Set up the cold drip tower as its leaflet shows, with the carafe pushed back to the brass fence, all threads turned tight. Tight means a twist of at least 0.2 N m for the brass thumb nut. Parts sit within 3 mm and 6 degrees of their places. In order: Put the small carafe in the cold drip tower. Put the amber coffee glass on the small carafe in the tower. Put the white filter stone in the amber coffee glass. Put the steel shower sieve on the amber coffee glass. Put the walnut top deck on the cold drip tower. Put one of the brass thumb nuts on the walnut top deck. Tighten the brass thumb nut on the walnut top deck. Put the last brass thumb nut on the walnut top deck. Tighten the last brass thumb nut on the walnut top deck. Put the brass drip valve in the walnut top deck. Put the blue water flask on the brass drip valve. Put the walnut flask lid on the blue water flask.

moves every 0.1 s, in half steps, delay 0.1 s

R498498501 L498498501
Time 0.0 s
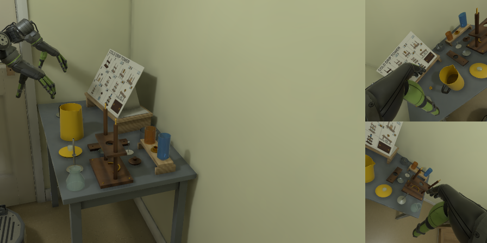C525 R371621557500600499595500532096t515488623i521606624m504606625r487607622l472604602e331611485 L351628661500600501405501468096t515512623i521394624m504394625r487393622l472396602e288602716

hold
Li501500500r500511501l500502501
Li502500500m501500500r500542494l502524507
L496498501i502500500m502500500r502563467l506554496
Lr503550448l507561468
Lr502523457l505538455
Ll501511465
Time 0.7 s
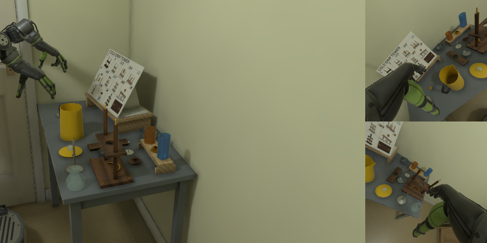C525 R371621557500600499595500532096t515488623i521606624m504606625r487607622l472604602e331611485 L351628661500600501405501468096t515512623i523395624m505394625r488450602l476438605e288602716

Ll500500486
Lr500500498l501500497
Lr500500498l501500498 B500499500
Lr500500498 B500495502
Lr500500498 B499490504
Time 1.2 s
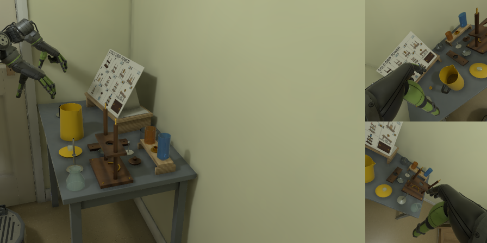C525 R371621557500600499595500532096t515488623i521606624m504606625r487607622l472604602e331611485 L351628661500600501405501468096t515512623i523394624m506394625r490461569l479462562e288602716

Ll500500499 B499485505
B499480506
Lr500499499l500499499 B499475508
B498470511
Lr500499499 B498465512
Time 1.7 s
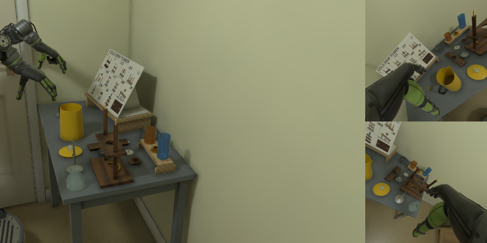C525 R374621551500600499594500534096t515488623i521606624m504606625r487607622l472604602e336611478 L352628655500600500406501466096t515512623i523394624m506394625r490461567l479462560e288602709

B498461513
B498457514
B498454516
R498498499 B498450517
B497447518
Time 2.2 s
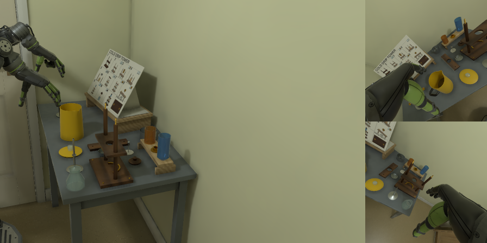C525 R382621536500600499592500538096t515488623i521606624m504606625r487607622l472604602e348611462 L355628639500600500408501462096t515512623i523394624m506394625r490460566l479461560e288602689

B497444519
B497441520
B498438521
B497436522
B497435522
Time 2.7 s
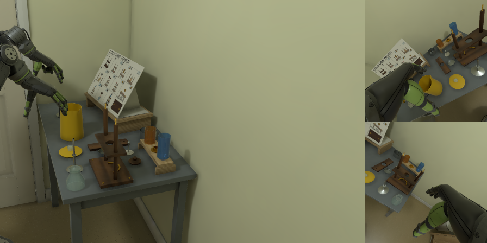C525 R395621516500600499589500545096t515488623i521606624m504606625r487607622l472604602e366611440 L360628617500600501411501455096t515512623i523394624m506394625r490460566l479461560e290602662

B497434522
B497433523
B497432523
B497432523
B497433523
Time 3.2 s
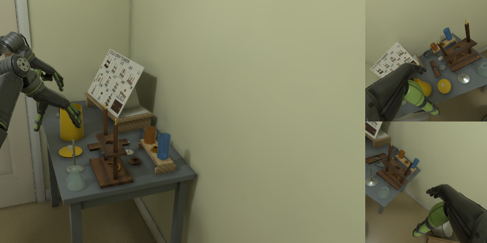C525 R412621494500600499585500553096t515488623i521606624m504606625r487607622l472604602e390611416 L369628592500600501415501448096t515512623i523394624m506394625r490460566l479461560e295602631

B497433523
B498434522
B498436522
B497438521
B497440520
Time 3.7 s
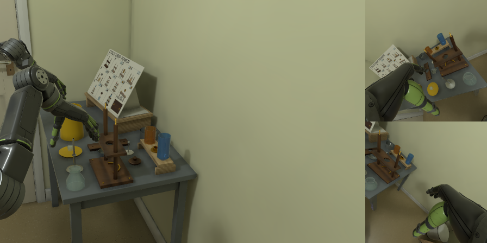C525 R431621474500600500580500560096t515488623i521606624m504606625r487607622l472604602e415611394 L380628567500600501420501441096t515512623i523394624m506394625r490460566l479461560e303602600

B497442520
B498445519
B498448518
B498451516
B497455515
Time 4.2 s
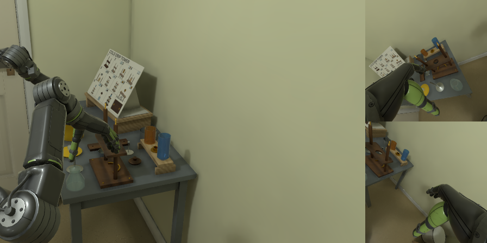C525 R448621458500600500576500565096t515488623i521606624m504606625r487607622l472604602e439611377 L390628547500600501424501435096t515512623i523394624m506394625r490460566l479461560e311602575

B497459514
B498464512
B499468511
B499473509
B499477508
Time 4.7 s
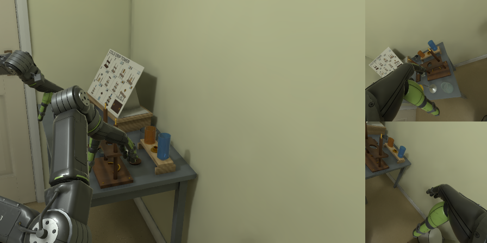C525 R461621447500600500572500569096t515488623i521606624m504606625r487607622l472604602e456611366 L399628533500600501427501431096t515512623i523394624m506394625r490460566l479461560e318602557

B499482506
B499487505
B499493503
hold
hold
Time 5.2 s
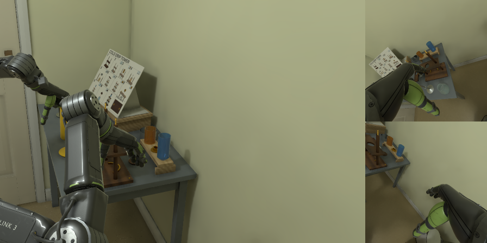C525 R467621443500600500571500570096t515488623i521606624m504606625r487607622l472604602e463611362 L402628528500600501429501430096t515512623i523394624m506394625r490460566l479461560e321602550

hold
hold
hold
hold
hold
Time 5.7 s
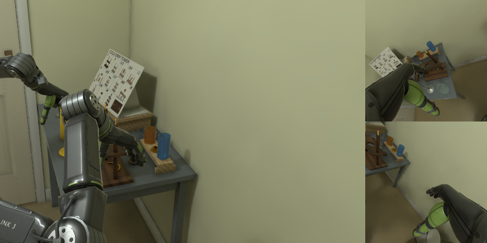C525 R466621444500600499571500570096t515488623i521606624m504606625r487607622l472604602e462611362 L402628528500600501429501430096t515512623i523394624m506394625r490460566l479461560e322602550

hold
L496500501t500499500i501501500m500501500
L495506504496500495500t500488501i500515501m500512500
L491516507493498491500i500515501
L487530512490496486500t500486501i500513500m500512500
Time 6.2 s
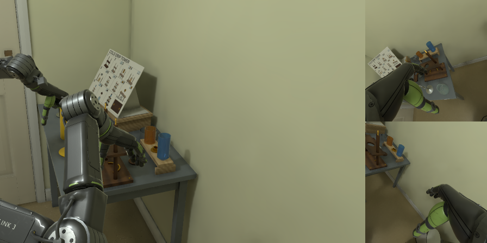C525 R466621443500600500571500570096t515488623i521606624m504606625r487607622l472604602e462611362 L402630529502600499429501429088t515505624i523404626m506401625r490460566l479461560e321602550

L483542515486496481500t500496500i500504500m500505500
L480554516481494476500t500495500i500503500m500505500
L478560517478494473500t500499500i500501500m501500500
L477564515477494471500t500489500i500505500m500504500r500500498l500500499
L477566515477494469500t500498500i500501500m500503500r500500499
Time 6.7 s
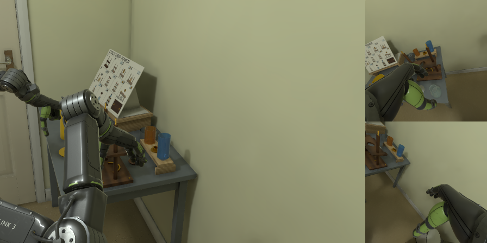C525 R466621443500600500571500570096t515488623i521606624m504606625r487607622l472604602e462611362 L399643532523596485433504426070t515496624i523412625m506409625r490460566l479461560e304615551

L479564514477492469500t500489500i500505500m500506499r500500499l500500499
L481562516477492471500t500503500i500498500m500501500r500500501l501500500
L481560516479494470500
L482560517479494470500l500500501
L484558519477492471500
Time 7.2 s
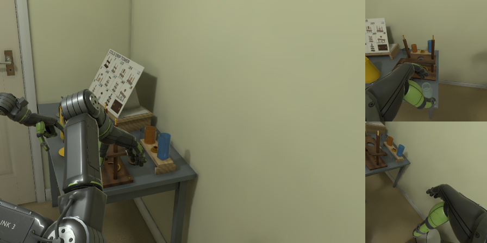C525 R466621443500600500571500570096t515488623i521606624m504606625r487607622l472604602e463611362 L395658536547583470439506421063t515491625i523414625m506413625r490460566l479461559e282625545

L486558523477492471500
L486556525477494469500
L487552527479494470500
L489546526480494474500
L491538521483496478500
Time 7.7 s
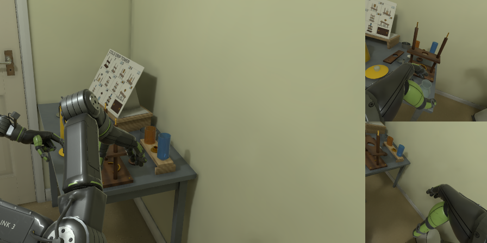C525 R466621443500600499571500570096t515488623i521606624m504606625r487607622l472604602e463611362 L392673542569560459445506417066t515494625i523413625m506413625r490460566l478461560e272630539

L493534521484496480500
L492536523484496481500
L490538525484494480500
L492536529483494478500
L490538532481494476500e504584455
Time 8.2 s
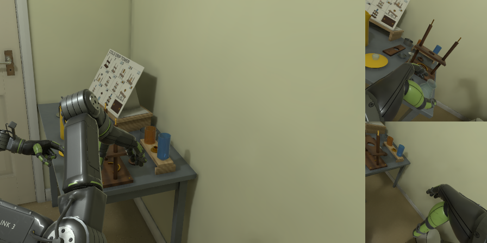C525 R466621443500600499571500570096t515488623i521606624m504606625r487607622l472604602e463611362 L390684549581537454450504414066t515494625i523413625m506413625r490460566l478461560e269645533

L492536531480494474500e510582454
L492530523483494478500e512564461
L496516516487494483500
L498510507490496488500
L501504502493498491500
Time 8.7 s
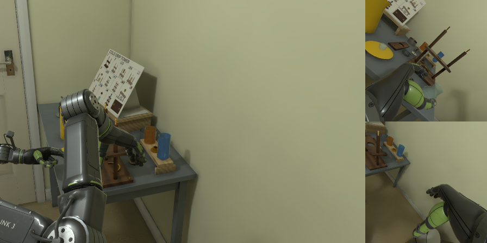C525 R466621443500600499571500570096t515488623i521606624m504606625r487607622l472604602e463611362 L389691556588513454454500411066t515494625i523413625m506413625r490460566l478461560e272662523

L500500500
hold
hold
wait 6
L499496498
hold
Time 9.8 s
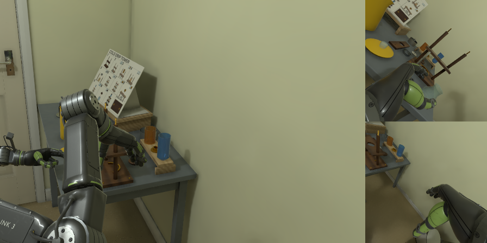C525 R466621443500600499571500570096t515488623i521606624m504606625r487607622l472604602e462611362 L389691556589510455454500411066t515494625i523413625m506413625r490460566l478461560e273664522

hold
hold
L509498495
L523498492
L537500485502498499500
L547504481
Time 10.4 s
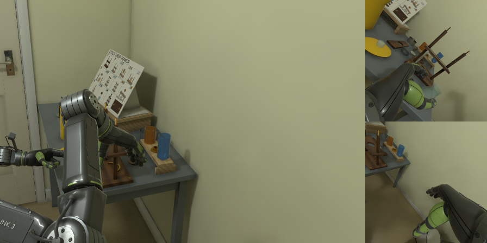C525 R466621443500600499571500570096t515488623i521606624m504606625r487607622l472604602e462611362 L391690555589510455454500411066t515494625i523413625m506413625r490460566l478461560e274665522

L545508477
L540510479
L532508481
L525506485
L520504488
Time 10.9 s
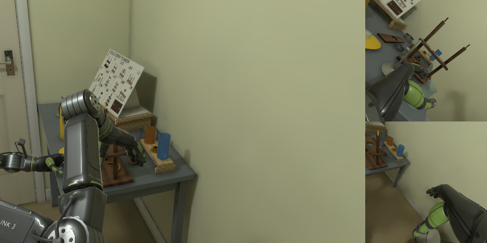C525 R466621443500600499571500570096t515488623i521606624m504606625r487607622l472604602e463611362 L403693549589510455455500411066t515494625i523413625m506413625r490460566l478461560e282671521

L516502491
L507502496
L501500498
hold
Lt500494500i500506500m500506500
Lt500488500i500512500m500512500
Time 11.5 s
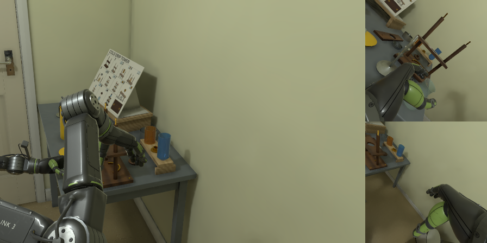C525 R466621443500600499571500570096t515488623i521606624m504606625r487607622l472604602e463611362 L406694548589510456455500411066t515494625i523413625m506413625r490460566l478461560e285673521

Li500512500m500512500
Lt500489500i500512500m500512500
Lt500490500i500512500m500512500
Lt500501500i500501500m500501500
Lt501490498i499503499m500503498r500500498l501500499
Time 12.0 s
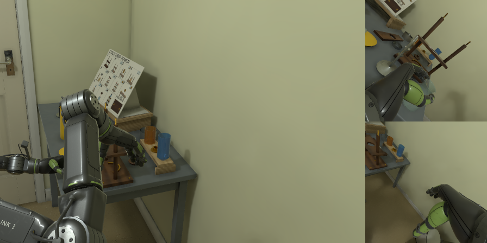C525 R466621443500600499571500570096t515488623i521606624m504606625r487607622l472604602e462611362 L406694548589510456455500411039t515482625i524427626m506428626r490460566l478461560e285673520

Lt502477494i499507497m500507496r500500497l501500497
Lt502471492i499513497m500512496
Lr500500497l501500497
Lt502472492i498517496m499515495r500500497
Ll501500498
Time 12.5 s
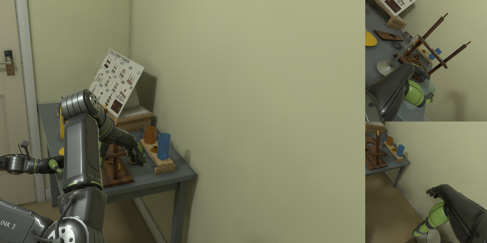C525 R466621443500600499571500570096t515488623i521606624m504606625r487607622l472604602e462611362 L406694548589511456455500411037t515479624i524427625m507427625r490460563l479461557e285673520

Lr500500497l500500498
hold
Li499516496r500499497l500500498
Le497488513
L498498501r500499498l500499498
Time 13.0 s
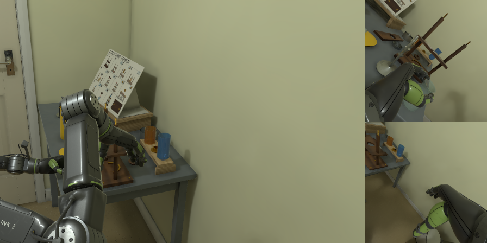C525 R466621443500600499571500570096t515488623i521606624m504606625r487607622l472604602e462611362 L406694548589510456455500411037t515480624i523427625m506428625r490460559l479461554e285673520

Le499482519
Le500480521
Lr499499499l500499499e499480519
Le501482518
Le501480518
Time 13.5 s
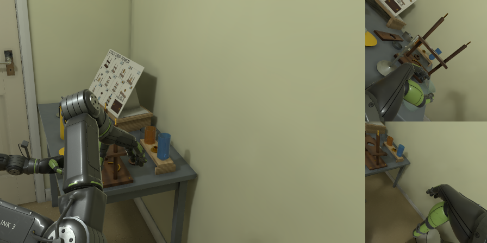C525 R466621443500600499571500570096t515488623i521606624m504606625r487607622l472604602e463611362 L406694548589510455455500411037t515480624i524428625m506428625r490459557l478459552e284669525

Lr500498499l500499499e502478520
Le504476522
Le505472526
Le508470527
Le509468526
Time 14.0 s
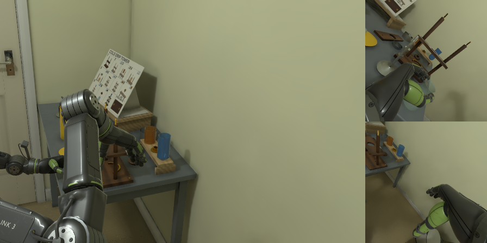C525 R466621443500600499571500570096t515488623i521606624m504606625r487607622l472604602e463611362 L406694548589510455455500411037t515480624i524428625m506428625r490457556l478458551e285663531

Le512466528
L498498501e514464527
Le516464527
Le520464526
L498498501
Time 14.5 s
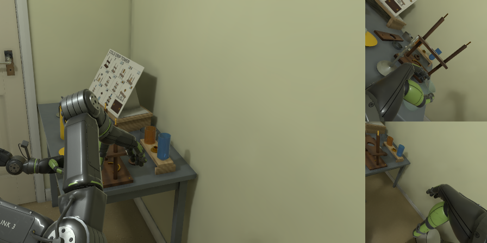C525 R466621443500600499571500570096t515488623i521606624m504606625r487607622l472604602e463611362 L406694548589510455455500411037t515480624i524428625m506428625r490457556l478458551e289654538

Le507488509
hold
L497498497
hold
L498496499
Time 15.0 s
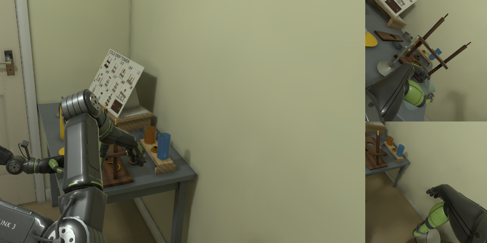C525 R466621443500600499571500570096t515488623i521606624m504606625r487607622l472604602e463611362 L406694548589510455455500411037t515480624i524428625m506428625r490457556l478458551e291651541

L498484499500498500500
L499470498500496500500
L498464499500488500500
L498460501500478500500
L498464499500470500500
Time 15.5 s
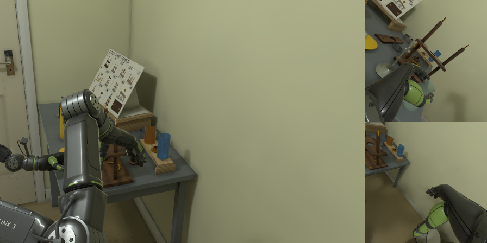C525 R466621443500600499571500570096t515488623i521606624m504606625r487607622l472604602e463611362 L406690548590510457457500410037t515480624i524428625m506428625r490457556l478458551e288650540

L498468501502466499500t504471492
L499476504500464500500
L504480507500464500500
L506484507500464500500
L508486508500462500500
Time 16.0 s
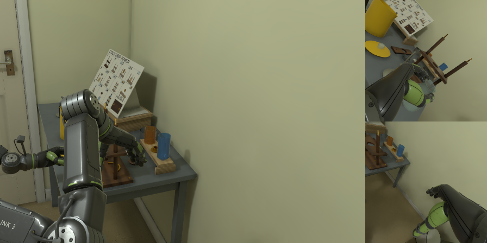C525 R466621443500600499571500570096t515488623i521606624m504606625r487607622l472604602e463611362 L406682550599510488488500401037t515480624i524428625m506428625r490457556l478458551e288652539

L509490510500462500500e543526498
L511490511500464500500
L513490515502464499500
L513492517502464499500
L513496517500464500500
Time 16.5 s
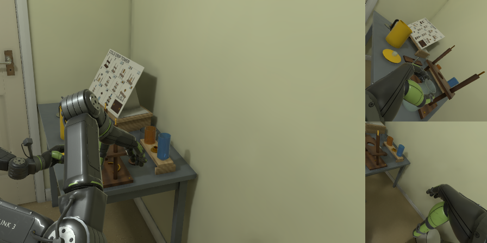C525 R466621443500600499571500570096t515488623i521606624m504606625r487607622l472604602e463611362 L409680554598510519519500402037t516480624i524428625m506428625r490457556l478458551e299660538

L513498517500462500500
L513498517500462500500
L513498517500464500500
L511500518502464499500
L509502516501466498500
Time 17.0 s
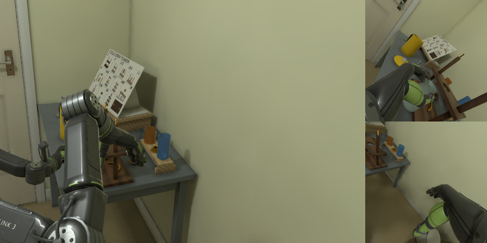C525 R466621443500600499571500570096t515488623i521606624m504606625r487607622l472604602e463611362 L412680561586511551551500414037t516480624i524428625m506428625r490457556l478458551e315669533

L506502513499470498500e549526466
L502500508500476500500e537528463
L501500502500482500500e527524470
L500500500500488500500
L498498501
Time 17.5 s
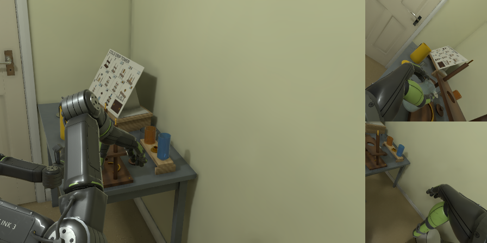C525 R466621443500600499571500570096t515488623i521606624m504606625r487607622l472604602e462611362 L414681565568510573573500432037t516480624i524428625m506428625r490457556l478458551e327675524

hold
hold
hold
hold
L498498501
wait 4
L496498501
hold
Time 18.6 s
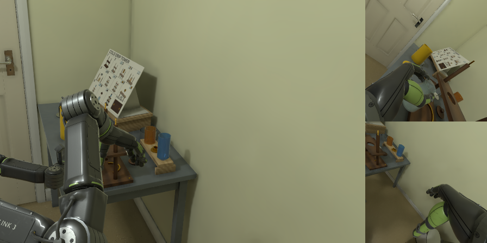C525 R466621443500600499571500570096t515488623i521606624m504606625r487607622l472604602e463611362 L414681565566510574575500433037t516480624i524428625m506428625r490457556l478458551e328676524

L496498501t502471491m500513496
hold
hold
L506508507
L518518514
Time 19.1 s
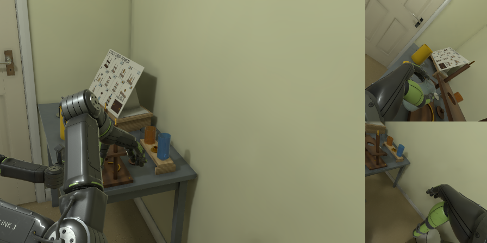C525 R466621443500600500571500570096t515488623i521606624m504606625r487607622l472604602e463611362 L414681566566510574575500433037t515480624i524428625m506428625r490457556l478458551e328676524

L533526520
L542528524
L548522524
L548514524
L543506521
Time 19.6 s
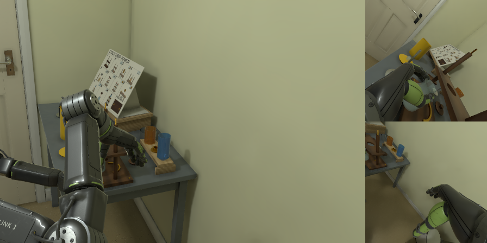C525 R467621443500600499571500570096t515488623i521606624m504606625r487607622l472604602e463611362 L425688572566510574575500433037t515480624i524428625m506428625r490457556l478458551e337676521

L538502516500500500500
L528498513
L522500511
L517500510
L512500507
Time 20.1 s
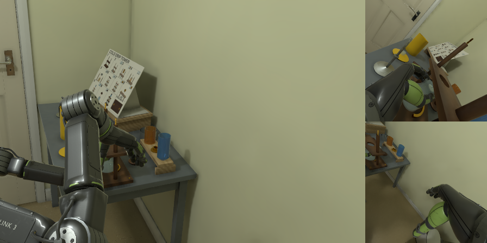C525 R466621443500600499571500570096t515488623i521606624m504606625r487607622l472604602e463611362 L434689576566510574575500434037t515480624i524428625m506428625r490457556l478458551e348673517

L510500506
L507500504
L503500503
hold
hold
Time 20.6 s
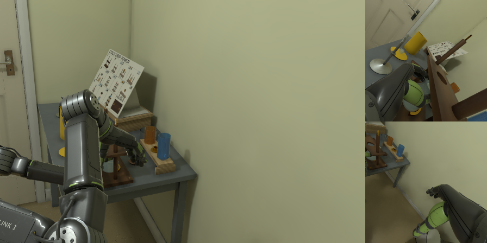C525 R466621443500600500571500570096t515488623i521606624m504606625r487607622l472604602e463611362 L436690577566510574575500434037t515480624i524427625m507428625r490457556l478458551e351671516

Lt502478495i498512498m499511497
Lt501493499i499504499m500504499
Lt500501500i500499500m500499500
Lt500503500i501497500m500497500
Lt500504500i500495500m500495500
Lt499509500i500489500m500490500r500502504l501502504
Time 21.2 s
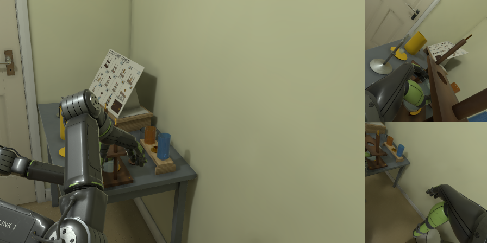C525 R466621443500600500571500570096t515488623i521606624m504606625r487607622l472604602e463611362 L436690577566510574575500434042t516482624i524426625m506426625r490457556l478458551e351671516

Lt499507500i500493500m500492500l500501503
Lt499504500r500502507l501502505
Lm500499500r500500504
Lt500499500r500500504l500500502
Lr500500502l500500502
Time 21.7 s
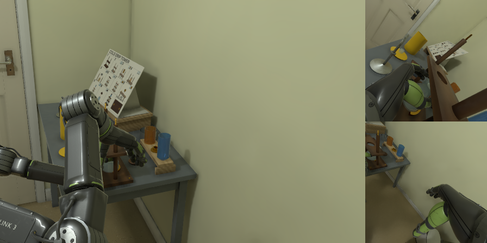C525 R466621443500600499571500570096t515488623i521606624m504606625r487607622l472604602e463611362 L436690577566510574575500433058t515490624i524417625m506417625r490459562l478460555e351671516

Lr500500502
Lr500500502
Ll500500502
Lr500501501
L498498499
L487498489
L474496480l501501500e475508509
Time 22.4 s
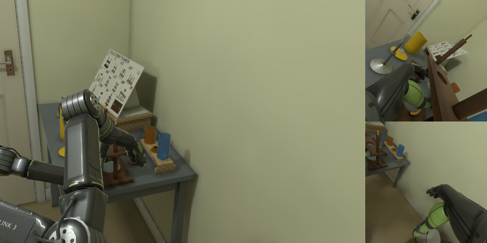C525 R466621443500600500571500570096t515488623i521606624m504606625r487607622l472604602e463611362 L436690577566510574575500433057t515489624i524417625m506417625r490460566l478460559e351671516

L464496475e466512512
L460496470e461516509
L457498466500502500500e457520508
L453494465502504501500e449518510
L439494459504506505500e433518514
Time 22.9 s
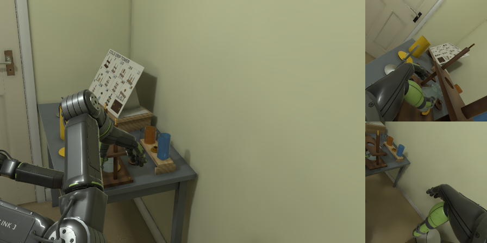C525 R466621443500600499571500570096t515488623i521606624m504606625r487607622l472604602e463611362 L427689570567511574574500433057t515489624i524417625m506417625r490460566l479461559e341675518

L424492453505510509500e416514517
L410490452506514513500e401506524
L403488458507518517500e390492531
L402486477508522521500
L408482497508526523500
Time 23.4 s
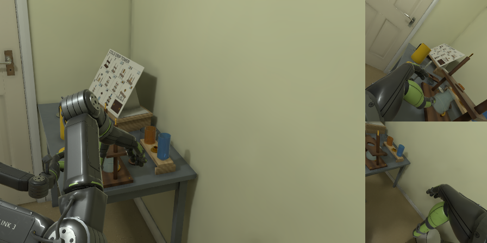C525 R466621443500600500571500570096t515488623i521606624m504606625r487607622l472604602e463611362 L407687557573515567566510426057t515489624i524417625m506417625r490460566l479461559e318677524

L417482517509528525500
L429482530509526525500
L442480545508526523500
L453480555509526525500
L461480561511528524500
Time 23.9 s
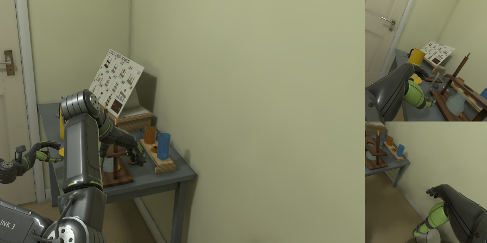C525 R466621443500600499571500570096t515488623i521606624m504606625r487607622l472604602e462611362 L388684561582529549542529414057t515489624i524417625m506417625r490460566l479461559e288661533

L468482565509528525500
L475482567509526525500
L480480568509526525500
L486480568509526525500
L490480567509526525500
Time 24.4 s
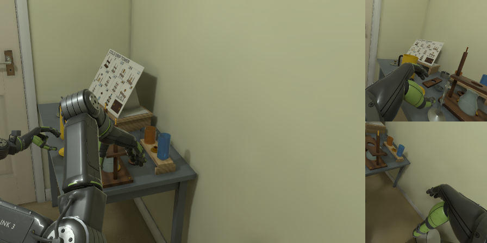C525 R466621443500600499571500570096t515488623i521606624m504606625r487607622l472604602e462611362 L379679580583547530508543410057t515489624i524417625m506417625r490460566l479461559e273640537

L494480562507526525500
L498478561507528525500
L503478557509528525500
L506478552509526525500
L510478543508524523500
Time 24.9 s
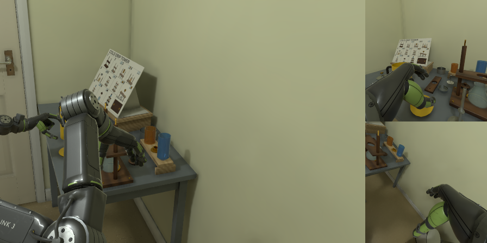C525 R466621443500600499571500570096t515488623i521606624m504606625r487607622l472604602e463611362 L378675596576564514475548416057t515489624i524417625m506417625r490460566l479461559e271632538

L512476536508524523500
L515476531508524521500
L516472527507522519500
L517474522507520519500e537460521
L520468521510522522500e541472520
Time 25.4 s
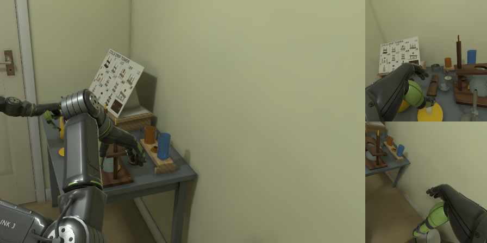C525 R466621444501600499571500570096t515488623i521606624m504606625r487607622l472604602e463611362 L382669605564577503449546427057t515489624i524417625m506417625r490460566l479461559e279624544

L524468518509524525500
L529464515509526525500
L533462507509526525500
L537460500509526525500
L538458496509526526500
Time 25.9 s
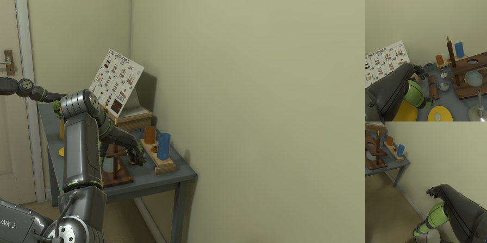C525 R466621444500600499571500570096t515488623i521606624m504606625r487607622l472604602e462611362 L388662609545589496424536445057t515489624i524417625m506417625r490460566l479461559e291617549

L539458491509526526500
L540456487511526524500
L540454480509528525500
L540452479509528525500
L536454480509526525500
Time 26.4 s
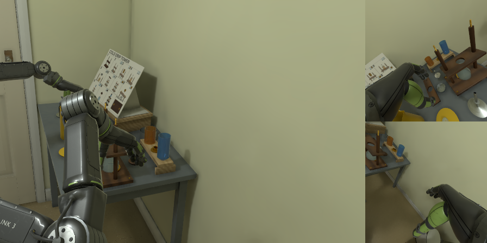C525 R466621444500600499571500570096t515488623i521606624m504606625r487607622l472604602e462611362 L398651606522598495407519469057t515489624i524417625m506417625r490460566l479461559e308609551

L531458483508524523500
L520464488507520519500
L510472493506518515500
L503482497505512511500
L499488498502508508500
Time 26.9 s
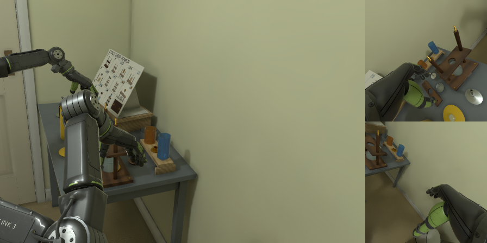C525 R466621443500600499571500570096t515488623i521606624m504606625r487607622l472604602e462611362 L404642603503600499401503489057t515489624i524417625m506417625r490460566l479461559e326603549

L496494499501504504500
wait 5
L499498498
hold
hold
hold
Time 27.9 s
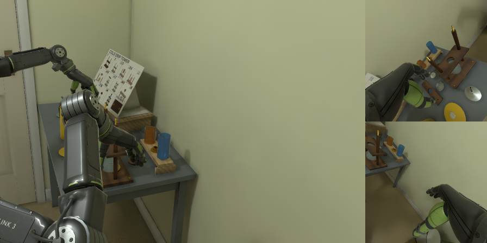C525 R466621443500600499571500570096t515488623i521606624m504606625r487607622l472604602e462611361 L404642603501600500400501491057t515489624i524417625m506417625r490460566l479461559e330602549

hold
B501505496
B502513488
B504522480
B506529473
B509537466
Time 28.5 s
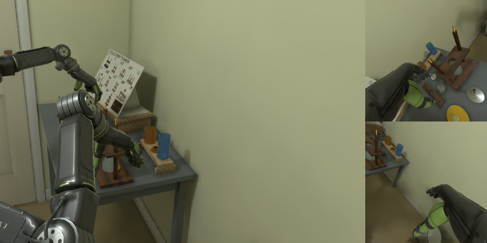C525 R464621443500600500574500567096t515488623i521606624m504606625r487607622l472604602e458611362 L408641605501600500400501496057t515489624i524417625m506417625r490460566l479461559e331602553

B510544460
B512550454
B513555449
B514560445
B515563442
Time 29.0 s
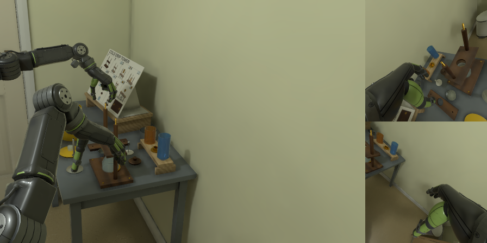C525 R453621446500600500583500556096t515488623i521606624m504606625r487607622l472604602e434611367 L421641615501600500401501510057t515489624i524417625m506417625r490460566l479461559e338602575

B516565440
B516566439
B516566439
B516565440
B516563442
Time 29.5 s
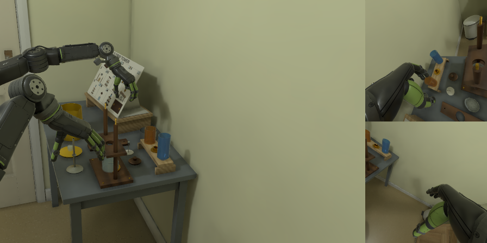C525 R436621455500600499594500534096t515488623i521606624m504606625r487607622l472604602e401611380 L447642626501600500406501534057t515489624i524417625m506417625r490460566l479461559e355602605

B514559446
B513555450
B512549454
B510543460
B508536467
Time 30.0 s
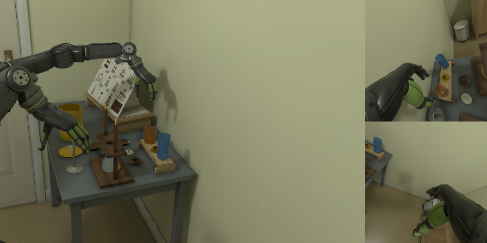C525 R426621463500600499599500517096t515488623i521606624m504606625r487607622l472604602e376611398 L466642630501600499413501550057t515489624i524417625m506417625r490460566l479461559e375602627

B506529474
B504521480
B502512488
hold
hold
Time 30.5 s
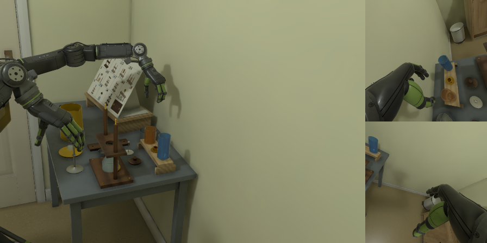C525 R421621468500600499600500508096t515488623i521606624m504606625r487607622l472604602e365611407 L477642630501600499418501558057t515489624i524417625m506417625r490460566l479461559e385602636

hold
hold
hold
hold
hold
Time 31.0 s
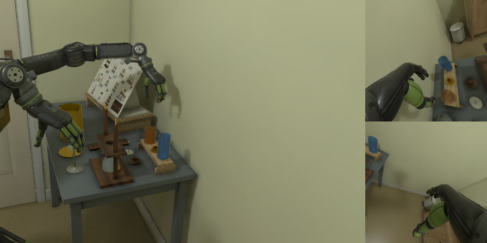C525 R421621467500600499600500508096t515488623i521606624m504606625r487607622l472604602e366611407 L477642629501600500418501558057t515489624i524417625m506417625r490460566l479461559e385602636

hold
L496512499t500503500i500498500m500498500
L496528501t500510500i500491500m500490500
L495548504
L493562506500498500500
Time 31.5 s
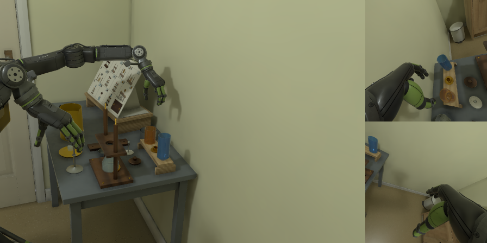C525 R421621467500600499600500508096t515488623i521606624m504606625r487607622l472604602e366611407 L477646630501600500418501558069t515495625i524411626m507411626r490460566l479461559e384603637

L491574507
L491580505
L491576505e496528507
L495562504e502526501
L496542501500498500500
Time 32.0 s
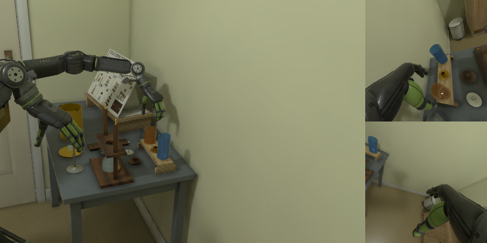C525 R421621467500600499600500508096t515488623i521606624m504606625r487607622l472604602e366611407 L475664631500600500418500557076t515499624i524408625m507407625r490460566l479461559e383612641

L496528501
L496514501
hold
L498496499
L498498499
hold
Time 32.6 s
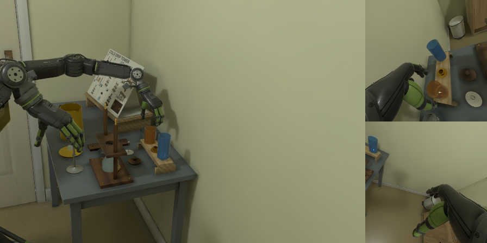C525 R421621467500600499600500508096t515488623i521606624m504606625r487607622l472604602e365611407 L475671631500600500417500556076t515499624i524408625m507407625r490460566l479461559e382615641

hold
hold
L499510502
L499524502
L499538502502502499500
L501544502
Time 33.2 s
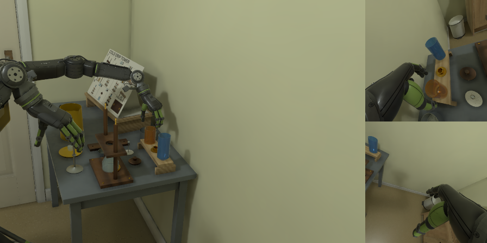C525 R421621467500600499600500508096t515488623i521606624m504606625r487607622l472604602e365611407 L475675631500600500417500556076t515499624i524408625m507407625r490460566l479461559e383617641

L500540500500500500500
L498532501
L496526501
L496520501
L498510499
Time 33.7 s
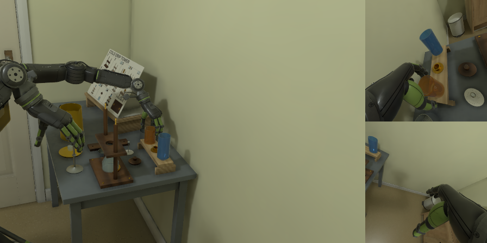C525 R421621467500600499600500508096t515488623i521606624m504606625r487607622l472604602e365611407 L475685632500600500418500557076t515499624i524408625m507407625r490460566l479461559e384623639

hold
L498498499
Lt500494500i500506500m500506500
Lt500488500i500512500m500512500
Lt500488500i500512500m500512500
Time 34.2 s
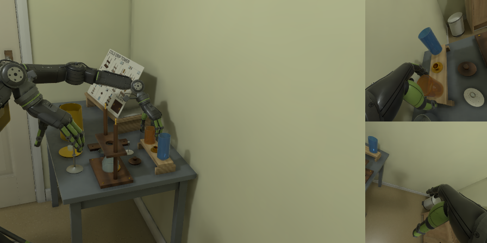C525 R421621467500600499600500508096t515488623i521606624m504606625r487607622l472604602e365611407 L475686632500600500418500557070t515496625i524412625m506411625r490460566l479461559e384624638

Lt500489500i500511500m500512500
Lt500497500i499500500m500505500
Lt500501500i500501500m500501500
Lt501492499i499504499m500503498r500500499l500499499
Lt501482498i499510499m500508498r500500497l500500498
Lt502477496i499512498m499511497l501500497
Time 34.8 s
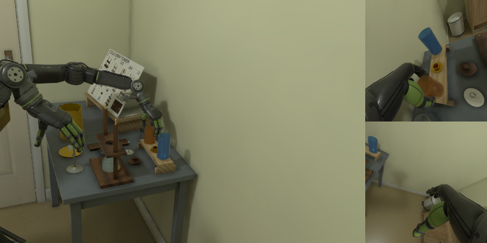C525 R421621467500600499600500508096t515488623i521606624m504606625r487607622l472604602e365611407 L476686632500600500418500557052t515488625i524420625m506421625r490460566l479461559e384624638

Lr500500497l501499497
Lt502476495i499514498m500512497r500500497l501499497
Lr500500497
Lr500500497l500500498
L498494501t501477496r500500497l500500498
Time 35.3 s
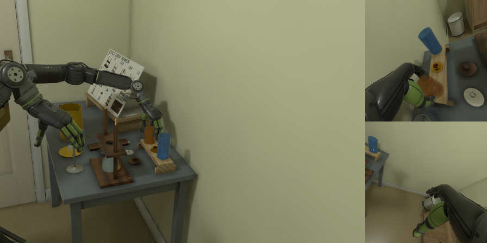C525 R421621467500600499600500508096t515488623i521606624m504606625r487607622l472604602e365611407 L475686632500600500418500557049t515486624i524421625m506422625r490460561l479460554e384624638

L498482501
L498468501r500499498l500499498
L498456499e499470504
L496450499e497466505
L494442493500498500500r499499499l500499499
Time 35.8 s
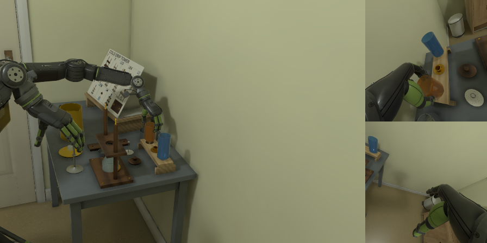C525 R421621467500600499600500508096t515488623i521606624m504606625r487607622l472604602e365611407 L475680632500600500418500557049t515486624i524422625m506422625r490459557l479459552e384620639

L492436486500496500500
L482434466500496500500
L475428449500494500500r500498499
L467430434500492500500
L465434427500490500500e478442510
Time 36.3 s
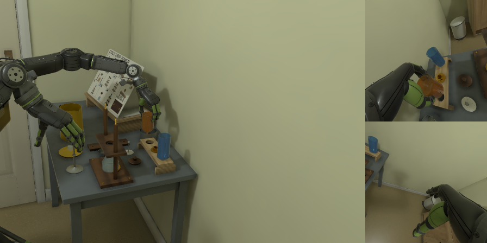C525 R421621467500600499600500508096t515488623i521606624m504606625r487607622l472604602e365611407 L472663623500600501415500553049t515486624i524422625m506422625r490458556l478458551e379610645

L460440422498490501500
L455444421499490502500
L449450423500488500500
L443460422500488500500
L435474425498490501500e481454497
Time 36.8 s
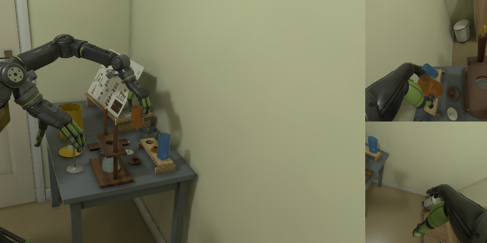C525 R421621467500600499600500508096t515488623i521606624m504606625r487607622l472604602e366611407 L460649602501600501410500544049t515486624i524422625m506422625r490457556l478458551e372595647

L430486426499490502500e486460494
L429498431499490502500e488468495
L430506434498492501500e492474492
L439514446500494500500t503476496m500511498
L451518458500494500500
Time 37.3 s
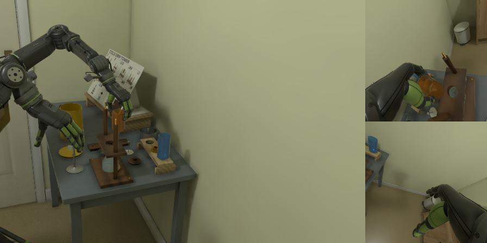C525 R421621467500600499600500508096t515488623i521606624m504606625r487607622l472604602e366611407 L443648583500600500407500537049t515486624i524422625m506422625r490457556l478458551e368585646

L468518474498494501500
L481516484
L492510494
L496502499501500502500
hold
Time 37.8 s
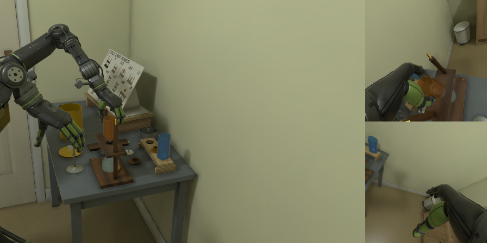C525 R422621467500600499600500508096t515488623i521606624m504606625r487607622l472604602e366611407 L437652577500600500406500534049t516486624i524422625m507422625r490457556l478458551e369584644

hold
hold
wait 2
L498502501
L499506502
L499508502e505516505
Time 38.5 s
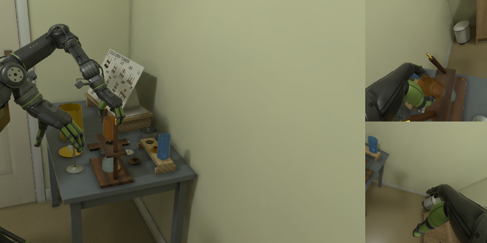C525 R421621467500600499600500508096t515488623i521606624m504606625r487607622l472604602e366611407 L437653577499600500406499534049t516486624i524422625m507422625r490457556l478458551e369584644

L501508502499500498500e506522507
L499508502e505516505
L499508502e504510501
L498508501502500499500
L498510501
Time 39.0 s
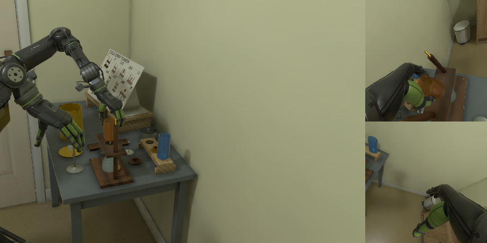C525 R421621467500600499600500508096t515488623i521606624m504606625r487607622l472604602e366611407 L438655578500600500406500534049t516486624i524422625m507422625r490457556l478458551e370588646

L498508501
L499508502
L499506502
L499504502
L498504501
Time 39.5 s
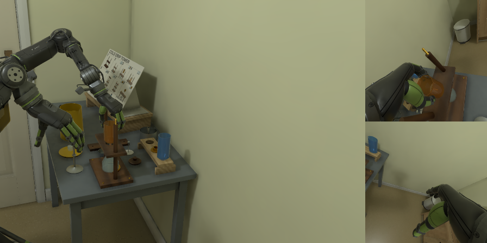C525 R421621467500600499600500508096t515488623i521606624m504606625r487607622l472604602e366611407 L438658578500600501406500534049t516486624i524422625m507422625r490457556l478458551e371589645

L498504501
L498502501
L498502501t501476495i498513498
L498502501
L496502501
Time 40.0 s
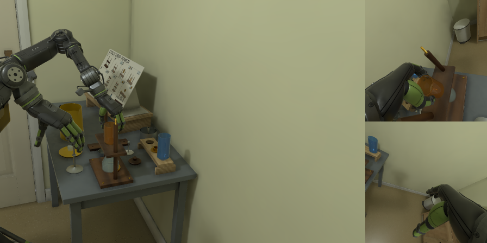C525 R421621467500600499600500508096t515488623i521606624m504606625r487607622l472604602e366611407 L438659578500600501406500534049t515486624i524422625m507422625r490457556l478458551e371590645

L496502501
L498502501
L498504501
L499506502
L499506502
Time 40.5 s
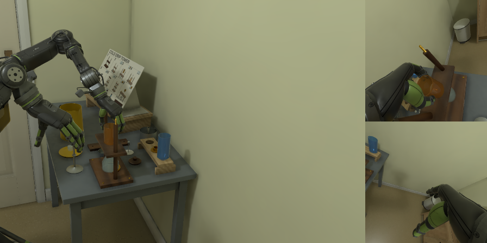C525 R421621467500600499600500508096t515488623i521606624m504606625r487607622l472604602e366611407 L438661578500600501406500534049t515486624i524422625m507422625r490457556l478458551e372590645

L498504501
L498502501
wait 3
L498500501t500488499i499507500m500506499
Lt499500500i500501500m500501500
Lt500502500i500498500m500498500
Lt500504500i500496500m500496500
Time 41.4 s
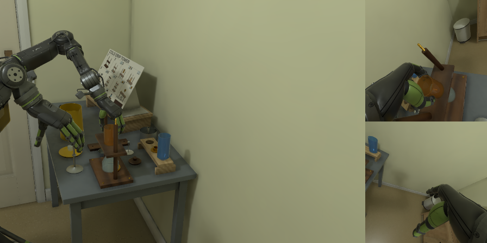C525 R421621467500600499600500508096t515488623i521606624m504606625r487607622l472604602e366611407 L438662578500600501406500534052t515488624i524421626m507422626r490457556l478458551e372591645

Lt500507500i500491500m500491500r500501502l500501501
Li500493500r500503503l501503503
Lt500503500i500496500r500502506l501502505
Lm500499500r500501504
Lt500499500l500500502
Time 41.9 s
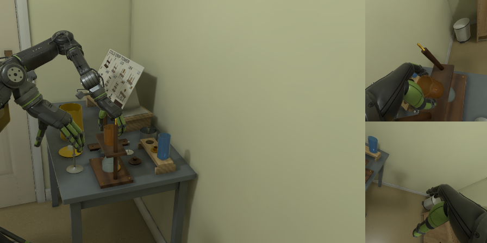C525 R421621467500600499600500508096t515488623i521606624m504606625r487607622l472604602e366611407 L438662578500600501406500534067t515494624i524413626m507413626r490460561l479461555e372591645

Li500501500r500500502l500500502
Lr500500502
Lr500500502l500500502
Lr500500502l500500502
L499490502r500500502
L499476502r500500502l501500502
L498462501
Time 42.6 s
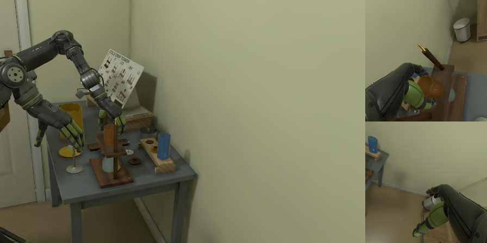C525 R421621467500600499600500508096t515488623i521606624m504606625r487607622l472604602e366611407 L438661578500600501406500534066t515494624i524413626m507413626r490460565l478461559e372591645

L498454501
L504452505
L511452511e489480499
L527458524499502498500t500488500i500511500m500512500e490488503
L546466539496504495500e494504508
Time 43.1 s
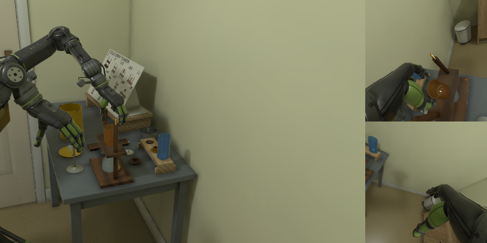C525 R421621467500600499600500508096t515488623i521606624m504606625r487607622l472604602e366611407 L440649579501600501406500534065t515493624i524414626m507413626r490460566l479461560e369587646

L559482556496506493500t500489500i500511500m500513500e496520514
L562500572496510493500t500491500i500506500m500506500e499534517
L554520581496512493500t500498500i500505500m500505500e492544525
L540536584493512490500t500497500e486552531
L519552584493512490500i500503499m500503499e477558536
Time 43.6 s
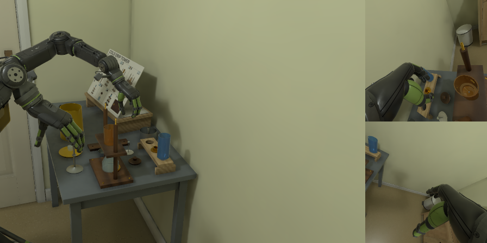C525 R422621467500600499600500508096t515488623i521606624m504606625r487607622l472604602e366611407 L455649597506600497409507541036t515479624i524428626m507429626r490460566l479461560e368593649

L501562579495512489500t501490498i499506499m500505498r500500498l500500498e468556536
L487570572495512489500t500498500i500501500m500499500r500501500l500500499
L475576565495512489500i500498500r500500501l500500501
L472580556495510491500m500497501r500500501l500500501
L475584544496510493500t500502500
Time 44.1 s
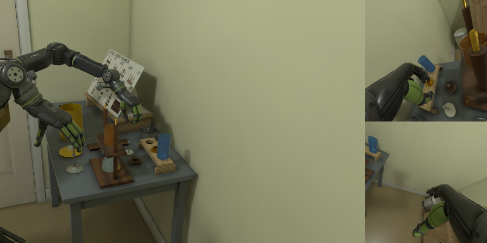C525 R421621467500600499600500508096t515488623i521606624m504606625r487607622l472604602e366611407 L453668616515598491415518550030t515475624i523430625m507430625r490460566l479461560e359608659

L482580532496508495500
L488570518498506494500
L494552508499504496500
L497536503499502498500e505516496
L498520501e505506496
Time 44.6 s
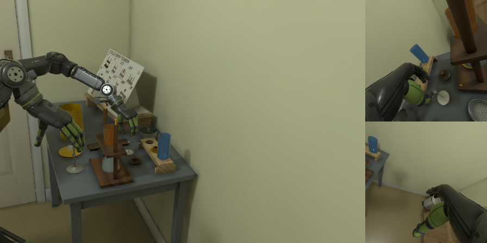C525 R421621467500600499600500508096t515488623i521606624m504606625r487607622l472604602e366611407 L450685622518598487419522554032t515477624i524429625m507429625r490460566l479461560e355620661

Re502502501 L498508499e504502499
hold
hold
hold
hold
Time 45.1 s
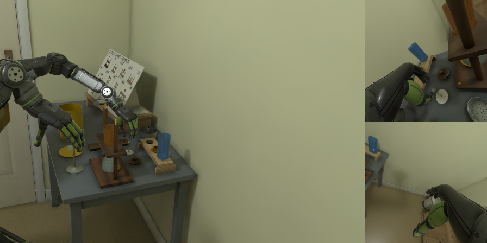C525 R421621467500600499600500508096t515488623i521606624m504606625r487607622l472604602e366611407 L450688622519597487419523555032t515477624i524429625m507429625r490460566l479461560e355621661

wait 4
L499496498
hold
hold
hold
L500510500
L501524502
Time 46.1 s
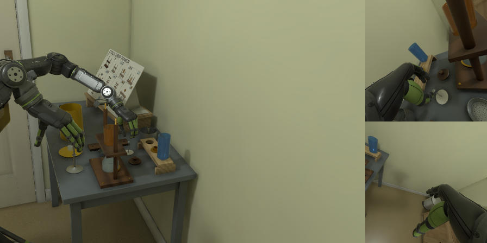C525 R421621467500600499600500508096t515488623i521606624m504606625r487607622l472604602e366611407 L451688622519597487419522555032t515477624i524429625m507429625r490460566l479461560e355621661

L501530504
L499528502
L498524501
L498518499
L498510499
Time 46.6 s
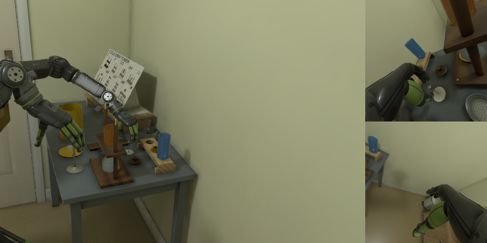C525 R421621467500600499600500508096t515488623i521606624m504606625r487607622l472604602e366611407 L451696623519597487419522555032t515477624i524429625m507429625r490460566l479461560e357625660

hold
hold
Lt500495500i500503500m500505500
hold
Li500503500m500505500
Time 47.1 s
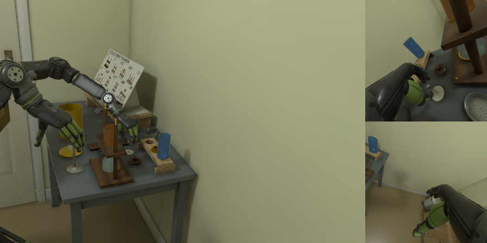C525 R421621467500600499600500508096t515488623i521606624m504606625r487607622l472604602e366611407 L451697622519597487419523555028t515474624i524431625m507432625r490460566l479461560e357626660

Lt500496500i500503500m500505500
Li500503500m500505500
Lt500496500i500504500m500505500
Lt500497500i500504500m500506500
Lt500496500i500504500m500506500
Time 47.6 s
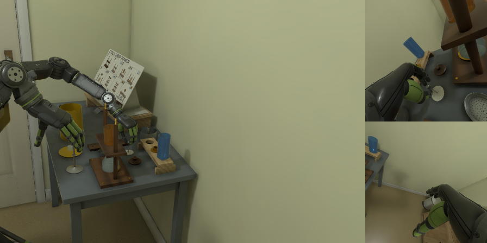C525 R421621467500600499600500508096t515488623i521606624m504606625r487607622l472604602e366611407 L451697622519597487419523555016t515469624i524436625m507440626r490460566l479461560e357626660

Lt500496500i500504500m500506499
Lt500496500i500504500m500506499
L498498501500502500500t500498500i500504500m500501500
Lt500501500i500504500
Lt500499500i500499500m500501500
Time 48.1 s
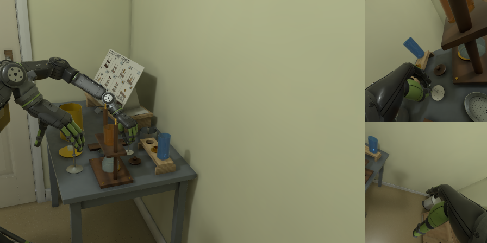C525 R421621467500600499600500508096t515488623i521606624m504606625r487607622l472604602e366611407 L451697623519597487420523555006t515465625i524441625m507446625r490460566l479461560e357626660

Lt500493498i500501499m499504499r500500499l500500499
Lt501489497i499503499m499505498r500500497l500500497
Lt500491497i499504499l501500497
Li499506498r500500497
Li499507498r500500497l501499498
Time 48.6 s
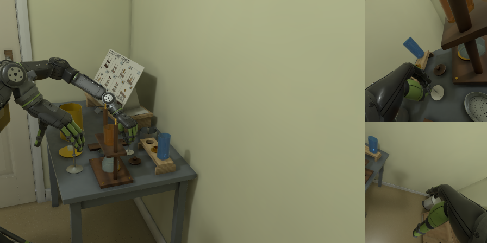C525 R421621467500600499600500508096t515488623i521606624m504606625r487607622l472604602e366611407 L451697623518597487420522555001t515461624i524440626m506450624r490460563l479461557e357626660

Ll501500498
Lt502494498r500500497l500500498
Lr500500497l500500498
L499494498
L499480498r500499497l500499498
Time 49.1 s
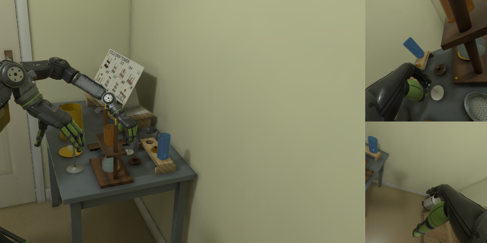C525 R421621467500600499600500508096t515488623i521606624m504606625r487607622l472604602e366611407 L451697622518597487420522555001t515462623i524441625m506450624r490460559l479460554e357626660

L499464498
L499442498499496498500e493464506
Re500500500 L500426494500494500500m500500501r499499499l500499499
Re502504501 L502408485500492500500e493446506
L502400477500490500500
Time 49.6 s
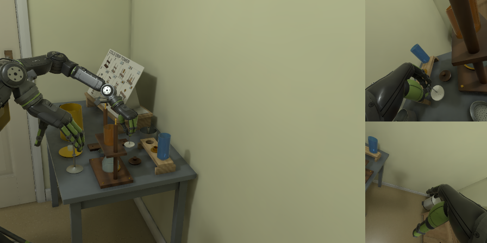C525 R421621467500600499600500508096t515488623i521606624m504606625r487607622l472604602e365610407 L451684622519597488418523553001t515462623i524441625m506450624r490459557l478459552e355620661

L503388468500488500500t501493498i498508497r500498499
L502394462501488502500t502492498m500501499
L500394456500488500500t502490497i498509497e504444491
L497396451500486500500t502489497m500501499e505444488
L492402442500484500500
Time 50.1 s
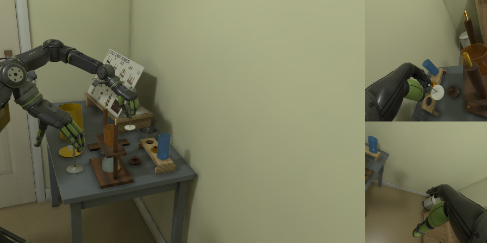C525 R421621467500600499600500508096t515488623i521606624m504606625r487607622l472604602e366611407 L452659613520597490414523545001t515462624i524442625m506451624r490457556l478459551e354605660

L486408435500482500500i498509497
L476418428500478500500i498510496m500502499
L467432420500476500500
L456458417498476501500e521450469
L450482418498476501500
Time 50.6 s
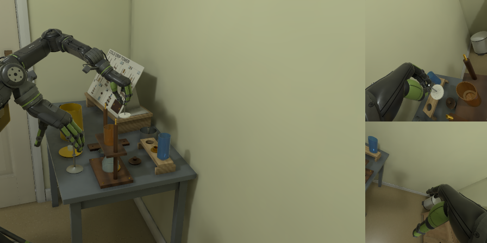C525 R421621467500600499600500508096t515488623i521606624m504606625r487607622l472604602e366611407 L447635593522597495406523527000t514462624i524442625m506451624r490457556l478459551e357592656

L451506429500478500500t503489496m500501500
L459522443501480502500
L471526464499484502500
L484520481498488501500
L492510494t503491497i498509497m500499500
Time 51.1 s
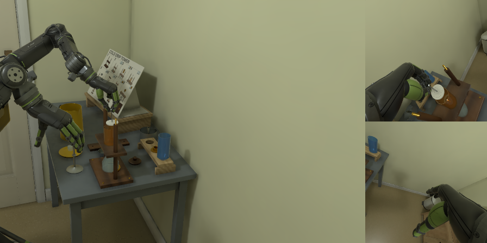C525 R422621467500600499600500508096t515488623i521606624m504606625r487607622l472604602e366611407 L437638578523597498403523509000t514462624i524442625m506451624r490457556l478459551e364585648

Lt503493498i498508497m501498501
hold
L496498501t502493498
hold
L498498501
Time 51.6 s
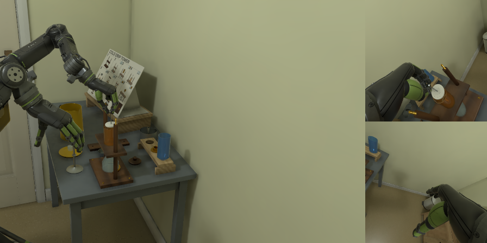C525 R421621467500600499600500508096t515488623i521606624m504606625r487607622l472604602e366611407 L437639577523597498403523508001t515462624i523442625m506450625r490457556l478459551e366585647

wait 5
L497500503
hold
hold
hold
L499498502499500502500
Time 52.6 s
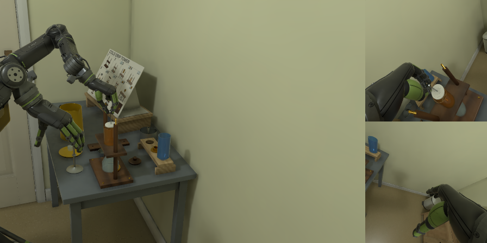C525 R421621467500600499600500508096t515488623i521606624m504606625r487607622l472604602e366611407 L437640578523597498403523508001t515462624i523442625m506450624r490457556l478459551e366585647

L498500507493500506500
L499504511490500507500
L497506511491500505500
L498506507
L499506502
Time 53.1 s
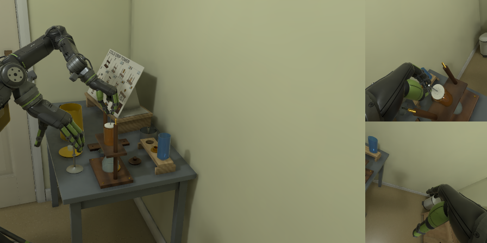C525 R421621467500600499600500508096t515488623i521606624m504606625r487607622l472604602e366611407 L437641579519598492402519507001t515462624i523442625m506450624r490457556l478459551e364587650

L498504501
L499504502502500501500
L497504503504500501500
L498502501506500500500
L497502497508500498500e508486485
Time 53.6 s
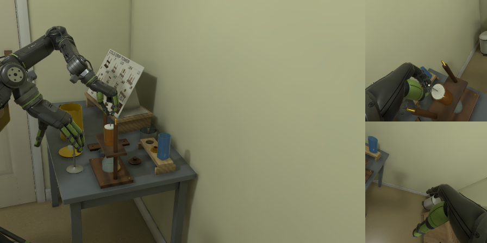C525 R421621467500600499600500508096t515488623i521606624m504606625r487607622l472604602e366611407 L436643579518598494402518507001t515462624i523442625m506450625r490457556l478459551e364587650

L496502495510500497500
L496502493508500498500
L496504495506500500500
L498508499
L498508501
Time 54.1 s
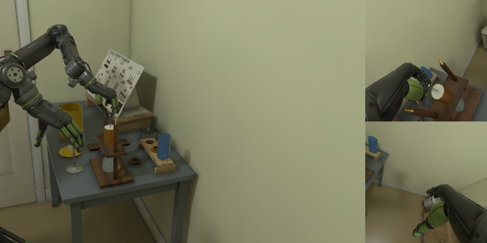C525 R421621467500600499600500508096t515488623i521606624m504606625r487607622l472604602e366611407 L436644578519598501402518509001t515462624i523442625m506450625r490457556l478459551e367585646

L499508502
L498508501
L498508501
L496508501
L496510501
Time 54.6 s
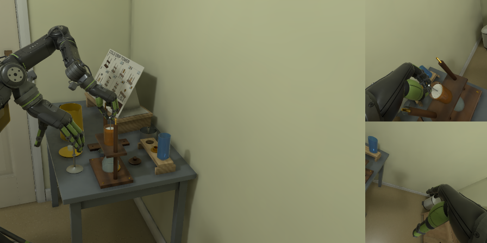C525 R421621467500600499600500508096t515488623i521606624m504606625r487607622l472604602e366611407 L437647578519598501402518509001t515462624i523442625m506450625r490457556l478459551e368586646

L498510501
L499508502
L499508502
L498508501
L498508501
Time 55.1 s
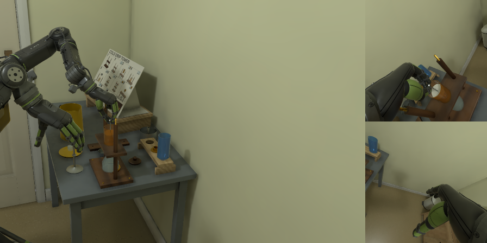C525 R421621467500600499600500508096t515488623i521606624m504606625r487607622l472604602e366611407 L437650578519598501402518509001t515462624i523442625m506450625r490457556l478459551e369588646

L498508501
L498508501
L498508501
L497510503
L497510503
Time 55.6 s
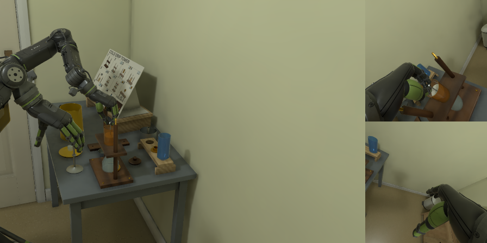C525 R421621467500600499600500508096t515488623i521606624m504606625r487607622l472604602e366611407 L437653578519598501402518508001t515462624i523442625m506450625r490457556l478459551e370589646

L498508501
L498508501
L498508501
L499508502
L499508502
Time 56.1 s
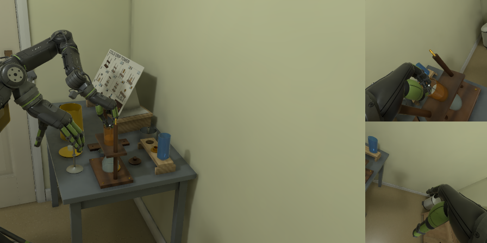C525 R421621467500600499600500508096t515488623i521606624m504606625r487607622l472604602e366611407 L437655578519598501402518508001t515462624i523442625m506450625r490457556l478459551e371591646

L498508501
L498510501e503500497
L498510501
L498508501
L496508501
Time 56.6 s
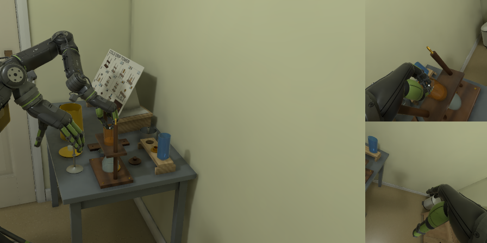C525 R421621467500600499600500508096t515488623i521606624m504606625r487607622l472604602e366611407 L437658578519598501402519508001t515462624i523442625m506450625r490457556l478459551e372592646

L497506503
L498498501t501491497i499508497
L499498502
Li499510497m500500501
hold
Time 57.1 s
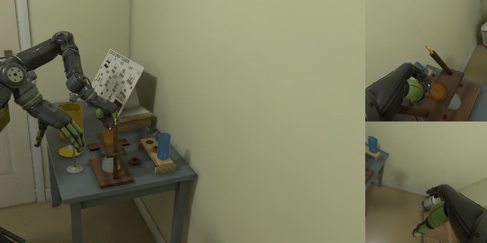C525 R422621467500600499600500508096t515488623i521606624m504606625r487607622l472604602e366611407 L437659578519598501402518508001t515461624i524442625m507450625r490457556l478459551e372592646

hold
hold
Lt502492497i498508497m500500499
L498496501t501497499i499503499m500500499
L498494501t500501500i500499500m500499500
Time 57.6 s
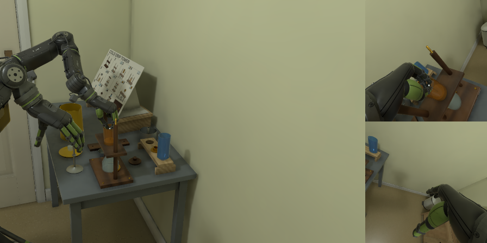C525 R421621467500600499600500508096t515488623i521606624m504606625r487607622l472604602e366611407 L437659578519598501402518508000t514462624i525442625m506450625r490457556l478459551e372592646

L498492501t500503500i500497500m500497501
Lt500503500i500497500m500496501
hold
Lt500502500i500499500
hold
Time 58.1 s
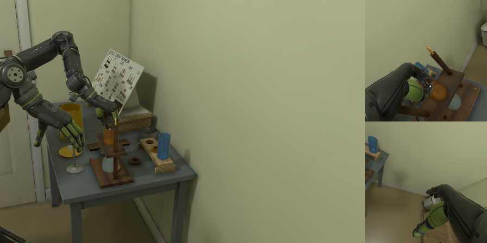C525 R421621467500600499600500508096t515488623i521606624m504606625r487607622l472604602e366611407 L437658578519598501402519508006t514463624i525439626m506447626r490457556l478459551e372592646

Lt500503501m500499500
hold
L496496501t500504501
L496484501
L499468502m500499500
L499454502i500502500
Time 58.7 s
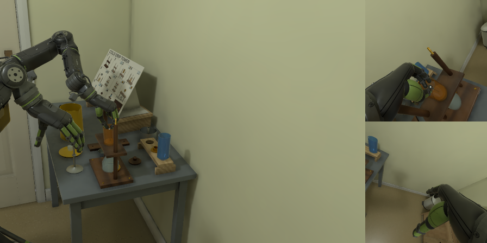C525 R421621467500600499600500508096t515488623i521606624m504606625r487607622l472604602e366611407 L437657578519598501402518508008t514466624i525439625m506446625r490457556l478459551e371591646

L496450507498496501500t501505500i500497500m500489500r500502502l500501502
L486450523499494504500t501517500i500485500m500480500r500501504l501503503
L476452542498490507500t501527500i500473500m500468500r500503504l501502505e456482523
L469462561498486509500t500526500i499473500m500475500r500501505e445490532
L467478576497484511500m500482500r500500504e440504538
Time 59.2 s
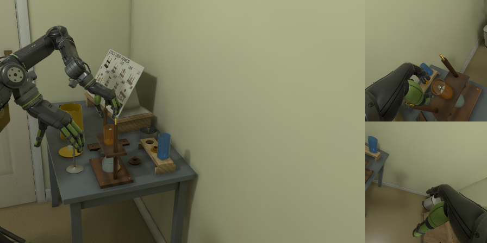C525 R421621467500600499600500508096t515488623i521606624m504606625r487607622l472604602e366611407 L434645583516599501401516504042t515482625i525425626m506426626r490459559l479461555e364586649

L471502576497482513500r500500504l500500502e450520537
L479526572499482513500r500500502l500500502e465528531
L485556564499486513500r500500502e475540528
L487576558498488509500r500500502l500500502e479558529
L487590551500490506500
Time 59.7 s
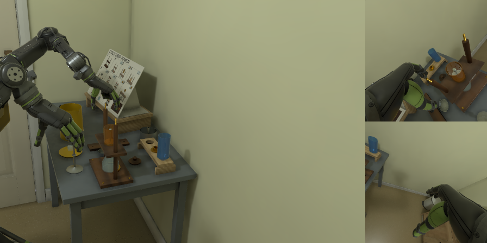C525 R421621467500600499600500508096t515488623i521606624m504606625r487607622l472604602e366611407 L427648601505600500401505489076t515499624i524408626m506408626r490460565l478461558e352592658

L485594544499494504500
L487598535499496504500e488556516
L487600528501494502500
L490598524
L492594517e503546503
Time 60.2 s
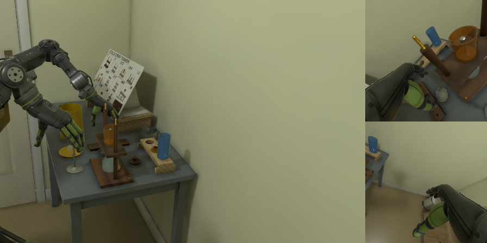C525 R421621467500600499600500508096t515488623i521606624m504606625r487607622l472604602e366611407 L424675613500600500402500482076t515499624i524408626m506408626r490460566l478461560e348608663

L493584510500500500500e508540500
L493570506e513526496
L497548503
L498530501
L498514499
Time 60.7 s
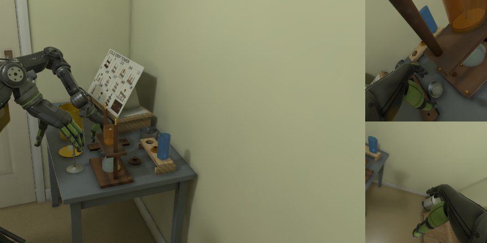C525 R421621467500600499600500508096t515488623i521606624m504606625r487607622l472604602e366611407 L423695615500600500402500481076t515499624i524408626m506408626r490460566l478461560e351616663

hold
hold
hold
hold
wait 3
L501514504
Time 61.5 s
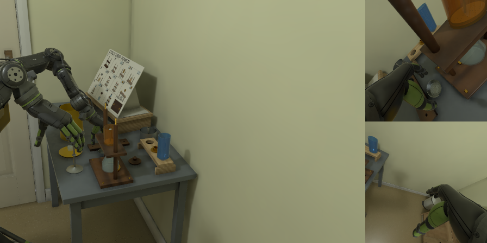C525 R421621467500600499600500508096t515488623i521606624m504606625r487607622l472604602e366611407 L423697615500600500402500481076t515499624i524408626m506408626r490460566l478461560e351617663

L504530505
L503538503
L500536500
L498530501
L498524501500500500500
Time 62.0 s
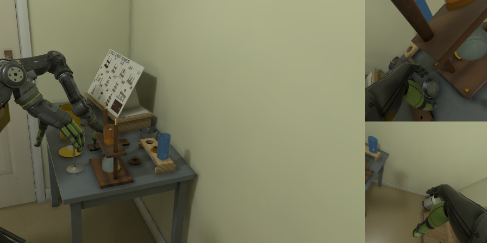C525 R421621467500600499600500508096t515488623i521606624m504606625r487607622l472604602e366611407 L423706616500600500402500481076t515499624i524408626m506408626r490460566l478461560e354620661

L498512499
hold
hold
L498498501t500494500i500505500m500505500
Lt500488500i500511500m500512500
Li500511500m500512500
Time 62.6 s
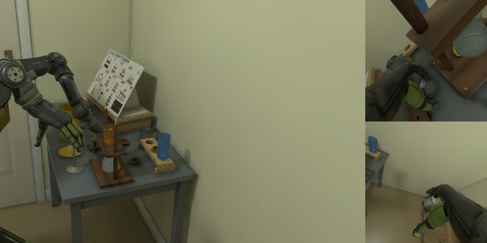C525 R421621467500600499600500508096t515488623i521606624m504606625r487607622l472604602e366611407 L423708616500600500402500481074t515498624i524409626m506409626r490460566l478461560e355621661

Lt500495500i500505500m500506500
Lt500495500i500502500m500503499r500500499l501500499
Lt501486498i499506499m500506498r500500497l501500497
Lt502477497i499510499m500510498
Li499510499m500510498r500500497l501500497
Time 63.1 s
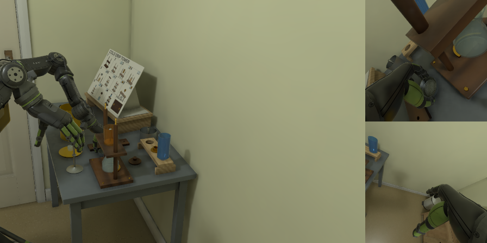C525 R421621467500600499600500508096t515488623i521606624m504606625r487607622l472604602e366611407 L423709616500600500402500481052t515486624i524419625m506419625r490460564l479461558e355621661

Lt501477496i499513498m500513497r500500497l501500497
Lm500514497r500500497
Lr500500497l500500498
Li499512499r500500497l500500498
hold
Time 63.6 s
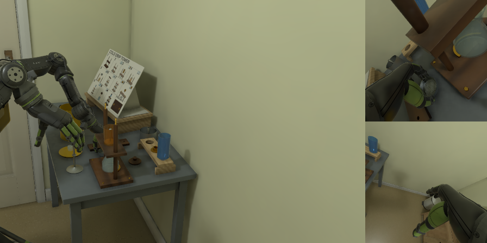C525 R421621467500600499600500508096t515488623i521606624m504606625r487607622l472604602e366611407 L423709616500600500402500481051t515486624i524420625m507420625r490460560l479461554e355621661

hold
Lt501476495m499512497r500499498l500499499
L500498500
hold
L499496498r499499499l500499499
hold
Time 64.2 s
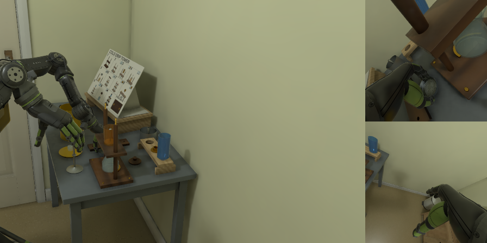C525 R421621467500600499600500508096t515488623i521606624m504606625r487607622l472604602e366611407 L424709616500600500402500481051t515486624i524420625m506420625r491459557l479460552e355621661

Lt502477496r499499499l500499499
L498498501
L498490501
L498474501t502478497i498511499m500511498r500499500l500499500
L500452500500502500500t502479497
L500432500
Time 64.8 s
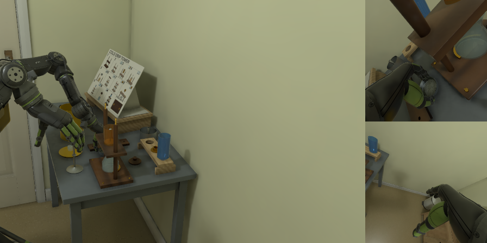C525 R422621467500600499600500508096t515488623i521606624m504606625r487607622l472604602e366611407 L424706616500600500402500481051t515486624i524420625m506420625r490458556l478458551e354620661

L502414499
L506398498500502500500t501478496
L512390499
L516390500500504500500
L524392497500506500500
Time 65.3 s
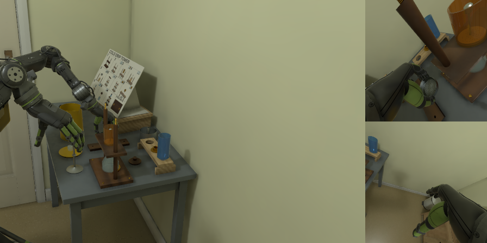C525 R421621467500600499600500508096t515488623i521606624m504606625r487607622l472604602e366611407 L425686616500600500401500483051t515486624i523420626m506421625r490457556l478458551e348613664

L536394494500506500500
L546398487501506502500
L555406481501508502500e545456475
L559412467500510500500e550452470
L555418451499512498500
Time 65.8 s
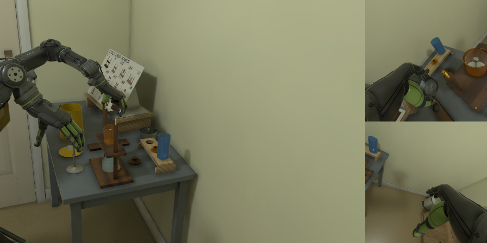C525 R421621467500600499600500508096t515488623i521606624m504606625r487607622l472604602e366611407 L434658614499600500401499488051t515486624i523420626m506420625r490457556l478458551e353604661

L538424435499512498500
L517430420499512498500
L496444412499512498500
L479464410500510500500e533466464
L471492419500508500500e527474470
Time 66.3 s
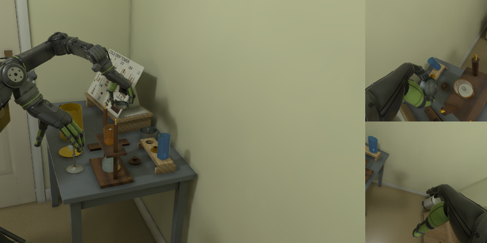C525 R421621467500600499600500508096t515488623i521606624m504606625r487607622l472604602e366611407 L444637595500600500400500500051t515486624i523420626m506420625r490457556l478458551e366594651

L471520433500508500500
L474542451500506500500
L479556470500504500500
L487556485498504501500
L492542494
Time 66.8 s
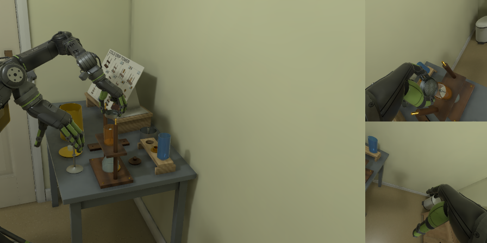C525 R421621467500600499600500508096t515488623i521606624m504606625r487607622l472604602e366611407 L438643579500600500400500507051t515486624i523420626m506420625r490457556l478458551e372592646

L496524499
hold
L499500502
hold
hold
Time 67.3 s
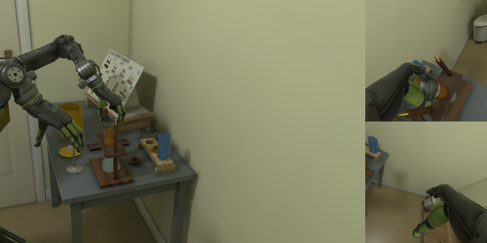C525 R421621467500600499600500508096t515488623i521606624m504606625r487607622l472604602e366611407 L438650578499600499400500508051t515486624i523420626m506420625r490457556l478458551e373596646

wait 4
L496498501498500499500
L497502503485500500500
L495508505475500501500
L495510505480500502500e481516520
L497508503
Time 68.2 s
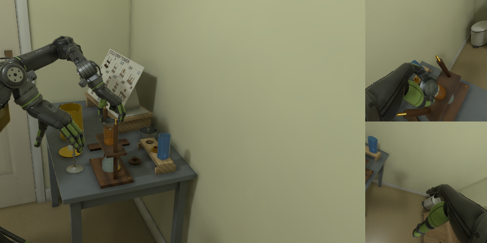C525 R421621467500600499600500508096t515488623i521606624m504606625r487607622l472604602e366611407 L437651578500600490400500508051t515486624i523420626m506420625r490457556l478458551e371599649

L498504501
L498502501
L499502502504500499500
L499504504508500498500
L498504501514500498500
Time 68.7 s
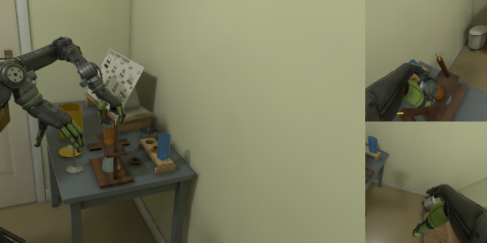C525 R421621467500600499600500508096t515488623i521606624m504606625r487607622l472604602e366611407 L437653578499599487400500508051t515486624i523420626m506420625r490457556l478458551e370599650

L497502497516500498500
L496502495514500498500t500478496m501511498
L498502494510500499500
L497502497506500500500
hold
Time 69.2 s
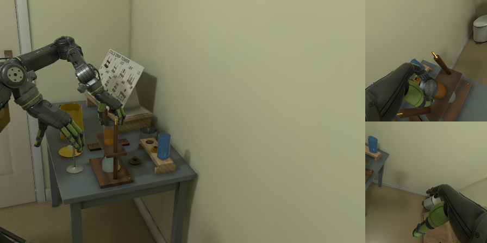C525 R421621467500600499600500508096t515488623i521606624m504606625r487607622l472604602e366611407 L437654578500600498400501508051t514486624i523420626m506420626r490457556l478458551e373597646

hold
hold
Lt503479497
Lt502484498i499508499m500508498
Lt501495500i500503500m500503500
Lt499501500i500499500m500499500
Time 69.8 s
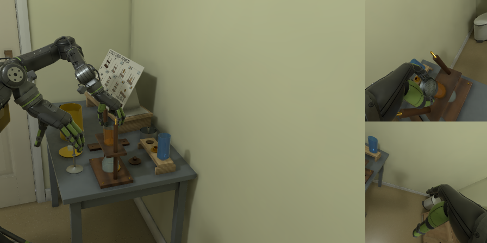C525 R421621467500600499600500508096t515488623i521606624m504606625r487607622l472604602e366611407 L437654578500600500400500508051t514486624i523420626m507420626r490457556l478458551e374597646

Lt499503500i500497500m500497500
Lt500504500i500495500m500495500
Lt501508500i500492500m500492500r500501502l501502502
Lt501506500i500495500m500495500r500502506l500501503
Lt501503500r500500505l500501504
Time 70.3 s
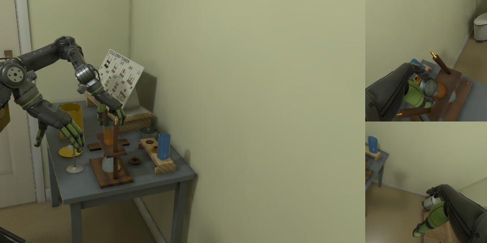C525 R421621467500600499600500508096t515488623i521606624m504606625r487607622l472604602e366611407 L437654578500600500400500508063t513492625i524414626m507414626r490458557l478458551e374597646

Lt501500500r500501503l500501503
Lr500500502l501502504
Lr500500502l501501504
Lr500500502l501501503
Lr500500502
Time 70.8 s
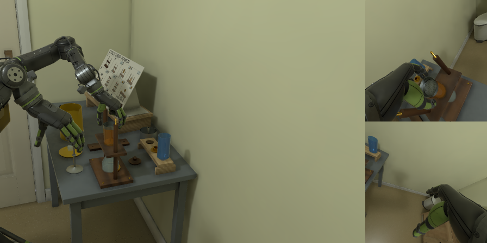C525 R421621467500600499600500508096t515488623i521606624m504606625r487607622l472604602e366611407 L437654578500600500400500508068t515495625i524412626m507412626r490459563l478461558e374597646

L498496501r500500502l500500501
L498484501r500500502
L499466502499502498500t500504500i500496500m500496500
L498446507499506498500r500501501
L496432516500512500500
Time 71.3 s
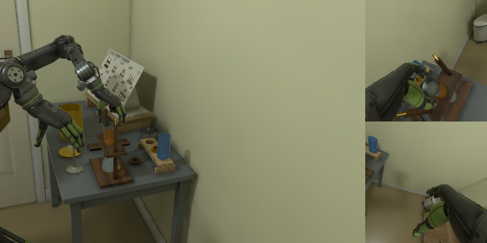C525 R421621467500600499600500508096t515488623i521606624m504606625r487607622l472604602e366611407 L437650578501600500400501509072t514497625i524410626m507410626r490459566l478461560e373596646

L493426533500520500500e463482523
L488430553500524500500e448492537
L482448576500528500500e438512546
L478472593500532500500e430532553
L478500602498534501500e430544548
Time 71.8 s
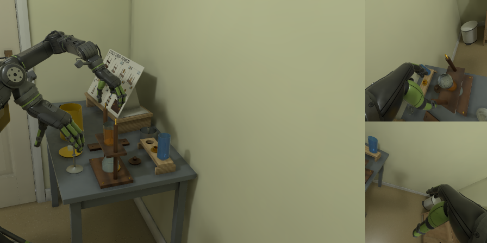C525 R421621467500600499600500508096t515488623i521606624m504606625r487607622l472604602e366611407 L434634591501600501404501529075t514498625i524408626m507408626r490460566l478461560e362594654

L479522603498534501500e435548541
L480544599500534500500e439548534
L482558590502532499500
L486570583502530499500
L490578575500530500500
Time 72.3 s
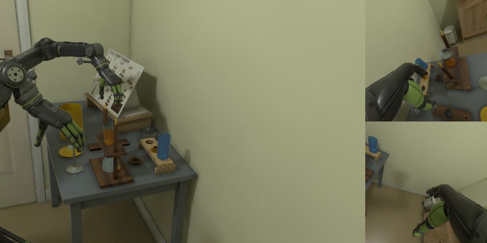C525 R421621467500600499600500508096t515488623i521606624m504606625r487607622l472604602e366611407 L429644617501600500418501557075t514498625i524408626m507408626r490460566l478461560e344606664

L492586567500530500500
L496592559502528499500
L500596552502526499500
L502598543502526499500
L503600534500526500500e529518492
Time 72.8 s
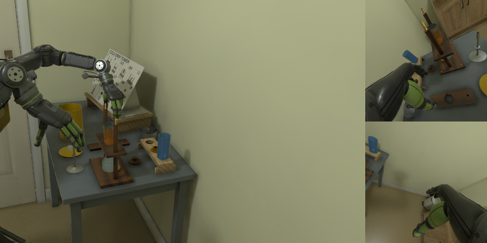C525 R421621467500600499600500508096t515488623i521606624m504606625r487607622l472604602e366611407 L428669634500600500435500576075t514498625i524408626m507408626r490460566l478461560e341614666

L506598528500526500500e539518489
L505588519502522499500e540522487
L503572510501518498500e534524488
L501550504501514498500
L501532502502508499500
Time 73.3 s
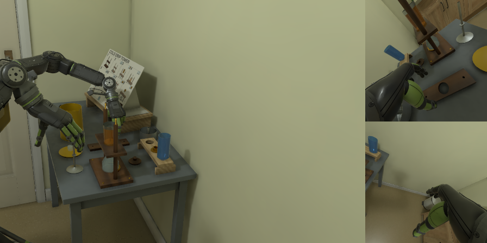C525 R422621467500600499600500508096t515488623i521606624m504606625r487607622l472604602e366611407 L430691639500600499450500587075t514498625i524408626m507408626r490460566l478461560e350620663

L500514500500504500500
hold
L498498499
hold
hold
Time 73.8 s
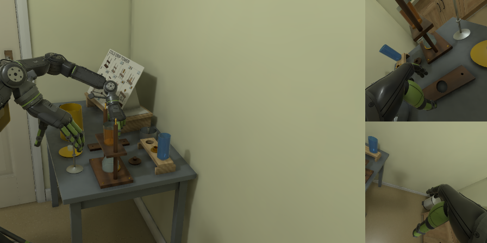C525 R421621467500600499600500508096t515488623i521606624m504606625r487607622l472604602e366611407 L430696639500600500454500589075t514498625i524408626m507408626r490460566l478461560e352622662

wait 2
L501510502
L501524502502502499500
L500538500
L500544500
L498540501
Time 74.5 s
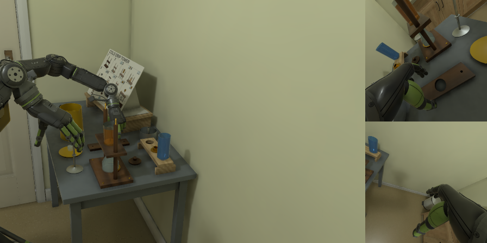C525 R421621467500600499600500508096t515488623i521606624m504606625r487607622l472604602e366611407 L430701640500600500455500589075t514498625i524408626m507408626r490460566l478461560e354624661

L498532501
L498524501
L498518501
L498510499
hold
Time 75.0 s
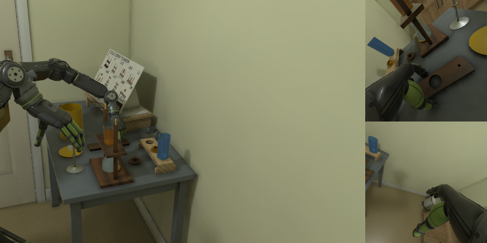C525 R421621467500600499600500508096t515488623i521606624m504606625r487607622l472604602e366611407 L430709640500600500455500589075t514498625i524408626m507408626r490460566l478461560e356628660

Lm499499500
Lt501495500i500505500m499506500
Lt501489500i500511500m500512500
Lt500489500i500511500m500512500
Lt500490500i500511500m500512500
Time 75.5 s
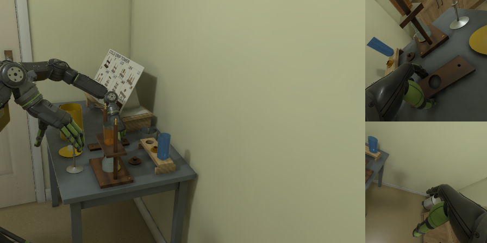C525 R421621467500600499600500508096t515488623i521606624m504606625r487607622l472604602e366611407 L430710640501600500455500589061t515491625i524416626m506415625r490460566l478461560e356629660

Lt500490500i500512500m500512500
Lt500496499i500502499m500503499
Lt501479497i499507499m500507498r500500497l501500498
Lt503464491i498514497m499513495
Lt503462490i498518497m499517495r500500497l501499497
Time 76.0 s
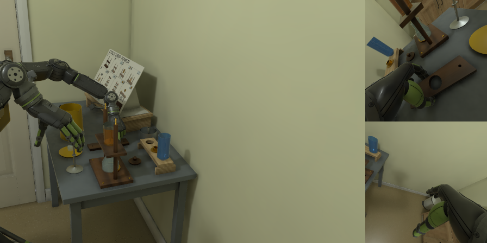C525 R421621467500600499600500508096t515488623i521606624m504606625r487607622l472604602e366611407 L430710640501600500455500589052t515488624i524421625m506421625r490460566l479461559e356629660

Lt504461489i498522496m499521494r500500497
Lr500500497l501500498
Lr500500497l500500498
Lr500500497l500500498
L498496501
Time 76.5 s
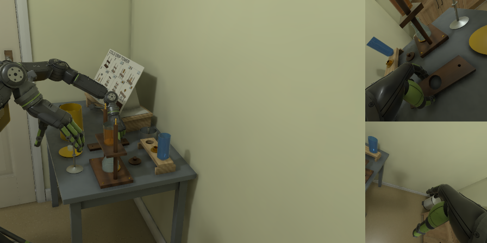C525 R421621467500600499600500508096t515488623i521606624m504606625r487607622l472604602e366611407 L430710640500600500455500589050t515486624i524421625m506421625r490460561l479460555e356629660

L498484501r500499497l500499498
L500468500500498500500
L499446498500490500500e482468511
L500428500500482500500r500499499l500499498
L502412501500474500500
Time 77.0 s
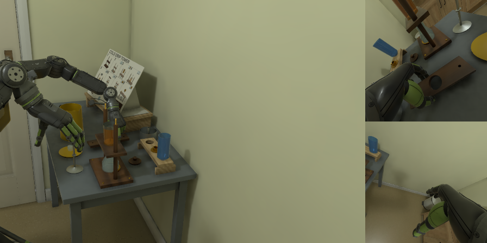C525 R421621468500600499600500508096t515488623i521606624m504606625r487607622l472604602e366611407 L430702640500600501450500587050t515486625i524421626m506422625r490459557l478459552e354625661

L505402503500470500500
L509394504500468500500t503460488r499499499
L512392505500468500500
L515392502500466500500
L516392500500464500500
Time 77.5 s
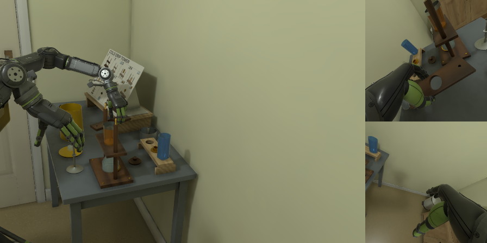C525 R421621467500600499600500508096t515488623i521606624m504606625r487607622l472604602e366611407 L432676641500600501428500569050t515486625i524421626m506422625r490458556l478458551e344616665

L519394495498464501500e498470499
L522398490498464501500e507468496
L524402481500464500500e510464493
L525406472500462500500e518466491
L525414464500462500500e525464487
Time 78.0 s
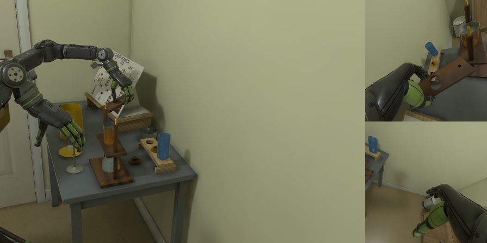C525 R421621467500600499600500508096t515488623i521606624m504606625r487607622l472604602e366611407 L438649639500600500409500542050t515486625i524421626m506422625r490458556l478458551e344608665

L525422456500464500500e531462483
L522430446502464499500
L520438436502462499500
L516448425500462500500
L514458415500462500500
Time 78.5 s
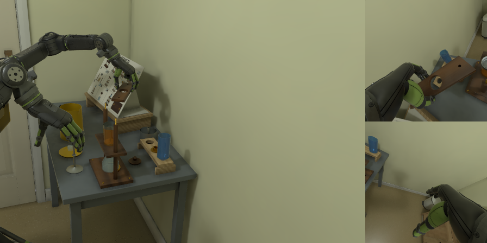C525 R421621467500600499600500508096t515488623i521606624m504606625r487607622l472604602e366611407 L445630625500600501400500508050t515486625i524421626m506422625r490458556l478458551e352598660

L511470406500464500500
L507482400500464500500e554452448
L499498401500464500500e552452442
L492508405499464498500
L487518423499470498500t502461488r500499500
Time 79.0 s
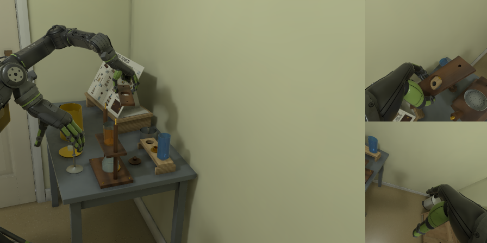C525 R422621467500600499600500508096t515488623i521606624m504606625r487607622l472604602e366611407 L448626600500600501403500475050t515486625i524421626m506422625r490458556l478458551e366586647

L484524444498476501500
L485522469498482501500
L488516487500488500500
L493508496500494500500
hold
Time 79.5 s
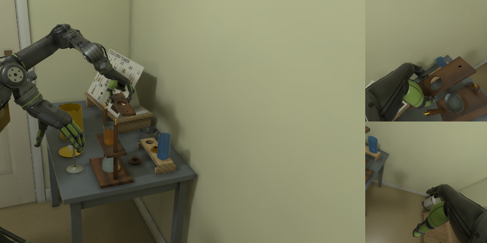C525 R421621467500600499600500508096t515488623i521606624m504606625r487607622l472604602e366611407 L445632588500600501409501458050t514486624i524422626m506422625r490457556l478458551e374582638

hold
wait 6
L497498503
hold
hold
hold
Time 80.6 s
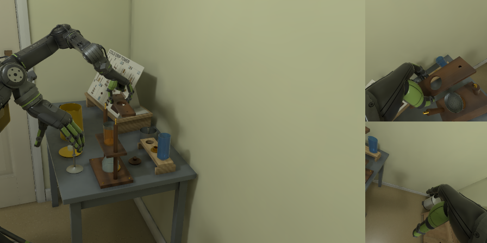C525 R421621467500600499600500508096t515488623i521606624m504606625r487607622l472604602e366611407 L445632588500600501409500458050t514486624i524422626m506422625r490457556l478458551e374583638

L489498499
L482500495498500501500
L479500493
L479500493498500499500t504461489m500519495
L479500493
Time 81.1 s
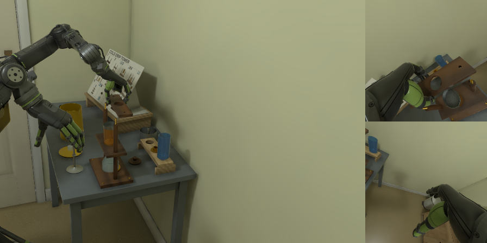C525 R421621467500600499600500508096t515488623i521606624m504606625r487607622l472604602e366611407 L442632587500600500409500458050t514486624i524422626m506422625r490457556l478458551e374583639

L478500494498500501500
L478500494496498501500e492492502
L479500493
L480502495498500501500
L480502495
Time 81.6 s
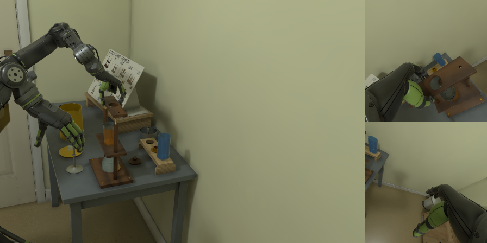C525 R421621467500600499600500508096t515488623i521606624m504606625r487607622l472604602e366611407 L437633585500600498410499457050t514486624i524422626m506421625r490457556l478458551e372581640

L484506496498500501500t505460488
L489508497
L494506500
hold
hold
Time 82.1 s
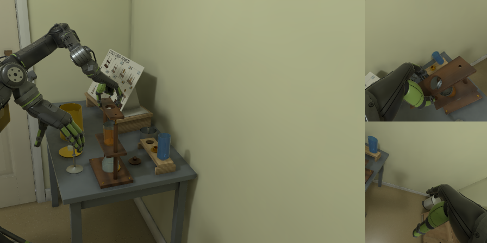C525 R421621467500600499600500508096t515488623i521606624m504606625r487607622l472604602e366611407 L434635584500600497410499457050t515486624i524422626m506421625r490457556l478458551e372582640

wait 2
L499500502
L499502502
L499504502
L498504501
L499502498
L498502499
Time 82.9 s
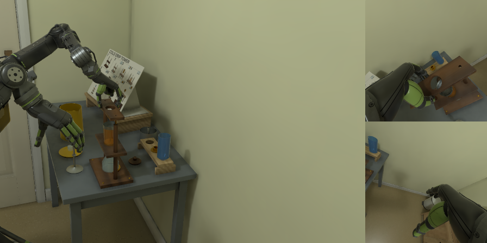C525 R421621467500600499600500508096t515488623i521606624m504606625r487607622l472604602e366611407 L434636584500600497410499457050t515486624i524422626m506421625r490457556l478458551e372583641

L498502499
L496502499
L494502502
L493502504
L495504504
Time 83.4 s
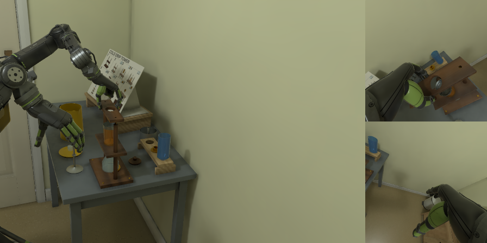C525 R422621467500600499600500508096t515488623i521606624m504606625r487607622l472604602e366611407 L434637583500600497410499457050t515486624i524421626m507421625r490457556l478458551e372583640

L497504503
L499502502
hold
L500498500
L500500500
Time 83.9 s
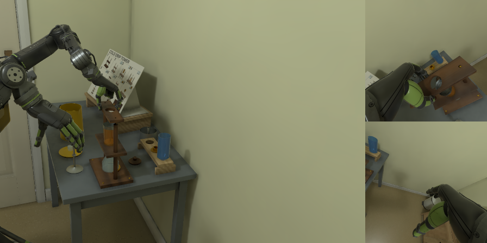C525 R421621467500600499600500508096t515488623i521606624m504606625r487607622l472604602e366611407 L434638584500600497410499457050t515486624i524421626m507421625r490457556l478458551e372584641

L498500501
L496502501
L496502501
L496502501
L496502501
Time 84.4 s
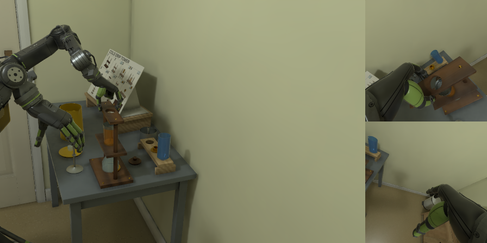C525 R421621467500600499600500508096t515488623i521606624m504606625r487607622l472604602e366611407 L434639583500600497410499457050t515486624i524421626m507421625r490457556l478458551e373584641

Lt505461488m499520494
L498500501
hold
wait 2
L496500501
L496502501
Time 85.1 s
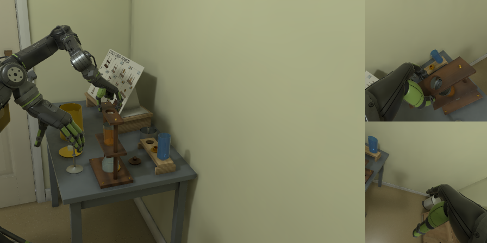C525 R421621467500600499600500508096t515488623i521606624m504606625r487607622l472604602e366611407 L434640583500600497410499457050t515486624i524421626m506421625r490457556l478458551e373584641

L496504501
L498504501
L498504501
L496504501
L496504501
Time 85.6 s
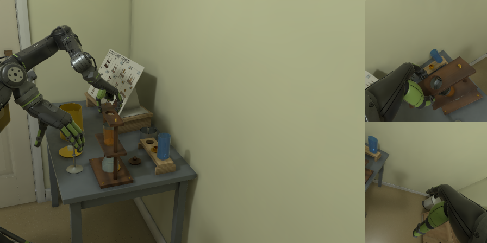C525 R421621467500600499600500508096t515488623i521606624m504606625r487607622l472604602e366611407 L434641583500600497410498457050t515486624i524421626m506421625r490457556l478458551e373585641

L497504503
L497504503
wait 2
Lt504470493i498517497m500515496
Lt501490499i499506499m500505499
Lt500501500i500499500m500499500
Lt500503500i500497500m500497500
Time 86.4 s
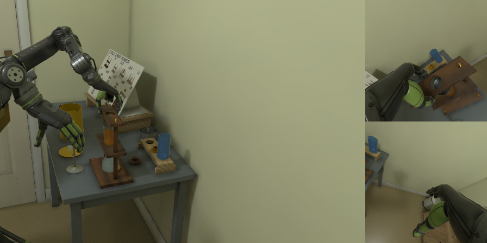C525 R421621467500600499600500508096t515488623i521606624m504606625r487607622l472604602e366611407 L434642584500600497410499457051t515486624i524421626m507421625r490457556l478458551e373585641

Lt500505500i500495500m500495500
Lt500508500i500492500m500492500r500501502l500501504
L498498501t500504500i500495500m500495500r500502506l500501503
Lt500501500i500500499m499500500r500501504l501502506
Lt500498500i500502500l501501503
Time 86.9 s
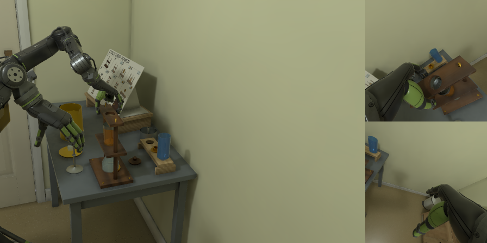C525 R421621467500600499600500508096t515488623i521606624m504606625r487607622l472604602e366611407 L434643583500600497410498457066t515494624i524413626m507413625r490459560l478459554e373585641

Li500502500m500502500r500500502l500500503
Ll500500502
Lt500499500r500500502
Lr500500502
L498496501r500500502l501500501
L498482501
L497468503r500500501
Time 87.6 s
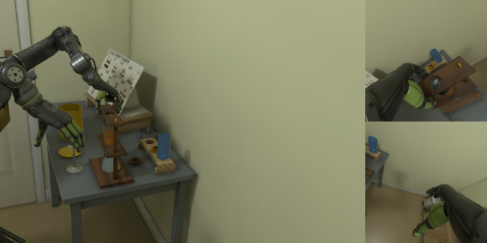C525 R421621467500600499600500508096t515488623i521606624m504606625r487607622l472604602e366611407 L434642583500600497410498457062t515492624i524415626m506415625r490459564l479461559e373585641

L496458516499504498500r500501501l500500501
L496458530499506498500t500495500i500505500m500505500r500501501
L491468557500508500500
L485480579500510500500t500495500i500505500m500505500e440516554
L477492596500510500500t500496500i500505500m500505500
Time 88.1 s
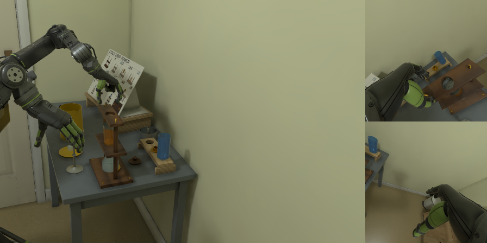C525 R421621467500600499600500508096t515488623i521606624m504606625r487607622l472604602e366611407 L433633590500600497408499460055t515488624i524419626m506418625r490460566l478461560e367585646

L468500602502510499500t500496500
L459506605502510499500i500502500
L453510600500512500500t501486498i499507499m500507498r500500498l501500498
L445512594500512500500t500496499i500503499m500503499r501500500l501500500
L437514588502512499500t500502500i500499500m500499500r500500501
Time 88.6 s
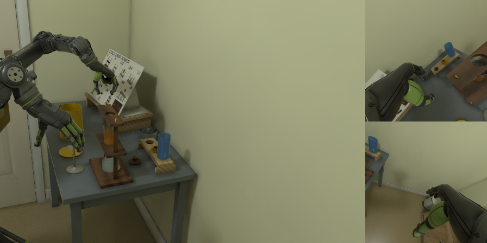C525 R421621467500600499600500508096t515488623i521606624m504606625r487607622l472604602e366611407 L423634619500600497404500471036t516478624i523427625m506427624r490460565l479461559e345598662

L432516583502512499500l500500501
L429518582501512502500
L426522579501512502500
L425526575502512499500e407584493
L428532576502512499500e412584483
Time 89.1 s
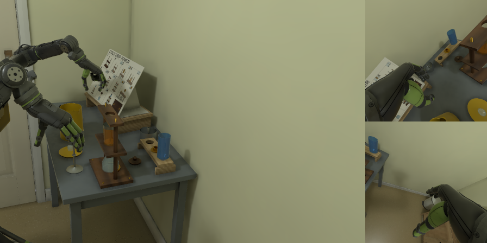C525 R421621467500600499600500508096t515488623i521606624m504606625r487607622l472604602e366611407 L404640641500600498402500482044t515483624i524424625m506424625r490460566l479461560e318618667

L432538575501512502500e421576476
L438542575501510502500e430566472
L443546578502510499500e435558468
L447550579502510499500e448548469
L452558580502508501500e457540471
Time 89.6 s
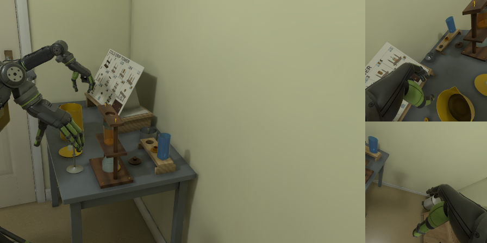C525 R421621467500600499600500508096t515488623i521606624m504606625r487607622l472604602e366611407 L386652662501600499400501492044t515483624i524424625m506424625r490460566l479461560e297638660

L458560580502508501500e468530476
L464562581502508499500e476522480
L470566579500508500500e486518485
L473570576502508499500e493512491
L477574575502506501500e501510496
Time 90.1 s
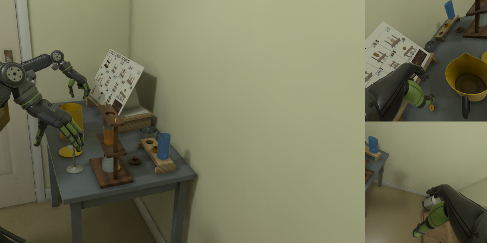C525 R421621467500600499600500508096t515488623i521606624m504606625r487607622l472604602e366611407 L376669683501600499400501499044t515483624i524424625m506424625r490460566l479461560e289646654

L479576574502506501500e511508501
L484576569502506499500e516508504
L488578561502506499500e522510506
L492574546502506499500
L496562530502504499500
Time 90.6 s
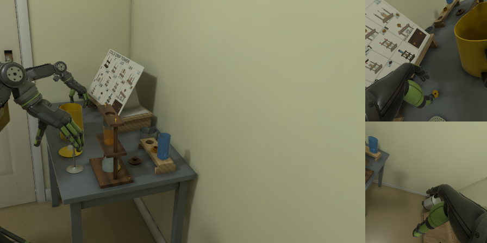C525 R421621468500600499600500508096t515488623i521606624m504606625r487607622l472604602e366611407 L371688700500600499400500505044t515483624i524424625m506424625r490460566l479461560e292648655

L499546517502504499500
L500530506
L500514500
hold
hold
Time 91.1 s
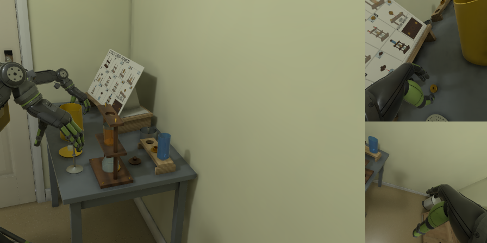C525 R421621468500600499600500508096t515488623i521606624m504606625r487607622l472604602e366611407 L370700705501600499400501508044t515483624i524424625m506424625r490460566l479461560e296650655

hold
L500498500
hold
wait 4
L503496495
hold
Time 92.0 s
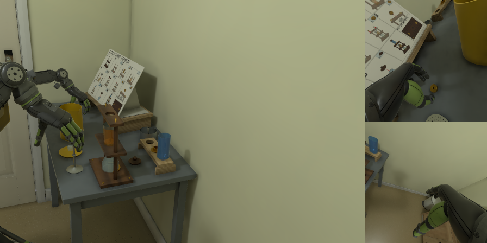C525 R421621468500600499600500508096t515488623i521606624m504606625r487607622l472604602e366611407 L370700705501600500400501507044t515483624i524424625m506424625r490460566l479461560e296650655

hold
hold
L499500498
L499504498
L501508498501500502500
L501508498
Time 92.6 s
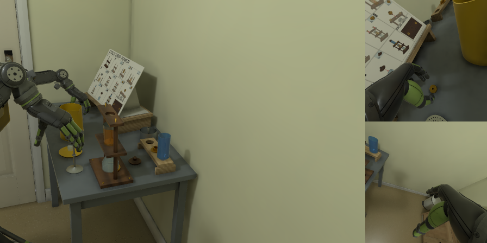C525 R421621468500600499600500508096t515488623i521606624m504606625r487607622l472604602e366611407 L371701704501600500400501507044t515483624i524424625m506424625r490460566l479461560e296650655

L500508500
L499508498
L499508498
L499508498
L499508498
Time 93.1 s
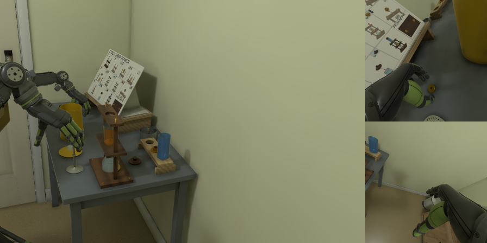C525 R421621468500600499600500508096t515488623i521606624m504606625r487607622l472604602e366611407 L371704704500600500400500507044t515483624i524424625m506424625r490460566l479461560e296650655

L501508498
L502508499502500499500
L500508500
L499508498
L499508498
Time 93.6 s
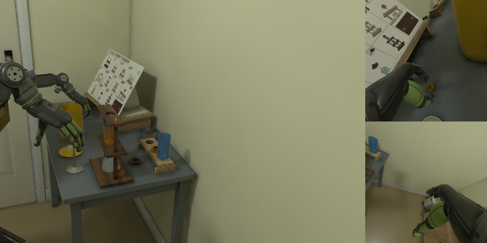C525 R421621468500600499600500508096t515488623i521606624m504606625r487607622l472604602e366611407 L371707704500600500400500507044t515483624i524424625m506424625r490460566l479461560e297651655

L499508498
L499506498
L499506498
L500506500
L502504499
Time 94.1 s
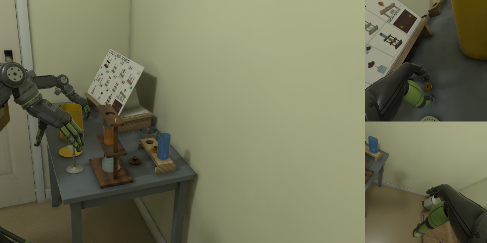C525 R421621468500600499600500508096t515488623i521606624m504606625r487607622l472604602e366611407 L371709704500600500400500508044t515483624i524424625m506424625r490460566l479461560e297652654

L501502498
L499504498
L499504498
L500504500
L500506500
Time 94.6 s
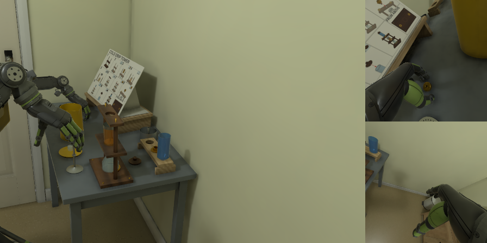C525 R421621467500600499600500508096t515488623i521606624m504606625r487607622l472604602e366611407 L371710704500600500400500508044t515483624i524424625m506424625r490460566l479461560e297653654

L499498498
hold
Li500499500
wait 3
Lt500493500i500507500m500507500
Lt500488500i500512500m500512500
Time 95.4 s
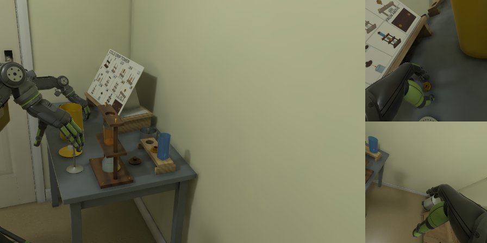C525 R421621467500600499600500508096t515488623i521606624m504606625r487607622l472604602e366611407 L371710704500600500400500508044t515483624i524424625m506424625r490460566l479461560e297653654

Lt500489500i500512500m500512500
Lt500490500i500510500
Lt500497500i500505500m500505500
Lt500498499i500501499m500502499
Lt501490496i499503498m499506497r500500497l500500498
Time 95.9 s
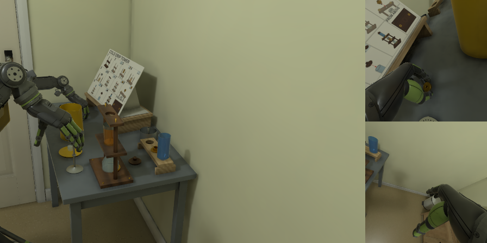C525 R421621467500600499600500508096t515488623i521606624m504606625r487607622l472604602e366611407 L371710704500600500400500508020t515472625i524437626m507435626r490460566l479461560e297653654

Lt502481494i499506498m499509496
L500498500t501481494i499507498m499510496r500500497l501500497
Lt500485496r500500497
Lt499489497i499505499m500508497r500500497l501499497
Lr500500497
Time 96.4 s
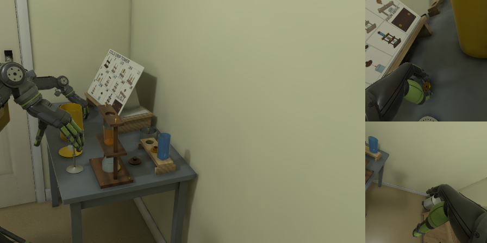C525 R421621467500600499600500508096t515488623i521606624m504606625r487607622l472604602e366611407 L371710704500600500400500508017t516469623i524439625m505436625r490460563l479461557e297653654

Li499504499r500500497l500500498
L501494498r500499497l500500498
L501480498
L503462497r500499498l500499498
L508442492500504500500
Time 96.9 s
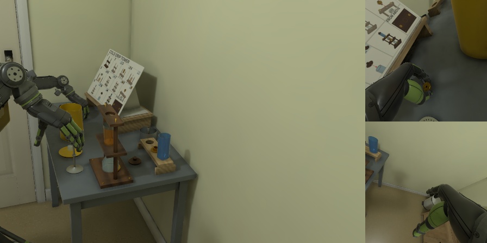C525 R421621468500600499600500508096t515488623i521606624m504606625r487607622l472604602e366611407 L371709704500600501400500508018t516470624i524439625m506436625r490459558l479460553e297652654

L514426482500508500500
L524412468500512500500r500499499l500499499
L532408458499514502500e506474513
L538408450499516502500t499487496m500509497e513476515
L543410444500516500500t500485495i499506498m500510496r499499499e514476515
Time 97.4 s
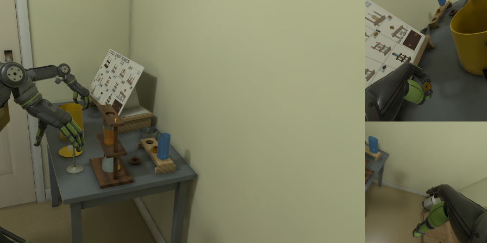C525 R421621468500600499600500508096t515488623i521606624m504606625r487607622l472604602e366611407 L375692700500600501401500514018t516470624i524439625m506436625r490458557l478459552e296646657

L544414440500516500500t499487497i499505499m500509497e519474516
L542418436498516501500t500489497i499504499e523474516
L543422432498516501500
L545424429498516499500
L544428426500516500500
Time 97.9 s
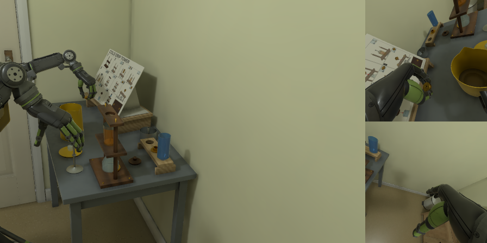C525 R421621468500600499600500508096t515488623i521606624m504606625r487607622l472604602e366612407 L387667683499600501405499530018t515470624i523439625m506436625r490457556l478458551e301639661

L543430422500516500500t500487496
L541434418498518501500
L541438416498518501500
L540442414499518498500t500488497
L538446413499520498500
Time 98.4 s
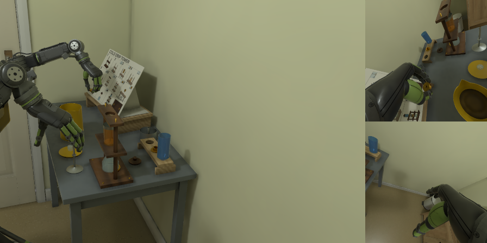C525 R421621467500600499600500508096t515488623i521606624m504606625r487607622l472604602e366611407 L398651664499600500410499543018t515470624i523439625m506436625r490457556l478458551e310627666

L537450409498520501500
L538454404498520501500
L537460402500522500500
L535466401499522498500t500487496m500509496e552438494
L534470399498522499500t500484495i499505498m500510496
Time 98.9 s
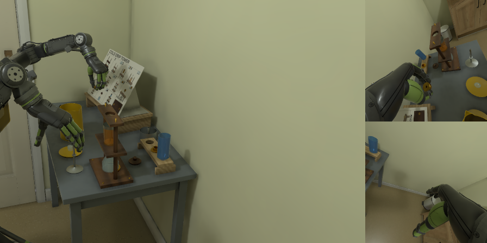C525 R421621467500600499600500508096t515488623i521606624m504606625r487607622l472604602e366611407 L410637637499600501421499561018t515470624i523439625m506436625r490457556l478458551e324613668

L534474399498522499500t500487496i499504498m500509496
L534482397498524501500t500485495i499505498m500510496
L536484397499524498500t501483494i499506498m500511495e569442470
L536490399499524498500t501481494e571448466
L538492398499524498500t501482494e576452458
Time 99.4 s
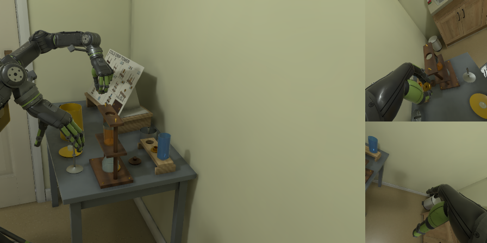C525 R421621467500600499600500508096t515488623i521606624m504606625r487607622l472604602e366611407 L420631610499600500436499577017t515470624i523439624m506436625r490457556l478458551e341596663

L540496398498524499500m499512495e580460453
L540498399498524499500e582470446
L543500403500524500500e583478440
L546500404499524498500e585486433
L548500406499524498500e581494427
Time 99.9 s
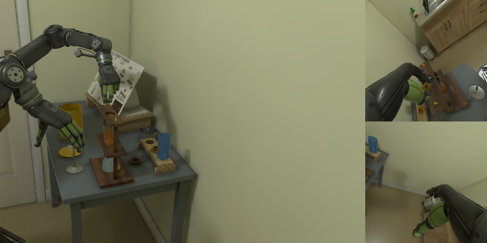C525 R421621467500600499600500508096t515488623i521606624m504606625r487607622l472604602e366611407 L432631583499600501455499589017t515470624i523439624m506436625r490457556l478458551e364586649

L548502412498526499500e578502424
L542504428498524499500
L535504447499522498500
L521506469499516498500
L507502488498512501500
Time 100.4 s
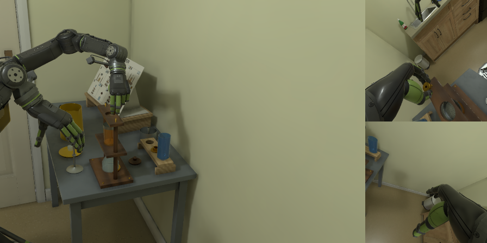C525 R422621467500600499600500508096t515488623i521606624m504606625r487607622l472604602e366611407 L444632563499600500475500597017t515470624i523439624m505436625r490457556l478458551e383587631

L500500500t500486496i500504499m500511496r500499500
Lt500489497i500503499m500509496
hold
hold
hold
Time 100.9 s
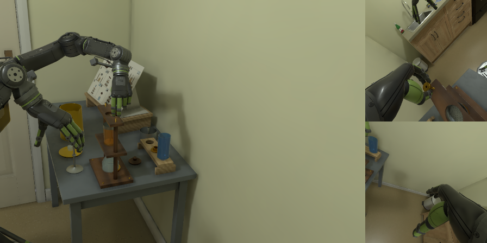C525 R421621467500600499600500508096t515488623i521606624m504606625r487607622l472604602e366611407 L446633560499600500482500598018t515470624i524439625m506436625r490457556l478458551e385588628

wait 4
L497498503
L495498505
hold
hold
hold
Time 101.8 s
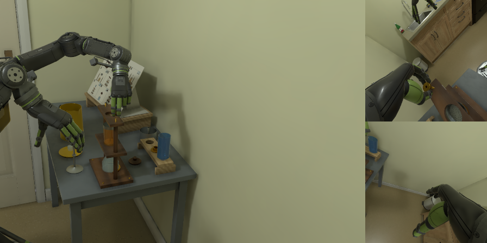C525 R421621467500600499600500508096t515488623i521606624m504606625r487607622l472604602e366611407 L446633560499600500482500598018t515470624i524439624m506436625r490457556l478458551e385588629

L494500500501500496500
L489504499502500493500
L490508501
L492510502
hold
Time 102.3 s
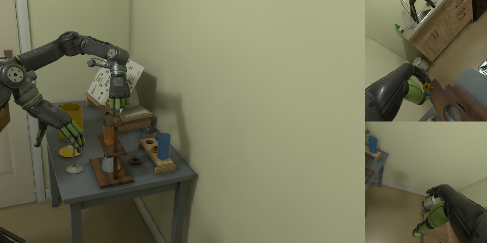C525 R421621467500600499600500508096t515488623i521606624m504606625r487607622l472604602e366611407 L445634560502600501482500598018t515470624i524439624m506436625r490457556l478458551e384588630

hold
L499498502
hold
L498498501499500498500
L498498501
L499500502
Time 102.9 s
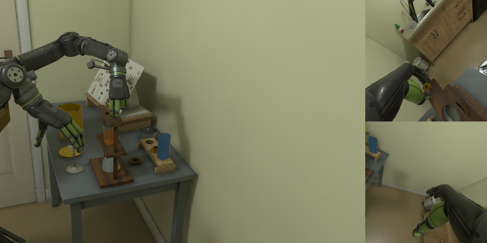C525 R421621467500600499600500508096t515488623i521606624m504606625r487607622l472604602e366611407 L445635560502600501482500598018t515470624i524439624m506436625r490457556l478458551e384589631

L499502502
L498502501
L496500499
L494500500
L495500504
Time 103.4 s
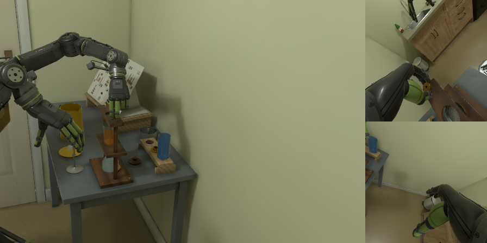C525 R421621467500600499600500508096t515488623i521606624m504606625r487607622l472604602e366611407 L445636559503600501482500598018t515470624i524439624m506436625r490457556l478458551e384589631

L495502505
L497502505
L500502506
Lt500486496m500510496
L501502504t500483495i499504499m500511495
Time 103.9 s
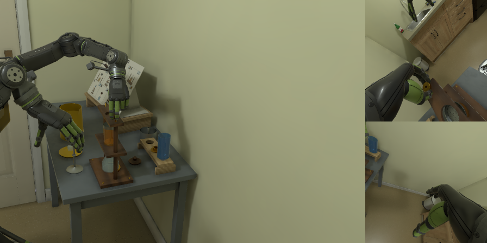C525 R421621467500600499600500508096t515488623i521606624m504606625r487607622l472604602e366611407 L444636560503600501482500598017t515470624i524439624m506436625r490457556l478458551e384589631

L502502501t501481494i499505499m500512495
L500502500
L498502499
hold
L496500499
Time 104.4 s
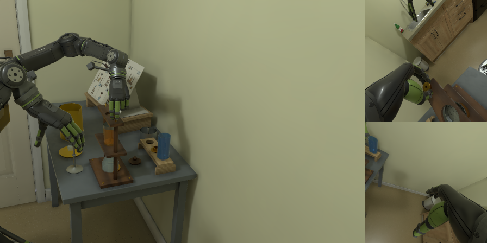C525 R421621467500600499600500508096t515488623i521606624m504606625r487607622l472604602e366611407 L445636560503600501482500598017t515470624i524440625m506437625r490457556l478458551e384589631

L494500502
L497500503
L497500505t499488496i499502499m500509496
Lt499486496i499503499m500510496
L499500502t499487496
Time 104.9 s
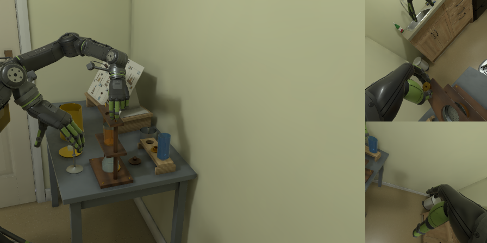C525 R421621467500600499600500508096t515488623i521606624m504606625r487607622l472604602e366611407 L445636560503600501482500598017t515470624i524439625m506436625r490457556l478458551e384589631

Lt500485496i499505499m500511496
L499502502t501483494i499506498m500512495
Lt501482494m500513495
hold
hold
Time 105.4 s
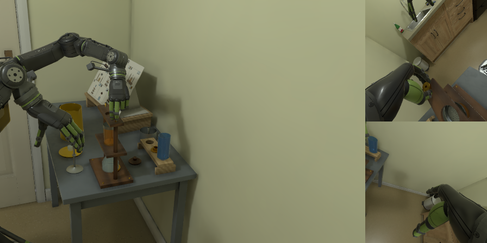C525 R421621467500600499600500508096t515488623i521606624m504606625r487607622l472604602e366611407 L445636559503600501482500598017t515469624i523439625m507436625r490457556l478458551e384590631

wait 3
L497500503
L496500501
L494500502
L495500504
L495500505
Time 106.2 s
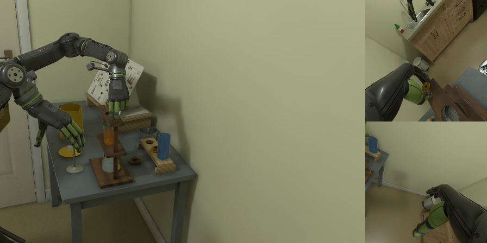C525 R421621467500600499600500508096t515488623i521606624m504606625r487607622l472604602e366611407 L444637559503600501482500598017t514469624i523439625m507436625r490457556l478458551e384590631

L495500505
L498500507
L500500508
hold
L502502506
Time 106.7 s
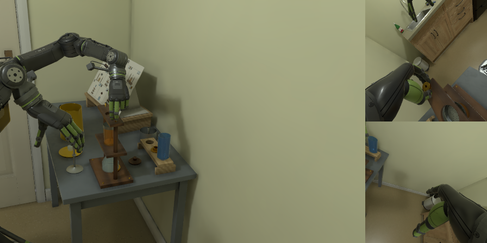C525 R421621467500600499600500508096t515488623i521606624m504606625r487607622l472604602e366611407 L445636560503600500482500598017t514469623i523439625m507435625r490457556l478458551e384590632

L503502503
L502502501
L500502500t502483494m499514494
L498498499
L495498497t501489497i499503499m499511495
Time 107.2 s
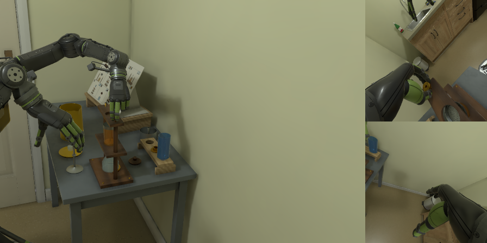C525 R421621467500600499600500508096t515488623i521606624m504606625r487607622l472604602e366611407 L445637560502600501482500598017t515469623i523439625m507435625r490457556l478458551e385590631

L493498498
L492500500m499510496
L491500505
L491500507t501486496
L494500508t502485495i500504499m500511496
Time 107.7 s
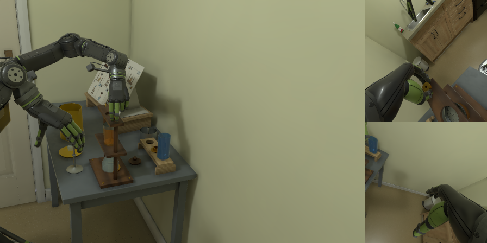C525 R422621467500600499600500508096t515488623i521606624m504606625r487607622l472604602e366611407 L445637559503600501482500598018t515470624i523439625m506436624r490457556l478458551e384590631

L496502509t502483495i500505499m500513495
L498502507t503483494i499506498m500514494
L500502506
Lt502484495
L499500502
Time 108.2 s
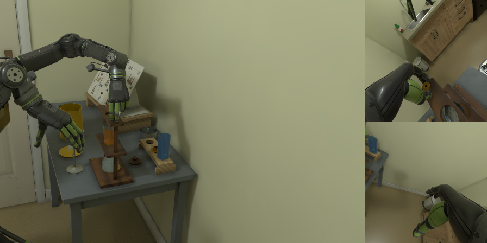C525 R421621467500600499600500508096t515488623i521606624m504606625r487607622l472604602e366611407 L445638560503600501482500598017t516468623i523439625m507435625r490457556l478458551e384591632

L499502502
L497502503
hold
hold
L497500503
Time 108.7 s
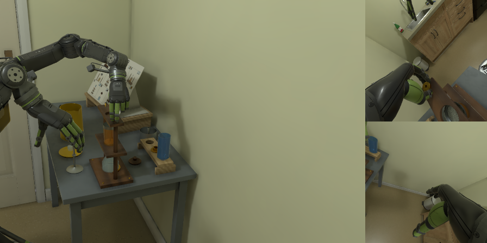C525 R421621467500600499600500508096t515488623i521606624m504606625r487607622l472604602e366611407 L445638560503600501482500598017t516469623i523439625m507435625r490457556l478458551e384591631

hold
hold
L497500503
hold
hold
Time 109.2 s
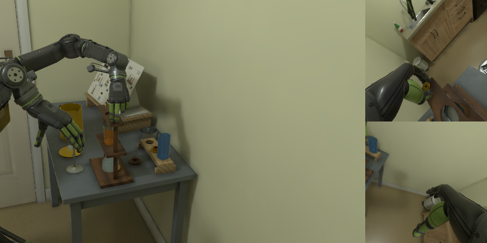C525 R421621467500600499600500508096t515488623i521606624m504606625r487607622l472604602e366611407 L445638560503600501482500598017t516469623i523439625m507435625r490457556l478458551e385591631

hold
L499498502t500491497i500503499m499507497
L501498502500498500500t501500500i500500501m500501500
L501498502500484500500t500502500i500498500m500498500
L501498502500466500500t500503500i500496500m501496500
L499498504499444498500m500497500
L499498502498424499500e463432500
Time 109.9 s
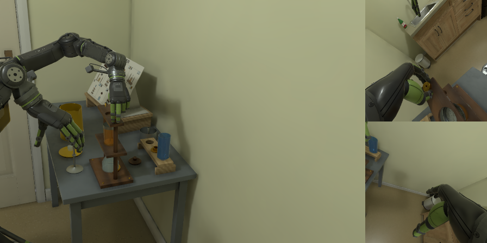C525 R421621467500600499600500508096t515488623i521606624m504606625r487607622l472604602e366611407 L445639559502600501470500595022t516472624i524436625m507433625r490457556l478458551e383589632

L496496501498416499500m500501500
L496496501498418499500i499500500m500501500
L498498501498420499500e460392418
L498498501498418499500i499501499
L499494502498416499500e460404366
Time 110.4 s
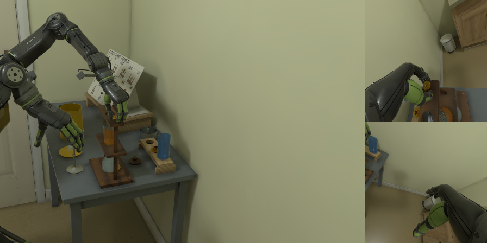C525 R421621467500600499600500508096t515488623i521606624m504606625r487607622l472604602e366611407 L445639559502600501414502552025t516473624i523434625m507432625r490457556l478458551e373566623

L499496504498410501500i500502499e477440380
L499498504498402501500e504482418
L499500504498400499500i500502500e531516454
L499498502497400497500t499499501i500497501m500503500r500503508l501503507e550536470
L498498501498400499500t499497501m500504500r500503510l501503508e563552474
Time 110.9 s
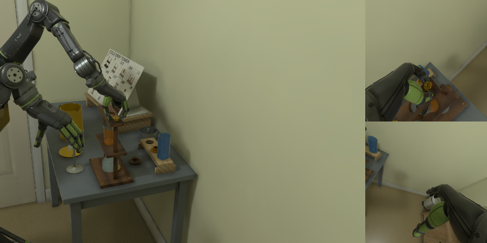C525 R421621467500600499600500508096t515488623i521606624m504606625r487607622l472604602e366611407 L445639559502600500405502470024t516473624i523434624m507432625r490457556l478458551e371554598

L498498499498400501500m500505500e570566474
L498500499498420501500t501501500m500505500l500500503e558560478
L498500501500446500500t502487497i500505499m499504499l500499500e539544483
L496498501500472500500t504472490i499513497m499510495r500500497l500499498
Lt505459481i498519494m499516491l501500497
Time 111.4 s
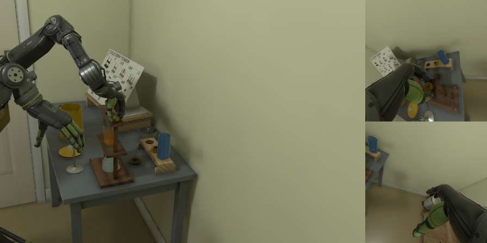C525 R422621467500600499600500508096t515488623i521606624m504606625r487607622l472604602e366611407 L446638559503600501452502412023t514472625i523432625m506438625r490460566l479461559e385567593

Li498516494m499518490r500500497l501500497
Lt505462481i497518493m499519490r500500497
Ll501499498
L501498504500512500500t505462481m500516492r500500497l500500498e505508517
L501498504500530500500t505463481m500514493l500500498e509516539
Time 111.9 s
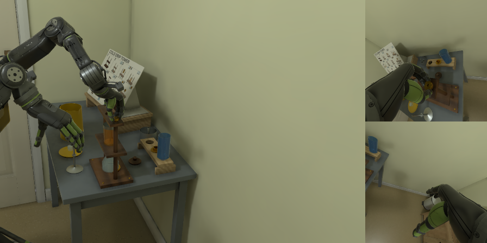C525 R421621467500600499600500508096t515488623i521606624m504606625r487607622l472604602e366611407 L445638559503600501456502410015t514468624i523435625m505441623r490460561l479460555e386568593

L501498504501560502500t505464483i498518494m501513494r500499497l500500498e506524573
L501498504501590502500t504466484i498517494l500499498
L501498502501608502500t504467485m501512495r500499498l500499498
L500500500501614502500t503469486i498516495m500511495r500499498
L499500498500612500500t503470487i499515495l500499499e475532598
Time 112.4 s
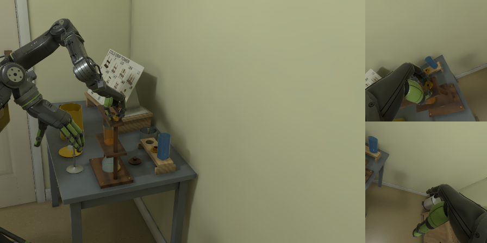C525 R421621467500600499600500508096t515488623i521606624m504606625r487607622l472604602e366611408 L445638560502600501413502452015t514468624i523435625m506440624r490459558l478459552e385573612

L499500496500608500500t503472488i499514495m500510495r500499499
L497500497500600500500t503473489r500498499
L497498497500592500500t504474490i497513496
L495498497500588500500
L495498495501584502500t506472489i497514496m500512495
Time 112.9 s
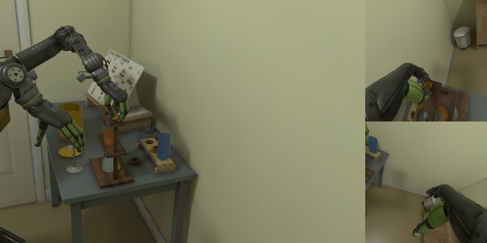C525 R422621467500600499600500508096t515488623i521606624m504606625r487607622l472604602e366611407 L446638560502600501407502535015t512468624i524436624m505439624r490457556l478458551e380584633

L495498495501582502500i498514495e528586511
L495498495501588502500t506471488e542606493
L493500496501596502500e547596468
L493500496501594502500t503482494i499508497m500507497
L491498496501570502500t500497500i500501500m500501500
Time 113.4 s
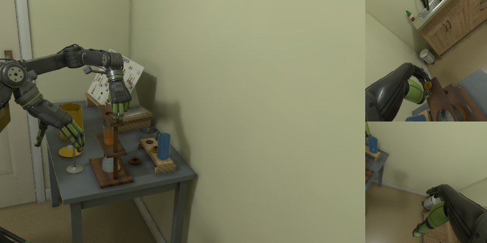C525 R422621467500600499600500508096t515488623i521606624m504606625r487607622l472604602e366611407 L446638560503600501468500595016t512468624i523436624m505440624r490457556l478458551e387606634

L491498496501538502500t500502500i500498500m500498500
L491498498501500502500t500503499i500496500m500496500
L494500500501464502500t501505499i500494500m500494500r500501501l500501501
L494498502500430500500t503504500i500497501m501493501r500501502l500500503e473478539
L497498503499410498500t504503500m501496501r500502506l500501504e464458543
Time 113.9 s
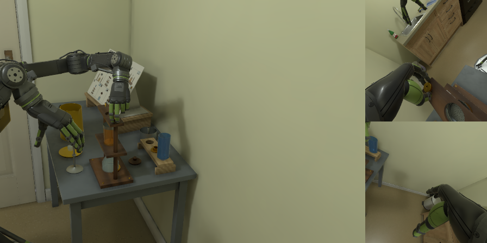C525 R421621467500600499600500508096t515488623i521606624m504606625r487607622l472604602e366611407 L446639559502600500489500599025t511474624i524432624m505436624r490457556l478459551e390609631

L497498503498406499500t503500501r500501504l501503504
L496498501498410499500r500501507l501502504
L498498501498410499500r500501505l501501504e489452497
L498498501498410499500t500499500r500501503
L498496501498406501500r500500502e506442463
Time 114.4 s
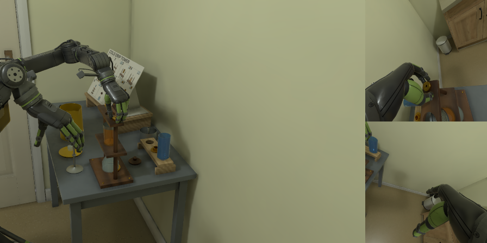C525 R421621467500600499600500508096t515488623i521606624m504606625r487607622l472604602e366611407 L445639559503600501419501559030t515476625i523431625m506431625r490459564l479461558e383598637

L498498501498398501500l500500501
L499496502498392499500e525452425
L499498502498390499500
L501496502499388498500t500494500i500505500m501505500
L498498501500388500500e533484395
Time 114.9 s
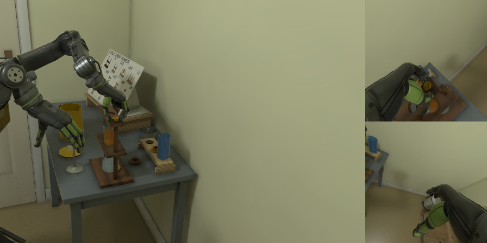C525 R421621467500600499600500508096t515488623i521606624m504606625r487607622l472604602e366611407 L445638559502600500405502469029t515475625i523431625m506431625r490459566l479461560e388585622

L496498501498398501500t500494500i500505500m500505500
L496496501500424500500t500500499i500505500m500505500
L496500501500458500500t502488497i499505499m499505498r500500499l500500499
L497500503500498500500t504473490i498512496m499512494r500500497l501500498
L494500502501534502500t506460481i497517492m499518490l501500497
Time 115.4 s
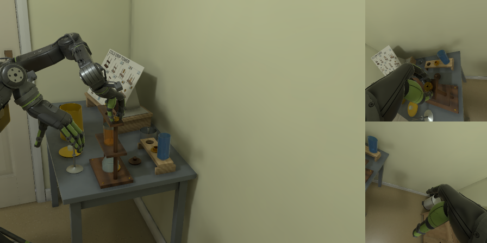C525 R422621467500600499600500508096t515488623i521606624m504606625r487607622l472604602e366611407 L446638559503600501453502412020t514472624i524437626m506437626r490459566l479461559e394584603

L497498503501572502500t506462482m499517492r500500497e483492557
L497498503501598502500t505462481i497520492m499518491r500500497l501500497
L497498503502608501500t504462481
L499498502502610501500t502463482m501517492r499500497l500500498e469524592
L498498501501612502500t500465483m502515492r499500497l500500498
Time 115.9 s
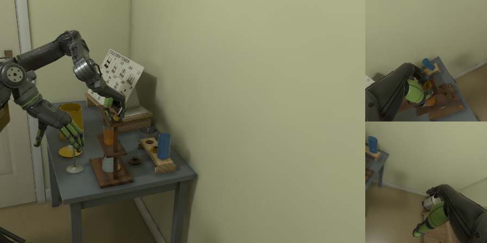C525 R421621467500600499600500508096t515488623i521606624m504606625r487607622l472604602e366611407 L445639559502600501408502460015t518468624i523436625m503439624r491460561l480461555e389585619

L498498501500608500500t499467485i498520493m502515493l500500498
L498498501500600500500t499469486i498518493m502514493r500499497l500499498e478540556
L498498499500592500500t499470488i497517494m501514494
L496498499500588500500t500472489i496515495m500513494l500499499
L496498499500588500500t501474490i497513496r500499499l500499499e511556509
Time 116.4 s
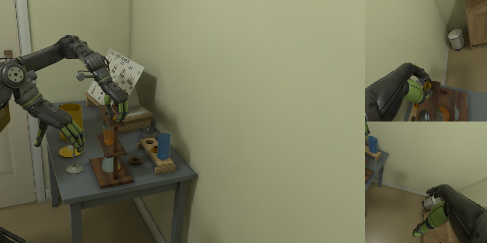C525 R421621467500600499600500508096t515488623i521606624m504606625r487607622l472604602e366611407 L446638560502600501414501551016t515468624i525438625m506437625r490459557l479460552e382594636

L498498499502592499500t503475491i498511496m500513495e526578491
L498498501502598499500t503476491m501512495r500499499l500499499e540586466
L498498501501596502500t502483495i499507498m500508497
L498498499501576502500t500495499i500502500m500502499
L495498497502546499500t499501500i500499500m499499500r500501501l500501501
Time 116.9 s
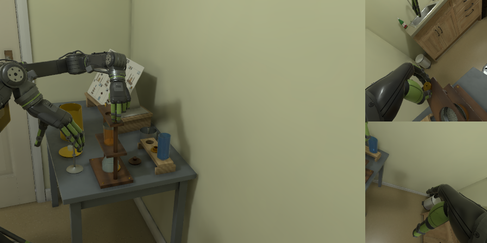C525 R422621467500600499600500508096t515488623i521606624m504606625r487607622l472604602e366611407 L446638560502600500482500598017t513470624i524438625m506437625r490458556l478459551e390611631

L496498499502506499500t499502499i500496500m499496500
L496498501502470499500t499504499i500494500m500494500
L499500502500436500500t501503499r500501502l500500502
L499500502499412498500t502503500i500497500r500501506l501501505
L497498503499404498500t502501500
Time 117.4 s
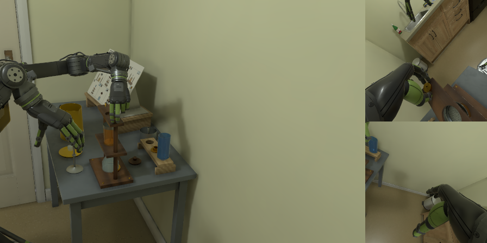C525 R421621467500600499600500508096t515488623i521606624m504606625r487607622l472604602e366611407 L446639559502600501477500597028t513475624i524433625m505432625r490459558l478460552e389612632

L496496501498404499500t501499500m501500500l501500502e477458523
L498496501498404499500r500500502l500500502
L498498501498404499500r500500502l500501502e504472486
L498498501498400499500r500500502l500501503
L498498501498396499500r500500502
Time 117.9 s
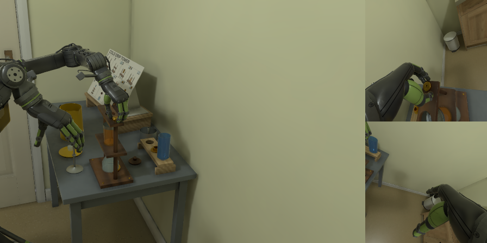C525 R421621467500600499600500508096t515488623i521606624m504606625r487607622l472604602e366611407 L445638559502600501410502544029t515475624i524432625m506431625r490460564l478461558e385603636

L498496501498392499500
L498498501498388501500
L499498502500388500500t500492500i500504500m500504500e533462404
L497500503500388500500e519436395
L497496503500400500500t500497500i500504500m500505500e506428401
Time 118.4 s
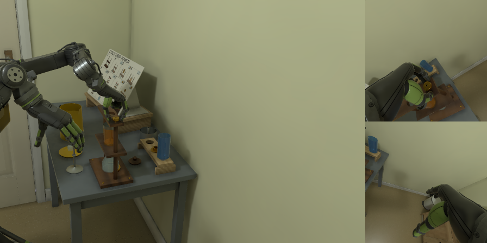C525 R421621467500600499600500508096t515488623i521606624m504606625r487607622l472604602e366611407 L446639559503600500414502449027t515474624i524432625m506432625r490460566l478461559e394596618

L497496503500426500500t501502500i500505500m500505500e499450423
L497496503500456500500t502489497i499505499m500505498r500500499l501499499e499474452
Lt503473491i498512496m499512495r500500497l501499498
L497498503500496500500t505461482i497518493m499517491l501500497
Li497518492m499517491r500500497l500500497
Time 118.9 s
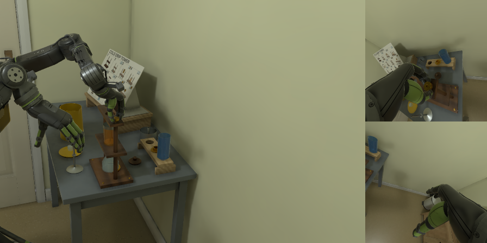C525 R422621467500600499600500508096t515488623i521606624m504606625r487607622l472604602e366611407 L446639559503600501456502410018t515470624i524437625m506436625r490460565l479461558e394584602

Lt505461481i496520492m499519491r500500497
L497496503501506502500t505462481r500500497l500500498
L497496503501520502500t505463482i497519493m499518492r500500497l501499498
L497498505500544500500t504466484i498518493m499516492r500500497l501499498
L497498505500576500500t504468486i497517494m499515493l500499498e480494564
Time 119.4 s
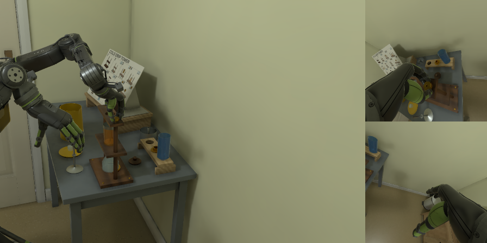C525 R422621467500600499600500508096t515488623i521606624m504606625r487607622l472604602e366611407 L446639559502600501451502413016t515468624i524437625m506437625r490460560l479460555e394584603

L497498503502600501500t503471488i496515495m499514494r500499498l500500498
L497498503502610501500t503472489i497514495m500513495l500499498
L497498503501612502500t502474490m500512495e468526594
L496500501501612502500t501475490i498514495r499499499l500499499
L498498501500608500500t501476491m500512495
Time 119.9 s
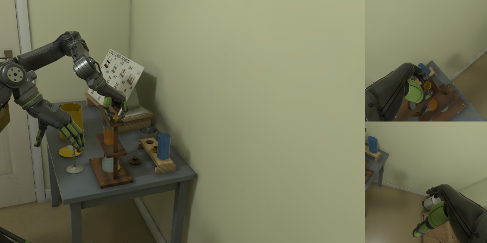C525 R421621467500600499600500508096t515488623i521606624m504606625r487607622l472604602e366611407 L445638559502600501402502481016t515468624i524437625m506437625r491459557l479459552e387586624

L498498501500600500500r499499499e480540555
L498498501500594500500t502474490r500498499
L496498499500590500500
L496498499500588500500
L498498499500590500500e527570486
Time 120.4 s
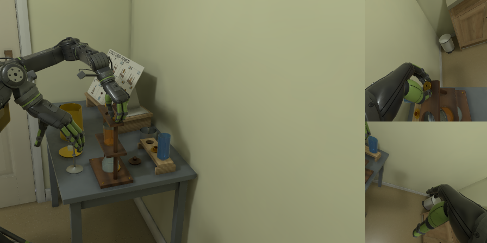C525 R421621467500600499600500508096t515488623i521606624m504606625r487607622l472604602e366611407 L446639560502600501425501566017t514469624i524437625m506437625r490457556l478458551e383597637

L498498499502598499500e540572464
L496498499502596499500t502482494i498508497m500508496
L495498497500574500500t500496499i500502499m500502499
L495498497500542500500t500501500i500498500m500498500
L496498499500502500500t500502499i500496500m500496500
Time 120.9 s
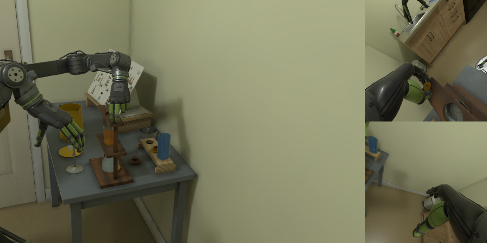C525 R422621467500600499600500508096t515488623i521606624m504606625r487607622l472604602e366611407 L446639560503600500495500600018t513470624i524438625m506437625r490457556l478458551e391610629

L496498501502466499500t501504499i500493500m500494500r500501501l500500501
L497498503502432499500i500495500r500502504l500500503
L499498502499410498500t502502500m500498500l500501503
L499498502498406499500r500501507l501502505e470466535
L496498501496408499500t501500501l500501503
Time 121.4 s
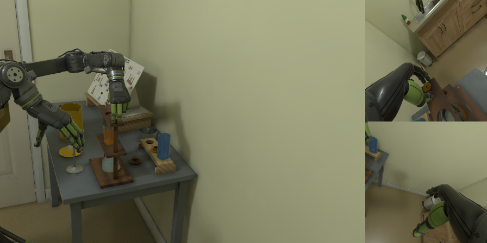C525 R421621467500600499600500508096t515488623i521606624m504606625r487607622l472604602e366611407 L445639559503600502458500591029t514475624i524431625m506431625r490459559l478459553e387608635

L498498501498408499500r500500504l500500503
L498498501498408499500r500500502l500500502
L498498501498406499500i499500501r500500502
L498498501498398501500
L499498502498392501500l500500501
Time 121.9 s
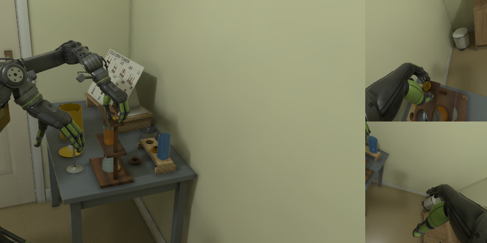C525 R421621467500600499600500508096t515488623i521606624m504606625r487607622l472604602e366611407 L445639559503600501404502528030t515476625i524431625m506431625r490459565l478460558e385599634

L498496501499388498500
L498498501499388498500t500495500i500506500m501504500l501501501e535472403
L498498501500388500500e523452396
L497498503498398501500t500495500i500506500m500504501e511446399
L497494503500424500500t500495500i500501499m500505500e502460425
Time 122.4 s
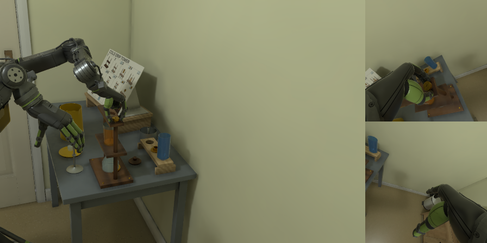C525 R422621467500600499600500508096t515488623i521606624m504606625r487607622l472604602e366611407 L446639559503600500425502434023t515472625i524435626m507434625r490459566l479461559e394590613

L497496503500458500500t501490497i499507498m499504498r500500499e500478454
L497498503500498500500t503476491i498514495m499511495r500500497l500500498
L497498503500534500500t504468486i497518494m499514493l500500497
L497498505501572502500t503473489i498516495m500512495r500500497e483494557
L497498503502598501500t503473489i498517494r500500497l501499497
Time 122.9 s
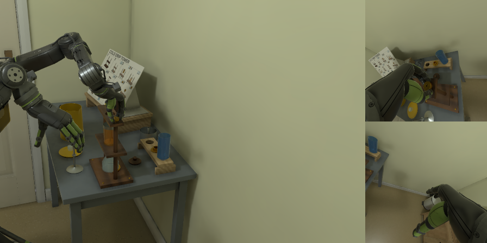C525 R421621467500600499600500508096t515488623i521606624m504606625r487607622l472604602e366611407 L446639559503600501448502415017t515469624i524437625m506437625r490459564l479461558e393583605

L497498503502610501500t503469486i497518493m500513494r500500497
L499498502501612502500t503468485i496519492m499514493r500500497l501499498
L498498501501612502500r500500497l500500498
L496498501500610500500t503470486i497518493m500513494l500500498
L496496501500602500500t503470487r500499497l500500498
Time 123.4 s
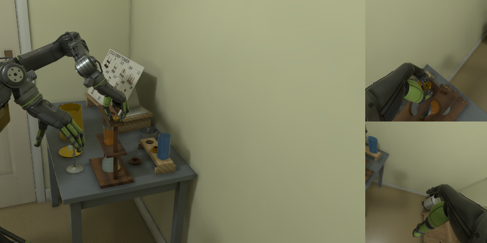C525 R421621467500600499600500508096t515488623i521606624m504606625r487607622l472604602e366611407 L445639559501600501400501499016t515468624i523437625m505437624r490460560l479460554e386589628

L496496501500596500500
L498498499500592500500e498540521
L498496499500590500500t503471488r499499499l500499499
L498496499500592500500e527572486
L498496499500598500500t503472488i498517494m500512495r499499499
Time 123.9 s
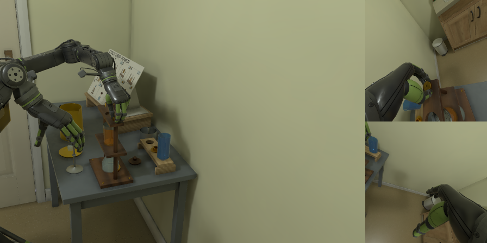C525 R421621467500600499600500508096t515488623i521606624m504606625r487607622l472604602e366611407 L446639560502600501436500577017t515468624i523437625m506437624r490459557l479460552e384600637

L496496499500596500500t502481494i499511497m500508497
L495496497500574500500t500495499i500502500m500502500
L495496497500542500500t500501500i499498500m500498500r501501500
L496498499502502499500t500502500i499495500m500496500
L496498501502466499500t500504499i500494500m500494500r500501501l500501501
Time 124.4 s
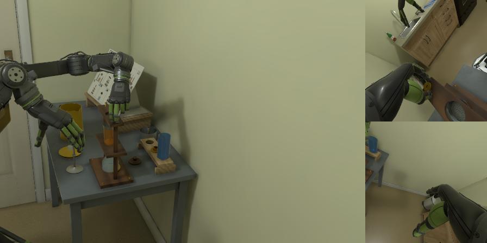C525 R422621467500600499600500508096t515488623i521606624m504606625r487607622l472604602e366611407 L446639559502600500501500600020t514472625i523437626m506437625r490458556l479459551e392611628

L496498501500432500500t501503499r500502503l500501503
L497498503499410498500t501503499m500498500r500501506
L499498502498406499500t501501500r500500504l501501506
L499498502498408499500t500500501r500500503
L498500501498406499500r499499504l500500503
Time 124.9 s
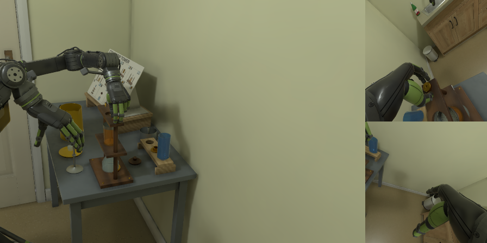C525 R421621467500600499600500508096t515488623i521606624m504606625r487607622l472604602e366611407 L445639559502600501443500582030t515476624i523431626m506431625r491460561l479460555e385607636

L498498501498404499500l500500502e506474484
L498498501498402499500t500499500r500500502
L498498501498396499500r500500502
L498496501498392499500
L498496501498390501500e534460414
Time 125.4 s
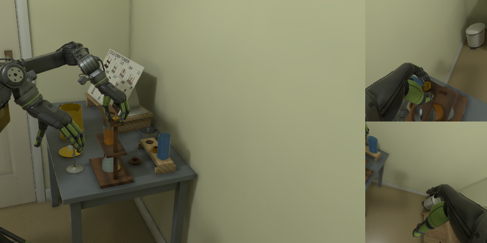C525 R421621467500600499600500508096t515488623i521606624m504606625r487607622l472604602e366611407 L445639559503600500400503507030t515476625i523431626m506431625r490460565l479461559e388599631

L499498502500388500500t500494500i501506500m500504501e531458404
L499498502500388500500e520444395
L497498503500400500500t500495500i500506500m500505500e507438400
L497496503500426500500t500500499i500501500m500506500e500456425
L497496503500456500500t501487496i499507498m500506497r500500499
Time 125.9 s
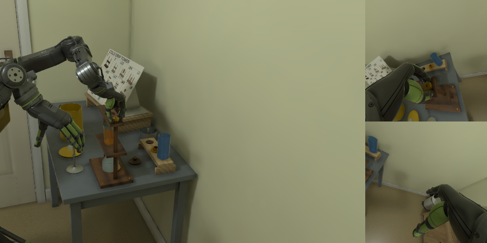C525 R422621467500600499600500508096t515488623i521606624m504606625r487607622l472604602e366611407 L446639559503600500439502421022t515472625i524436626m506435626r490460566l479461559e394586607

L497496503500480500500t503472489i498514495m500512494r500500497l500500498
Lt504471489i497515495m499512494l501500497
L497496503500500500500t504470487i497515494m499512494r500500497
Lt505467485i497517493m499514493r500500497l501499498
L497496503500506500500t505462482i497520492m500517492r500500497l501500498
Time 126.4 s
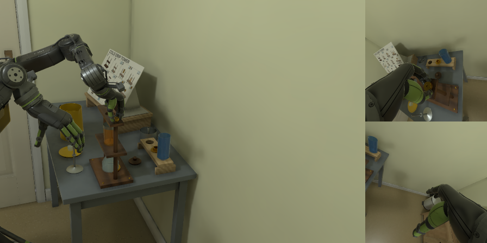C525 R422621467500600499600500508096t515488623i521606624m504606625r487607622l472604602e366611407 L446639559503600501456502410017t515469624i524437625m506437625r490460563l479461557e394585602

L497496503500520500500t505463482r500500497l500500498
L497496505500544500500t505465484i496518493m499515493r500500497l500500498
L497498503501576502500t504472489i496514495m499512495l500500498e482494563
L499498502502600501500t503478492i497512496m499509496r500499497l500499498
L497498503502610501500t502476491i498513495l500499498
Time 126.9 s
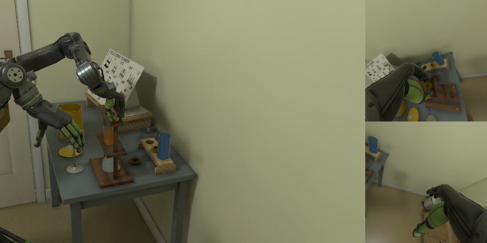C525 R421621467500600499600500508096t515488623i521606624m504606625r487607622l472604602e366611407 L445639559502600501437502423016t515469624i524437625m506437625r490460559l479460554e392584610

L497498503501612502500t502474490i498514495m500510495e466526595
L496498501500612500500i497515494m500511495r500499499l500499499
L496498499500608500500t502471488i497516494m500512494
L498498499500600500500t503470487i497517494m500513494r500499499e480542555
L498498499500592500500t503469486i497518493m500514493r499499499
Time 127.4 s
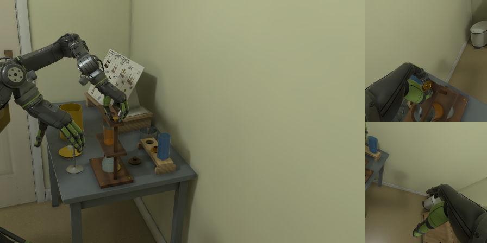C525 R421621467500600499600500508096t515488623i521606624m504606625r487607622l472604602e366612407 L445639560502600501402502521017t516468624i524436625m506437625r490458557l478459551e384591632

L496498499500590500500t503468486i497519493m499515493
L498498499500590500500
L498496499500592500500r500499500e527568486
L498496499502598499500m501514494e540572464
L498498499502594499500t503478492i499512496m501509496
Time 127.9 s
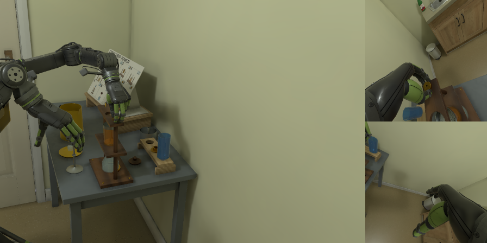C525 R421621467500600499600500508096t515488623i521606624m504606625r487607622l472604602e366611407 L446639560502600501450500587016t514469624i523437625m505437624r490458556l478458551e385604636

L495498497500572500500t501495498i500503499m500502499r500501500
L495496497500542500500t500501500i500498500m499499500
L496496499502504499500t500503500i499496500m499496500
L496498499502468499500t500503500i499494500m499495500
L496498501500432500500i500497500m500497500e475482538
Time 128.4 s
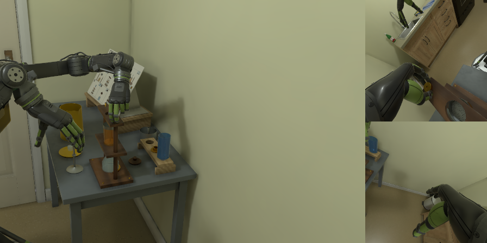C525 R422621467500600499600500508096t515488623i521606624m504606625r487607622l472604602e366611407 L446639559503600500498500600022t515473624i523436625m505436625r490458556l478458551e391611629

L497500503498410501500i500499500m500499500
L497498505498404499500
L497498503498406499500t500501500m501499500r500500503l500500502
L498498501498408499500i501499500r500501504l500501503
L498498501498406501500r500503504l501503504
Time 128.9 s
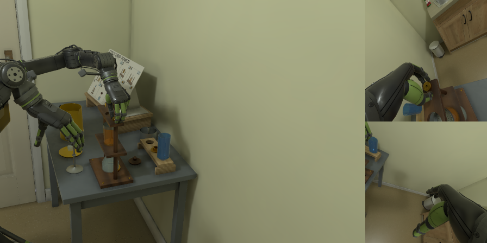C525 R421621467500600499600500508096t515488623i521606624m504606625r487607622l472604602e366611407 L445639560503600501436501577027t515475624i523432625m505433625r490458556l478458551e384604637

L498498501498402501500r500501506l501502505
L498498501498396499500l500500503
L498498501499390498500l500499503
L500496500499388498500m501499500r500500502l500500502
L500496500500388500500t501496500i500504500m501503500r500500502l501501502e535470403
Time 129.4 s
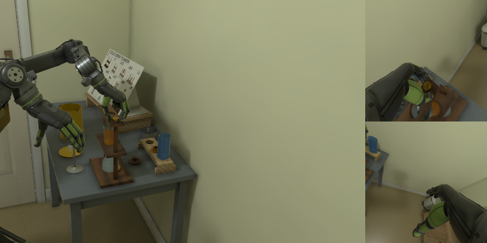C525 R421621467500600499600500508096t515488623i521606624m504606625r487607622l472604602e366611407 L445639559502600500401502487029t514475624i524432625m505432625r490460564l478460557e389596627

L496498501498388501500e521448397
L497498503500400500500t500496500i500504500e509446404
L497496503500428500500t500496500i500504500m500504500e502464427
L497496503500462500500t500501500i500499500e499478459
L497498503500500500500t501497500i499501500m500501500
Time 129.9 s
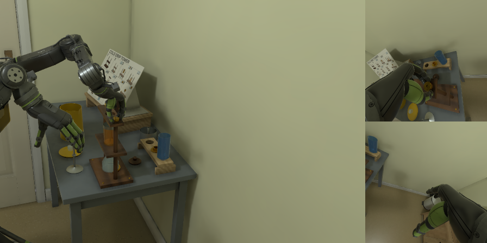C525 R421621467500600499600500508096t515488623i521606624m504606625r487607622l472604602e366611407 L446639559503600501449502414021t515471624i524435625m507435625r490460566l479461559e394585604

L497498503500538500500t502481494i498509497m499507497r500500498l500499498
L497500503501576502500t503470488i498515495m499512494r500500497l501500497
L497498503502600501500t503471488i498515495m499513494l501500497
L497498503502610501500t503469486i498517494m500514494r500500497l501500497
L499498502501612502500t503466484i497519493m500516493r500500497
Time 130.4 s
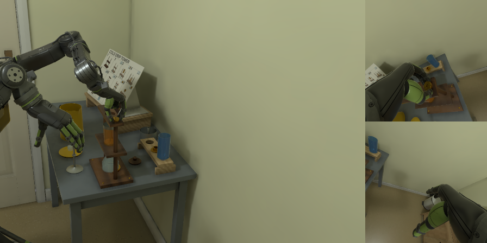C525 R421621467500600499600500508096t515488623i521606624m504606625r487607622l472604602e366611407 L445639559502600501423502436017t516468624i524436625m506437624r490460564l479461557e391584614

L498498501500612500500t503465483i497520492m500517492l500500498
L498498501500608500500r500500497l500500498e470540573
L498498499500602500500t504466483l500500498
L496498499500594500500t504467484i496517493m499516492r500499497l500499498
L496498499500590500500
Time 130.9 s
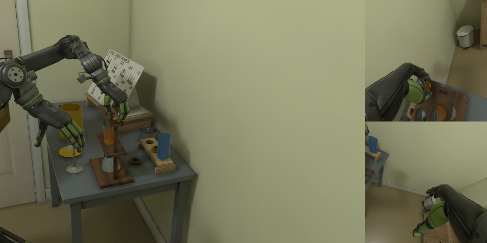C525 R422621467500600499600500508096t515488623i521606624m504606625r487607622l472604602e366611407 L446639560502600501405501530016t514468624i525437625m507437624r490460560l479461554e383594635

L498498499502590499500t506469486i496516494m498516493r500499498l500499499
L498496499502592499500e527566484
L498496499502598499500e539568462
L496498499501594502500t503480493i499509497m501508497
L495498497500572500500t499496499i500502500m501501500
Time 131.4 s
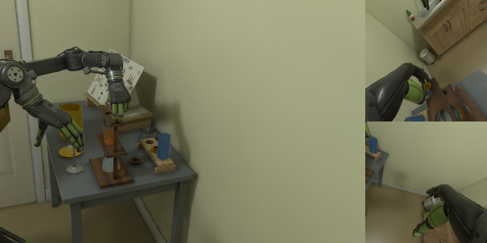C525 R421621467500600499600500508096t515488623i521606624m504606625r487607622l472604602e366611407 L446639560503600501468500595016t515469624i523437625m505438624r490459557l479459552e388609634

L495496497500538500500t498501500i500499500m501497500
L494498500502500499500t498502499i500496500m500495500
L494498502502464499500t499502499i500495500m500494500
L497498503500430500500i500498500m500498500
L499498502500410500500e467472545
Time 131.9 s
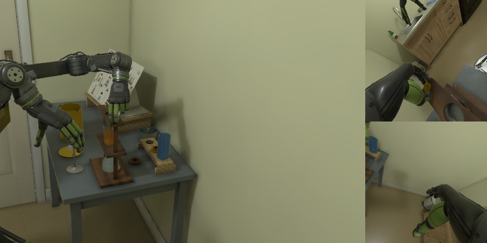C525 R421621467500600499600500508096t515488623i521606624m504606625r487607622l472604602e366612407 L445639559503600501489500599025t513474624i524434625m506433624r490459557l479459552e390611630

L499498502498404499500
L498498501498406499500t501502500i500499500r500500503l500501502
L496500501498408499500t501502501m500499501r500501504l500501505
L498498501498406499500t501501501i500498501e508478483
L498498501498400499500r500501505
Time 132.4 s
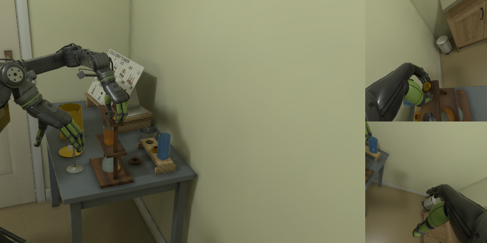C525 R421621467500600499600500508096t515488623i521606624m504606625r487607622l472604602e366611407 L445639559502600501423501564027t514475623i524433625m506433624r490459559l478460553e384603637

L498498501498394501500i500499500l500500502
L498496501498390501500t501500500r500499503
L500496500499390498500r500500502l500500502e534460414
L499498502499388498500t501495500i500504500m501505500l501500502e531460404
L497498503500388500500t500495500e519446397
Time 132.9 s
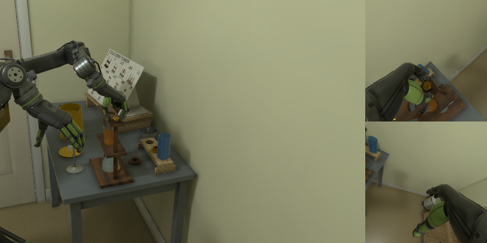C525 R421621467500600499600500508096t515488623i521606624m504606625r487607622l472604602e366611407 L445639559502600500403502475029t515475624i524432625m506432625r490460565l478461558e392595622

L497498503500402500500t500495500i500504500m500505500e506438401
L497496503500430500500t500496500i500499500m499500500e498452426
L497496503500460500500t502487496i499505498m499507497r499499499l500500499
L497496503500482500500t503473490i498513496m499514494r500500498l500500497e500492479
Lt505462480i497521492m499520490r500500497
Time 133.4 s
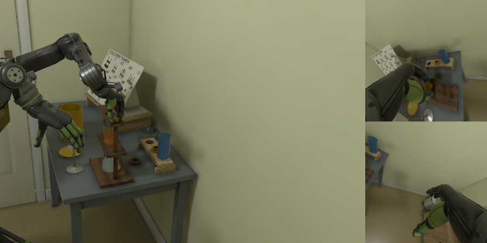C525 R421621467500600499600500508096t515488623i521606624m504606625r487607622l472604602e366611407 L445639559503600501454502411020t515470624i524435625m506436625r490460565l479461559e394584602

Lt505463481m500518491r500500497
Lt505462481m501518491r500500497l501499498
L499496504500508500500i497520492r500500497l501499498
L499496502500522500500t504463482i497520493r500500497l500499498
L501498502500546500500t504465484i497517494m497516493r500500497l500500498
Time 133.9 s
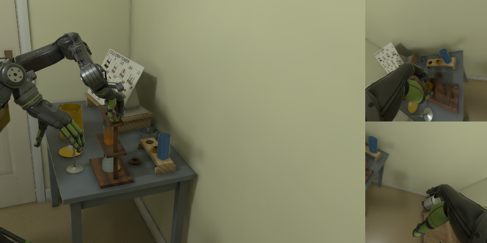C525 R421621467500600499600500508096t515488623i521606624m504606625r487607622l472604602e366611407 L445639559503600501455502411017t515469624i524437625m508438625r490460561l479460555e394583602

L500498500501580502500t503468486i497515495m497514494l500500498
L498498501501602502500t503471488i497513495m498513494r500499498l500499498e472500587
L498498501501610502500t503474490i498512496m499512495l500499498
L496498501502610499500t503475490m499511495
L496498499500612500500t503476491i498512496r499499499e468536588
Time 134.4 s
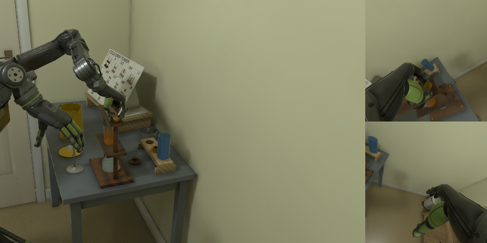C525 R421621467500600499600500508096t515488623i521606624m504606625r487607622l472604602e366611407 L445639560502600501407502464017t515469624i524437625m506438625r491459558l479459552e388584620

L496498499501608502500
L496498499500598500500t503473489i497514495m500513494r499499499
L496498499500590500500t503472488i498515495m500514494r500498499
L496498499502588499500t504470487i498516494
L497498497502590499500i498517494m501515493e518558499
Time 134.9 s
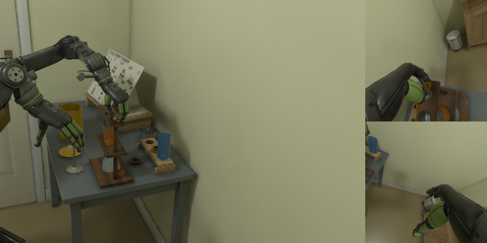C525 R422621467500600499600500508096t515488623i521606624m504606625r487607622l472604602e366611407 L446639560502600501416501554016t515468624i524436625m505438625r490458556l478459551e382595637

L497498497502592501500i497516494e534580480
L495498497501598502500e544584459
L493498498501594502500t502481493i498509497m499509496
L493498496501572502500t500496499i500502499m499502499
L493498496502538501500t500501500i500498500m499498500
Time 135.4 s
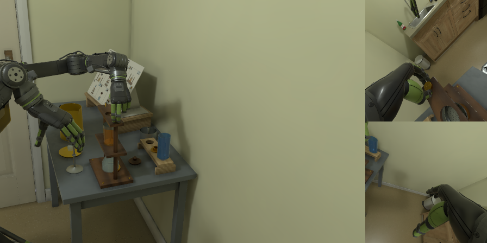C525 R422621467500600499600500508096t515488623i521606624m504606625r487607622l472604602e366611407 L446639560503600500484500599017t515469624i524437625m507438625r490457556l478459551e390612631

L493498498502500499500t500502499i500496500m500496500
L494498500500464500500t501504499i500494500m500494500r500501501l500501501
L495498504500430500500i500496501r500500503l500501504
L497498503500410500500t501502501r500501504l500501503e469474544
L499498502498406499500t500500501r500502507l501501506
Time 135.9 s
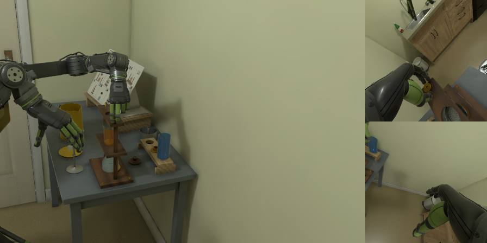C525 R421621467500600499600500508096t515488623i521606624m504606625r487607622l472604602e366611407 L445639559503600501474500596028t515475623i524432625m506432625r490458557l478459553e389612633

L498498501498406499500
L498498501498406501500r500501505l501501504
L498498501498406501500r500500502e510482483
L498498501498402499500
L498500501498394499500r500500501
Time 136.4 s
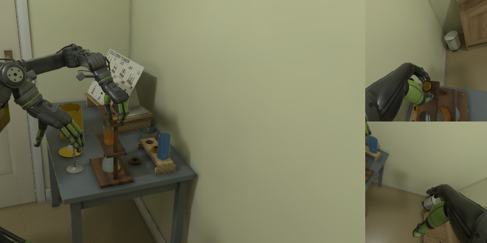C525 R421621467500600499600500508096t515488623i521606624m504606625r487607622l472604602e366611407 L445639559502600501409501542029t515476625i524431626m506432625r490460565l479461559e386604636

L498498501498390499500e533458426
L498496501499388498500
L499496502500388500500t500494500i500506500m500504501e529452403
L497500503499390502500e517434396
L497496503500402500500t500495500i499506500m500504500e504432403
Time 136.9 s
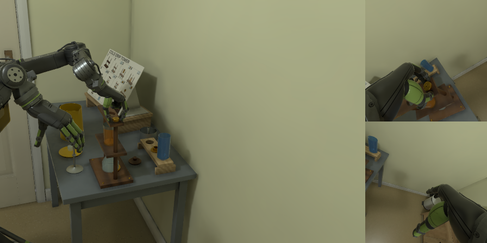C525 R421621467500600499600500508096t515488623i521606624m504606625r487607622l472604602e366611407 L446639559503600500415502447027t515474625i524433626m506432625r490460566l479461559e394595617

L497496503500430500500t500499500i499502500m500503500e498452426
L497496503500466500500t502486496i498508497m500507497r500500499l500500499
L495496504500504500500t503471489i498515494m500514494r500500497l500500498e495488497
L497498503500542500500t505463482i497520492m499518491l501500497e490490530
L497498503502580501500r500500497
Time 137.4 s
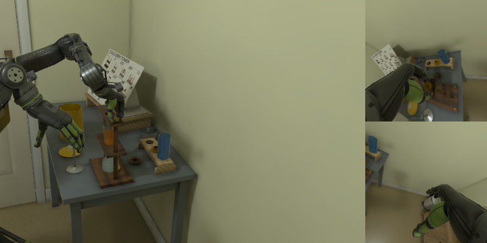C525 R422621467500600499600500508096t515488623i521606624m504606625r487607622l472604602e366611407 L446639559502600501450502413018t515469624i524437625m506437625r490460565l479461559e394584603

L497496503502602501500t504467485i497518493m500515493r500500497l501499497
L497496503501610502500t504465483i496521492m500516492r500500497
L497498503500612500500t503467485i496520493m500516493r500500497l500500498
L496498501500612500500t502470487i497518494m500514494r500500497l500500498
L496498501502610499500t501473489i498518494m501513495l500500498
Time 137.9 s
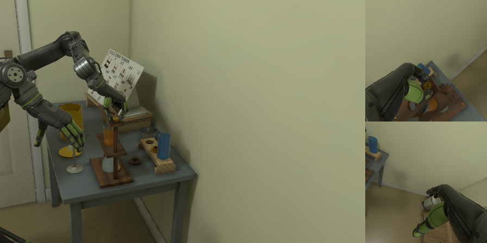C525 R421621467500600499600500508096t515488623i521606624m504606625r487607622l472604602e366611407 L445639559502600501402502483016t516468624i523436626m505437625r490460560l479460554e387587625

L498498501500602500500t501475490i498517494m501512495r500499498l500499498e480542553
L498498499500596500500t501478492i497514495m500511495
L496498499500592500500t502480493i497512496m500510496r499499499l500499499
L496498499500590500500t502481494r499499499l500499499
L498496499500592500500t503482494i498510497m499510496e530570481
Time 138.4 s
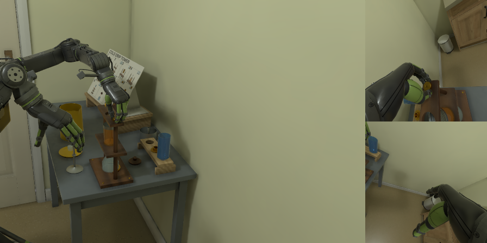C525 R421621467500600499600500508096t515488623i521606624m504606625r487607622l472604602e366611407 L446639560502600501421501562017t514469624i524438625m506436625r491459558l479459552e383598637

L498498499502600499500t504481494r500499499l500499499
L496498499500592500500t502489497i499506498m500505498
L496496499500568500500t499498500i500501500m501500500r500500501l500501500
Lt499501500i500498500m501497500r500501501l500501501
L496498499502496499500t499503499i500495500m500495500
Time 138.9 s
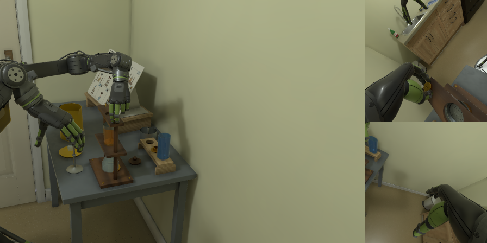C525 R422621467500600499600500508096t515488623i521606624m504606625r487607622l472604602e366611407 L446639560502600500497500600019t514471625i524438625m506437625r490458556l478458551e391611629

L496498501502460499500t500504499i500493500m500493500r500501502l501500501
L499498502500428500500t501503499m500496500r500501504l500500503
L499498504498408499500t502501500l500501503
L497498503498404499500l501503504
L496498501498406499500t501499500r500500502l501502503
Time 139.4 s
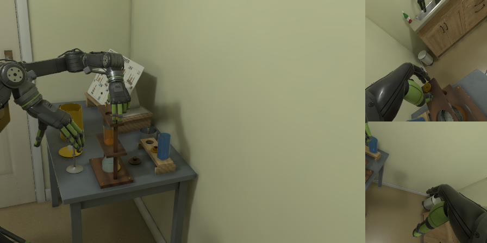C525 R421621467500600499600500508096t515488623i521606624m504606625r487607622l472604602e366611407 L446639559502600501464500593031t514476624i524431626m506430625r490460560l478459554e387608635

L498498501498408499500r500500502l501501503
L498498501498406499500t500499500r500500502e509478481
L498498501498400499500r500500502l500500502
L500498500498394499500r500500502
L500496500498390501500r500500502e535462424
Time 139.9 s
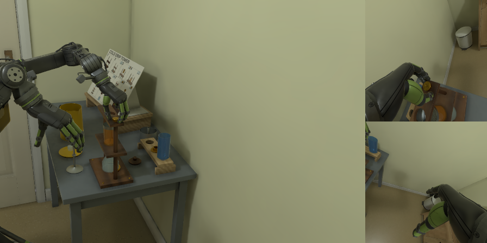C525 R421621467500600499600500508096t515488623i521606624m504606625r487607622l472604602e366611407 L445639559502600501403502523030t515475624i524431626m506431625r490460564l479462558e386601634

L498496501500388500500l500499501e535462411
L499498502500388500500t500496500i500506500m500505500e531460402
L497500503500390500500e517442396
L497498503500404500500t500496500i500506500m500505500e505440405
L497494503499432498500t500496500i500501500m500505500e499458430
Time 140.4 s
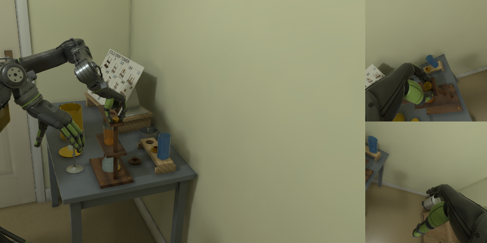C525 R421621467500600499600500508096t515488623i521606624m504606625r487607622l472604602e366611407 L446639559502600500422502437025t515473624i524434626m506433625r490460566l478461560e394589611

L497496503500462500500t501494499i499505499m500503499
Lt502479493i498512496m499510496r500499498l501500498e499492482
L497498503t505466484i497519492m499516491r500500497
L497496503500500500500t505463481i497520491m499517491r500500497l501500497
L497496503t505462482i496521492m500518492r500500497
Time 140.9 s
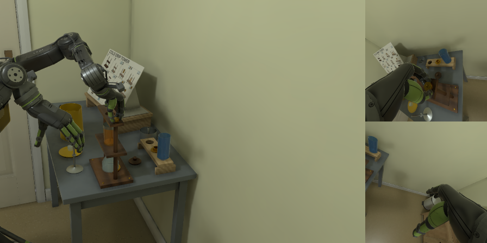C525 R421621467500600499600500508096t515488623i521606624m504606625r487607622l472604602e366611407 L446639559502600501456502410017t515469624i524438625m506438625r490460564l479461558e394583601

L497496503500508500500t505462482i496521492m500518492r500500497l501500498
L497496503500524500500t505463482r500500497l500500498
L499498502500550500500t505466484i497520492m498516492r500500497l500500498
L499498502500582500500t504471488i496516494m498514494l500500498
L498498501501602502500t504474490i496514495m498512495r500499497l500499498e472502587
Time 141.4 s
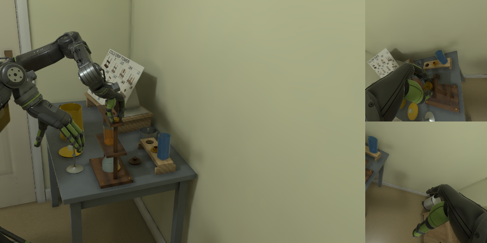C525 R421621467500600499600500508096t515488623i521606624m504606625r487607622l472604602e366611407 L446639559502600501440502420016t515469624i525439625m508438625r490460560l479461555e393583606

L496498501502610501500t503477492i497513496m499510496l500499498
L496498501502610499500t503479493i498512496l500499498
L496498501501610502500t502480493m500509496r499499499e470536585
L496498499501606502500l500499499
L496498499500598500500r500499499
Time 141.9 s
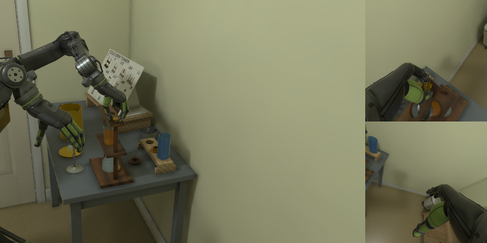C525 R422621467500600499600500508096t515488623i521606624m504606625r487607622l472604602e366611407 L446639560502600501400502506017t515469624i525437626m506437625r490459557l479459552e385588629

L496498499500590500500t503477492i497514495m499511495r500498499
L496498499501588502500t503475491i497515495m499512495
L495498497501588502500t503474490e517560501
L495498497500592500500t504474490e533582483
L496498499501600502500e543582459
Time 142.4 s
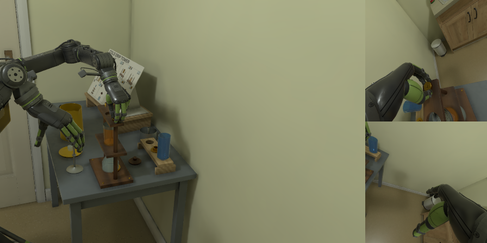C525 R421621467500600499600500508096t515488623i521606624m504606625r487607622l472604602e366611407 L446639560502600501439500579017t514469624i525438626m506437625r490457556l478459551e384601637

L496498499501592502500t502485495i498508497m500507497
L495498497500568500500t500499500i500501500m500501500
L495498497502534499500t500502500i500498500m500498500
L494498500502496499500t500503500i500495500m500495500
L496498501500460500500t500503500i500492500m500493500r500501502l500501501
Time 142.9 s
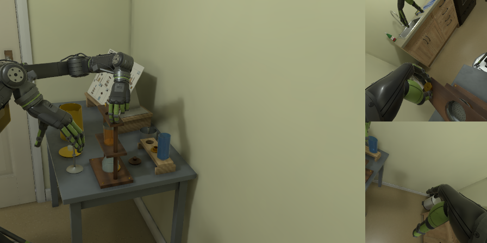C525 R422621467500600499600500508096t515488623i521606624m504606625r487607622l472604602e366611407 L446639559503600500500500600020t514473625i525438626m506437625r490457556l478459551e392612628

L497498503500428500500t501502500i499494500m500496500r500502504
L499498504498408501500t501502500i499497500r500503505l501502505e469476544
L499498502498404499500t501500500r500501506l501501504
L496498501498406499500
L496498499498408499500r500500504l500500502
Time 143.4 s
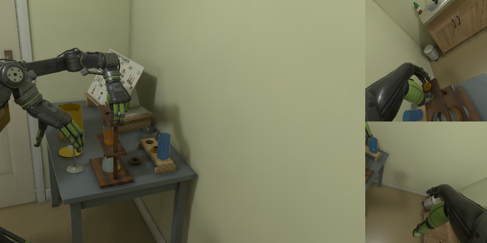C525 R421621467500600499600500508096t515488623i521606624m504606625r487607622l472604602e366611407 L446639560502600501440501580030t515476624i524431626m506431625r490460561l479461555e386608637

L498498501498406499500r500500502e509478481
L500498500498400501500r500500502l500500502
L500498500498394501500
L498496501498390499500l500500502e534464428
L499498502499388498500
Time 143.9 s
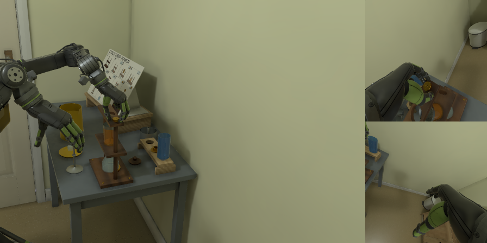C525 R421621467500600499600500508096t515488623i521606624m504606625r487607622l472604602e366611407 L445639559502600500400502503029t515475624i524431626m506431625r490459566l478461558e389601630

L499498502500388500500t500495500i500506500m501504500e529454403
L496500501498390501500e514430394
L497496503500404500500t500495500i500506500m500504500e502430404
L497494503500432500500t500495500i500501500m499500500e499454430
Lt501492498i499505499m500504499
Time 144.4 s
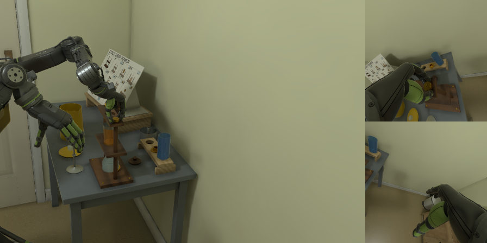C525 R422621467500600499600500508096t515488623i521606624m504606625r487607622l472604602e366611407 L446639559503600500436502423022t515472625i524435626m507434625r490459566l478461559e394587607

L497498505500508500500t503478492i498513496m500511496r500500498l501500498e494488500
L497498505502546499500t504473489i497516494m500514494r500500497e487490535
L497498503502582501500t503472488i497515494l501499497
L499498502501604502500t503470487i497516494m499513494r500500497
L499498502501612502500t503467485i497518493m499514493r500500497l500500498
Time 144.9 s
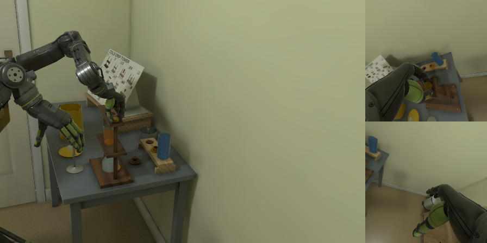C525 R421621467500600499600500508096t515488623i521606624m504606625r487607622l472604602e366611407 L445639559503600501435502424017t516469624i524437626m506437625r490459564l479461557e392583610

L496498501502612499500t503465483i497519492m499515492l500500498
L496498501502612499500t503467484m500515493r500500497l500500498
L498498501500608500500t502468485i497519493m500514494l500499498
L498498501500602500500e480544553
L498496499500596500500t502469486i498518493r500499498l500499498
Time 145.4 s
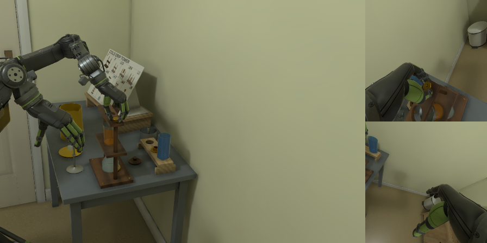C525 R422621467500600499600500508096t515488623i521606624m504606625r487607622l472604602e366611407 L446639560502600501403502524016t516468624i523437625m506437624r490460559l479460554e384592633

L498498499500590500500t503470487m500514494r500499498l500499498
L498496499500590500500t503471488i498516494m500513494
L498496499500594500500t504472488r499499499e531572479
L498496499502600499500i497514495r499499499
L496496499500590500500t501485496i498507498m500506498
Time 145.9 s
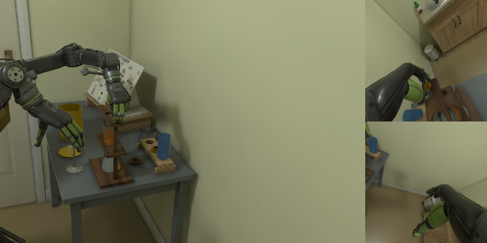C525 R422621467500600499600500508096t515488623i521606624m504606625r487607622l472604602e366611407 L446639560502600501455500589016t514469624i525438625m506437625r490458557l478458551e386606636

L495496497500566500500t499500500i500501500m500500501r501501500
Lt499502500i500498500m500497500
L494498500502492499500t498502499i501496500m500495500
L496498501502456499500t499503499i500494500m500494500r500501502l500501501
L499498502500426500500m500497500r499500504l501503503
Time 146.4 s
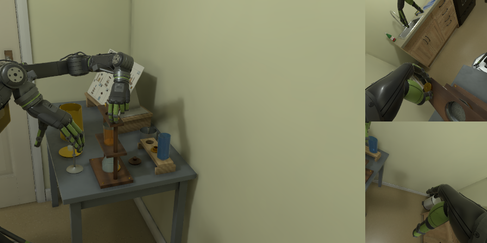C525 R421621467500600499600500508096t515488623i521606624m504606625r487607622l472604602e366611407 L445639559503600500497500600023t515474624i525436625m506435625r491459557l478458551e391611629

L499498502498408501500t501502500i499498500m500499500r499501503l501502505
L497498503498404499500i499499500r500500506l500501503
L496498501498406499500t500500501l500500502e481458516
L498498501498406499500r500500504l500500502
L498498501498406499500t500499500e511482480
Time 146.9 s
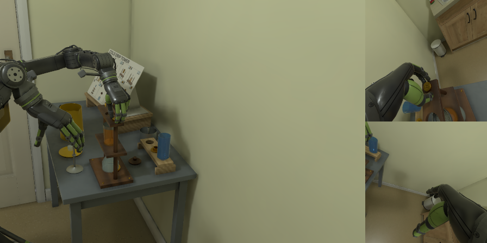C525 R421621467500600499600500508096t515488623i521606624m504606625r487607622l472604602e366611407 L445639559502600501433501574030t515476624i524432625m506431625r490460563l478461556e384604637

L498498501498402499500r500500502l500500502
L498500501498394501500r500500501l500500502
L498498501500388500500e534460422
L499496502500386500500e534456407
L499496502499386498500t500490500i500510500m500510500e528452399
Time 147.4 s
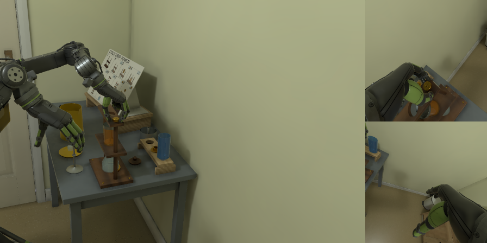C525 R422621467500600499600500508096t515488623i521606624m504606625r487607622l472604602e366611407 L445639559502600500402502481029t515475624i524431625m506431625r490460566l478461559e390597626

L499498502500386500500t501492498i499503499m500503499r500500499e517444391
L497498503500400500500t500498500i500502500m500502500r499500500e507448400
L497496503500428500500t502491498i499504499m500504499e500464427
L497496503500458500500t504476492i498513497m499513496r500499498l501500498
L497498503500482500500t506463483i497520493m499519491r501500497e500492479
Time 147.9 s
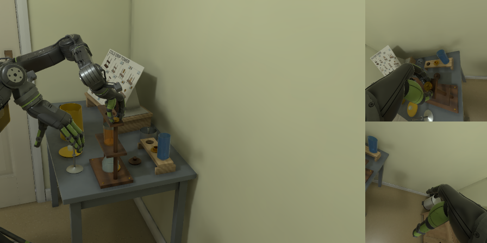C525 R421621467500600499600500508096t515488623i521606624m504606625r487607622l472604602e366611407 L446639559503600501455502411021t514471624i524435625m506435625r490460566l478461559e394585602

Lt506461481i497520492m499519491l501499497
Li497520492m499519491r500500497
Lr500500497l500500498
Lr500500497l500500498
Lr500500497l500500498
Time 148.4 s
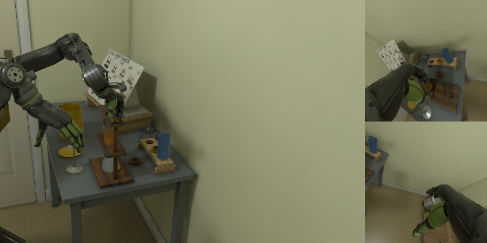C525 R421621467500600499600500508096t515488623i521606624m504606625r487607622l472604602e366611407 L446639559503600501462502408016t514469624i524438625m506438625r490460562l479460556e394583600

L497498503500506500500
L497498503500520500500i497520492r500499497l500499498
L497498503500532500500
L497498503501542502500
L499498502501550502500m500517492r499499499l500499499
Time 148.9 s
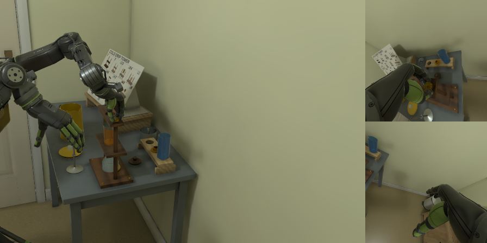C525 R421621467500600499600500508096t515488623i521606624m504606625r487607622l472604602e366611407 L445639559503600501450502413016t516469624i525437625m506439625r491459557l478459552e394583603

L499498502500552500500
L498498501500546500500e487496537
L499498498500532500500t500461480m498516492r500499499l500500499
L499498498500522500500
L499498498500518500500
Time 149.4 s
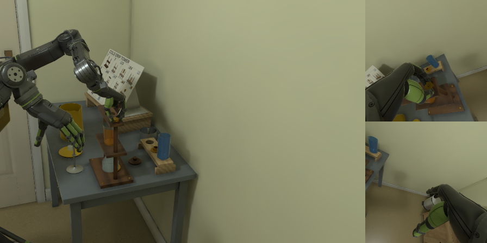C525 R421621467500600499600500508096t515488623i521606624m504606625r487607622l472604602e366611407 L445639560502600501420502440016t520469624i525437625m507440624r490458556l478458551e391582613

L500498500500518500500
L498498501500518500500t498462481i495521491r500499500
L498498501499518498500
L500498500500516500500t496463481i495522491
L498498501500518500500
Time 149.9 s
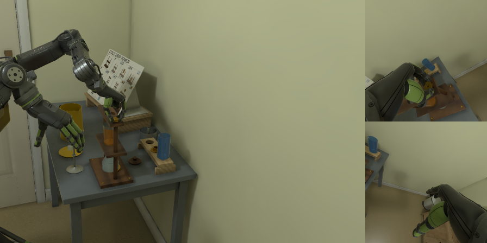C525 R421621467500600499600500508096t515488623i521606624m504606625r487607622l472604602e366611407 L445639559503600501412503453015t520468624i524437625m505439624r490457556l478458551e389583617

L498498501498518501500
L498498501498518501500
L500498500500518500500t495463481
L499498498500518500500
L499498498500518500500
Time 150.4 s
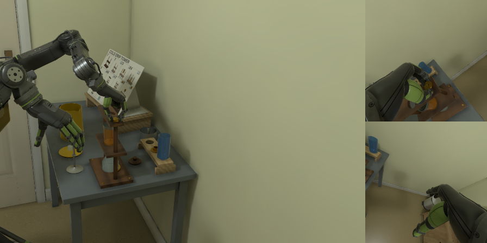C525 R421621467500600499600500508096t515488623i521606624m504606625r487607622l472604602e366611407 L445639560502600501405503468015t518468624i524436626m505440624r490457556l478458551e388585621

L499498498500518500500
L499498498500518500500e493500512
L499498496500518500500t497463482i497524490m501513493
L499498496500518500500
L499498496498520501500
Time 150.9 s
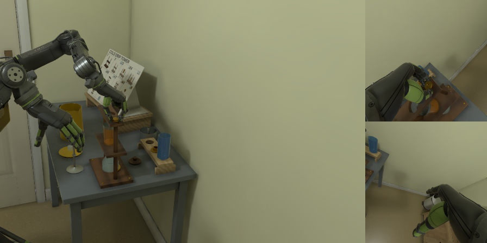C525 R421621467500600499600500508096t515488623i521606624m504606625r487607622l472604602e366611407 L445639560503600501402503483015t517468624i525436626m505441624r490457556l478458551e386585625

L498498499500496500500
L498498499
hold
hold
hold
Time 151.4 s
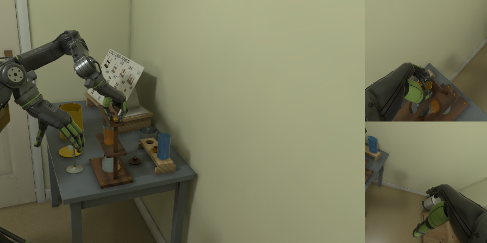C525 R421621467500600499600500508096t515488623i521606624m504606625r487607622l472604602e366611407 L445639560503600502401503483014t515468624i528437625m506440624r490457556l478458551e386586625

L499498502500500500500
Lm499513494
L498498499t506468484i492523490m499511495
Lt513483492i493520493m499515493
Li495519493
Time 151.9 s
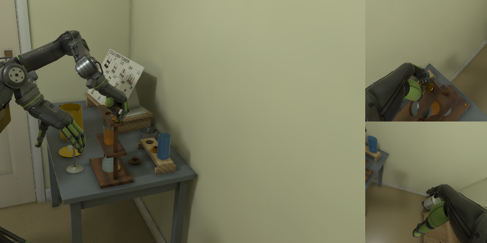C525 R422621467500600499600500508096t515488623i521606624m504606625r487607622l472604602e366611407 L447639561503600502401503483000t505447615i526442624m506443623r490457556l478458551e386586625

Li496520492m497517492
Lt512482490i494521491m495519491
Lt511483490
Lt511486491i494520491m495518491l500500501
Lt509501499i497509496m500508496r500502502l500500502
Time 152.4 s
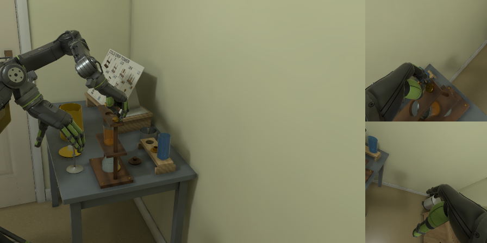C525 R422621467500600499600500508096t515488623i521606624m504606625r487607622l472604602e366611407 L447639560503600502401504483000t505445616i524442625m504441626r490457556l478458551e386586625

Lt505522506i501495499m501494500r500501505l501503504
Lt505533508i505488500m501486501r500502509l501502507
Lt506537508i502488500m501487501l501501504
Lt509536507i501490500l500500502
Lt509520503i500497500r500500502l500500502
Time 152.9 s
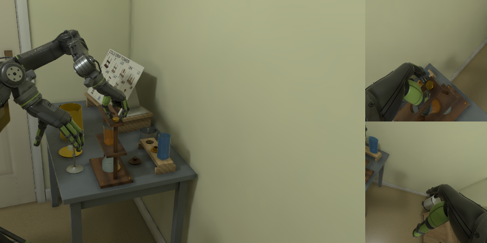C525 R421621467500600499600500508096t515488623i521606624m504606625r487607622l472604602e366611407 L445639561503600502401503484031t511475622i524429625m505428627r490459565l479460557e386585625

Lt503501501m501500499
Lt500493500
Lt498492500i500501500
Lt499495500m500501499
hold
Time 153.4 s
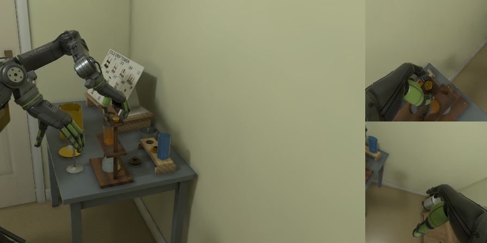C525 R422621467500600499600500508096t515488623i521606624m504606625r487607622l472604602e366611407 L445639560502600502401503483037t515480624i524428625m507428626r490459566l478460559e386586625

hold
L498482501500502500500
L497466503
L492460515500496500500
L486466531500490500500t500505500i500495500m500495500
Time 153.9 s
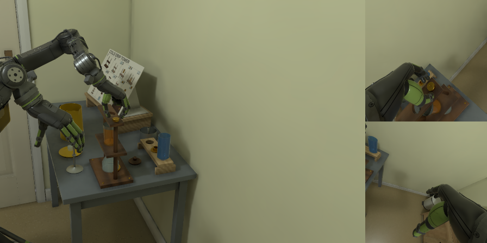C525 R422621467500600499600500508096t515488623i521606624m504606625r487607622l472604602e366611407 L445635561502600502401503484034t515478624i524429625m507429625r490459566l478460559e386584625

L476474555498488501500
L467484576498486501500
L459494592500486500500e450502566
L457502599500486500500e441508571
L456508602500486500500e437520574
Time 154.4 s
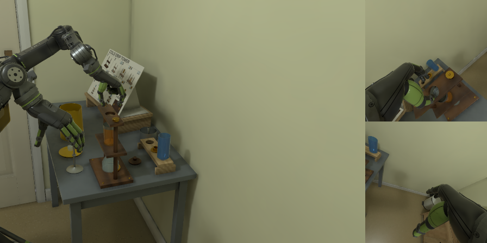C525 R421621467500600499600500508096t515488623i521606624m504606625r487607622l472604602e366611407 L438630576502600501404503473044t515483624i524424625m507424625r490459566l478460559e377583637

L456512604501488502500e434530570
L458514603501488502500e430534567
L458520601501488502500e428540562
L457522599500488500500e422542557
L457524599500488500500
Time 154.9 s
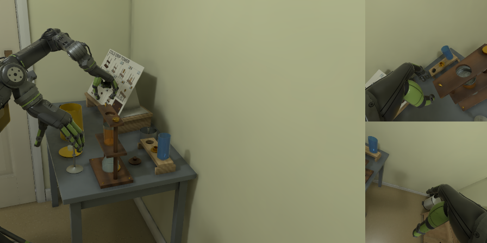C525 R421621467500600499600500508096t515488623i521606624m504606625r487607622l472604602e366611407 L426635605502600501408502461044t515483624i524424625m507424625r490459566l478460559e357591655

L457526599501488502500
L459528599501490502500
L458530597500490500500
L456532595500488500500
L456532595500488500500
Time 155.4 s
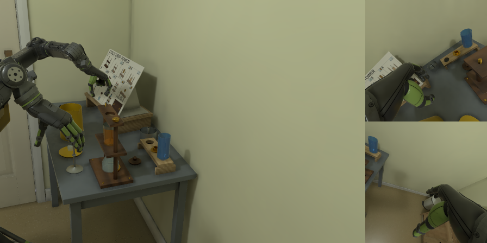C525 R421621467500600499600500508096t515488623i521606624m504606625r487607622l472604602e366611407 L414643632502600501413502451044t515483624i524424625m507424625r490459566l478460559e334607666

L458532595501488502500
L458534595501488502500
L455534593500490500500
L455534591500490500500e430550488
L455536591502488499500e437550484
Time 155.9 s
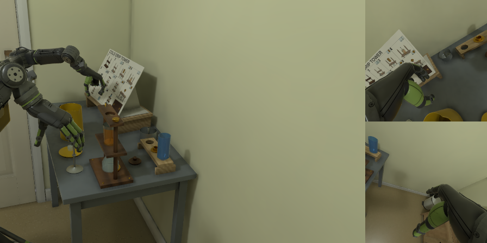C525 R421621467500600499600500508096t515488623i521606624m504606625r487607622l472604602e366611407 L402653657501600500418501443044t515483624i524424625m507424625r490459566l478460559e312621667

L455536591502488499500
L453536592500488500500
L451536591500488500500
L450536589500488500500e459528480
L448536589500488500500e466528481
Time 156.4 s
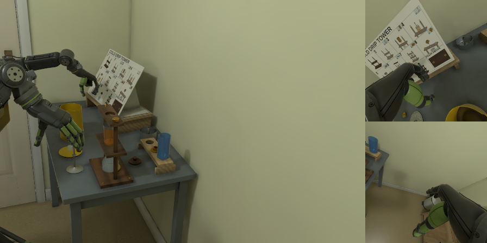C525 R421621467500600499600500508096t515488623i521606624m504606625r487607622l472604602e366611407 L390662680501600500424501435044t515483624i524424625m507424625r490459566l478460559e297631662

L448536589502488499500e468522482
L446534588502488501500e473514485
L443534586501488502500e480514487
L443534585500490500500
L442534583502490499500
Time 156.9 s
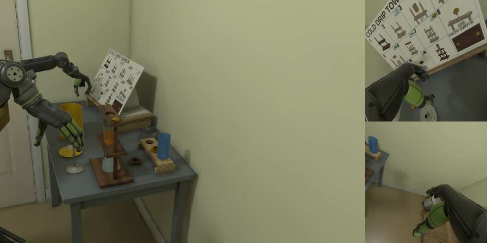C525 R421621467500600499600500508096t515488623i521606624m504606625r487607622l472604602e366611407 L375672703500600500432500427044t515483624i524424625m507424625r490459566l478460559e289637657

L440532583502488499500
L438532582500488500500e497506497
L435534580501488502500e501510498
L436538576502488501500e506510500
L437544572502492499500e509508502
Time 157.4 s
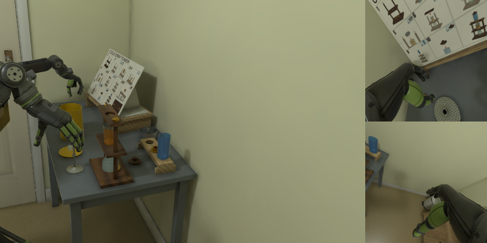C525 R421621468500600499600500508096t515488623i521606624m504606625r487607622l472604602e366611407 L358682726500600499439499420044t515483624i524424625m507424625r490459566l478460559e288638656

L441548564502496499500e513508503
L453550548e518512505
L467550532
L481542516
L493530506
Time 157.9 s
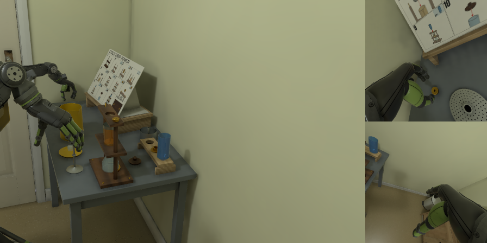C525 R421621468500600499600500508096t515488623i521606624m504606625r487607622l472604602e366611407 L343697741500600499443500418044t515483624i524424625m507424625r490459566l478460559e292641657

L500514500
L501502498
hold
hold
hold
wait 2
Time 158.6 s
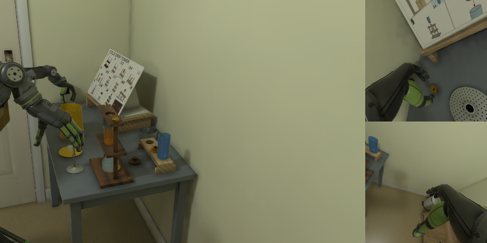C525 R421621468500600499600500508096t515488623i521606624m504606625r487607622l472604602e366611407 L343700742500600500443500418044t515483624i524424625m507424625r490459566l478460559e293642657

hold
hold
L503496495
L505496495
hold
L501498498
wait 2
L499500498
L497504497500498500500
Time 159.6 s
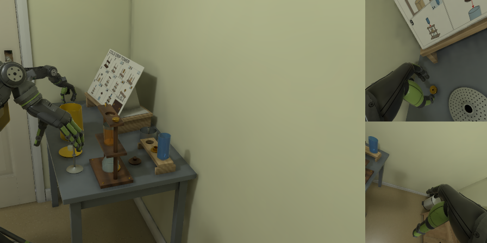C525 R421621468500600499600500508096t515488623i521606624m504606625r487607622l472604602e366611407 L344700741500600500443500418044t515483624i524424625m507424625r490459566l478460559e292642657

L497506497
L498506499
L498508499
L498508499
L499508498
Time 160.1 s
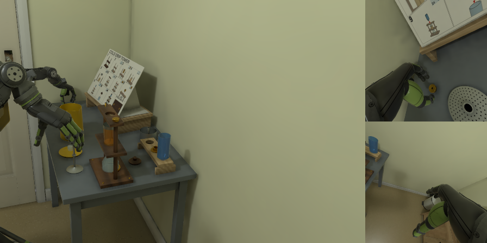C525 R421621468500600499600500508096t515488623i521606624m504606625r487607622l472604602e366611407 L343702741500600500443500418044t515483624i524424625m507424625r490459566l478460559e292643657

L499508498500498500500
L499508498
L499506498
L501508498
L501508498
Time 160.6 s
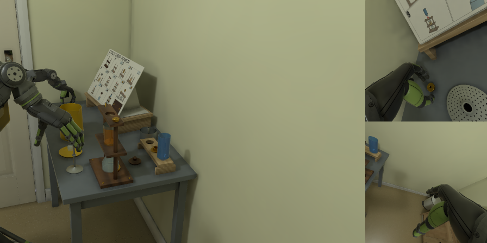C525 R421621468500600499600500508096t515488623i521606624m504606625r487607622l472604602e366611407 L342705741500600500444500417044t515483624i524424625m507424625r490459566l478460559e293644656

L501508498
L499508498
L499508498
L502506499
L502506499
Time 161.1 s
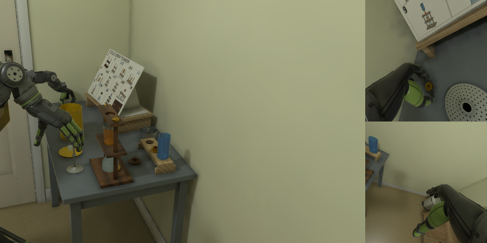C525 R421621468500600499600500508096t515488623i521606624m504606625r487607622l472604602e366611407 L342708741500600500444500417044t515483624i524424625m507424625r490459566l478460559e294645656

L501504498
L499502498
L499502498
L501504498
L501504498
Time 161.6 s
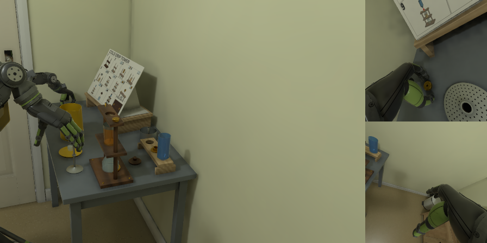C525 R421621468500600499600500508096t515488623i521606624m504606625r487607622l472604602e366611407 L342710741500600500444500417044t515483624i524424625m507424625r490459566l478460559e294646656

L499504498
L499496498
hold
L502498499
hold
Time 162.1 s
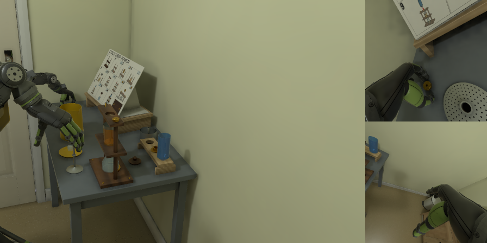C525 R421621467500600499600500508096t515488623i521606624m504606625r487607622l472604602e366611407 L342710741500600500444500417044t515483624i524424625m507424625r490459566l478460559e294646656

hold
hold
L499496498
L499494498t500494500i500505500m500505500
Lt500488500i500512500m500511500
Lm500511500
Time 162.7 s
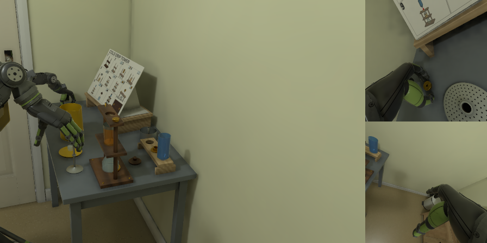C525 R421621468500600499600500508096t515488623i521606624m504606625r487607622l472604602e366611407 L342710741500600500444500417038t515480624i524427625m507427625r490459566l478460559e294646656

Lt500490500i500511500m500511500
Lt500498500i500505500m500504500
Lt500501500i499500500m499500500
Lt501492498i499502499m499502499r500500499
Lt501484495i499506498m499506497r500500497l501500498
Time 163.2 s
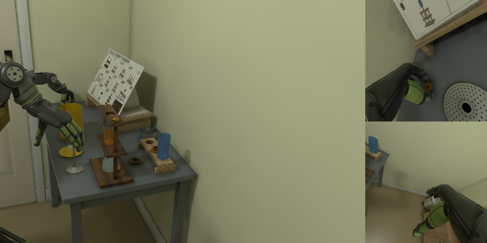C525 R421621468500600499600500508096t515488623i521606624m504606625r487607622l472604602e366611407 L343710741500600500444500417022t515473624i523436626m506436625r490459566l478460559e294646656

Lt502479493i499509497m500509496
Lt501485495i499508497m500508496r500500497l501499497
Lt501485496i499510497m500509497r500500497
Lt501484495r500500497l500500498
Lm500509497r500500497l500500498
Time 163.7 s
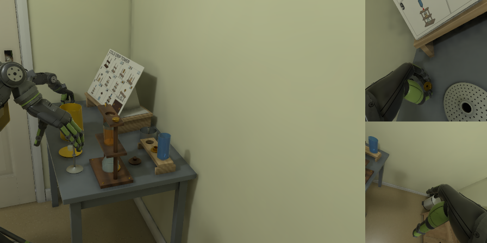C525 R421621468500600499600500508096t515488623i521606624m504606625r487607622l472604602e366611407 L342710741500600500444500417018t515470624i524437625m506436625r490459562l479460556e294646656

L501494498t502482494r500500497l500500498
L501480498501502502500i498509497m500510496l500499498
L503466497501504502500t503481494r500499497l500499498
L513448488500508500500i498510497l500499498
L526438474500514500500
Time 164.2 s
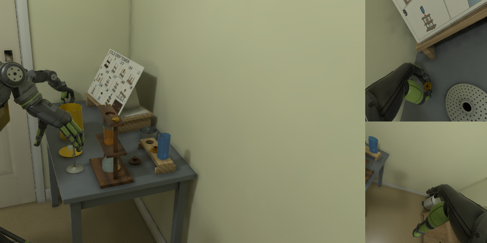C525 R421621468500600499600500508096t515488623i521606624m504606625r487607622l472604602e366611407 L343707741500600500443500418018t515470624i524438625m506437625r490459558l479459553e293645656

L542430457500518500500r499499499
L551430446500520500500
L557432436498520501500
L558434432498518501500e489492497
L557436428498518501500
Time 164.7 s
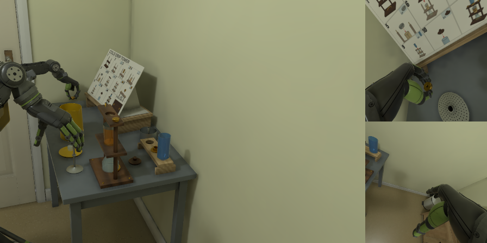C525 R421621467500600499600500508096t515488623i521606624m504606625r487607622l472604602e366611407 L354689730499600500431500428018t515470624i524438625m506437625r490458556l478458551e288639656

L556438426498518499500
L556440424499520498500
L553442421500520500500e503492503
L550442420498518501500e508492506
L548442418498518501500e510492507
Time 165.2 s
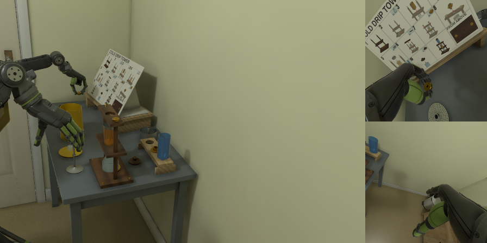C525 R421621468500600499600500508096t515488623i521606624m504606625r487607622l472604602e366611407 L370672708499600501418500442018t515470624i524438625m506437625r490458556l478458551e286637656

L545446415498520501500e513492509
L545446415498520501500e515490510
L542446413498520501500e520488513
L542448412500520500500e525488514
L539450408500520500500
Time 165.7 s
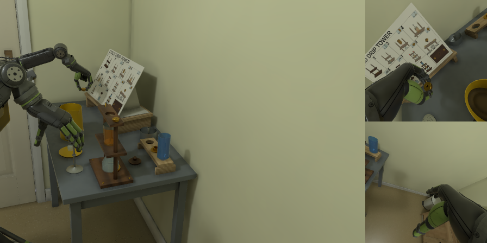C525 R421621467500600499600500508096t515488623i521606624m504606625r487607622l472604602e366611407 L382658686499600500409499458018t515470624i524438625m506437625r490458556l478458551e290634659

L537452409498520501500
L536454407498520501500
L536456407498520501500
L536458405498522501500
L538462404500522500500t504481494r500499499l500500499e550472517
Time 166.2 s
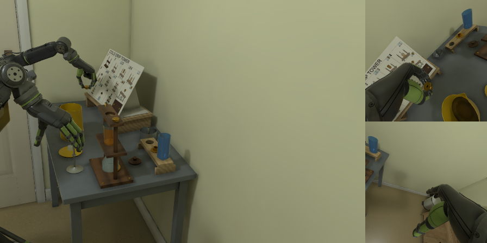C525 R421621467500600499600500508096t515488623i521606624m504606625r487607622l472604602e366611407 L392646661499600500403499475018t515470624i524438625m506437625r490458556l478458551e299628663

L540464404499520498500e563470516
L540466404498520499500
L540470404498522501500
L542470405500522500500
L544476405500520500500
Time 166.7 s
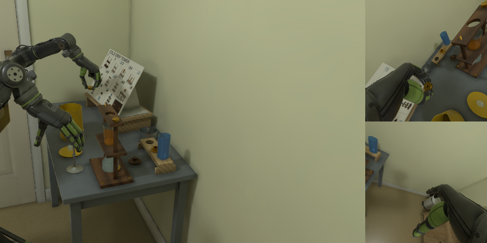C525 R421621467500600499600500508096t515488623i521606624m504606625r487607622l472604602e366612407 L404637636499600500400499495018t516470624i524438625m506437625r490457556l478458551e315619667

L548478404500520500500e579444494
L550482405498522501500
L553484408498522499500
L554492412499522498500
L554492417499522498500
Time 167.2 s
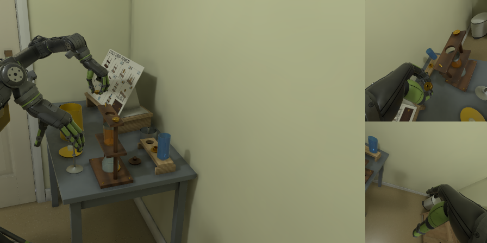C525 R421621467500600499600500508096t515488623i521606624m504606625r487607622l472604602e366611407 L416633613499600500401499513018t516470624i524438625m506437625r490457556l478458551e338605665

L547498429500520500500e567468471
L539502446500520500500
L524504468499516498500
L510504485498510499500
L501500496498506499500
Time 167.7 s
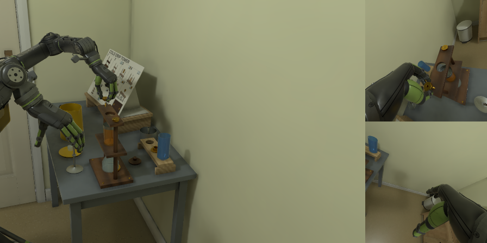C525 R422621467500600499600500508096t515488623i521606624m504606625r487607622l472604602e366611407 L429633596499600501405498531018t516470624i524438625m506437625r490457556l478458551e355598659

hold
Lt501481494
hold
hold
hold
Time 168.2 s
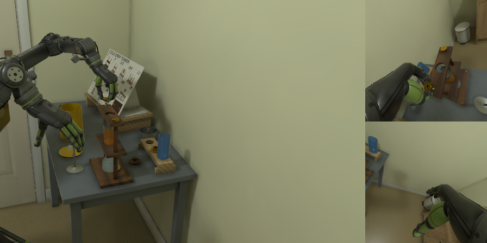C525 R421621467500600499600500508096t515488623i521606624m504606625r487607622l472604602e366611407 L429633596499600500406499534018t516470624i524438625m506437625r490457556l478458551e355598659

hold
hold
hold
L495498504
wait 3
L494502502501500498500
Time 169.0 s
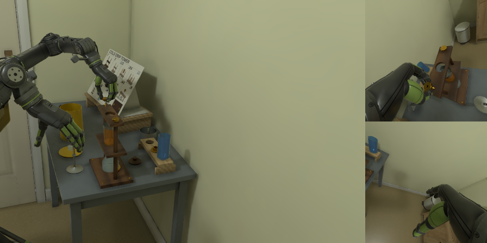C525 R421621467500600499600500508096t515488623i521606624m504606625r487607622l472604602e366611407 L429633596499600500406499534018t515470624i524438625m506437625r490457556l478458551e354598659

L492504502501500496500
L492506502
L496508501
hold
L498500501
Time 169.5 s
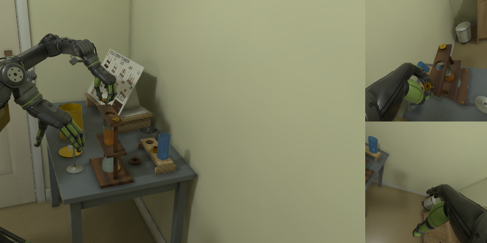C525 R421621467500600499600500508096t515488623i521606624m504606625r487607622l472604602e366611407 L428635596501600501406501534018t515470624i524438625m506437625r490457556l478458551e353600660

hold
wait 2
L498500501
hold
L498502501
Li497511496
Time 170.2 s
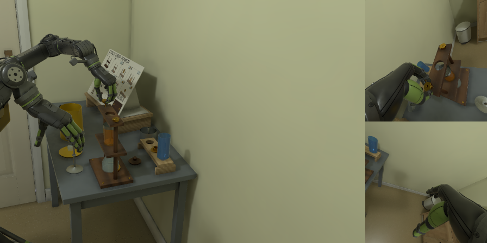C525 R421621467500600499600500508096t515488623i521606624m504606625r487607622l472604602e366611407 L428636596501600501406501534018t515470624i524438625m506437625r490457556l478458551e353600660

L498502499
hold
L495500497
L494500500
L494502502
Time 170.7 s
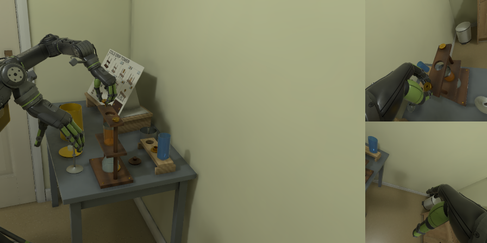C525 R421621467500600499600500508096t515488623i521606624m504606625r487607622l472604602e366611407 L428636596501600500406501534018t515471624i523438625m506437625r490457556l478458551e353600660

L497502503
L497500505
L499500504
L501502504
L502502499
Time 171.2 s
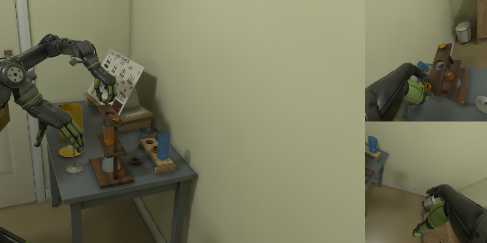C525 R421621467500600499600500508096t515488623i521606624m504606625r487607622l472604602e366611407 L428636597501600500406501534018t515471624i523438625m506437625r490457556l478458551e353600660

L501500498
L499500498i499509497
L498502499
L496502499
L496500499
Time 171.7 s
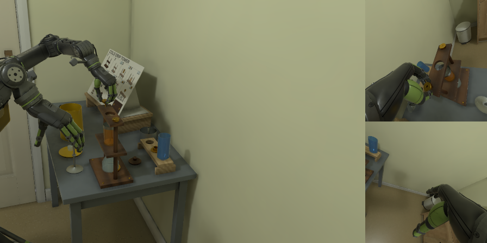C525 R421621467500600499600500508096t515488623i521606624m504606625r487607622l472604602e366611407 L428636596501600501406501534018t515471624i523438625m506438625r490457556l478458551e353600660

L496500501
hold
hold
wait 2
L498502501
hold
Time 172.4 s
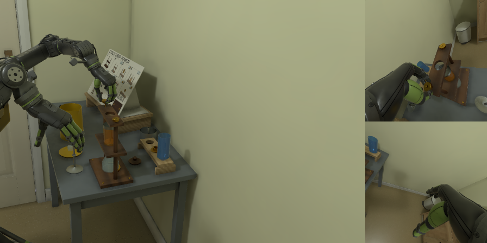C525 R421621467500600499600500508096t515488623i521606624m504606625r487607622l472604602e366611407 L428636596501600500406501534018t515471624i524438625m506438625r490457556l478458551e353600660

hold
L498500501
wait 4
L498502499
L497500497
hold
L496502499
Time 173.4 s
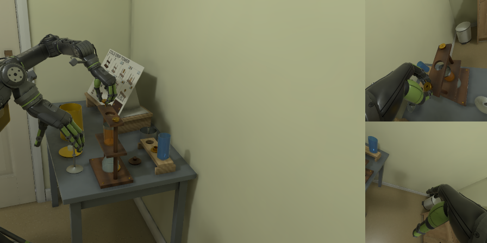C525 R421621467500600499600500508096t515488623i521606624m504606625r487607622l472604602e366611407 L428636596501600500406501533018t515471624i524438625m506437625r490457556l478458551e353600660

L494502502
L494500502
L495500504
L497500505
L500500506
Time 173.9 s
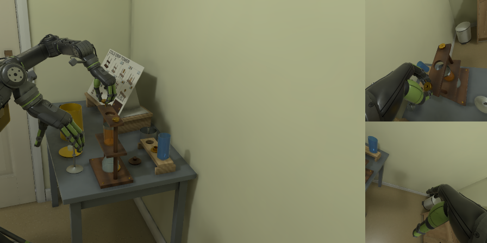C525 R421621467500600499600500508096t515488623i521606624m504606625r487607622l472604602e366611407 L427636596501600500406501534018t515471624i524438625m506437625r490457556l478458551e353600660

L501500504
L502502501t503480493
L504500499
L503500497
L501502496
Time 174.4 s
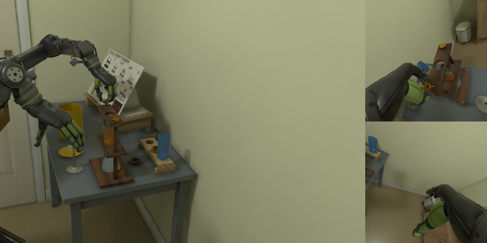C525 R421621467500600499600500508096t515488623i521606624m504606625r487607622l472604602e366611407 L428636597501600500406501534018t515471624i524438625m506438625r490457556l478458551e353600660

L498500494
L496500495
L495500495
L491500498
L492500500
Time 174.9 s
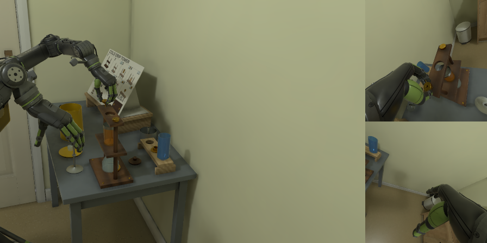C525 R421621467500600499600500508096t515488623i521606624m504606625r487607622l472604602e366611407 L428636596501600500406501533018t515470624i524438625m506437625r490457556l478458551e354600660

L493500504
L495500505
L497500505
L499502504
L501502504
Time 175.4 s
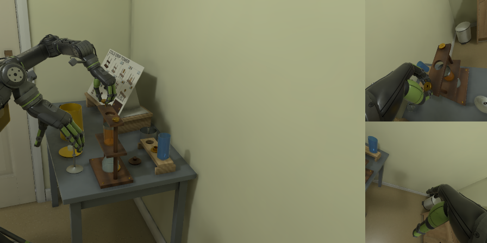C525 R421621467500600499600500508096t515488623i521606624m504606625r487607622l472604602e366611407 L427636596501600500406501534018t515470624i524438625m506437625r490457556l478458551e353600660

L501500502
L500500500
hold
L500502500
hold
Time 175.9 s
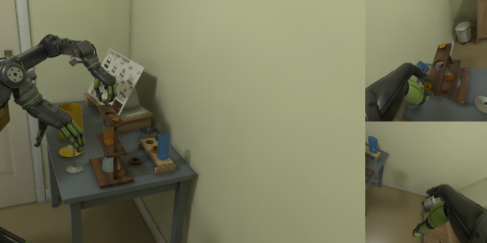C525 R421621467500600499600500508096t515488623i521606624m504606625r487607622l472604602e366611407 L428636596501600500406501534018t516470624i524438625m506437625r490457556l478458551e353600660

L500500500
hold
hold
hold
hold
L498494501
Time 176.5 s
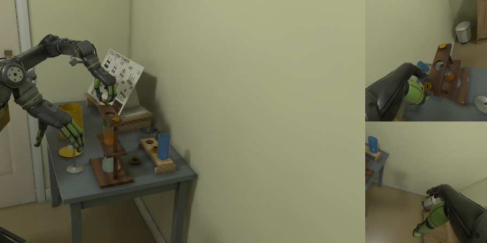C525 R421621467500600499600500508096t515488623i521606624m504606625r487607622l472604602e366611407 L428636596501600501406501534018t516470624i524438625m506437625r490457556l478458551e353600660

L498490501
L500486500
L498488499
L498492499
hold
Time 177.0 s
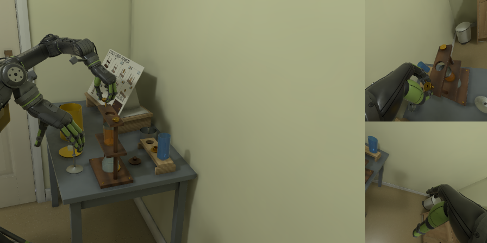C525 R422621467500600499600500508096t515488623i521606624m504606625r487607622l472604602e366611407 L428634596501600500406501534018t516470624i524438625m506437625r490457556l478458551e353600660

L498496501
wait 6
L498502499
L499504498502500499500
L499504498
hold
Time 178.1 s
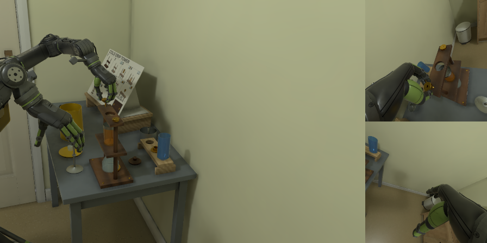C525 R421621467500600499600500508096t515488623i521606624m504606625r487607622l472604602e366611407 L428634596501600501406501534018t516470624i524438625m506437625r490457556l478458551e354600660

hold
Lt501481494i498510497
hold
L498498501
L498500501
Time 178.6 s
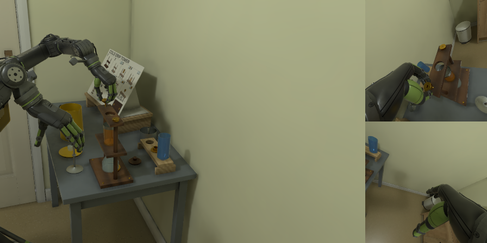C525 R421621467500600499600500508096t515488623i521606624m504606625r487607622l472604602e366611407 L428635596501600501406501534018t515470624i523438625m506437625r490457556l478458551e354600659

L498502501
L500502500
L498502499
hold
L496502499
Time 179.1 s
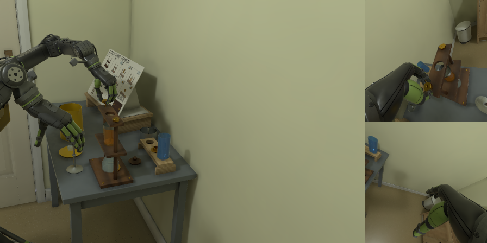C525 R421621467500600499600500508096t515488623i521606624m504606625r487607622l472604602e366611407 L428636596501600501406501534018t514471624i523438625m506437625r490457556l478458551e354600659

L496502499
L494502502
hold
L497502503
L499502504
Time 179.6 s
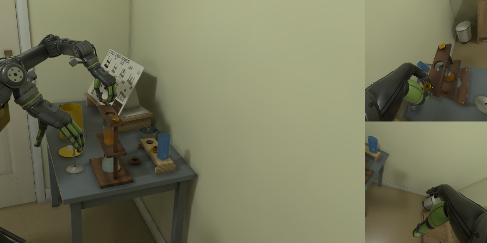C525 R421621467500600499600500508096t515488623i521606624m504606625r487607622l472604602e366611407 L428636596501600501406501534018t514470624i523438625m506437625r490457556l478458551e354600660

hold
L501500502t503480494
L502502499
L499502498
hold
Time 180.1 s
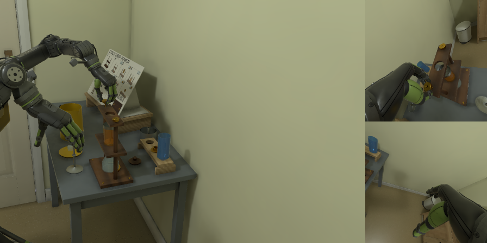C525 R421621467500600499600500508096t515488623i521606624m504606625r487607622l472604602e366611407 L428636596501600501406501534018t514471624i523438625m506437625r490457556l478458551e354600660

L496500499
hold
hold
L496502501
hold
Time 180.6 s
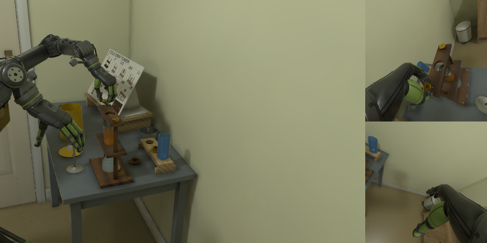C525 R421621467500600499600500508096t515488623i521606624m504606625r487607622l472604602e366611407 L428636596501600501406501534018t514471624i523438625m506437625r490457556l478458551e354600660

L498500501
hold
hold
L498502501
hold
hold
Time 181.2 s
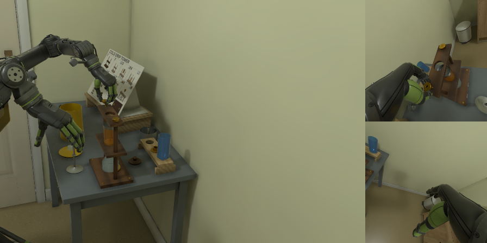C525 R421621467500600499600500508096t515488623i521606624m504606625r487607622l472604602e366611407 L428636596501600501406501534018t514471624i523438625m506437625r490457556l478458551e354600660

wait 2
L498500501t504480494
L498500499
hold
L495502497
hold
L494500502
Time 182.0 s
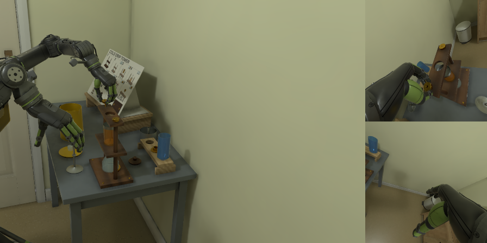C525 R421621467500600499600500508096t515488623i521606624m504606625r487607622l472604602e366611407 L428636596501600501406501534018t515471624i523438625m506438625r490457556l478458551e354600659

hold
L495500504
L497500505
L499500504
L501502504
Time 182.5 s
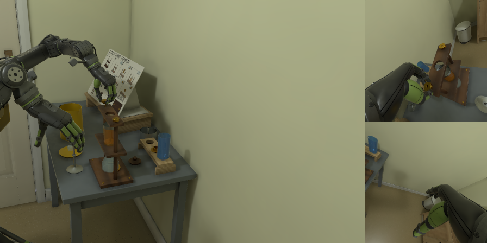C525 R421621467500600499600500508096t515488623i521606624m504606625r487607622l472604602e366611407 L428636596501600501406501534018t516471624i523438625m506438625r490457556l478458551e354601660

L503502503
L504500501
L503500497
L501502496
L498500494
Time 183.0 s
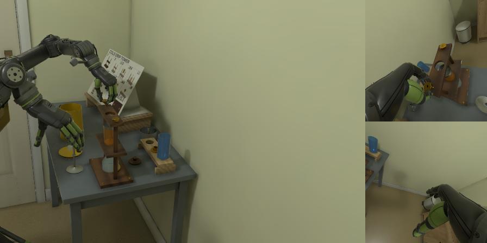C525 R421621467500600499600500508096t515488623i521606624m504606625r487607622l472604602e366611407 L429636596501600501406501534018t516471624i523438625m506438624r490457556l478458551e354600659

L495498495t501480494
L493498498
L492498500
L492500502
L493502504
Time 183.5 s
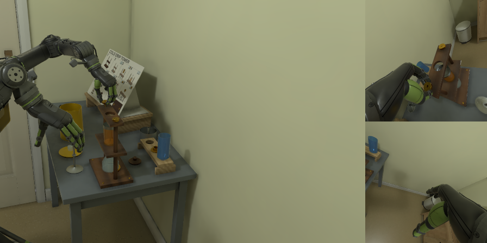C525 R422621467500600499600500508096t515488623i521606624m504606625r487607622l472604602e366611407 L428636595501600501406501534018t515470624i523438625m506437625r490457556l478458551e354601659

L493502504
L495502505
L497502505
hold
L499502502
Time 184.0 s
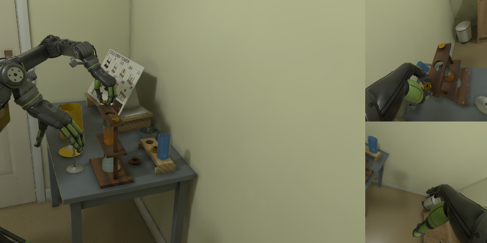C525 R421621467500600499600500508096t515488623i521606624m504606625r487607622l472604602e366611407 L428637596502600501406501534018t515469624i524437625m506436625r490457556l478458551e354601660

hold
L498502501
hold
L496500501
L496500501
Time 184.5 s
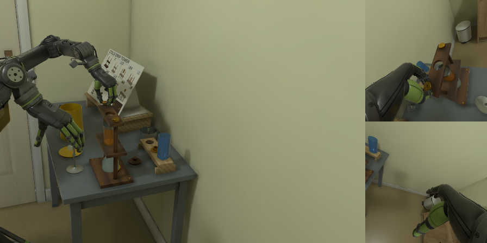C525 R421621467500600499600500508096t515488623i521606624m504606625r487607622l472604602e366611407 L428637596501600501406501534018t515469624i524437625m506436625r490457556l478458551e354601660

hold
L497502503
hold
hold
hold
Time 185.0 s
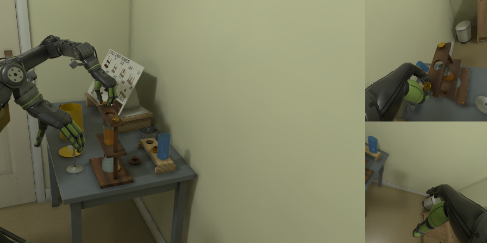C525 R421621467500600499600500508096t515488623i521606624m504606625r487607622l472604602e366611407 L428638596501600501406501534018t515469624i524437625m506436625r490457556l478458551e354601660

L498498501500514500500t503478492i498514495m499513494
L498498501500534500500t504468485i497519492m499518491
L499496502500560500500t504467484i497520492m499519491
L499496502500580500500t504464483i497521492m499520491
L499496502500594500500i497522491m499520490
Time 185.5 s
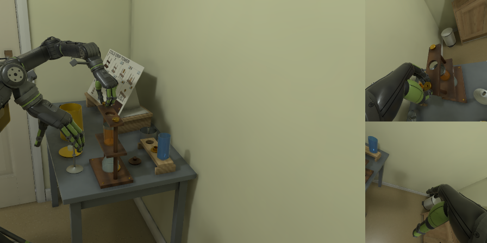C525 R421621467500600499600500508096t515488623i521606624m504606625r487607622l472604602e366611407 L428638596501600502421500562017t515469624i524437625m506437625r490457556l478458551e354603660

L498496501501602502500
L498496501500590500500t502481494i497511497m501510496
L498496501498564501500t500501500i499499500m501500500
Lt500502500i499496500m500498500
L498498501500492500500t499503500i499495500m500496500
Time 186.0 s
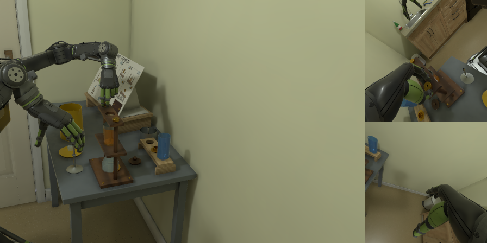C525 R422621467500600499600500508096t515488623i521606624m504606625r487607622l472604602e366611407 L428638596501600501483499599019t516471624i525437626m505437625r490457556l478458551e364607656

L496498501502454499500t500503500i499495500m500495500
L496498501502420499500i500497500
L498498501499404498500t500503500m500499500r500501502l500501501
L498498499497402497500m501500500r500502506l501502505
L498498499498404499500m501500500r500501505l501501504
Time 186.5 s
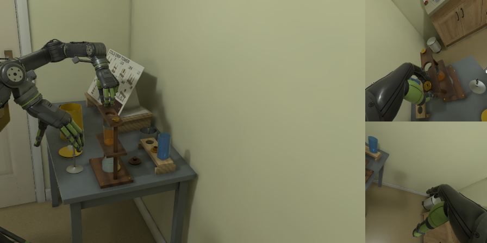C525 R421621467500600499600500508096t515488623i521606624m504606625r487607622l472604602e366611407 L428638596501600502431499572028t516475624i524432625m505432625r490458557l478459551e357606660

L499496498499404498500i499500500r500501503l500500504
L499496498499402498500m500499500r500500502l500501504e520470484
L498498499499398498500r500500502l501501504
L498498501499396498500r500500502
L500498500500394500500r500500502e568458446
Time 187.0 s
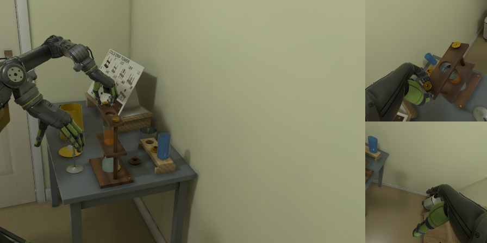C525 R421621467500600499600500508096t515488623i521606624m504606625r487607622l472604602e366611407 L428638596501600501401501490029t515475624i523432625m506431625r490459563l479461558e358600657

L500498500500392500500t500496500i500505500m500505500r500501503l500500501
L498498501502392499500e568446423
L496498501502400499500t499496500i500505500m500505500e550430420
L496496501502424499500t499501500i500504500m500505500e529436434
L497498503501452502500t501491498i500504499m500503499e516458454
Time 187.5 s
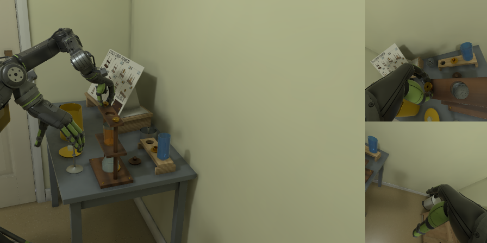C525 R422621467500600499600500508096t515488623i521606624m504606625r487607622l472604602e366611407 L429638596502600501449502414022t515473624i523436626m506436625r490460566l478461560e375587641

L497498503501476502500t503476492i498511496m500510495r500499498l500500498
Lt505462483i497518492m499517491r500500497l501500497
L497498503t506461482i497519492m499517491r500500497
Lt505461481i497520492m499518491r500500497l501499497
L497498503500504500500r500500497
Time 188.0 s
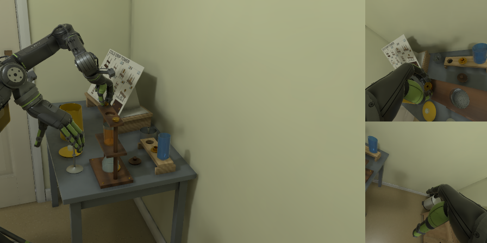C525 R421621467500600499600500508096t515488623i521606624m504606625r487607622l472604602e366611407 L428638595501600502463502407017t515470624i524438625m506438624r490460563l479461557e377582635

L499498502500516500500t505462482r500500497l501499498e487488506
L499498502500536500500t505464483i497519492m499517492r500500497l500500498e472482518
L499498502498568501500t504466485i497518493m499515493l500500498
L499498502499594502500t503468486i497517494m500514494r500499497l500500498
L499498502501604502500t502470487i497516494m501513494l500499498
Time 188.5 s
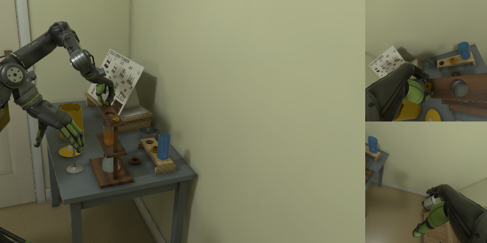C525 R421621467500600499600500508096t515488623i521606624m504606625r487607622l472604602e366611407 L428638595501600501432501427016t517469624i524438625m504439624r490460559l479460553e372580639

L498498501500606500500t501471488
L498498501500604500500t500472489i497515495m500512495r500499499l500499499
L498498501500602500500t500474490i497514495m500511495l500499499e444546551
L498498501500596500500r499499499
L498498501498590501500t500475491i497514495r499498499
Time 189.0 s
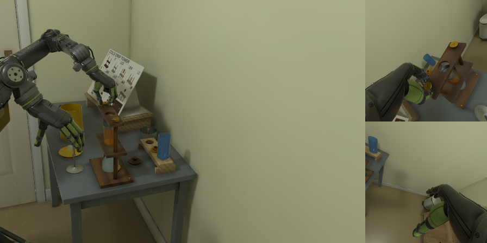C525 R421621467500600499600500508096t515488623i521606624m504606625r487607622l472604602e366611407 L429638596501600502401501514016t517470624i524438625m505439625r490458556l478458551e356593657

L498498501498588501500t499476491m501510495
L498498501500588500500t500475491
L498498499501590502500t500474490m500511495e528532494
L498498499501594502500t500473489i497515494
L496498501500594500500t500480493i498511496m500509496
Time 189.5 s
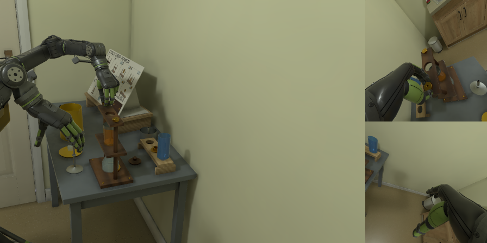C525 R421621467500600499600500508096t515488623i521606624m504606625r487607622l472604602e366611407 L429638596501600501443499582017t516470624i524438625m506438625r490457556l478458551e355601659

L498498501500574500500t500494499i500503499m501503499
L498498499500544500500t500501500i500499500m501499500
L496498499500506500500t500503500i500497500m500497500
L496498501500470500500t500504499i500494500m500495500
L497498503502436499500t499503500m500494500r500501502l500501501
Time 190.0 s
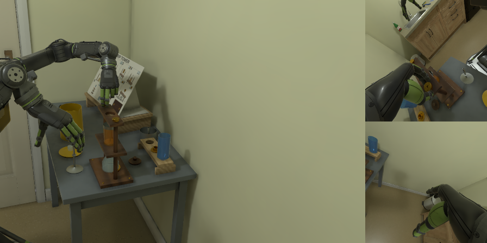C525 R422621467500600499600500508096t515488623i521606624m504606625r487607622l472604602e366611407 L429638596501600501479500598023t516473624i524436625m507436625r490457556l478458551e363605656

L498498501501412498500m500496500r500502506l501502505e454484521
L498498499499404498500r500502504l500502504
L498498499498406499500r500502506l501501506
L498498499498408499500r500501505
L500498500499408498500l501500504
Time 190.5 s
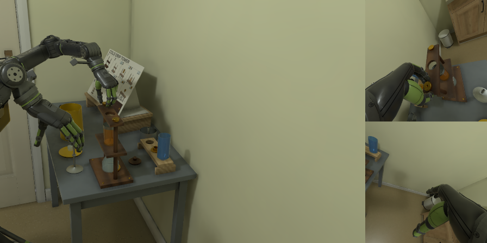C525 R421621467500600499600500508096t515488623i521606624m504606625r487607622l472604602e366611407 L428638596501600501415500553030t515476624i524431625m507431625r490460562l478461557e354601660

L500498500499406498500e523464479
L498498499499400498500r500500501
L498496499499394498500
L500496500502394499500e570450437
L500498500502394499500t500495500i500505500m500504500
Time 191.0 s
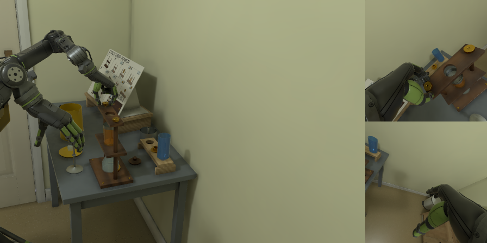C525 R421621467500600499600500508096t515488623i521606624m504606625r487607622l472604602e366611407 L428638596502600500406502465030t515476624i524431625m507431625r490460566l479461559e361593654

L498498501500392500500e567456421
L496500501500406500500i500505500m500504500e549450422
L496498501502432499500t500501500i500505500m500504500e526450437
L497496503501466502500t500501500m500504501e509466464
L497498503501504502500t500499500i499500500m500499500
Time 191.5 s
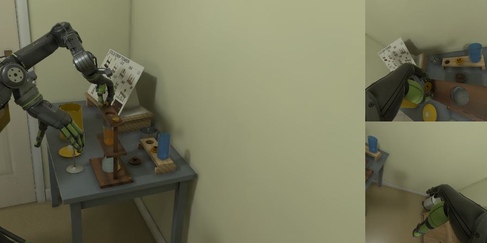C525 R422621467500600499600500508096t515488623i521606624m504606625r487607622l472604602e366611407 L429638595502600501458502409022t515473624i524437626m507436625r490460566l479461559e375580636

L497498503501542502500t501484496i498506498m499505497r500500499l500500499
L496500501501576502500t503469489i497514495m499512494r500500497l500500497
L496498501499598502500t504460481i497521491m499518491
L497498503498606501500r500500497
L497498503500606500500t504462482i496522491m499518492r500500497l501499498
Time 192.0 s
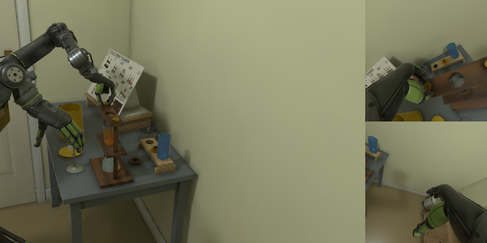C525 R421621467500600499600500508096t515488623i521606624m504606625r487607622l472604602e366611407 L428638595500600501416501446016t516469624i524438625m506438624r490460563l478460557e368583644

L498498501500604500500t504463482l501499498
L498498501500600500500t503466484i497521492m500516493r500500497l501499498e446544546
L497498503500594500500t502468486i499520492m502513494r500499497l500500498
L497498503500590500500t501470488i499519493m502512495l500500498
L498498501498590501500t500473489i497517494m501512495r500499498l500500498
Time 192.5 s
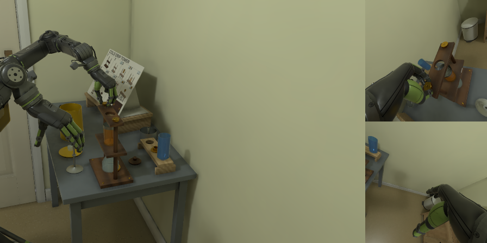C525 R421621467500600499600500508096t515488623i521606624m504606625r487607622l472604602e366611407 L428638596501600502403500526016t516469624i525438625m505438624r490460559l479459554e353595658

L498498501498590501500t500475490i497516494m500511495r500499498l500499498
L498498501501592502500t501477492i497513495m500510496e533536493
L498498501501596502500t502479493i497512496m500510496r500499499l500499499
L499498502499588502500t501488497i499507498m500506498
L498498501498564501500t500498500i500501500m500501500r500500501l500501501
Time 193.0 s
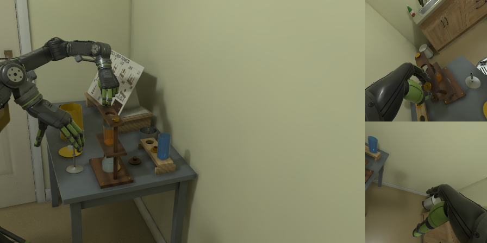C525 R421621467500600499600500508096t515488623i521606624m504606625r487607622l472604602e366611407 L428638596501600502463499593017t513470624i524439625m506437625r490458556l478458551e359603658

L498498501500532500500t500501500i500498500m500498500
L498498501500496500500t500503499i500496500m500496500
L498498501500460500500t500505499i500493500m500493500r500501502l501500501e475490513
L496498501500426500500i499494500r500502503l500500502
L496498501499408498500t501502500i499497500m500498500r500501506l501502503
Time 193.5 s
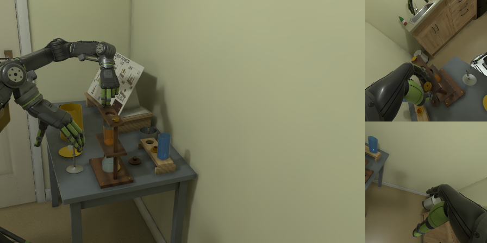C525 R421621467500600499600500508096t515488623i521606624m504606625r487607622l472604602e366611407 L429638596501600501464499593028t514475624i525433626m506432625r490459558l478459553e361604657

L498498501499406498500l501501505
L498498499499408498500t501499501r500500504
L498498499499408498500e493470496
L499498498499406498500r500500502l500500502
L499496498499402498500
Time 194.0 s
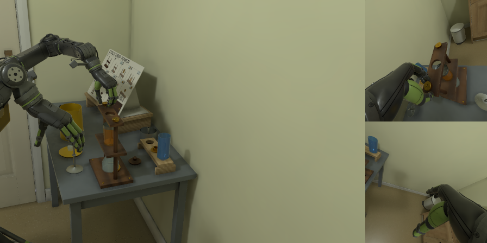C525 R421621467500600499600500508096t515488623i521606624m504606625r487607622l472604602e366611407 L428638596501600501409500541030t515476625i524431626m506431625r490460565l479460558e353599660

L498498501499398498500
L498498501499394498500
L500498500500394500500t500497500i500503500m500502501e569450433
L500498500500394500500t500494500i500506500m500504501
L498498501500394500500t500494500m500505500e562450418
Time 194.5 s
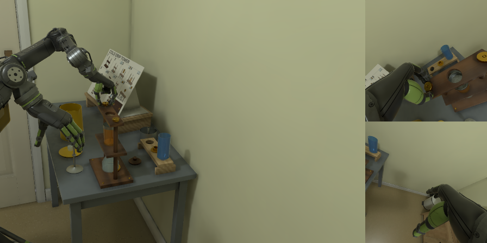C525 R421621467500600499600500508096t515488623i521606624m504606625r487607622l472604602e366611407 L429638596502600500418502443027t515474625i524433626m506432626r490460566l479461559e366589649

L496498501500412500500t500499500i500506500m500506500e544448426
L496496501502440499500t501493498i499503499m500503499e523454442
L497498503501468502500t503477492i498510496m499509495r500500498l500500498
L497498503501488502500t505464485i497516494m499515492r500500497
Lt505463483i497518493m499516492l501500497
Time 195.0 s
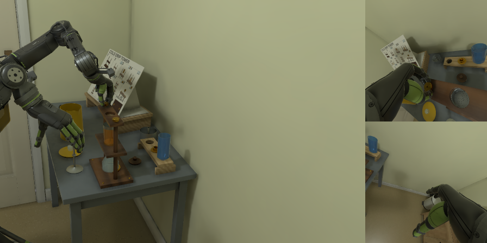C525 R421621467500600499600500508096t515488623i521606624m504606625r487607622l472604602e366611407 L429638595501600501462502407018t514470624i524438625m506437624r490460565l479461558e376578634

Lt506461481i497519492m500516492r500500497
Lt505462482r500500497l501499498
L497498503500510500500t505464483i497518493m500515493r500500497l500500498
L499498502500526500500t504466485i497516494m499514494r500500497l500500498
L499498502499556502500t504469486i498515494m499512494l500500498e469506538
L499498502499586502500t504471488i498514495m499511495r500499497l500499498
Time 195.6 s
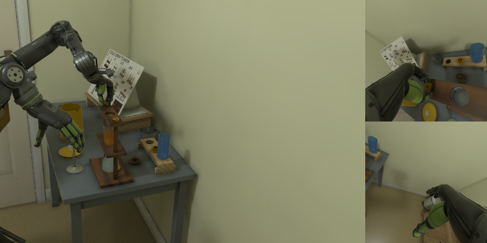C525 R421621467500600499600500508096t515488623i521606624m504606625r487607622l472604602e366611407 L429638595502600502455502411017t514469624i523438625m506438624r490460560l479460554e375579635

L497498503501602502500t503473489i498513495l500499498
L497498503500608500500t503474490i498512496m500510496l500499498e434544577
L499498502500606500500r499499499
L498498501500604500500i498513495l500499499
L498498501500600500500r499499499
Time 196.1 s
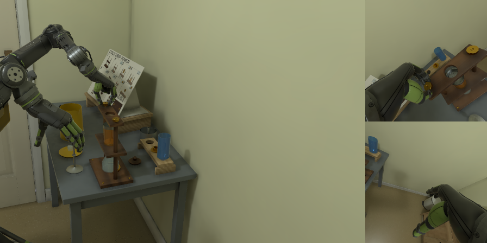C525 R421621467500600499600500508096t515488623i521606624m504606625r487607622l472604602e366611407 L428638595501600501405501469017t515469624i524437625m506437625r491459557l479459552e359587653

L498498501498594501500e465540531
L498498501498590501500t503473489i497514495m500512495r500498499
L498498501500588500500t503471488i497515494m499513494
L499498498500590500500e521538500
L499498498500596500500
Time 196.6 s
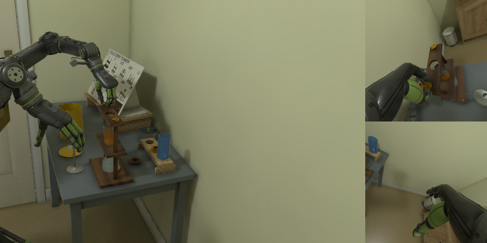C525 R421621467500600499600500508096t515488623i521606624m504606625r487607622l472604602e366611407 L428638596501600502420500560017t514469624i524437625m506437625r490457556l478458551e353598659

L500498500500600500500t503474490i497513496m500511496
L499496498500582500500t501489497i499505499m501504499
L498496499500556500500t500501500i500499500m500499500
L498498499500518500500t500502500i501497500m500497500
L498498499500482500500t500504500i500496500m500495500
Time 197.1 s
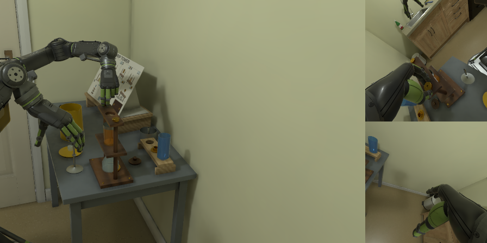C525 R422621467500600499600500508096t515488623i521606624m504606625r487607622l472604602e366611407 L429638596501600501478500598018t514470624i524437625m506437625r490457556l478458551e363603656

L496498501502444499500i500496500
L496498501502416499500i500499500m500498500
L496498501499406498500t500502500i500499500r500502502l500501502
L498498499499406498500t500501500r500501504l500501503
L499498498499408498500m501499500r500502507l501502506
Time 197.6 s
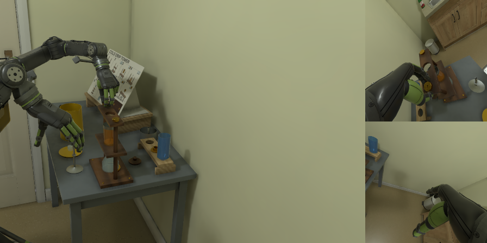C525 R421621467500600499600500508096t515488623i521606624m504606625r487607622l472604602e366611407 L428638596501600502435499576027t514475624i524433625m505432625r490457556l478458551e355602659

L499496498498408499500i499499500l500501504e498470494
L498498499498406499500t501500500r500500504l500500503
L498498501499402498500r500500502l500500502
L498498501500396500500r500500502
L500496500500394500500e566450440
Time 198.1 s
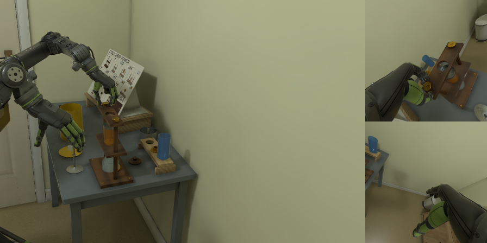C525 R421621467500600499600500508096t515488623i521606624m504606625r487607622l472604602e366611407 L428638596501600501400501499029t515475624i523432625m506431625r490459564l478460557e357595657

L500498500502392499500t500495500i500504500m500504500r500501502l501501502
L498498501502392499500e570456422
L498498501502400499500t500495500i500504500e554448418
L496496501502424499500t500501500i500504500m500504500e533448431
L496498501500454500500e514462454
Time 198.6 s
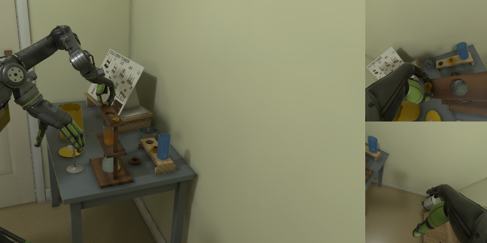C525 R422621467500600499600500508096t515488623i521606624m504606625r487607622l472604602e366611407 L429638595502600501443502418022t514472625i523435625m506435625r490460566l479461560e374583639

L497498503501494502500t501498499i500499500m500499500
L497500503501530502500t502481495i499507498m499507497r500500498l500499498
L496500501499566502500t504467487i498514494m499514493r500500497l500500497
L497498503499592502500t504460481i497520492m499518491r500500497l501500497
L497498503500604500500m500518491r500500497l501500497
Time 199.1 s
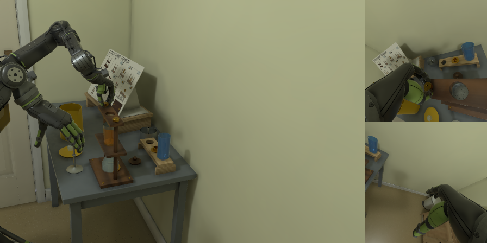C525 R421621467500600499600500508096t515488623i521606624m504606625r487607622l472604602e366611407 L429638595501600501439502421018t516470624i524437625m506437624r490460564l479461558e372580639

L497498503500606500500r500500497
L497498503500606500500t501463482r500500497l500500498
L499498502500604500500r500500497l500500498e444546551
L499498502500598500500t501464483m498518492l500499498
L499498502500592500500t500465483i498517493m498517492r500499497l500499498
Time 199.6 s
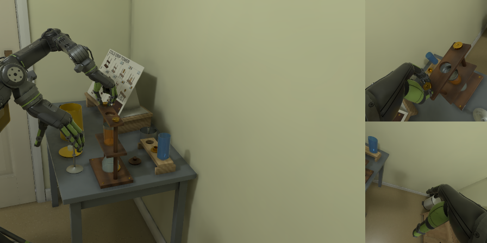C525 R421621467500600499600500508096t515488623i521606624m504606625r487607622l472604602e366611407 L428638595501600502400501504016t518469624i523438625m507437624r490460560l479461554e356592656

L499498502498588501500t500466485i498516494m499517493l500499498
L501498502498588501500t500468485m500516493
L501498502500590500500t500469486i497514495r500499499l500499499e528542496
L501498502500598500500t500469487i497513495m499516493e548550487
L501498502499596502500t499479493i498509497m499511496
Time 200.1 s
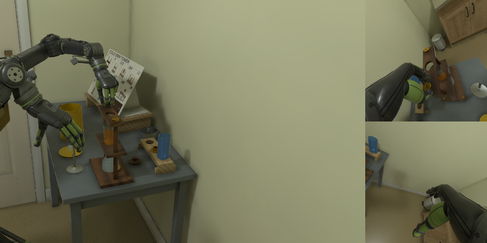C525 R421621467500600499600500508096t515488623i521606624m504606625r487607622l472604602e366611407 L428638596501600502435499576016t516469624i524439624m506436625r490459557l478459552e355601659

L502498499498574501500t500495499i500502499m500503499
L502498499498542501500t500501500i500499500m501499500r500501500l500501500
L500498500498504501500t500502499i500497500m501496500
L498498501500468500500t499503499i500496500m500494500
L498498501500432500500m500496500e458488522
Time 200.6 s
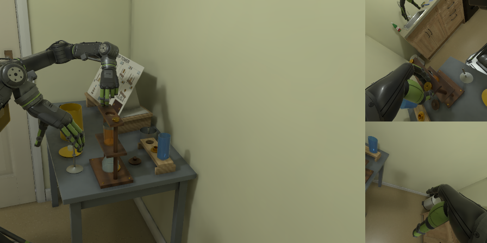C525 R422621467500600499600500508096t515488623i521606624m504606625r487607622l472604602e366611407 L429638596501600501481499598021t517472624i525437625m507435625r491459557l478459551e364606656

L496498499499410498500i500498500m500499500
L496496499499406498500t499502500r500501502l501500502
L498496499499408498500i499499500r500499504l501501505
L499498498498408499500t499501501i499498501r500500505
L500498500498408499500m500499501r500501504e507472490
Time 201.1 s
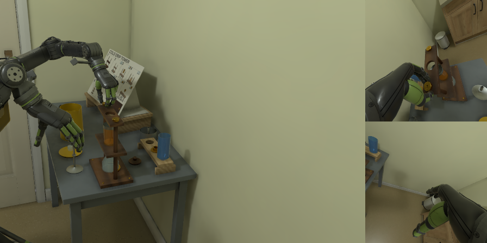C525 R421621467500600499600500508096t515488623i521606624m504606625r487607622l472604602e366611407 L428638596501600502419500559028t516475624i524433625m507432625r491460559l479460554e354603660

L498498501499404498500r500502503l500500502
L498498499499398498500r500500502l500500502
L498498499500394500500
L500496500500394500500r499499501l500500502e570452437
L501498502502394499500t499494500i500506500m500506500r499499502
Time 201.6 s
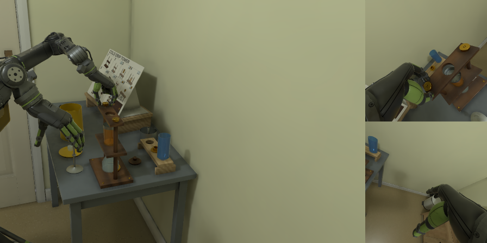C525 R421621467500600499600500508096t515488623i521606624m504606625r487607622l472604602e366611407 L428638595501600500404501472029t516475625i524431626m507431626r491460564l479461558e363595654

L498498501502394499500e564446418
L496500501500408500500t500495500i500506500m500506500e544440421
L497496503502434499500t501496499i500502499m500502499e523446440
L497496503501462502500t503481494i499509497m499509496r500500498l501500499
L497496503500484500500t504467486i498515494m499515492r500500497l501500497e505486482
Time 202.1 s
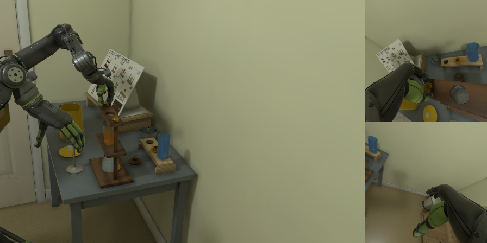C525 R422621467500600499600500508096t515488623i521606624m504606625r487607622l472604602e366611407 L429638595502600501456502410021t514472625i524437626m507436626r490460566l478461559e376581636

L499498502500496500500t505462482i497519493m499518491
Lt506461481i496519492m499518491r500500497l501500497
Lt506462482r500500497
L499496502500508500500t505464483i497518493m499517492l500500498
L497498503500524500500t505467485i498517494m499515493r500500497l500500498
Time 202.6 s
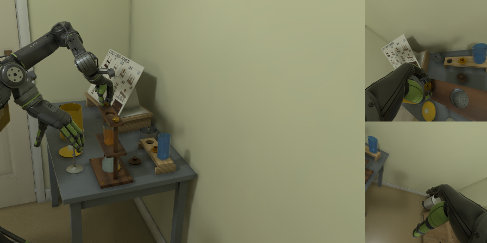C525 R421621467500600499600500508096t515488623i521606624m504606625r487607622l472604602e366611407 L429638595502600501463502407016t514469624i523438625m506438624r490460561l479460556e376579634

L497498503500550500500t504470487i498515494m500514494l500500498
L499498502501580502500t504473489i497514495m500512495r500499497l500499498
L499498502501598502500t503475490i497513495l500499498e441528572
L498498501499606502500t503476491i497512496m499511496
L498498501499606502500t503477492i497511496m499510496r500499499l500499499
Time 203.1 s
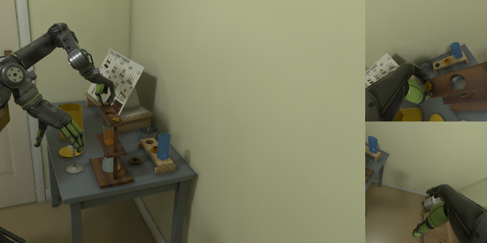C525 R421621467500600499600500508096t515488623i521606624m504606625r487607622l472604602e366611407 L428638595501600502420502440017t515470624i525438625m507437625r490459558l478460552e368583645

L498498501500602500500l500499499e438548559
L496498501500598500500i498512496r500499499
L498498501498594501500t502475491i498513496m500511496r500499499
L498498499498590501500t502473489i498515495m500512495
L498498499498588501500t502472489r499499499
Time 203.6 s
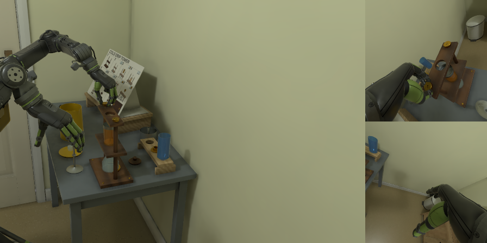C525 R421621467500600499600500508096t515488623i521606624m504606625r487607622l472604602e366611407 L429638596501600502404500528017t516470624i524438625m506438625r490458556l478458551e353595658

L498498499500588500500
L498498499500594500500t502473490i497514495e535540492
L498498499501600502500t502475491i497512496m499511496
L498498499501588502500t501487496i499506498m500505498
L498498499500562500500t501500500i501500500m501500500
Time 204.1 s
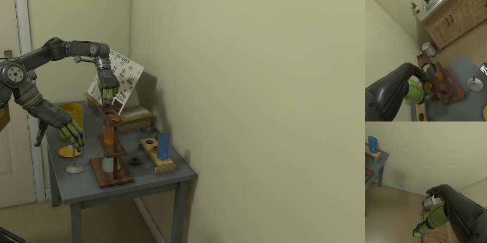C525 R421621467500600499600500508096t515488623i521606624m504606625r487607622l472604602e366611407 L429638596501600501458499591017t515470624i524438625m506438625r489457556l478458551e359604658

L498498499499526498500t500502500i501498500m501497500
L496498499500490500500t500503500i500496500m500495500
L496498501502452499500t499503499i500494500m500494500r500502502l500501502
L496498501502420499500t500503499r500501503l500501503e453486524
L496498501499406498500t500502500i500497500m500498500r500502507l501502506
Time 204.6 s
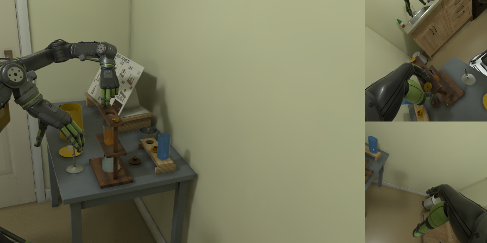C525 R421621467500600499600500508096t515488623i521606624m504606625r487607622l472604602e366611407 L429638595501600501475499597024t515474625i524435625m507434625r489457556l478458551e361605657

L498496501499406498500i499499500
L500498500499408498500t500499500l500500503
L499498498498408499500t500499500r500500502l500500502
L498498499498406499500r500500502e513468486
L498498499499402498500
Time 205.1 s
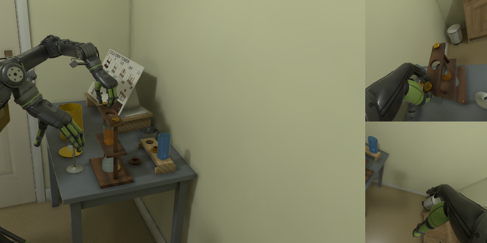C525 R421621467500600499600500508096t515488623i521606624m504606625r487607622l472604602e366611407 L428638596501600501408500538030t515476624i523431625m507431625r490460563l478460557e354601660

L498496501501398498500r500500502l501500501
L498498501500394500500l501500501
L500498500500392500500t500496500i500504500m500505500e570452433
L500498500502392499500i500505500
L498498501502396499500t500496500i500505500m500505500e560448419
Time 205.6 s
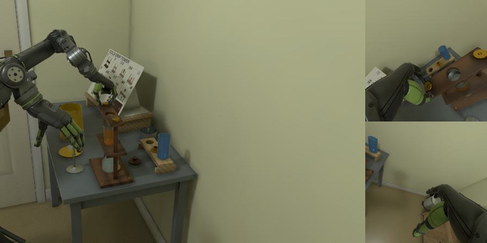C525 R421621467500600499600500508096t515488623i521606624m504606625r487607622l472604602e366611407 L428638595501600500415501448028t515475624i523432625m507432625r490460566l479461559e367590649

L496500501500418500500t500501500i500505500m500505500e537448432
L496496501500448500500t501495499i500502499m500503499e517458450
L496498501501486502500t502479493i499509497m499510495r500500498l500500498
L496498501501522502500t504465486i498516494m499517492r500500497
L497498503500560500500m499517492l501500497e466508543
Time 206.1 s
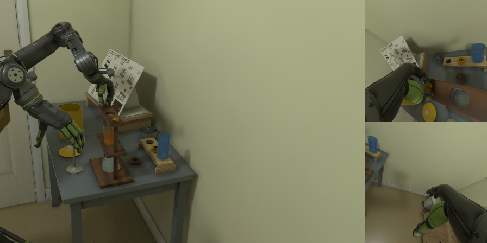C525 R422621467500600499600500508096t515488623i521606624m504606625r487607622l472604602e366611407 L429638595501600501459502409019t515471624i524437625m507436625r490460565l479461559e376580635

L497498503500590500500t503467486i497517494m499518492r500500497
L496498501501604502500t503466485r500500497l501499498
L498498501501606502500t504463482i496519492m498519490l500500498
L498498501501604502500t503465484i496519493m499519491r500500497l500500498
L496498501498602501500t503469486i497517493m500517492l500500498
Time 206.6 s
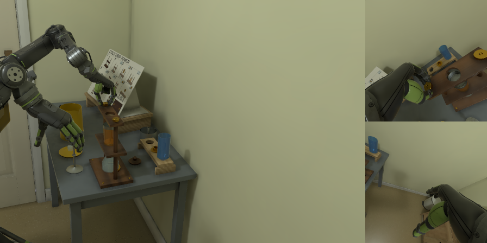C525 R421621467500600499600500508096t515488623i521606624m504606625r487607622l472604602e366611407 L428638595501600502411501455017t516469624i524438625m506437625r490460561l479460555e363587650

L499498502498598501500t502470487i497517494m501515493r500499497l500499498
L498498501498592501500t502471488i498515494m499515493l500499498
L498498501500588500500t502473489i498514495m499514494r500499498l500499498e483524515
L498498501500588500500t502474490r500499499
L498498499499590502500t501475490i497513495m499513494l500499499e524536497
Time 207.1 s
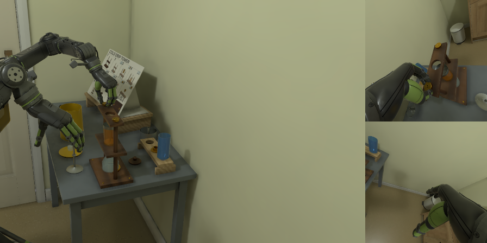C525 R421621467500600499600500508096t515488623i521606624m504606625r487607622l472604602e366611407 L428638596501600502413500549017t516469624i524438625m507437625r490459557l478459552e353598660

L498498501499594502500r500498499
L498498501500596500500t501480493i498510497m499510496r500499499
L498498499500578500500t501492498i500504499m500504499
L498498499500550500500t500501500i501499500m501499500r500501501l500501500
L498498501500512500500t500502500i500497500m501497500
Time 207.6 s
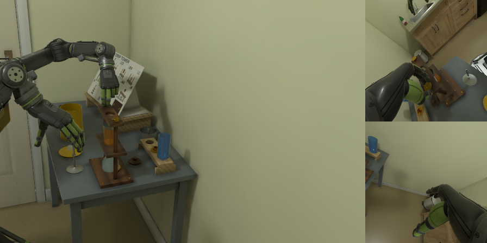C525 R422621467500600499600500508096t515488623i521606624m504606625r487607622l472604602e366611407 L428638596501600501475499597018t515470624i524438625m506437625r490458556l478458551e362605656

L498498501500478500500t500504500i500495500m500495500
L496498501502442499500t500504500i500494500m500494500r500501504l500500501
L496498501502416499500i500496500m500496500r500501504l501501505e453486524
L498498501499406498500t500501500m500499500l501501504
L498498499497406497500r500500502l501502504
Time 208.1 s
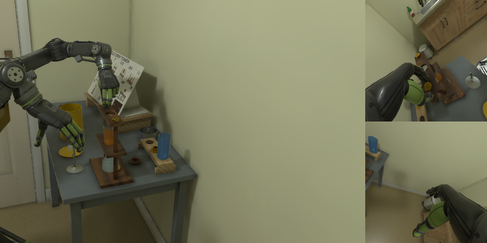C525 R421621467500600499600500508096t515488623i521606624m504606625r487607622l472604602e366611407 L428638596501600502448499585030t515476624i524431625m507431625r490459560l478459553e358604659

L498498499499408498500r500500502l501502503
L498498499499408498500r500500502e504470491
L499498498499406498500r500500502l500500502
L500496500499400498500i499500500r500500502
L498498501500396500500r500500502
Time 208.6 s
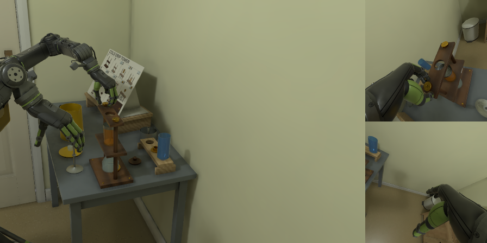C525 R421621467500600499600500508096t515488623i521606624m504606625r487607622l472604602e366611407 L428638595501600501401501516030t515476624i524431625m507431625r490460563l479462558e355598658

L498498501500394500500r500500502l500499501e566450440
L500498500499392498500t500496500i500504500m500505500
L500496500501392498500i500508500e568456423
L496500501500402500500t500496500i500504500m500505500e554450418
L496498501501426502500t500499500i500504500m500505500e531450433
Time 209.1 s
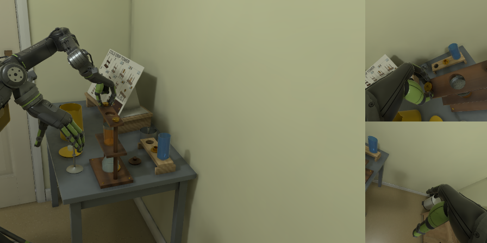C525 R421621467500600499600500508096t515488623i521606624m504606625r487607622l472604602e366611407 L429638595502600500424502435026t516474624i523433625m507434625r490460566l478461559e372586643

L496496501501454502500t501491498i500503499m499505498e516464454
L496498501500478500500t502475491i498511496m499512494r500500497l501500498
Lt504466486i497516494m499517491
Lt503474490i498513496m499513494r500500497l501500497
Lr500500497
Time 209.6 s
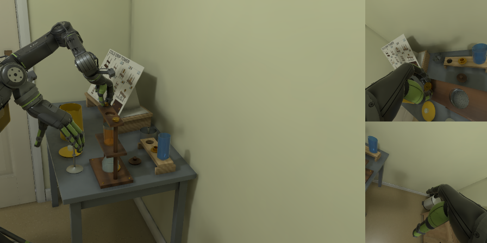C525 R421621467500600499600500508096t515488623i521606624m504606625r487607622l472604602e366611407 L429638595502600501463502407017t516470624i523438625m506437625r490460563l479461557e376579634

Lt502475490i498513495l500500498
Lm500513494r500500497l500500498
L497498505r500500497l500499498
hold
Lt502474489r500499497l500499498
Lt503470487i498515494m500514493l500499498
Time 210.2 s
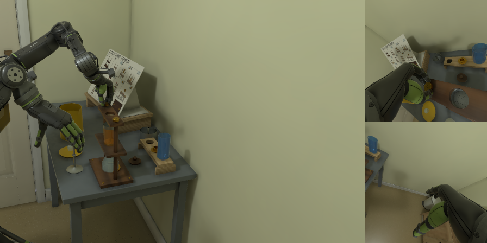C525 R421621467500600499600500508096t515488623i521606624m504606625r487607622l472604602e366611407 L429638595502600501463502407017t516470624i523438625m505438625r491460559l479460554e376579634

Lt503466484i498517493m500516492
Lt504464483i497518493m500517492r499499499l500499499
L497496505500512500500l500499499
L497496505500528500500t503465483r499499499
L497498503501556502500t503466484i497517493m499516492r500498499
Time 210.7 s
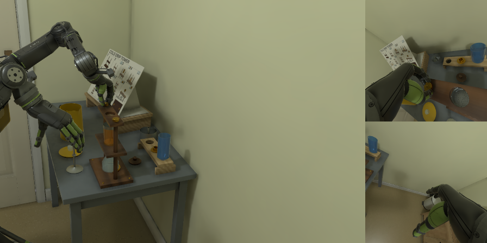C525 R421621467500600499600500508096t515488623i521606624m504606625r487607622l472604602e366611407 L429638595501600501457502410017t516470624i523438625m506438625r490458556l478458551e376579634

L497498503501584502500t502467485e452516559
L497498503500602500500t502468486i498516494m499515493
L495498504500606500500
L497498503500606500500t502469487e432548569
L497498503500604500500t502470487m500514493
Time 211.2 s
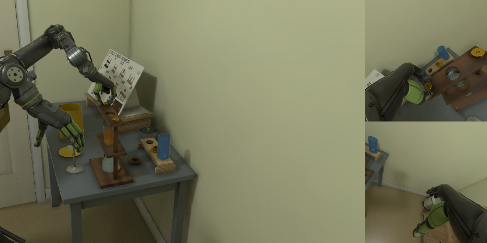C525 R421621467500600499600500508096t515488623i521606624m504606625r487607622l472604602e366611407 L428638595501600501405501469016t516469623i524438625m505438625r490457556l478458551e363586650

L497498503500600500500i497515494
L497498503498594501500t501471488
L497498503498590501500
L498498501500590500500
L498496501500590500500e519536501
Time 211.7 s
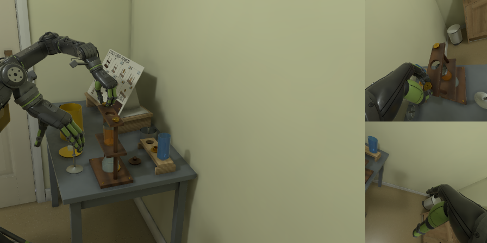C525 R421621467500600499600500508096t515488623i521606624m504606625r487607622l472604602e366611407 L428638596501600502415500553017t515469623i524437625m506437625r490457556l478458551e352597659

L499496502500594500500t502470487i497516494m500515493
L499498502498600501500t502474490i498514495m500513494
L498496501498584501500t501489497i499506498m500506498
L498496501498556501500t500501500i500499500m499500500
L498498501500516500500t500502500i500497500m500497500
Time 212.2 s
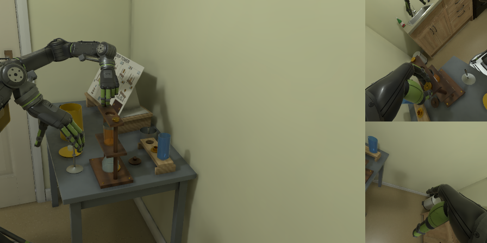C525 R422621467500600499600500508096t515488623i521606624m504606625r487607622l472604602e366611407 L428638596501600501479499598018t515470624i524437625m506437625r490457556l478458551e362604657

L496498501500482500500t500504500i500495500m500495500
L496498501500446500500
L498498501500416500500i500499500
L498498501499404498500t500502500i500500501r500502504l501502502
L498496499499406498500l500501503
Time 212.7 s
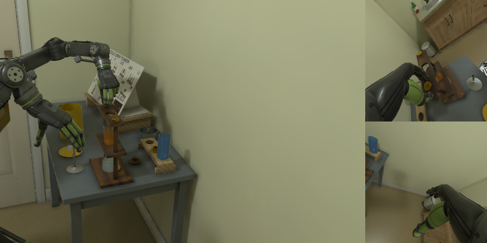C525 R421621467500600499600500508096t515488623i521606624m504606625r487607622l472604602e366611407 L428639596501600502442499581027t515474624i524433625m506432625r490457556l478458551e357604659

L498498499499408498500i500499500r500502507l501502506e484476502
L498498499499408498500r500500504l500501504
L498498499499406498500i500499500r500500504
L499498498499402498500m501499500l500500502
L500498500499396498500r500500502e554454456
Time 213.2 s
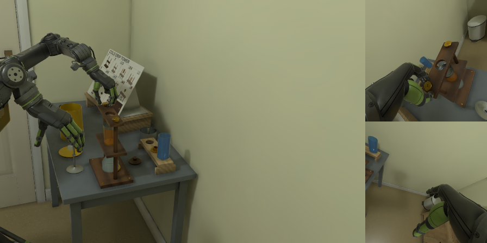C525 R421621467500600499600500508096t515488623i521606624m504606625r487607622l472604602e366611407 L428639596501600501400501509029t515475624i524432625m506432625r490459563l478460557e355598659

L500496500500394500500t500500501r500500502
L498496501500392500500t500494501i500506500m500504501r500501502l501500502e570452431
L498498501500392500500m500505500
L498498501502400499500i500506500m500505500e557450420
L496500501502424499500t500498500i500502500e533446431
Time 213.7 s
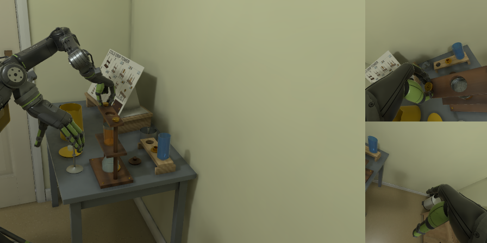C525 R422621467500600499600500508096t515488623i521606624m504606625r487607622l472604602e366611407 L429638596502600500436501423022t515472625i524436626m507435625r490460566l479461560e371587644

L497498503502454499500t502482494i498508497m499507497r500500498l500500498e512458455
L497498503501494502500t504468487i497515494m499514494r500500497
L497498503499530502500t505464483i497518493m499516492r500500497l500500497
L497498505499566502500t505466485m499515493r500500497
L497498503500592500500t504465484i497519493m499515493r500500497l501500498
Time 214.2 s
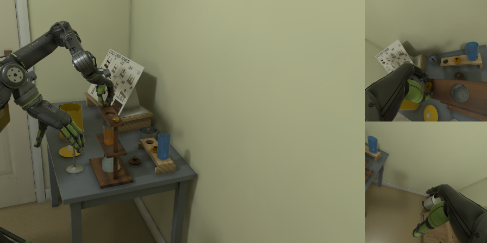C525 R421621467500600499600500508096t515488623i521606624m504606625r487607622l472604602e366611407 L428639595501600501446501416016t515469624i524437625m506438624r490460563l479460557e374579636

L499498502500606500500t503466485r500500497l501499498
L499498502501608502500t502468486i497518493m501513494r500500497l501499498
L499498502501606502500t501471488i497517494m501512495r500500497l500500498
L498498501500602500500t501474490i497515495m501510496l500500498e442546552
L496498501498598501500t500476491i497514495m500510496r500499498l500500498
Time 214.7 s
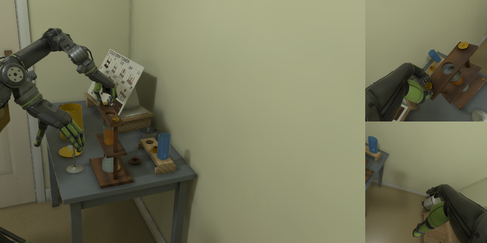C525 R421621467500600499600500508096t515488623i521606624m504606625r487607622l472604602e366611407 L428639596500600502400500495016t516469624i524437625m506438625r491460559l479460554e359591654

L496498501498592501500t500477492i498513496m500509497l500499498
L498498501500590500500t500479492m499509496r499499498
L498498499499590498500t500479493i498512496r499499499
L498498499498592501500t500480493l500499499e528540496
L498498501499596502500t501478492i497513495m500510496r500498499e546544487
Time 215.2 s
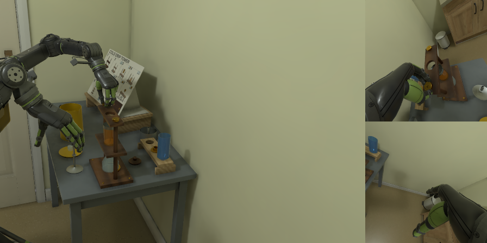C525 R421621467500600499600500508096t515488623i521606624m504606625r487607622l472604602e366611407 L428638596501600502430500571017t515469624i525438625m506437625r490459557l479459552e353600660

L498498501500596500500t501485495i498508497m500507497r500499499
L498496499500574500500t501496499i500502499m500502499r500501500l500501500
L496496499500540500500t500501500i500498500m500498500l500501501
L496498501500502500500t500503500i500496500m500496500
L496498501500466500500t500505499i500493500m500494500r500500501
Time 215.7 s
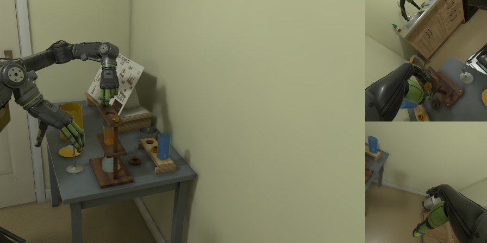C525 R422621467500600499600500508096t515488623i521606624m504606625r487607622l472604602e366611407 L429638596501600501483499599020t515471625i525437625m505437625r490459556l478459551e364606656

L496498501501432498500i500495500m500494500r500502503l500500502
L498498501501410498500t500503500m501498500r500501506l501502506
L498496501499406498500t500500501i499500500r500500504e459482518
L498498501498408499500r500500503l500500503
L499498498498408499500r500500502l500500502
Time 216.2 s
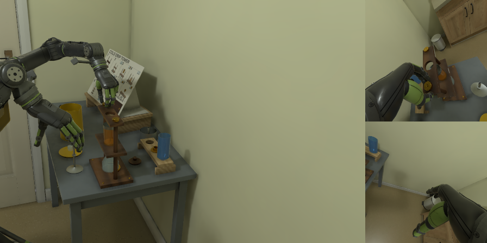C525 R421621467500600499600500508096t515488623i521606624m504606625r487607622l472604602e366611407 L428638596501600502424500565030t515476624i524431625m506431625r490460562l479461557e355604660

L499498498499408498500m500500501r500500502
L498498499499404498500r500500502e527466478
L498498499499398498500r500500502l501500501
L498496501500394500500
L500496500500394500500e570456439
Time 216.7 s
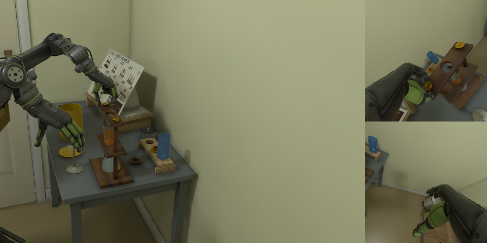C525 R421621467500600499600500508096t515488623i521606624m504606625r487607622l472604602e366611407 L428639596501600501402501482029t515475625i524431625m506431626r490460565l479461559e359597656

L500498500502394499500t500494500i500504501m500506500
L498498501502394499500i500504501e565448420
L496498501502408499500t500494500i500505500m500506500e545438423
L497496503502434499500t501495499i500503499m500502499e525446439
L499498502500462500500t503481494i499509497m499508496r500499499l500500499e513468463
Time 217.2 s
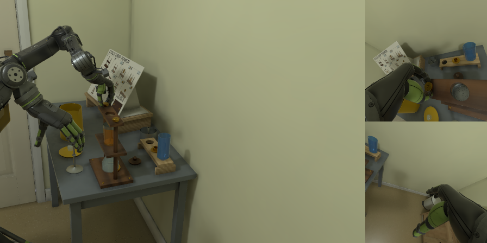C525 R422621467500600499600500508096t515488623i521606624m504606625r487607622l472604602e366611407 L428638596502600501452502412021t513472625i524436626m506437626r490460565l479461559e375584639

L499498502t505469487i498514495m499513493r500500497l500500497
L499498502500496500500t505466485i498516494m499515493
Lt506465485i497517494m499516493r500500497
Lt506464484i497518494r500500497l501499498
L499496504499508502500t506465484i497517494m500515493l501499498
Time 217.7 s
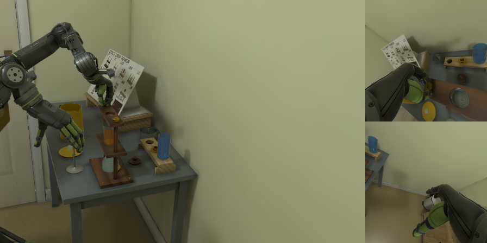C525 R421621467500600499600500508096t515488623i521606624m504606625r487607622l472604602e366611407 L428639595502600502463502407016t513469624i524438625m505439624r490460562l479461556e377580634

L497498503499522502500t506468486i498515494m501513494r500500497l501499498
L497498503501548502500t505472488i497513495m501511495l500500498
L499498502501580502500t505475491i497511496m500510496r500499497l500500498e453516557
L499498502499600502500t504479493i498509497m500508497l500500498
L496498501498606501500i498510497
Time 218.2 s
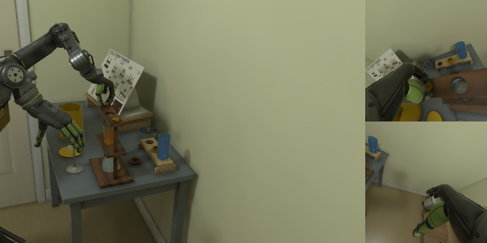C525 R421621467500600499600500508096t515488623i521606624m504606625r487607622l472604602e366611407 L428639596501600501426502432017t515470624i523437625m506439625r490460558l479460553e371582641

L498498501500606500500t502477492i498511496r499499499l500499499e434546568
L498498501500604500500t501480494i498511497m500507497l500499499
L498498499500598500500t501479493m500508497r500499499
L496498499500592500500t502475491i498513496m500510496r500498499l500499499
L496498499501590502500t503473489i498514495m500511495
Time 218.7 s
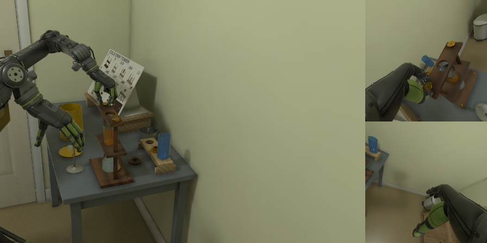C525 R421621467500600499600500508096t515488623i521606624m504606625r487607622l472604602e366611407 L428638596501600501402501520017t514470624i524437626m506438625r490458556l478459551e355594658

L496498499501590502500t503474490
L498498499500588500500
L496498499500592500500e531536493
L496498499501600502500t502476492i498512496m499510496
L496498499501590502500t501488497i499506498m500505498
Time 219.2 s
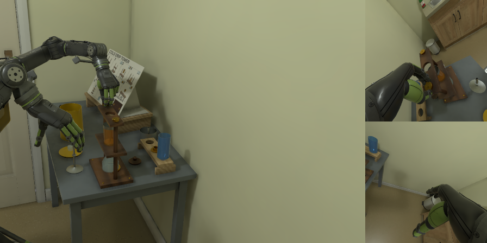C525 R421621467500600499600500508096t515488623i521606624m504606625r487607622l472604602e366611407 L429638596502600501441500581017t514469624i524437625m506438625r490457556l478458551e356603659

L495498497500562500500t501500500i500499500m500501500
L496498499500524500500t501502500i500498500m501498500
L494498500500490500500t501504500i500495500m500496500
L494498502502452499500t501504500i500494500m500494500r500502502l500501502
L496498501502420499500i500497500m500494500r500501504l500501503
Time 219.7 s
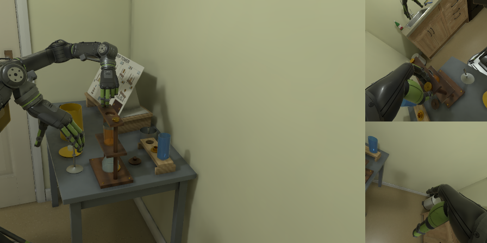C525 R422621467500600499600500508096t515488623i521606624m504606625r487607622l472604602e366611407 L428638596501600500479500598023t514473625i524435625m506435625r490457556l478458551e363605656

L498498501499406498500m500497500r500503505l501502506e452484522
L500498500499406498500r500501506l501501503
L500498500499408498500t500500499m500501500r500500504l500500502
L499498498498408499500t500499500r500499503l500500502
L498496499498406499500r500500502
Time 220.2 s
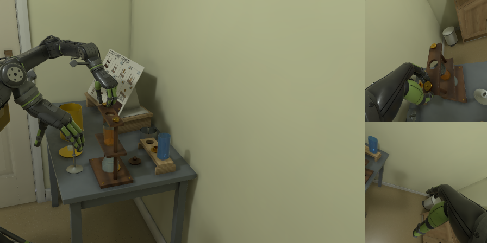C525 R421621467500600499600500508096t515488623i521606624m504606625r487607622l472604602e366611407 L428639596501600502411500546030t515476624i524431625m506431625r490459563l478460556e354602660

L498496501499402498500r500500502e532462474
L498498501499398498500l500500501
L499498498499394498500r500500501l500500501
L500498500502392499500t500494500i500504500m500505500l501501502e574452432
L500498500502394499500i500505500
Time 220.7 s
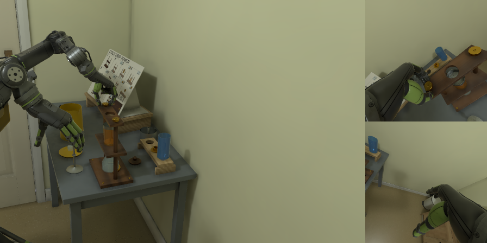C525 R421621467500600499600500508096t515488623i521606624m504606625r487607622l472604602e366611407 L428639596502600500410502456028t515475625i524432625m506431625r490459566l478460558e363593653

L498498501500396500500t500494500i500505500m500505500e560450419
L496498501500418500500t501500499i500505500m500505500e538448429
L497496503502448499500t502489497i499504499m500504498l500500499e518458451
L497498503501486502500t504474491i498510496m499510495r500500497l500500498
L497498503501520502500t504470489i498511495m499511494l501500497
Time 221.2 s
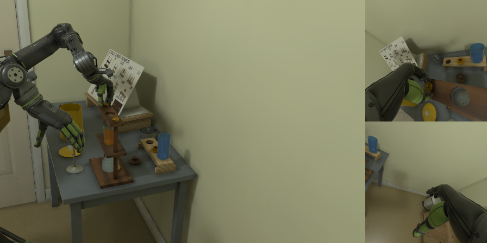C525 R422621467500600499600500508096t515488623i521606624m504606625r487607622l472604602e366611407 L428638596502600501458502409020t514472625i524437626m506437626r490460566l479461560e376581636

L499498502501560502500t505470489i498513496m500512495r500500497e468506540
L499498502499590502500t505467486i497516495m500513494r500500497l501500497
L499498502499604502500t506463483i497518493m500515493r500500497
L499498502500606500500t506462482i497520492m499516492r500500497l500500498
L498498501500604500500t505465484i497519493m499515493r500500497l500500498
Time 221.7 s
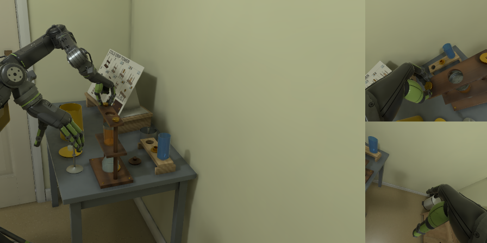C525 R421621467500600499600500508096t515488623i521606624m504606625r487607622l472604602e366611407 L428639596501600501411501455016t514469624i524436625m506438624r490460561l479461555e366585647

L498498499500602500500t505468486i496516494m500513494l500500498
L498498501500598500500t504472489i496515495m501512495r500499497l500499498
L498498499500596500500t504474489i497514495m501511495
L498498499500592500500t503475490m500510495l500499499
L497498497500590500500t503476491i498514495m500510496r499499499l500499499
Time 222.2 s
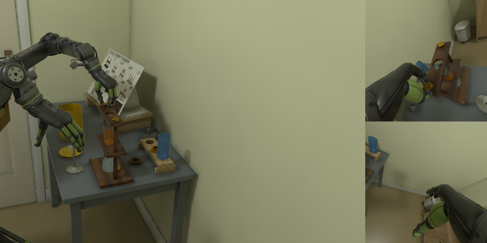C525 R422621468500600499600500508096t515488623i521606624m504606625r487607622l472604602e366611407 L428639596501600502410500543017t515469624i524436625m506438625r491459557l479460552e353598659

L497496497501590502500t503477491e524530495
L495498497501594502500t503476491r499499499l500499499
L495498497501596502500t502481494i497510497m500508497
L495496497500576500500t501493498i499503499m500503499
L495496497500548500500t500501500i500499500m500499500r500500501l500501501
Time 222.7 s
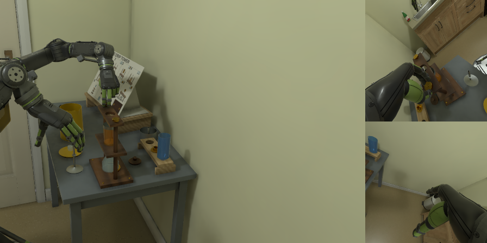C525 R422621467500600499600500508096t515488623i521606624m504606625r487607622l472604602e366611407 L429639596501600501471499596018t514469624i524436625m506437625r490458556l478458551e360605657

L494498500500510500500t500502500i501496500m500497500
L496498499500476500500t500504500i500494500m500495500
L496498501502440499500t500504499i500496500m500494500r500500502l501501502e460490521
L498498501502414499500t501504499i499498500m500496500r500502506l501501505
L498498501499406498500t500502500i499500500m500499500r500501506
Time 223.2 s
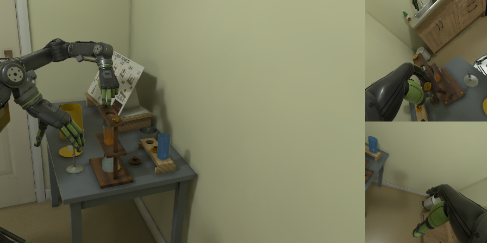C525 R421621467500600499600500508096t515488623i521606624m504606625r487607622l472604602e366611407 L428639596501600502455499589029t515475624i525431625m506431625r490458558l478460553e360605658

L498498501498408499500r500500503
L498498501498408499500t500499500r500500502l500500502
L499498498499408498500t500499500r500500502e504468491
L499498498499406498500l500500502
L498496501499400498500r500500502
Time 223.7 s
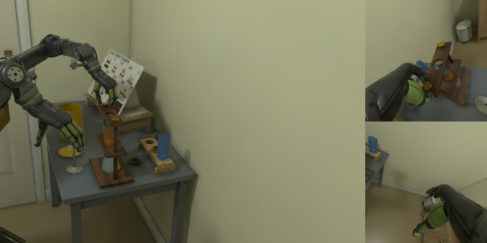C525 R421621467500600499600500508096t515488623i521606624m504606625r487607622l472604602e366611407 L428639596501600501403501524030t515476624i524431625m506431625r490460564l478461558e354600660

L498498501500394500500
L498498501502390499500l501500501e570452439
L500498500502388499500t500498500i500502500m500502500
L500496500500386500500t500489500i500511500m500511500e572454417
L498498499500388500500t501493499i499503500m500503499e557436407
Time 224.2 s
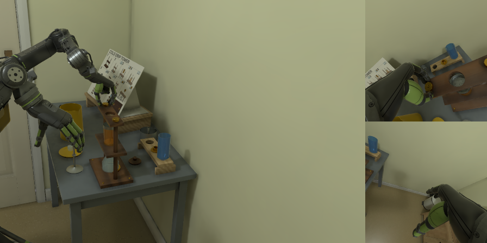C525 R421621467500600499600500508096t515488623i521606624m504606625r487607622l472604602e366611407 L429639596502600500426501432027t515474624i524432625m506432625r490460566l479461560e369589647

L496498501502408499500t502481494i499508497m500508496r500500498l500500498e535434418
L497498503502438499500t505468486i498512495m499512493r500500497e516452439
L497496505500466500500t506463482i498516493m499516492l501500497
L497496505t506465483m499515493r500500497
Lt506463482i497519493m499518492r500500497l501499498
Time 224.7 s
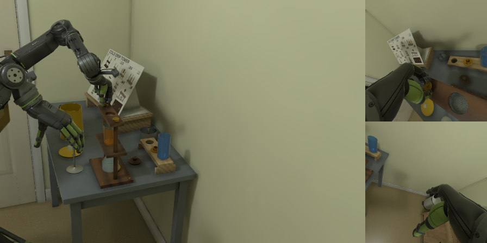C525 R421621467500600499600500508096t515488623i521606624m504606625r487607622l472604602e366611407 L428639595502600501477502403016t514469623i524437624m506437624r490460563l479461557e377577630

Li497518493l500500498
Lm500517493r500500497l500500498
hold
Li496517494m501515493r500499497l500499498
L497498505501508502500
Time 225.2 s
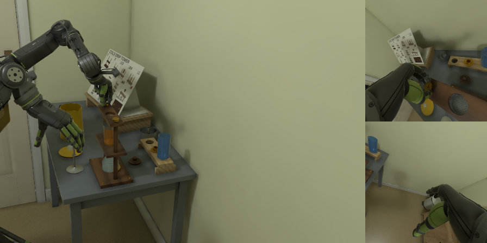C525 R421621467500600499600500508096t515488623i521606624m504606625r487607622l472604602e366611407 L428639595502600501478502403016t514469624i525438624m505438624r490460559l479460554e377577630

L497498505501522502500
L497498505499536502500i497518493r500499498l500499498e481498522
L497498505499546502500
L497498505501550502500
L497498505501552502500t503462481r499498499
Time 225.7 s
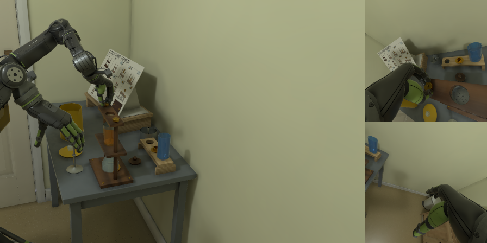C525 R421621467500600499600500508096t515488623i521606624m504606625r487607622l472604602e366611407 L428639595502600501455502410016t516469624i524438625m505439624r490458556l478459551e374577634

L499498504501552502500
L499498502499552502500
L499498502499552502500e466516541
L499498502500554500500
L497498503500554500500
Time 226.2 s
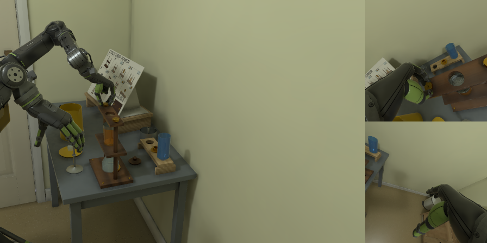C525 R421621467500600499600500508096t515488623i521606624m504606625r487607622l472604602e366611407 L428639595501600501417502444016t516469624i524437625m505439624r489457556l478458551e366581644

L499498502501552502500
L499498502501552502500t501463482i497519492
L498498501498552501500e467524532
L498498501498554501500
L498498501501554502500
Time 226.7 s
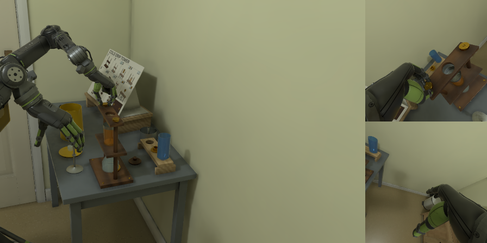C525 R421621467500600499600500508096t515488623i521606624m504606625r487607622l472604602e366611407 L428639596502600501401502489016t517469624i524437625m504439624r489457556l478458551e358588654

L498498501501552502500
L498498499498552501500t497464482i497521492
L498498499498542501500
L497498497500530500500
L497498497500522500500t494464481i496521491
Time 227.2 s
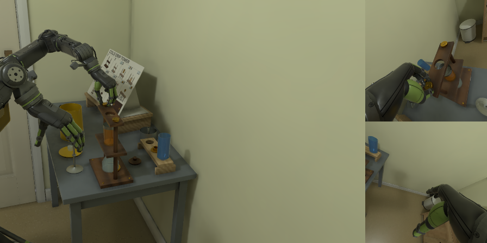C525 R421621468500600499600500508096t515488623i521606624m504606625r487607622l472604602e366611407 L428639596501600501405501531015t520468624i525436625m504440624r489457556l478458551e352594659

L498498499500494500500
Lt493465482
hold
Lt492465482i497522491m502514493
hold
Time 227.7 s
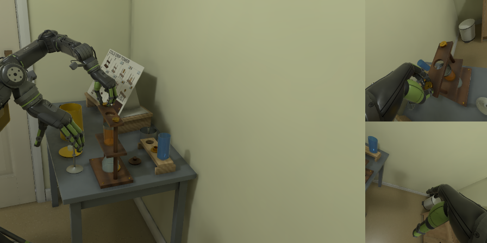C525 R421621467500600499600500508096t515488623i521606624m504606625r487607622l472604602e366611407 L428639596502600502405501530015t519468623i524435625m504440624r489457556l478458551e352594659

Lt497477491i497514495m501510496
Lt503495499i497503499m500503499
Lt513510504i498498500m498497500
Lt511516505i500495500m499493501
L490502494t510519504i500492500m499490501r500501501l500500501
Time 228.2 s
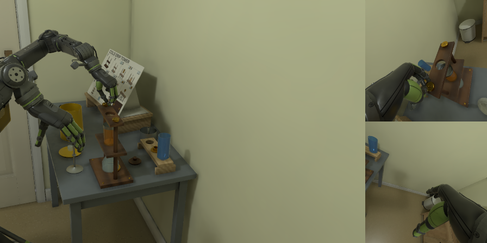C525 R422621468500600499600500508096t515488623i521606624m504606625r487607622l472604602e366611407 L429638597502600502405502530006t507458620i524435625m504440623r489457556l478458551e352594659

Lt509522504m501492501r500502504l500501504
Lt509521503i500497500m502494501r500501503l500501503
Lt503509502m502496501r500501506l501502505
Lt499499501i500500501l501500503
Lt497495500r500500504l500500503
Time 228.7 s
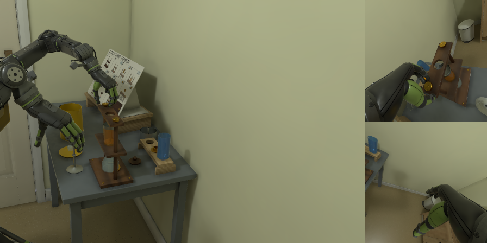C525 R421621467500600499600500508096t515488623i521606624m504606625r487607622l472604602e366611407 L428639596501600502405501530039t518483624i524429625m506430625r490459561l478460556e352594659

Lr500500502l500500502
Lr500500502
Lt499499500
Ll501500501
Lr500501501
hold
L499498498l500501501
hold
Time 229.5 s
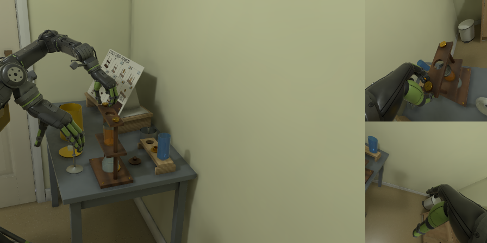C525 R421621467500600499600500508096t515488623i521606624m504606625r487607622l472604602e366611407 L428639596501600501405501530034t515478624i524429626m506429625r490460566l479460559e352594659

hold
hold
Lt500492500i500510500m501508500
Lt500488500i500514500m501512500
Lt500488500i500507499m500512500
Lt500501500i499502499m500502500
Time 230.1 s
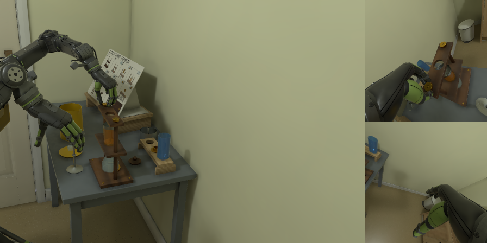C525 R421621467500600499600500508096t515488623i521606624m504606625r487607622l472604602e366611407 L429639596501600501405501530021t515472625i524436626m507436625r490460566l478461560e353594658

Lt501488496i498508497m499504497l501500499
Lt503473489i497516495m499512493r500500497l501500497
Lt505460480i496522491m499519490
Lt506460480i496522491r500500497l501500497
Li497523491m499519491r500500497l501499497
hold
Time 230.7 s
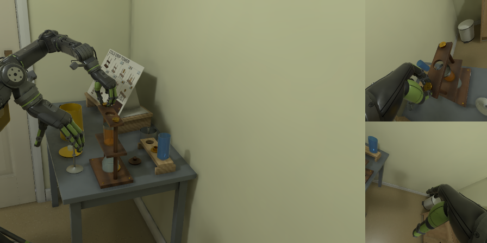C525 R421621467500600499600500508096t515488623i521606624m504606625r487607622l472604602e366611407 L429639595501600501405501530017t513469624i523438626m507438625r490460562l479461556e353594659

Li496522491r500500497l500500498
Lt507463481i492518492r500499497l500500498
Lt507465483i492516493l500500498
L499498502500504500500t507466484m500518491r500499498l500499498
L499498502500516500500r500499498
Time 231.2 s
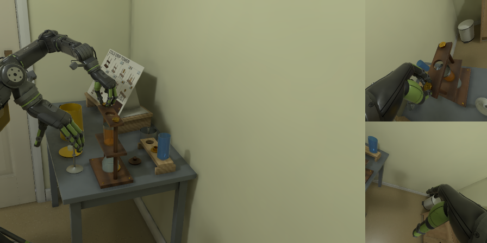C525 R421621467500600499600500508096t515488623i521606624m504606625r487607622l472604602e366611407 L428639595501600501405501531015t513469624i526440625m505437625r490459558l479460553e353594659

L499498502500526500500t507466485l500499499
L499498502500528500500m499517492r500499499l500499499
L498498501500526500500
L498498501500526500500
L498498501500526500500t503466485m501515493r500499499
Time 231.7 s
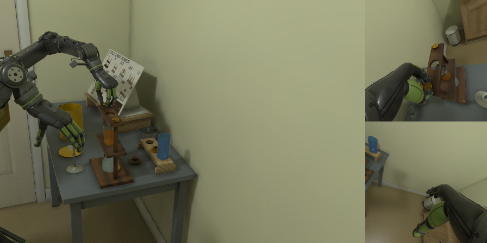C525 R421621467500600499600500508096t515488623i521606624m504606625r487607622l472604602e366611407 L428639596502600501414501551015t517469624i526439626m504439625r490458557l478459551e352597659

L498498501500524500500
L498498501500524500500
L498498499500526500500t499466485i494520492l500499500e502498499
L496498499500526500500
L496496499500526500500t496467485m499513493
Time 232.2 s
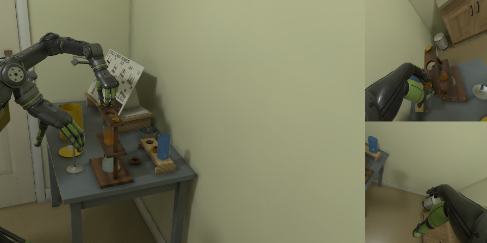C525 R422621467500600499600500508096t515488623i521606624m504606625r487607622l472604602e366611407 L429639596502600501427501568015t521469624i526439626m506440625r490457556l478459551e353598660

L496498499501526502500
L496498499500526500500t494468485
L496498499500524500500t494467484i496523491m501514493
L498496499500518500500t493465483i496524490m501515492
L498496501502512499500t493464482i497525489m501516491
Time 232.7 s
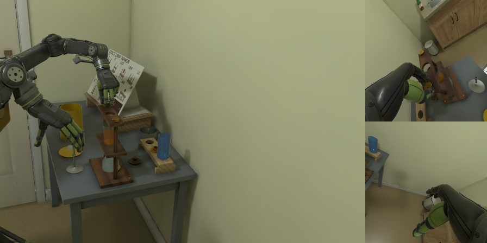C525 R421621467500600499600500508096t515488623i521606624m504606625r487607622l472604602e366611407 L429639596502600501444500583014t522468624i523437626m504440624r490457556l478458551e355599659

L501498504502508499500t493464482m501518491
L502498506500508500500t493464481
L502498506500508500500t492463481
L502496508501508498500t492463481i502522491m498518491
L505498509502514499500
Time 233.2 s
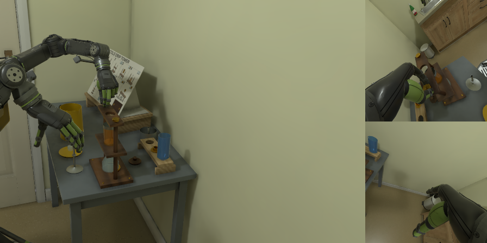C525 R421621467500600499600500508096t515488623i521606624m504606625r487607622l472604602e366611407 L428639594501600501453500588014t519468624i519441625m509438625r490457556l478458551e357600658

L507498509500518500500i500516493
L508496508499512498500t493467484i497501500
L514496506t503471486i498499500m495518492
Lt503475488i499501499m495518492
Lt502477489i499501499m495517493
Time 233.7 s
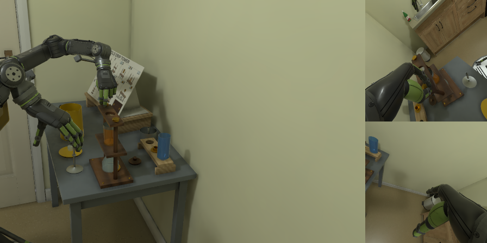C525 R421621467500600499600500508096t515488623i521606624m504606625r487607622l472604602e366611407 L426639595501600501463500593004t517463622i522453621m510435626r490457556l478458551e358601658

L504502501500500500500t501475489i499504499m496520492
hold
hold
Lt500478490i499509497m499517493
Li498510496
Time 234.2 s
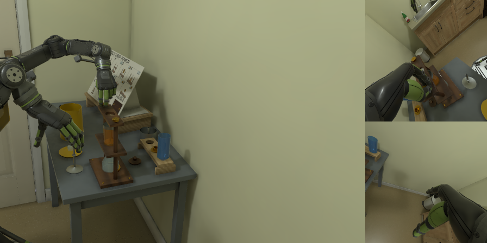C525 R421621467500600499600500508096t515488623i521606624m504606625r487607622l472604602e366611407 L426639593500600501464499593000t519459622i522449623m506440625r490457556l478458551e358601658

Lt500478490m500516493
L501500504500500500500i497511495m500517492
Lt500479489
Lt500479489m499516492
Lt500480489i499512495
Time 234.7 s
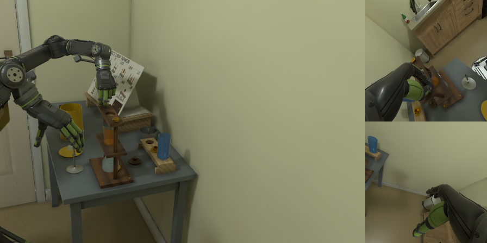C525 R421621467500600499600500508096t515488623i521606624m504606625r487607622l472604602e366611407 L425639593500600500465500594000t518457622i522448624m506443625r490457556l478458551e359601658

Lt500481489
Lt500482489i498511495
Lt499490493i498505497m498509495r500500501l501501501
Lt497509500i500492501m499497499r500503503l501503503
Lt496525504i502483502m500486501r500502506l501502507
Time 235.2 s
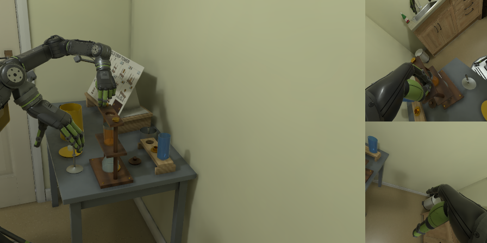C525 R421621467500600499600500508096t515488623i521606624m504606625r487607622l472604602e366611407 L426639593500600500465500594000t518454619i524446624m507444624r490457557l478459552e359601658

Lt495529505i501481502m500484501r500502508l500501504
Lt494529505i500485501m499486501l500500503
Li499493500m499495500r500500504l500500502
Lt500502500i500498499
Lt501496500i500501499l500500502
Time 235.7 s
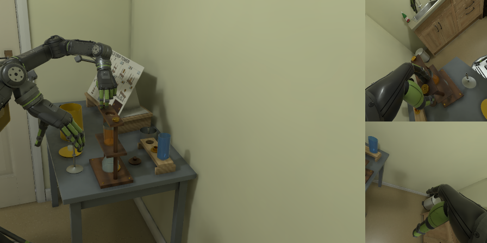C525 R422621468500600499600500508096t515488623i521606624m504606625r487607622l472604602e366611407 L426639594500600501464500593044t514485624i524425626m506427625r490460565l478460558e358601658

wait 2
Lt500498501
hold
L498498501500498500500i499501500
L504498505501484498500
L511498511501466496500t500499500
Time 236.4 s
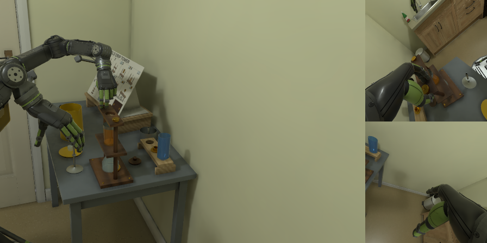C525 R421621467500600499600500508096t515488623i521606624m504606625r487607622l472604602e366611407 L426639594500600501464499593038t515479624i524427625m506427625r490460566l478460559e358601658

L511498509499446498500e474484509
L503498503500426500500e471476508
L498496501499416498500
L498496499499414498500
L498498499499414498500
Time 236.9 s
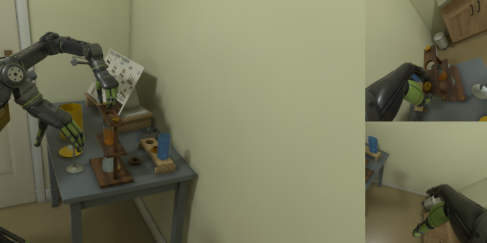C525 R421621467500600499600500508096t515488623i521606624m504606625r487607622l472604602e366611407 L428639596501600501421500561037t515479624i523427625m506427625r490460566l478460559e352597660

L498498499499410498500e517460479
L499498498499408498500
L500496500499418498500
L498498501500440500500
L498498501500464500500
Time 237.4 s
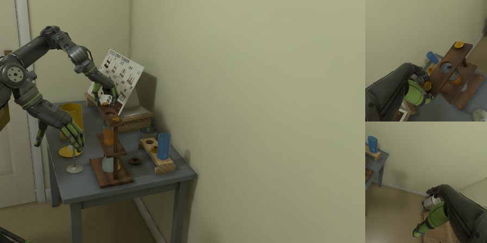C525 R421621467500600499600500508096t515488623i521606624m504606625r487607622l472604602e366611407 L428639595502600501401502486036t515479624i523427625m506427625r490460566l478460559e357588654

L498498501500484500500
hold
hold
Lt500488500i500512500m500512500
hold
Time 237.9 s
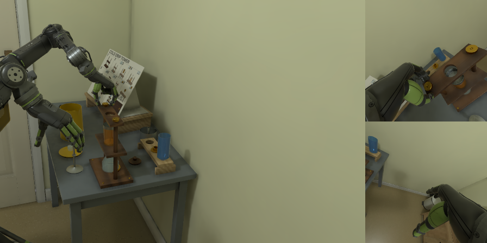C525 R421621467500600499600500508096t515488623i521606624m504606625r487607622l472604602e366611407 L428639595502600501405502470036t515479624i523427625m506427625r490460566l478460559e360586651

Lt500495500i500506500m500505500
Lt501489497i499505498m500504498r500500499l501500499
Lt503473489i498512495m499511494r500500497l501500498
Lt505461481i497519492m499518491l501500497
Li497520492r500500497
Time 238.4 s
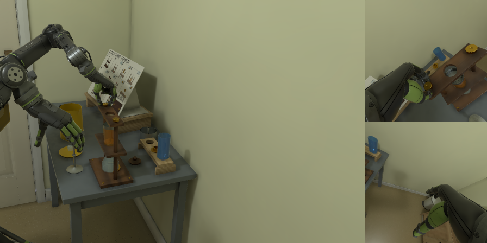C525 R421621467500600499600500508096t515488623i521606624m504606625r487607622l472604602e366611407 L428639595501600501405502470018t514469624i524436625m506436625r490460564l479460558e360586651

Lt506463482i497522492m500518492r500500497l500500498
Lt506463481r500500497l500500498
Lr500500497l500500498
Lt506464482i497521492m500516493r500500497l500499498
L499498498500508500500t506467485i497519493m500514494l500499498e494496502
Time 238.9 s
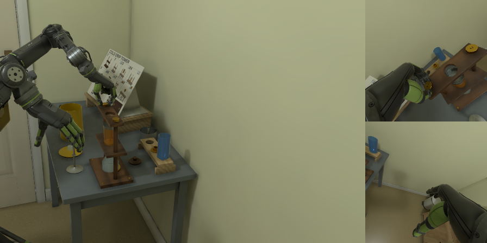C525 R421621467500600499600500508096t515488623i521606624m504606625r487607622l472604602e366611407 L428639596501600501405502470016t514468624i524436625m506438624r491460560l479460554e360586651

L499498498500520500500t505469486i496518493r500499498l500499498
L499498498500528500500t505471487i496516494m499513494l500499498
L499498498500530500500t503473489m499512495r499499498
L499498498500530500500i497516494m500511495r499499499l500499499
L499498498500530500500
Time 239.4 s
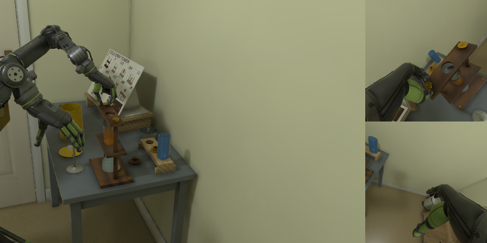C525 R421621467500600499600500508096t515488623i521606624m504606625r487607622l472604602e366611407 L428639596501600501401502489016t517468624i525436625m505439624r490459557l478459551e357588654

L499498496500530500500
L497498497500530500500t499472488r500498499
L497498497500530500500t498470487i497517494m500511495
L497498497498530501500t498469486
L497498497498526501500t497468485i497519493m500512494
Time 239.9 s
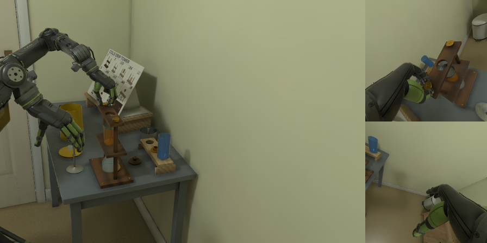C525 R421621467500600499600500508096t515488623i521606624m504606625r487607622l472604602e366611407 L428639596501600502401501516016t520468624i524436625m505439624r490457556l478458551e354592657

L497498497500518500500t496467485m501513494
L497498497500512500500
L497496497500510500500t495466484i497520492
L496496495500512500500e496496501
L498498499500498500500t493467484
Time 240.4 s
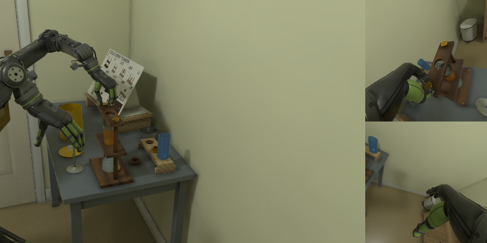C525 R422621468500600499600500508096t515488623i521606624m504606625r487607622l472604602e366611407 L428639596501600501404501528016t522468624i523436625m506439624r490457556l478458551e353594658

hold
Lt491467484m500512495
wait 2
Lt493476490i499514495m500509496
Lt497493498i500504499m500503499
Lt500501500i500499500m500499500
Lt500503500i499497500m500497500
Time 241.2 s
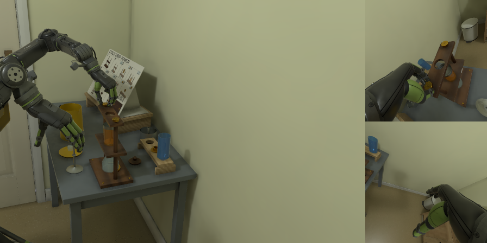C525 R421621467500600499600500508096t515488623i521606624m504606625r487607622l472604602e366611407 L428639596501600501403501526017t521469624i523435625m506438624r490457556l478458551e352593658

Lt499506500i499495500m500494500
Lt496509500i500492500m501491500r500501502l500500503
Lt495507500i501496500m501491500r500502506l501502505
Lt495503500i502499500m500496501r500501504l501502506
Lr500501506l500501503
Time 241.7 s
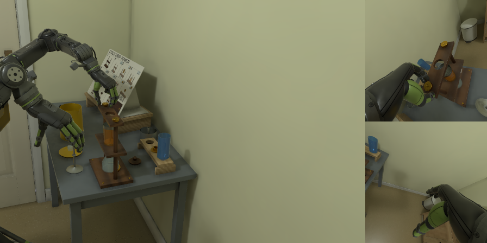C525 R421621467500600499600500508096t515488623i521606624m504606625r487607622l472604602e366611407 L428639596501600501404501527036t518478624i522427625m507428625r490459560l478459555e352593658

Lr500501505l500500502
Lm500501500r500502503l500500502
Lr500500502
Lr500500501
L498494501l500501501
L498482501
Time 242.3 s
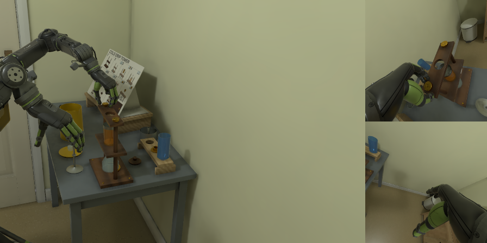C525 R421621467500600499600500508096t515488623i521606624m504606625r487607622l472604602e366611407 L428639596501600501404501527035t516478624i524428625m506428625r490460565l478460559e352593658

L499468502l501501501
L506462507
L518466514500498500500t499507500i500493500m500493500
L538482525500496500500
L555500534500494500500
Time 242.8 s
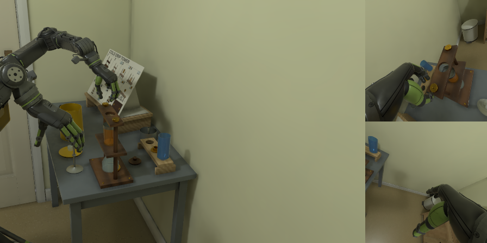C525 R421621467500600499600500508096t515488623i521606624m504606625r487607622l472604602e366611407 L430632597501600501403501526037t515479624i524427626m506427625r490460566l479461560e353591657

L570518541500494500500t500502500
L577534545499494498500
L578546543499494498500
L575556537499494498500
L571564530500494500500e544520477
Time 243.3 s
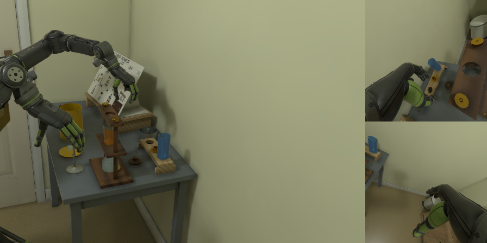C525 R422621467500600499600500508096t515488623i521606624m504606625r487607622l472604602e366611407 L449638608501600501402500521048t515485624i524421625m506422625r490460566l479461560e361594654

L567570525500494500500e545522475
L563576518499494498500e546526473
L558582513501494498500
L554588506501494498500
L549588499499494498500
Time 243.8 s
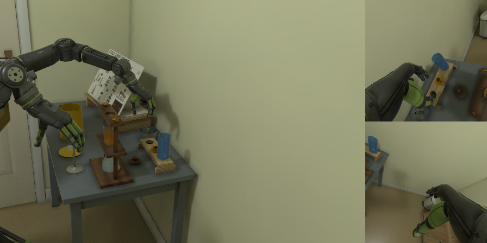C525 R421621467500600499600500508096t515488623i521606624m504606625r487607622l472604602e366611407 L467658614500600500401500516048t515485624i524421625m506422625r490460566l479461560e374601648

L546588493499492498500
L542582488499492498500
L536570486499494498500e540534456
L530554488499494498500e534530459
L523536492
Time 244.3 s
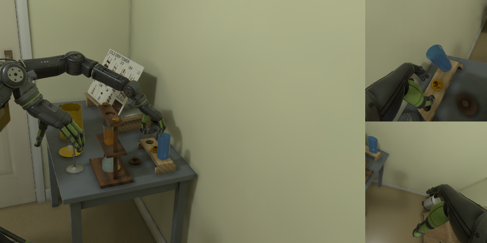C525 R422621467500600499600500508096t515488623i521606624m504606625r487607622l472604602e366611407 L480680613500600500400500510048t515485624i524421625m506422625r490460566l479461560e385613637

L513524496
L506510500
hold
hold
L498498499
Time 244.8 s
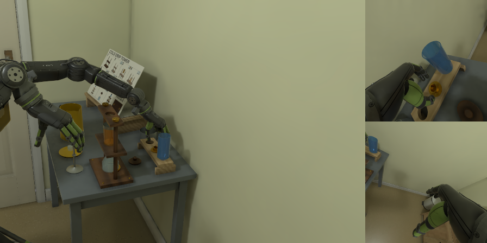C525 R421621467500600499600500508096t515488623i521606624m504606625r487607622l472604602e365611407 L484687612500600500400500508048t515485624i524421625m506422625r490460566l479461560e389617633

hold
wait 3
L498502501
L499506502
L499508502
L499508502502498499500
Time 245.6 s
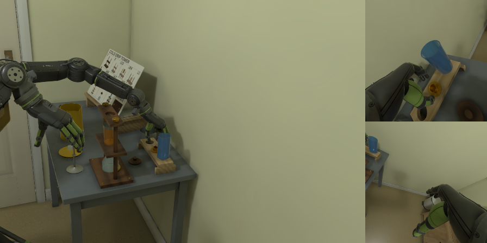C525 R421621467500600499600500508096t515488623i521606624m504606625r487607622l472604602e365611407 L484688612500600500400500508048t515485624i524421625m506422625r490460566l479461560e389618633

L498508501
L498508501
L499508502
L499508502
L498508501
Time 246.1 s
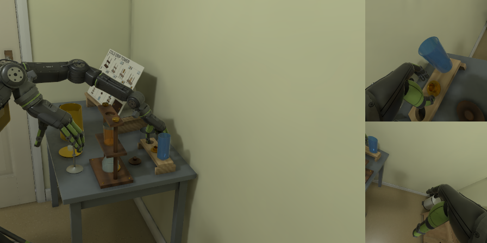C525 R421621467500600499600500508096t515488623i521606624m504606625r487607622l472604602e366611407 L484690612500600501400500507048t515485624i524421625m506422625r490460566l479461560e390619632

L498508501
L498508501
L498508501
L498508501
L498508501
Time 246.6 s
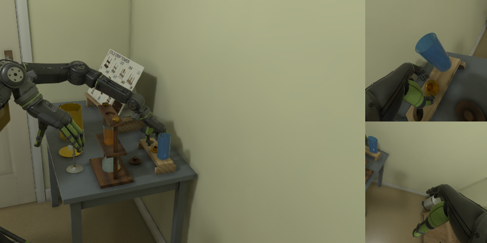C525 R421621467500600499600500508096t515488623i521606624m504606625r487607622l472604602e366611407 L484693612500600501400500507048t515485624i524421625m506422625r490460566l479461560e390621631

L496508501
L496506501
L498504501
L498504501
L498504499
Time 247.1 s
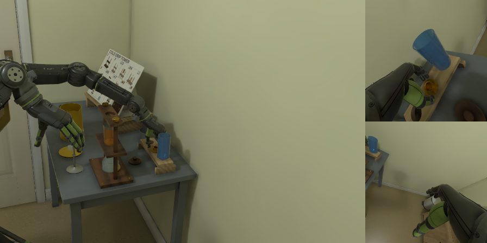C525 R421621467500600499600500508096t515488623i521606624m504606625r487607622l472604602e365611407 L484696612500600501400500507048t515485624i524421625m506422625r490460566l479461560e390622631

L498504501
L498504501
L498504501
L498502501
L496504501
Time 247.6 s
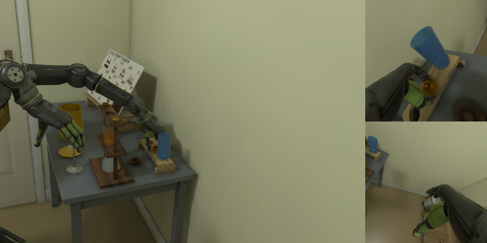C525 R421621467500600499600500508096t515488623i521606624m504606625r487607622l472604602e365611407 L484697612500600501400500507048t515485624i524422625m506422625r490460566l479461560e390623630

L496506501
L498498501
hold
hold
hold
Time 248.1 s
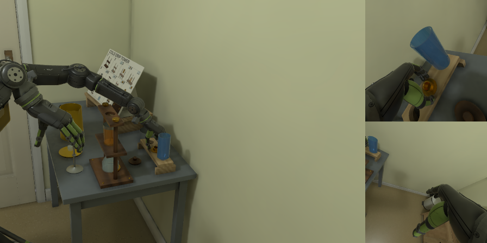C525 R422621467500600499600500508096t515488623i521606624m504606625r487607622l472604602e366611407 L485697612501600501400500507048t515485624i524422625m506422625r490460566l479461560e390624630

L496498501
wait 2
L498494501
L498490501t500494500i500506500m500506500
L498490501t500488500i500512500m500512500
Lt500488500i500512500m500512500
L496496501t500489500i500511500m500511500
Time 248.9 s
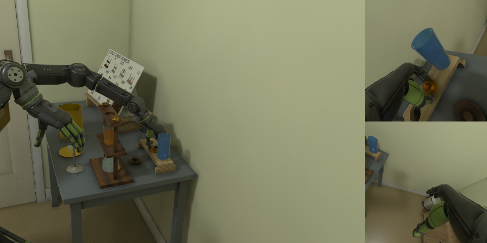C525 R421621467500600499600500508096t515488623i521606624m504606625r487607622l472604602e366611407 L484696612500600501400500507037t515479624i524427626m506427625r490460566l479461560e390623631

Lt500497500i500506500m500505500
Li500502499m500502499
Lt501490497i499505498m500505497r500500498l500500498
Lt502481494i498509497m500509496r500500497
Lt502480494i498510497m500510496l501500497
Lt502480494i498512497m500512496r500500497
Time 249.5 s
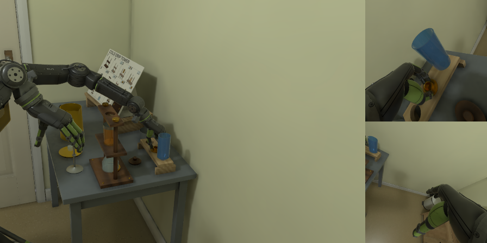C525 R421621467500600499600500508096t515488623i521606624m504606625r487607622l472604602e365611407 L484696612500600501400500507023t515473624i524434625m506434625r490460565l479461559e390623631

Lr500500497l501499497
Lr500500497
Lr500500497l500500498
L498494499r500500497l500500498
L498482501
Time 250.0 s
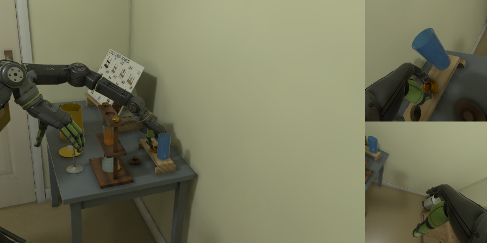C525 R421621467500600499600500508096t515488623i521606624m504606625r487607622l472604602e365611407 L484696612501600501400500507022t515472624i524435626m507435626r490460560l479460554e390623631

L498466501r500499498l500499498
L498452501500500500500
L498446501
L496440499t502479493r499499499l500499499
L493434498
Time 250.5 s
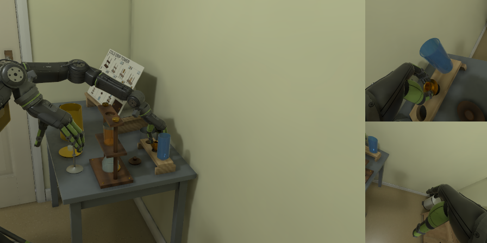C525 R421621467500600499600500508096t515488623i521606624m504606625r487607622l472604602e365611407 L484688612500600501400500507022t515472624i524435626m507435626r491459557l479459552e389619632

L487422489500502500500e493454510
L477410484498506501500r500498499
L467404480499518502500
L464402481501530502500
L461402480500536500500
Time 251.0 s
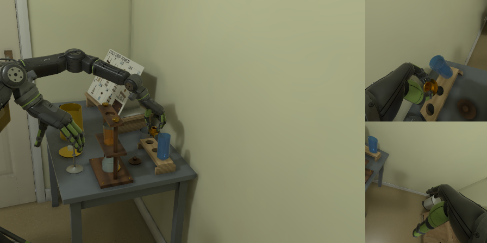C525 R421621467500600499600500508096t515488623i521606624m504606625r487607622l472604602e366611407 L480667609500600500401500513022t515472624i524435626m507435626r490457556l478459551e385607637

L461402478498536501500e476470519
L454404476498534501500e480468516
L448408469499534502500e478466512
L440418463499532502500
L434424456498528501500
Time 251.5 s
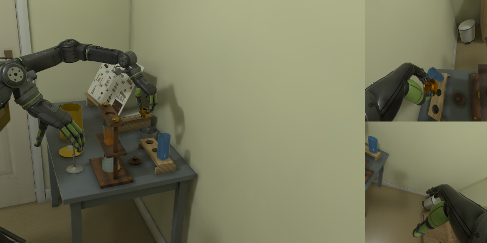C525 R422621467500600499600500508096t515488623i521606624m504606625r487607622l472604602e365611407 L470645603500600500409500541022t515472624i524435626m507435626r490457556l478459551e378599643

L426434452498526501500
L423444447499526502500
L420456443499524502500e480480510
L422468445500522500500e482482509
L430482449500522500500e486490508
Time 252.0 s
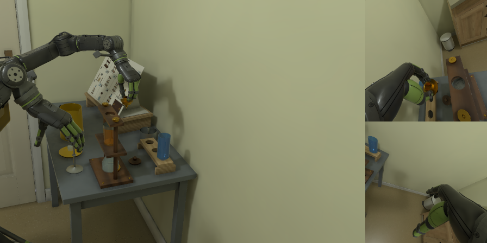C525 R421621467500600499600500508096t515488623i521606624m504606625r487607622l472604602e366611407 L450626589500600500424500564022t515472624i524435626m507435626r490457556l478459551e371593647

L443494458499520502500
L461504473499514502500
L480508487498510501500
L490506494498506501500
hold
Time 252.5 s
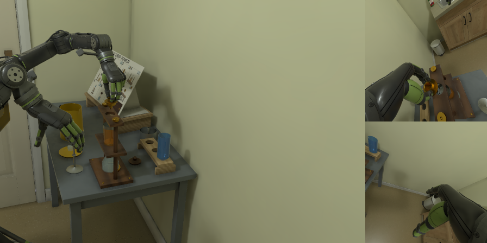C525 R421621467500600499600500508096t515488623i521606624m504606625r487607622l472604602e366611407 L437626579500600500434500575022t515472624i524435626m507435626r490457556l478459551e369592649

hold
L498496501
hold
hold
hold
L498510499501500498500
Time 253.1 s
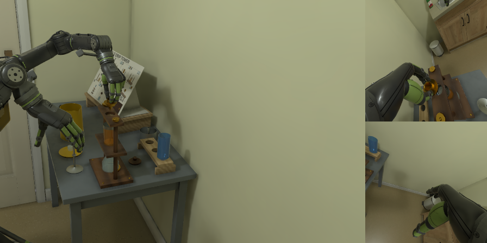C525 R421621467500600499600500508096t515488623i521606624m504606625r487607622l472604602e366611407 L437626579499600500435500576022t515472624i524435626m507435626r490457556l478459551e369593649

L499524496503500497500
L499530496501500498500
L498526499
L497524503
L497518503
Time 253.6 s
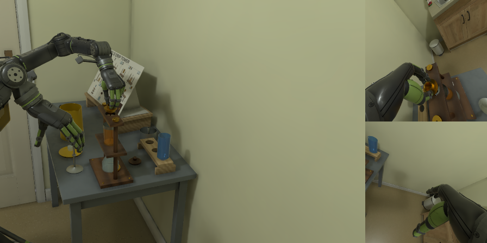C525 R421621467500600499600500508096t515488623i521606624m504606625r487607622l472604602e366611407 L437633578501600501435500576022t515472624i524435626m507435626r490457556l478459551e370595649

L496510501
hold
hold
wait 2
L499498502
L501500502
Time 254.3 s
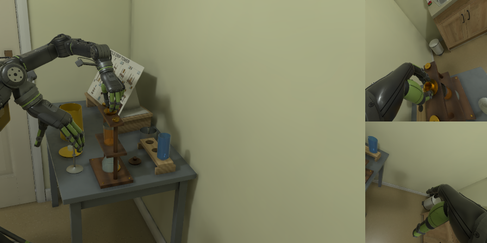C525 R421621467500600499600500508096t515488623i521606624m504606625r487607622l472604602e366611407 L437635578501600501435500576022t515472624i524435626m507435626r490457556l478459551e369596650

L500500500
L498500499
L498500499
L496500499
hold
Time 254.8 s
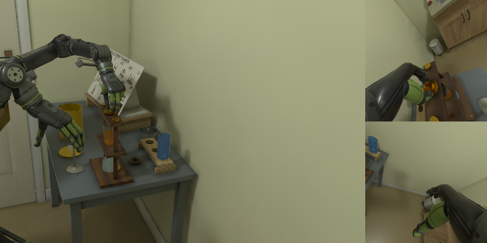C525 R421621467500600499600500508096t515488623i521606624m504606625r487607622l472604602e366611407 L437636578501600501435500576022t516472624i524435626m507435626r490457556l478459551e370597650

L495498504
hold
L497498505
L499500504
L501500504
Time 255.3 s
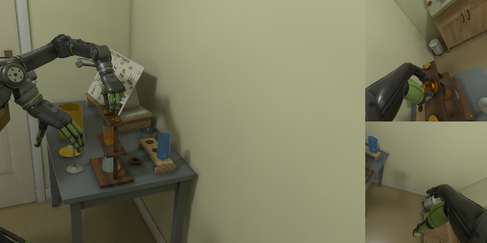C525 R421621467500600499600500508096t515488623i521606624m504606625r487607622l472604602e366611407 L437636578501600501435500576022t516472624i524435626m507435626r490457556l478459551e369597650

L502500501
L499500498
hold
L498498499
L496498499
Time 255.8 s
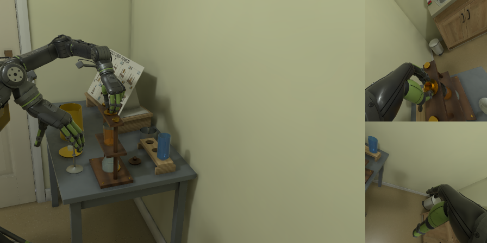C525 R421621467500600499600500508096t515488623i521606624m504606625r487607622l472604602e366611407 L437637578501600501435500576022t516472624i524435626m507435626r490457556l478459551e370597650

L494500500t500480494i499511497m499511495
L495500504
L497500503
L499500502
hold
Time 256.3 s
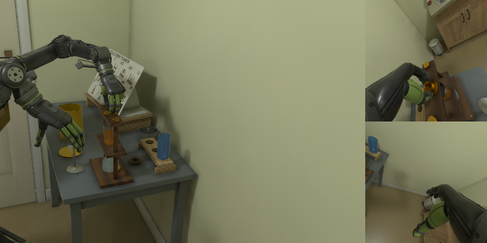C525 R421621467500600499600500508096t515488623i521606624m504606625r487607622l472604602e366611407 L437638578501600501435500576022t515472624i525436626m506435625r490457556l478459551e369598650

L498500501
L498500501
L498500501
L498500501
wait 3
L498502501t501489497i499505498m500505498
Lt500499500i500500501m500501500
Lt500502500i500498500m500498500
Lt500504500i500496500m500496500
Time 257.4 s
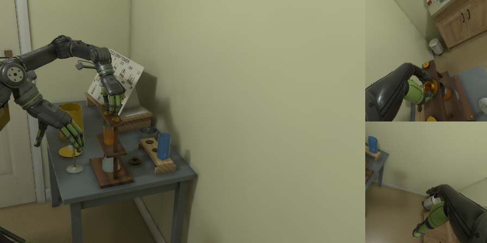C525 R421621467500600499600500508096t515488623i521606624m504606625r487607622l472604602e366611407 L437638578501600501435500576024t515474624i525435626m506435626r490457556l478459551e370598650

Lt500507500i500490499m500491500r500501502l500501501
Lt500507500i499490500r500503503l500501504
Lt500503500i499491500m500495500r500502506l500501503
Li499498500r500501504l501501505
Li500501500l501501504
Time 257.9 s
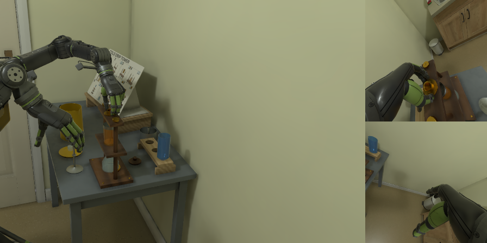C525 R421621467500600499600500508096t515488623i521606624m504606625r487607622l472604602e366611407 L437639578501600501435500576041t515481624i524424626m506426625r490460561l478460554e370598650

Li500503500r500500502l501501504
Lr500500502l500500502
Lr500500502l500500502
Lr500500502
L498490501r500500502
L498474501r500500502
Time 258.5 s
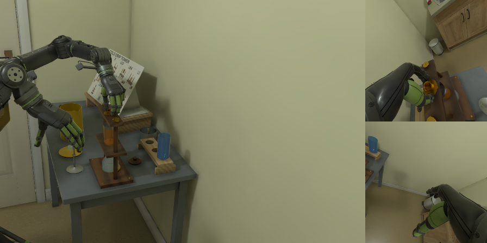C525 R421621467500600499600500508096t515488623i521606624m504606625r487607622l472604602e366611407 L437639578501600501435500576039t515480624i524427625m506426625r490460564l479461560e370598650

L505468505500498500500
L520472511500492500500m500501500
L540480518500486500500t500512500i500488500m500488500
L561486526500482500500t500518500i500481500m500482500
L578496534500480500500
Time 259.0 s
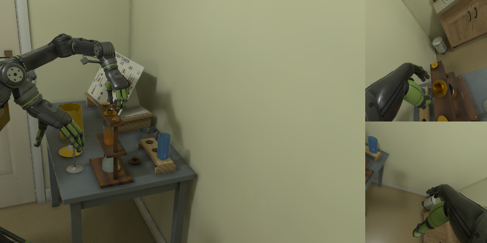C525 R421621467500600499600500508096t515488623i521606624m504606625r487607622l472604602e366611407 L444632581501600501430500571051t515486625i524420626m506420626r490460566l479461560e371596648

L590506539499478498500e535498468
L592520539501476498500
L591532535501474498500
L589546527500474500500
L586556519499476498500
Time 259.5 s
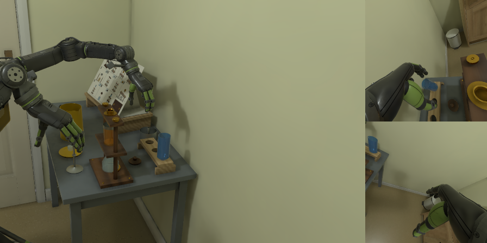C525 R421621467500600499600500508096t515488623i521606624m504606625r487607622l472604602e366611407 L465636590500600500417500556076t515499624i524408626m506408625r490460566l479461560e380597640

L580562513501480498500e548526443
L575566508501482498500
L567562502501484498500
L554556500501486498500
L539542499501488498500
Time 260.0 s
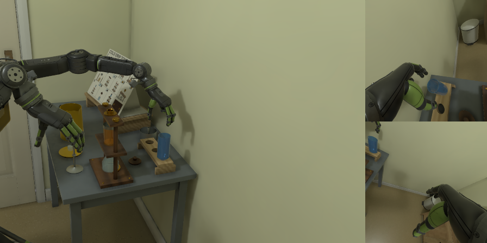C525 R422621467500600499600500508096t515488623i521606624m504606625r487607622l472604602e365611407 L488654593499600500408499539076t515499624i524408625m506408625r490460566l479461560e393606625

L523530502499490498500
L511516501499494498500
L502506501
hold
hold
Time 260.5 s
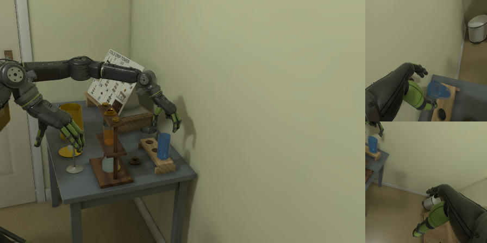C525 R421621467500600499600500508096t515488623i521606624m504606625r487607622l472604602e365611407 L494660593500600500406500534076t515499624i524408625m506408625r490460566l479461560e397611617

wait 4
L497510503
L495526505500498500500
L495540505
L497544503
L497540503
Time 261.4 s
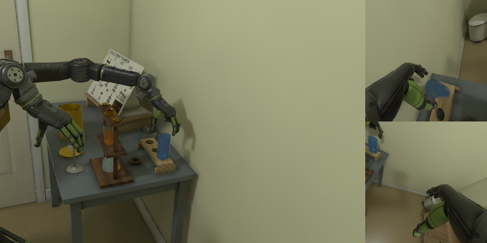C525 R421621467500600499600500508096t515488623i521606624m504606625r487607622l472604602e365611407 L493665593500600500406500533076t515499624i524408625m506408625r490460566l479461560e397614617

L496532501
L496524501
L496520501
L498510501
hold
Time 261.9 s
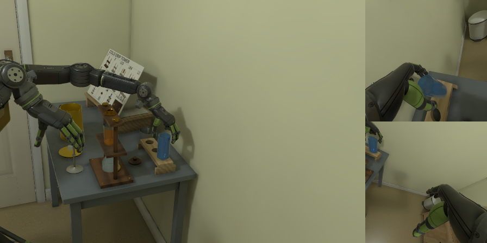C525 R421621467500600499600500508096t515488623i521606624m504606625r487607622l472604602e365611407 L493674593500600500406500533076t515499624i524408625m506408625r490460566l479461560e397618617

hold
L496498501t500494500i500505500m500506500
Lt500488500i500511500m500512500
Lt500488500i500511500m500512500
Lt500489500i500511500m500511500
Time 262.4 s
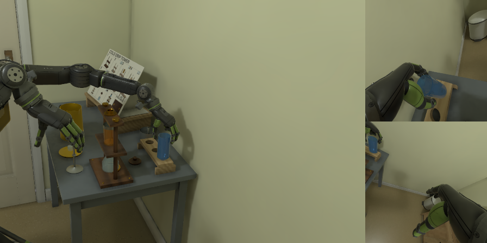C525 R421621467500600499600500508096t515488623i521606624m504606625r487607622l472604602e365611407 L493675593500600500406500533060t515491624i524416626m506416625r490460566l479461560e397619617

Lt501498500i500501500m500501500
Lt501491499i500503500m500504499r500500498l500500498
Lt501482497i499507499m500507498r500500497
Lt501478496i499511498m500511497l501500497
Lr500500497
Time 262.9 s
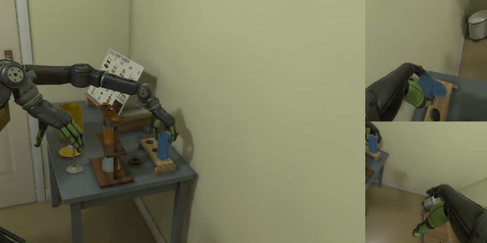C525 R421621467500600499600500508096t515488623i521606624m504606625r487607622l472604602e365611407 L493675593500600500406500533049t515485624i524420625m506421625r490460564l479461558e397619617

Lt501478496i499514498m500514497r500500497l501499497
Lr500500497
Lt502477496r500500497l500500498
Li498512498m499512497r500500497l500500498
L496494501
L496482501r500499498l500499498
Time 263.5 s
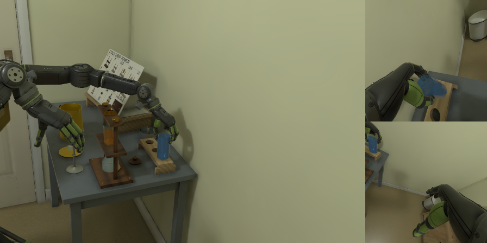C525 R421621467500600499600500508096t515488623i521606624m504606625r487607622l472604602e365611407 L493675593500600500406500533049t515485624i524421625m506422625r490460560l479460554e397619617

L497466503
Re502502501 L499452502500502500500e501474496
L496442501r499499499l500499499e503468495
L493428498500506500500e498466499
L486416496498508501500e499460502
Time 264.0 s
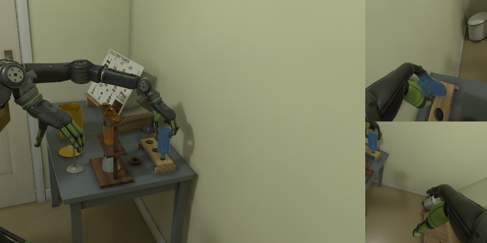C525 R421621467500600499600500508096t515488623i521606624m504606625r487607622l472604602e365611407 L493666593500600500406500534049t515485624i523421625m505422625r490459557l478459552e397614617

L479404493498512501500m501512497r500499499
L475398490500514500500
L470396488500514500500
L465396485500516500500
L459398487500518500500
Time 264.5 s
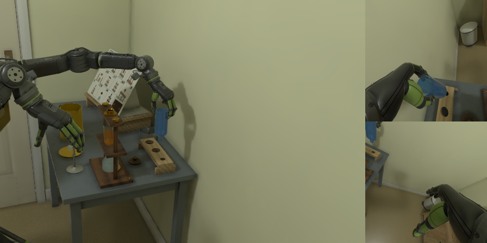C525 R421621467500600499600500508096t515488623i521606624m504606625r487607622l472604602e365611407 L489644591500600500410500543049t515485624i523421625m506422625r490458556l478458551e394602620

L454400486500520500500e485452504
L450404485498522501500e485454504
L442408487499526502500e483460505
L433416490499530502500
L423426490500532500500
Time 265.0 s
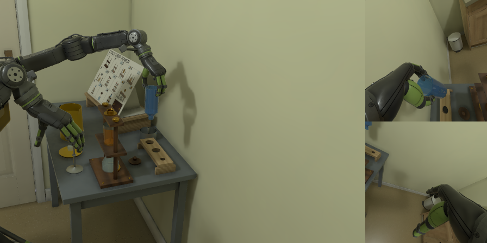C525 R421621467500600499600500508096t515488623i521606624m504606625r487607622l472604602e365611407 L476616586500600500421500561049t515485624i523421625m506422625r490458556l478458551e390590623

L411442487500532500500
L401460486499532502500
L398476485499530502500e462496550
L402490484498526501500e462502550
L412500483499524502500t501476496i499512499e470506540
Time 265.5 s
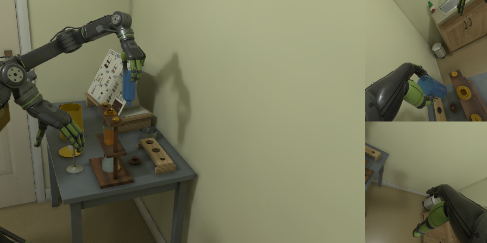C525 R421621467500600499600500508096t515488623i521606624m504606625r487607622l472604602e365611407 L453602582500600500441500581049t515485624i523421625m506422625r490458556l478458551e380586634

L430508486499520502500
L456510490501516502500
L476512494501512502500
hold
L496500501
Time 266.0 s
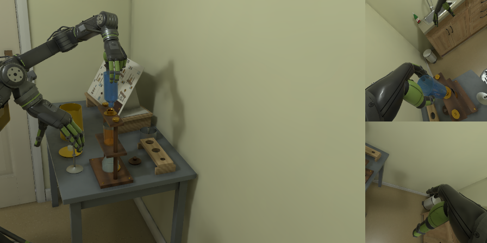C525 R421621467500600499600500508096t515488623i521606624m504606625r487607622l472604602e366611407 L437604578500600501456499590049t514485625i524421626m507422625r490458556l478458551e375588641

L496498501498500501500
hold
hold
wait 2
L498500499
L498504499499500498500
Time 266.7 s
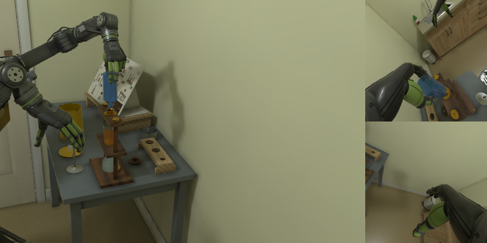C525 R421621467500600499600500508096t515488623i521606624m504606625r487607622l472604602e366611407 L437605578500600500457500590049t514485625i524421626m507422625r490458556l478458551e375588642

L496506499501500496500
L496508501
L498508501
L498506501
L497502503
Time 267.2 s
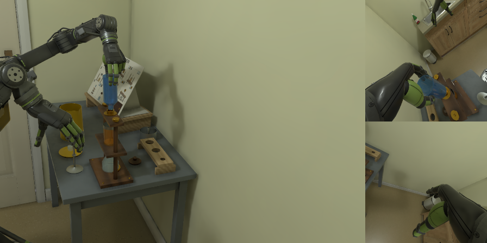C525 R421621467500600499600500508096t515488623i521606624m504606625r487607622l472604602e365611407 L437607578502600500457500590049t514485625i524421626m507422625r490458556l478458551e375589643

L497502503
L498502501
L498502499
L498502499
L498502501
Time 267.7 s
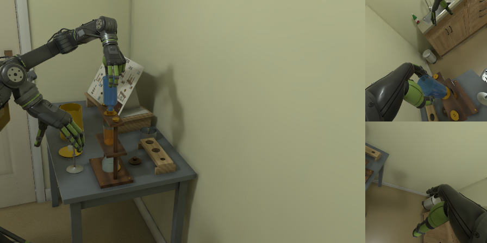C525 R421621467500600499600500508096t515488623i521606624m504606625r487607622l472604602e366611407 L437609578501600500457500590049t514485625i524421626m507422625r490458556l478458551e374590643

L498504501
L496506501
L496508501
L498508501
L498508501
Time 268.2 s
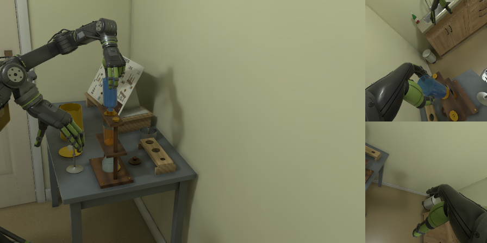C525 R421621467500600499600500508096t515488623i521606624m504606625r487607622l472604602e366611407 L437611578501600500457500590049t514485625i524421626m507422625r490458556l478458551e374591644

L498506501
L498504501
L498504501
hold
hold
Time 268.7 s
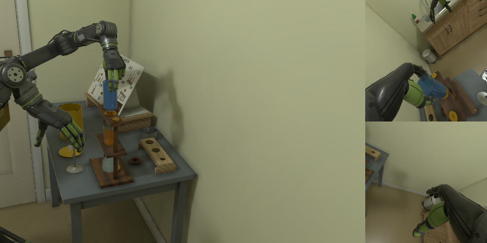C525 R421621467500600499600500508096t515488623i521606624m504606625r487607622l472604602e366611407 L437613578501600500457500590049t514485625i524421626m507422625r490458556l478458551e374592644

L496498501
Lt503476495m499511498
hold
hold
Lt501488499i500506500m500506499
Lt499500500i500501500m501500500
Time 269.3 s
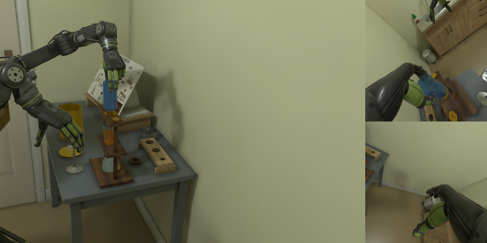C525 R421621467500600499600500508096t515488623i521606624m504606625r487607622l472604602e366611407 L437613578501600500457500590049t515485624i524421626m506422625r490458556l478458551e374592644

Lt499503500i500498500m501498500
Lt499504500i500496500m500496500
Lt500508500i500492500m500492500r500501502l500501501
Li500494500r500503503l500502504
Lt501504500r500501506l500501503
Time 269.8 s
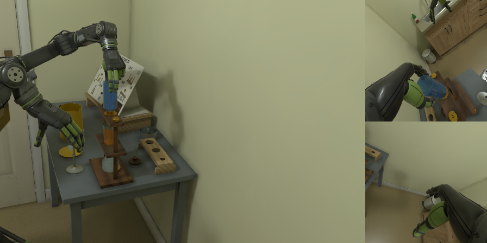C525 R421621467500600499600500508096t515488623i521606624m504606625r487607622l472604602e366611407 L437613578501600500457500590063t514492625i524414626m506415626r490458557l478459552e374592644

Lt501500500m500499500r500501504l501501505
Li500501500r500500503l501501504
Lr500500502l501501504
Lr500500502l500500502
Lr500500502
Lr500500502l500500501
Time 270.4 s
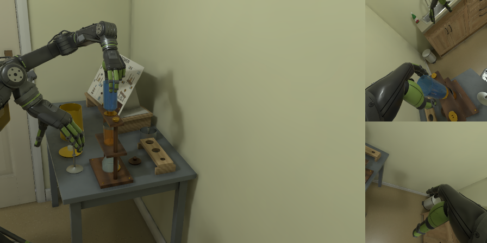C525 R421621467500600499600500508096t515488623i521606624m504606625r487607622l472604602e366611407 L437613578501600500457500590066t515494625i524413626m506413626r490460564l479461559e374592644

L499490502r500500502
L499476502
L498462501e501478489
L498454501
L502454501
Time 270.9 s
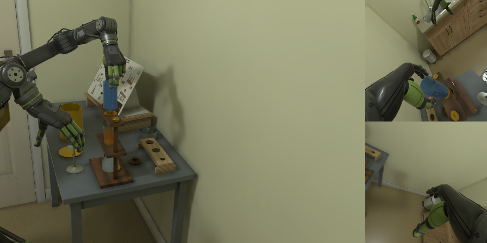C525 R421621467500600499600500508096t515488623i521606624m504606625r487607622l472604602e366611407 L437608578502600500457500590066t515494625i524413626m506413626r490460566l478461560e374590643

L512460505
L527478509500502500500
L544504515500504500500
L553532520500506500500t500489500i500510500m500512500
L561554525500506500500
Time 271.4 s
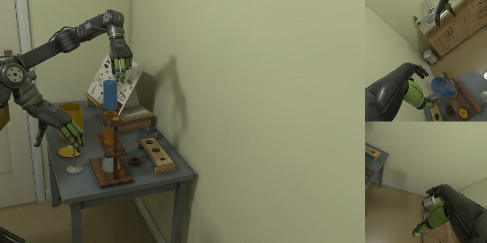C525 R421621467500600499600500508096t515488623i521606624m504606625r487607622l472604602e365611407 L444603580501600500458501591065t515493625i524414626m506413626r490460566l478461560e378587638

L560568529500506500500t500490500i500511500m500512500e528530480
L556578530500506500500t500497500e524534483
L548584532499506498500t500497500i500504500e525538487
L540590530499508498500t500497500
L532594533500508500500t500498499i500502499m500502499
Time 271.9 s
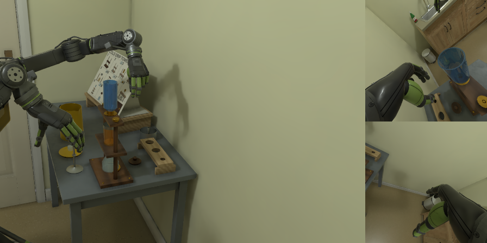C525 R421621467500600499600500508096t515488623i521606624m504606625r487607622l472604602e366611407 L460623588501600499464501593040t515482625i524427626m506427626r490460566l478461560e386596633

L523596531500508500500t500492499i499505499m500504499r500500499l500500499
L512598530502508499500t500498500i500500499m500500499r500499500l501500500
L504600530502508499500i500499500m500499500r500500501e502546506
L495600528500508500500r500500501e495546512
L490600524500508500500e493552512
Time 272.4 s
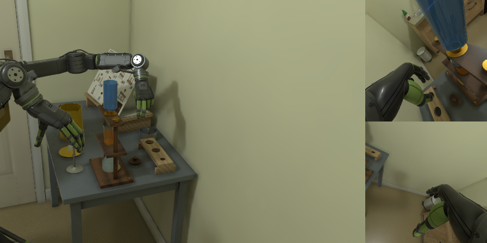C525 R421621467500600499600500508096t515488623i521606624m504606625r487607622l472604602e366611407 L465650596500600500471500596034t515478624i524429625m506428625r490460566l479461560e389609633

L487600520499508498500t500501500e491550513
L484606517500508500500e495550505
L485600513500506500500e498550501
L488598508500506500500e496546495
L490594507500506500500
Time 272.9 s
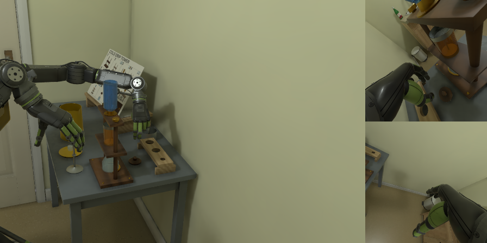C525 R421621467500600499600500508096t515488623i521606624m504606625r487607622l472604602e365610407 L462678600500600500478500598035t515479624i524428625m506428625r490460566l479461560e387623635

L495574504
L496556501500504500500
L496538501
L496522501
hold
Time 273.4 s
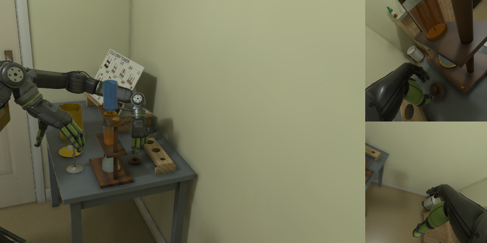C525 R421621467500600499600500508096t515488623i521606624m504606625r487607622l472604602e366611407 L461695601500600500482500598035t515479624i524428625m506428625r490460566l479461560e388632632

L498500501
hold
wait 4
L501512504
L504528505
L503536503
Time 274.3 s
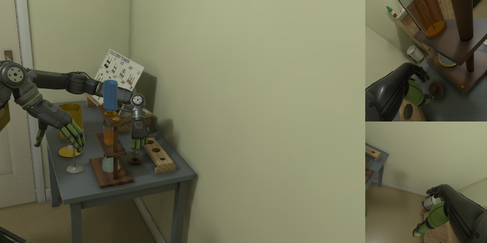C525 R421621467500600499600500508096t515488623i521606624m504606625r487607622l472604602e366611407 L461697601500600500481500598035t515479624i524428625m506428625r490460566l479461560e388634631

L501534502499500498500
L498532501
L498524501
L496512501
hold
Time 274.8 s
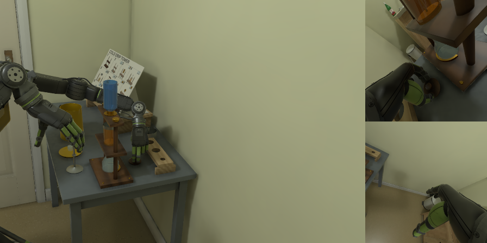C525 R421621467500600499600500508096t515488623i521606624m504606625r487607622l472604602e366611407 L462705601500600499481501598035t515479624i524428625m506428625r490460566l479461560e389639626

L498498501
Lt500495500i500504500m500504500
hold
Lt500495500i500504500m500504500
Lt500501500i500504500m500504500
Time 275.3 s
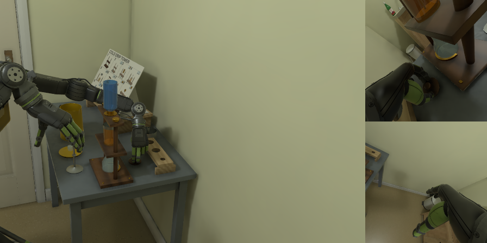C525 R421621467500600499600500508096t515488623i521606624m504606625r487607622l472604602e366611407 L462707602500600500481500598029t515475625i524431625m506431625r490460566l479461560e389639626

Li500504500m500504500
Lt500502500i500504500m500504500
Li500504500m500504500
Li500504500m500504500
Li500504500m500504500
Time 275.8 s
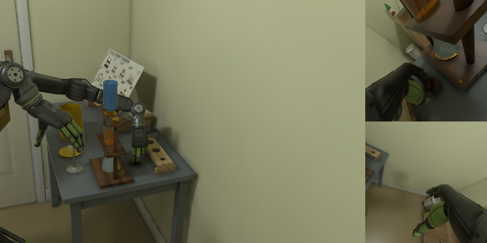C525 R421621467500600499600500508096t515488623i521606624m504606625r487607622l472604602e366611407 L462707601500600500481500598024t515476625i524437625m506437625r490460566l479461560e389639626

Li500505500m500504500
Li500505500m500504500
Li500499500m500505500
Li500498500m500505500
Lm500505500
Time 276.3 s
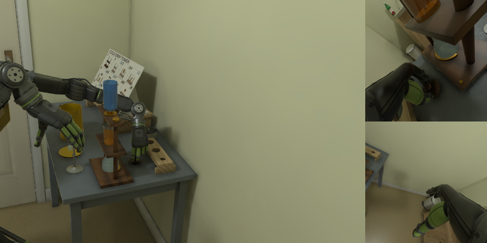C525 R421621467500600499600500508096t515488623i521606624m504606625r487607622l472604602e366611407 L462707601500600500481500598019t515476625i524442625m506443625r490460566l479461560e389639626

Lt500494499i500503499m500501499
Lt500490498i499506499m500501498r500500497l500500498
Lt500490498i499506499m500501498l500500497
Lm500502499r500500497
Lt501492498i499505498m500503499r500500497l501500497
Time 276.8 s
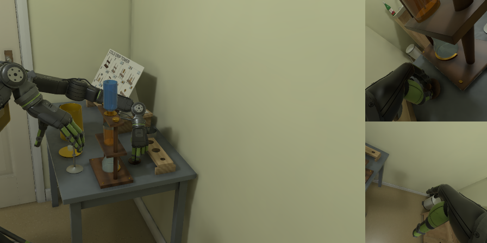C525 R421621467500600499600500508096t515488623i521606624m504606625r487607622l472604602e366611407 L462707602500600500481500598012t515471624i524443625m506446624r490460564l479461558e389639626

Lt501491498m500504499r500500497
Lt501490498i499506498r500500497l501499498
L498496501t501489497i499507498m499505498r500500497l500500498
L498482501l500500498
L498464501r500499497l500500498
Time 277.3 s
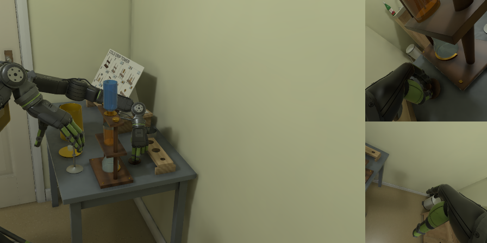C525 R421621467500600499600500508096t515488623i521606624m504606625r487607622l472604602e366611407 L462707602500600500481500598010t515470624i524443625m506448624r490460560l479460554e389639626

L498442501e496468522
L496426501500498500500e495458528
L497408503t502490498i498508497m500503499r499499499l500499499e492452529
L495398504500498500500e493452527
L497392505498496501500e493450521
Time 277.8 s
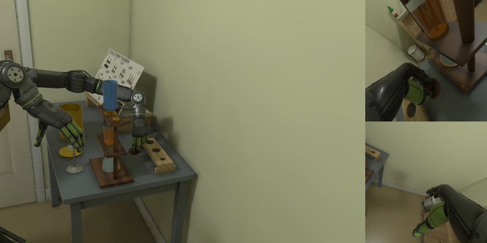C525 R421621467500600499600500508096t515488623i521606624m504606625r487607622l472604602e365611407 L462691602501600500481500598009t515470624i524443625m506449624r490459557l479460552e387630633

L495392505m500502499r500499499l500499499e494450516
L495390505500496500500e497446513
L495390505
L496388507500496500500
L496390509501496502500
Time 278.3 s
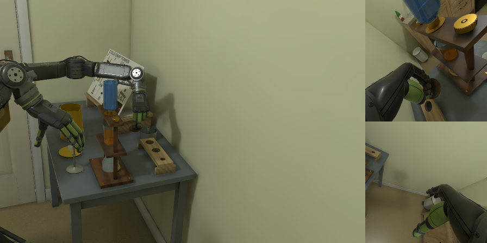C525 R421621467500600499600500508096t515488623i521606624m504606625r487607622l472604602e366611407 L461662603501600500478500597009t515470624i524443625m506449624r490458556l478459551e385616638

L498392509500494500500
L498392507500494500500t501489497i498509497r500499500
L495390505m500503499e504444478
L493390504500496500500t501488497e506440476
L489390499500494500500e503442474
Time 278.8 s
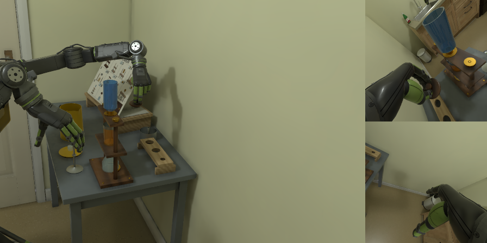C525 R421621467500600499600500508096t515488623i521606624m504606625r487607622l472604602e366611407 L461636605500600500473500596009t515470624i524443625m506449624r490458556l478458551e386603635

L485392492500492500500i498510496m500503498e501446475
L478396481500492500500e495450481
L469404469500490500500e489454491
L456418452500490500500t502487496e479462506
L445436438500490500500
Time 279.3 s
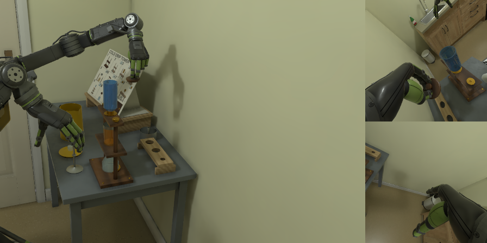C525 R421621467500600499600500508096t515488623i521606624m504606625r487607622l472604602e365611407 L456605601500600500466500594009t515470624i524444625m506449624r490457556l478458551e384589631

L438456428500492500500
L438476426498492501500
L444492435498494501500t502485496i497511496m500504498
L454506448498494501500
L468514467e488500516
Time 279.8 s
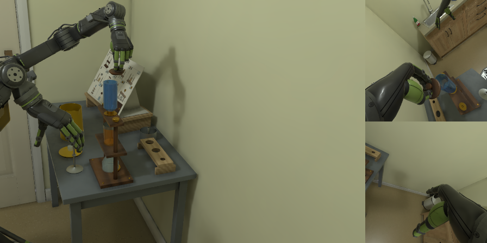C525 R421621467500600499600500508096t515488623i521606624m504606625r487607622l472604602e366611407 L441595583501600500459500591008t515470624i524444625m506449624r490457556l478458551e378584636

L481516484498496501500
L490510494
hold
Lt502490497i498509496m500501499
L498498501
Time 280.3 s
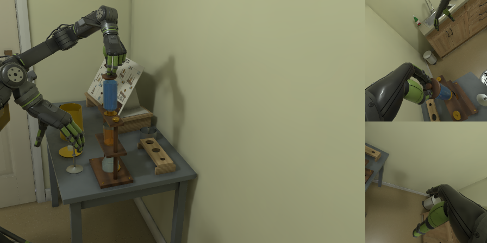C525 R421621467500600499600500508096t515488623i521606624m504606625r487607622l472604602e365611407 L437599577500600499457501590008t515469624i524444626m506449624r490457556l478458551e376585639

hold
Lm500502500
hold
hold
L501500502499500504500t502489497i497510497m500502499
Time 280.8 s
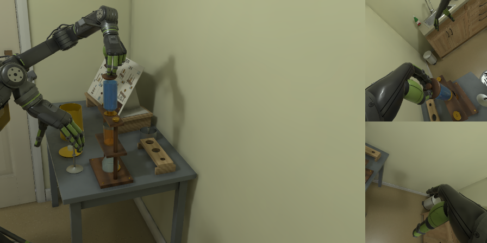C525 R421621467500600499600500508096t515488623i521606624m504606625r487607622l472604602e365611407 L437599577500600499457501590009t515470624i524444625m506448625r490457556l478458551e376585639

L503504503496500509500t502488497
L505508503494500514500
L503510503493500512500i498511496
L503508503496500507500
L499504502497500505500
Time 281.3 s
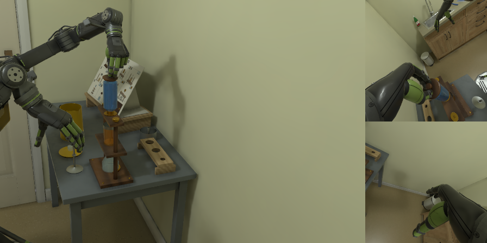C525 R422621467500600499600500508096t515488623i521606624m504606625r487607622l472604602e365611407 L438600577492600496457500590009t515470624i523443626m506448625r490457556l478458551e378587638

L496504501
L499504502500500500500
L501504502501500498500
L501504502503500495500
L499502502504500491500
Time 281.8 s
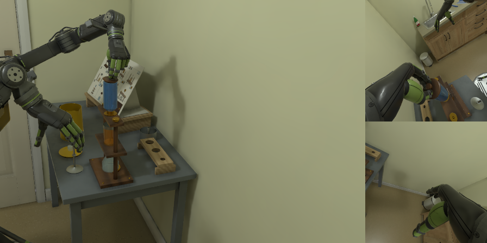C525 R421621467500600499600500508096t515488623i521606624m504606625r487607622l472604602e365611407 L439602578490599495457501590009t515470624i524444626m506448625r490457556l478458551e378588638

L494502502505500488500
L490502501505500488500
L489502499504500491500
L492502500504500493500
hold
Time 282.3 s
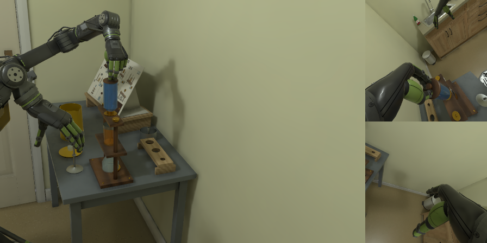C525 R421621467500600499600500508096t515488623i521606624m504606625r487607622l472604602e365611407 L438603578499600499457501590009t515470624i524444626m506448625r490457556l478458551e376588640

L498500501499500498500
hold
hold
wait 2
L497498503
hold
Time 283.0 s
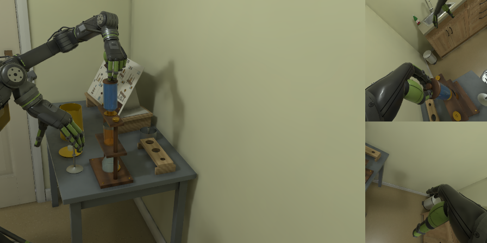C525 R421621467500600499600500508096t515488623i521606624m504606625r487607622l472604602e365611407 L438604578501600500457501590009t515470624i524444626m506448625r490457556l478458551e376588641

L497500503
hold
hold
Lt501490497i498510496
Lt501496499i499504499m500501500
Lt500501500i500499500m500499500
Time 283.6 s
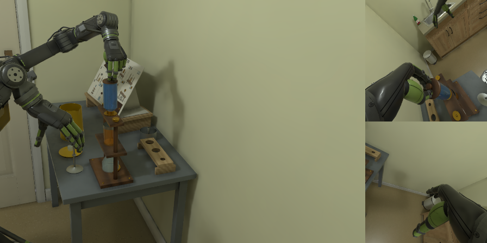C525 R421621467500600499600500508096t515488623i521606624m504606625r487607622l472604602e365611407 L438604578501600500457501590009t515470624i524444626m506448625r490457556l478458551e375588641

Lt500502500i500497500m500497500
Lt500504500i500495500m500495500
Lt500508500i501488500m500485500r500501502l500500502
Lt500505500i500488499m500483500r500502506l500501503
Lt500501500i499490499m500489500r500501505l501502506
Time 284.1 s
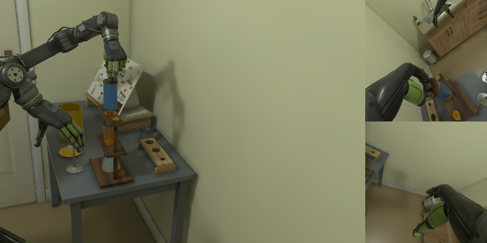C525 R421621467500600499600500508096t515488623i521606624m504606625r487607622l472604602e365611407 L438604578501600500457501590025t515477624i525435626m506438625r490458557l478459552e375588641

Lt500496500i499497499m500498500
Li500502500r500500502l500500503
Lr500500502l500500502
Lt500498500i500503501r500500502
Lt500499500r500500502l500500502
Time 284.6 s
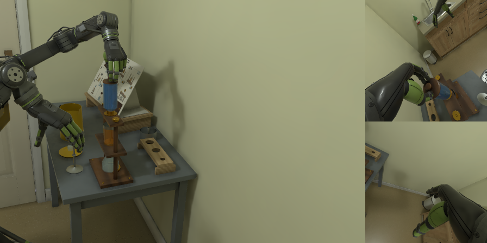C525 R421621467500600499600500508096t515488623i521606624m504606625r487607622l472604602e365611407 L438604578501600500457501590028t515474624i524431625m506432625r490459563l478460557e375588641

L498496501r500500502l500500501
L498486501
L496474501r500501501l501501501
L489466499r500501501
L481464497t500504500i500496500m500497501e492478494
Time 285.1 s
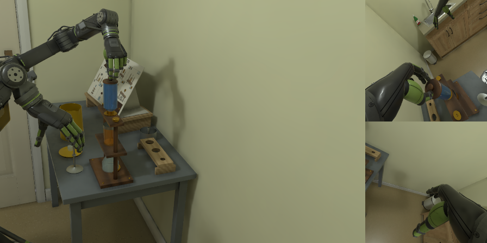C525 R421621467500600499600500508096t515488623i521606624m504606625r487607622l472604602e365611407 L438601578501600500457501590026t515473624i524433626m506432625r490459565l479461560e376587640

L462470498t500516500i500484500m500485501
L440478502t500522500i500479500m500479500
L422486509
L409490517
L406498522e446508546
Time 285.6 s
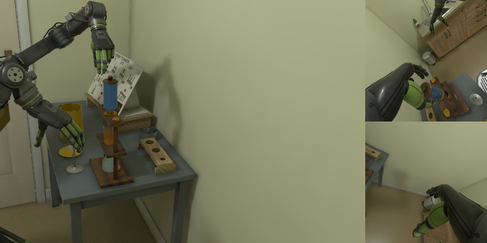C525 R421621467500600499600500508096t515488623i521606624m504606625r487607622l472604602e366611407 L423595578501600500457501590067t515494624i524412626m506412625r490460566l479461560e370584644

L411506523e444512545
L424514517e454516536
L438516507e466516526
L454512500e476510517
L466506499
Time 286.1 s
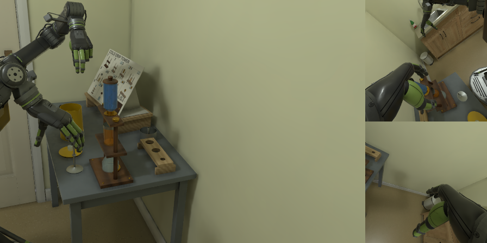C525 R421621467500600499600500508096t515488623i521606624m504606625r487607622l472604602e366611407 L403598581502600500457501590070t515496624i524411626m506411625r490460566l479461560e356588655

L481502499
L492500500
hold
hold
hold
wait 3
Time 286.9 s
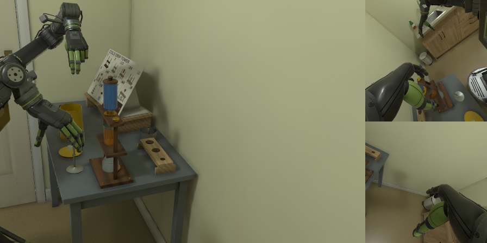C525 R421621467500600499600500508096t515488623i521606624m504606625r487607622l472604602e366611407 L400599581501600500457501590070t515496624i524411626m506411625r490460566l479461560e354589656

hold
hold
L498498499
hold
L498498501
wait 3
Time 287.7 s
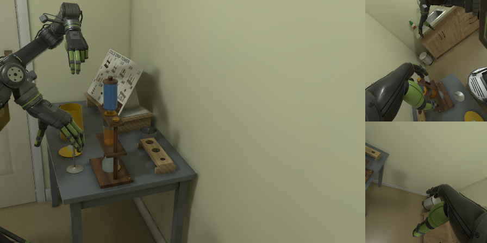C525 R421621467500600499600500508096t515488623i521606624m504606625r487607622l472604602e366611407 L400599581501600500457501590070t515496624i524411626m506411625r490460566l479461560e354589656

hold
hold
hold
hold
hold
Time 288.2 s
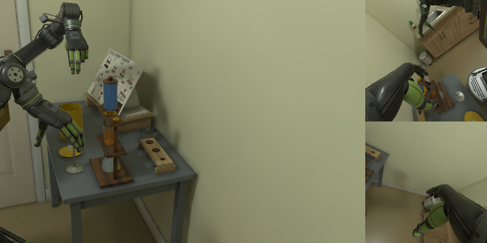C525 R421621467500600499600500508096t515488623i521606624m504606625r487607622l472604602e366611407 L400599581501600500457501590070t515496624i524411626m506411625r490460566l479461560e354589656

done
